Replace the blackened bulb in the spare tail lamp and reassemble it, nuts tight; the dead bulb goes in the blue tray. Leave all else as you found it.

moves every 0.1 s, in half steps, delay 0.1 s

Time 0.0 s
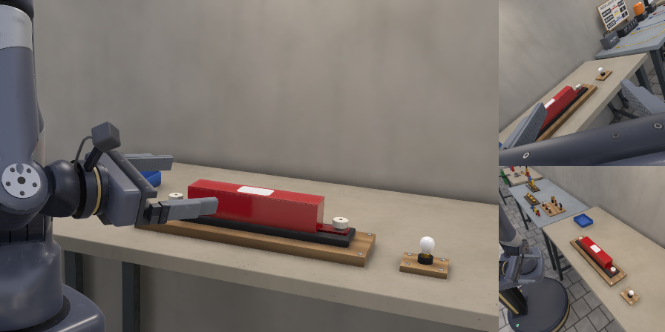C515 R482560449580509560557524421110e418483454

hold
B502495500
B506483500
B512468500
R507502498 B516457500
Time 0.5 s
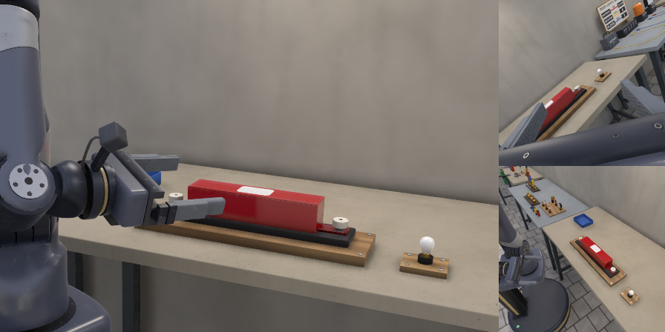C515 R486560447580509560557524421110e421483453

B517455500
B516459499
B512470499
B506485500
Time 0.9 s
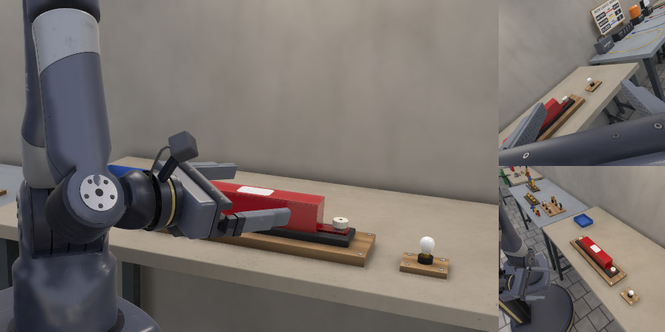C515 R506560441580509560556524421110e440483447

hold
hold
hold
hold
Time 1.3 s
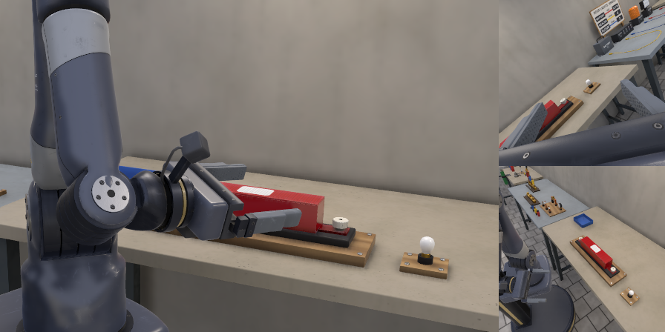C515 R508560440580509560557524421110e444483446

R506502513500494500460
R510504527499488502460
R518508548495480509460
R526512568490472516460
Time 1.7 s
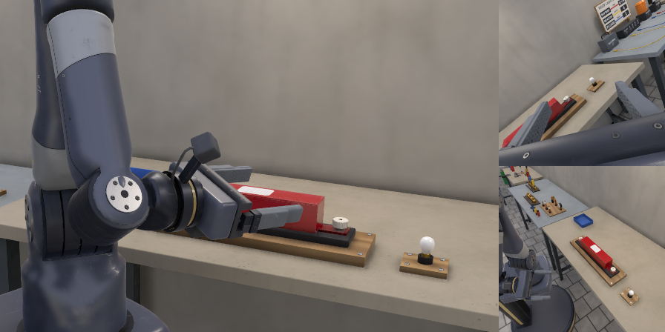C515 R509561444576510565561525425091e445483445

R533516585485466526460
R534518592477466537460
R533516596468468540500
R534514592464472538500
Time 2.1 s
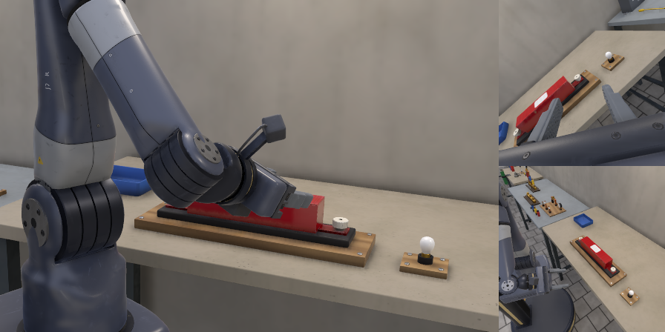C515 R516564463552535578572530438055e442483452

R536514588463478536500
R538514589459480533500
R537510584459484528500
R539510583456488525500
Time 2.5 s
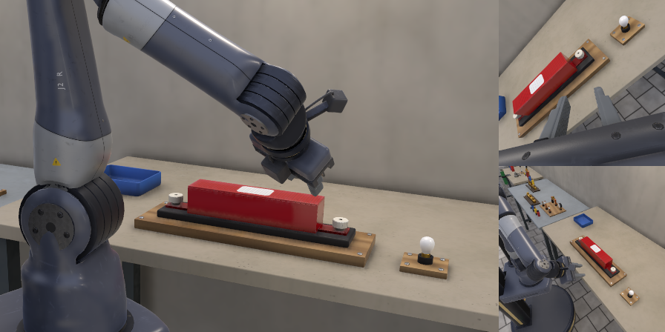C515 R524567483526567570575532442038e438483454

R541510584454490523500
R541510584453494520500
R542512582452496518500
R541514579453498514500
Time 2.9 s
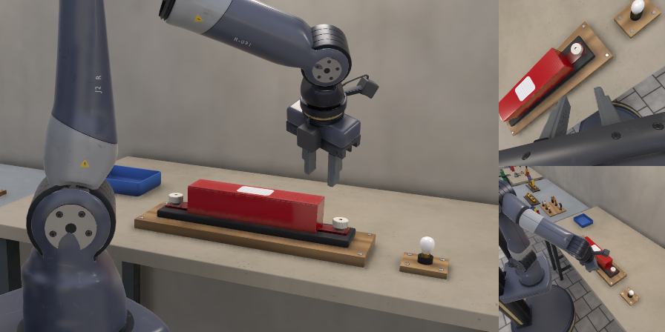C515 R532570501508590543574523437038e451483455

R541518579454500512500
R541522577455502508500
R540532570463500504500
R533538560474498502500
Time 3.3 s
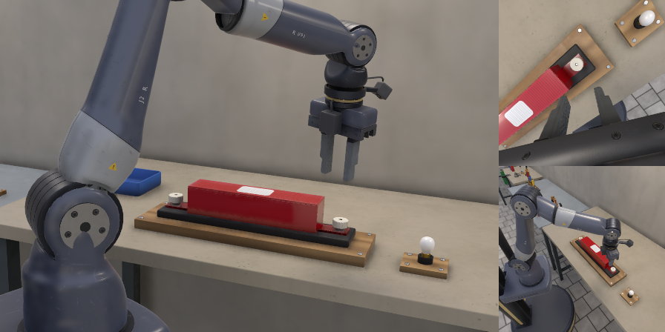C515 R541574518501600509573506432038e470489469

R520534541487498500500
R511528523
R504514508500500500500
hold
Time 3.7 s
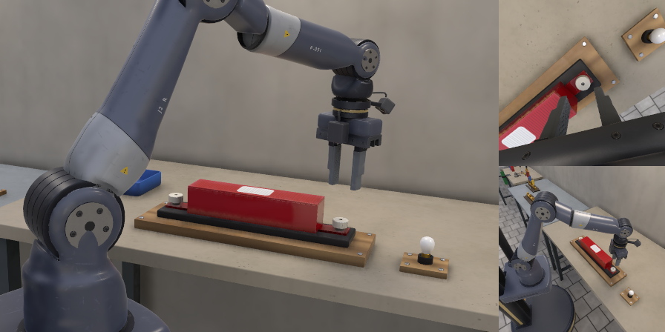C515 R546581526500600500574500433038e480496480

hold
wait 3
R499496497
R497496497
hold
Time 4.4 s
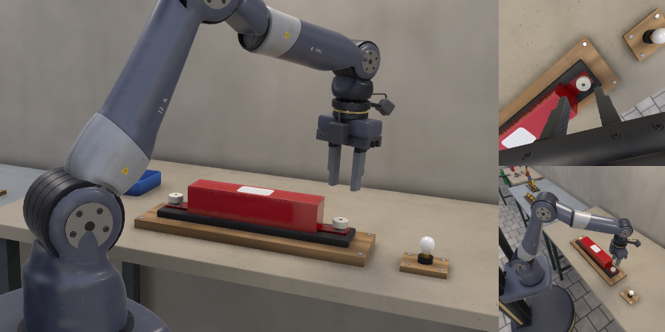C515 R546581526500600500574500433038e480496480

hold
hold
R499510496
R498524493
R498542493
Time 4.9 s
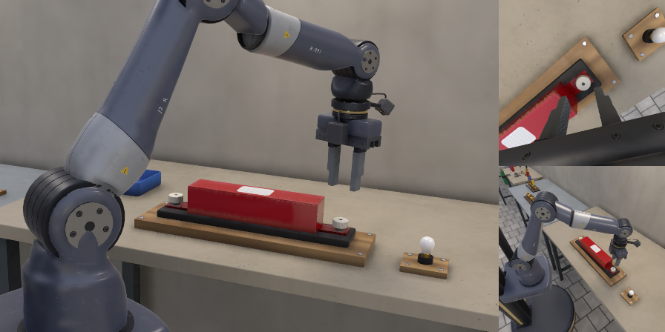C515 R545582526500600500574500433038e480496480

R499556496
R499562497
R499554497
R498542499
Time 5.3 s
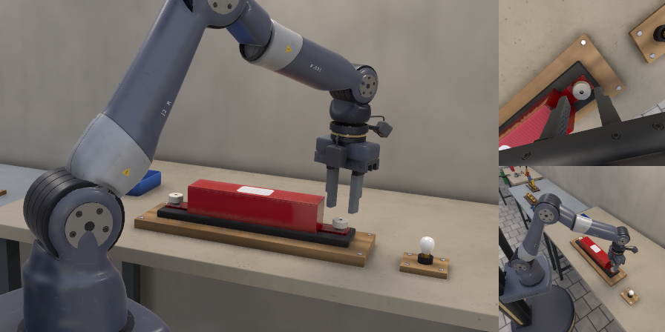C515 R545593525500600500574500433038e483498482

R498528499500502500462
R500512500
hold
hold
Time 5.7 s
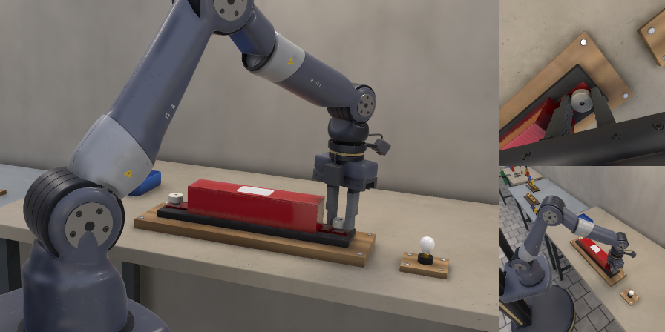C515 R545600525499600500573500432028e485500483

R501498498501490498500
R501498498501450498500
R501498498500406500500
R501498498500386500500
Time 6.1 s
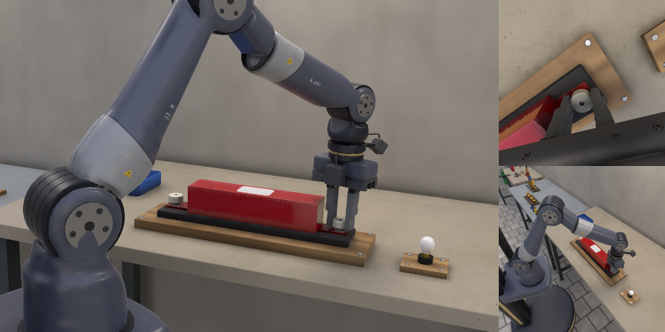C515 R545600525500600500584500445027e485500483

R501498498500380500500
R501498498500382500500
R501498498499382502500
R501496498499382502500
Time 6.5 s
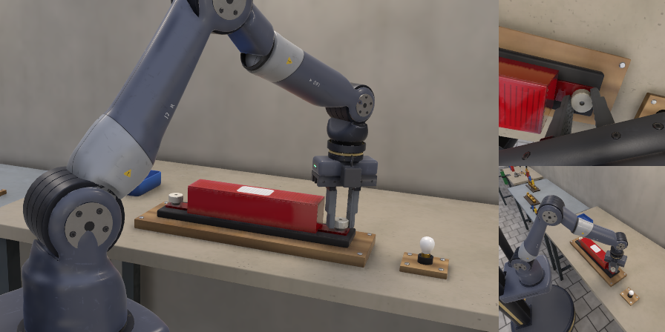C515 R545600525500600500595500530027e485500483

R501496498499382502500
R501496498499382502500
R501496498499380502500
R501496498499382502500
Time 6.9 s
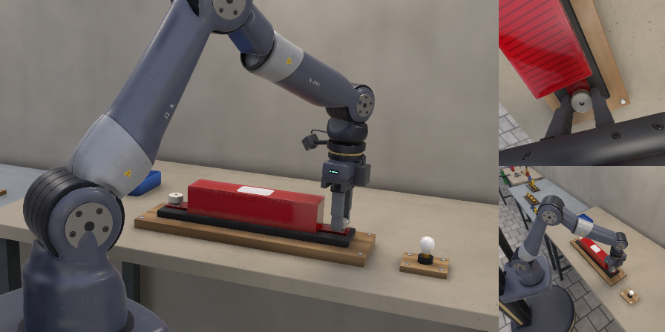C515 R545600525500600500547500588027e485500483

R501496498500382500500
R501496498500382500500
R501496498500382500500
R500496500500380500500
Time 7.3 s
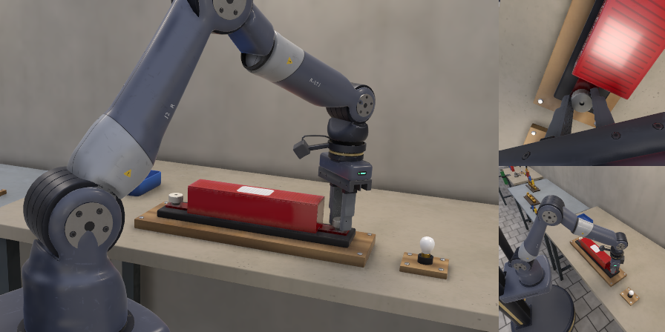C515 R545600525500600500450500587027e485500483

R500494500500382500500
R500494500500382500500
R500494500500384500500
R500494500500382500500
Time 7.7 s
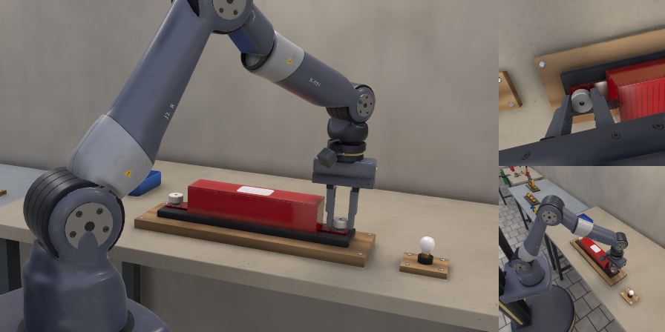C515 R545600525500600500401500515027e485500483

R500494500499380502500
R500494500499382502500
R500494500500382500500
R500494500500382500500
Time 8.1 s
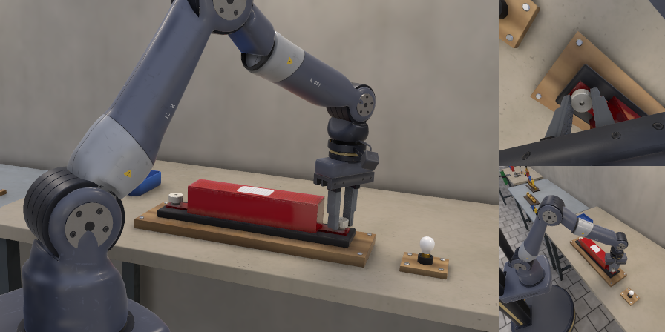C515 R545600525500600500427500432027e485500483

R500494500500380500500
R500494500499380502500
R500492500499390502500
R501492498500430500500
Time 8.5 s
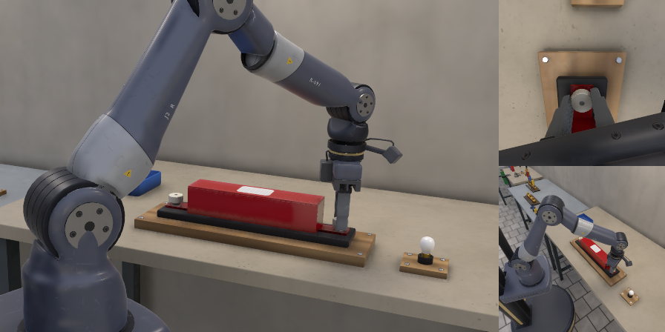C515 R545600525500600500507500400027e485500483

hold
hold
hold
R500494500500500500510
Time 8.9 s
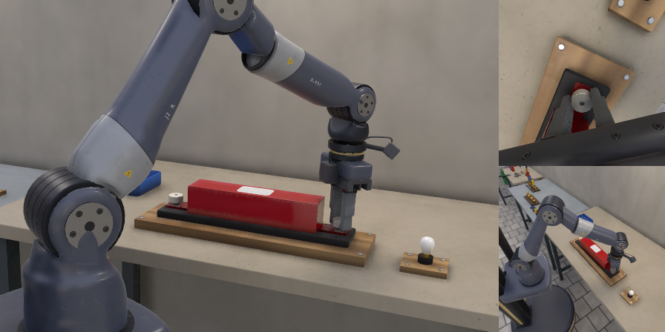C515 R545600525500600500537500407027e485500483

R500494500500500500508
R499496497
hold
R499500497500528500500
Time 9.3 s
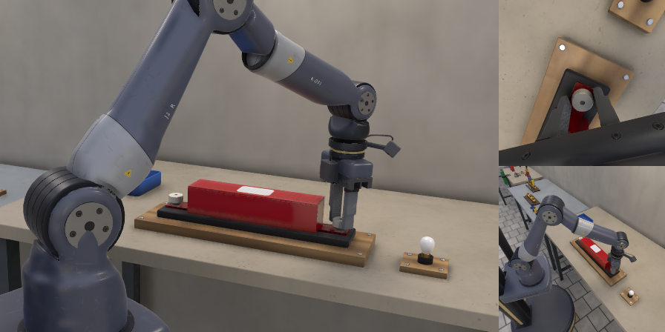C515 R545599525500600500538500407035e485500483

R498500499500574500500
R498500499500606500500
R498500499501618498500
R499500497499620497500
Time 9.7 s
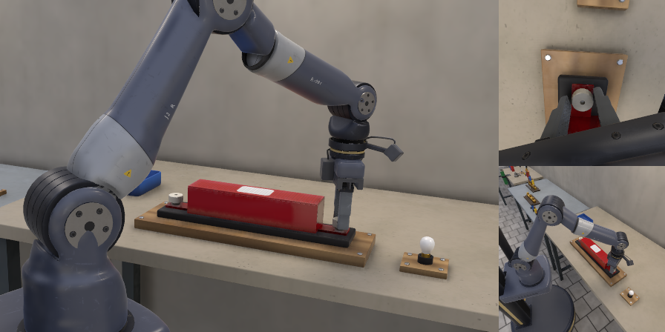C515 R545599525500600500502500400035e485500483

R499498497500620500500
R498500499500620500500
R499500497500616500500
R499500497500616500500
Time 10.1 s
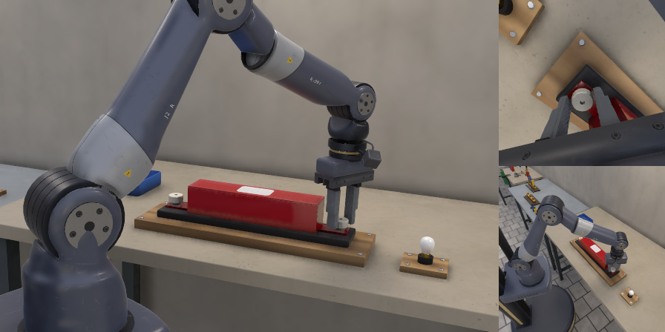C515 R545599525500600500422500437035e485500483

R501498498500618500500
R500498500500620500500
R498500499500620500500
R498500499500618500500
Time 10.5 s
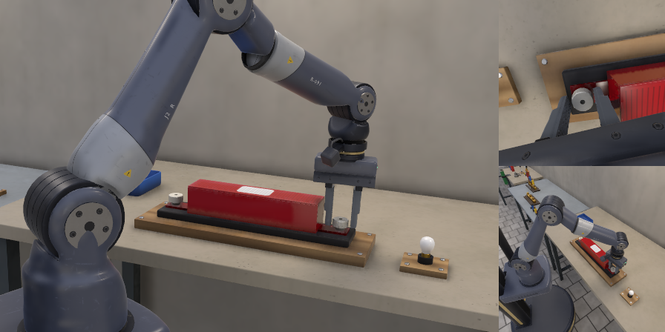C515 R545599525500600500405500532035e485500483

R498500499500618500500
R499498497501620498500
R499498497501618498500
R500498500500618500500
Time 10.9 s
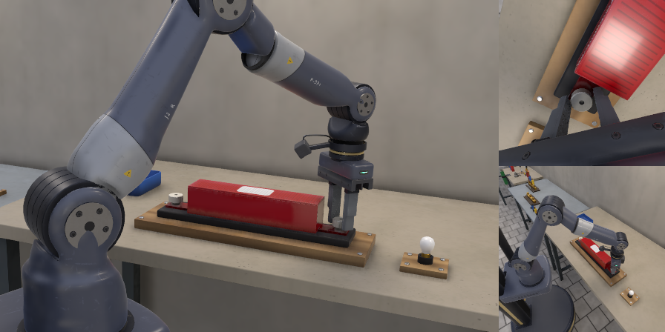C515 R545600525500600500466500594035e485500483

R500500500500618500500
R499500497500616500500
R499500497500618500500
R499500497500618500500
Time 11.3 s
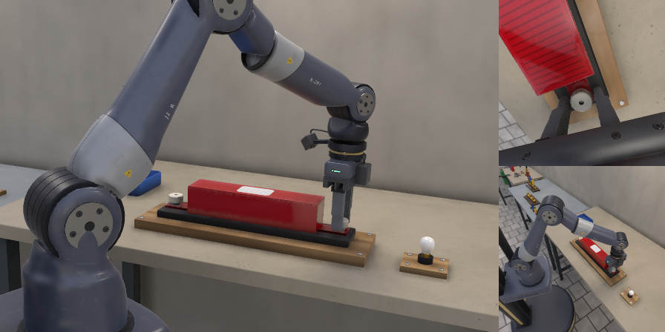C515 R545600525500600500552500586035e485500483

R498500499501618498500
R498498499501620498500
R500498500500618500500
R501500498500618500500
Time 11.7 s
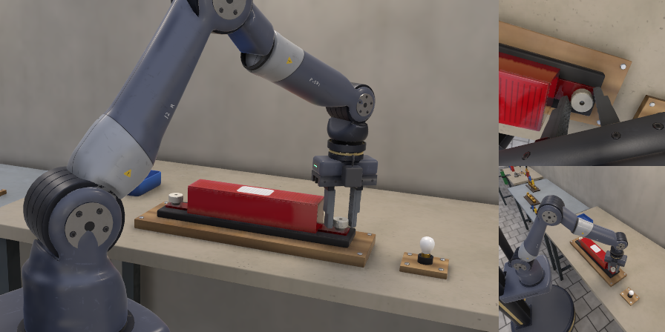C515 R545600525500600500599500512035e485500483

R499500497500618500500
R499498497500590500464
R500498500500544500500
hold
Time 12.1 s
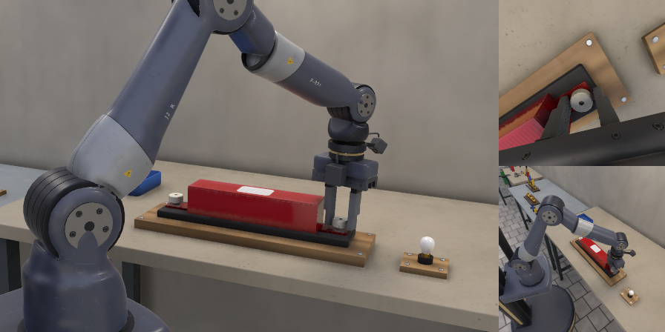C515 R545600525500600500580500441035e485500483

hold
hold
hold
R501500498500474500500
R501498498500426500500
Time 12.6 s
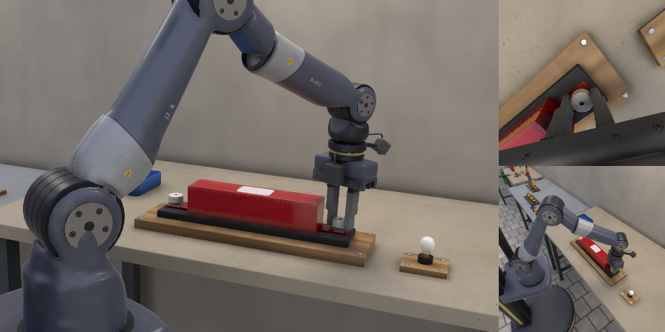C515 R545600525499600500574500432027e485500483

R501498498500392500500
R501498498500382500500
R501498498500380500500
R501498498500380500500
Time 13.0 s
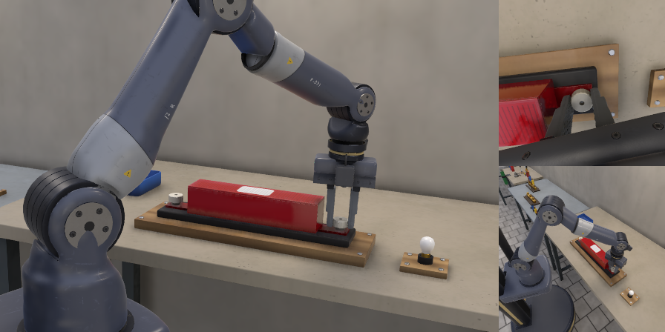C515 R545600525500600500600500496027e485500483

R501498498500378500500
R501498498500380500500
R501498498500382500500
R501496498499378502500
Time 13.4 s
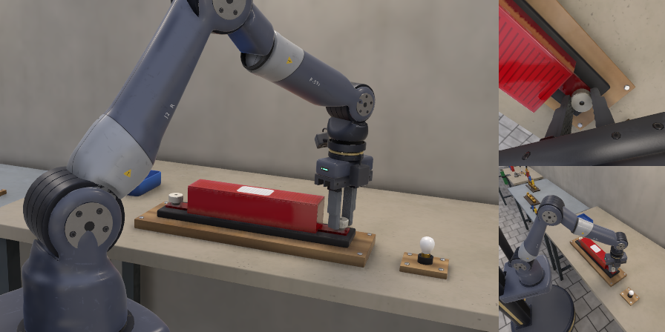C515 R545600525500600500566500575027e485500483

R501496498499380502500
R501496498499380502500
R501496498500378500500
R501496498500380500500
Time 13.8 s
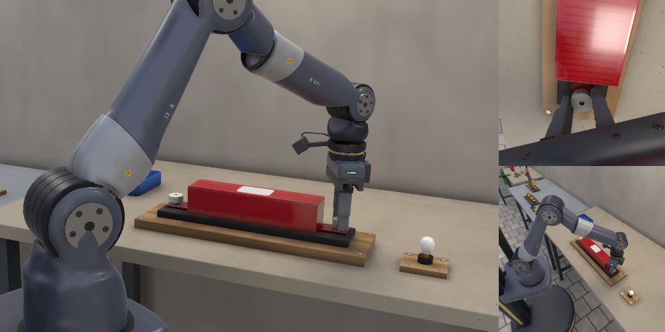C515 R545600525500600500482500598027e485500483

R501496498500380500500
R501496498500380500500
R501496498500380500500
R501496498499382502500
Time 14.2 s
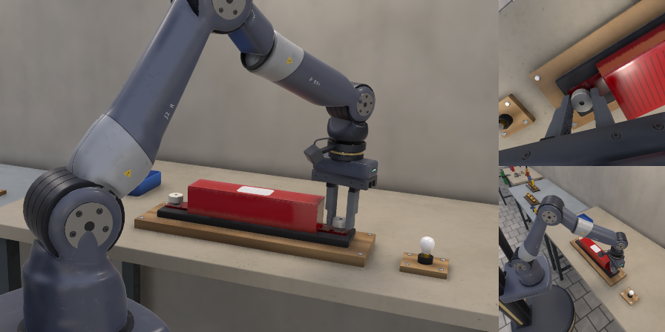C515 R545600525500600500417500556027e485500483

R501494498499382502500
R501494498500382500500
R501494498500382500500
R501494498499382502500
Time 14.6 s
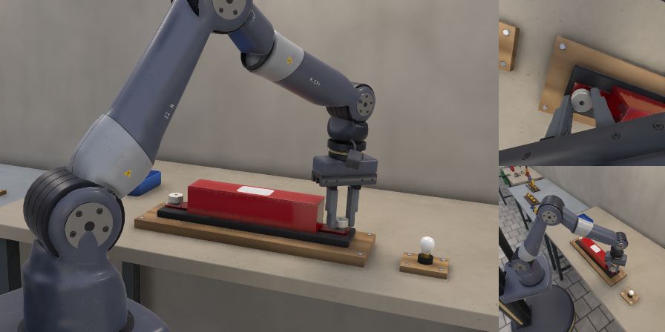C515 R545600525500600500409500459027e485500483

R501494498499382502500
R501494498500380500500
R501494498500382500500
R501494498500382500500
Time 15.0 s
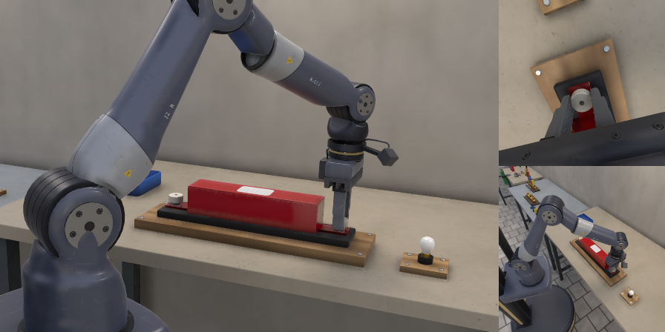C515 R545600525500600500474500403027e485500483

R501494498500408500500
R501494498500456500500
hold
hold
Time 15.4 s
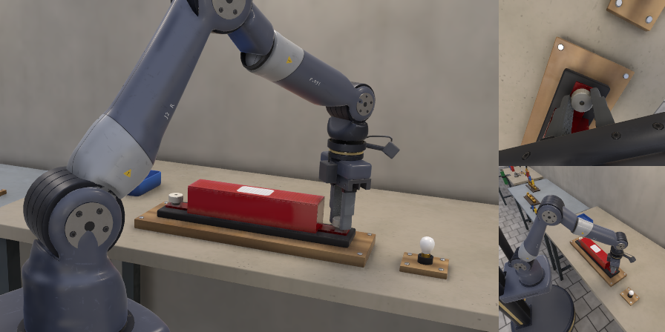C515 R545600525500600500536500407027e485500483

R501494498500500500510
R501494498500500500508
hold
hold
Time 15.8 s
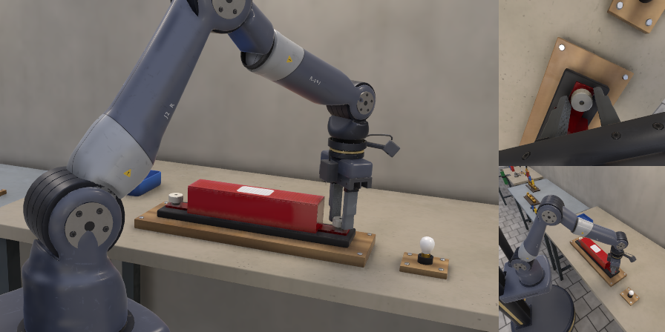C515 R545599525500600500538500407036e485500483

R498498499500510500500
R498498499500550500500
R498500499500594500500
R499500497500614500500
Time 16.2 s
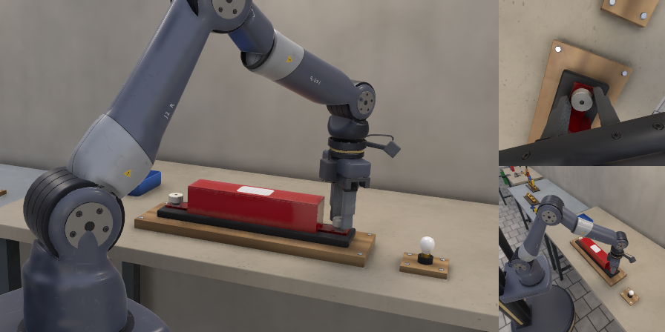C515 R545599525500600500522500402035e485500483

R499500497500616500500
R499500497500618500500
R498500499500620500500
R500498500500620500500
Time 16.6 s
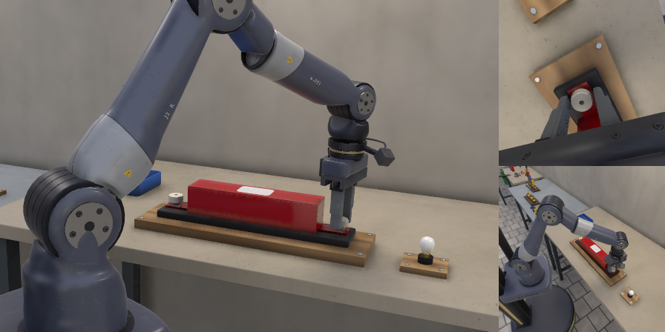C515 R545599525500600500449500414035e485500483

R500498500500620500500
R499500497500620500500
R499500497501616498500
R500498500501618498500
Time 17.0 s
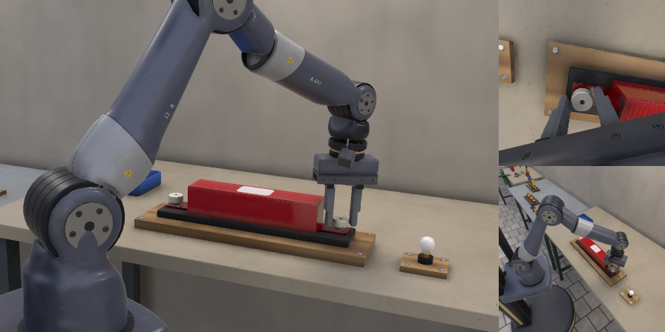C515 R545599525500600500401500487035e485500483

R498498499500620500500
R499500497500618500500
R499500497500620500500
R500500500500616500500
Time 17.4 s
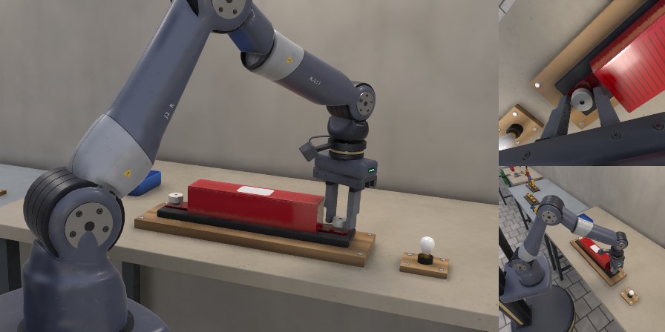C515 R545599525500600500437500578035e485500483

R500500500500620500500
R498500499500618500500
R499498497500618500500
R499498497500618500500
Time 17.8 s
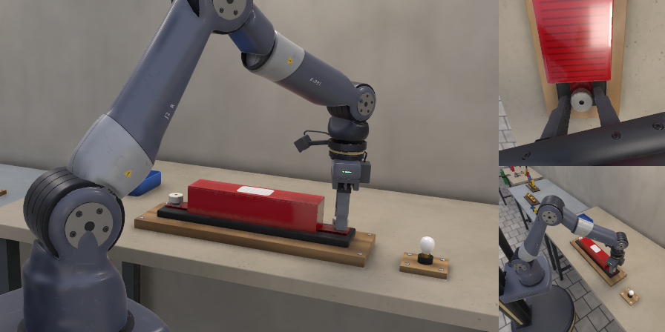C515 R545600525500600500521500598035e485500483

R499498497501620498500
R498500499501620498500
R500500500500620500500
R500500500500620500500
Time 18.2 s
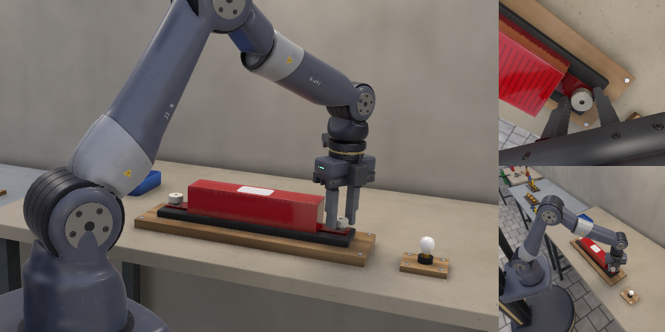C515 R545600525500600500584500555035e485500483

R499500497500620500500
R499498497500616500500
R501498498500608500464
R500500500501568498500
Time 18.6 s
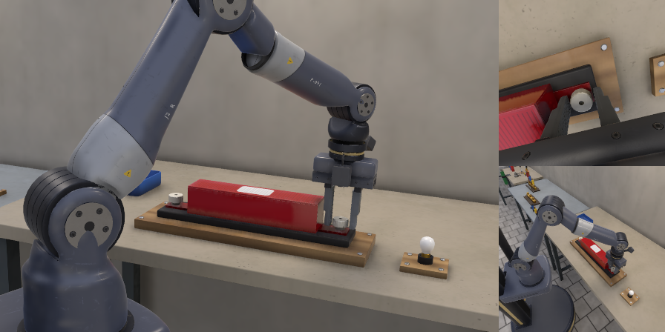C515 R545600525500600500590500457035e485500483

R498500499498524499500
hold
R499498497500492500500
R501498498500450500500
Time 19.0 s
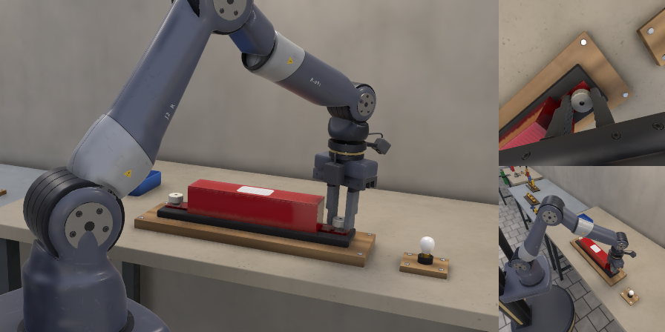C515 R545600525500600500573500432028e485500483

R501498498500404500500
R501498498500384500500
R501498498500380500500
R501498498500382500500
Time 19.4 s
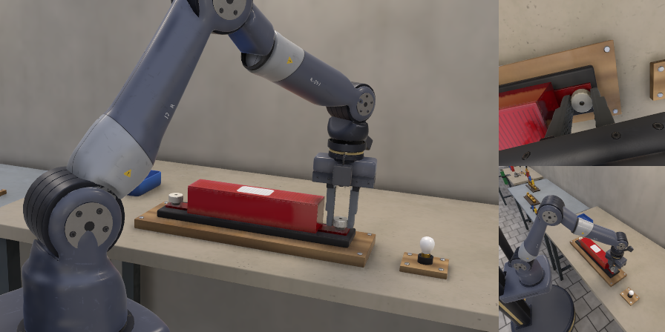C515 R545600525500600500596500474028e485500483

R501498498500380500500
R501498498499380502500
R501496498499380502500
R501496498499380502500
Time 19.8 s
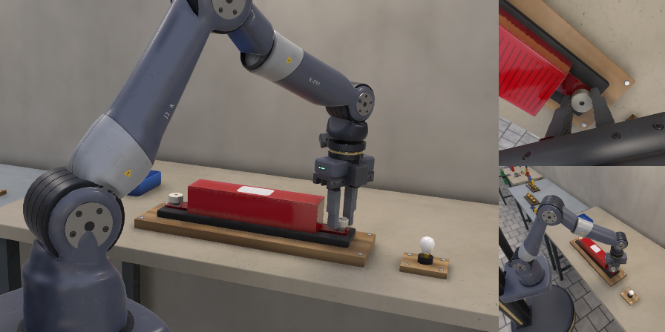C515 R545600525501600500581500559028e485500483

R501496498499380502500
R501496498499382502500
R501496498500380500500
R501496498500382500500
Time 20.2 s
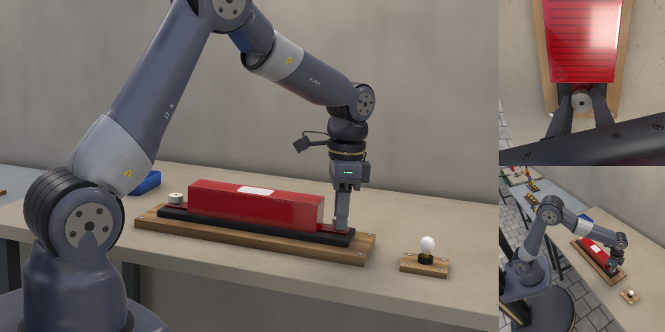C515 R545600525500600500493500600028e485500483

R501496498500380500500
R501496498500382500500
R501496498500384500500
R501494498500380500500
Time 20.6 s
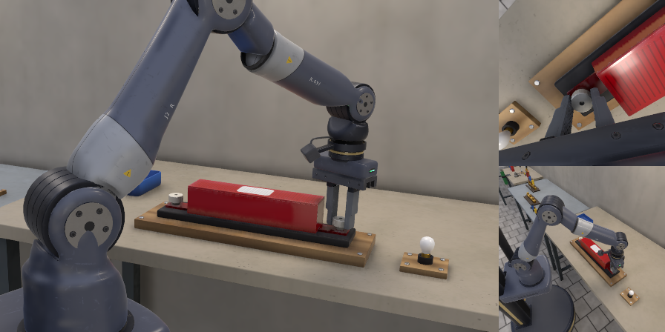C515 R545600525500600500424500565028e485500483

R501494498500380500500
R501494498500382500500
R501494498500382500500
R501494498500382500500
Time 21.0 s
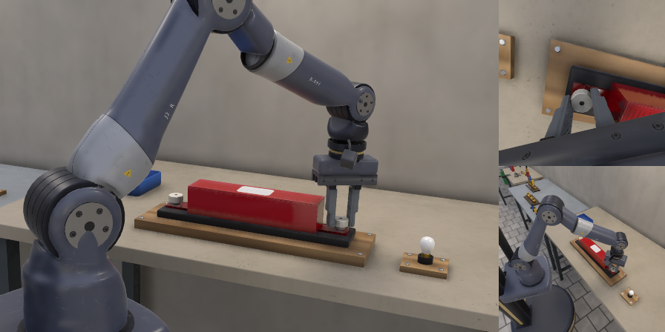C515 R545600525500600500405500470028e485500483

R501494498500380500500
R501494498500380500500
R499494497500382500500
R499494497498384499500
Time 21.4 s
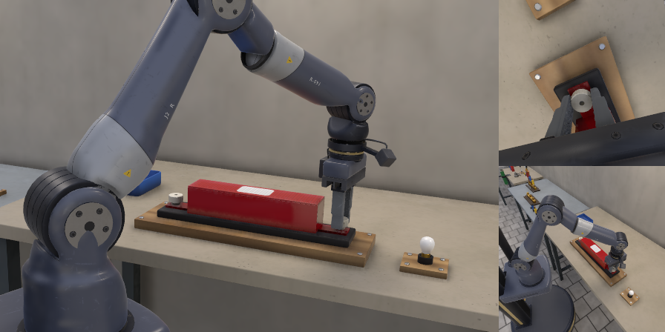C515 R545600525500600501464501407028e485500483

R499492497498392499500
R499492497498432499500
R499494497498474499500
hold
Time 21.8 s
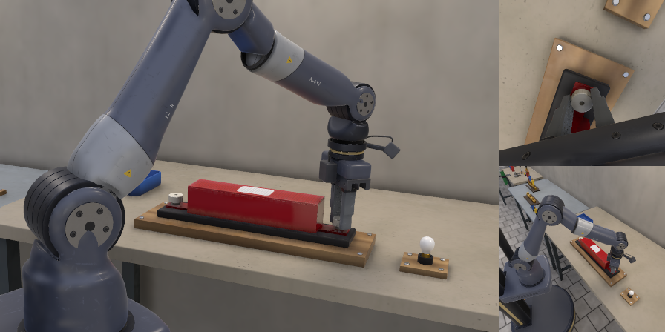C515 R545599525500600500533500406028e485500483

hold
R501494498500500500510
R501494498500500500508
R499496497
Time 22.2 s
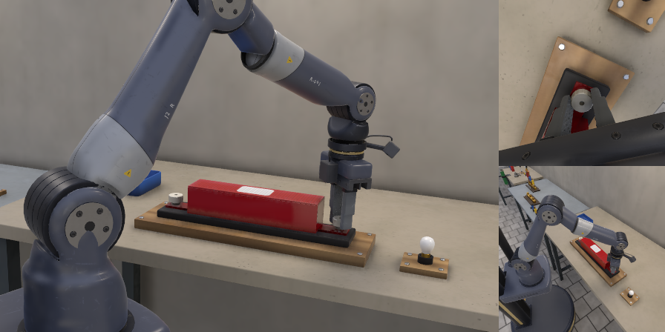C515 R545599525500600501538501407033e485500483

hold
R498500499498508499500
R498500499500550500500
R498500499500594500500
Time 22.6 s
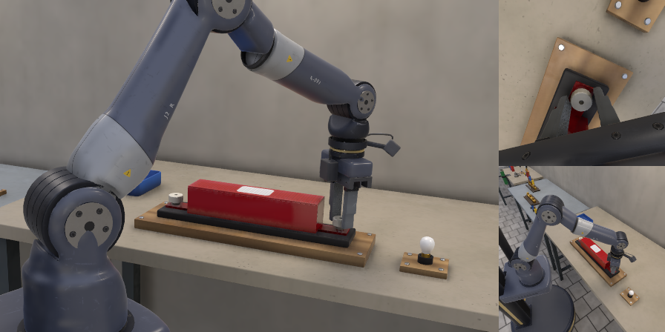C515 R545599525500600500535500406036e485500483

R499500497500616500500
R499500497500618500500
R499498497500618500500
R498498499500618500500
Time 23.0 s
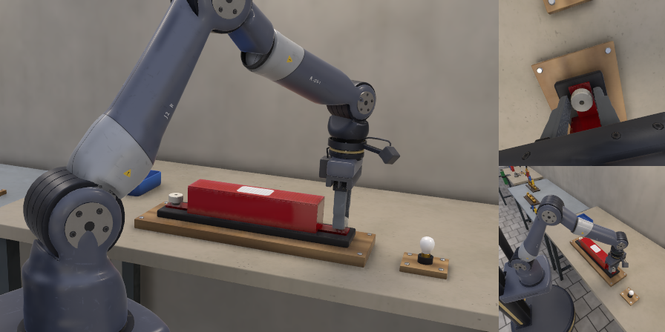C515 R545599525500600500458500409036e485500483

R500500500500618500500
R500500500500616500500
R501500498500620500500
R499498497500618500500
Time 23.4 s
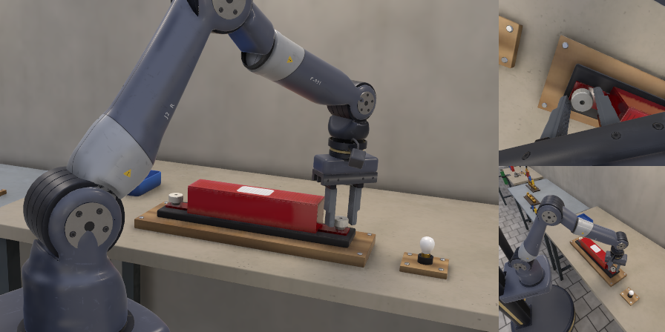C515 R545599525500600500403500476036e485500483

R498498499500616500500
R498500499500618500500
R500500500498620499500
R501500498498618499500
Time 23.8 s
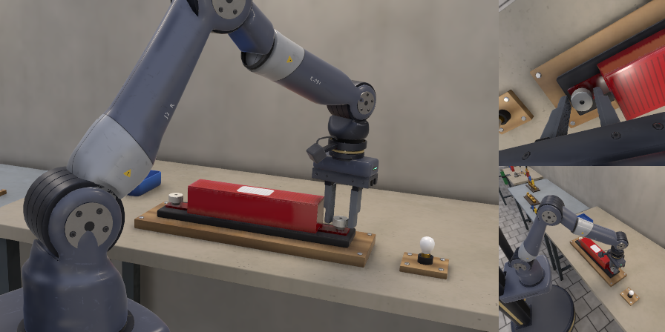C515 R545599525500600500421500561036e485500483

R499498497501618498500
R499498497501618498500
R498500499500620500500
R498500499500618500500
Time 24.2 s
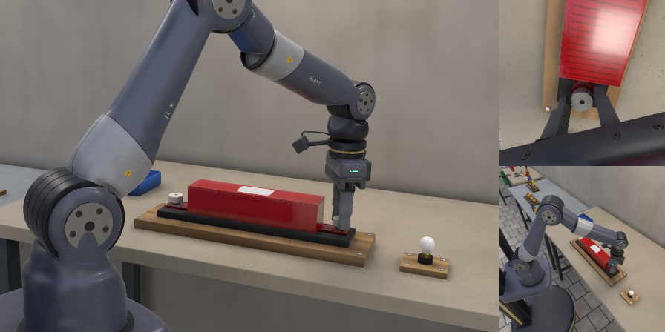C515 R545599525500600500499500600036e485500483

R500500500501618498500
R501498498501618498500
R499500497500618500500
R499500497500620500500
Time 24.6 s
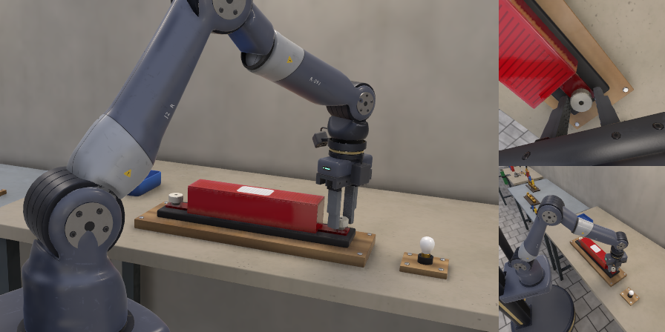C515 R545599525500600500570500572036e485500483

R498500499501620498500
R500498500501620498500
R498498499500620500500
R499500497500610500464
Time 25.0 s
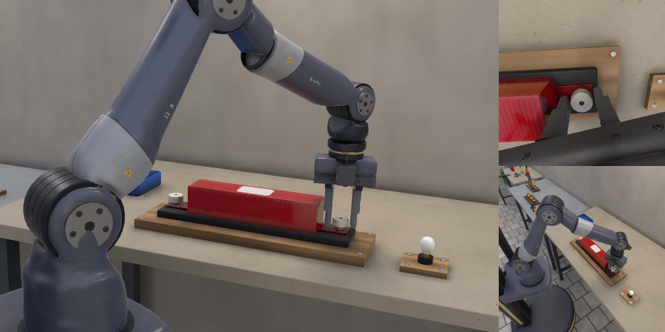C515 R545600525500600500600500490036e485500483

R501500498500568500500
R501498498500526500500
R498498499
R498498499
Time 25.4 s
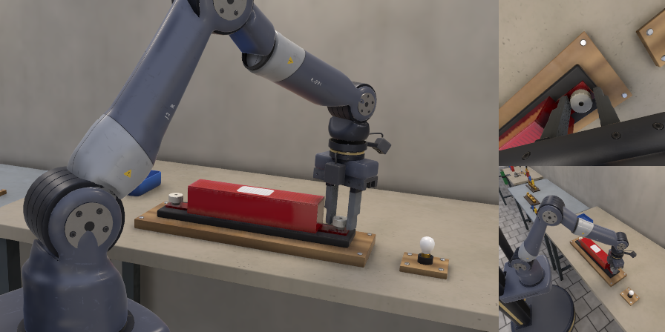C515 R545600525500600500573500432036e485500483

hold
hold
hold
R501498498500490500500
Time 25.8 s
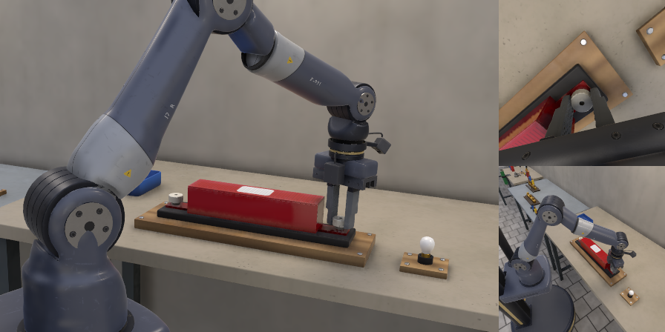C515 R545600525500600500573500432028e485500483

R501498498500450500500
R501498498500406500500
R501498498500384500500
R501498498500382500500
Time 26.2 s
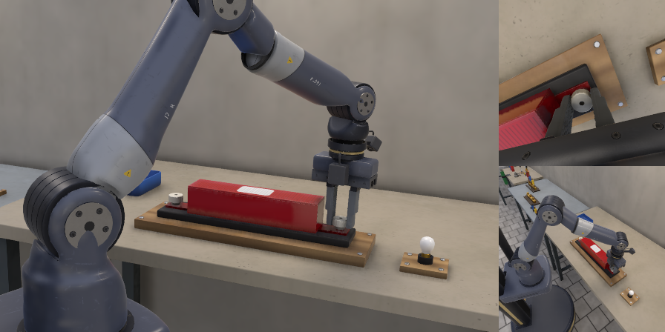C515 R545600525500600500593500463027e485500483

R501498498500380500500
R501498498500380500500
R501498498500380500500
R501496498499380502500
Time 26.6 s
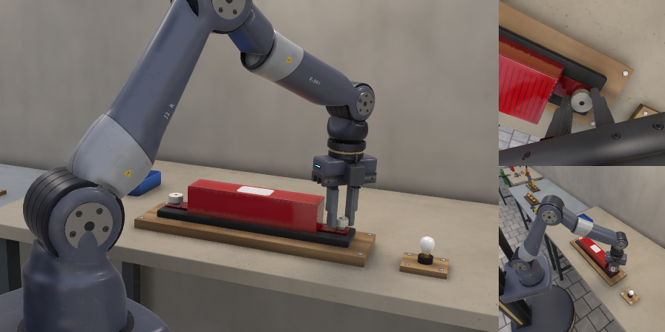C515 R545599525500600500587500550027e485500483

R501496498499382502500
R501496498499382502500
R501496498499380502500
R501496498500380500500
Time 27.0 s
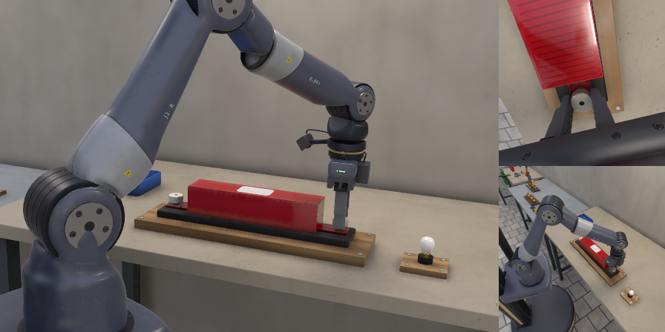C515 R545599525500600500516500599027e485500483

R501496498500380500500
R501496498500380500500
R501496498500380500500
R501496498500380500500
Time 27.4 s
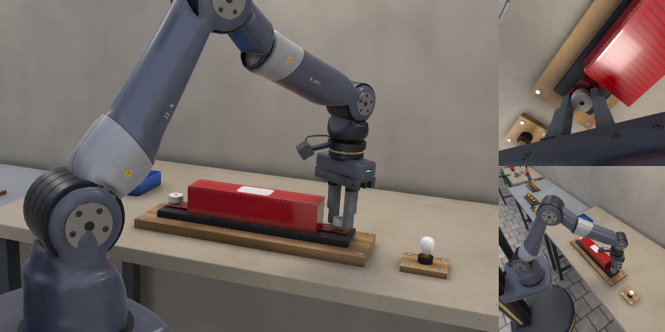C515 R545599525500600500432500574027e485500483

R501494498500382500500
R501494498500382500500
R501494498500382500500
R501494498499380502500
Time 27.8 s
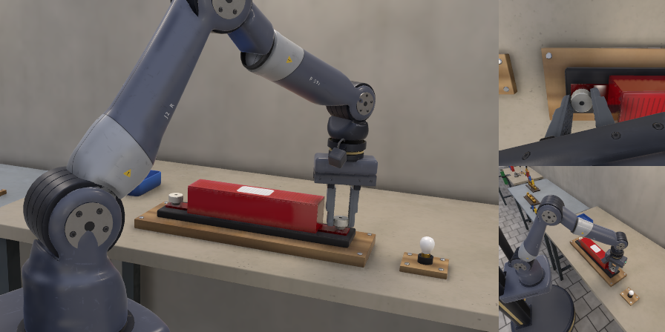C515 R545599525500600500400500493027e485500483

R501494498499382502500
R501494498500384500500
R501494498500380500500
R501494498500382500500
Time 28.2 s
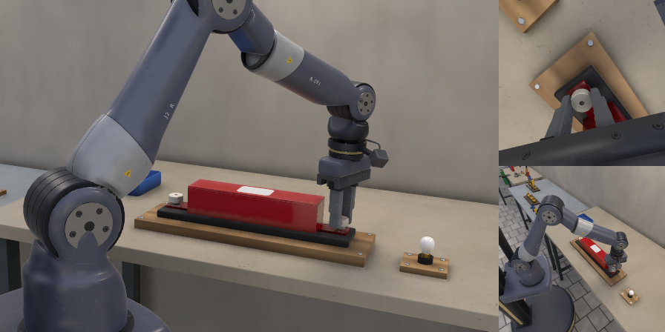C515 R545599525500600500444500417027e485500483

R501494498500380500500
R501492498500388500500
R501492498500432500500
hold
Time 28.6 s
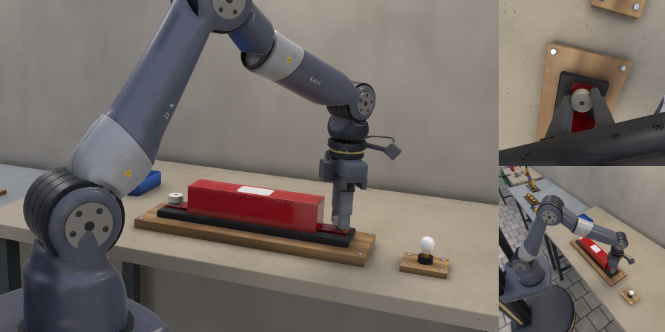C515 R545599525500600500528500404027e485500483

hold
R501494498500500500500
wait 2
R501494498500502500510
R501494498500502500508
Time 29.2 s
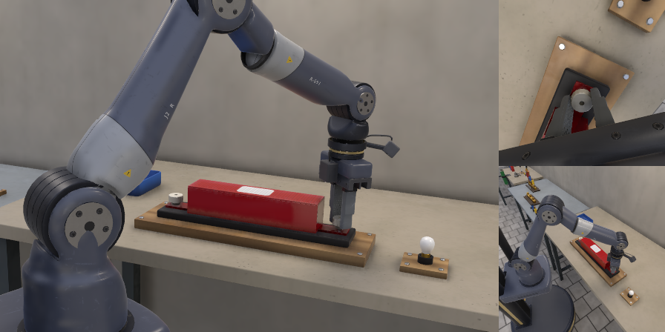C515 R545599525500600500538500407027e485500483

hold
hold
R498498499500508500500
R498498499500548500500
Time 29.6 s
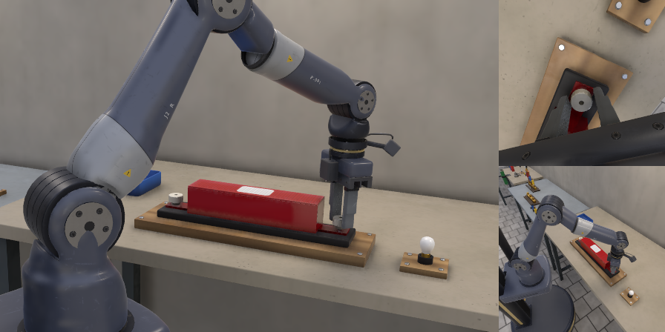C515 R545599525500600500537500407035e485500483

R498500499500592500500
R499500497500612500500
R499500497500616500500
R498498499500618500500
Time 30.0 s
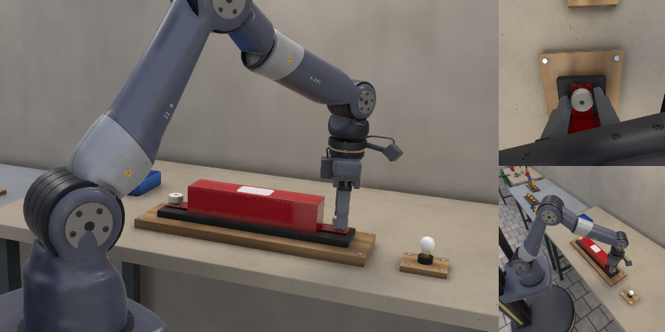C515 R545599525500600500481500402035e485500483

R500500500500616500500
R500500500500616500500
R499500497500616500500
R499498497498616499500
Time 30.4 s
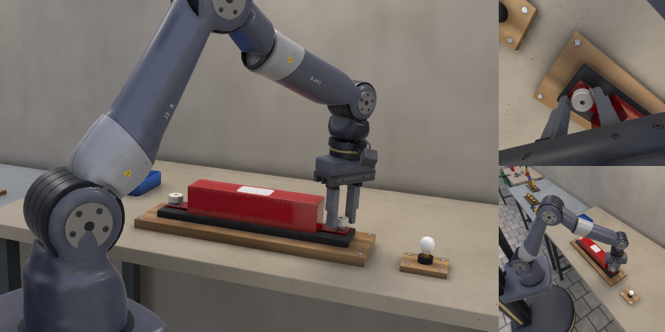C515 R545599525500600500412500453035e485500483

R499498497498618499500
R500500500500618500500
R500500500501614498500
R498500499501614498500
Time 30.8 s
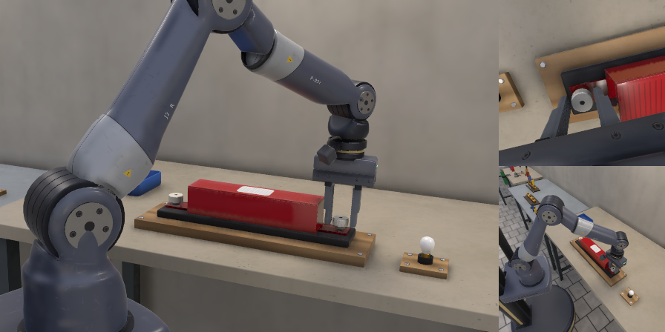C515 R545599525500600500408500538035e485500483

R498500499500616500500
R499500497500618500500
R499500497500618500500
R499498497500614500500
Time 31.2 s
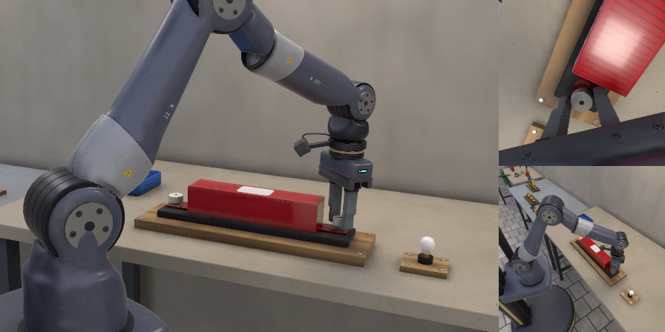C515 R545599525500600500460500592035e485500483

R500498500500614500500
R500500500501616498500
R498500499501610498464
R499498497500566500500
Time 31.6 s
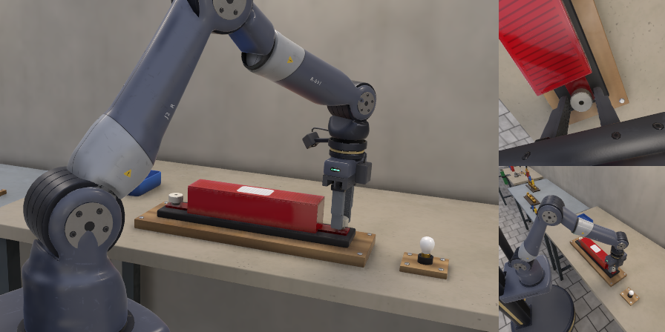C515 R545599525500600500545500589035e485500483

R499498497500524500500
hold
R501498498500492500500
R501498498500450500500
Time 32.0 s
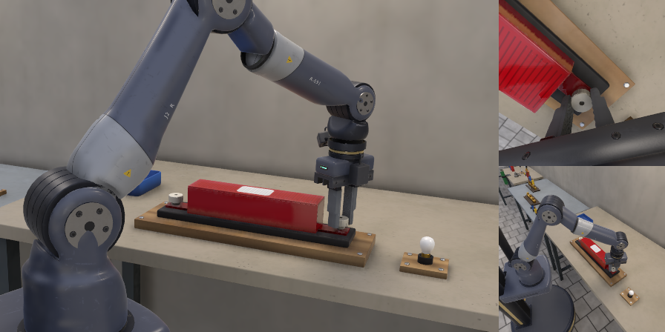C515 R545599525500600500577500563027e485500483

R501498498500404500500
R501498498500384500500
R501496498500382500500
R501496498500380500500
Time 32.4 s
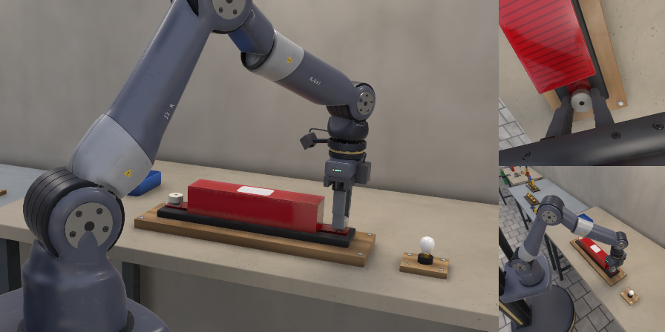C515 R545599525500600500529500596027e485500483

R501496498500380500500
R501496498500380500500
R501494498499380502500
R501494498499380502500
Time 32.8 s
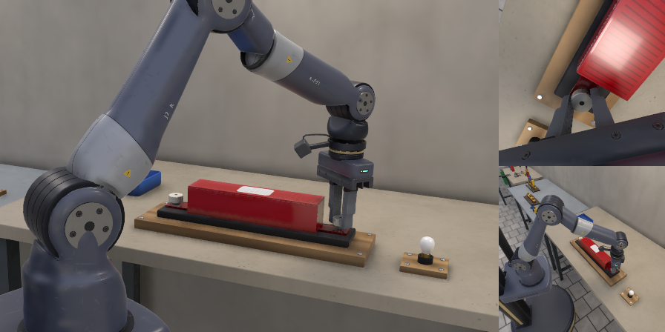C515 R545599525500600500443500582027e485500483

R501494498500380500500
R499494497500380500500
R499496497500390500500
R498498499500430500500
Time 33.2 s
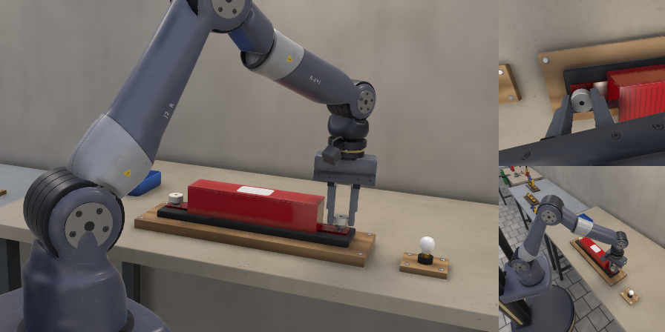C515 R545599525500600500402500518027e485500483

R500498500500476500500
hold
hold
R499484497
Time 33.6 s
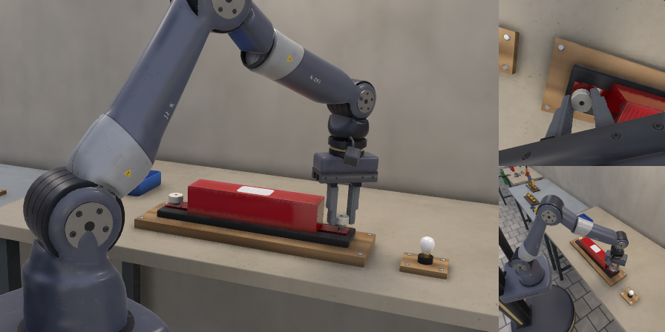C515 R545598525500600500403500475027e485500483

R499470496500502500500
R496468486500504500500
R493476470500508500500
R489492450500520500500
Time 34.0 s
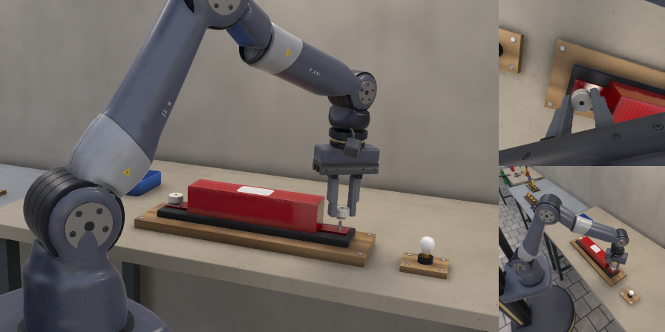C515 R545594524500600500403500476027e483498481

R486506436500532500500
R485516432500536500500
R485524432500536500500
R486530434500536500500
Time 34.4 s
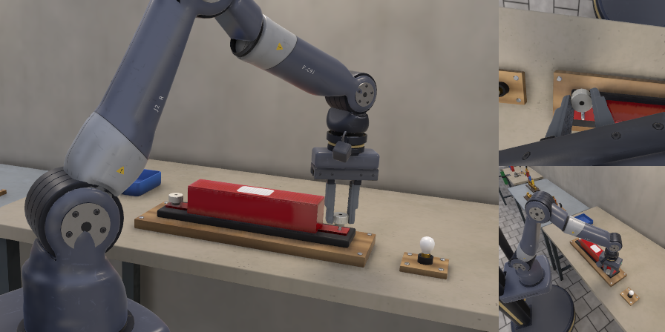C515 R542595512500600500400500497027e479494475

R486536440500534500500
R491546457500526500500
R496554475500516500500
R497548490498508499500
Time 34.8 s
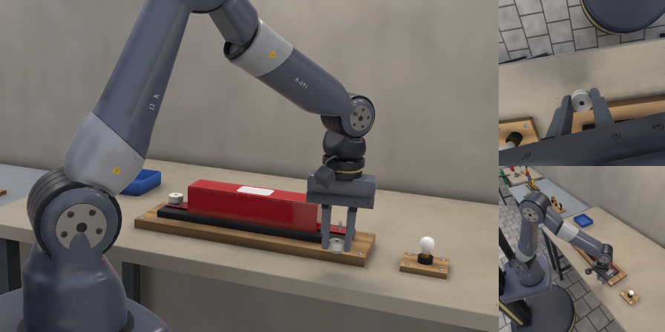C515 R540603499500600501402500522027e479493470

R499534497
R500516500500500500500
hold
hold
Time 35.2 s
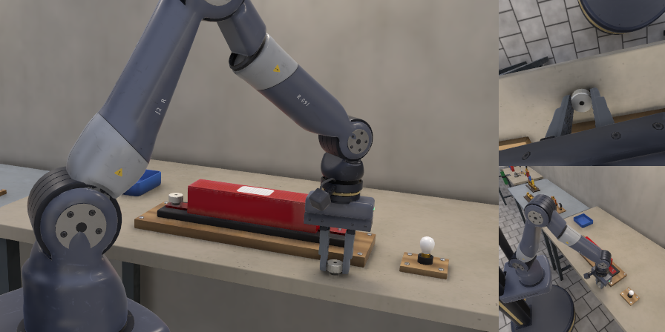C515 R540611498500600500403500525027e483495472

R498502499500500500511
hold
hold
hold
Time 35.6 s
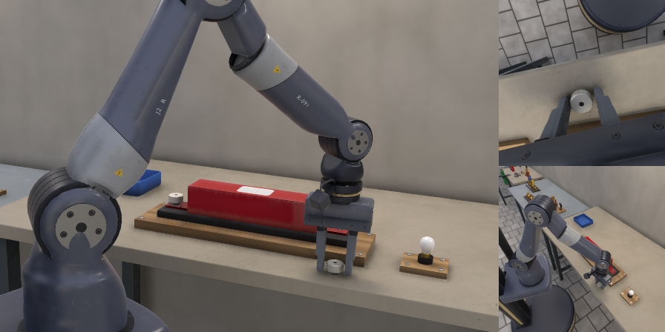C515 R540611498500600500403500525038e483495472

R500490500
R501474498
R495456503500504500500
R486436510500512500500
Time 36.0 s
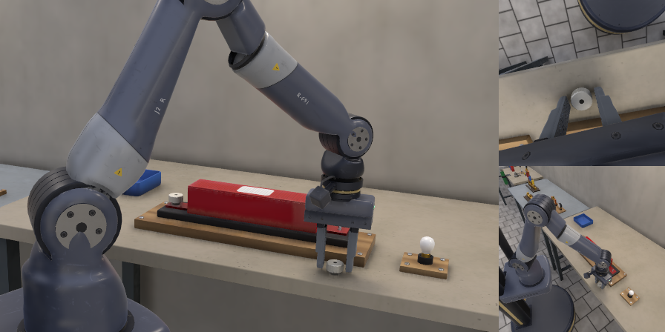C515 R540609498500600500403500525038e482495471

R470432521500530500500
R452442535500554500500
R441458543500574500500
R435466548500584500500
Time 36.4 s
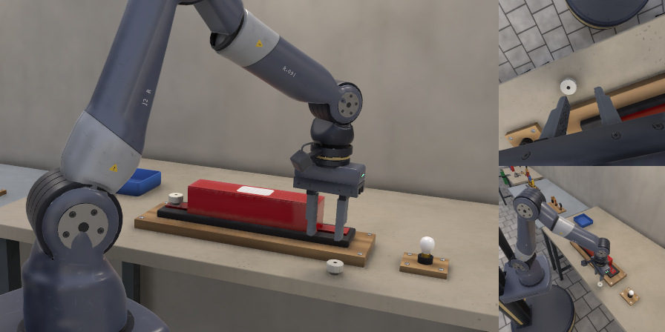C515 R533595503500600500412500548038e472490469

R431472548500588500500
R431476548500590500500
R432480551502590501500
R430482552502590501500
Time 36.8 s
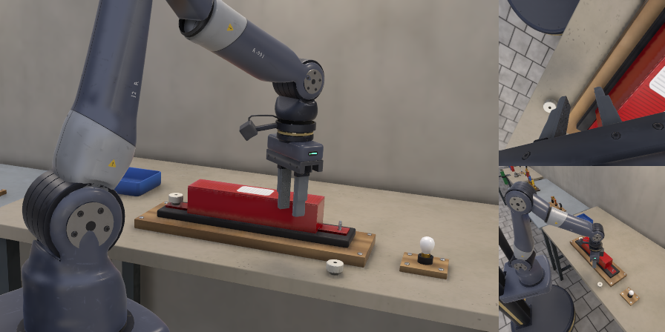C515 R520590512501600500451501587038e462487469

R427482553500590500500
R427484553500590500500
R430486552502590501500
R429488554502590501500
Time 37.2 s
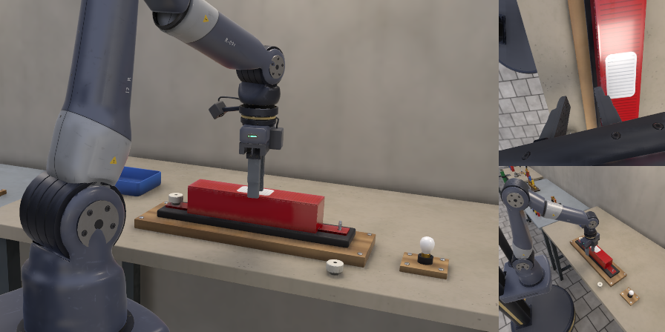C515 R505586524501600499517501598038e455485469

R427490553502590501500
R427492553502590501500
R429494554502590501500
R427498553500592500500
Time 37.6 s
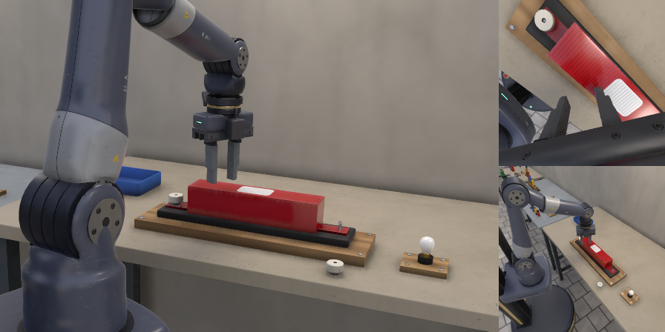C515 R487583537500600500581500559038e451485472

R428504552500578500500
R432510551502558501500
R444514542502536501500
R461516529
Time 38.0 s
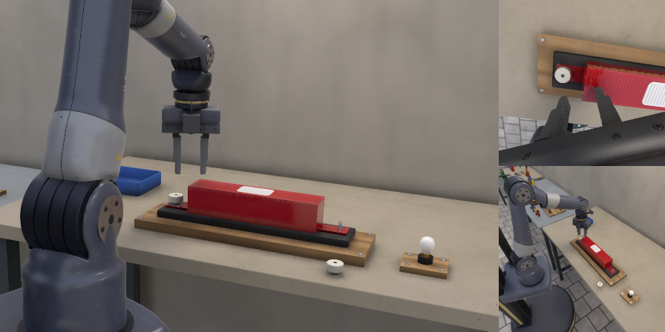C515 R471584549500600500600500505038e449486478

R478514514
hold
R498500499
hold
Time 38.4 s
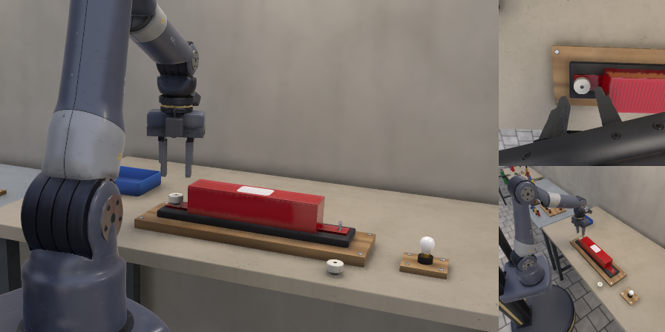C515 R465587553500600500600500499038e448488481

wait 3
R503500499
hold
R503498499
hold
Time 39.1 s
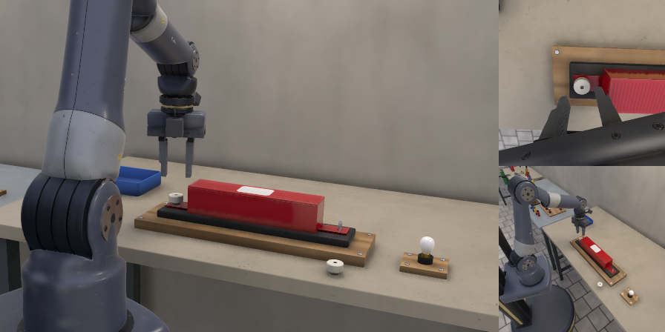C515 R465587553500600500600500499038e448488482

hold
R501514496
R501530496500502500500
R501546498
R501554498
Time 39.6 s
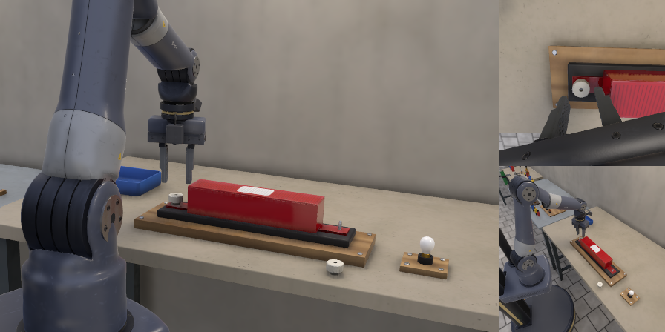C515 R465590553500600500600500499038e448488483

R501544498
R501530498500500500462
R499514497
R499504497
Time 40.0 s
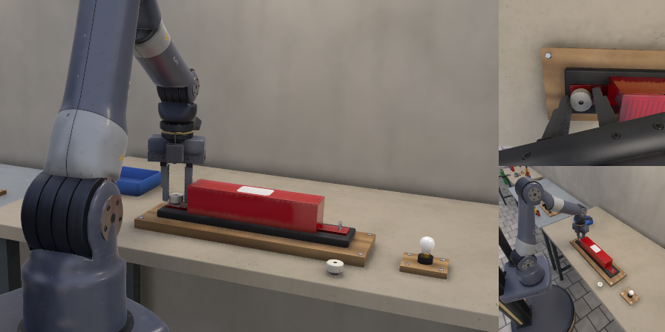C515 R465600553500600500600500498033e450490488

hold
R503500499500490500500
R503500499500450500500
R503500499500406500500
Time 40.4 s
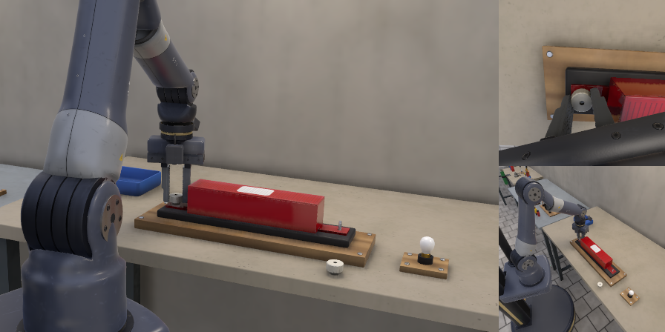C515 R465600553500600500600500506027e450490488

R503500499500386500500
R503500499500380500500
R503498499499378502500
R503498499499380502500
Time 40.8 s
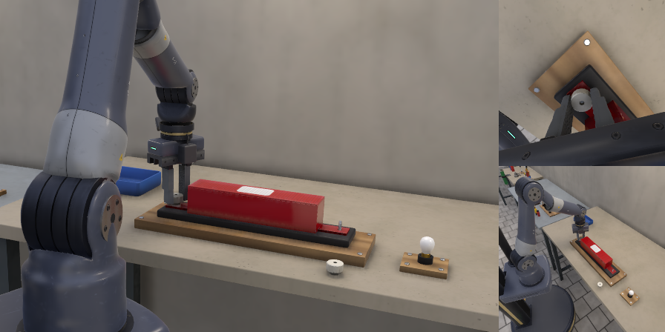C515 R465600553500600500561500579027e450490488

R503498499499382502500
R503498499500382500500
R503498499500382500500
R503498499500380500500
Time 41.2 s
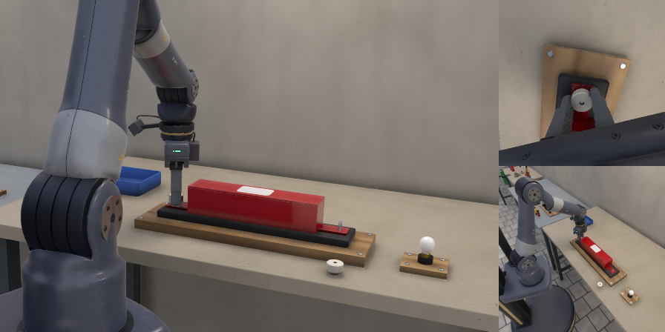C515 R465600553500600500476500597027e450490488

R503498499500382500500
R503498499500380500500
R503498499500382500500
R503496499500382500500
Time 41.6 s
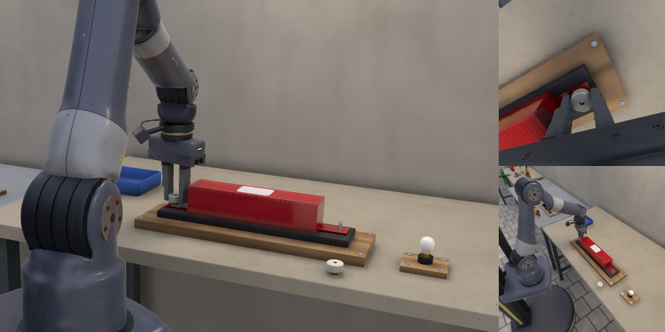C515 R465600553500600500414500552027e450490488

R503496499498380499500
R503496499498382499500
R503496499499380502500
R503496499499380502500
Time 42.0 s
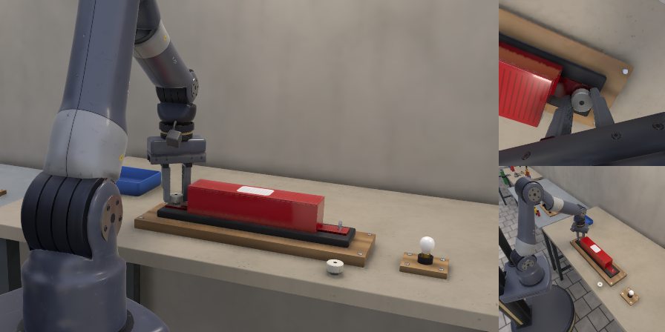C515 R465600553500600500410500456027e450490488

R503496499500380500500
R503496499500382500500
R503496499498382499500
R503496499498380499500
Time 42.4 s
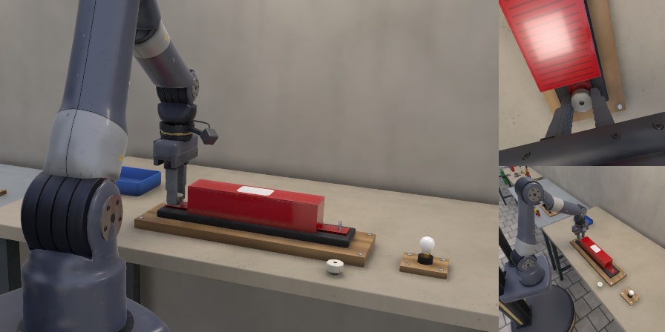C515 R465600553500600500479500402027e450490488

R503494499500382500500
R503494499500380500500
R503494499498380499500
R503494499500388500500
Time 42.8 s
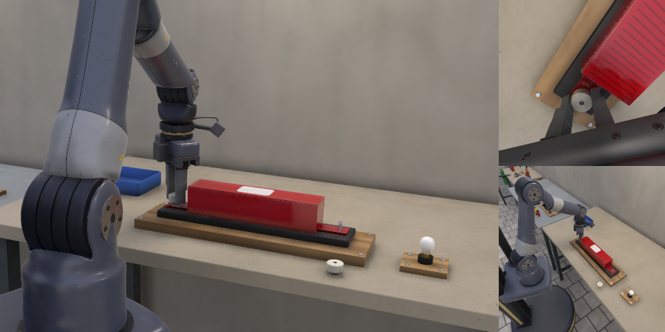C515 R465600553500600500564500423027e450490488

R503494499500432500500
hold
R503494499500496500500
hold
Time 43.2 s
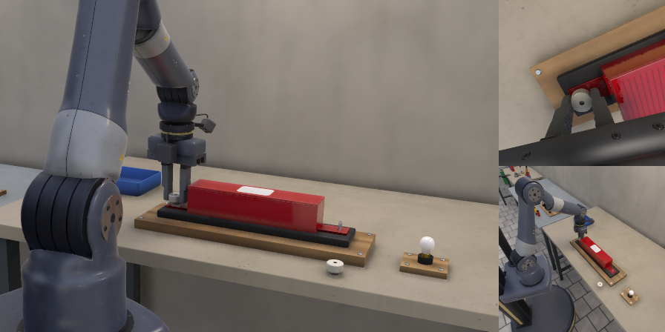C515 R465600553500600500590500456027e450490488

hold
R503494499500502500510
R503494499500502500508
hold
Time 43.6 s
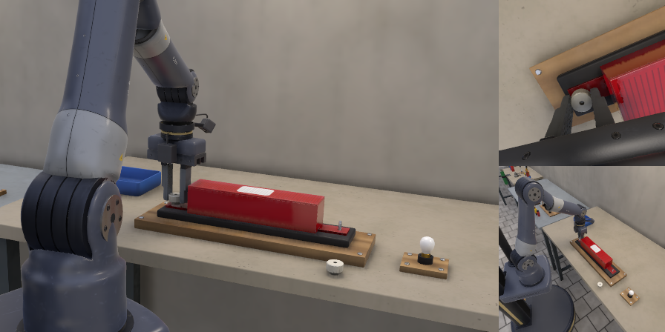C515 R465600553500600500590500456032e450490488

hold
R499500497500508500500
R499500497500550500500
R501500498500594500500
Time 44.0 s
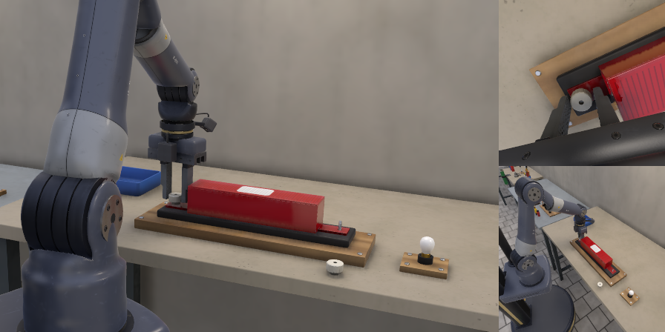C515 R465599553500600500586500449035e450490488

R501500498500614500500
R501500498501618498500
R501498498501618498500
R501498498500620500500
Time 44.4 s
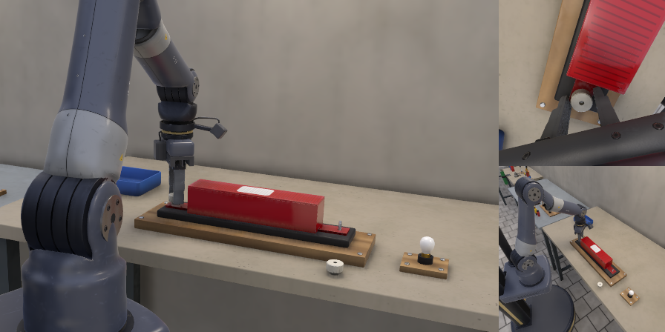C515 R465600553500600500519500402035e450490488

R501500498500618500500
R500500500500618500500
R500500500500618500500
R501500498501620498500
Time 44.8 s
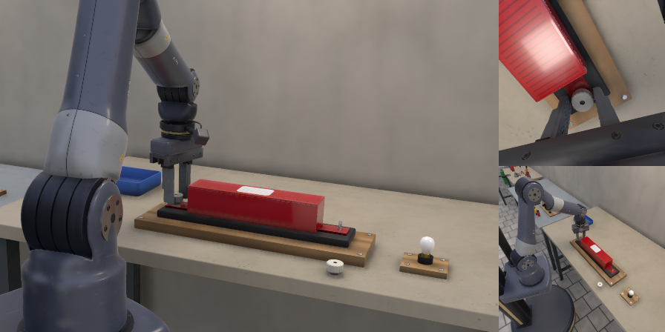C515 R465600553500600500444500417035e450490488

R501500498501620498500
R501498498502618501500
R501498498502618501500
R501500498500620500500
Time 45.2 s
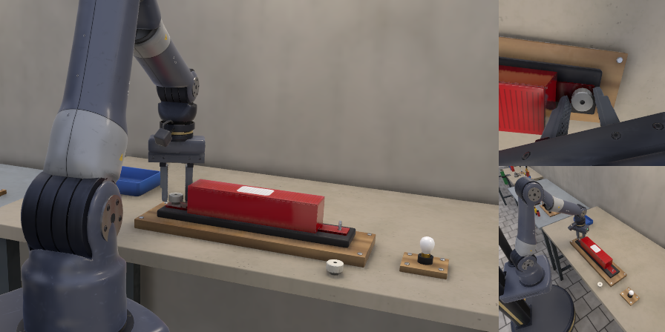C515 R465600553500600500400500504035e450490488

R501500498500618500500
R501498498500618500500
R501498498500618500500
R501500498500616500500
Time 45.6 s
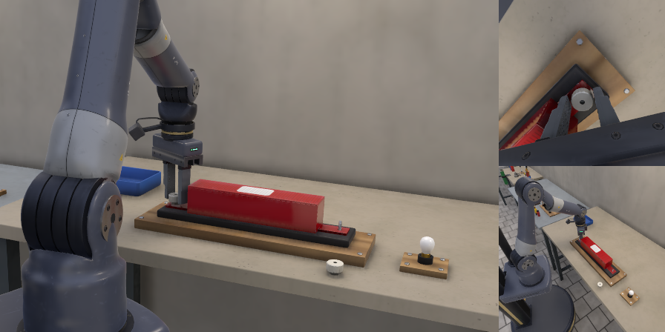C515 R465600553500600500441500581035e450490488

R501500498500620500500
R501500498501618498500
R501500498501620498500
R499500497500618500500
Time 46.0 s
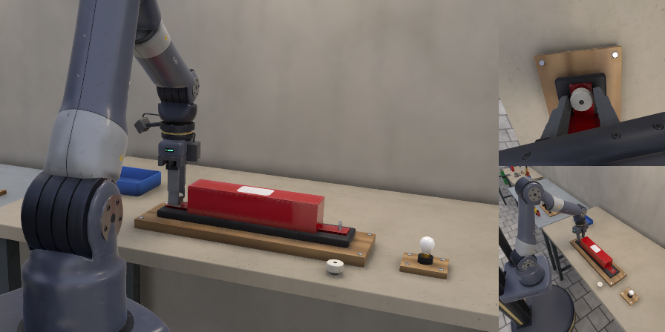C515 R465600553500600500516500599035e450490488

R501500498502618501500
R500498500501618498500
R501498498500618500500
R501500498500610500465
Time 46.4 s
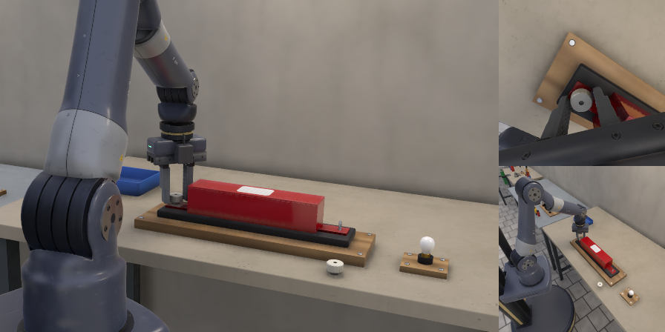C515 R465600553500600500592500539035e450490488

R501500498500568500500
R500498500501522498500
R502498501
R502498501502492501500
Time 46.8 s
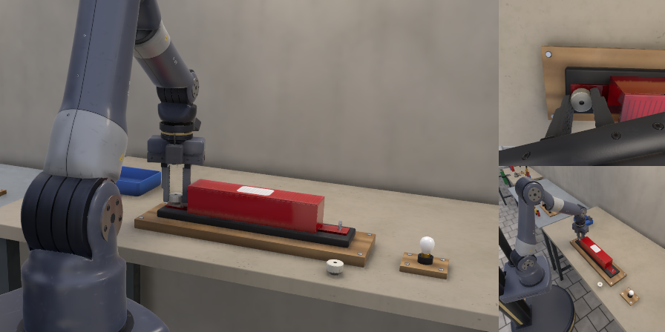C515 R465600553500600499600500498027e450490488

R502498501502450501500
R502498501500404500500
R502498501500384500500
R502498501502380501500
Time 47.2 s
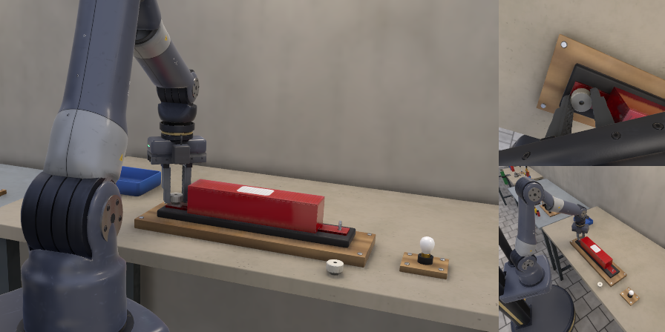C515 R465600553500600499590500545027e450490488

R500498500502380501500
R500498500500382500500
R500496500499380502500
R501496498499380502500
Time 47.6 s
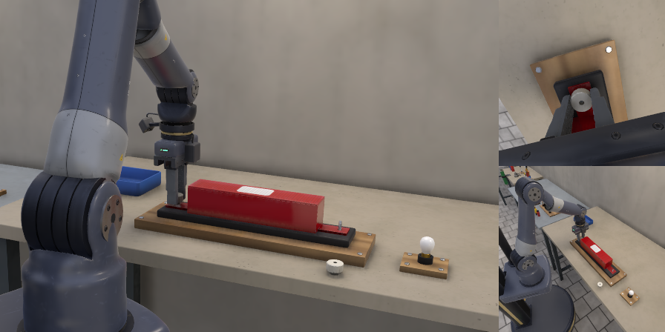C515 R465600553500600500521500598027e450490488

R501496498499380502500
R501496498499382502500
R501496498499380502500
R501496498499380502500
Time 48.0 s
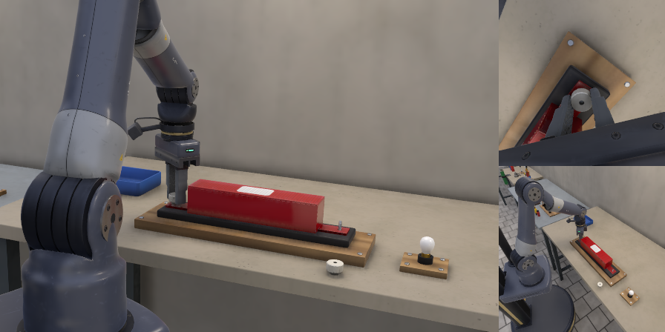C515 R465600553500600500446500584027e450490488

R501496496499382502500
R501496496500382500500
R501496496500384500500
R501494496498380499500
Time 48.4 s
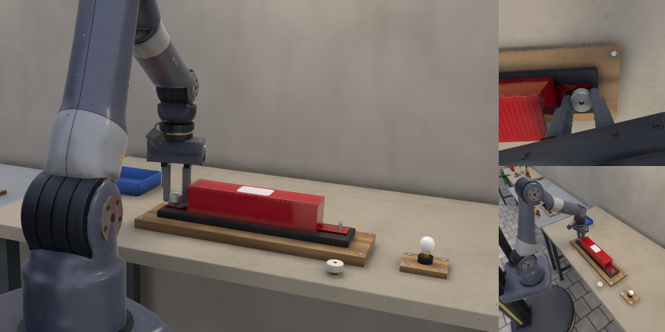C515 R465600553500600501400500510027e450490488

R501494496498380499500
R501494496498380499500
R503494497498382499500
R503494497498382499500
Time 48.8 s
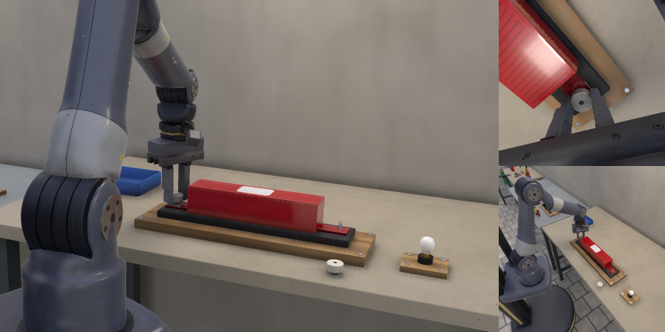C515 R465600553500600501439500421027e449490488

R503494497498380499500
R503494497498382499500
R503494497498382499500
R503494499498382499500
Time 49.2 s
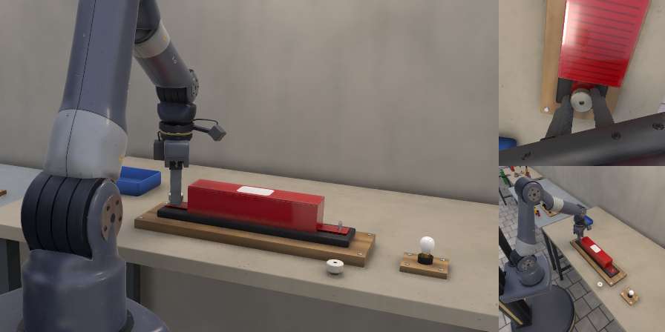C515 R465600553500600500525501403027e450490488

R504492499498382499500
R504492499500390500500
R503492499500432500500
R503492499500474500500
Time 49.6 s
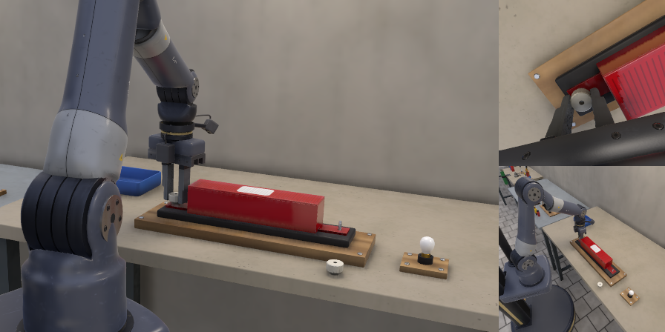C515 R465600553500600500588500452027e450490488

hold
hold
R503492499500502500510
R503492499500502500508
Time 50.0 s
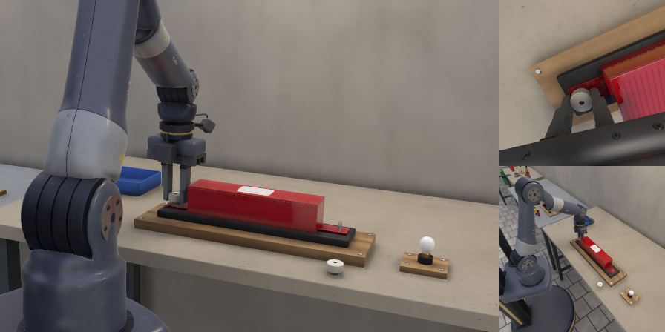C515 R465600553500600500590500456027e450490488

R503494499
R501500498500500500500
R501500498500508500500
R501500498500550500500
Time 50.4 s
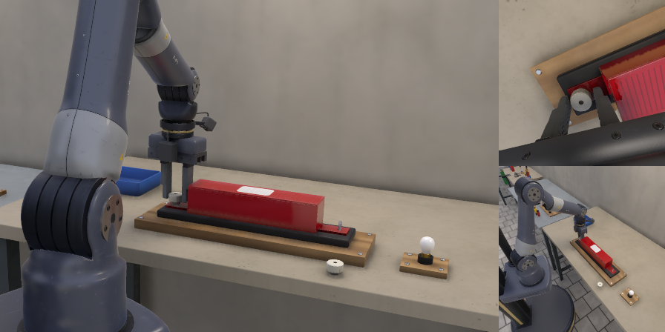C515 R465599553500600500589500455035e450490487

R501500498500594500500
R499500497500614500500
R499500497500618500500
R501500498501618498500
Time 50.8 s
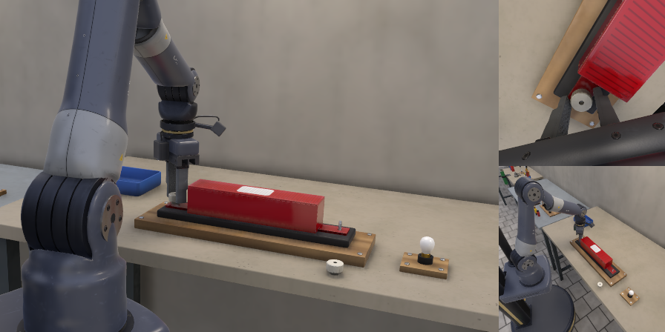C515 R465599553500600500550500413035e450490488

R501500498501620498500
R500498500500620500500
R500498500500618500500
R501500498500620500500
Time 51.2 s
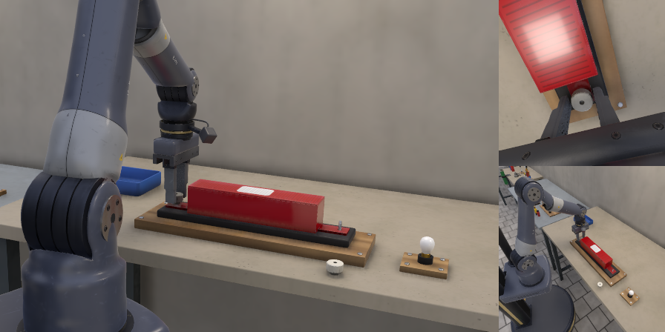C515 R465599553500600500453500412035e450490488

R501500498500616500500
R501500498500620500500
R501500498500620500500
R501500498500618500500
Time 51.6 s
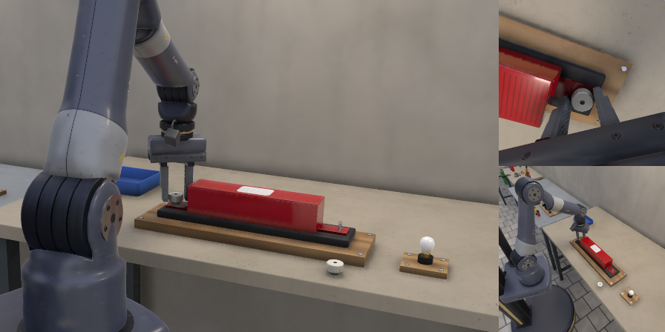C515 R465600553500600500402500482035e450490488

R501498498501618498500
R501498498501618498500
R501500498502618501500
R501500498502620501500
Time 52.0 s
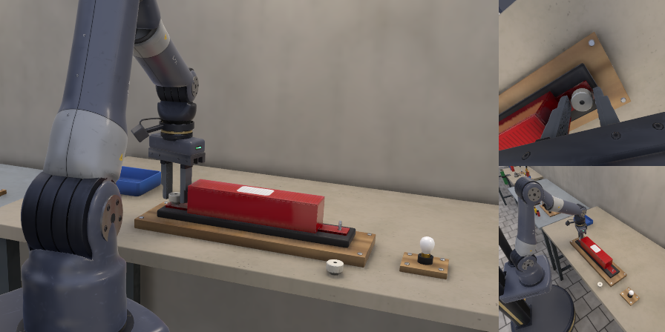C515 R465600553500600500425500566035e449490488

R501498498500618500500
R501498498500618500500
R501500498500618500500
R501500498500618500500
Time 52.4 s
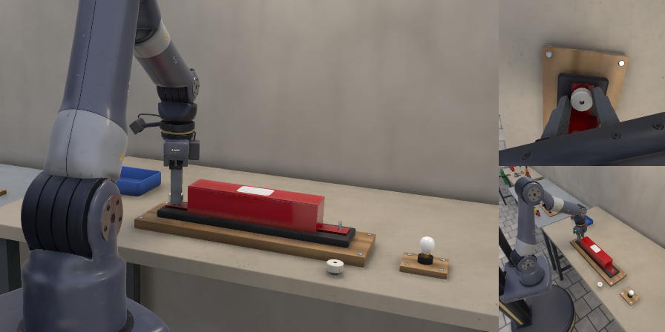C515 R465600553500600500504500600035e450490488

R500500500501618498500
R500500500501618498500
R501500498500620500500
R501498498500620500500
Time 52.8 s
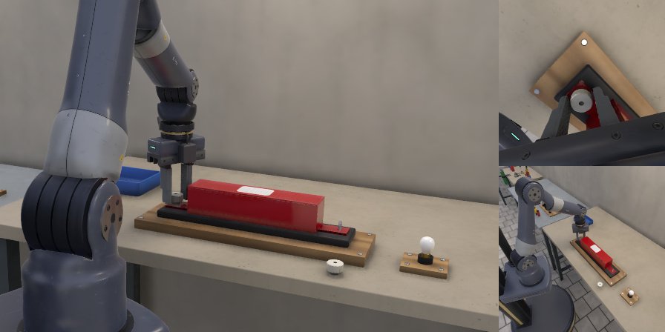C515 R465600553500600500581500559035e450490488

R501498498500610500465
R501500498501568498500
R501500498501524498500
hold
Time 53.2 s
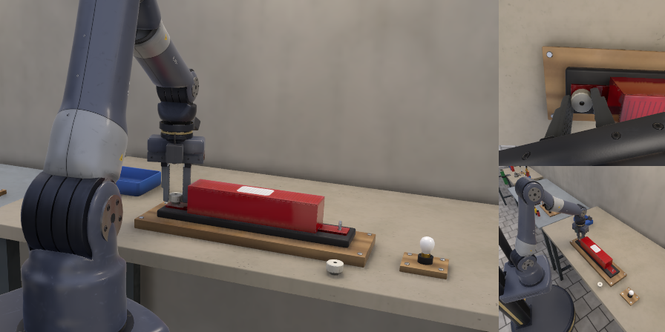C515 R465600553500600499600500500028e450490488

R503500499500492500500
R503498499500450500500
R503498499500404500500
R503498499500384500500
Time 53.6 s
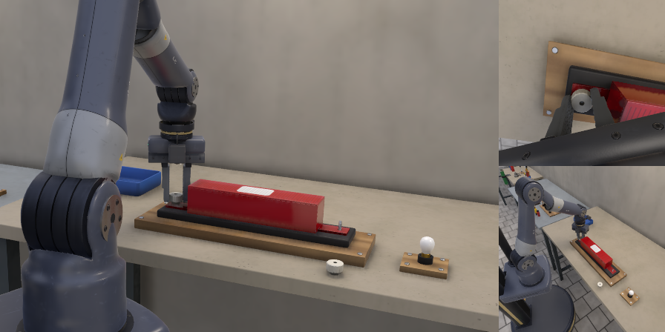C515 R465600553500600500597500524027e450490488

R503498499499382502500
R503498499499380502500
R503498499499380502500
R503498499499378502500
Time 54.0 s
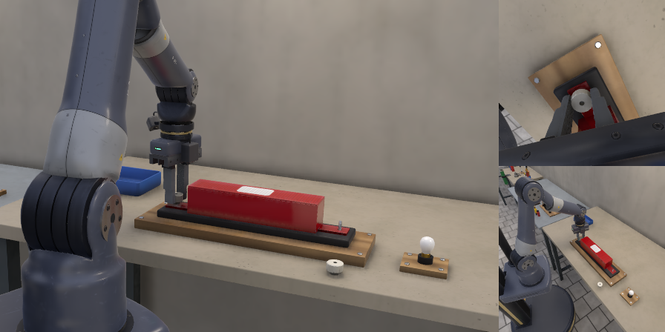C515 R465600553501600500542500591027e449490488

R503498499499380502500
R503496499499380502500
R503496499500382500500
R503496499500380500500
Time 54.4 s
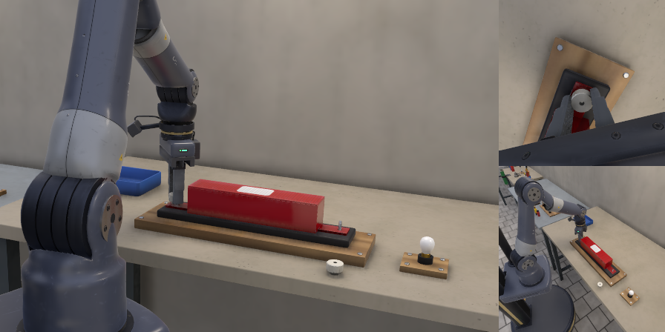C515 R465600553500600500456500590027e450490488

R503496499498380499500
R503496499500382500500
R503496499500378500500
R503496499500378500500
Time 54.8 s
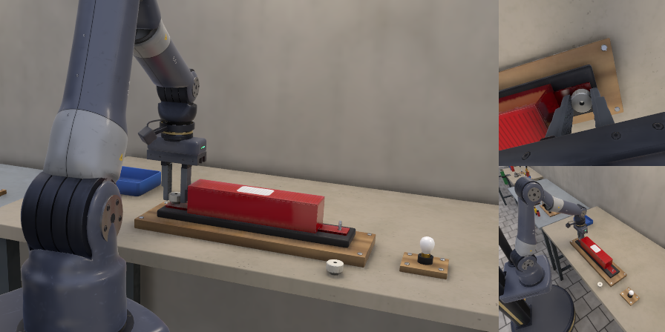C515 R465600553500600500402500522027e450490488

R503496499500380500500
R503496499500380500500
R503494499500380500500
R503494499500382500500
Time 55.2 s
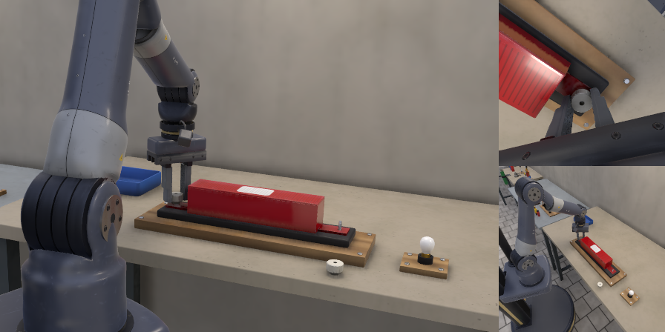C515 R465600553500600500423500436027e450490488

R503494499500382500500
R503494499500382500500
R503494499500382500500
R503494499500380500500
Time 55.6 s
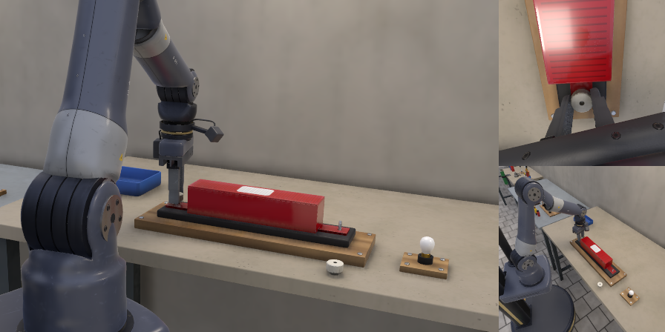C515 R465600553500600500490500401027e450490488

R503494499500378500500
R503494499500382500500
R503494499500390500500
R503494499500430500500
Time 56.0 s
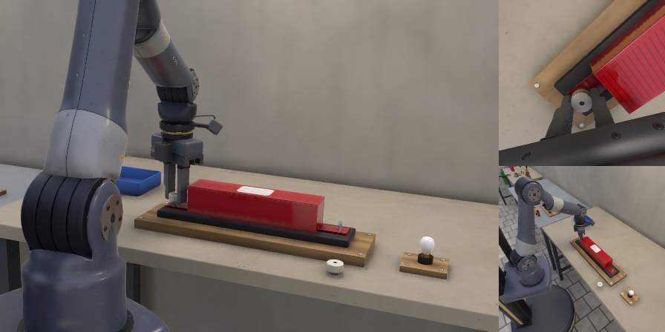C515 R465600553500600500572500430027e450490488

R503494499500476500500
hold
hold
R503494499499502497510
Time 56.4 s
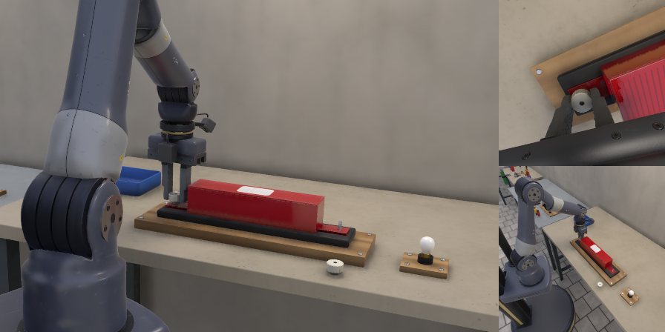C515 R465600553499600500590501456027e450490488

R503494499499502497508
R501496498500500500500
hold
R501498496500508500500
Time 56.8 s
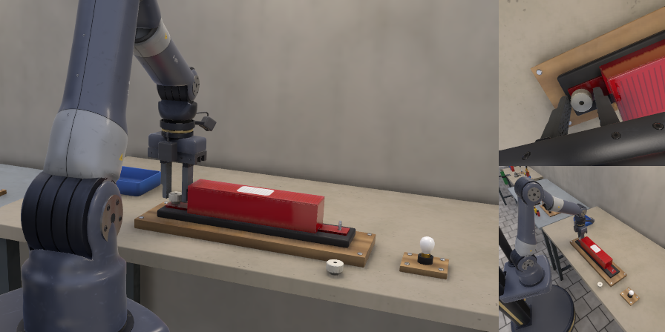C515 R465599553500600500590500456035e450490487

R501498498500550500500
R501500498500596500500
R501500498500616500500
R499500497500618500500
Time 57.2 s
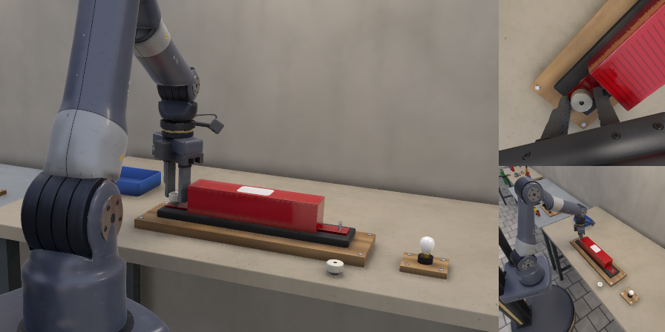C515 R465599553500600500568500426035e450490487

R499500497500616500500
R501500498500618500500
R501498498500618500500
R501498498500620500500
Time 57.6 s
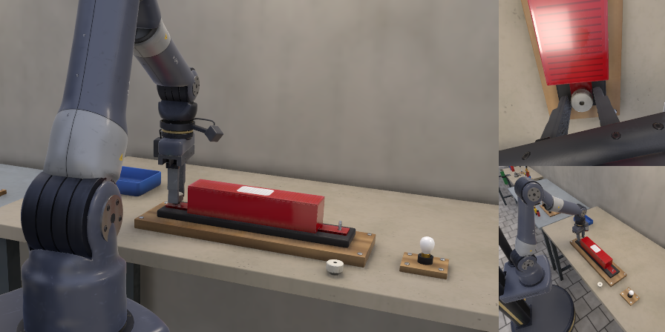C515 R465599553500600500474500403035e450490487

R500500500500620500500
R500500500500618500500
R501500498500618500500
R501498498500618500500
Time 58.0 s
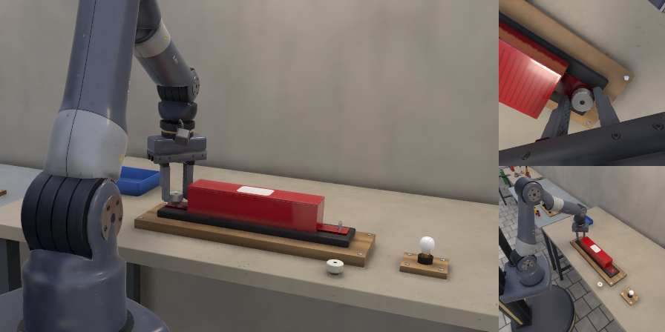C515 R465599553500600500408500461035e450490488

R501498498500616500500
R501500498500618500500
R501500498500618500500
R501500498500618500500
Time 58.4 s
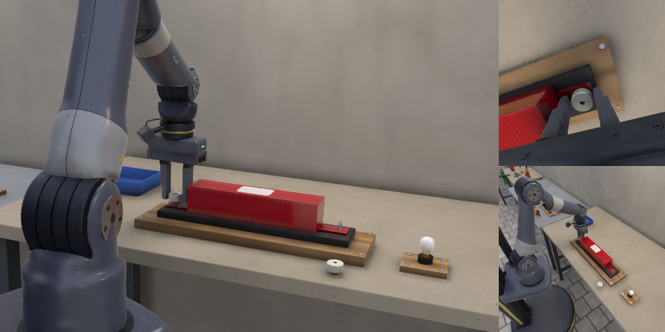C515 R465599553500600500412500547035e450490488

R501500498500620500500
R501500498500618500500
R501498498501618498500
R501498498501620498500
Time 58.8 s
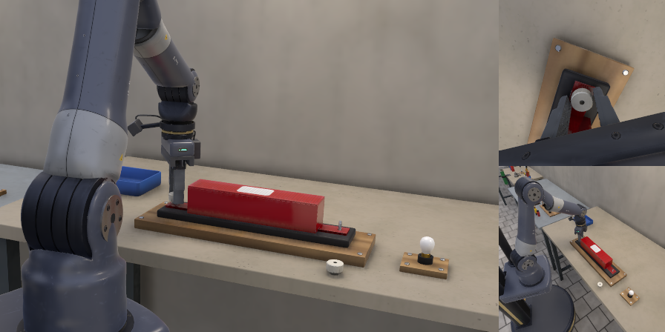C515 R465600553500600500470500596035e450490488

R501500498500618500500
R501500498500616500500
R500500500500618500500
R500500500500618500500
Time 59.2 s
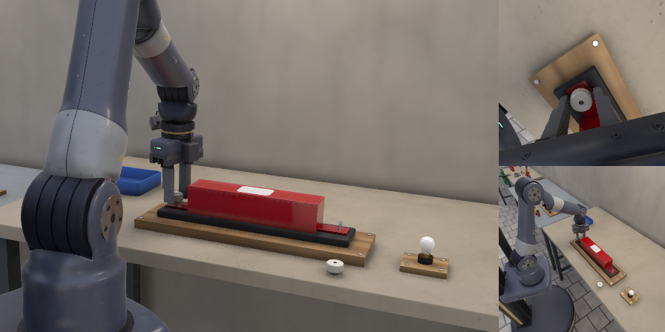C515 R465600553500600500566500576035e450490488

R501500498501618498500
R501498498501612498465
R501498498502570501500
R501498498502524501500
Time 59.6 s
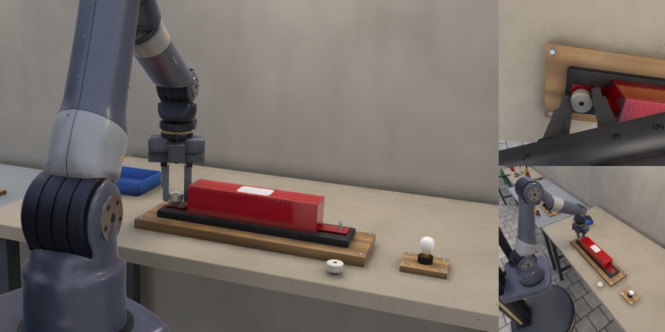C515 R465600553500600500600500503028e450490488

hold
R501500498500490500500
R501498498500450500500
R501498498500406500500
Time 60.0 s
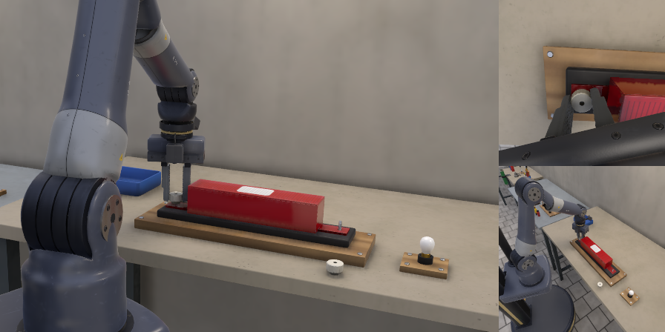C515 R465600553500600500600500506027e450490488

R503498499500386500500
R503498499500380500500
R503498499500380500500
R503498499500382500500
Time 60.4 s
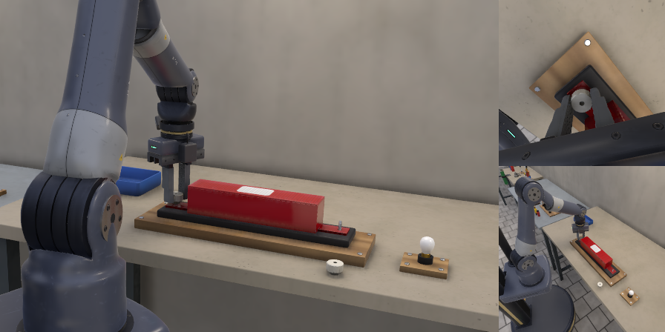C515 R465600553500600500569500572027e450490488

R503498499500380500500
R503498499500380500500
R503496499500382500500
R503496499500380500500
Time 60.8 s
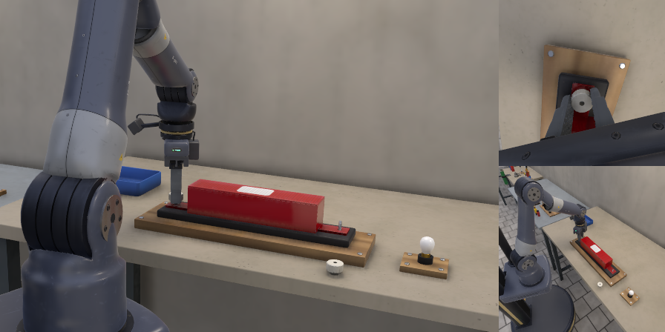C515 R465600553500600500477500597027e449490488

R503496499498380499500
R503496499498382499500
R503496499498382499500
R503496499498380499500
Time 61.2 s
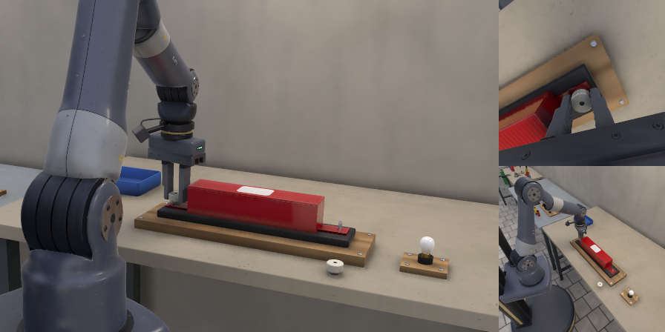C515 R465600553500600500409500542027e450490487

R503496499500382500500
R503496499500380500500
R503496499500382500500
R503494499500382500500
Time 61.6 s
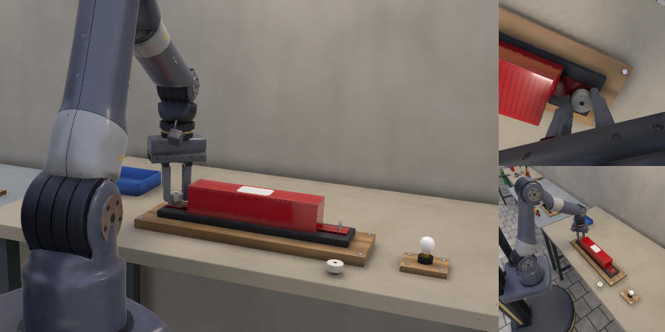C515 R465599553500600500406500465027e450490488

R503494499500384500500
R501494498500382500500
R501494498500382500500
R501494498500382500500
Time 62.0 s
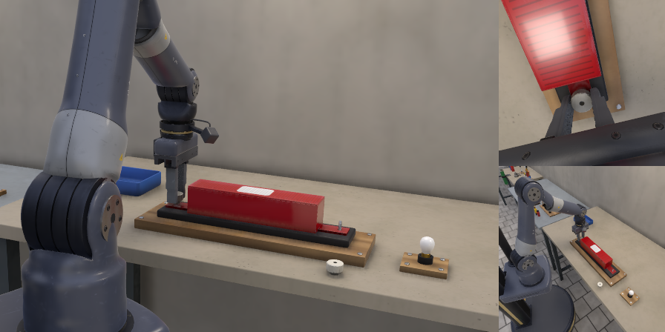C515 R465599553500600500479500402027e450490487

R501494498500380500500
R501494498500384500500
R501494498500382500500
R501494498500390500500
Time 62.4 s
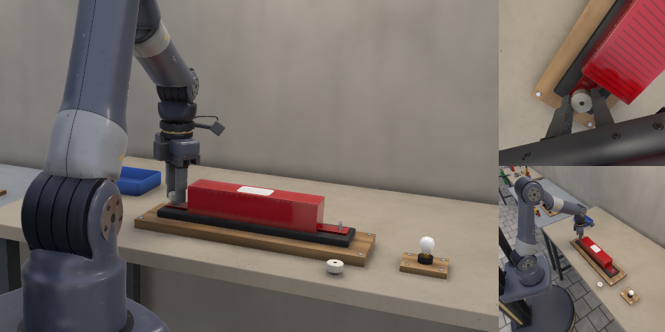C515 R465599553500600500563500423027e450490487

R501494498500430500500
R501494498500474500500
hold
hold
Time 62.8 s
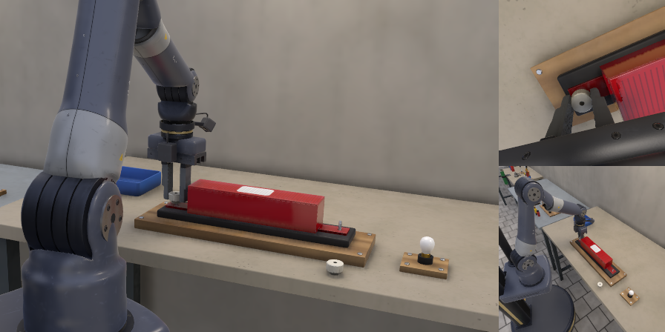C515 R465599553500600500590500456027e450490487

R501494498500502500510
R501494498500502500508
hold
R501498496
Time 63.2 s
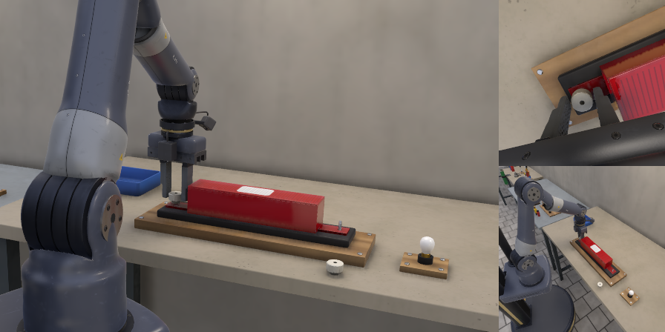C515 R465599553500600500590500456035e449490487

R501500496498506499500
R501500498500542500500
R501500498500582500500
R501500498500600500500
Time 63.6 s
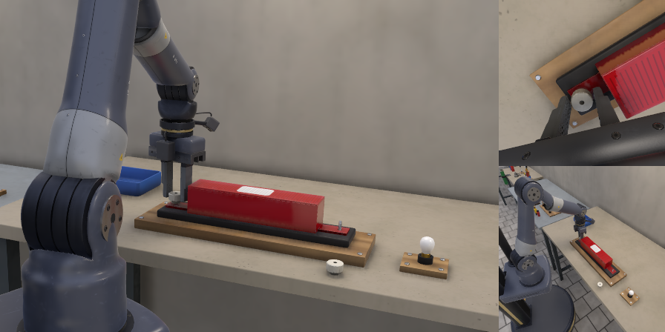C515 R465599553500600500578500437035e449490487

R501500498500604500500
R501500498500604500500
R501500498500604500500
R501500498500602500500
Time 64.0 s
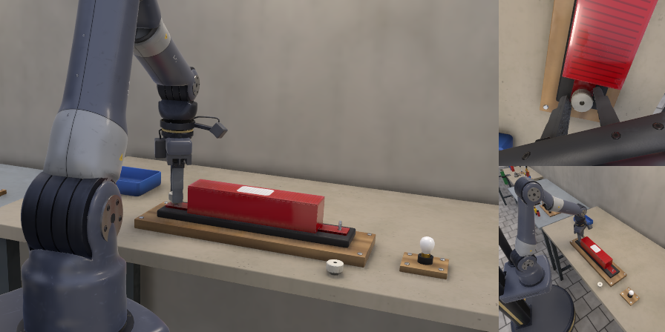C515 R465599553500600500511500401035e450490487

R501500498500602500500
R501500498500602500500
R501500498500602500500
R501500498501602498500
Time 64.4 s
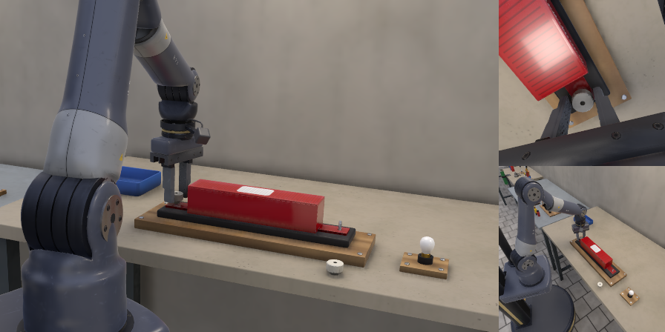C515 R465599553500600500445500416035e450490487

R501500498501602498500
R499500497500602500500
R501500498500598500465
R500500500500560500500
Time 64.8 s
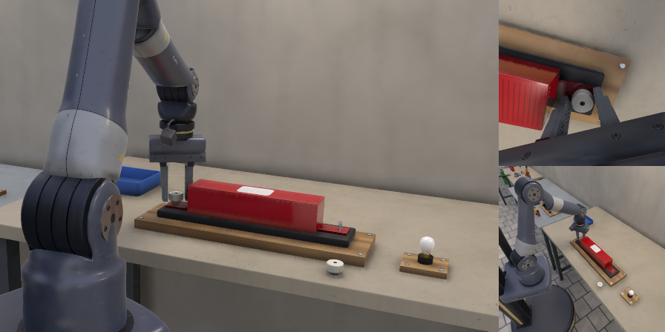C515 R465599553500600500401500488035e450490488

R500498500500522500500
hold
R503498499502492501500
R503498499502450501500
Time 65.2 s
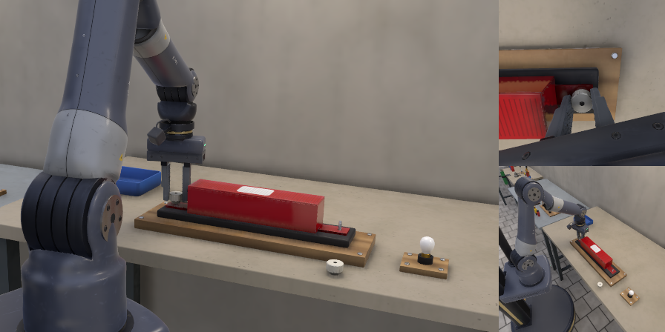C515 R465599553500600500400500506027e450490488

R503498499500404500500
R503496499500384500500
R501496498500380500500
R501496498500382500500
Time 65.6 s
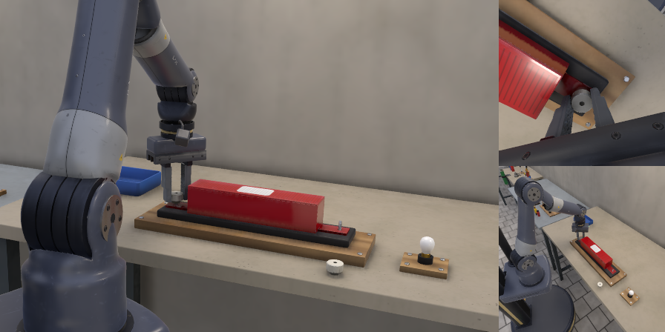C515 R465599553500600500420500440027e449490487

R501496498499382502500
R501494498497380501500
R501494498498382499500
R501494498500382500500
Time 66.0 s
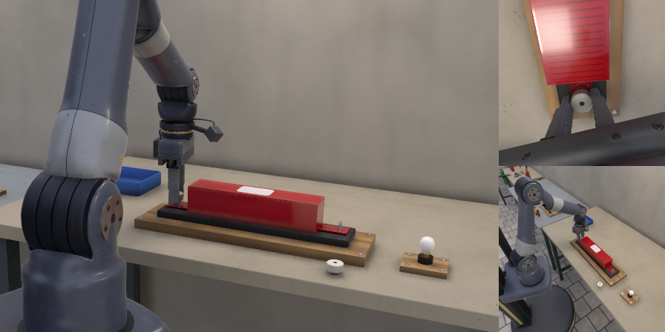C515 R465599553500600500497500400027e450490487

R501494498500382500500
R501494498500382500500
R501496498500390500500
R501498498500430500500
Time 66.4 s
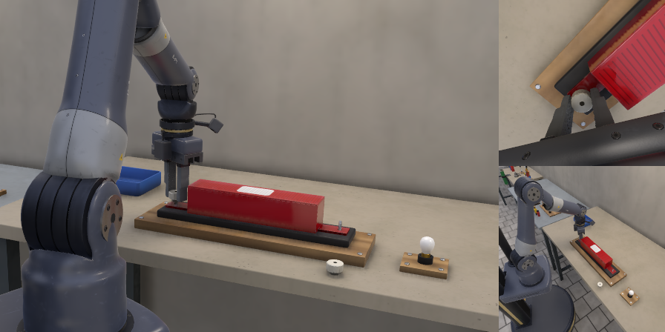C515 R465599553500600500576500435027e449490487

R501498498500476500500
hold
hold
R501484498
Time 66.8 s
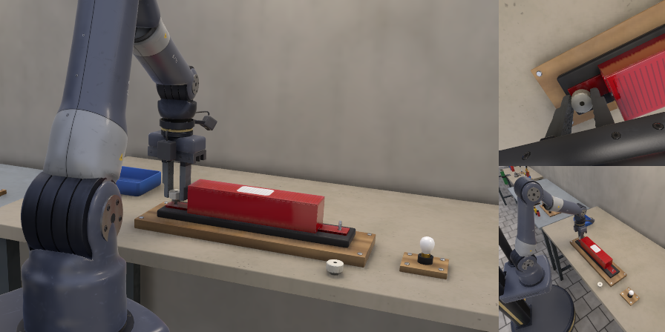C515 R465598553500600500588500452027e449490487

R500470500
R499468510500504500500
R497476528500508500500
R495492551499520502500
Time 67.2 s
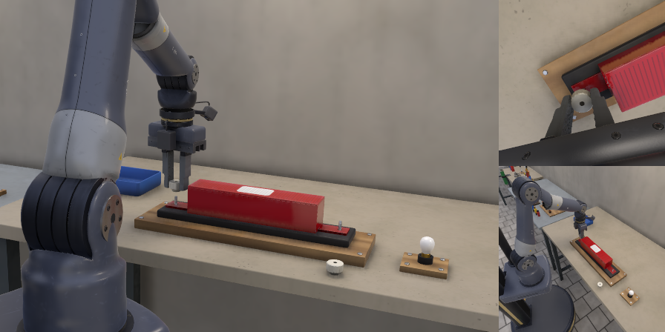C515 R465593555500600500586500450027e449489485

R494506568500530500500
R494518574500536500500
R492524573500536500500
R493530570500536500500
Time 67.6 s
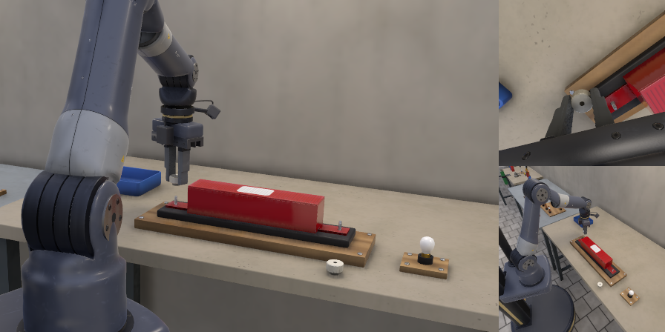C515 R463594568500600499575500434027e450494496

R493538565502536501500
R495548545503526499500
R498556525503516499500
R499546508502508501500
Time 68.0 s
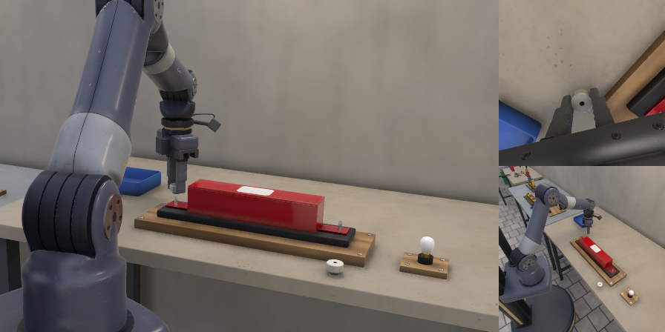C515 R462605583500600499556499417027e451503510

R500534500
R501516498
hold
hold
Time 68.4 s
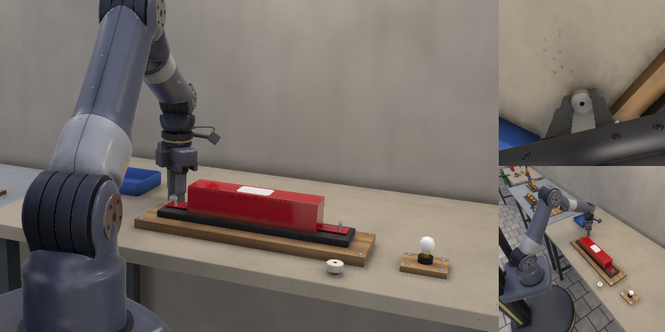C515 R462611583500600500553500415027e451506513

R501502496500500500511
hold
hold
R501498498
R501488498
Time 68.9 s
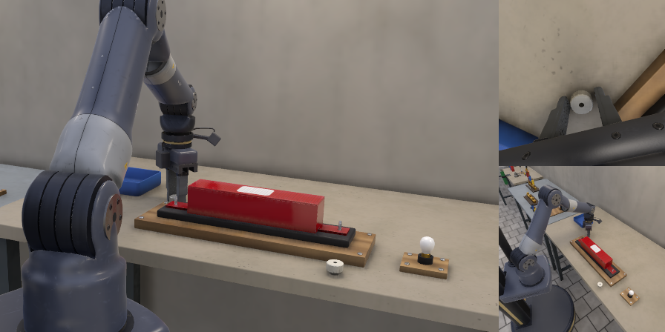C515 R462611583500600500553500415038e451507514

R501474498
R506454494499502497500
R513434486499508491500
R529426470496520480500
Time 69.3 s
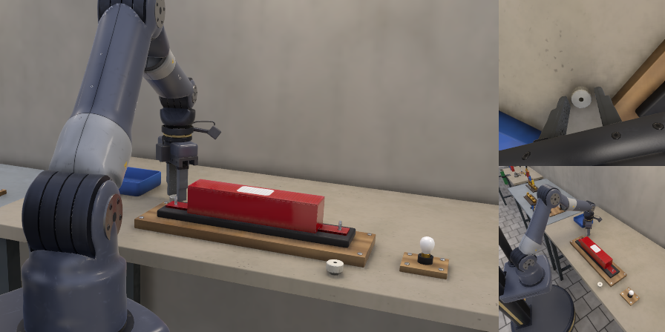C515 R462606583501600499553499415038e451505511

R551432448492534468500
R568444430493542459540
R577452423496546454540
R580458419500546451536
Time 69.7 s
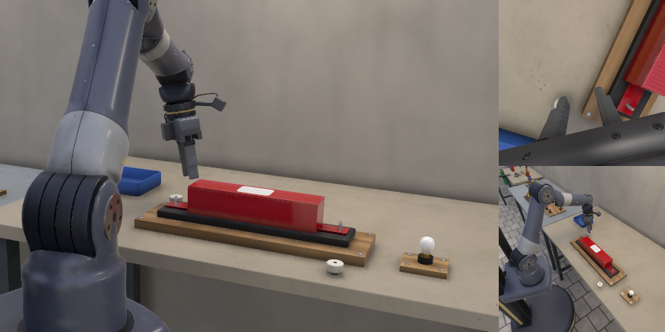C515 R472592573522597493531486406043e449498502

R583464418503544448500
R584468414505542447500
R584472414508540446500
R578478421511534449500
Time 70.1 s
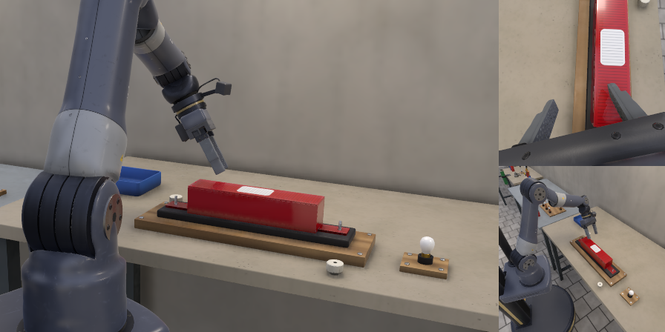C515 R490584555552584482492485402079e448493494

R569488426510526457500
R553506444508518471500
R533530465505510485500
R517542482
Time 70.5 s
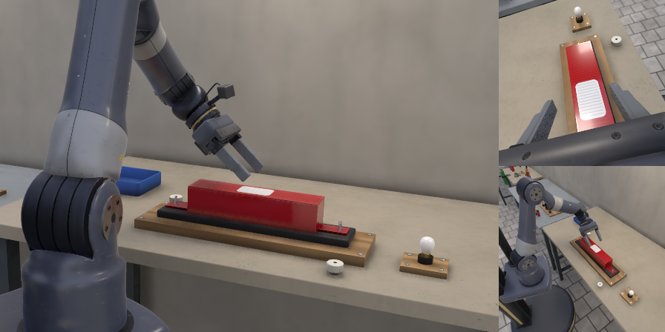C515 R505581540571566475469499405079e449491490

R504542493499500497500
R501530498
hold
R501500498
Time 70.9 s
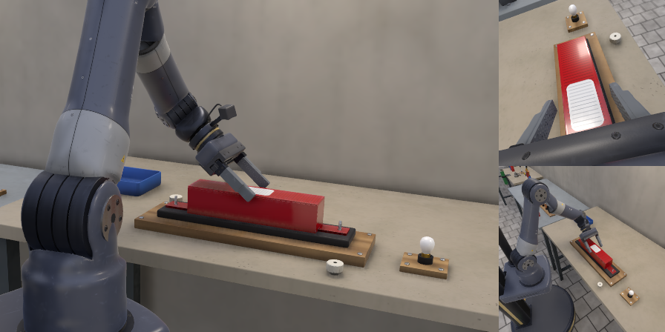C515 R507589538573564475467500406079e451493495

hold
hold
R501506496
R502512494
R501514496
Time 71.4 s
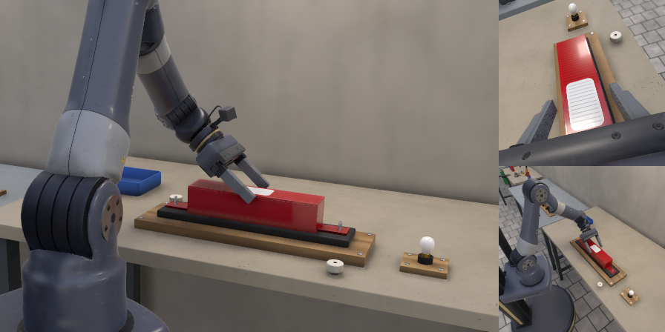C515 R507591538573564475467500406079e451494495

R501512498
R501508498
hold
hold
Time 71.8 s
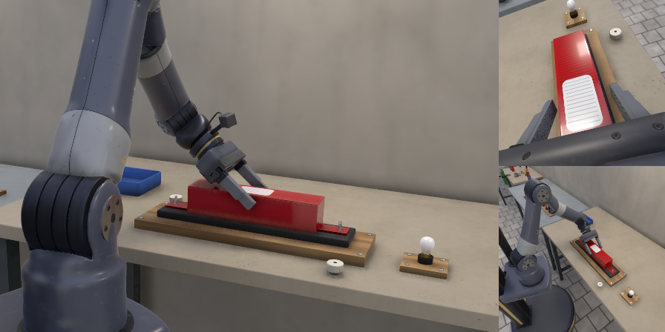C515 R507593538573564475467500406079e452495497

R499500497502500501494
hold
R501498498500500500494
R501498498500500500494
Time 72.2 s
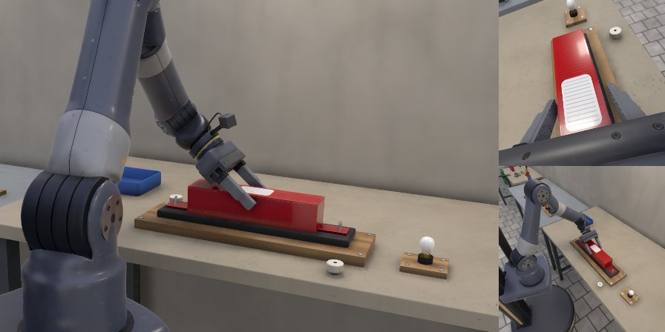C515 R507593538572564475467500406071e452494496

R501500498500500500494
R501500498500500500494
R501498498500500500494
R501498498500500500494
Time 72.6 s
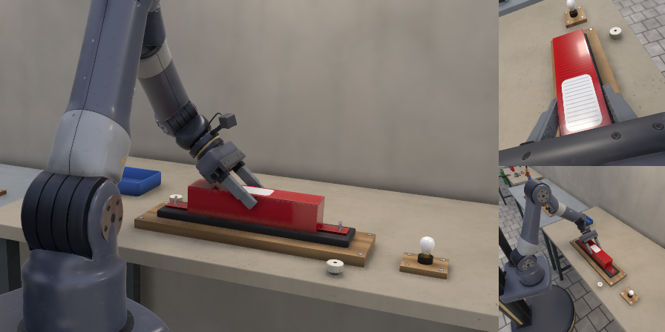C515 R507593538572564475467500406059e452494496

R501498498500500500494
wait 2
R501486498500500500494
R501470498
R499452497
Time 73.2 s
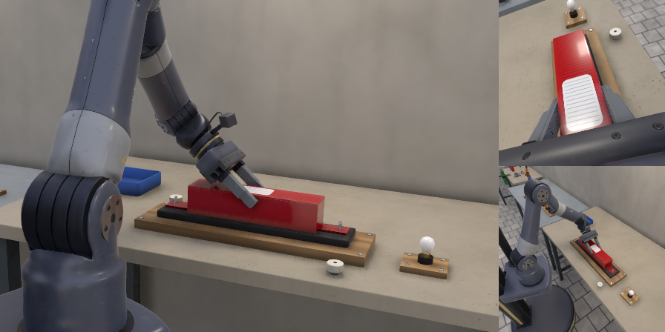C515 R507592538572564475467500406058e451494496

R498438499
R500436500
R504446506
R512466527
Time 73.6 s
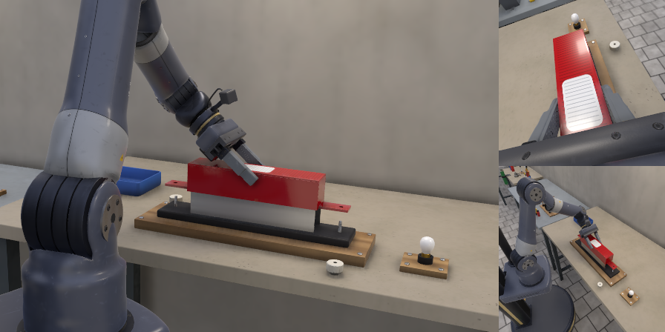C515 R507580538572564475467500405058e450490489

R519488551
R526508572
R531520584
R533532585
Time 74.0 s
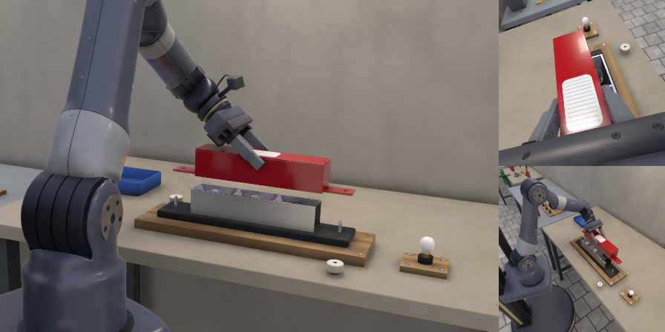C515 R511577548572564474467500406058e452494495

R530542580
R524560567
R519572549
R511572525
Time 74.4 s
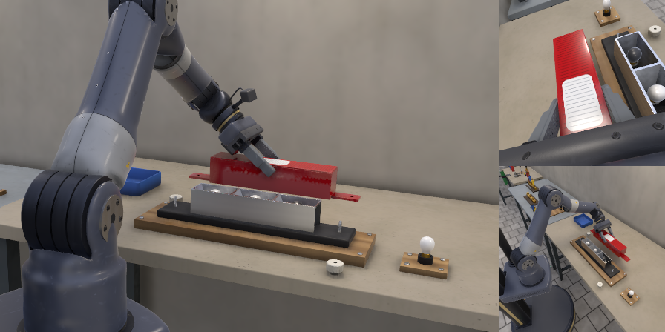C515 R517587566572564474467499406058e457506511

R504566508
R500548500
R499530496
R499512496
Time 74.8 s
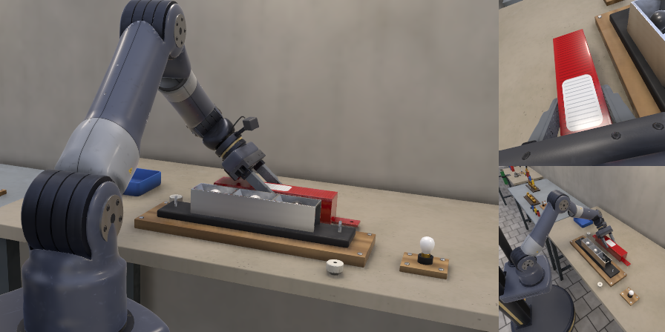C515 R518601570572564475467500406058e459514519

hold
hold
R501504496500502500520
hold
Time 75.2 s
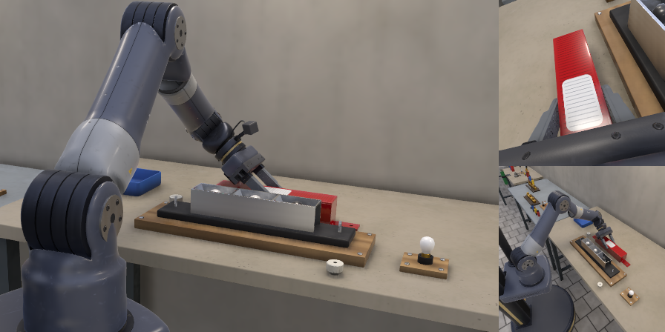C515 R518602570573564475467500406058e459514520

hold
hold
hold
R499498497
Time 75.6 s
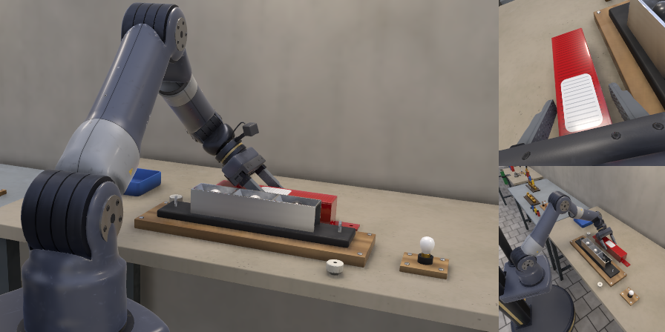C515 R518603570572564474466500406078e459515520

R499490497
R499474497
R499456497
R500440494
R494436475
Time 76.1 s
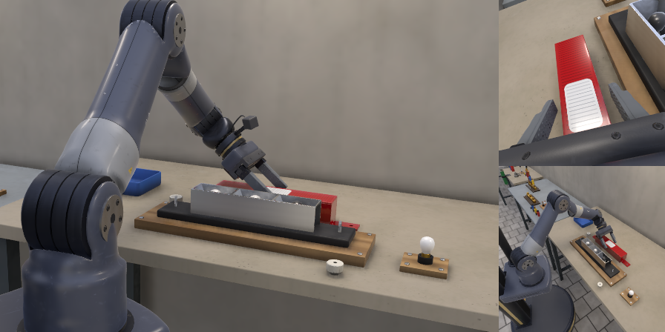C515 R518598570572564474466500406078e459512518

R481444445
R470458420500500500492
R468468407
R468478401
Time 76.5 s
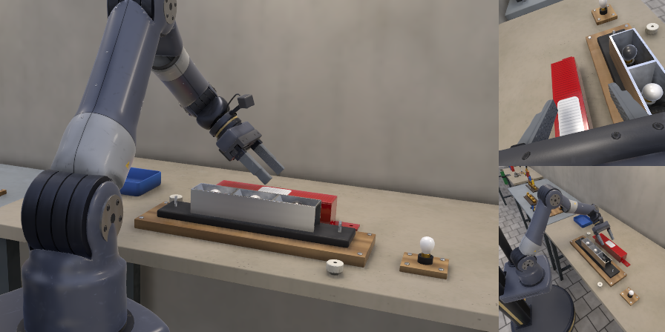C515 R514586560573564475467500406072e455502507

R469490405
R474506426
R485524457499500502500
R494536481
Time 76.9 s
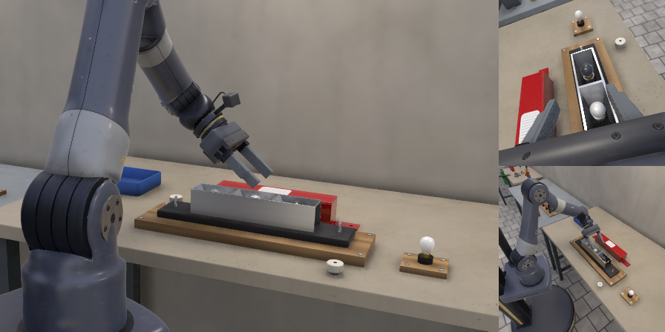C515 R508584540573564475467500406070e451492493

R498538493
R499528497
R501512498
hold
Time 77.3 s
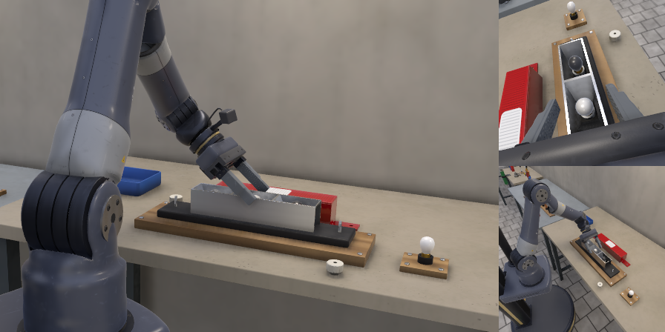C515 R507592538572564474467500406070e451494495

hold
hold
R500504500
R498510499
R499512497
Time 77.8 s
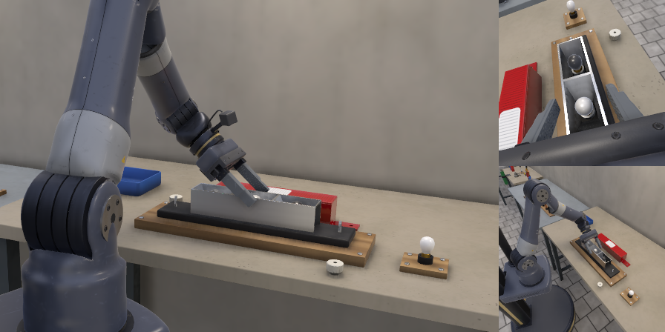C515 R507592538572564474467500406070e452494496

R501512498
hold
hold
R501498498500500500494
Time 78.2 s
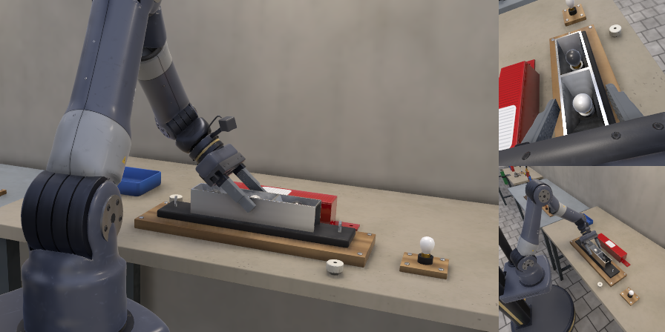C515 R507595538572564474467500406070e452495498

hold
hold
R501500498500500500494
hold
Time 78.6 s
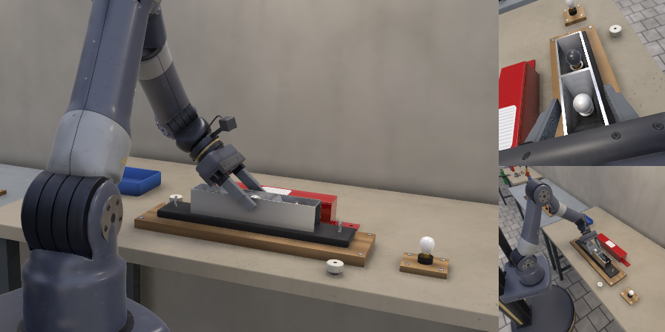C515 R507595538572564474467500406064e452495498

R501500498500500500494
hold
R499498497500500500494
hold
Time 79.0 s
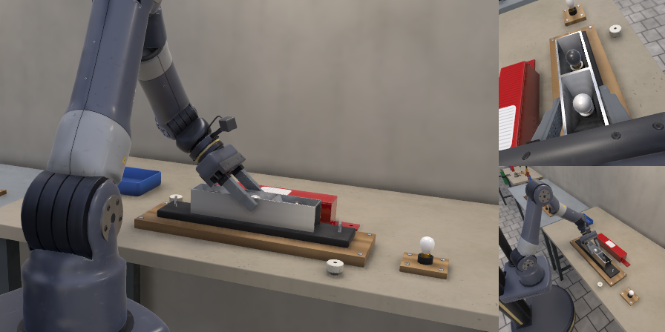C515 R507595538572564474467499406052e452495498

R501498498502500501494
R501496498
R501486498500500500494
R501470498
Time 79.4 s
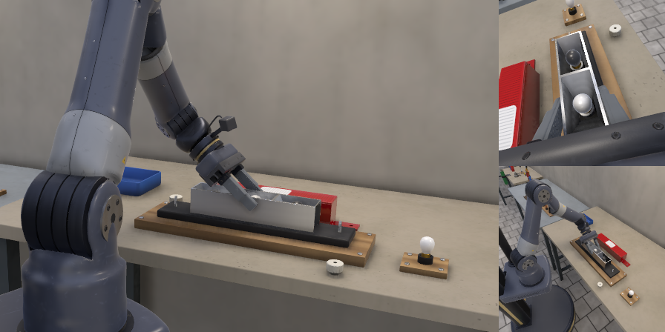C515 R507595538572565475467500406049e452495497

R501448498
R499434497
R498438493
R497454484
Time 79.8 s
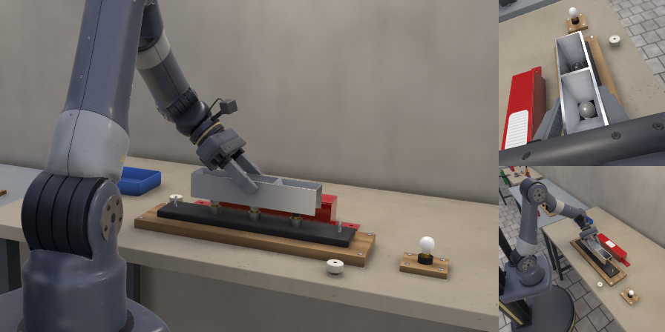C515 R507585538572565475467500406049e450492491

R488478460
R476502433
R471522416
R470538414
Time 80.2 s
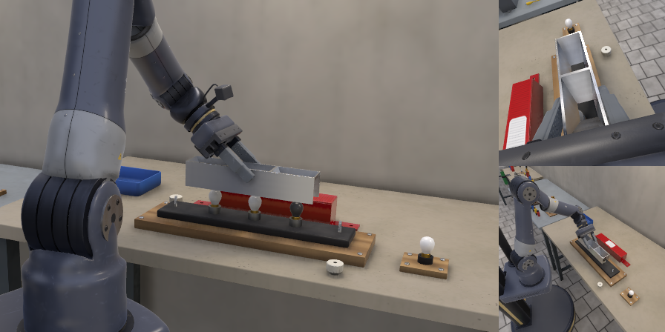C515 R504580530572564475467500406049e448488482

R475556424
R480570440
R489576465
R494572485
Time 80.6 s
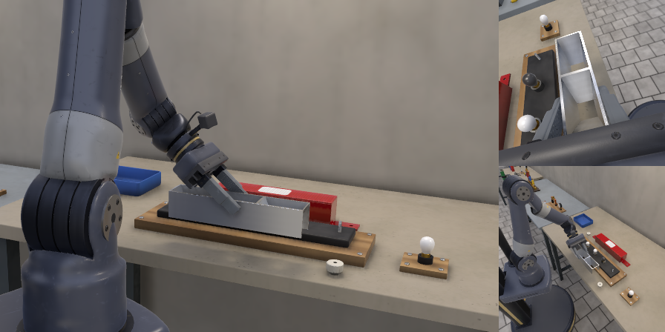C515 R499592513572564475467500406049e446487479

R499554497
R501534498
R499516497
hold
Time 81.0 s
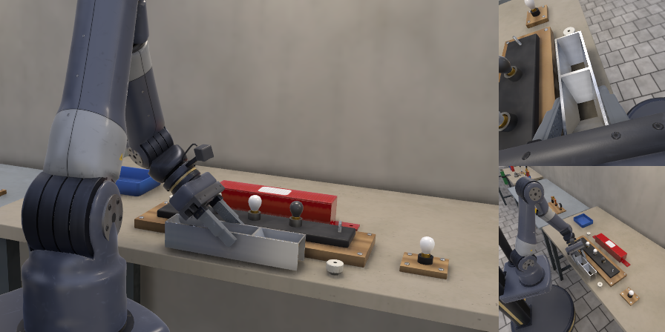C515 R498604512572564474467500406049e449491490

hold
R501502498500500500520
hold
hold
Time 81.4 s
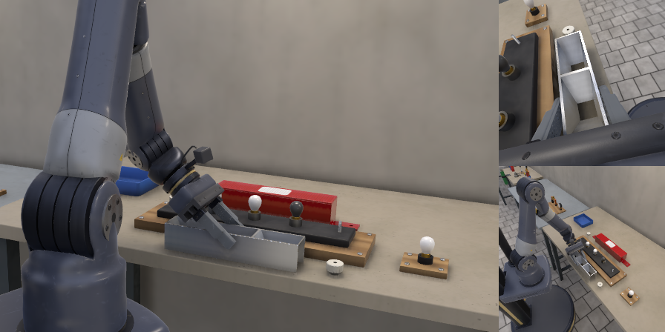C515 R498604512572564474467500406056e449491490

hold
R501496498
R502484501
R502466501
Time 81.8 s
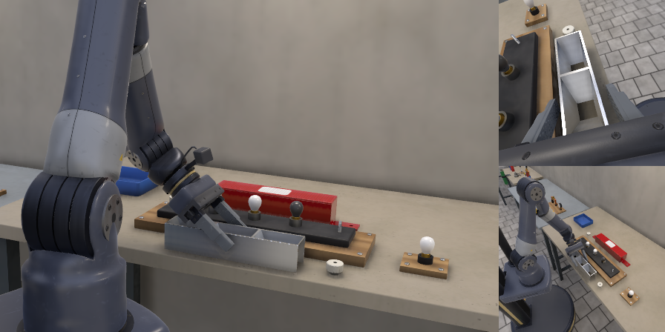C515 R498604512572564474467500406069e449491490

R503448499504502501500
R506438502509504505500
R519444513520514515500
R534460524535526529468
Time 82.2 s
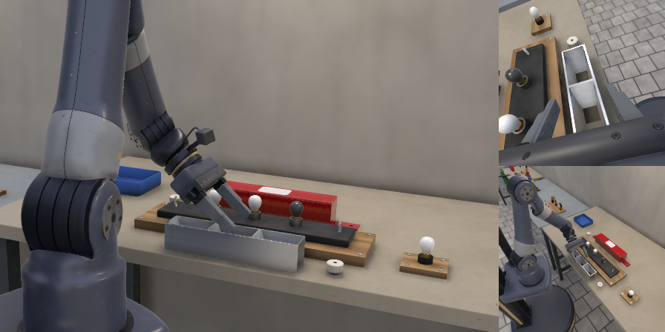C515 R498594512571566475465502406069e447487479

R552472534544540538500
R562480542548548546500
R567486550548554550500
R566490550542556552500
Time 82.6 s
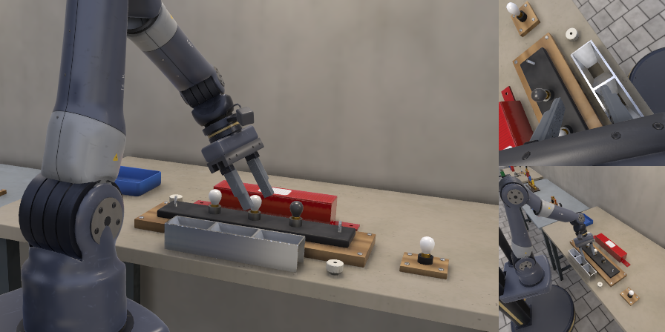C515 R507588518548586481443514419054e451485470

R557498545531550546500
R549506538523540539500
R537510527513526525500
R524514517505512510500
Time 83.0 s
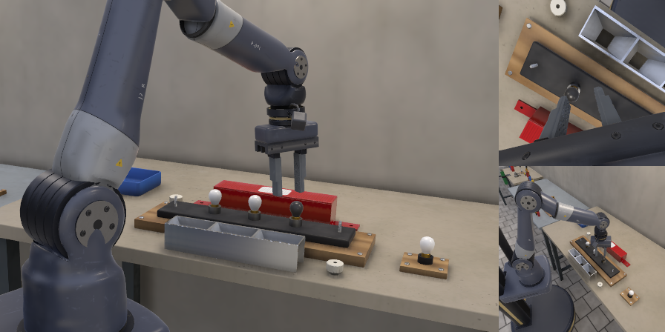C515 R522587530505600498411504454037e466490478

R510508508503504503500
hold
hold
hold
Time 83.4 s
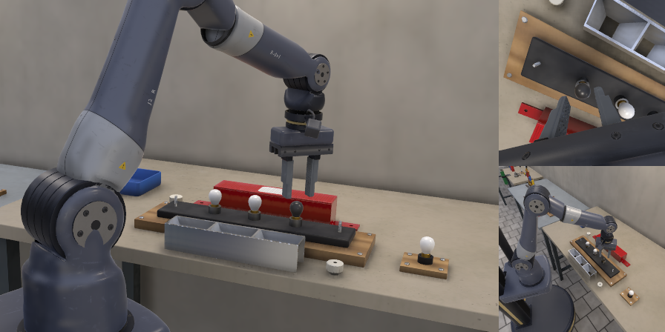C515 R525588532500600500409500460037e471492480

hold
hold
R498500499
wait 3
R498508499
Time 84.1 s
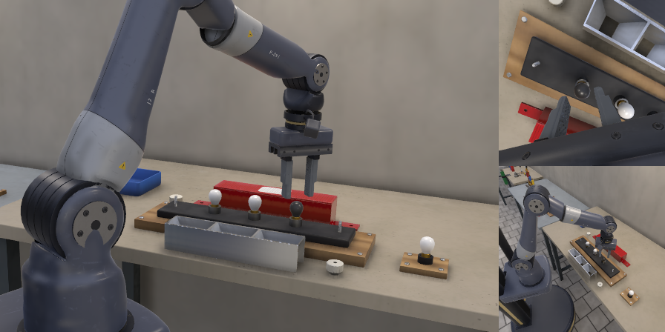C515 R525588532500600500409500459037e470492480

R498518499
R498528499
R498536499
R499532497
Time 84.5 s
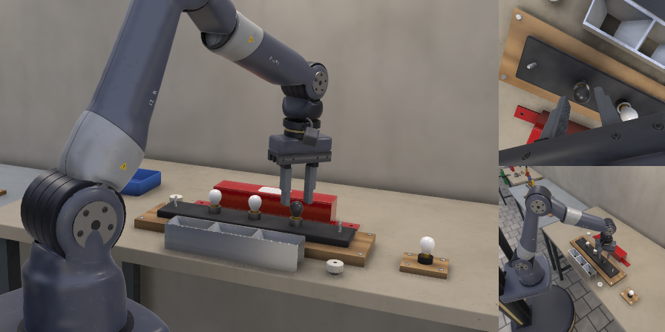C515 R525592532500600500409500459037e471493481

R501522498
hold
hold
hold
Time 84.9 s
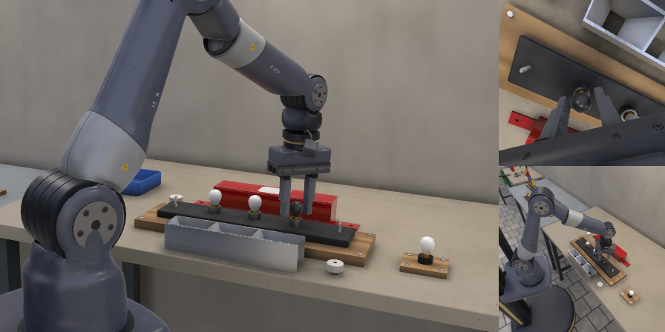C515 R525597532500600500409500459037e473494483

R498500499500500500493
hold
hold
R501498498500500500493
hold
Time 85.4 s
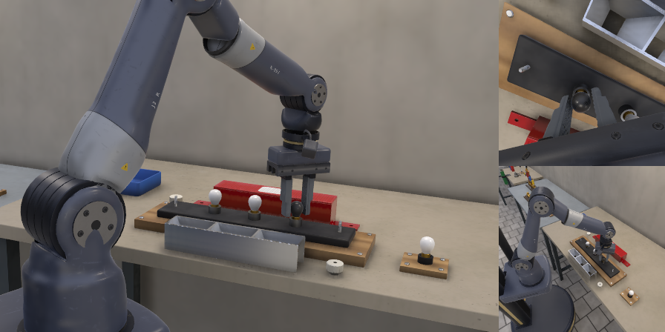C515 R524598532500600500409500459026e473494483

R499498497500500500493
hold
R499498497500500500493
R499498497500478500504
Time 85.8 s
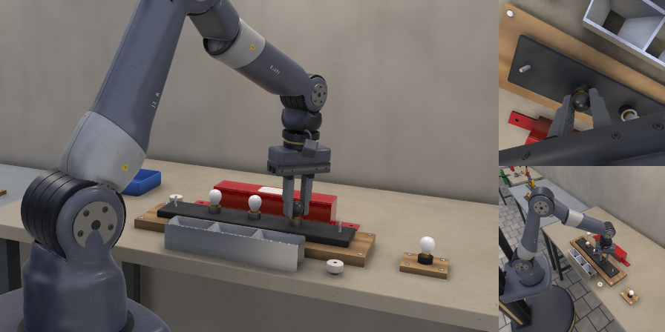C515 R525598532500600500409500459023e473494483

R499498497500440500500
R501498498500412500500
R501500498500404500500
R501500498500402500500
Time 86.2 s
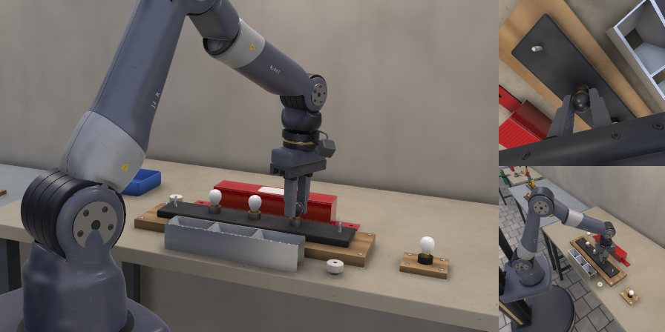C515 R524597532500600500437500422023e473494483

R501500498500402500500
R500500500500402500500
R500500500500404500500
R500498500499424502500
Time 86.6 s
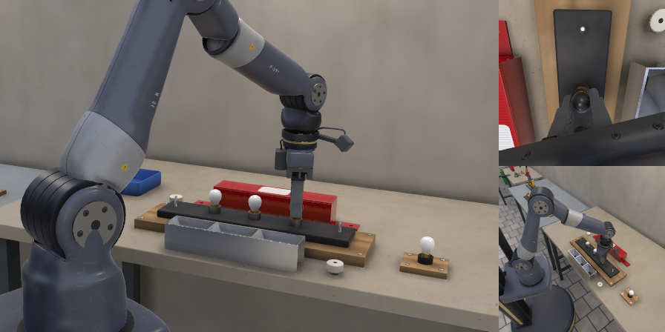C515 R524597532500600500506500400023e473494483

R500494500499464502500
hold
R500496500
hold
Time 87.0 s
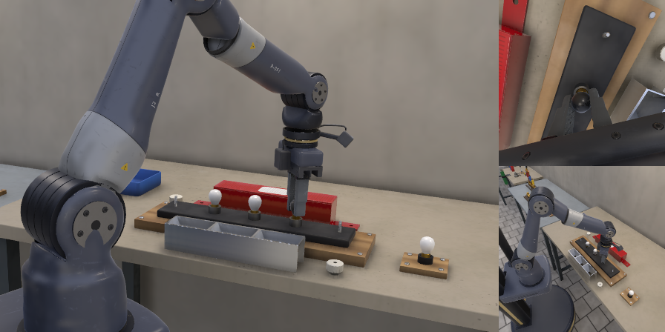C515 R524597532499600499531500405023e473494483

hold
R500482500
R497464501501498498500
R487452508501496498500
R470448519500492500500
R447456539501484498500
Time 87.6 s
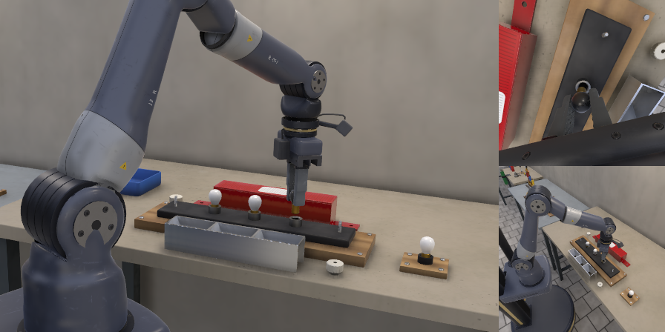C515 R523590533500600500532500405023e470492481

R426470555504476495500
R415480564506472489500
R414486566510472484500
R416490567512472483500
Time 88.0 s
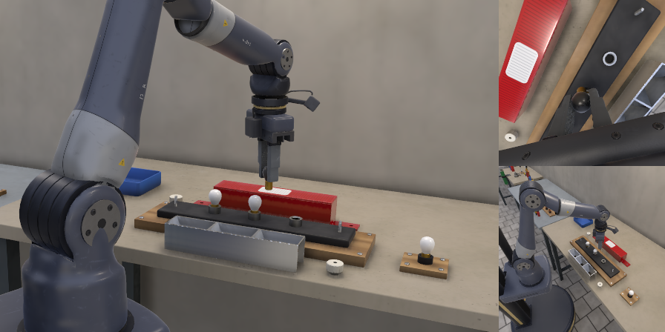C515 R509583544505600502547499412023e461490481

R414492566514470484500
R414492568516472484500
R413494570516474484500
R414496568515474486500
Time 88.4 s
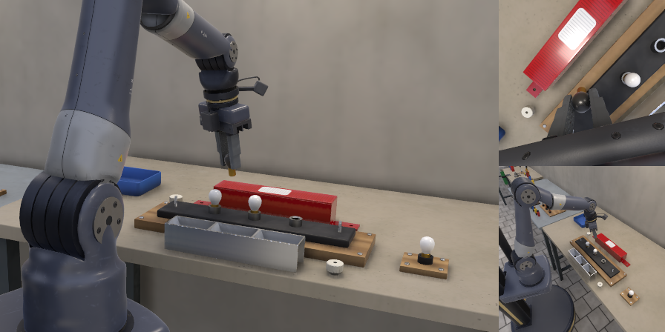C515 R490581559516598514565500424023e452488480

R413498570515472486500
R413500570517474487500
R413500570519476487500
R411500569519476487500
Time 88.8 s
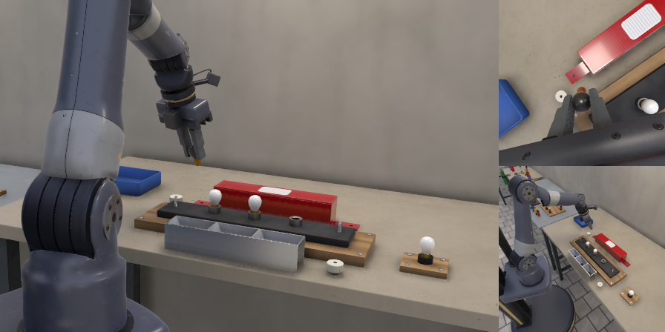C515 R470581575523593529579500438023e446488484

R414502568518478489500
R411506569520478490500
R411506569520478490500
R414510568520480490500
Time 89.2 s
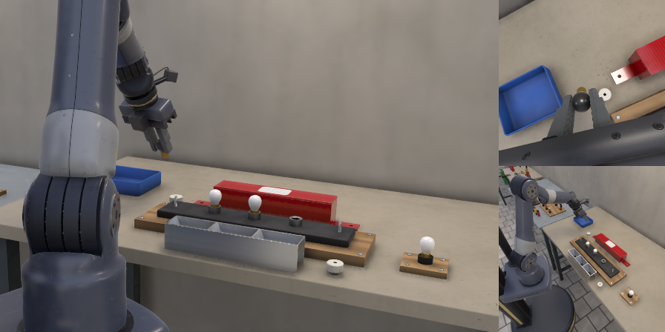C515 R451582590525585546588500453023e440491490

R415514564520482492500
R418522563516484495500
R426530555511486498500
R449532538507490498500
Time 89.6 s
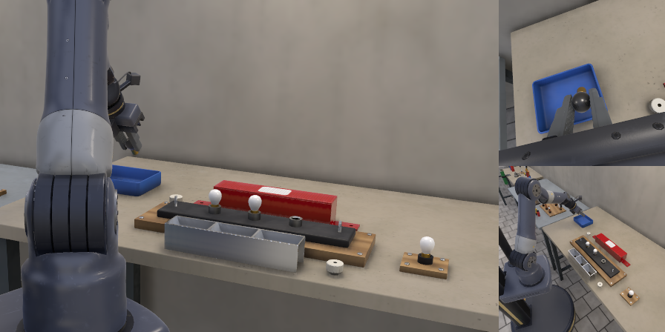C515 R431585605522577560594500466023e432496500

R472526520504494499500
R489512507
hold
hold
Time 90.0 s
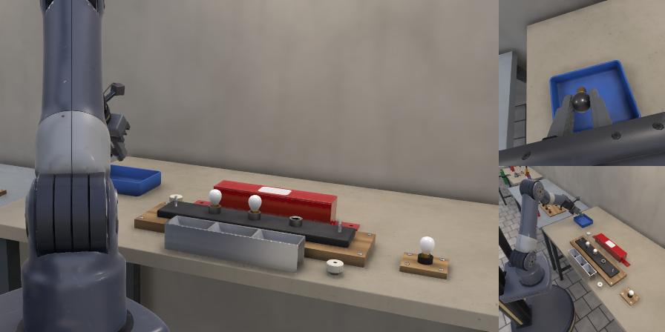C515 R423591611520574564596500470023e429500506

hold
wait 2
R503498497
R505498497
hold
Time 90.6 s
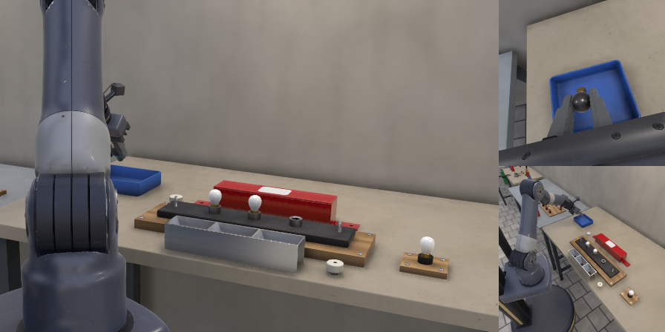C515 R423591611520574564596500470023e429500506

hold
hold
R507506504
R513518513
R514538515
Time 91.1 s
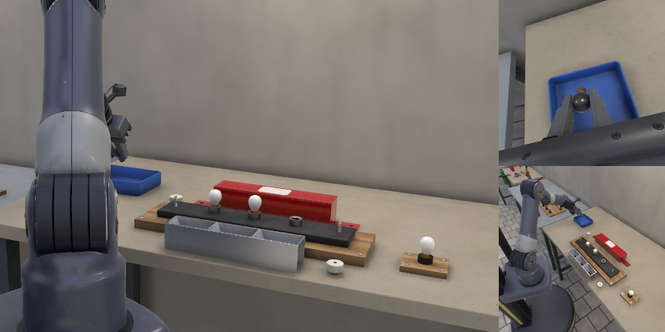C515 R425592612520574564596500470023e429501506

R511552512
R506552506
R502542501
R500532494
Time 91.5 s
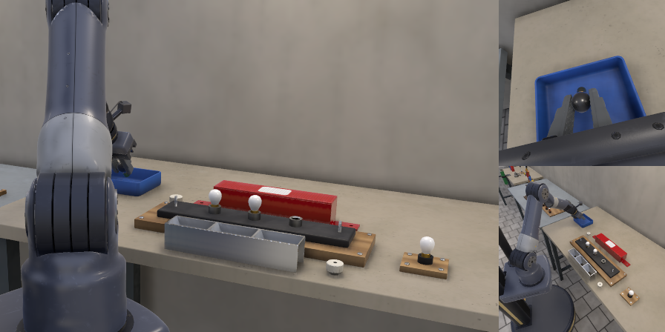C515 R426603615520574564596500470023e429506512

R499522491
R496516486
R495514484
R498510489
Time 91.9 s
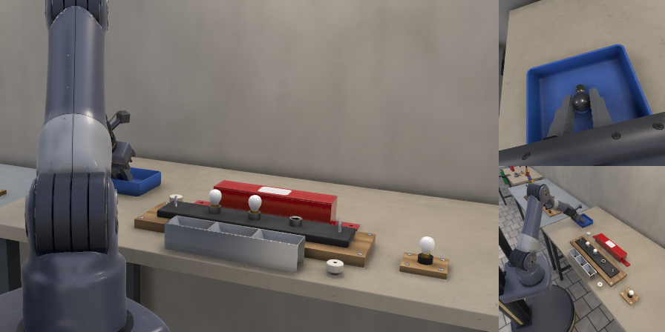C515 R426607613520574564596500470024e428507514

R500504494
hold
hold
R501500496500500500517
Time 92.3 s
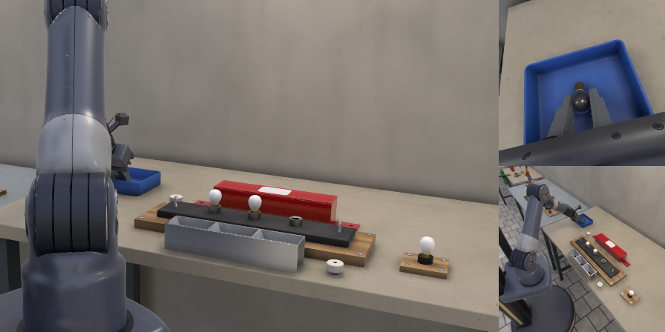C515 R426608612520574564596500470023e428507514

hold
hold
hold
hold
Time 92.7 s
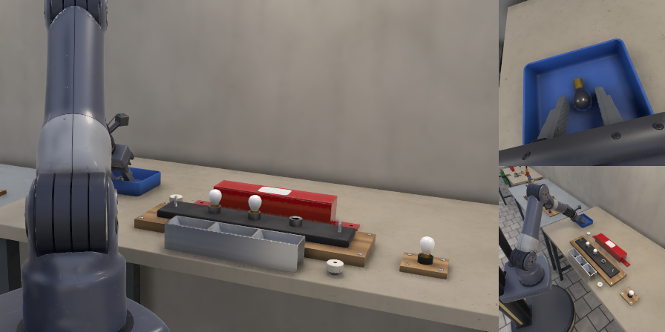C515 R426608612520574564596500470040e428507514

hold
R501490498
R501476498
R501458498
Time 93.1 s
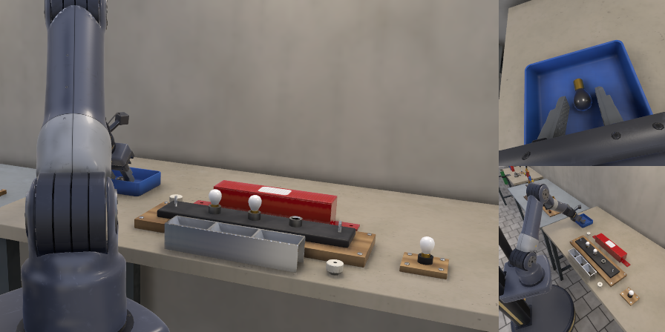C515 R426608612520574564596500470040e428507514

R503444497
R519444487497502501500
R546454471497508501500
R570466454496512501500
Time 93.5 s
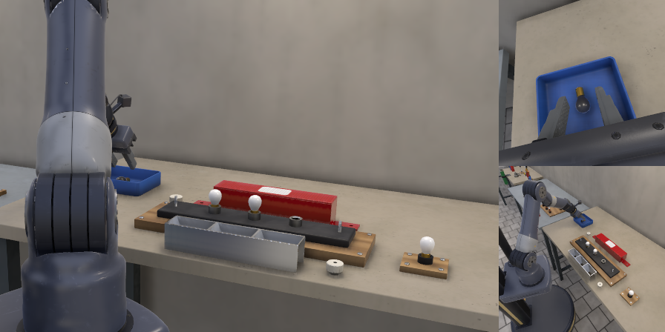C515 R429596610520575563595500469040e430502508

R582476443494514500500
R588484441491516501500
R590488440489516502500
R593488437488516504500
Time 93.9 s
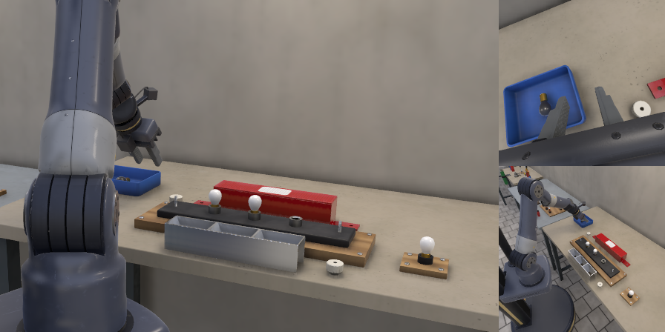C515 R447592598526578556591499459040e436496499

R593490437487518506500
R591492436485518506500
R591494438485518506500
R591494438487520506500
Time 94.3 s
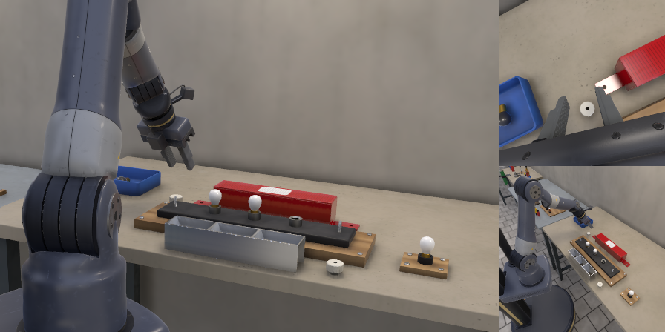C515 R464590586529584546586498449040e444491491

R591496436487520506500
R589496437489520507500
R589494437489522507500
R589496437489522507500
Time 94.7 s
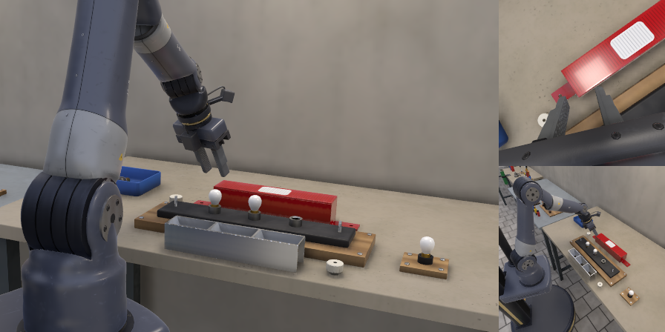C515 R484589573530589534578498437040e450489486

R588498439489522509500
R589498437489522509500
R589498437490522509500
R589496437492522510500
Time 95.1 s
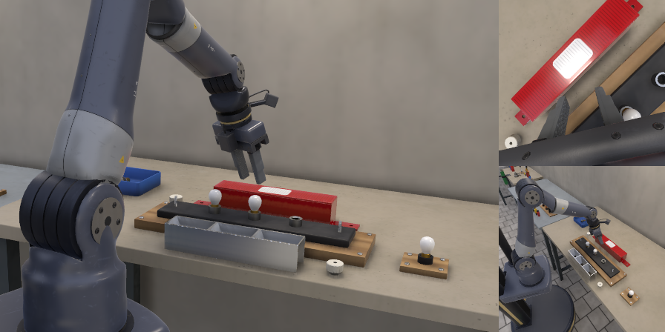C515 R506589558528594520565497424040e456489483

R586498438492522510500
R587498436492522512500
R586500438492522512500
R586500438494522511500
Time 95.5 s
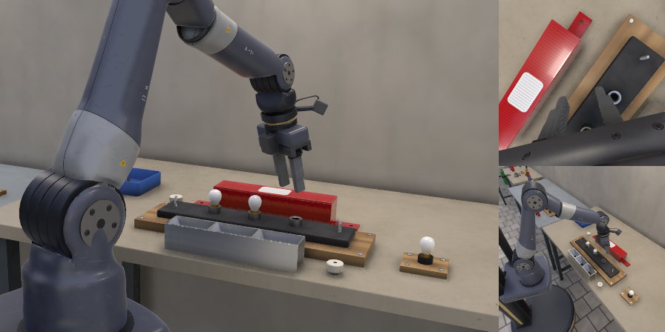C515 R526588545522597510552498414040e464491482

R586500440494520511500
R588500439494520513500
R586502438496518513500
R584502438496518511500
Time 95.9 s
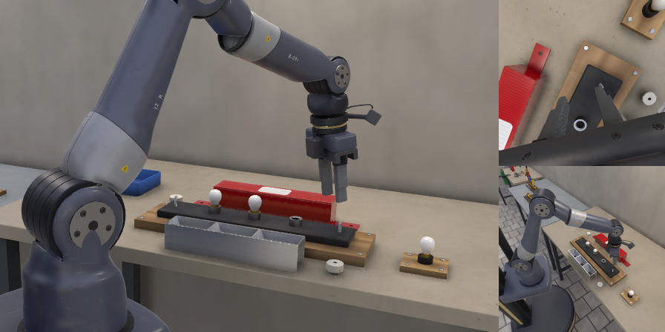C515 R542589533514599504540498408040e476495482

R584502440498518512500
R586504440498518512500
R585506442499516510500
R582508443499516508500
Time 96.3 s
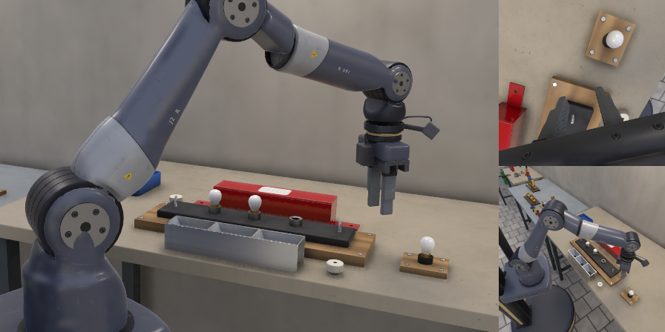C515 R564590519504600501526500403040e490502480

R579512447498514506500
R565516457499512502500
R544518470500508500500
R520510484500504500500
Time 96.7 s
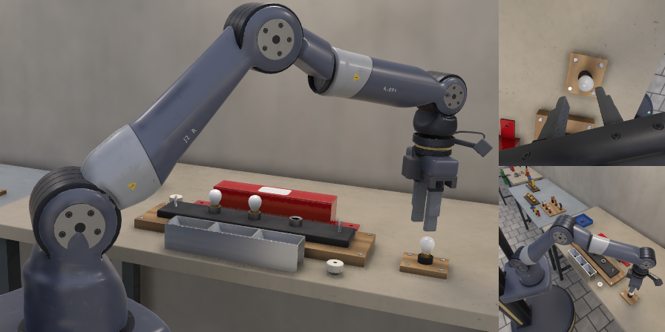C515 R580593509500600500516500401040e504513478

R506504494
hold
hold
hold
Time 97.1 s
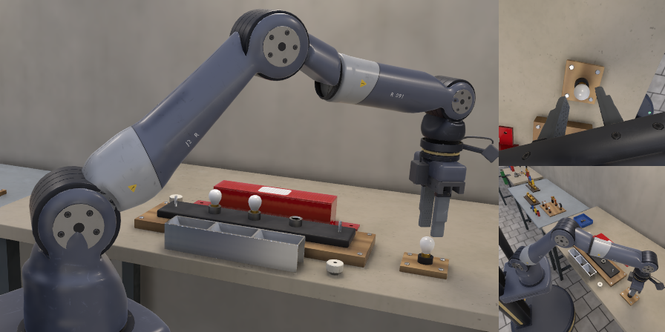C515 R582594507500600500515500401040e506515478

hold
R496498501
R494498500
hold
hold
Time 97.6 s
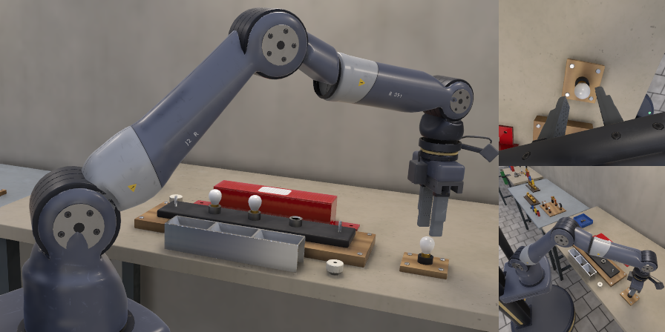C515 R581594508500600500515500401040e506514478

hold
R498508499
R496518499
R496530499
R498536499
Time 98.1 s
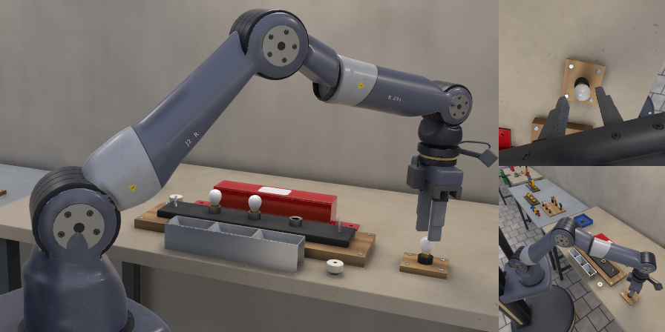C515 R581597507500600500515500401040e506515478

R498534499
R498522499
R498510499
hold
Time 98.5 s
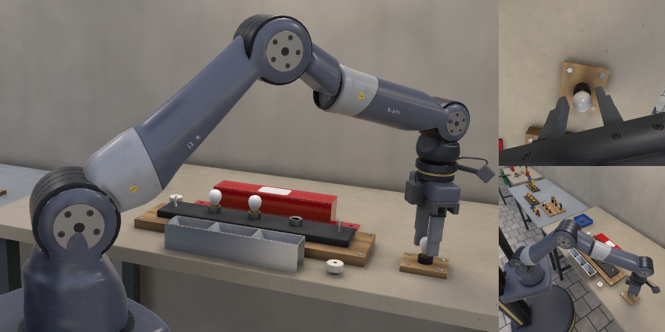C515 R581603508500600500515500401040e507517478

R499498497
R499498497500500500493
hold
R498498499500500500493
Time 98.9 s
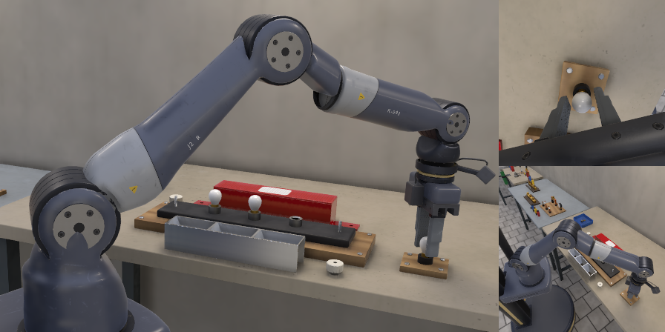C515 R581604507500600500515500401033e507517478

R498498499501500498493
R498498499501500498493
R498498499500500500493
hold
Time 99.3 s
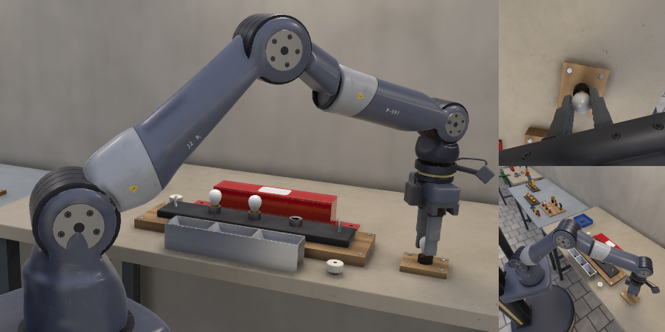C515 R581603507500600500515500401024e507516478

hold
R498494499500500500493
R499482497500500500504
R498466499
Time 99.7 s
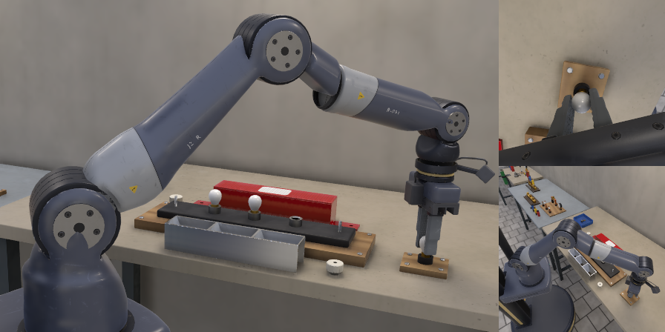C515 R581603508500600500515500401024e507516478

R493446502
R481432506500498500500
R454438518500492500500
R426450532500486500500
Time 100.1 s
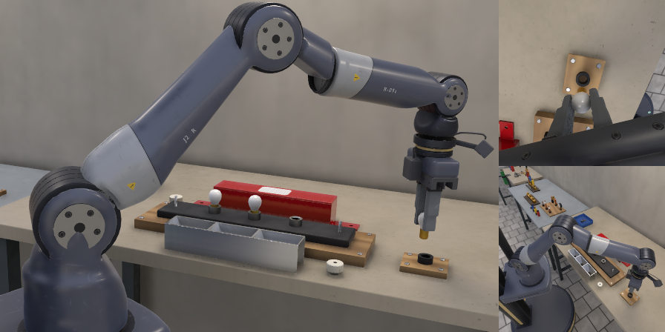C515 R578591509500600500516500401024e504512478

R408462541500482500500
R401472543500482500500
R401482543499482502500
R401488544499482502500
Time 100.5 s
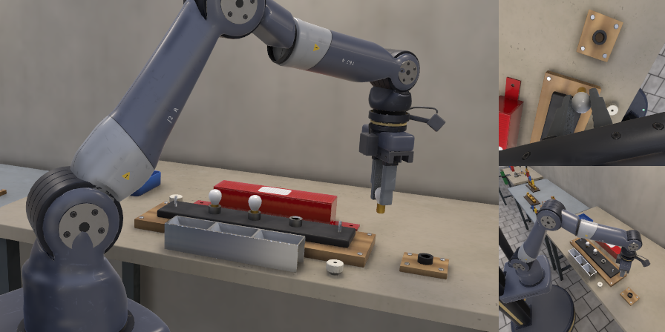C515 R558584518501600500529500404024e490501478

R401494543502482501500
R401498543502482501500
R404506541499484502500
R415516539499486502500
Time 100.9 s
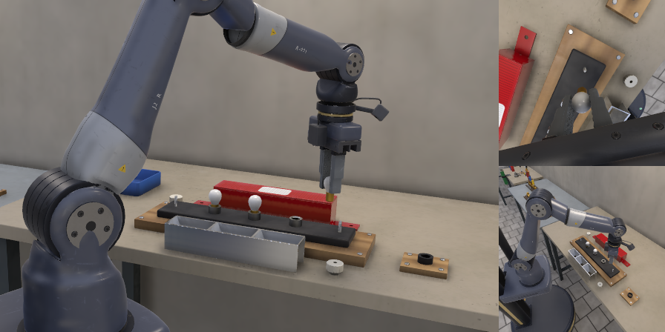C515 R536583527500600500542500409024e476494479

R438520528502490501500
R463518515
R484510505
hold
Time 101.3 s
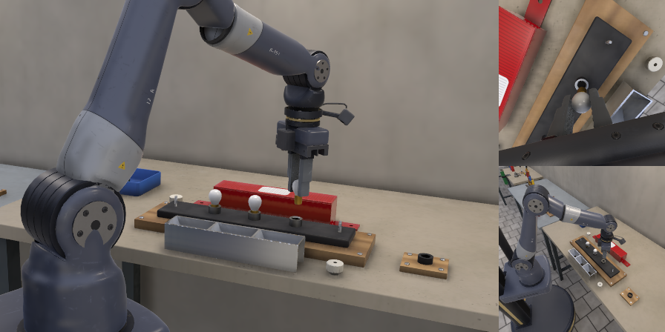C515 R524587532500600500547500412024e470492480

hold
R500498500
hold
hold
R501500498
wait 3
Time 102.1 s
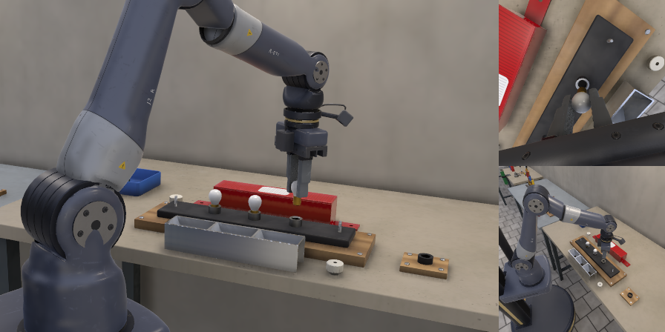C515 R524588532500600500547500412024e470492480

R500510500
R499522497
R499528497
R499530497
R500528500
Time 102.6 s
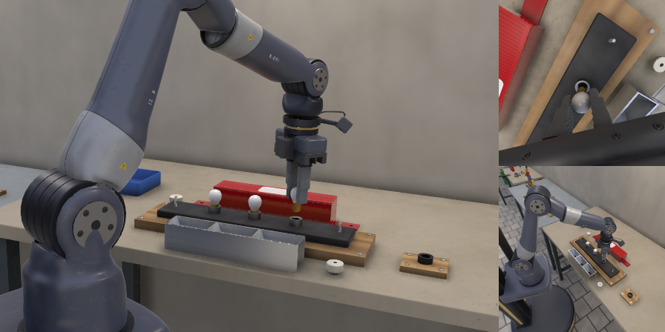C515 R524591532500600500547500412024e471493481

R500522500
R499518497
R498520499500508500500
R500508500500546500500
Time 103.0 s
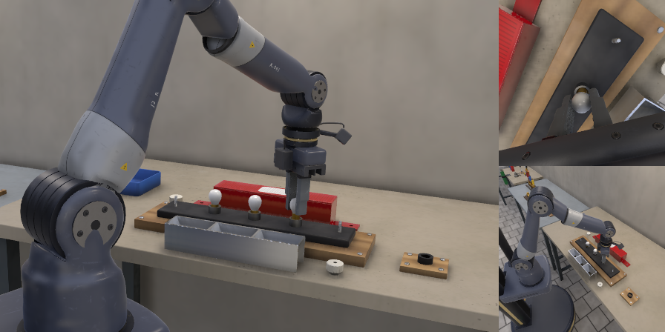C515 R524597532500600500547500412024e473494483

R499504502500586500500
R499504502500604500500
R499504502500608500500
R500504500500610500500
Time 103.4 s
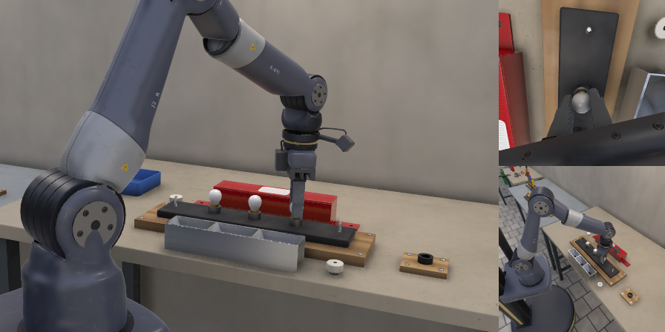C515 R524598532500600500495500400024e473494483

R500504500500610500500
R500502500500610500500
R500502500500604500500
R500496500500564500500
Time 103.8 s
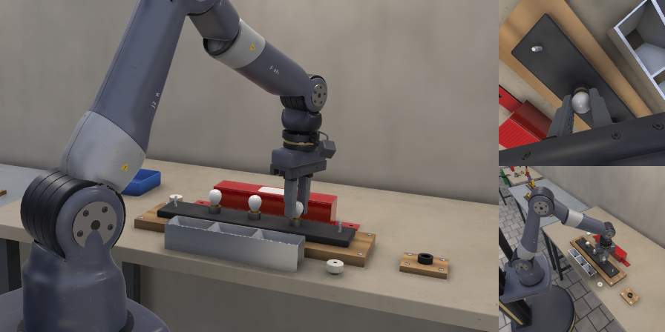C515 R525598532500600500431500428024e473494483

R500490500500524500500
R500490500500508500500
hold
hold
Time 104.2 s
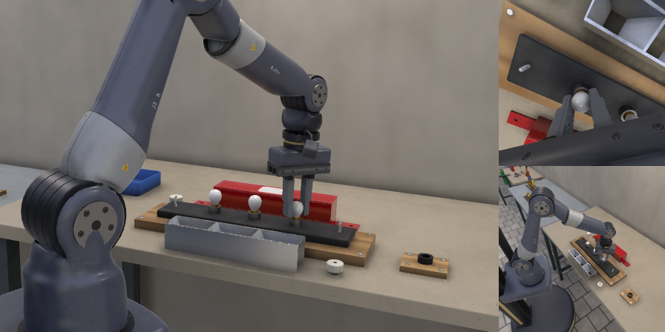C515 R524598533500600500409500459024e473494483

R501490498500502500514
hold
hold
hold
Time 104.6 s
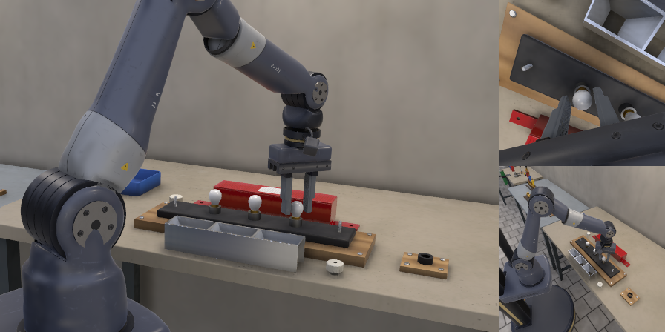C515 R525596533500600500409500459038e473494483

R498492499
R498476499
R495464496501498498500
R492460493499496496500
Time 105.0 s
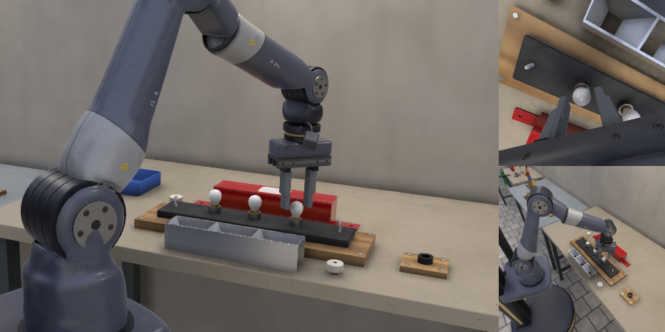C515 R525593533500600500409500460038e472493482

R480466483494488487500
R467480472487474475500
R451492462479460461532
R441500455470448452500
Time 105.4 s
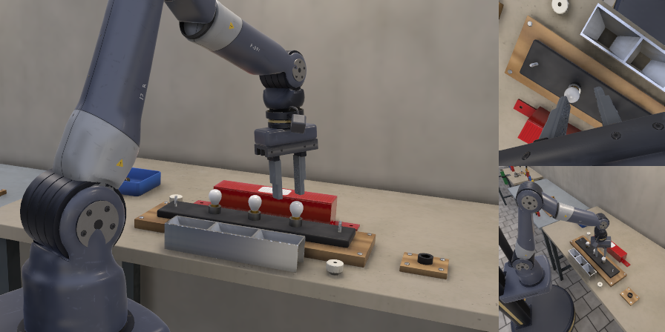C515 R519587528514599494416509447038e464489477

R437506449458444448500
R439508450452446450500
R445510456452452454500
R451514462456460462500
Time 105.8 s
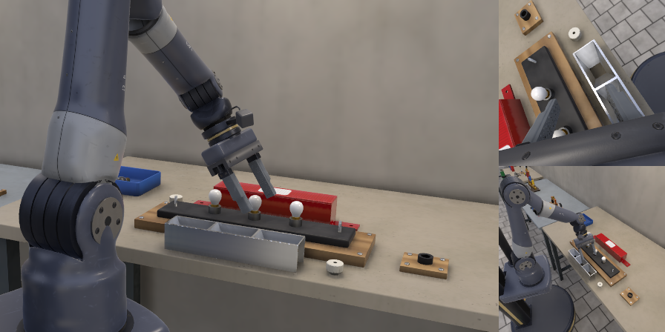C515 R505589518555581480450513414070e450485472

R463518473465474471500
R475520481480488485500
R485518489491496495500
hold
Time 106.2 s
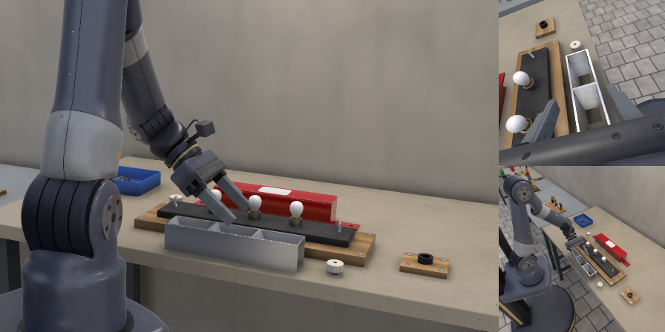C515 R498593512572564475467501406070e446487478

hold
hold
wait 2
R503500497
hold
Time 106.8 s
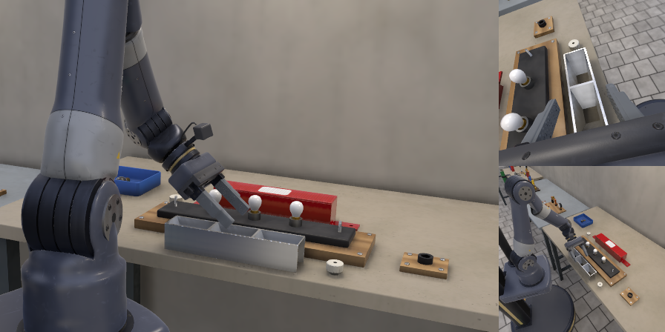C515 R498594512572564475467500406070e446487480

R501500498
hold
hold
R501510498
R500522500
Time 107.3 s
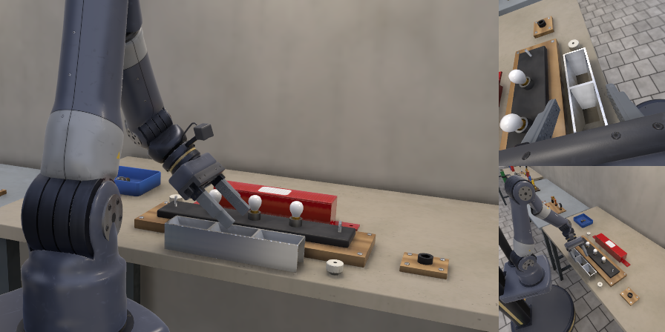C515 R498594512572564475467500406070e446487480

R500532500
R501540498
R501536498
R501524498
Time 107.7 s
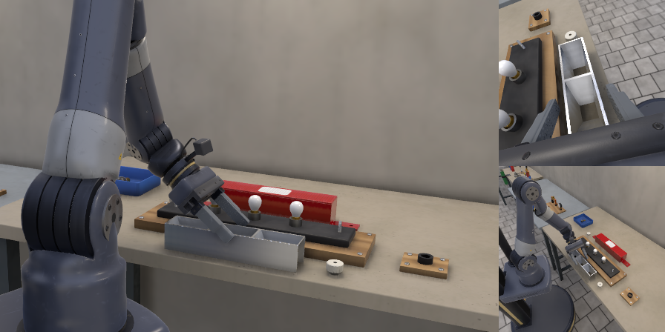C515 R498602512572564474467500406070e448489486

R501510498
R501502498
hold
R501500498500500500494
hold
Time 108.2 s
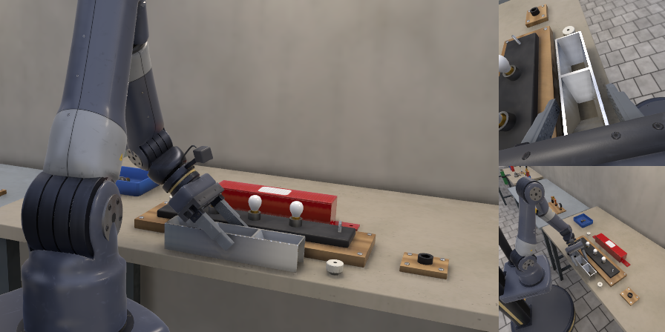C515 R498604512572564475467500406070e448491490

hold
R500500500500500500494
hold
R501498498500500500494
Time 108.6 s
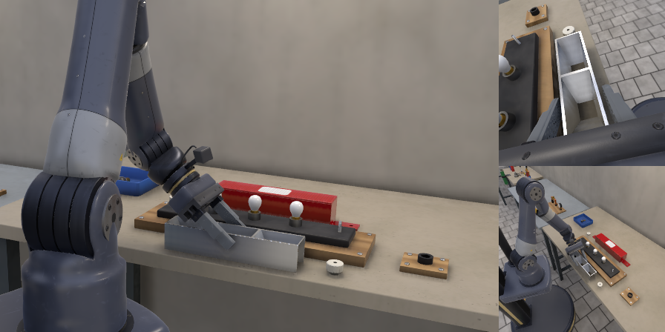C515 R498604512572564475467500406058e448491490

hold
R501500498500500500494
hold
R501500498500500500494
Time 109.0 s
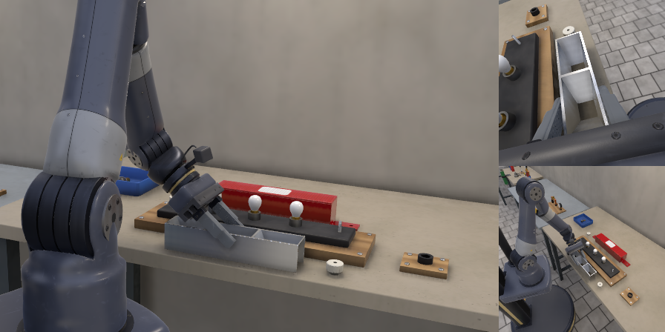C515 R498604512572564474467500406050e448491490

hold
R501500498500500500494
R500498500
R500484500
R502464501
R505436510
R511414525
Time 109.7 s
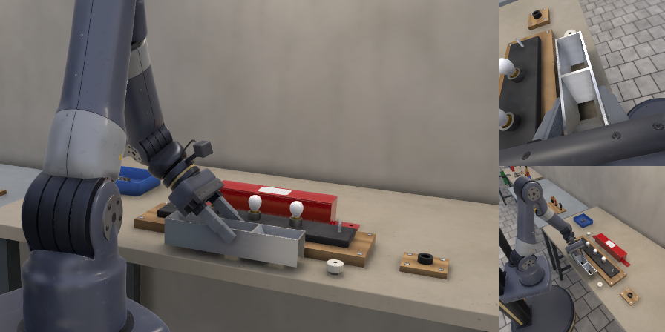C515 R498600512572564475467500406049e448489486

R519414551
R526432572
R532452587
R533472585
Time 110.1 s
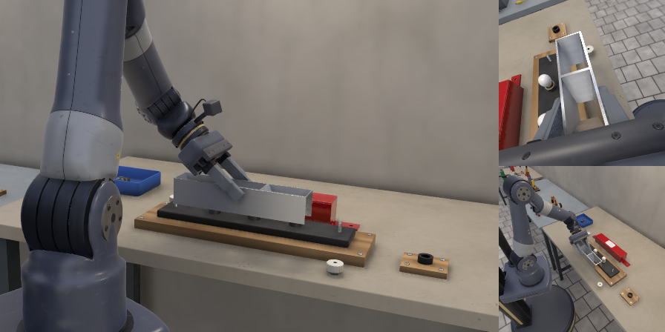C515 R501583523572564474467500406049e447487479

R526492566
R518506542
R507506517
hold
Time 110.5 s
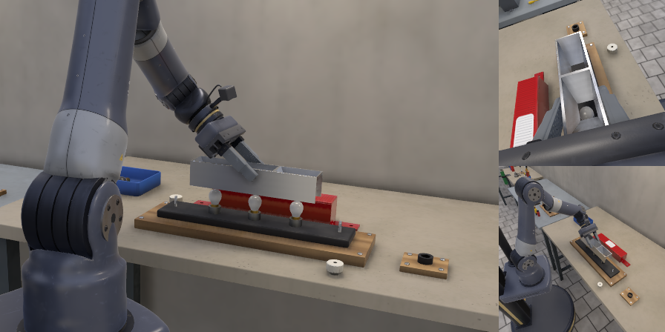C515 R507581538572564474467499406049e450490489

hold
hold
hold
hold
R501508498
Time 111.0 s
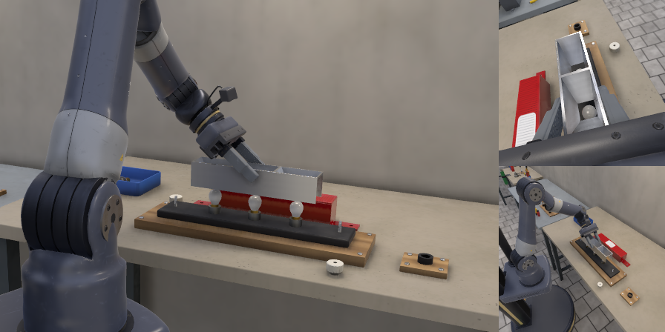C515 R507581538572564475467500406049e450491489

R501520498
R501534498
R501544498
R501544498
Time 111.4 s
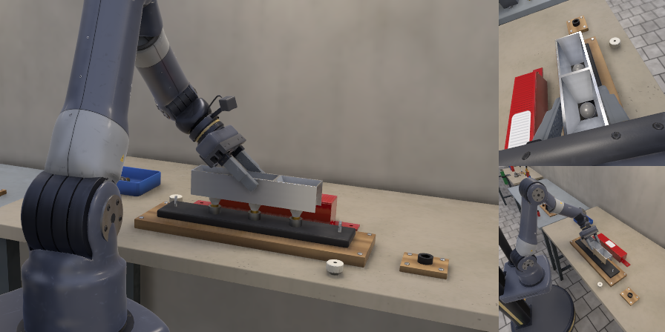C515 R507587538572564475467500406049e450492492

R501540498
R501530498
R501522498
R499510497
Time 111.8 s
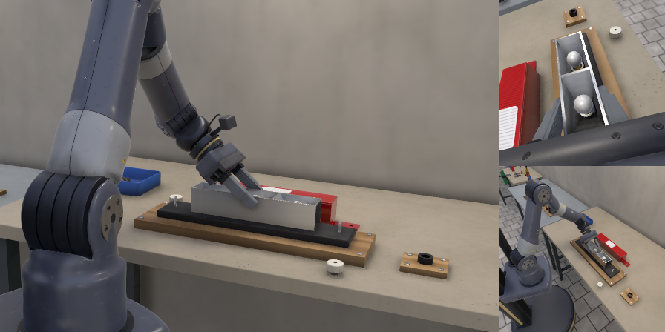C515 R507595538572564474467500406049e452495497

hold
hold
R499504497500500500520
hold
hold
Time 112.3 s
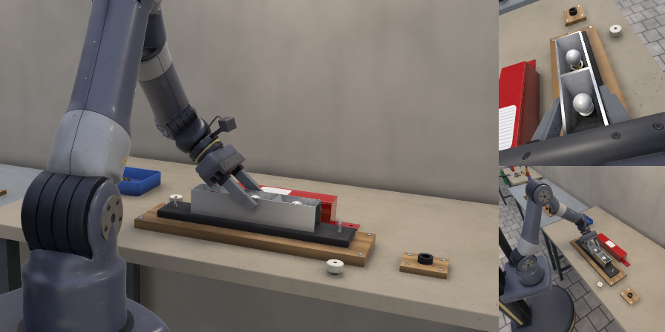C515 R507595538572564474467500406056e452495498

hold
hold
hold
R501492498
R501476498
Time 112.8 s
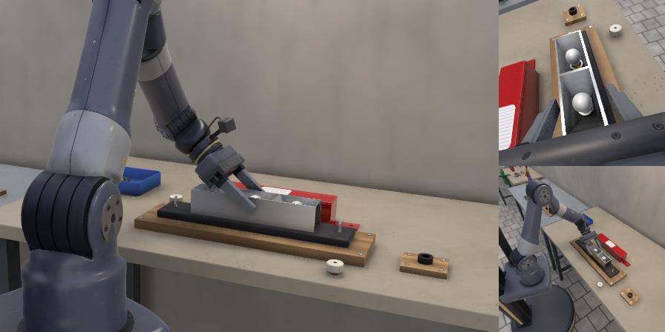C515 R507595538573564474467500406069e452495498

R503462499
R502450501
R508456520
R518474548
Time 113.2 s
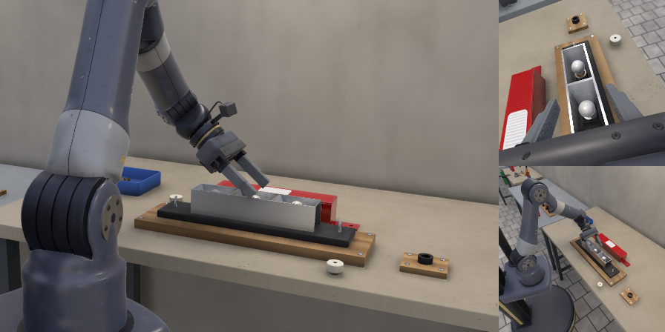C515 R507587539573564475467500406069e451493494

R528494573500500500508
R533506589
R534516592
R531524589
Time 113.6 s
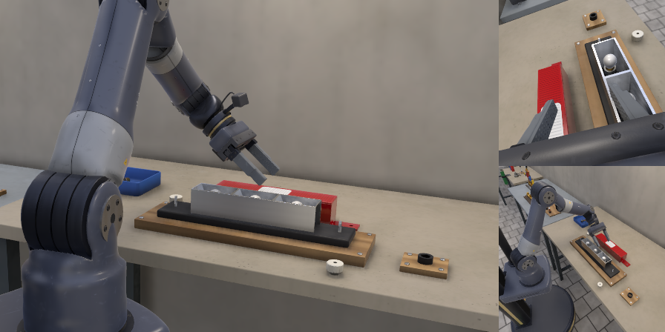C515 R513586556572564474467500406077e454498502

R525528570
R517528544
R510518520
hold
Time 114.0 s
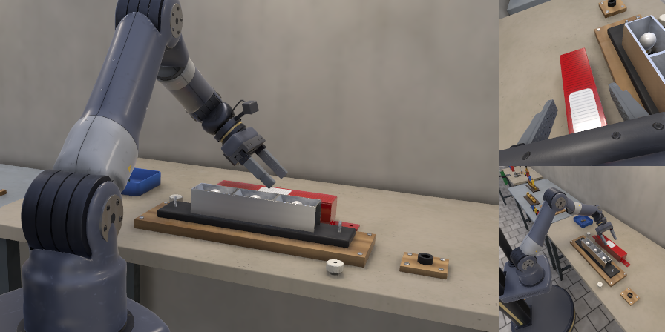C515 R518592569572564474467500406077e458509515

R500500500
hold
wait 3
R499496496
hold
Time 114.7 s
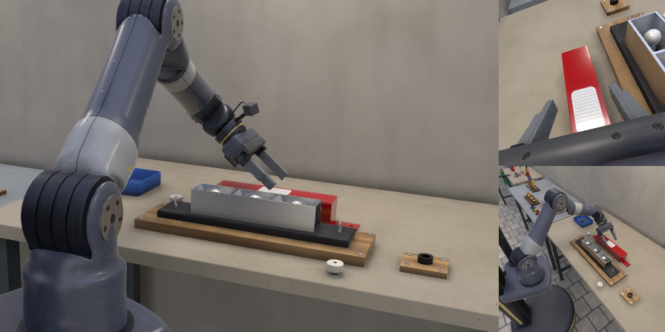C515 R518592570573564475467500406077e458510516

hold
hold
R501508496
R501520496
R501534498
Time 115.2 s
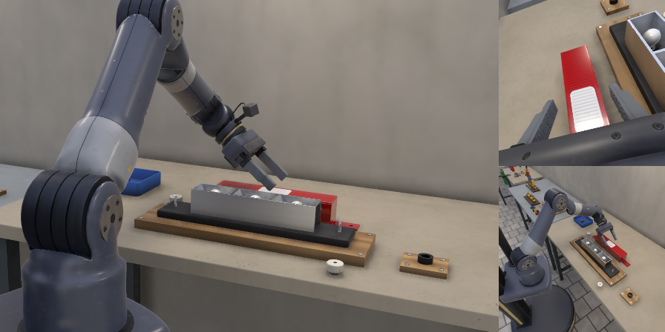C515 R518593570573564475467500406077e458510516

R501540498
R501534498
R501522498
R501510498
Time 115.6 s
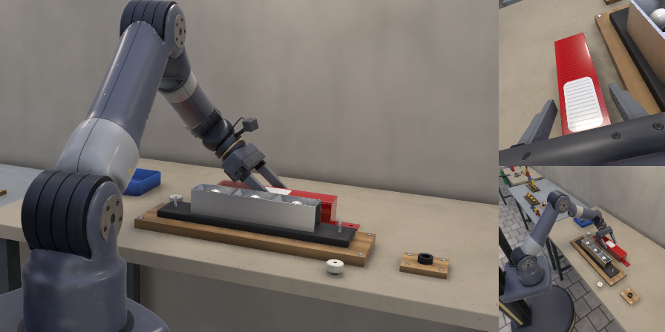C515 R518601570573564475467500406077e459513519

hold
hold
R499498496500500500494
hold
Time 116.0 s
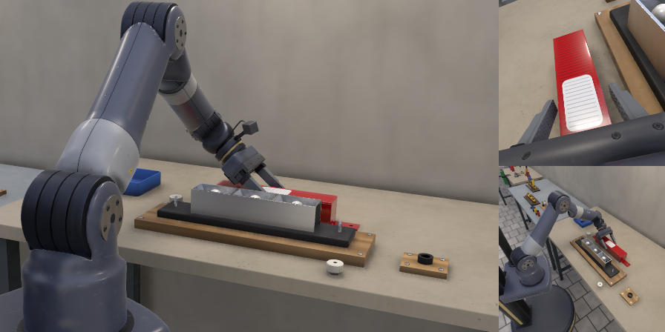C515 R518602570573564475467500406077e459514519

R501498498502500501494
hold
R501498498500500500494
hold
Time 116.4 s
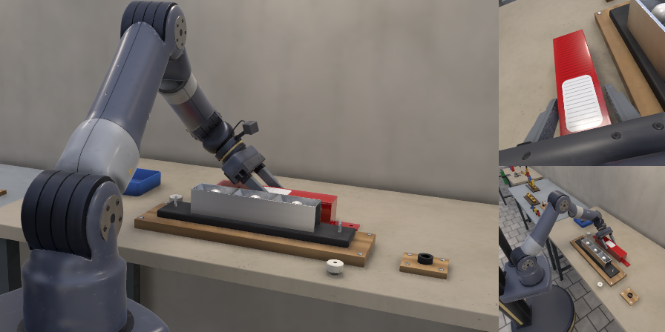C515 R518602570572564475467500406062e459514519

R499500497500500500494
hold
R499498497500500500494
hold
R501492498
R501478498
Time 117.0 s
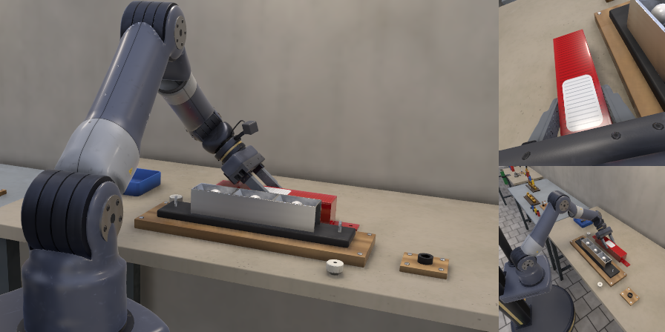C515 R518602570573564475467500406058e459514519

R500454494
R497430484
R490416467
R481420445
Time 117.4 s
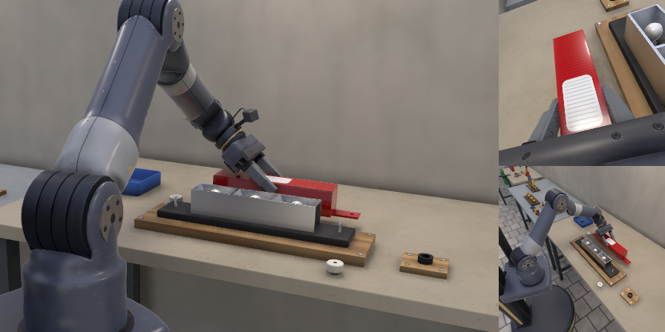C515 R518596569573564475467500406058e458509515

R474434428
R471450416
R469466409
R471482412
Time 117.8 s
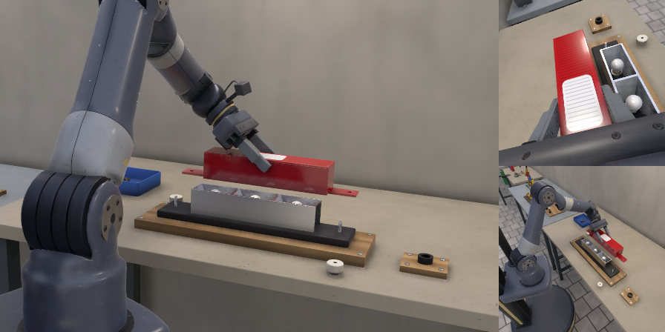C515 R513579554573564475468500405058e453496500

R474496426
R482506452
R491508476
R497504490
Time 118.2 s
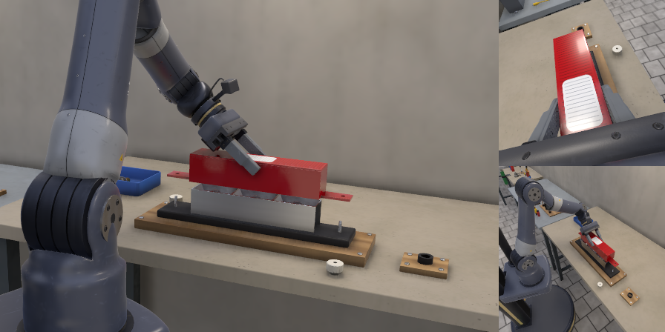C515 R507578539573564475467500405058e449490488

hold
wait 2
R501500498
R502500501
hold
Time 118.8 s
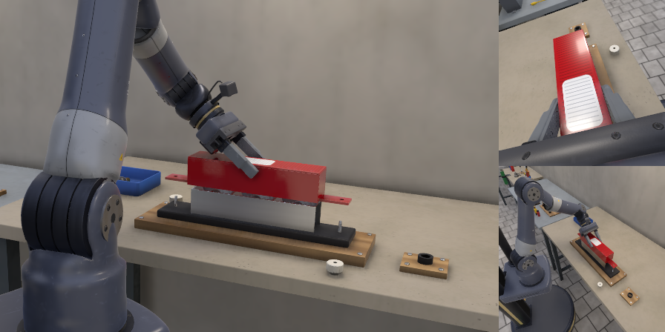C515 R507578538573564475467500406058e449490487

hold
hold
R501508498
R501516496
R501520496
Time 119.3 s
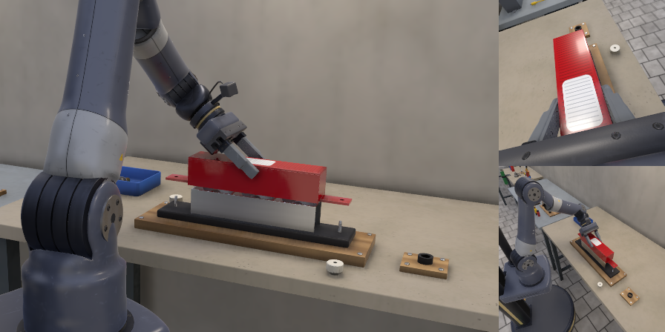C515 R507579538572564475467500406058e450490488

R501518498
hold
R499502497
hold
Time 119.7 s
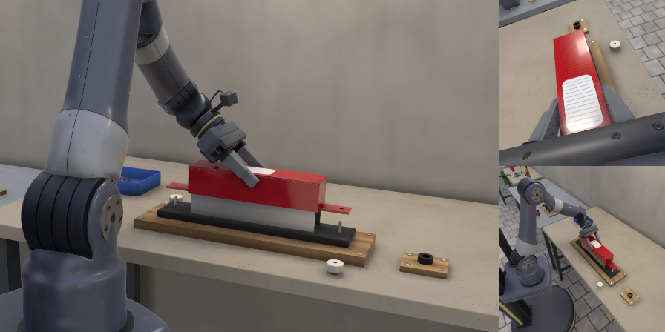C515 R507583538573564475467500406058e450491490

hold
R501508498
R501518498
R501524498
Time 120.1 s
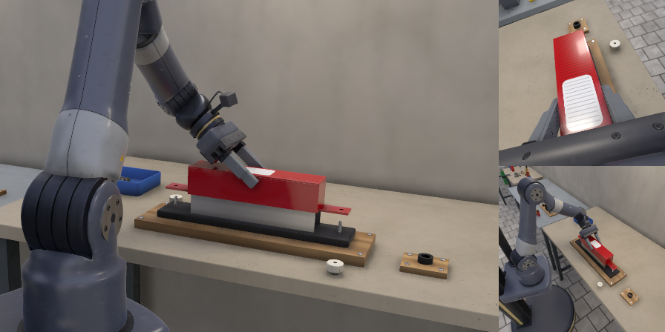C515 R507584538573564475467500406058e450491491

R500526500
R500526500
R501524498
R501522498
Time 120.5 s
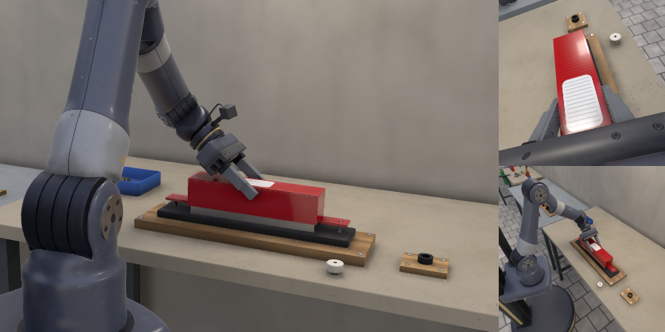C515 R507590538573564475467500406058e451493494

R499518497
R499510497
hold
hold
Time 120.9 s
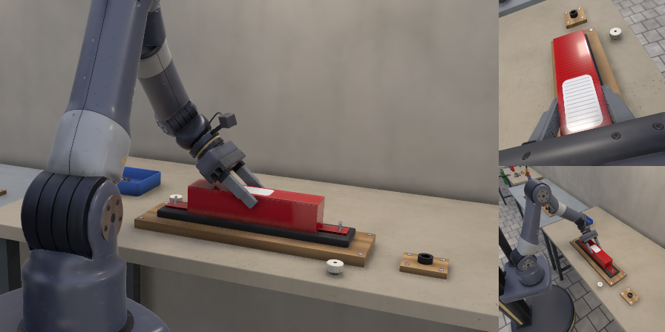C515 R507593538573564475467500406058e452495497

R501504498500500500520
hold
hold
hold
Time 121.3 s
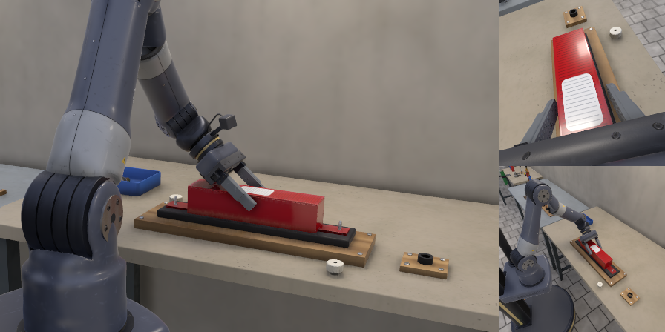C515 R507594538573564475467500406072e452495497

hold
hold
R501490498
R501478498
R499462497
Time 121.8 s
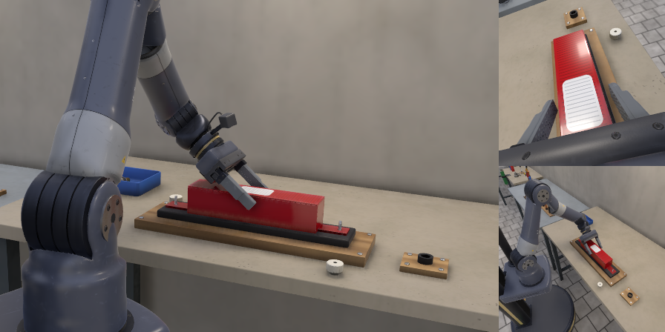C515 R507593538573564475467500406078e452495497

R498448499499500502500
R487448513498498506500
R471464530497494514500
R451484551493484527464
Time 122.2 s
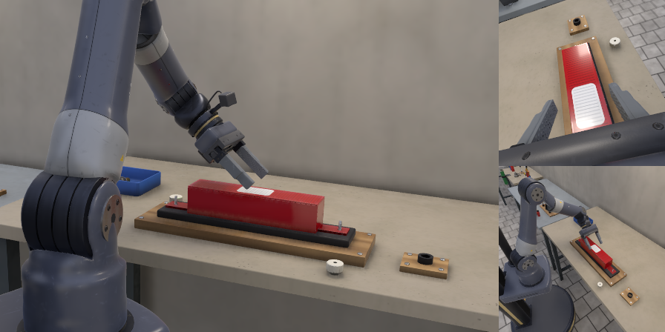C515 R505583540571566475468498405078e450491491

R436500563490476541500
R429510573490468547500
R423518577492464550500
R424524576495462551500
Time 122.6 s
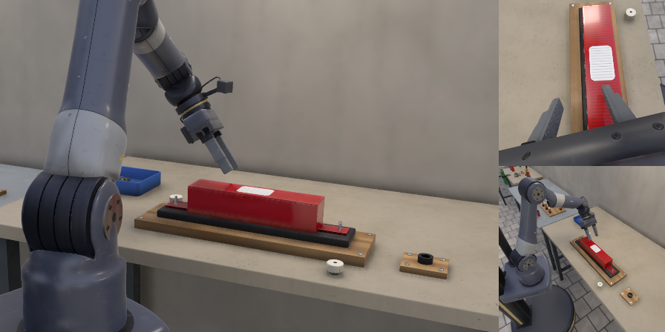C515 R493583553555581481487486402059e448492493

R423528577497460552500
R424532574502458549500
R425540572505458546500
R434546564507460541500
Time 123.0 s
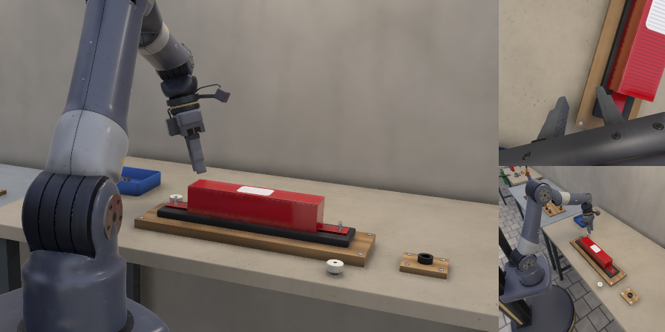C515 R473589572522597492527486405042e449496500

R445552555509466535500
R461548540508478526500
R478538522504490512500
R489524509503496505500
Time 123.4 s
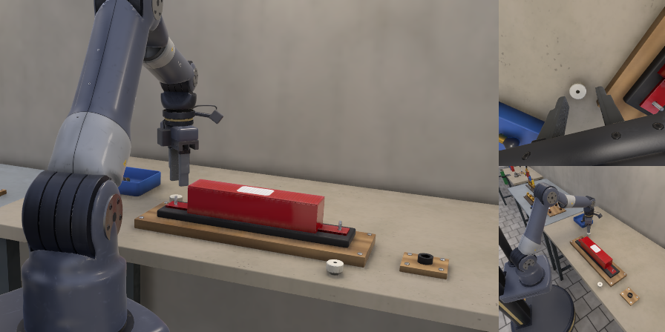C515 R463600583501600499548499412042e450502508

R496510501
hold
hold
hold
hold
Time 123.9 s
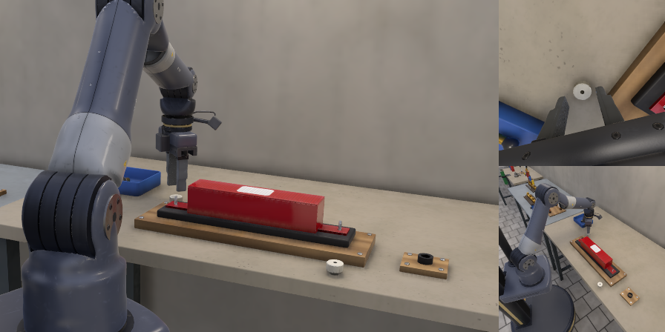C515 R462602583500600500549500413042e451503510

hold
R501498496
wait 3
R499506497
R499516497
R499528497
R501532496
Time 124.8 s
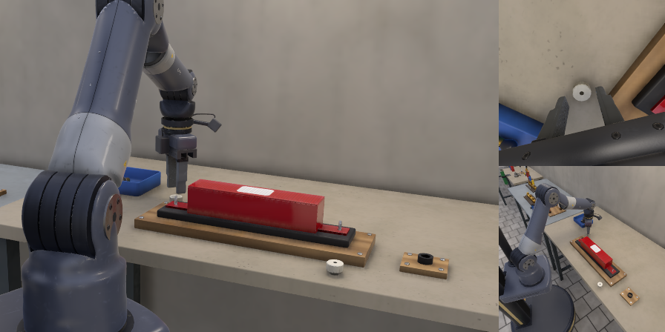C515 R461604583500600500549500413042e451504511

R501528498
R501520498
R501510498
hold
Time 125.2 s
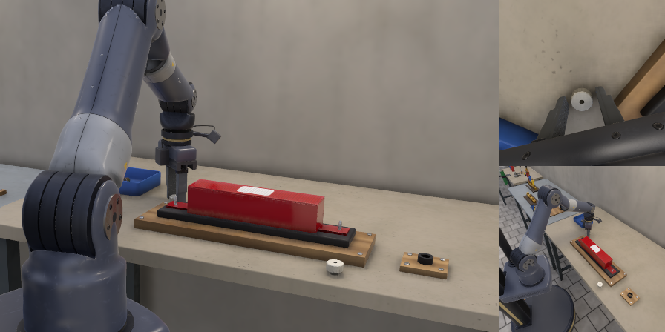C515 R462610583500600500549500413042e451506513

hold
R501498498500500500460
R501498498500500500460
R501498498500500500460
hold
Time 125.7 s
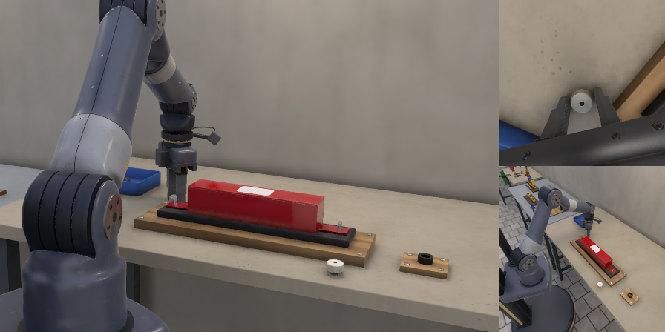C515 R462611583500600500549500413032e451506513

hold
hold
R499492496
R499478496
R500462494500494500500
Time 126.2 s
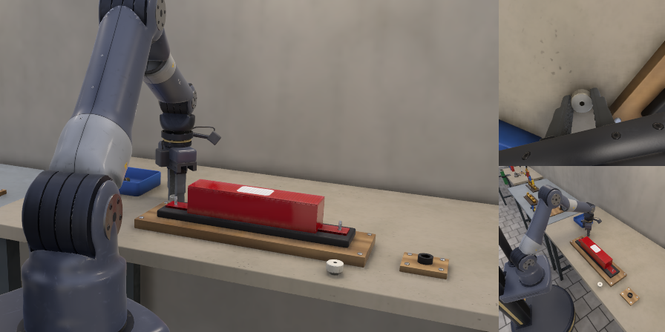C515 R462610583500600500549500413027e451506513

R503446486500484500500
R505440472500476500500
R505444460500472500500
R504452451500468500500
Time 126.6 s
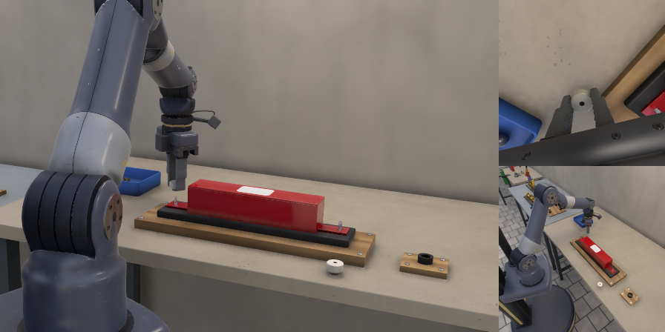C515 R462600580500600500558500419027e450501507

R506458445500466500500
R507466441500466500500
R507470437500468500500
R507476435500468500500
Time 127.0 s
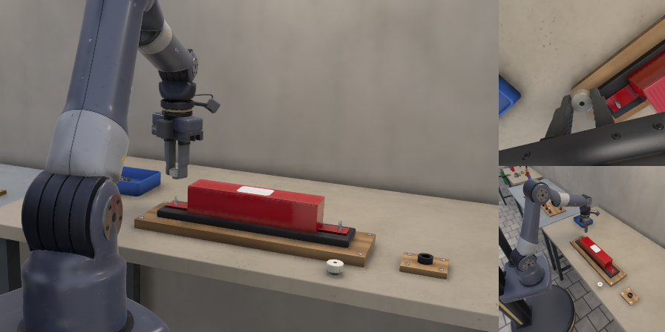C515 R463591569500600500577500436027e449494495

R507482437498470499500
R506492445498476499500
R505502460499488502500
R504506476499496502500
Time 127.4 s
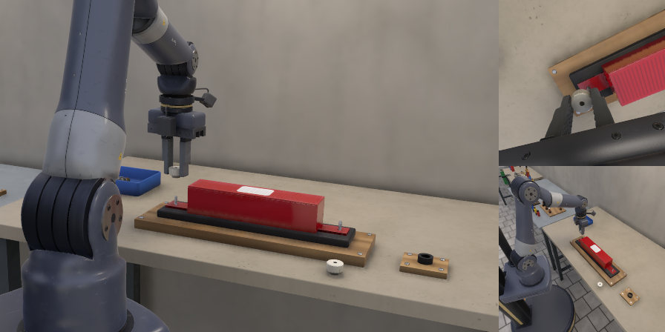C515 R464587556500600500589500454027e448488484

R501504490
hold
hold
hold
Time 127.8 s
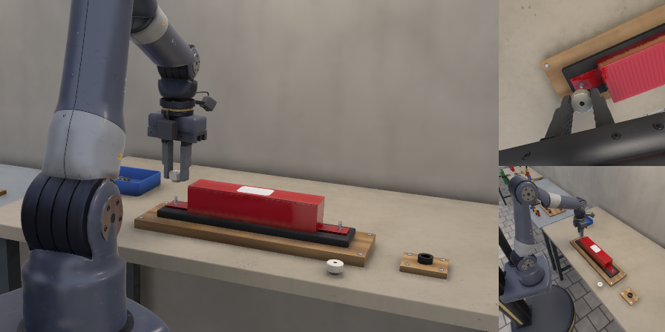C515 R465588553500600500590500456027e448488482

hold
R501514498
R501530498
R500534500500506500500
R501530498501516498500
R501524498501526498500
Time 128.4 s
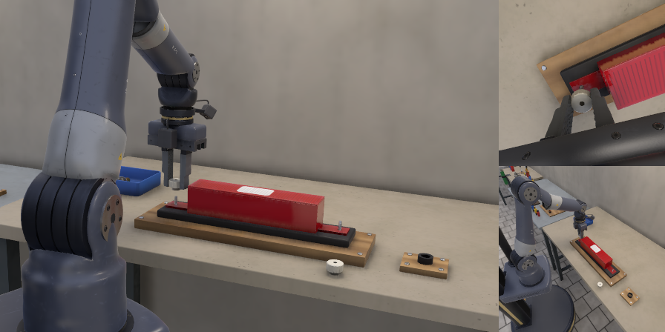C515 R465593553500600500589500455027e449489485

R501518498502534501500
R501512498502536501500
R501512498500536500500
R501510498500532500500
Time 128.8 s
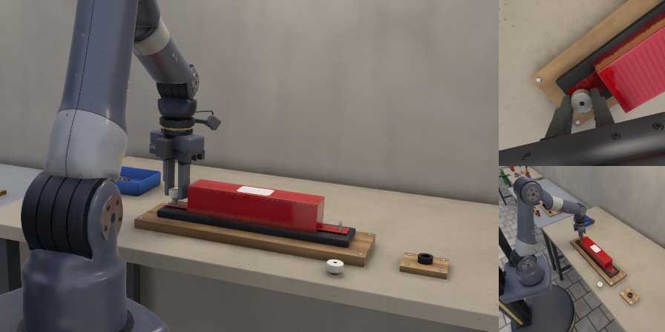C515 R465598553500600500576500435027e449490487

R501508498500532500500
R501504498500560500500
R501504498500592500500
R501504498500606500500
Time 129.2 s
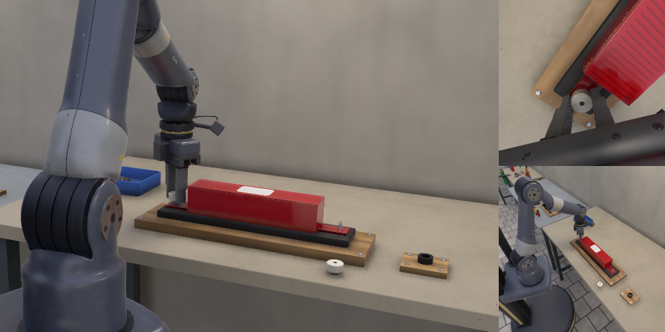C515 R465599553500600500557500418027e450490488

R501504496500608500500
R501504496500610500500
R501504496500610500500
R501504496500610500500
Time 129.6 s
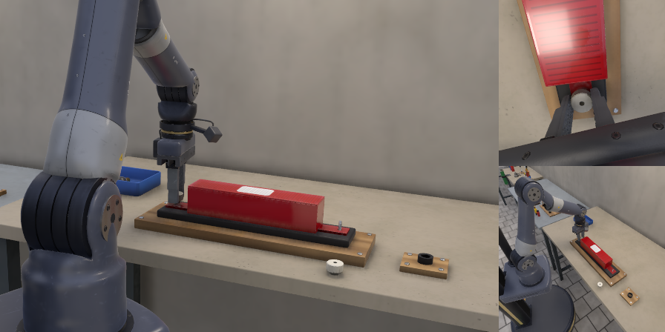C515 R465599553500600500472500404027e450490488

R501504496500610500500
R501504496500610500500
R501504496500612500500
R501504496498610499500
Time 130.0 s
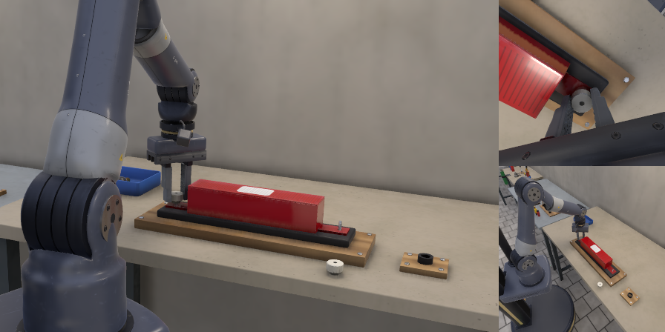C515 R465600553500600500415500447027e450490488

R501504496498608499500
R501504496501610498500
R501504496501608498500
R499504496498610499500
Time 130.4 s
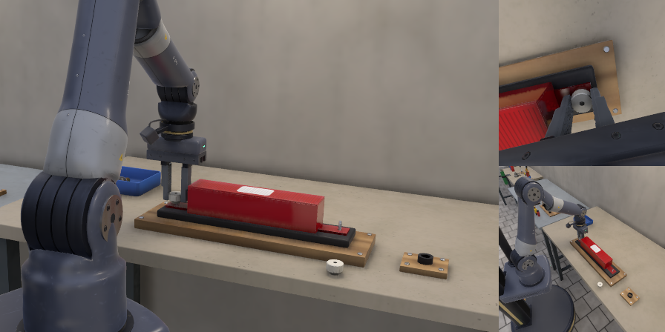C515 R465600553500600500404499527027e450490487

R499504497498610499500
R499504497500610500500
R501504498500612500500
R501504498498610499500
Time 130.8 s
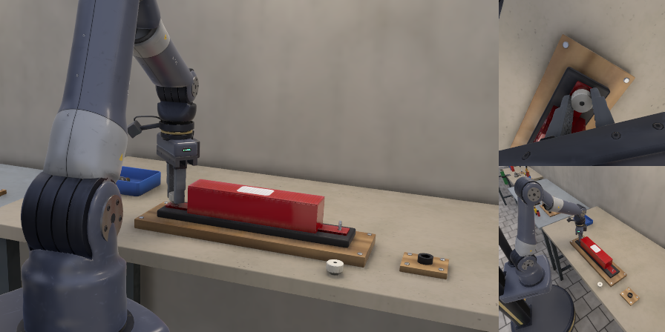C515 R465600553500600501464499593027e449490487

R501504498500610500500
R501504498500610500500
R501504498500610500500
R501504498500610500500
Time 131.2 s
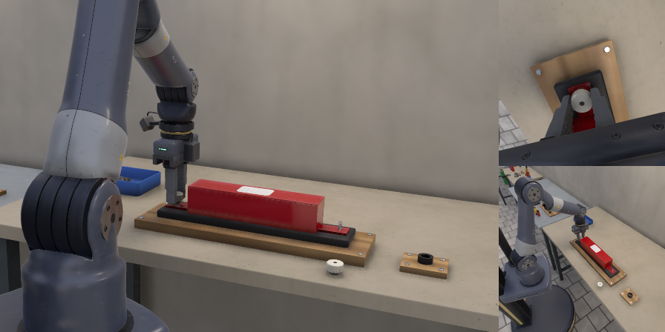C515 R465600553500600500545500589027e449490488

R501504498500608500500
R501504498500612500500
R501504498500604500500
R501504498500562500500
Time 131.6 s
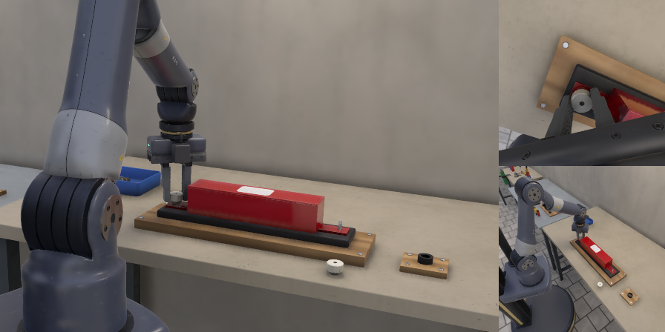C515 R465600553500600500596500526027e450490488

R501502498500522500500
hold
hold
R501502498500500500510
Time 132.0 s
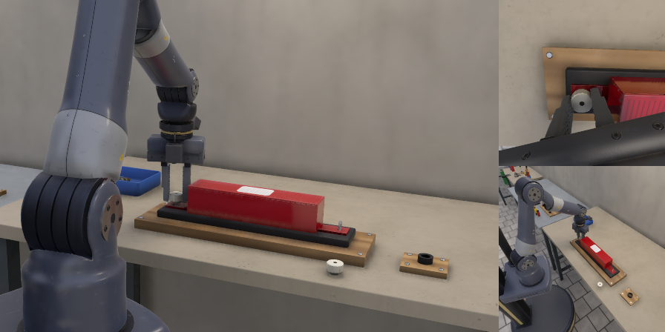C515 R465600553500600500600500499027e450490488

R501502498500500500508
R501502498
hold
R501498498500492500500
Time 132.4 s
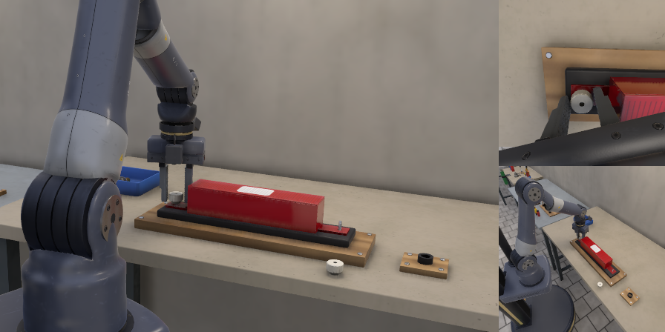C515 R465600553500600500600500498035e450490488

R501498498500450500500
R501498498500406500500
R501498498500386500500
R501498498500382500500
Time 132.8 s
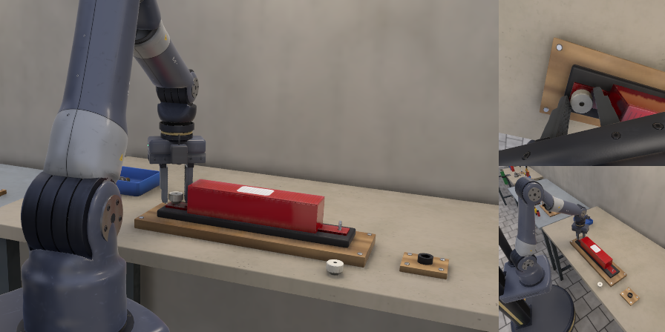C515 R465600553500600500594500535035e450490488

R501500498499380502500
R501500498499382502500
R501498498500382500500
R501498498500380500500
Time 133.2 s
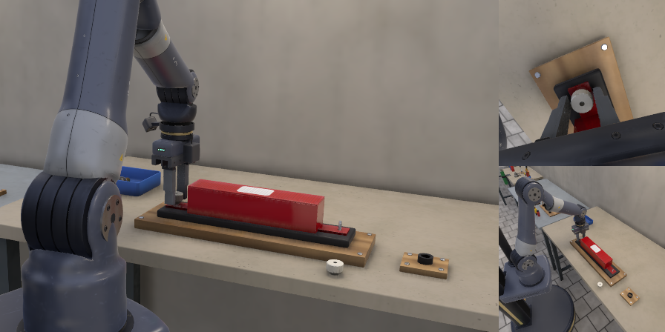C515 R465600553500600500532500595035e450490488

R500498500499384502500
R500498500499380502500
R501500498500380500500
R501500496500380500500
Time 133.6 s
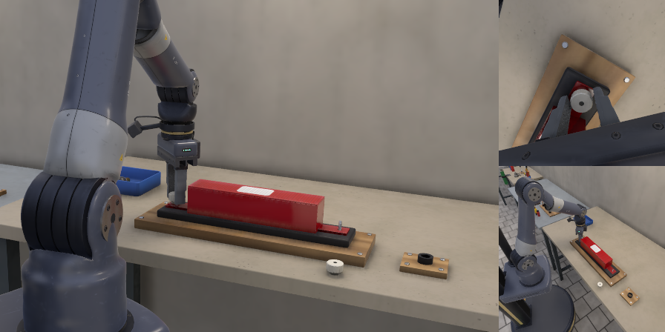C515 R465600553500600500446500584035e450490488

R501498498500382500500
R501498498500380500500
R501498498500382500500
R501498498499382502500
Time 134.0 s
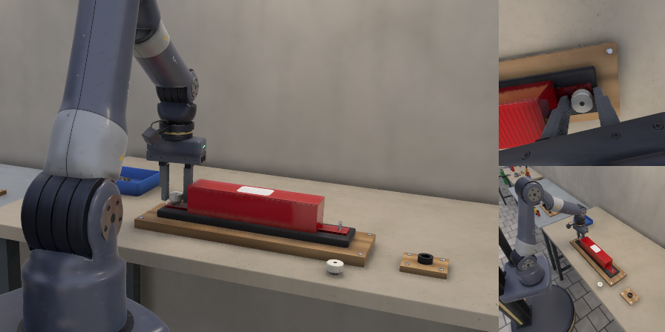C515 R465600553500600500400500510035e449490488

R501498498499382502500
R501500498500382500500
R501500498500380500500
R499498497500382500500
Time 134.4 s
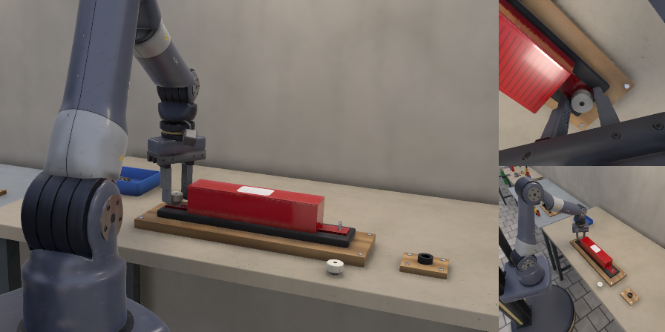C515 R465600553500600500431500428035e450490488

R501498498500382500500
R501498498500382500500
R500498500500382500500
R500498500500382500500
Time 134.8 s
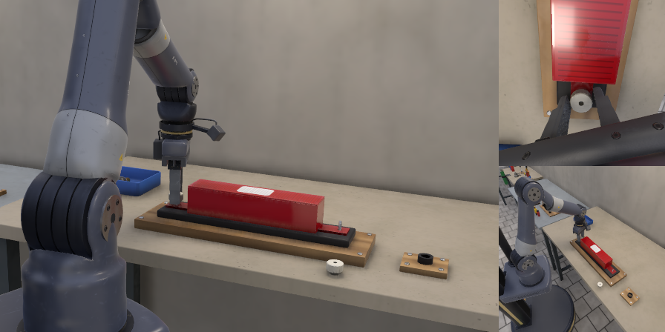C515 R465600553500600500514500401035e449490488

R501500498499382502500
R501500498499390502465
R501498498500432500500
hold
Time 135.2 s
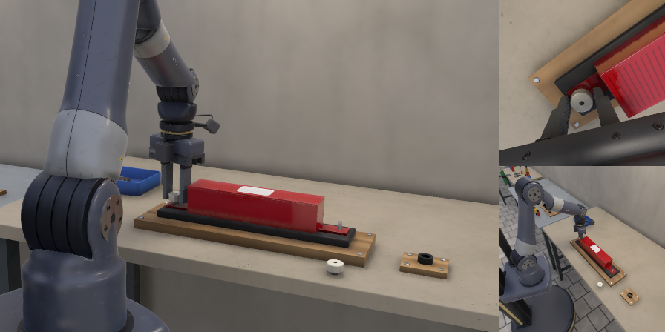C515 R465600553500600500585500447034e450490488

R501498498502496501500
R501498498500508500500
R501498498500550500500
R501498498500594500500
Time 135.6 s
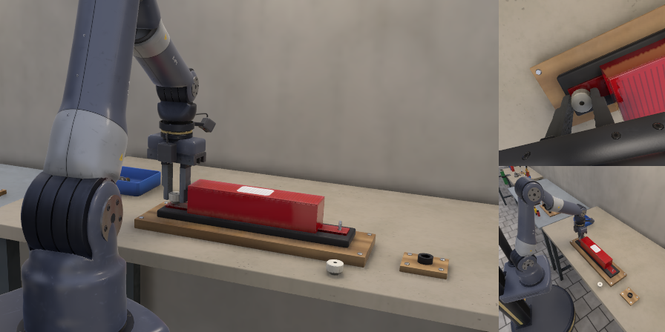C515 R465600553500600500589500454027e449490488

R501498498500614500500
R501498498501620498500
R501498498501620498500
R501498498500616500500
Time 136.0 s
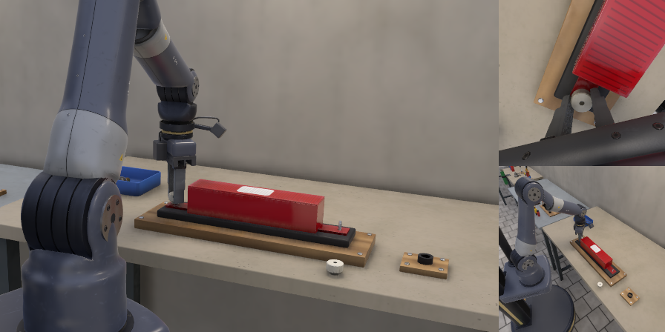C515 R465600553500600500529500404027e450490488

R501498498500620500500
R501498498501620498500
R501498498501620498500
R501498496501618498500
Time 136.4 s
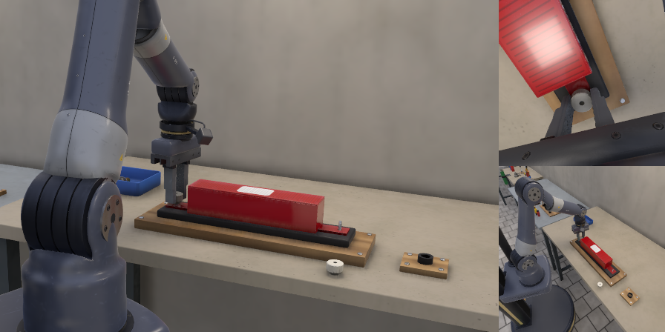C515 R465600553500600500443500418027e450490488

R501498496501618498500
R501498496501618498500
R501498496501618498500
R501498496501620498500
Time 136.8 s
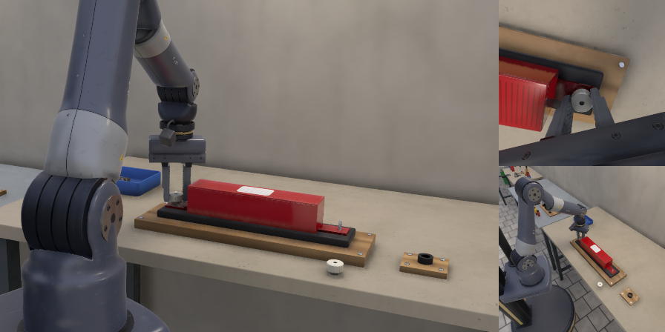C515 R465600553500600500400500492027e450490488

R501498496501620498500
R501498498498618499500
R501498498498618499500
R501498498501620498500
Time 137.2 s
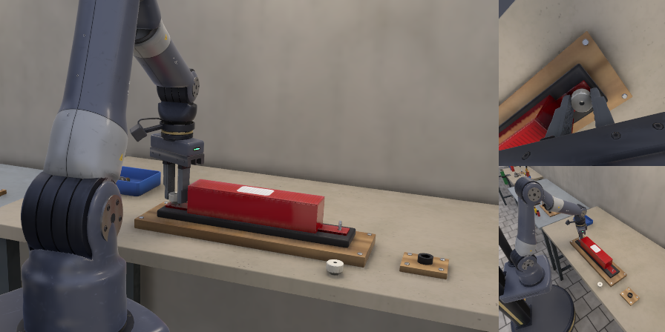C515 R465600553499600500432500573027e450490488

R501498498501618498500
R501498498498618499500
R501498498500620500500
R501498498500618500500
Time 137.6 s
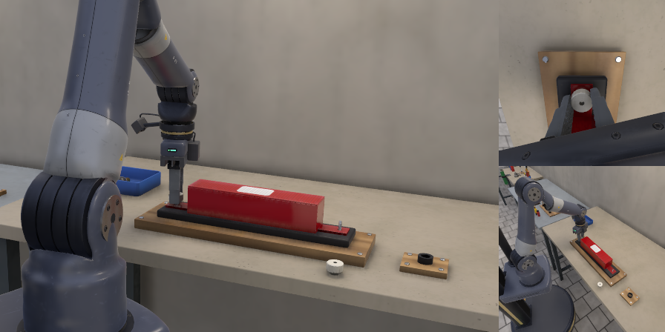C515 R465600553500600500516500599027e450490488

R501498498500618500500
R501498498500618500500
R501498498500620500500
R501498498500612500500
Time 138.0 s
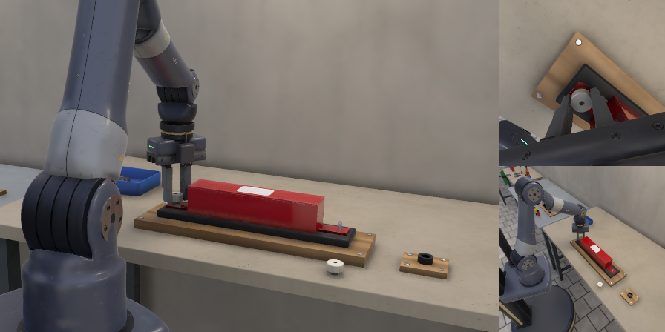C515 R465600553500600500587500550027e450490488

R501498498500568500500
R501498498500524500500
hold
hold
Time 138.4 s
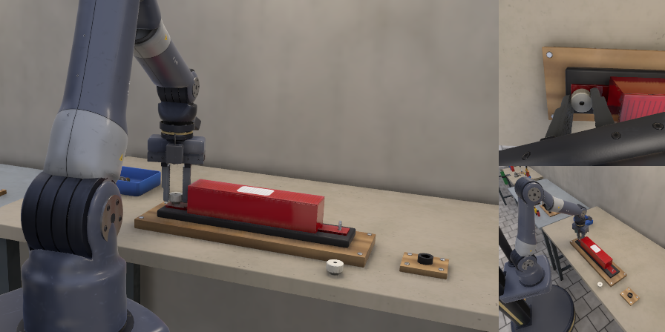C515 R465600553500600500600500499027e450490488

R501498498500498500510
R501498498500498500508
hold
hold
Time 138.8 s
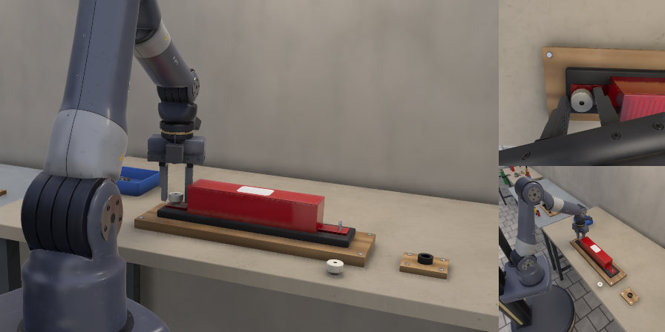C515 R465600553499600500600501499036e450490488

R501500498501492498500
R501500498500450500500
R499498497500406500500
R501498498500388500500
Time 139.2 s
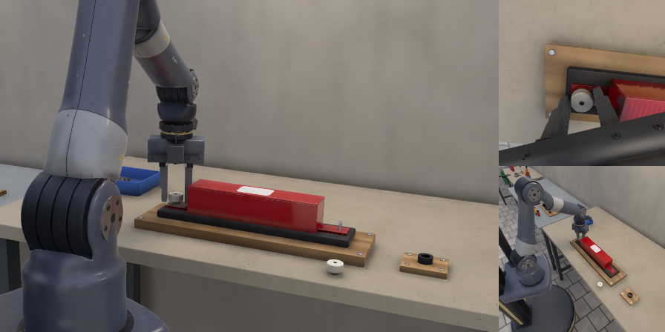C515 R465600553500600500599500515035e450490488

R501500498500382500500
R501500498500382500500
R501498498500382500500
R501498498500382500500
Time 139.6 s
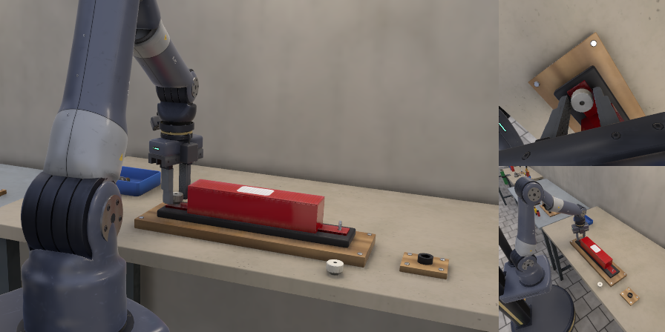C515 R465600553500600500552500586035e449490488

R501500498500380500500
R501500498499382502500
R501498498497384501500
R501498498500382500500
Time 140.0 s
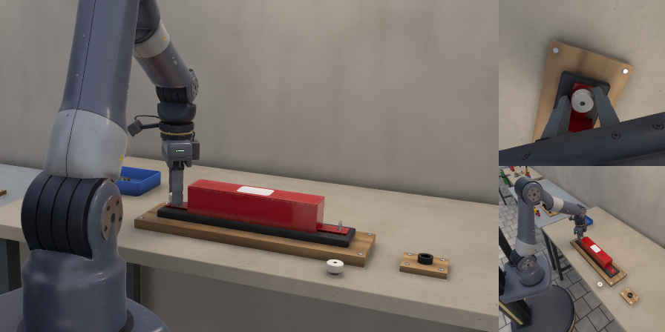C515 R465600553500600500466500594035e450490488

R501500498500382500500
R501500498500382500500
R500498500500380500500
R501498498500382500500
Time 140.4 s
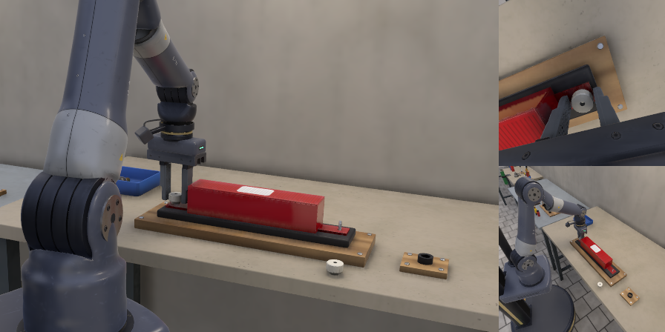C515 R465600553500600500405500531035e450490488

R501498498500382500500
R501500498499382502500
R501500498499384502500
R501498498500384500500
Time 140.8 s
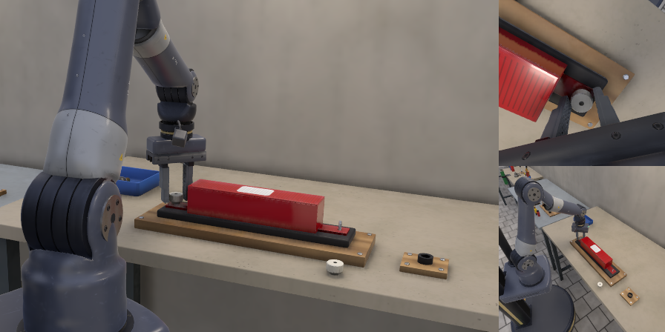C515 R465600553500600500417500445035e450490488

R501498498500382500500
R501500498500380500500
R501500498500382500500
R501498498500382500500
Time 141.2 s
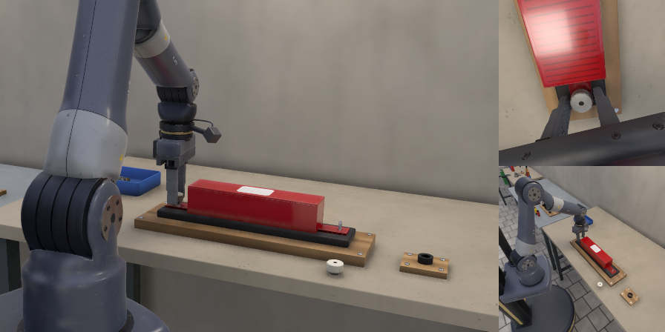C515 R465600553500600500491500400035e450490488

R501498498500382500500
R500498500500382500500
R500500500499388502465
R501500498499430502500
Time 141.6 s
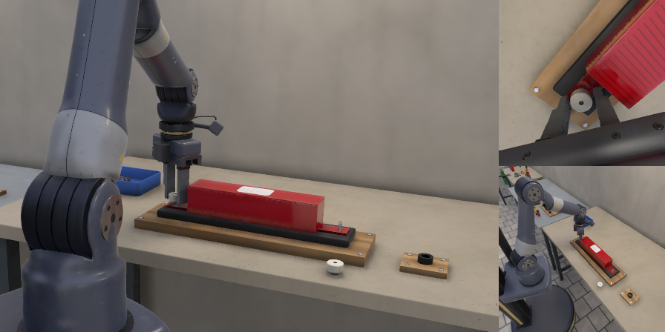C515 R465600553500600500572500431035e449490488

hold
hold
R501498498502508501500
R501498498502550501500
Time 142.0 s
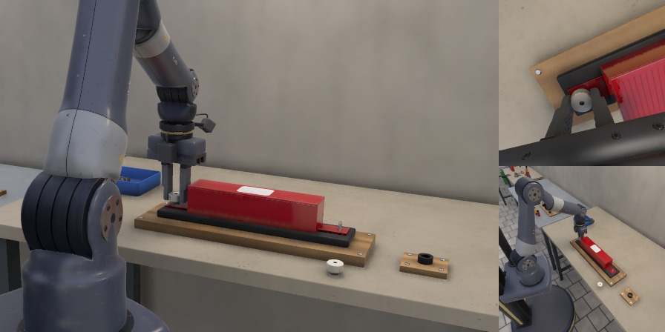C515 R465600553500600499590500456027e450490488

R501500498500594500500
R501500498501614498500
R501500498501618498500
R501500498501620498500
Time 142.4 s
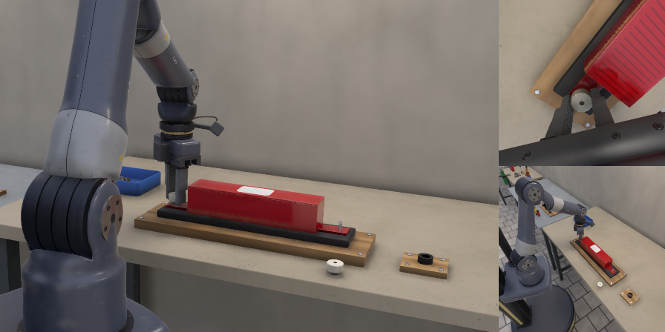C515 R465600553500600500550500414027e450490488

R501500498500618500500
R501500498500616500500
R501500496501620498500
R501500496501620498500
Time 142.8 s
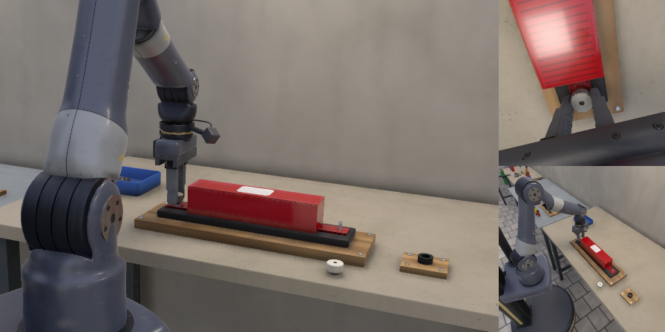C515 R465600553500600500464500407027e450490488

R501500496501620498500
R501500496501616498500
R501500496501620498500
R501500496501620498500
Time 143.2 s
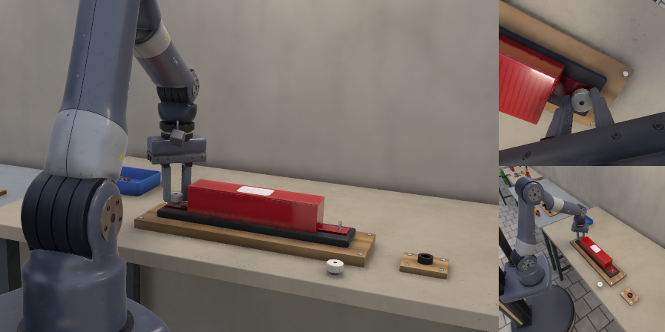C515 R465600553500600500405500470027e450490488

R501500496501620498500
R501500496498618499500
R501500496498618499500
R501500496498620499500
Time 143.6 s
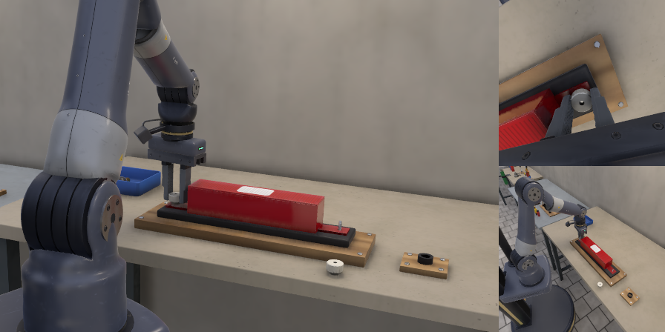C515 R465600553500600500412499547027e450490488

R501500496498620499500
R501500498498620499500
R501500498498618499500
R501500498498616499500
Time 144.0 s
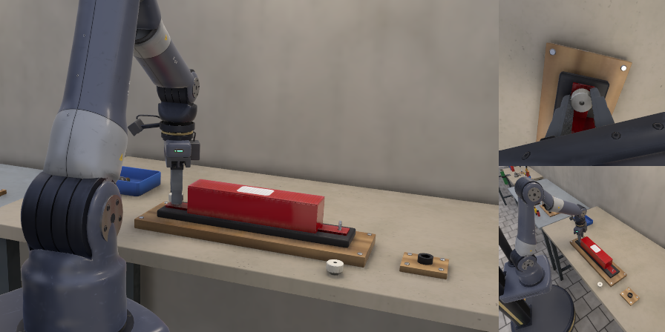C515 R465600553500600501482499598027e450490488

R501500498498620499500
R501500498498620499500
R501500498498618499500
R501500498500618500500
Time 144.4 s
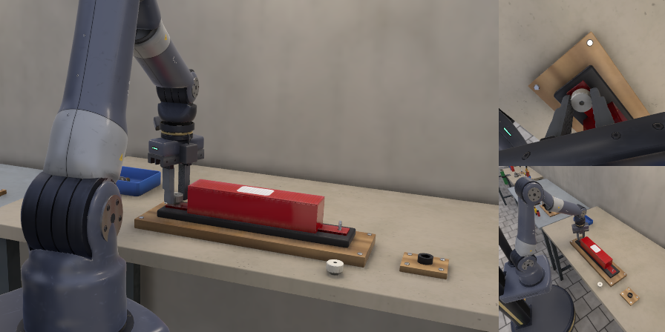C515 R465600553500600500574500567027e450490488

R501500498500610500500
R501500498500568500500
R501500498500524500500
hold
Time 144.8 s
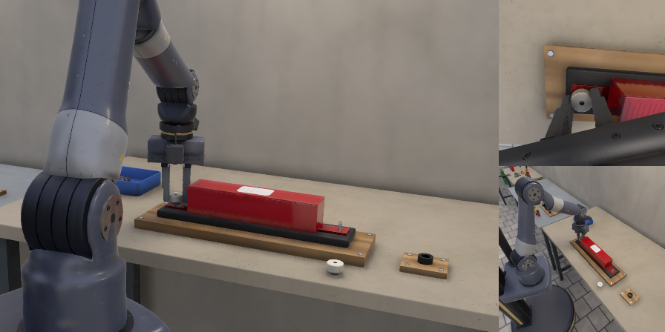C515 R465600553500600500600500501027e450490488

hold
R501498498500500500510
R501498498500500500508
hold
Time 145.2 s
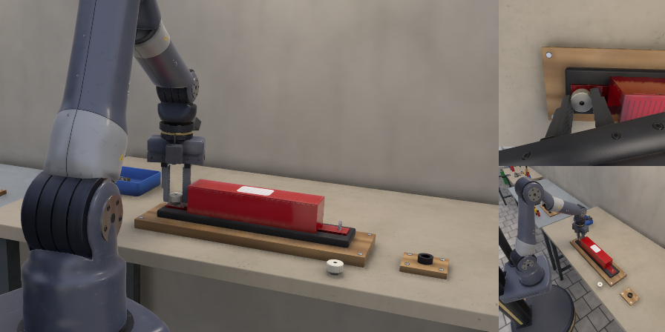C515 R465600553500600500600500498029e450490488

R501500498
R501500498500492500500
R501500498500450500500
R501498498500404500500
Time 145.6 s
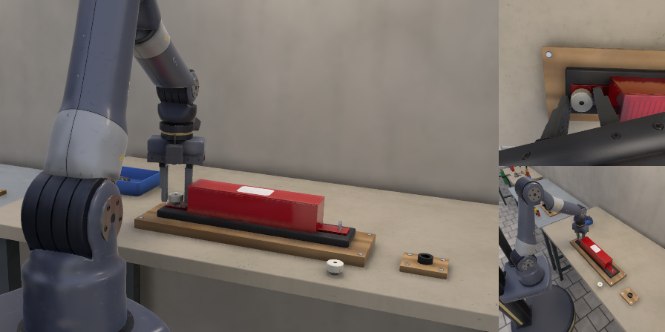C515 R465600553500600500600500499035e450490488

R501498498500384500500
R501498498500382500500
R501500498500382500500
R501500498499382502500
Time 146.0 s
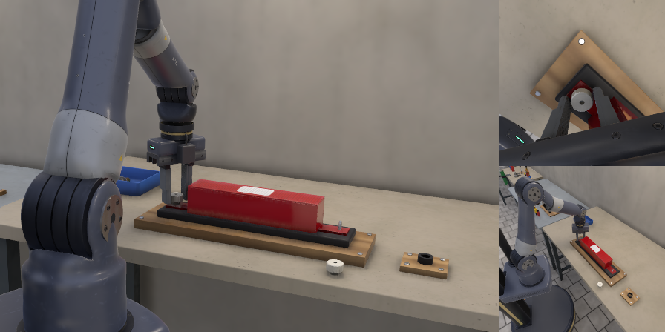C515 R465600553500600500570500572035e450490488

R501498498499382502500
R500498500500380500500
R500500500500382500500
R501500498500380500500
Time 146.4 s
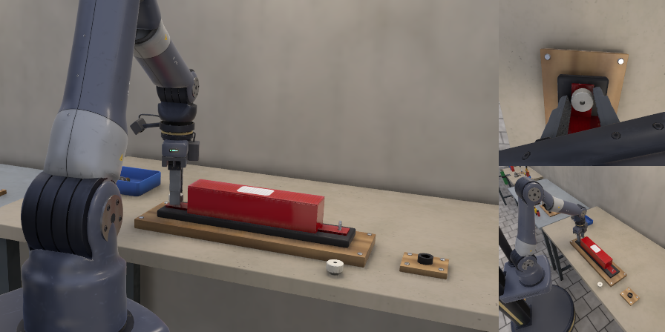C515 R465600553500600500499500600035e450490488

R501498498500382500500
R501498498499380502500
R501500498499382502500
R501500498500382500500
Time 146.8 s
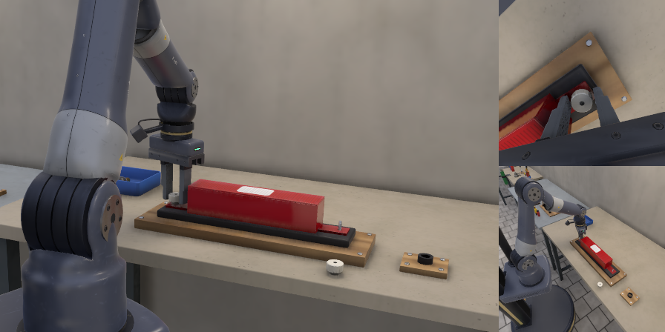C515 R465600553500600500421500561035e450490488

R501498498500382500500
R501498498500380500500
R501500498500384500500
R501500498500382500500
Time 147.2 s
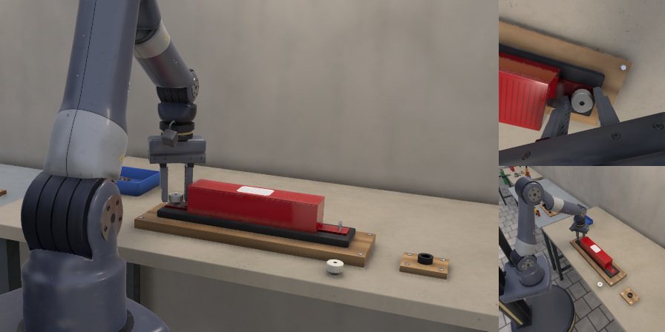C515 R465600553500600500406500465035e450490488

R501498498500380500500
R501498498500380500500
R501498498500382500500
R501500498500382500500
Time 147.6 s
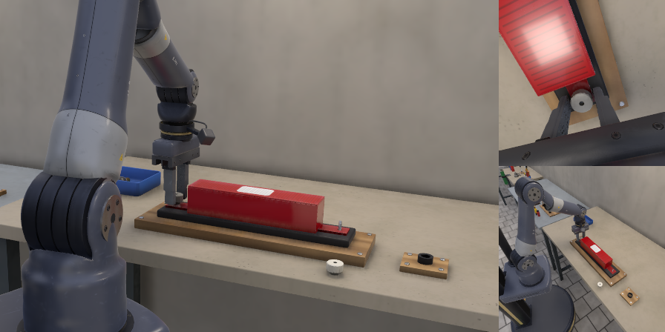C515 R465600553500600500469500405035e450490488

R501500498500382500500
R501498498499384502500
R501498498499380502500
R500500500500390500465
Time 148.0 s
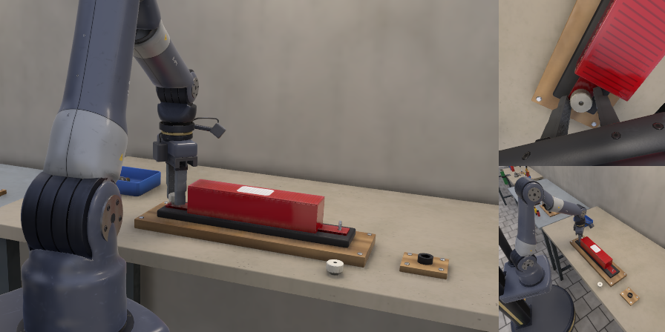C515 R465600553500600500555500416035e450490488

R500500500500430500500
R501498498500476500500
hold
R501498498500508500500
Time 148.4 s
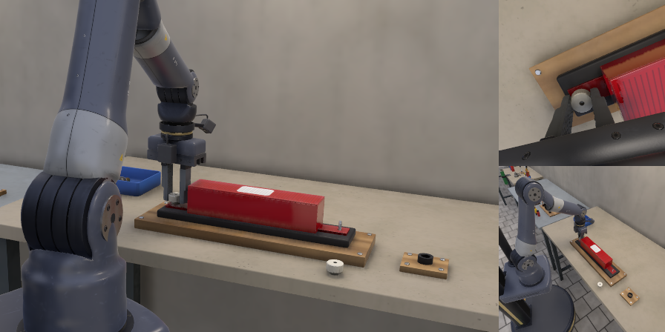C515 R465600553500600500590500456027e450490488

R501498498500550500500
R501498498500596500500
R501498498501616498500
R501498498501620498500
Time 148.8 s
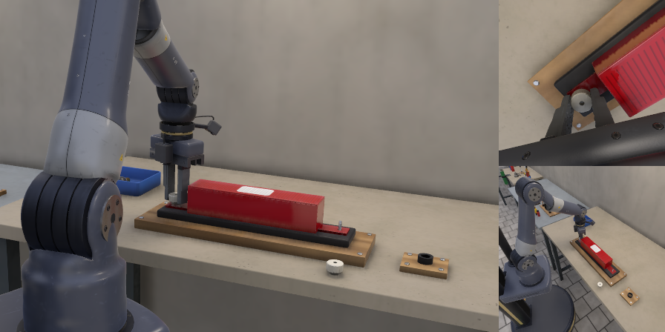C515 R465600553500600500568500427027e450490488

R501498498501618498500
R501498498501618498500
R501498498501618498500
R501498498501618498500
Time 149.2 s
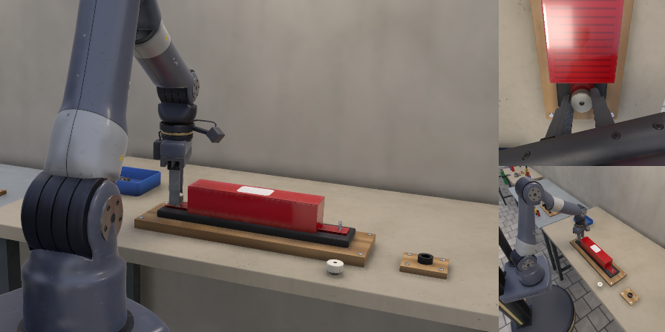C515 R465600553500600500485500401027e450490488

R501498498501620498500
R501498496501618498500
R501498496500620500500
R501498496500618500500
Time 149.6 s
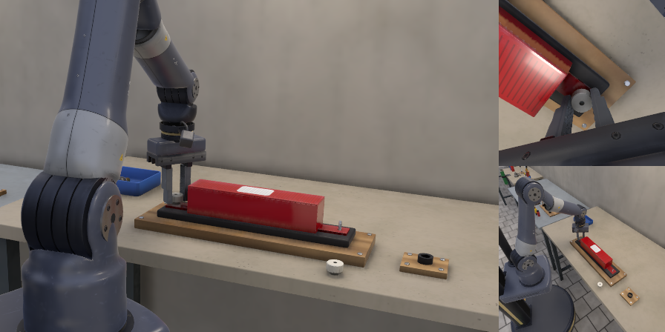C515 R465600553500600500413500451027e450490488

R501498498501616498500
R501498498501618498500
R501498498500618500500
R501498496498618499500
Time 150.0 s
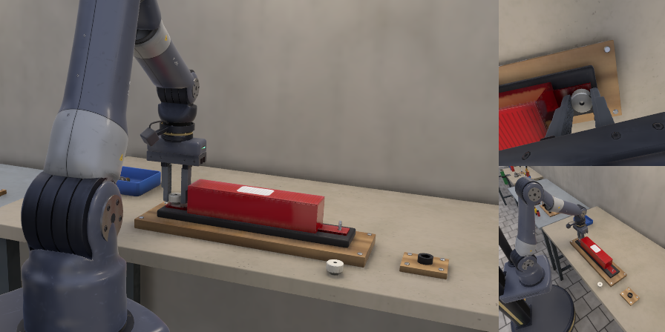C515 R465600553500600500407499537027e450490488

R501498496498618499500
R501498498498618499500
R501498498498620499500
R501498498498618499500
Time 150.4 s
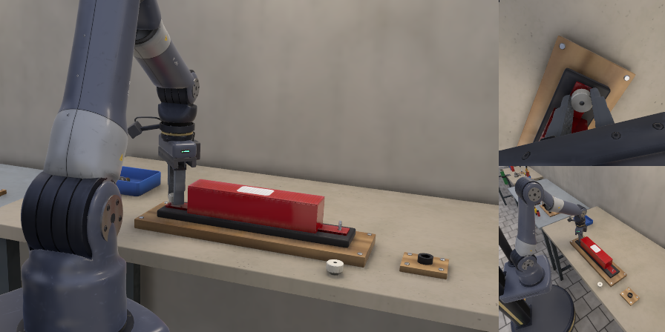C515 R465600553500600500471500596027e450490488

R501498498498618499500
R501498498498618499500
R501498498498618499500
R501498498498616499500
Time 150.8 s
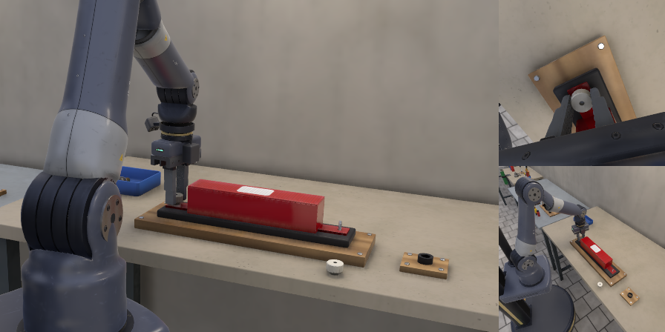C515 R465600553500600500557500582027e450490488

R501498498500618500500
R501498498500610500500
R501498498500566500500
R501498498500524500500
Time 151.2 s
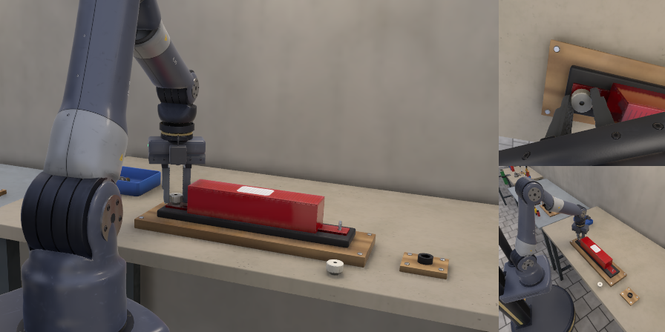C515 R465600553500600500598500518027e450490488

hold
hold
R501498498500500500510
R501498498500500500508
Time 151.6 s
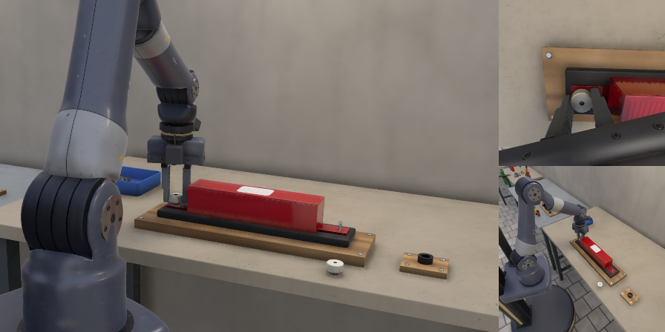C515 R465600553500600500600500499027e450490488

hold
hold
R501500498500492500500
R501500498500450500500
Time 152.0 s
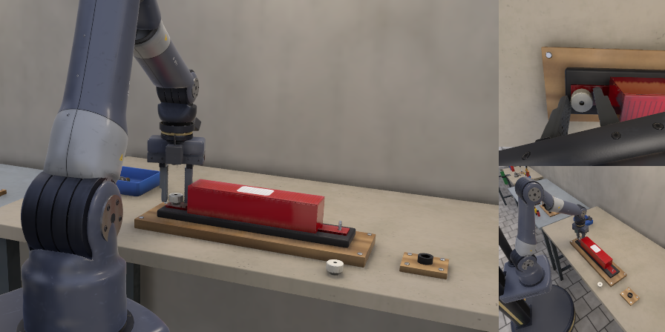C515 R465600553500600500600500499035e450490488

R501498498500406500500
R501498498500386500500
R501500498500382500500
R501500498500382500500
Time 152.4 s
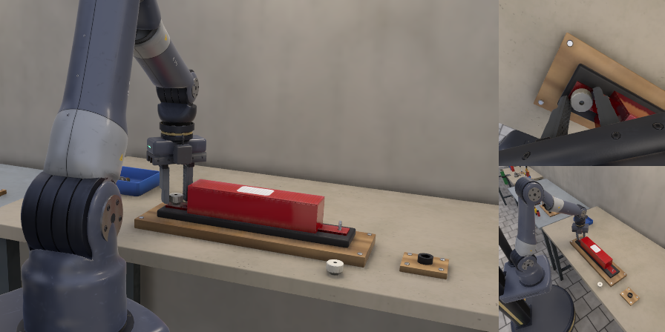C515 R465600553500600500583500555035e450490488

R501498498500382500500
R501498498500380500500
R501500498499382502500
R501500498499382502500
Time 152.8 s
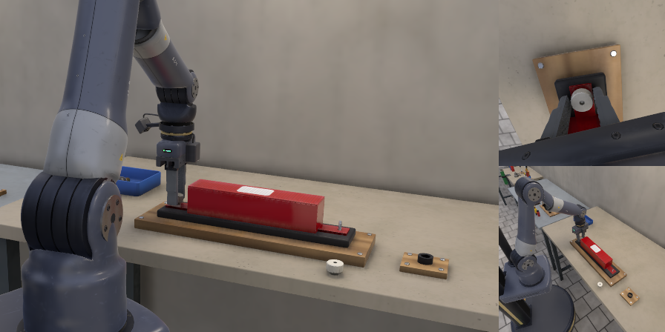C515 R465600553500600500509500600035e450490488

R501498498500380500500
R499498497500382500500
R499498497500382500500
R501500498500384500500
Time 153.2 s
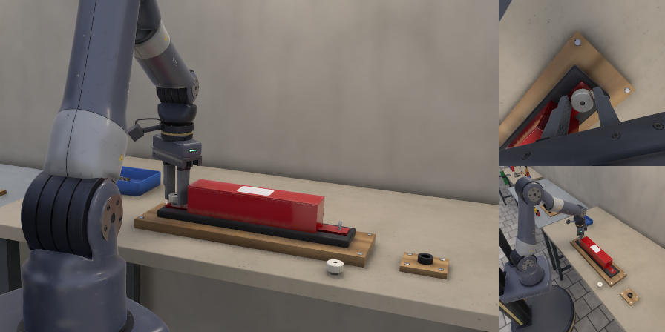C515 R465600553500600500428500569035e450490488

R501500498500382500500
R501500498500380500500
R501498498500380500500
R501498498500382500500
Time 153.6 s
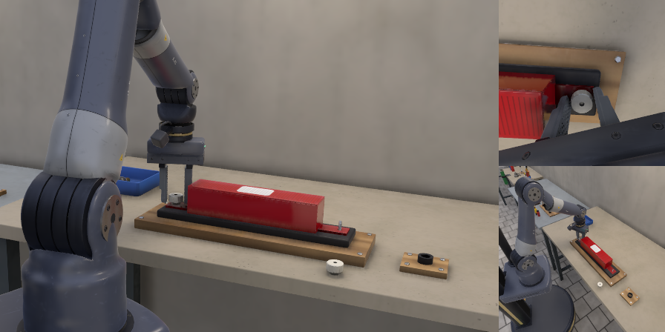C515 R465600553500600500401500487035e450490488

R500498500500382500500
R500498500500382500500
R501500498500382500500
R501500498500380500500
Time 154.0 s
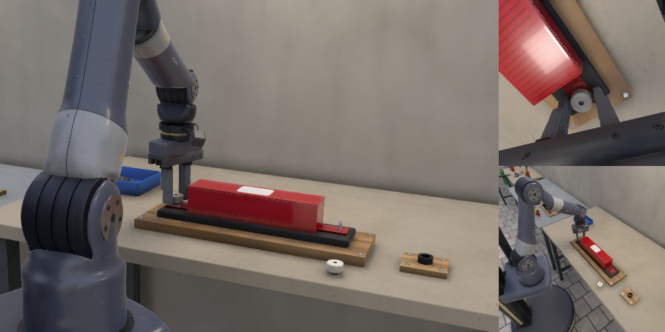C515 R465600553500600500448500415035e450490488

R501498498500382500500
R501498498500382500500
R501500498500382500500
R501500498500382500500
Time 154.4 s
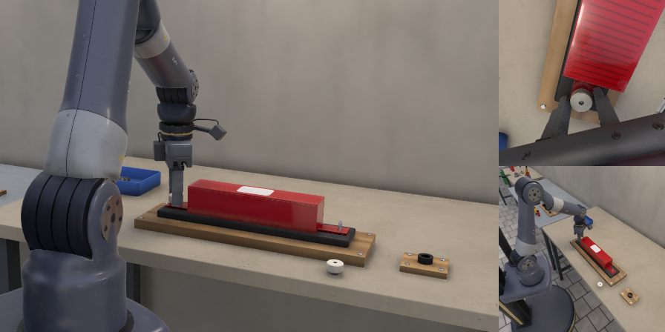C515 R465600553500600500535500406035e450490488

R501498498500390500465
R501498498500432500500
R501498498500478500500
hold
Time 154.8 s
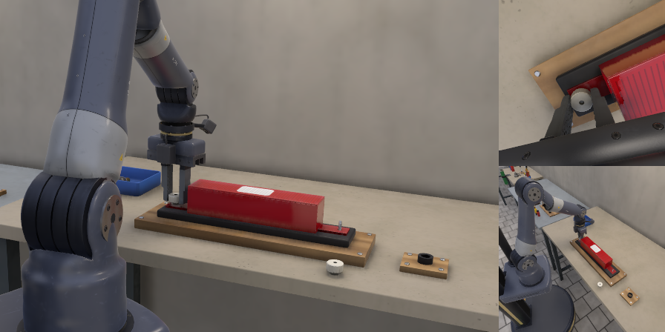C515 R465600553500600500589500454027e450490488

R501500498500508500500
R501500498500550500500
R501500498500594500500
R501500498500614500500
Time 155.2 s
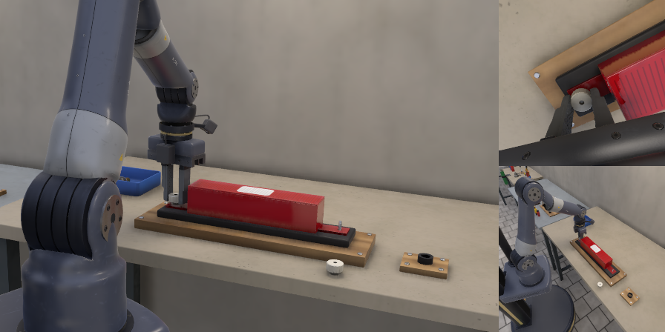C515 R465600553500600500581500442027e450490488

R503500499500620500500
R503500499500618500500
R503500499500618500500
R503500497501618498500
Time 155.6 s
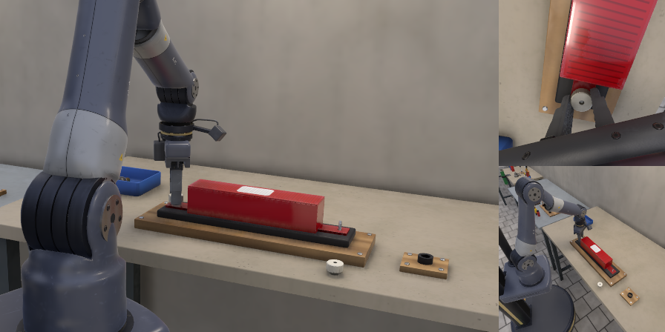C515 R465600553500600500507500400027e450490488

R501500496501618498500
R501500496501618498500
R501500496500618500500
R501500496500618500500
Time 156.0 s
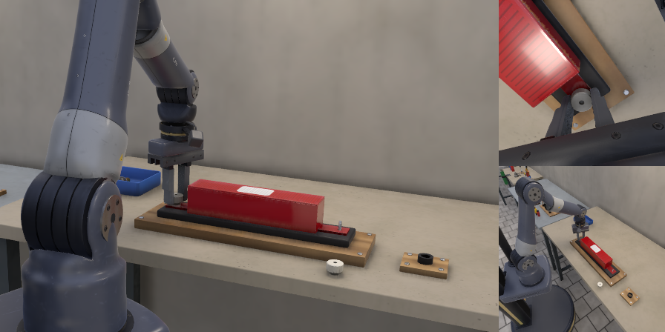C515 R465600553500600500426500433027e450490488

R501500496501618498500
R501500496500620500500
R501500496500622500500
R501500498500624500500
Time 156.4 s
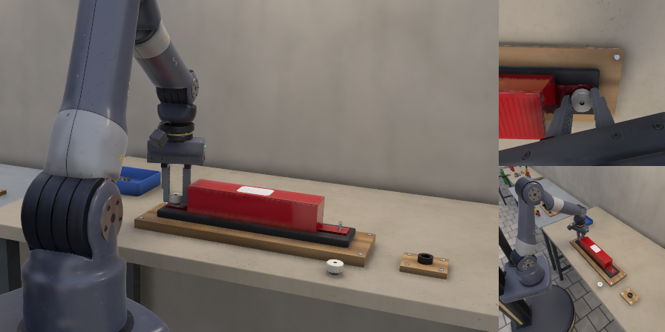C515 R465600553500600500401500513028e450490488

R501498498500614500500
R501498498500572500500
hold
hold
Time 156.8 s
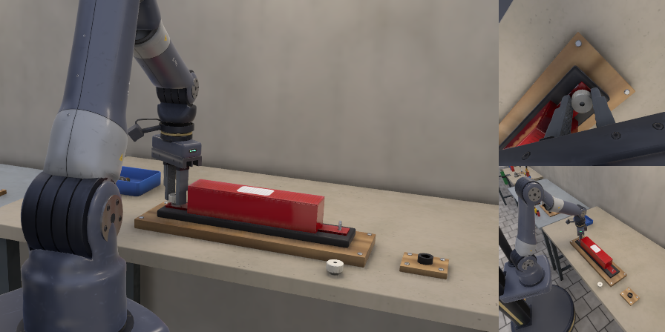C515 R465600553500600500437500577028e450490488

hold
R503498499500502500510
hold
hold
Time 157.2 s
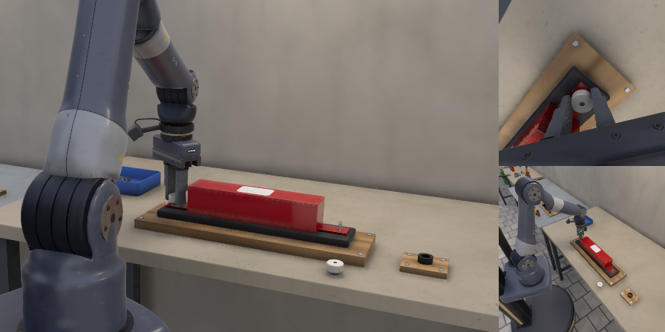C515 R465600553500600500438500579033e450490488

hold
R501492498
R501478498
R501458498
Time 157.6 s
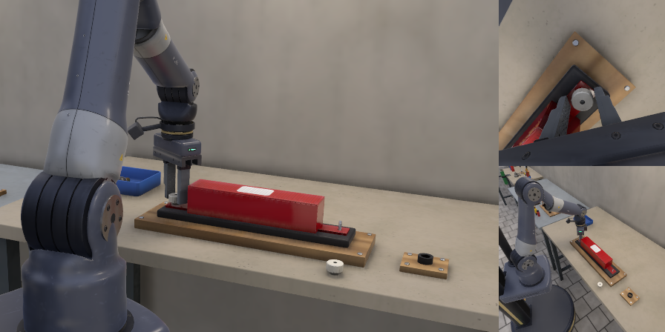C515 R465599553500600500439500579037e450490488

R499440497
R509438492
R523452480500498500500
R543468466500484500500
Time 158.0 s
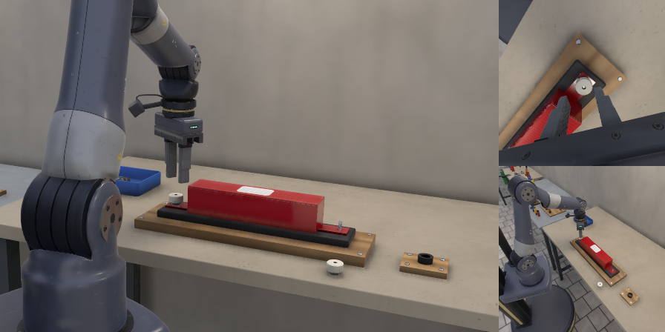C515 R466587552500600500438500579037e448488482

R563482452500462500500
R576490443500442500504
R582496439500428500500
R585500436500420500500
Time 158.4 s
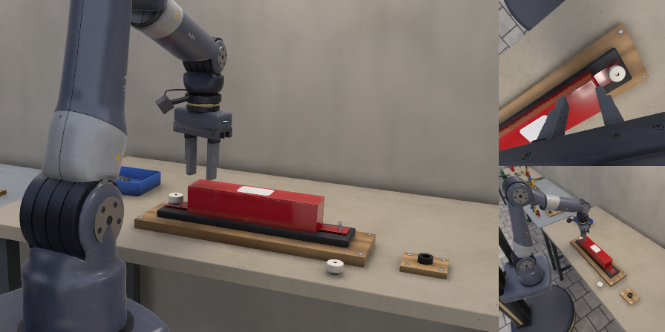C515 R478584543500600500420499560041e450486474

R585504436498418499500
R584506438499418497500
R585508436501418498500
R585512436500418500500
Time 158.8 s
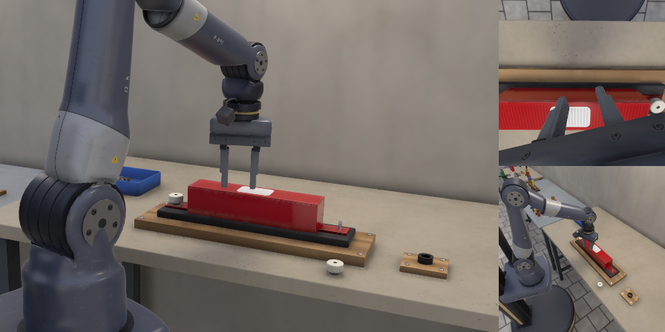C515 R499585528500600500400500496041e454485470

R585514436498416499500
R582516437498416499500
R584520438500414500500
R584524438501414498500
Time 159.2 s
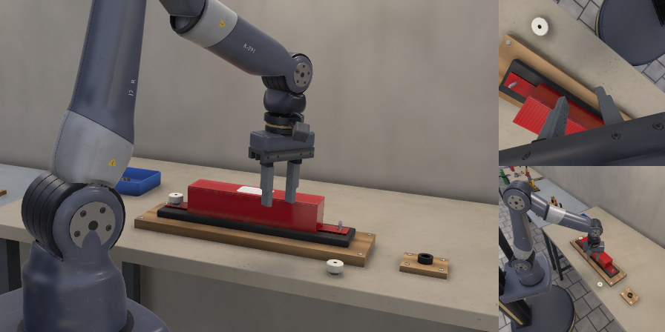C515 R515587516499600500417499444041e460486469

R579530440501416498500
R574536445498426499500
R565544452498444499500
R546542465501468498500
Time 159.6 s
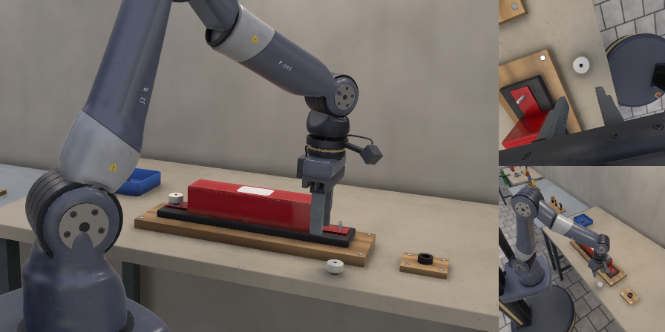C515 R534595502499600500469500405041e471489469

R529536478501486498500
R514524490
hold
R499502497
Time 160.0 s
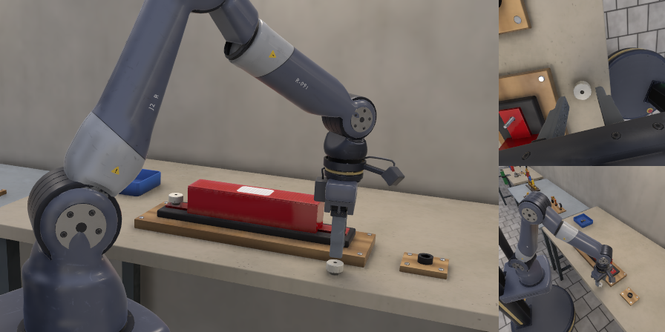C515 R540602498500600500479500402041e479493470

R498500499
hold
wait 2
R497500501
hold
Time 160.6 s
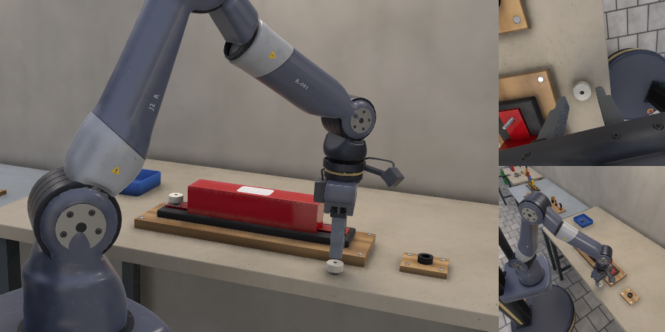C515 R540602498500600500479500402041e479493470

hold
hold
R498506499
R498516499
R499528497
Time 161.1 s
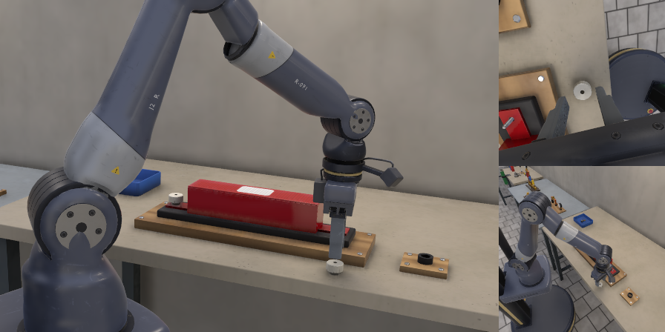C515 R540602498500600500478500402041e479493470

R499534497
R500528500
R500520500
hold
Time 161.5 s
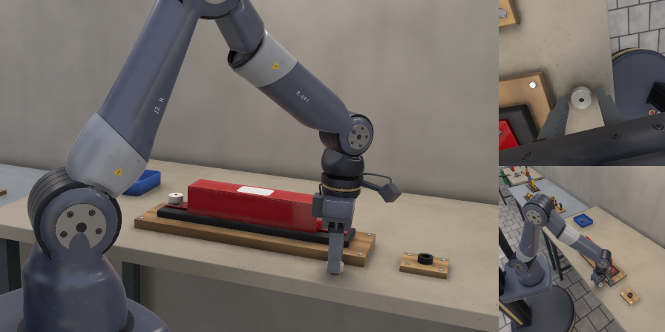C515 R540609498500600500478500402041e482495472

R498502499
R498500499500500500460
R500500500500500500460
R501500498500500500460
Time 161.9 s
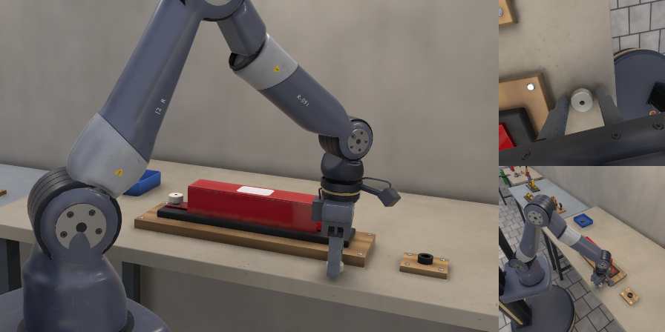C515 R540610498500600500478500402041e483495472

hold
hold
R498498499
R498496499
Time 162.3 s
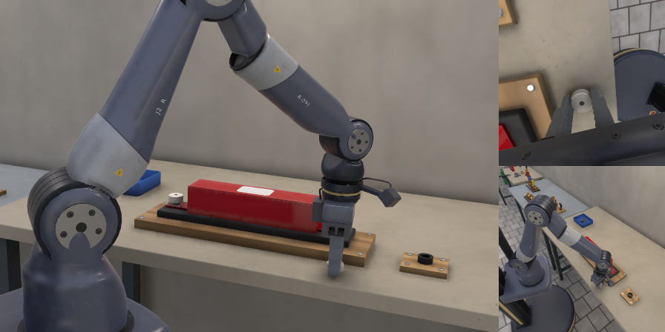C515 R540611498500600500478500402027e483495472

R500486500
R500474500500498500500
R500456506500490500500
R503442516500480500500
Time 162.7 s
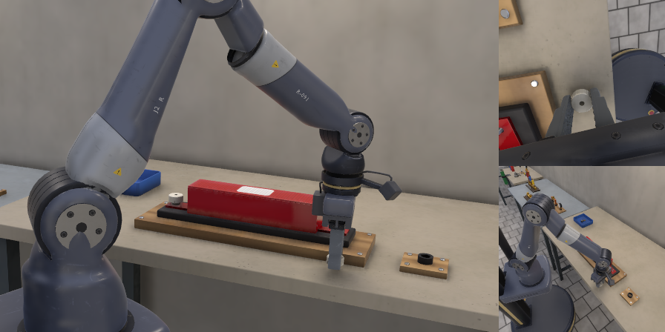C515 R540607498500600500480500402027e482494471

R506442527500472500500
R507450536500468500500
R509460543500468500500
R509464547500468500500
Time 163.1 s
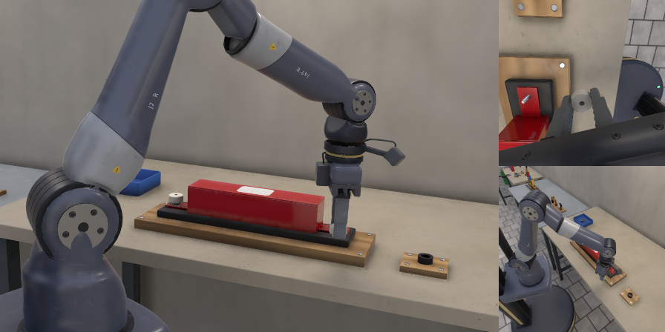C515 R541595505500600500501500400027e477492471

R510468552502468501500
R509472554502466501500
R511480556500468500500
R511488554500472500500
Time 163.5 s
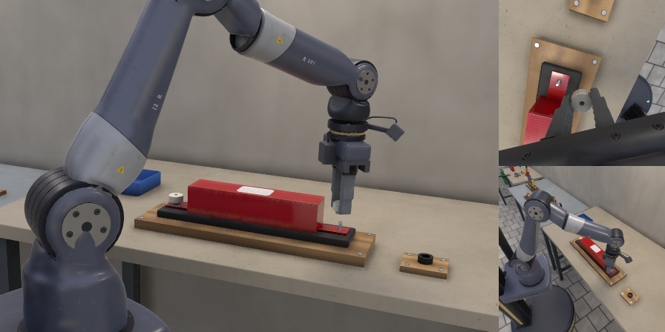C515 R543589515500600500523500403027e478494475

R509496543500482500500
R505504529500492500500
R502504513
R499502502
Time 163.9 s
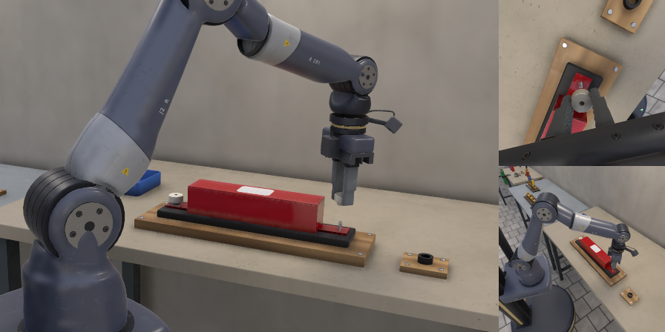C515 R545588525500600499537499407027e481497481

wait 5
R499498497
hold
hold
hold
R501514498
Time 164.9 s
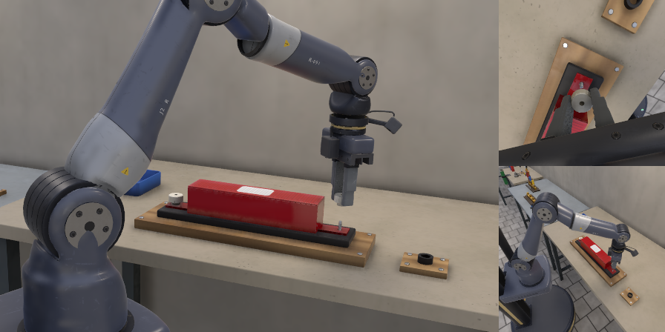C515 R545588525500600500537500407027e481497481

R500530500
R498536499500506500500
R498530499502514501500
R499522497502526501500
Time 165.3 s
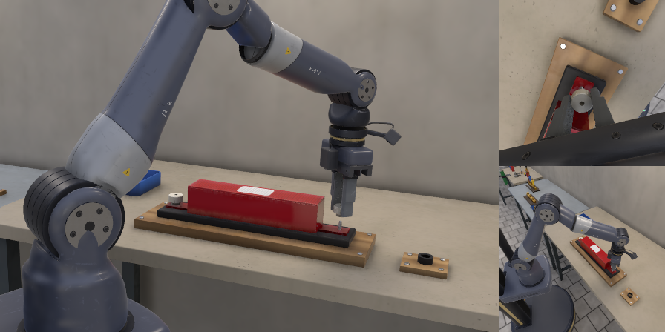C515 R545594525500600499536500407027e483498482

R501516498501534498500
R501514498501536498500
R500512500500536500500
R498510499500532500500
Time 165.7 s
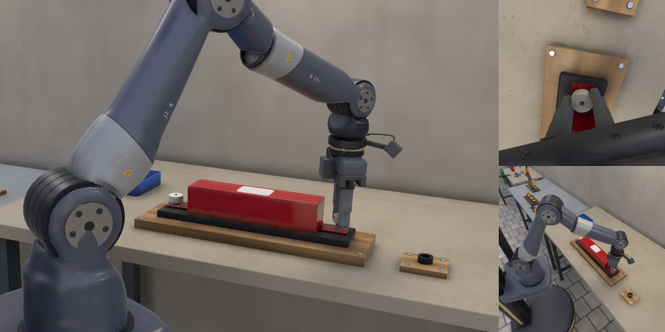C515 R545598525500600500513500401027e484499482

R498508499500532500500
R499504497500560500500
R499504497500592500500
R499504497500606500500
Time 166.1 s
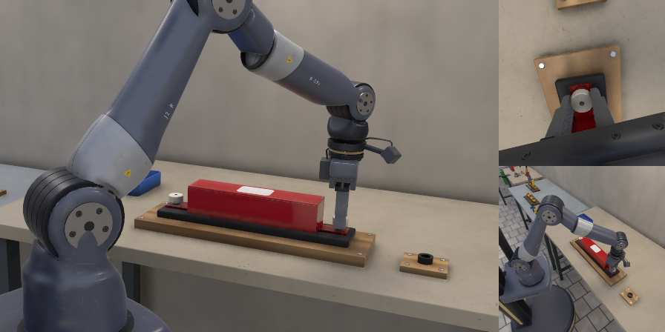C515 R545599525500600500471500404027e485500483

R499504497500608500500
R499504497500608500500
R499504497500610500500
R499504497500612500500
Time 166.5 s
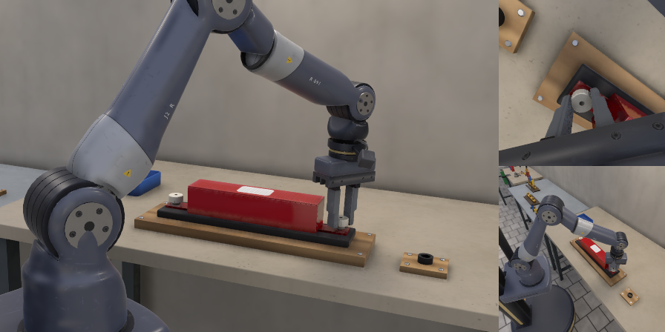C515 R545599525500600500415500447027e485500483

R499504497500610500500
R499504497500608500500
R499504497500610500500
R499504497500612500500
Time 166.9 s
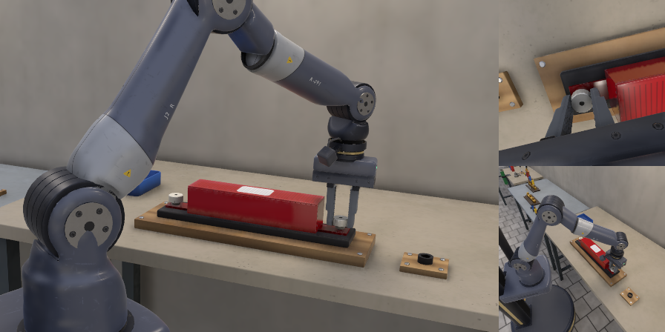C515 R545599525500600500407500537027e485500483

R499504497498610499500
R499504497498608499500
R499504497498610499500
R499504497498612499500
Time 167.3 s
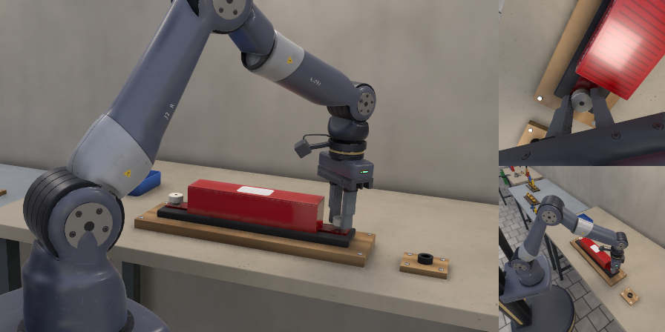C515 R545599525500600500454500589027e485500483

R499504497498610499500
R499504497498610499500
R499504497498610499500
R499504497498608499500
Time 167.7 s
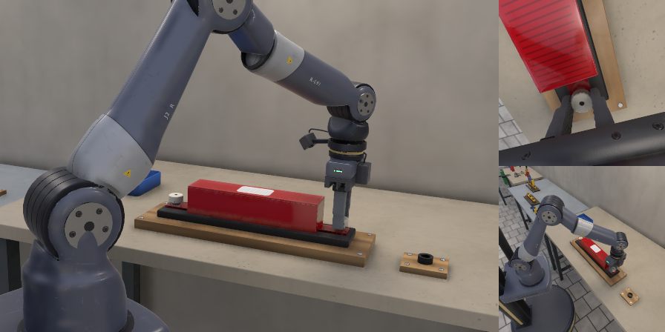C515 R545599525500600501546500589027e485500483

R499504497498608499500
R499504497498610499500
R499504497498610499500
R499504497498612499500
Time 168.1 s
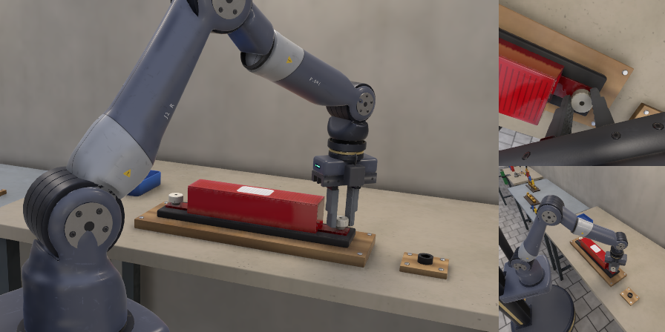C515 R545600525500600500596500527027e485500483

R499504497500610500500
R499504497500608500500
R499504497500604500500
R499504497500566500500
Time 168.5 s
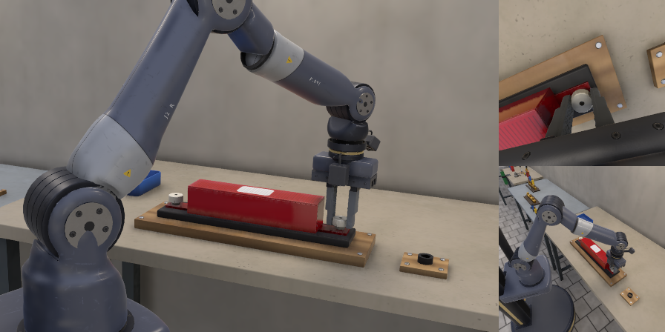C515 R545600525500600500585500447027e485500483

hold
hold
hold
R499504497500500500510
R499504497500500500508
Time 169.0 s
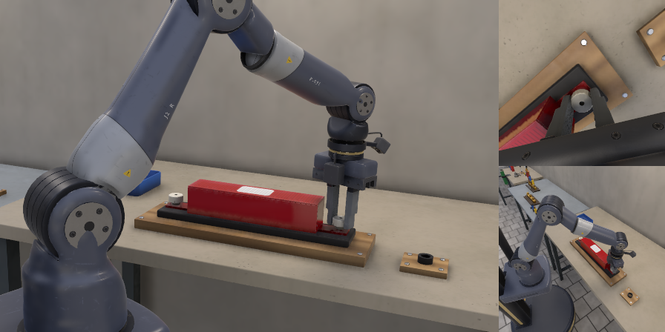C515 R545600525500600501574500432027e485500483

hold
hold
R500498500500472500500
R500498500500426500500
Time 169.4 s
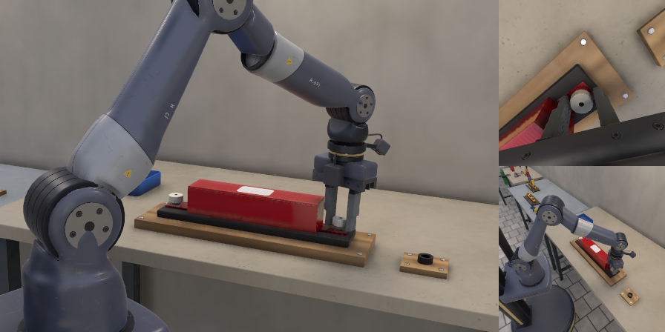C515 R545600525500600500574500432035e485500483

R498498499500394500500
R499498497500382500500
R499498497500382500500
R501498498500382500500
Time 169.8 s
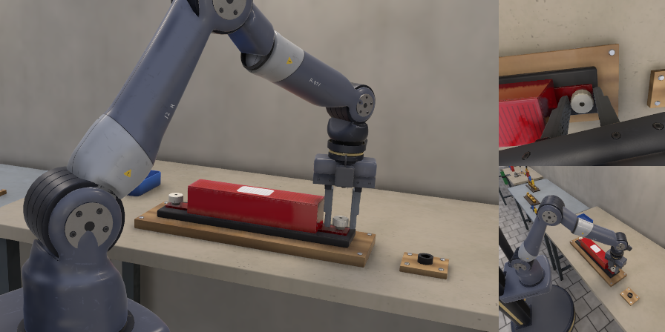C515 R545600525500600500600500496035e485500483

R500498500500382500500
R498498499500380500500
R498498499500382500500
R499498497500384500500
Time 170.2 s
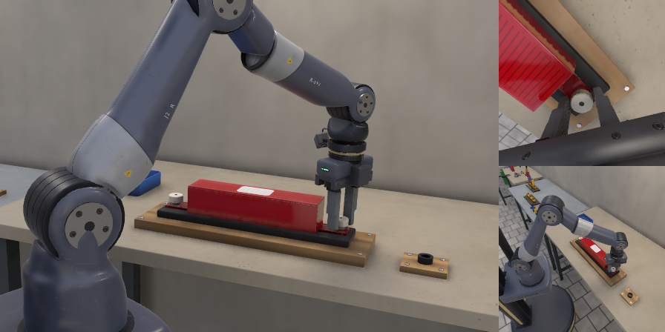C515 R545600525500600500565500576035e485500483

R501500498499382502500
R501500498499380502500
R498498499500380500500
R498498499500382500500
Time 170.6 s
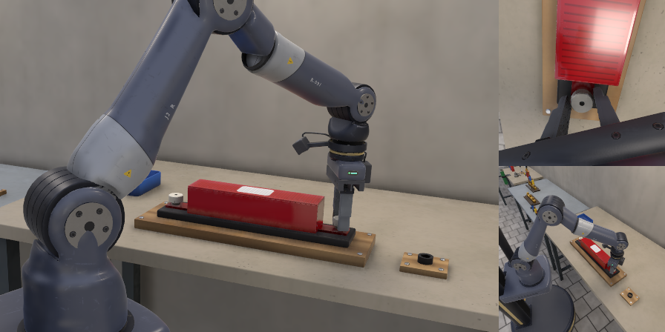C515 R545600525500600500481500598035e485500483

R498498499500380500500
R499498497500382500500
R499498497500382500500
R501500498500382500500
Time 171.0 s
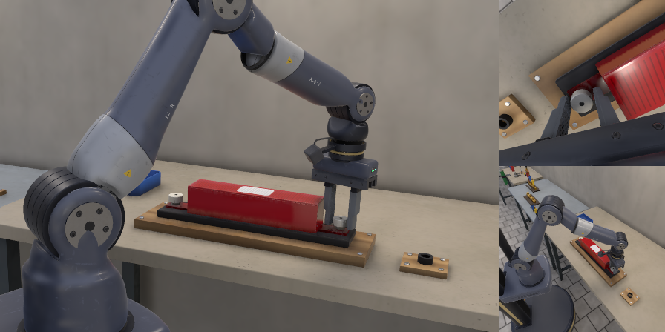C515 R545600525500600500417500556035e485500483

R500500500500380500500
R498498499500382500500
R498498499499382502500
R499498497499380502500
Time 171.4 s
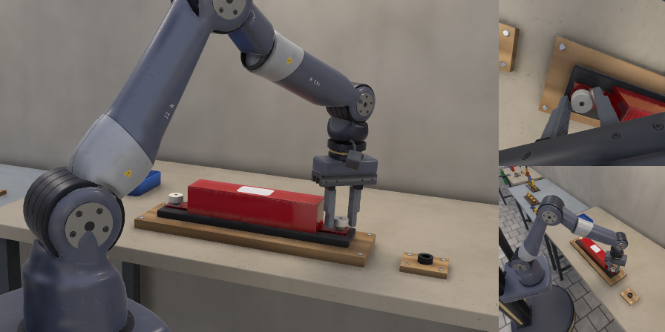C515 R545600525500600500404500471035e485500483

R501498498500380500500
R501498498500380500500
R498498499500382500500
R498498499502384501500
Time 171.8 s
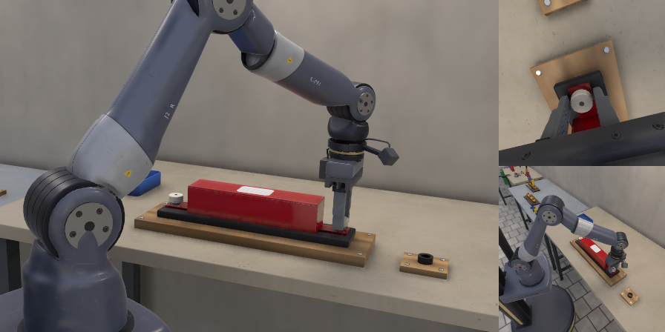C515 R545600525500600500475500403035e485500483

R499498497502408501465
R501500498500456500500
hold
hold
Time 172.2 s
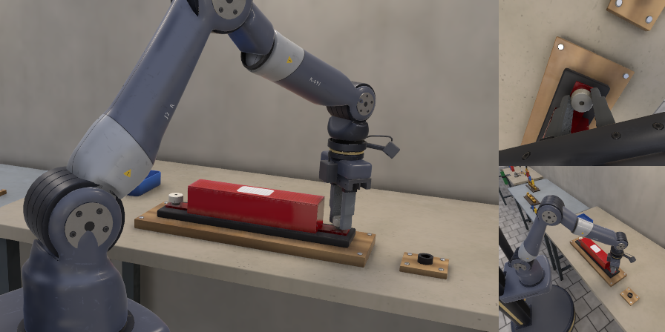C515 R545599525500600500536500407028e485500483

R501500498500526500500
R501500498500574500500
R501500498500608500500
R501500498500620500500
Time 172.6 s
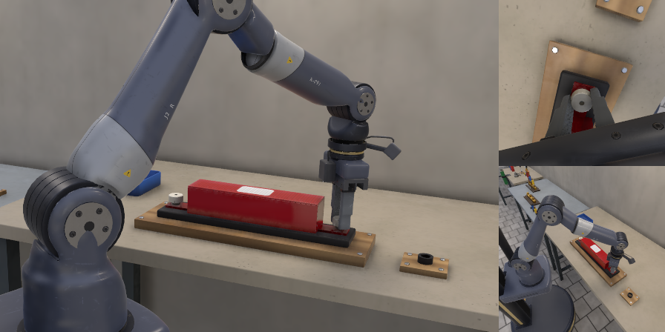C515 R545599525500600500514500401027e485500483

R501500498498620499500
R501500498498620499500
R499500497500618500500
R499500497498618499500
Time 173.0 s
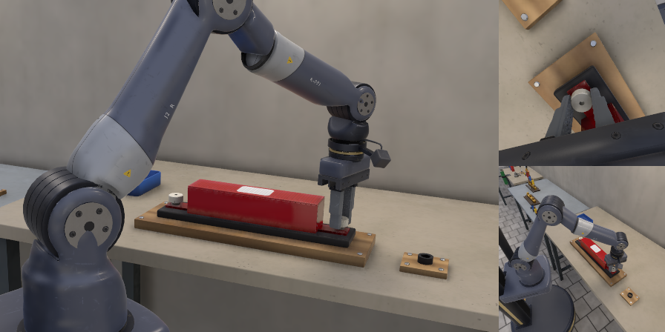C515 R545600525500600500431500428027e485500483

R499500497498620499500
R499500497500620500500
R499500497500618500500
R499500497498620499500
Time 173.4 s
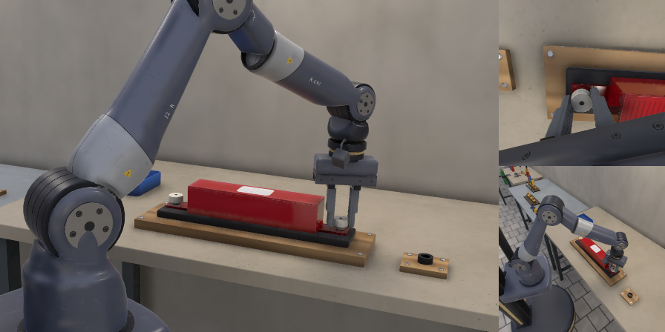C515 R545600525500600500400500509027e485500483

R499500497500618500500
R499500497500618500500
R499500497498618499500
R499500497498618499500
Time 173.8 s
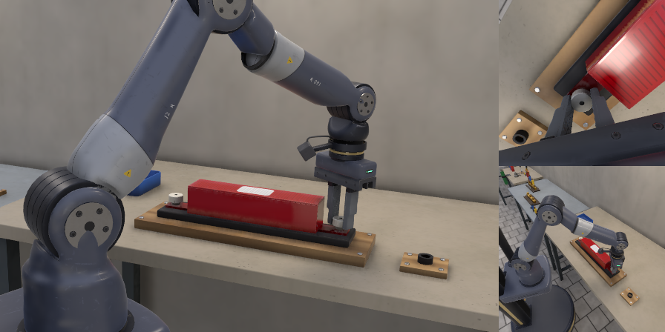C515 R545600525500600500446500584027e485500483

R499500497500618500500
R499500497498620499500
R499500497498620499500
R499500497498620499500
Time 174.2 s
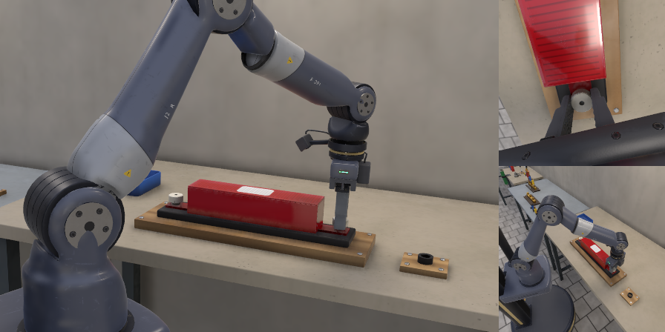C515 R545600525500600500531500595027e485500483

R499500497498618499500
R499500497498616499500
R499500497498618499500
R499500497500618500500
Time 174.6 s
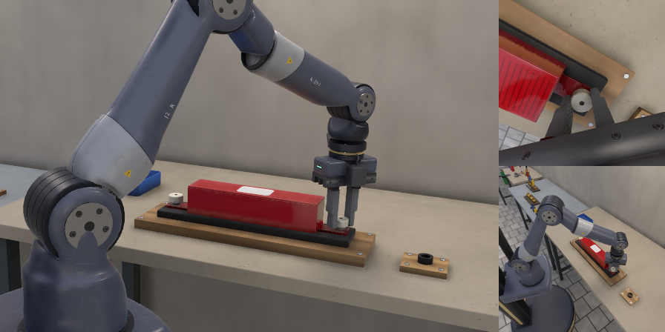C515 R545600525500600500594500535027e485500483

R499500497500620500500
R499500497498620499500
R499500497500592500500
R501498498500544500500
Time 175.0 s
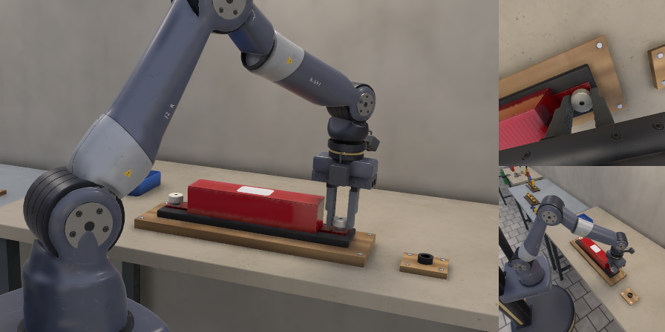C515 R545600525500600500585500448027e485500483

hold
hold
R501498498500500500510
R501498498500500500508
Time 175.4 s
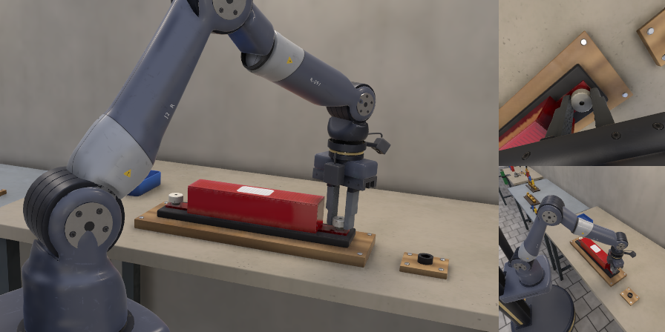C515 R545600525500600500574500432027e485500483

hold
R498500499
R498500499500492500500
R498498499500450500500
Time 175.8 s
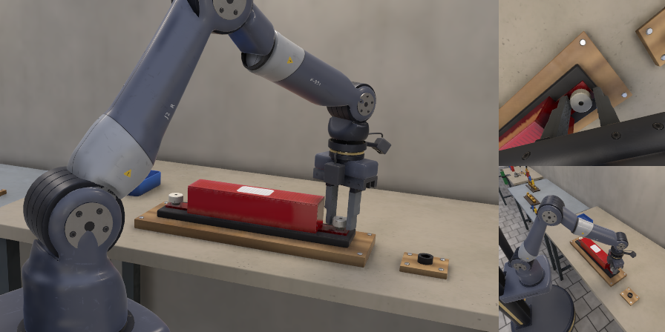C515 R545600525500600500573500432035e485500483

R498498499500404500500
R498498499500384500500
R501500498500380500500
R501500498500382500500
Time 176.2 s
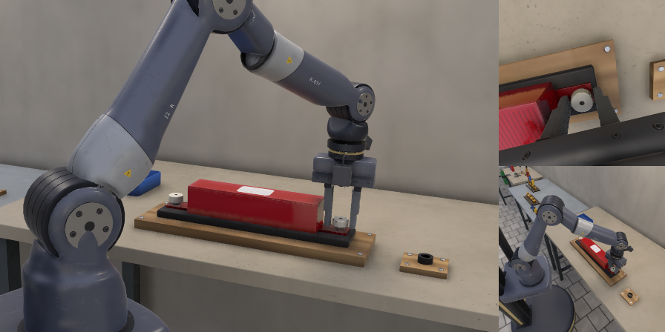C515 R545600525500600500599500485035e485500483

R499498497499382502500
R498498499499382502500
R500500500502380501500
R500500500502380501500
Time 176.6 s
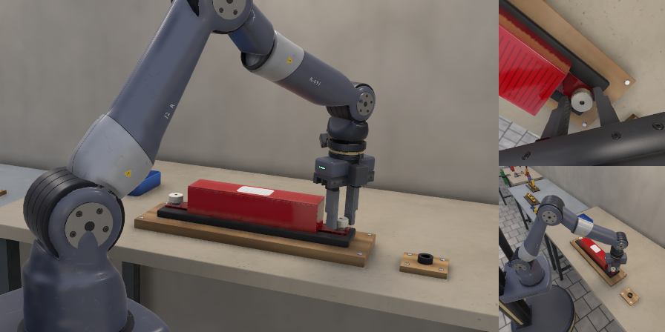C515 R545600525500600499574500568035e485500483

R499498497500382500500
R499498497500382500500
R498498499500382500500
R500498500500382500500
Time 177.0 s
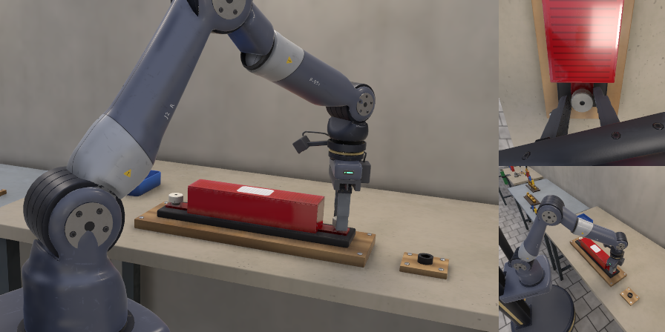C515 R545600525500600500493500600035e485500483

R500498500500382500500
R499500497499382502500
R499500497499382502500
R499500497500380500500
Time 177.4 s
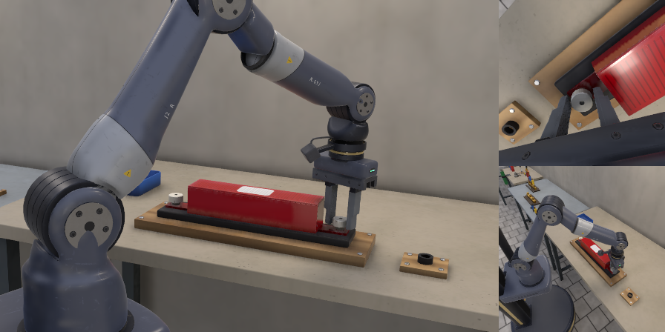C515 R545600525500600500418500557035e485500483

R499498497500380500500
R498498499500382500500
R500498500500382500500
R500498500500382500500
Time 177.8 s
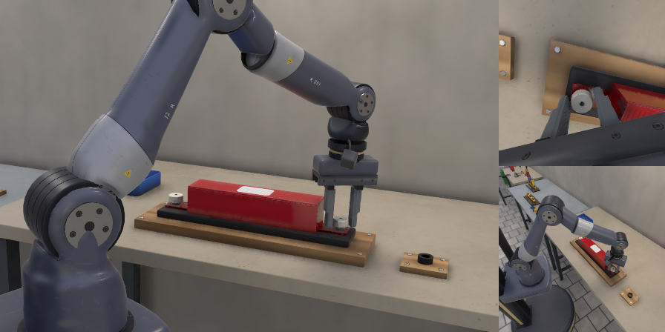C515 R545600525500600500405500470035e485500483

R499500497500382500500
R499500497500380500500
R501498498500382500500
R500498500500382500500
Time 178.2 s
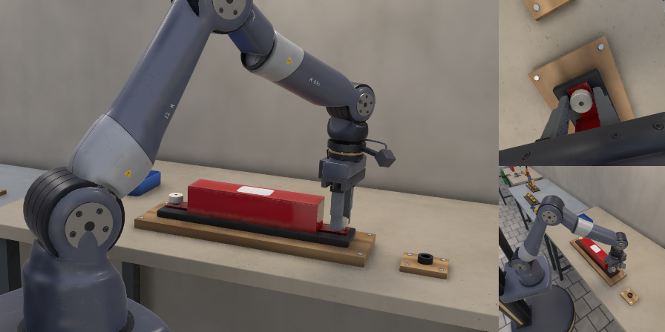C515 R545600525500600500453500411035e485500483

R498500499499390502465
R498500499500430500500
R499498497502474501500
R499498497
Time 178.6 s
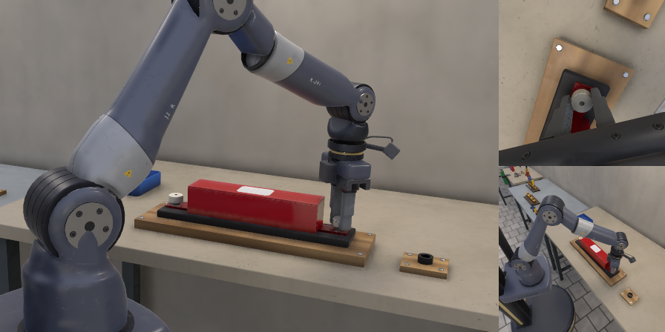C515 R545600525500600500536500407028e485500483

R499498497500510500500
R499498497500550500500
R499498497500594500500
R499498497500616500500
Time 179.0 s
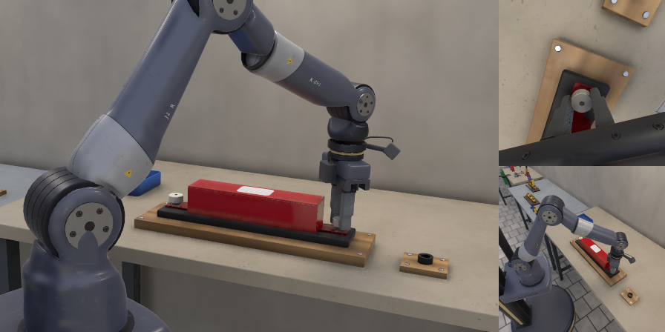C515 R545600525500600500531500405027e485500483

R499498497500618500500
R499498497500620500500
R499498497500618500500
R499498497498618499500
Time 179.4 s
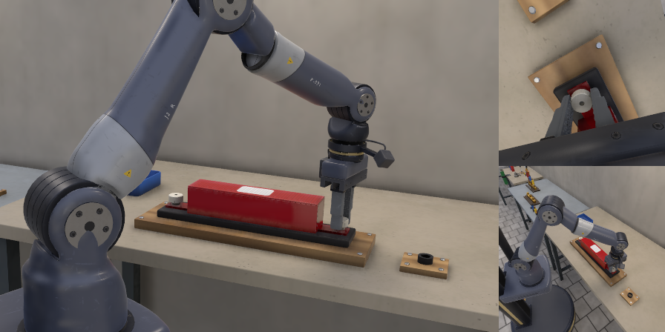C515 R545600525500600500448500414027e485500483

R499498497498618499500
R499498497498620499500
R499498497500620500500
R499498497500618500500
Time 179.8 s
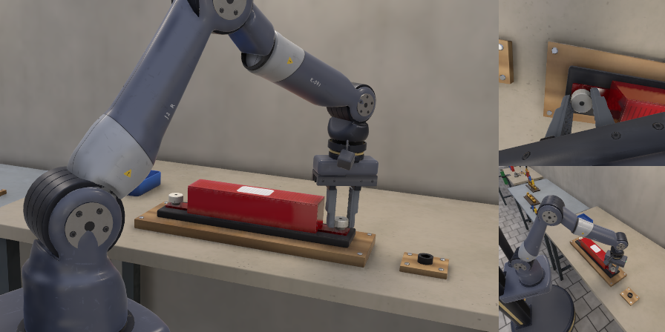C515 R545600525500600500400500498027e485500483

R499498497500620500500
R499498497498618499500
R499498497498618499500
R499498497499620497500
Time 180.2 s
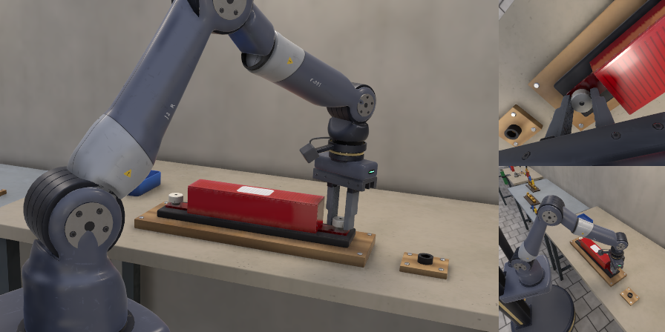C515 R545600525500600500436500577027e485500483

R501498498499618497500
R501498498498618499500
R499498497498620499500
R499498497498620499500
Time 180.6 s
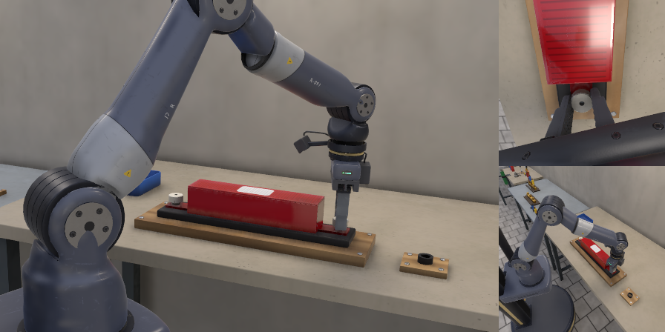C515 R545600525500600500520500598027e485500483

R499498497498620499500
R499498497498618499500
R499498497498618499500
R499498497498618499500
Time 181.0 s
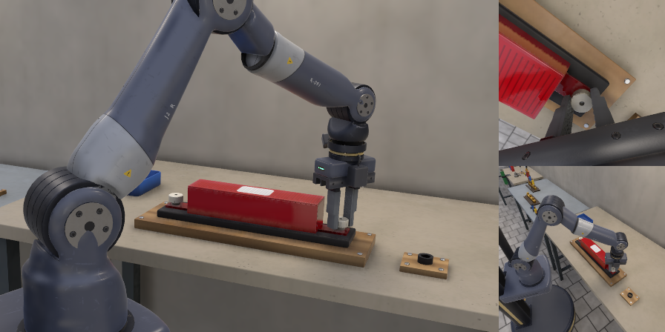C515 R545600525500600500589500545027e485500483

R499498497500618500500
R499498497500620500500
R499498497500610500500
R499498497500570500500
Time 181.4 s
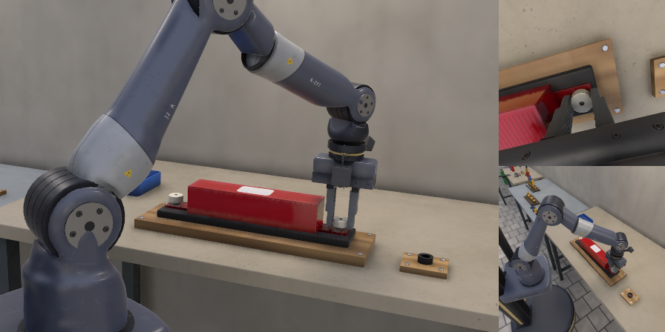C515 R545600525500600500591500458027e485500483

R499498497498524499500
hold
hold
R499498497500500500510
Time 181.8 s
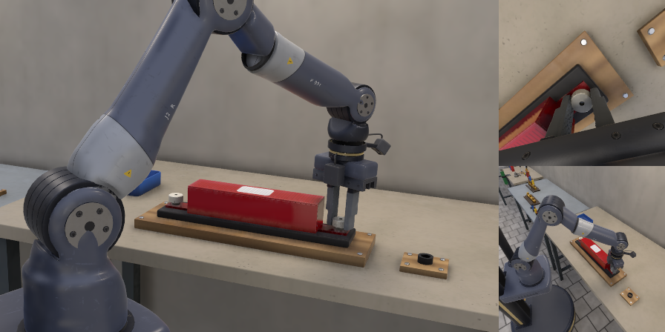C515 R545600525500600500574500432027e485500483

R499498497500500500508
hold
hold
R500498500500492500500
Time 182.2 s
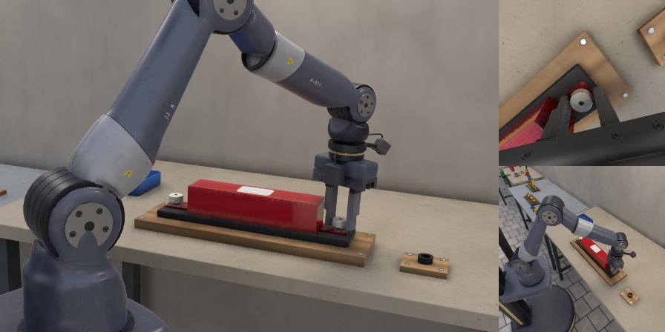C515 R545600525500600500574500432035e485500483

R500498500500450500500
R498500499500404500500
R499500497500384500500
R501498498500382500500
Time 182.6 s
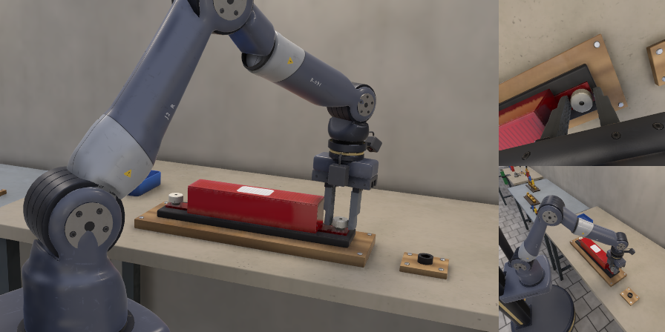C515 R545600525500600500593500463035e485500483

R501498498500384500500
R498498499502382501500
R498498499502380501500
R499500497500382500500
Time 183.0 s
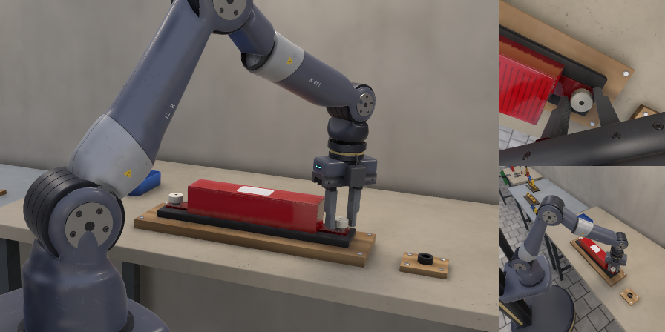C515 R545600525500600500592500540035e485500483

R499500497500380500500
R500498500500384500500
R500498500500382500500
R498500499499382502500
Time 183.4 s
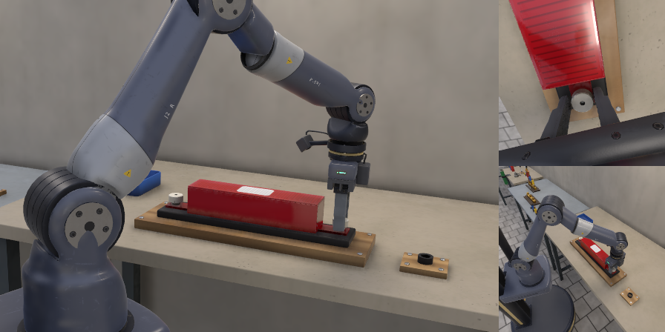C515 R545600525500600500525500597035e485500483

R499500497499380502500
R501498498500384500500
R501498498500382500500
R498498499500380500500
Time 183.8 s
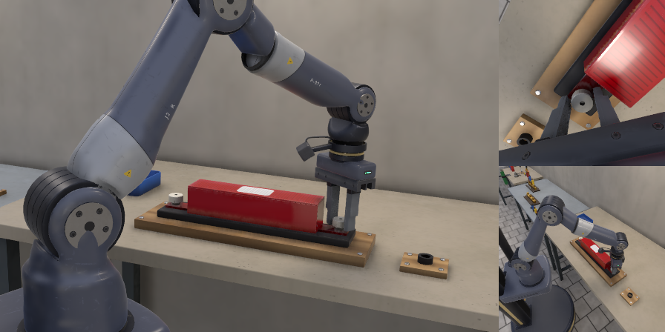C515 R545600525500600500433500574035e485500483

R498500499500380500500
R498498499500382500500
R499498497500382500500
R499498497500382500500
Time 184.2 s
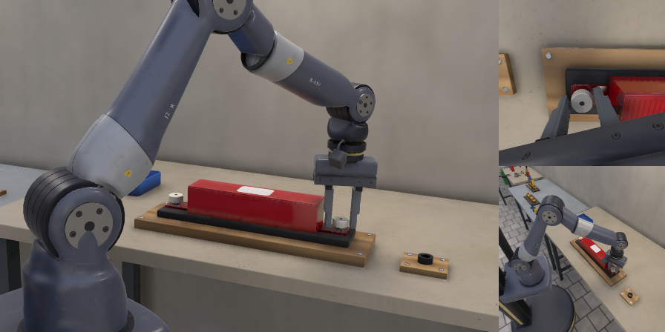C515 R545600525500600500400500492035e485500483

R501500498499382502500
R500500500499382502500
R498500499500382500500
R498498499502380501500
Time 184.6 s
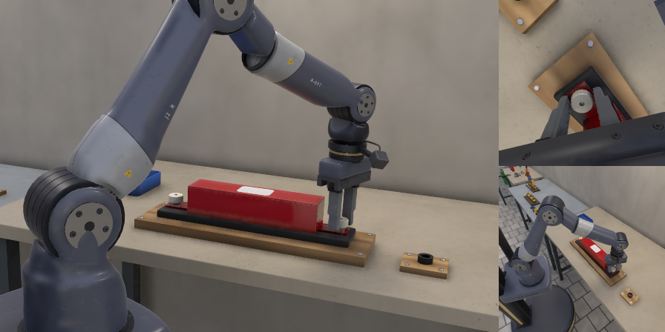C515 R545600525500600500444499417035e485500483

R499498497502382501500
R501498498500390500465
R500498500500430500500
R498500499500478500500
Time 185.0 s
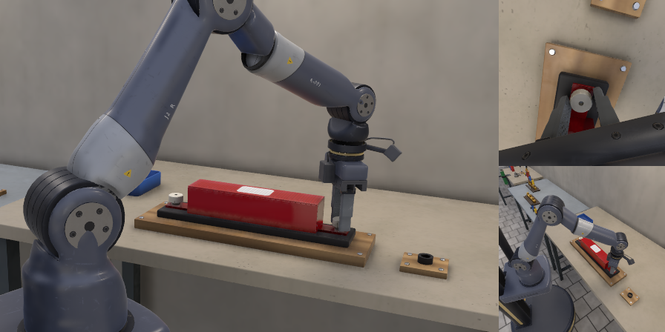C515 R545600525500600500528500404031e485500483

R499500497
R499500497500508500500
R499500497500550500500
R499500497500594500500
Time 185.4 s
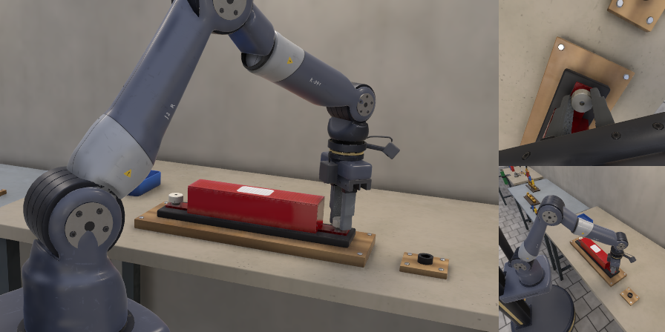C515 R545600525500600500536500407027e485500483

R499500497500616500500
R499500497500618500500
R499500497500618500500
R499500497501620498500
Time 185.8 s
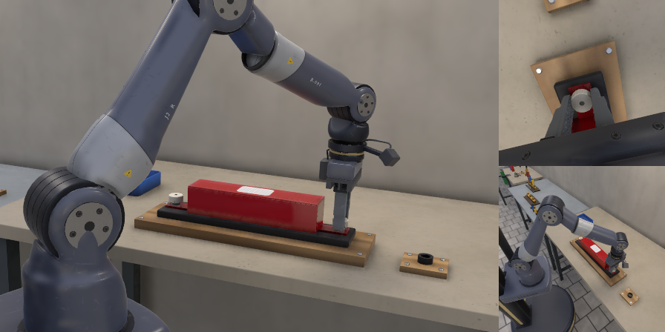C515 R545600525500600500459500409027e485500483

R499500497499618497500
R499500497500620500500
R499500497500620500500
R499500497500618500500
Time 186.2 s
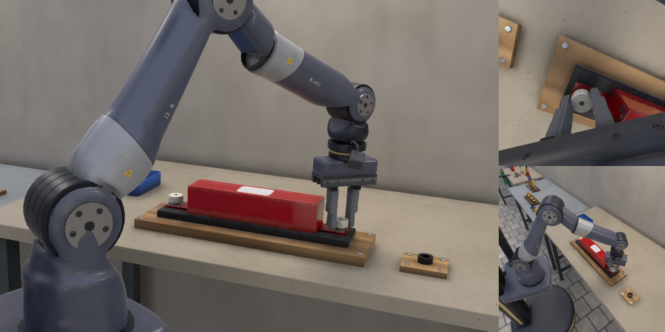C515 R545600525500600500403500476027e485500483

R501500498500616500500
R501500498500618500500
R501500498498618499500
R501500498498616499500
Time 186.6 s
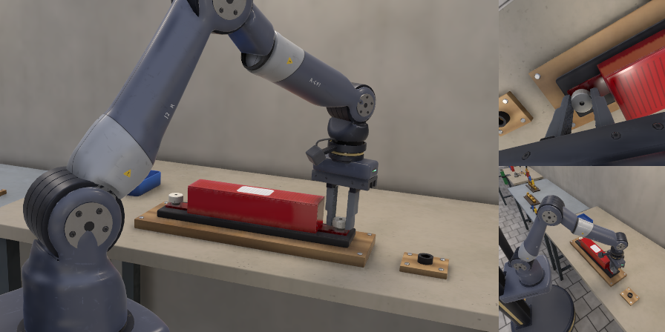C515 R545600525500600500421500562027e485500483

R501500498500618500500
R501500498501620498500
R501500498499620497500
R501500498498618499500
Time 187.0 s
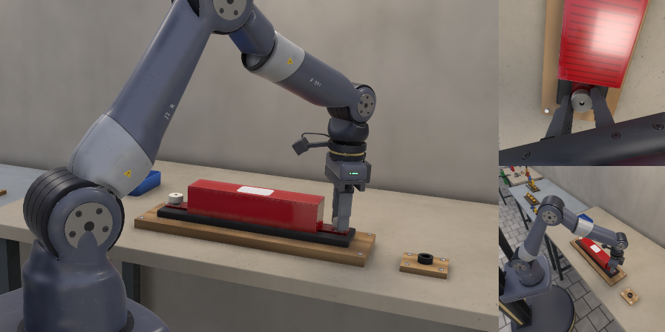C515 R545600525499600500488500599027e485500483

R501500498498618499500
R501500498498620499500
R501500498498618499500
R499500497498616499500
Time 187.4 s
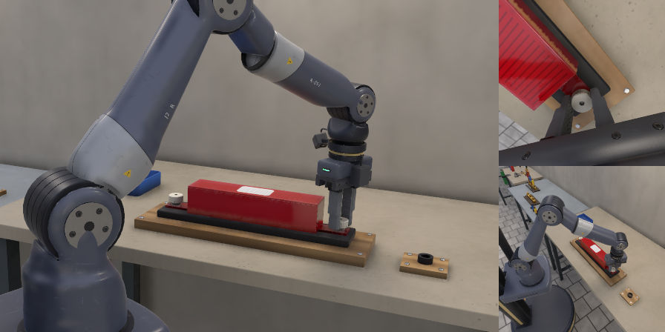C515 R545600525500600501578500563027e485500483

R499500497498618499500
R499500497498620499500
R499500497500620500500
R499500497500610500500
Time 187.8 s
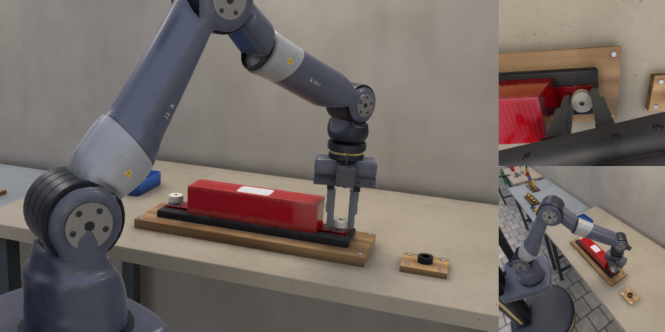C515 R545600525500600500598500479027e485500483

R499500497500568500500
R499500497500524500500
hold
hold
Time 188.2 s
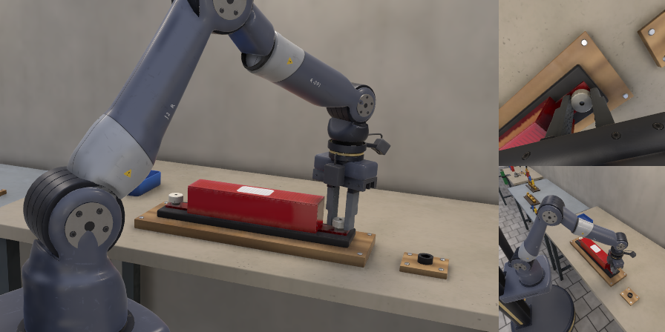C515 R545600525500600500574500433027e485500483

R499500497500500500510
R499500497500500500508
hold
hold
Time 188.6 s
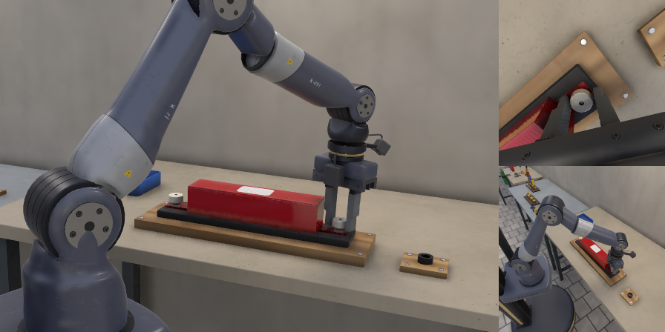C515 R545600525500600500574500432035e485500483

R500498500500474500500
R500498500500426500500
R498498499500394500500
R499498497500386500500
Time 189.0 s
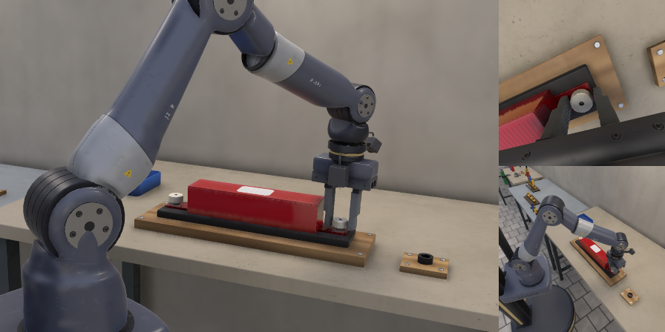C515 R545600525500600500589500454035e485500483

R499498497500382500500
R501500498500382500500
R500500500500382500500
R498498499500382500500
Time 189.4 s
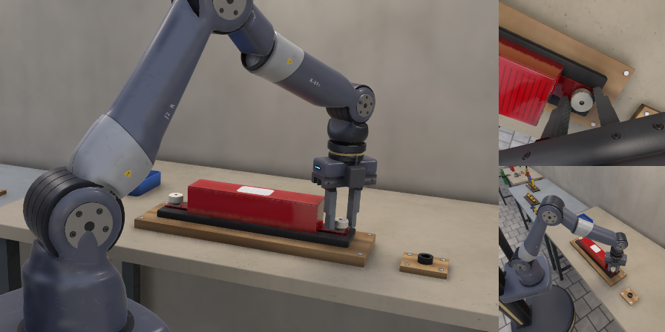C515 R545600525500600500588500548035e485500483

R498498499500382500500
R501498498499382502500
R501500498499382502500
R499500497500382500500
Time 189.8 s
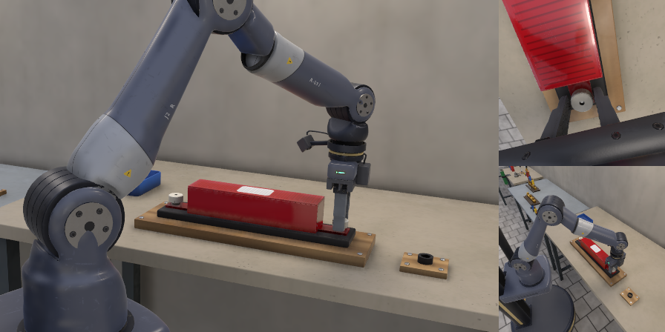C515 R545600525500600500517500598035e485500483

R498498499502382501500
R498498499499384502500
R501500498500384500500
R500500500500384500500
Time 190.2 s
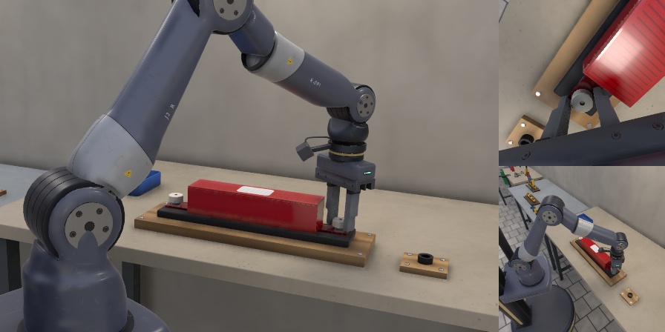C515 R545600525500600500443500582035e485500483

R498498499500384500500
R498498499500384500500
R499498497500410500465
R499498497500456500500
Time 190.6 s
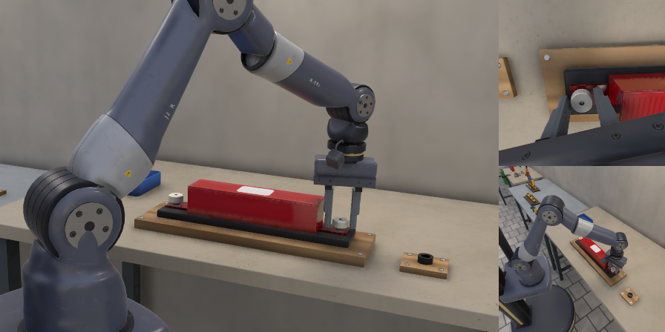C515 R545600525500600500400500500035e485500483

hold
hold
R499498497500528500500
R499498497500576500500
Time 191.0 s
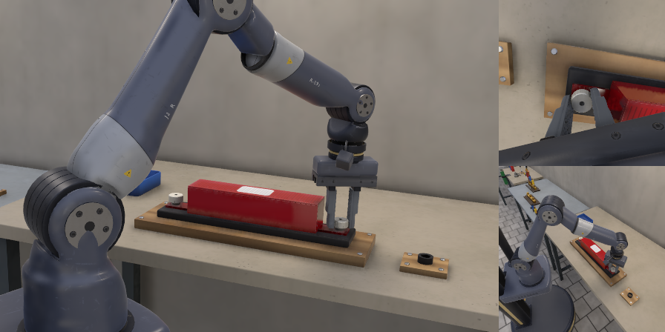C515 R545600525500600500400500491027e485500483

R501498498500608500500
R501500498500618500500
R501498498500618500500
R501498498500620500500
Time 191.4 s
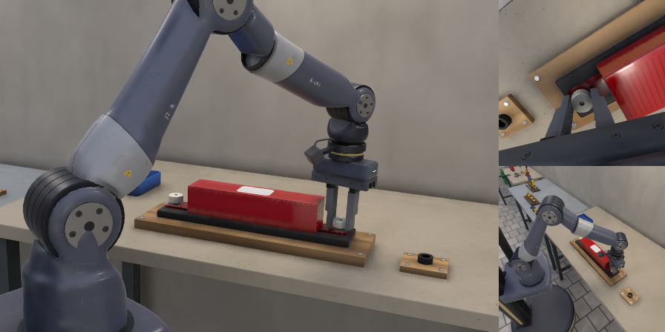C515 R545600525500600500417500555027e485500483

R501498498500618500500
R501498498500618500500
R501498498501620498500
R501498498499618497500
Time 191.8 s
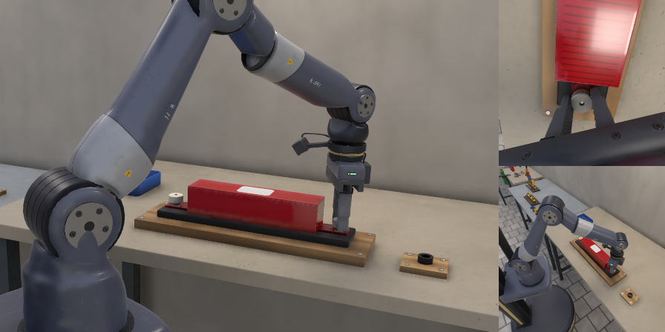C515 R545600525500600500503500600027e485500483

R501498498498620499500
R501498498500620500500
R501498498500620500500
R501498498500620500500
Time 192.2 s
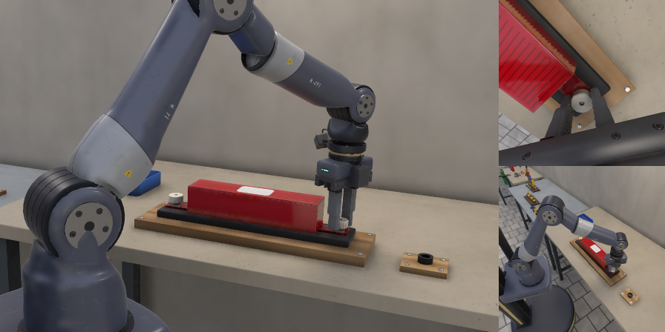C515 R545600525500600500580500560027e485500483

R499498497498618499500
R499498497499620497500
R500498500501594498500
R500498500500548500500
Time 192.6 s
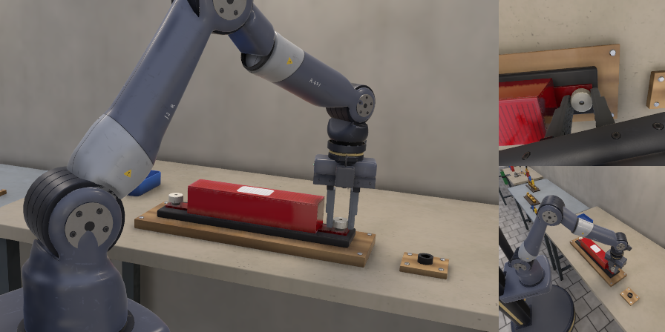C515 R545600525500600500598500479028e485500483

R500498500500516500500
hold
hold
R501500498500502500510
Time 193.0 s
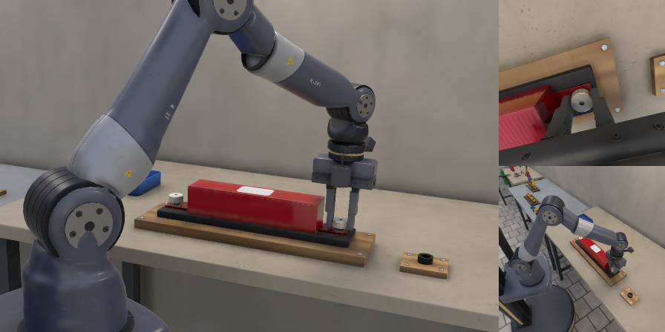C515 R545600525500600500594500467028e485500483

hold
hold
R498498499
R498490499
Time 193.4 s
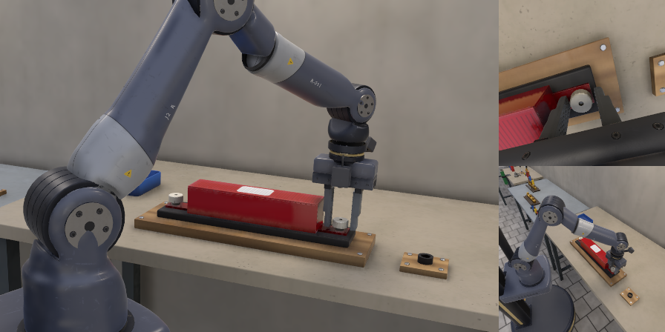C515 R545600525500600500594500466038e485500483

R498478499
R499462497
R499444497
R498436499506502500500
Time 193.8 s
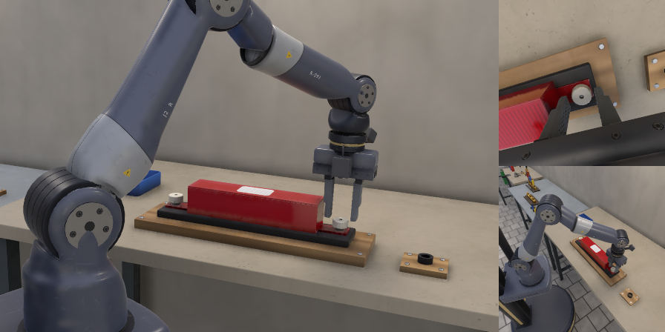C515 R545594525500600500594500466038e484499482

R496436501515508499500
R492440499523516499500
R486444497534522501500
R481446494539522503537
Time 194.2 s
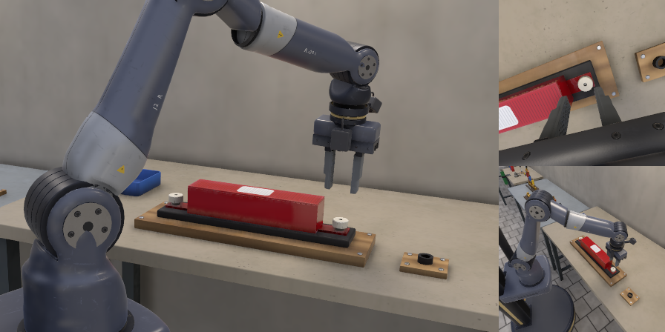C515 R544581525501599513591505458038e478494476

R477448492539522503500
R473450491539524505500
R472452488540524507500
R471454486539520509500
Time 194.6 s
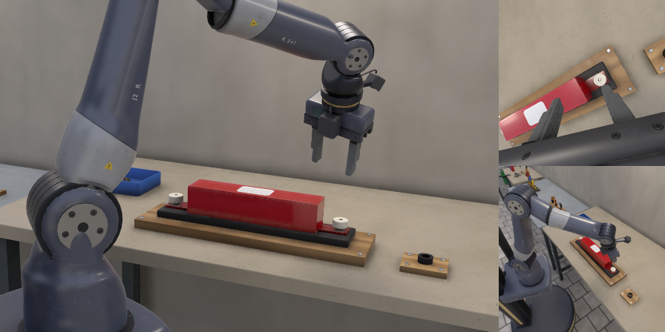C515 R539569524503591542582522447063e467488466

R469456485539518511500
R469462485531514508500
R475472487517508506500
R484484490508504503500
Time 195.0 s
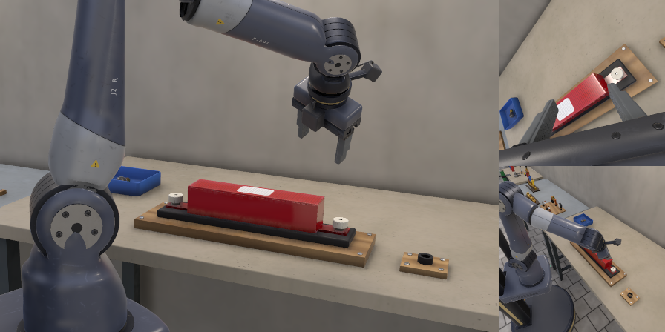C515 R532561521504578563573541445075e457484459

R495494496
hold
R500500500
hold
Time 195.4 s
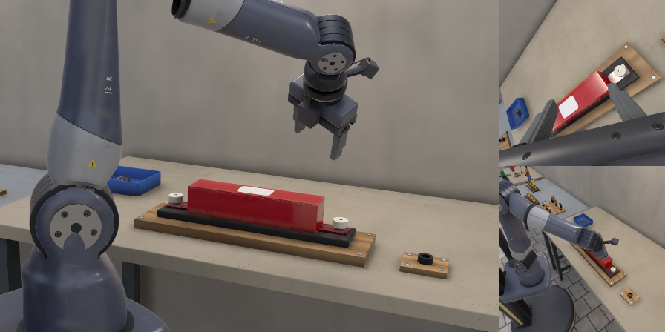C515 R531559520504576564572542445075e454484457

hold
hold
hold
hold
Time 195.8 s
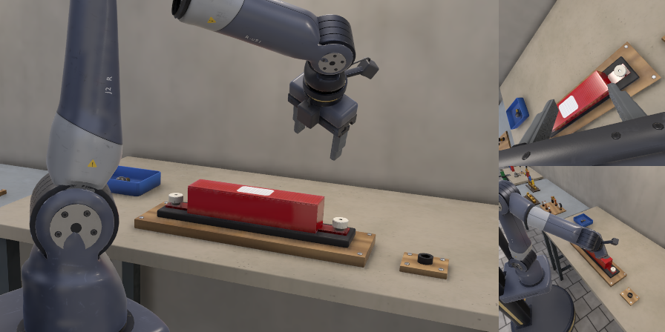C515 R531559520504576564572542445075e454484457

hold
hold
hold
hold
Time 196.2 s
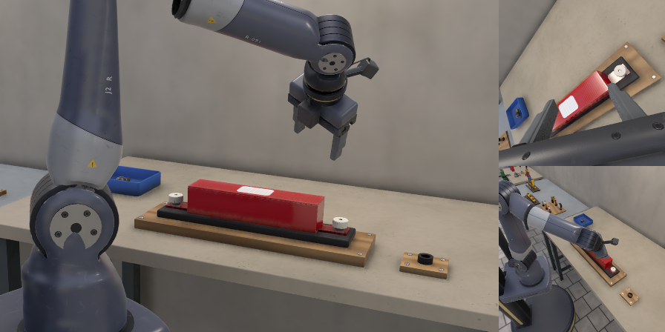C515 R531559520504576564572542445075e454484457

done
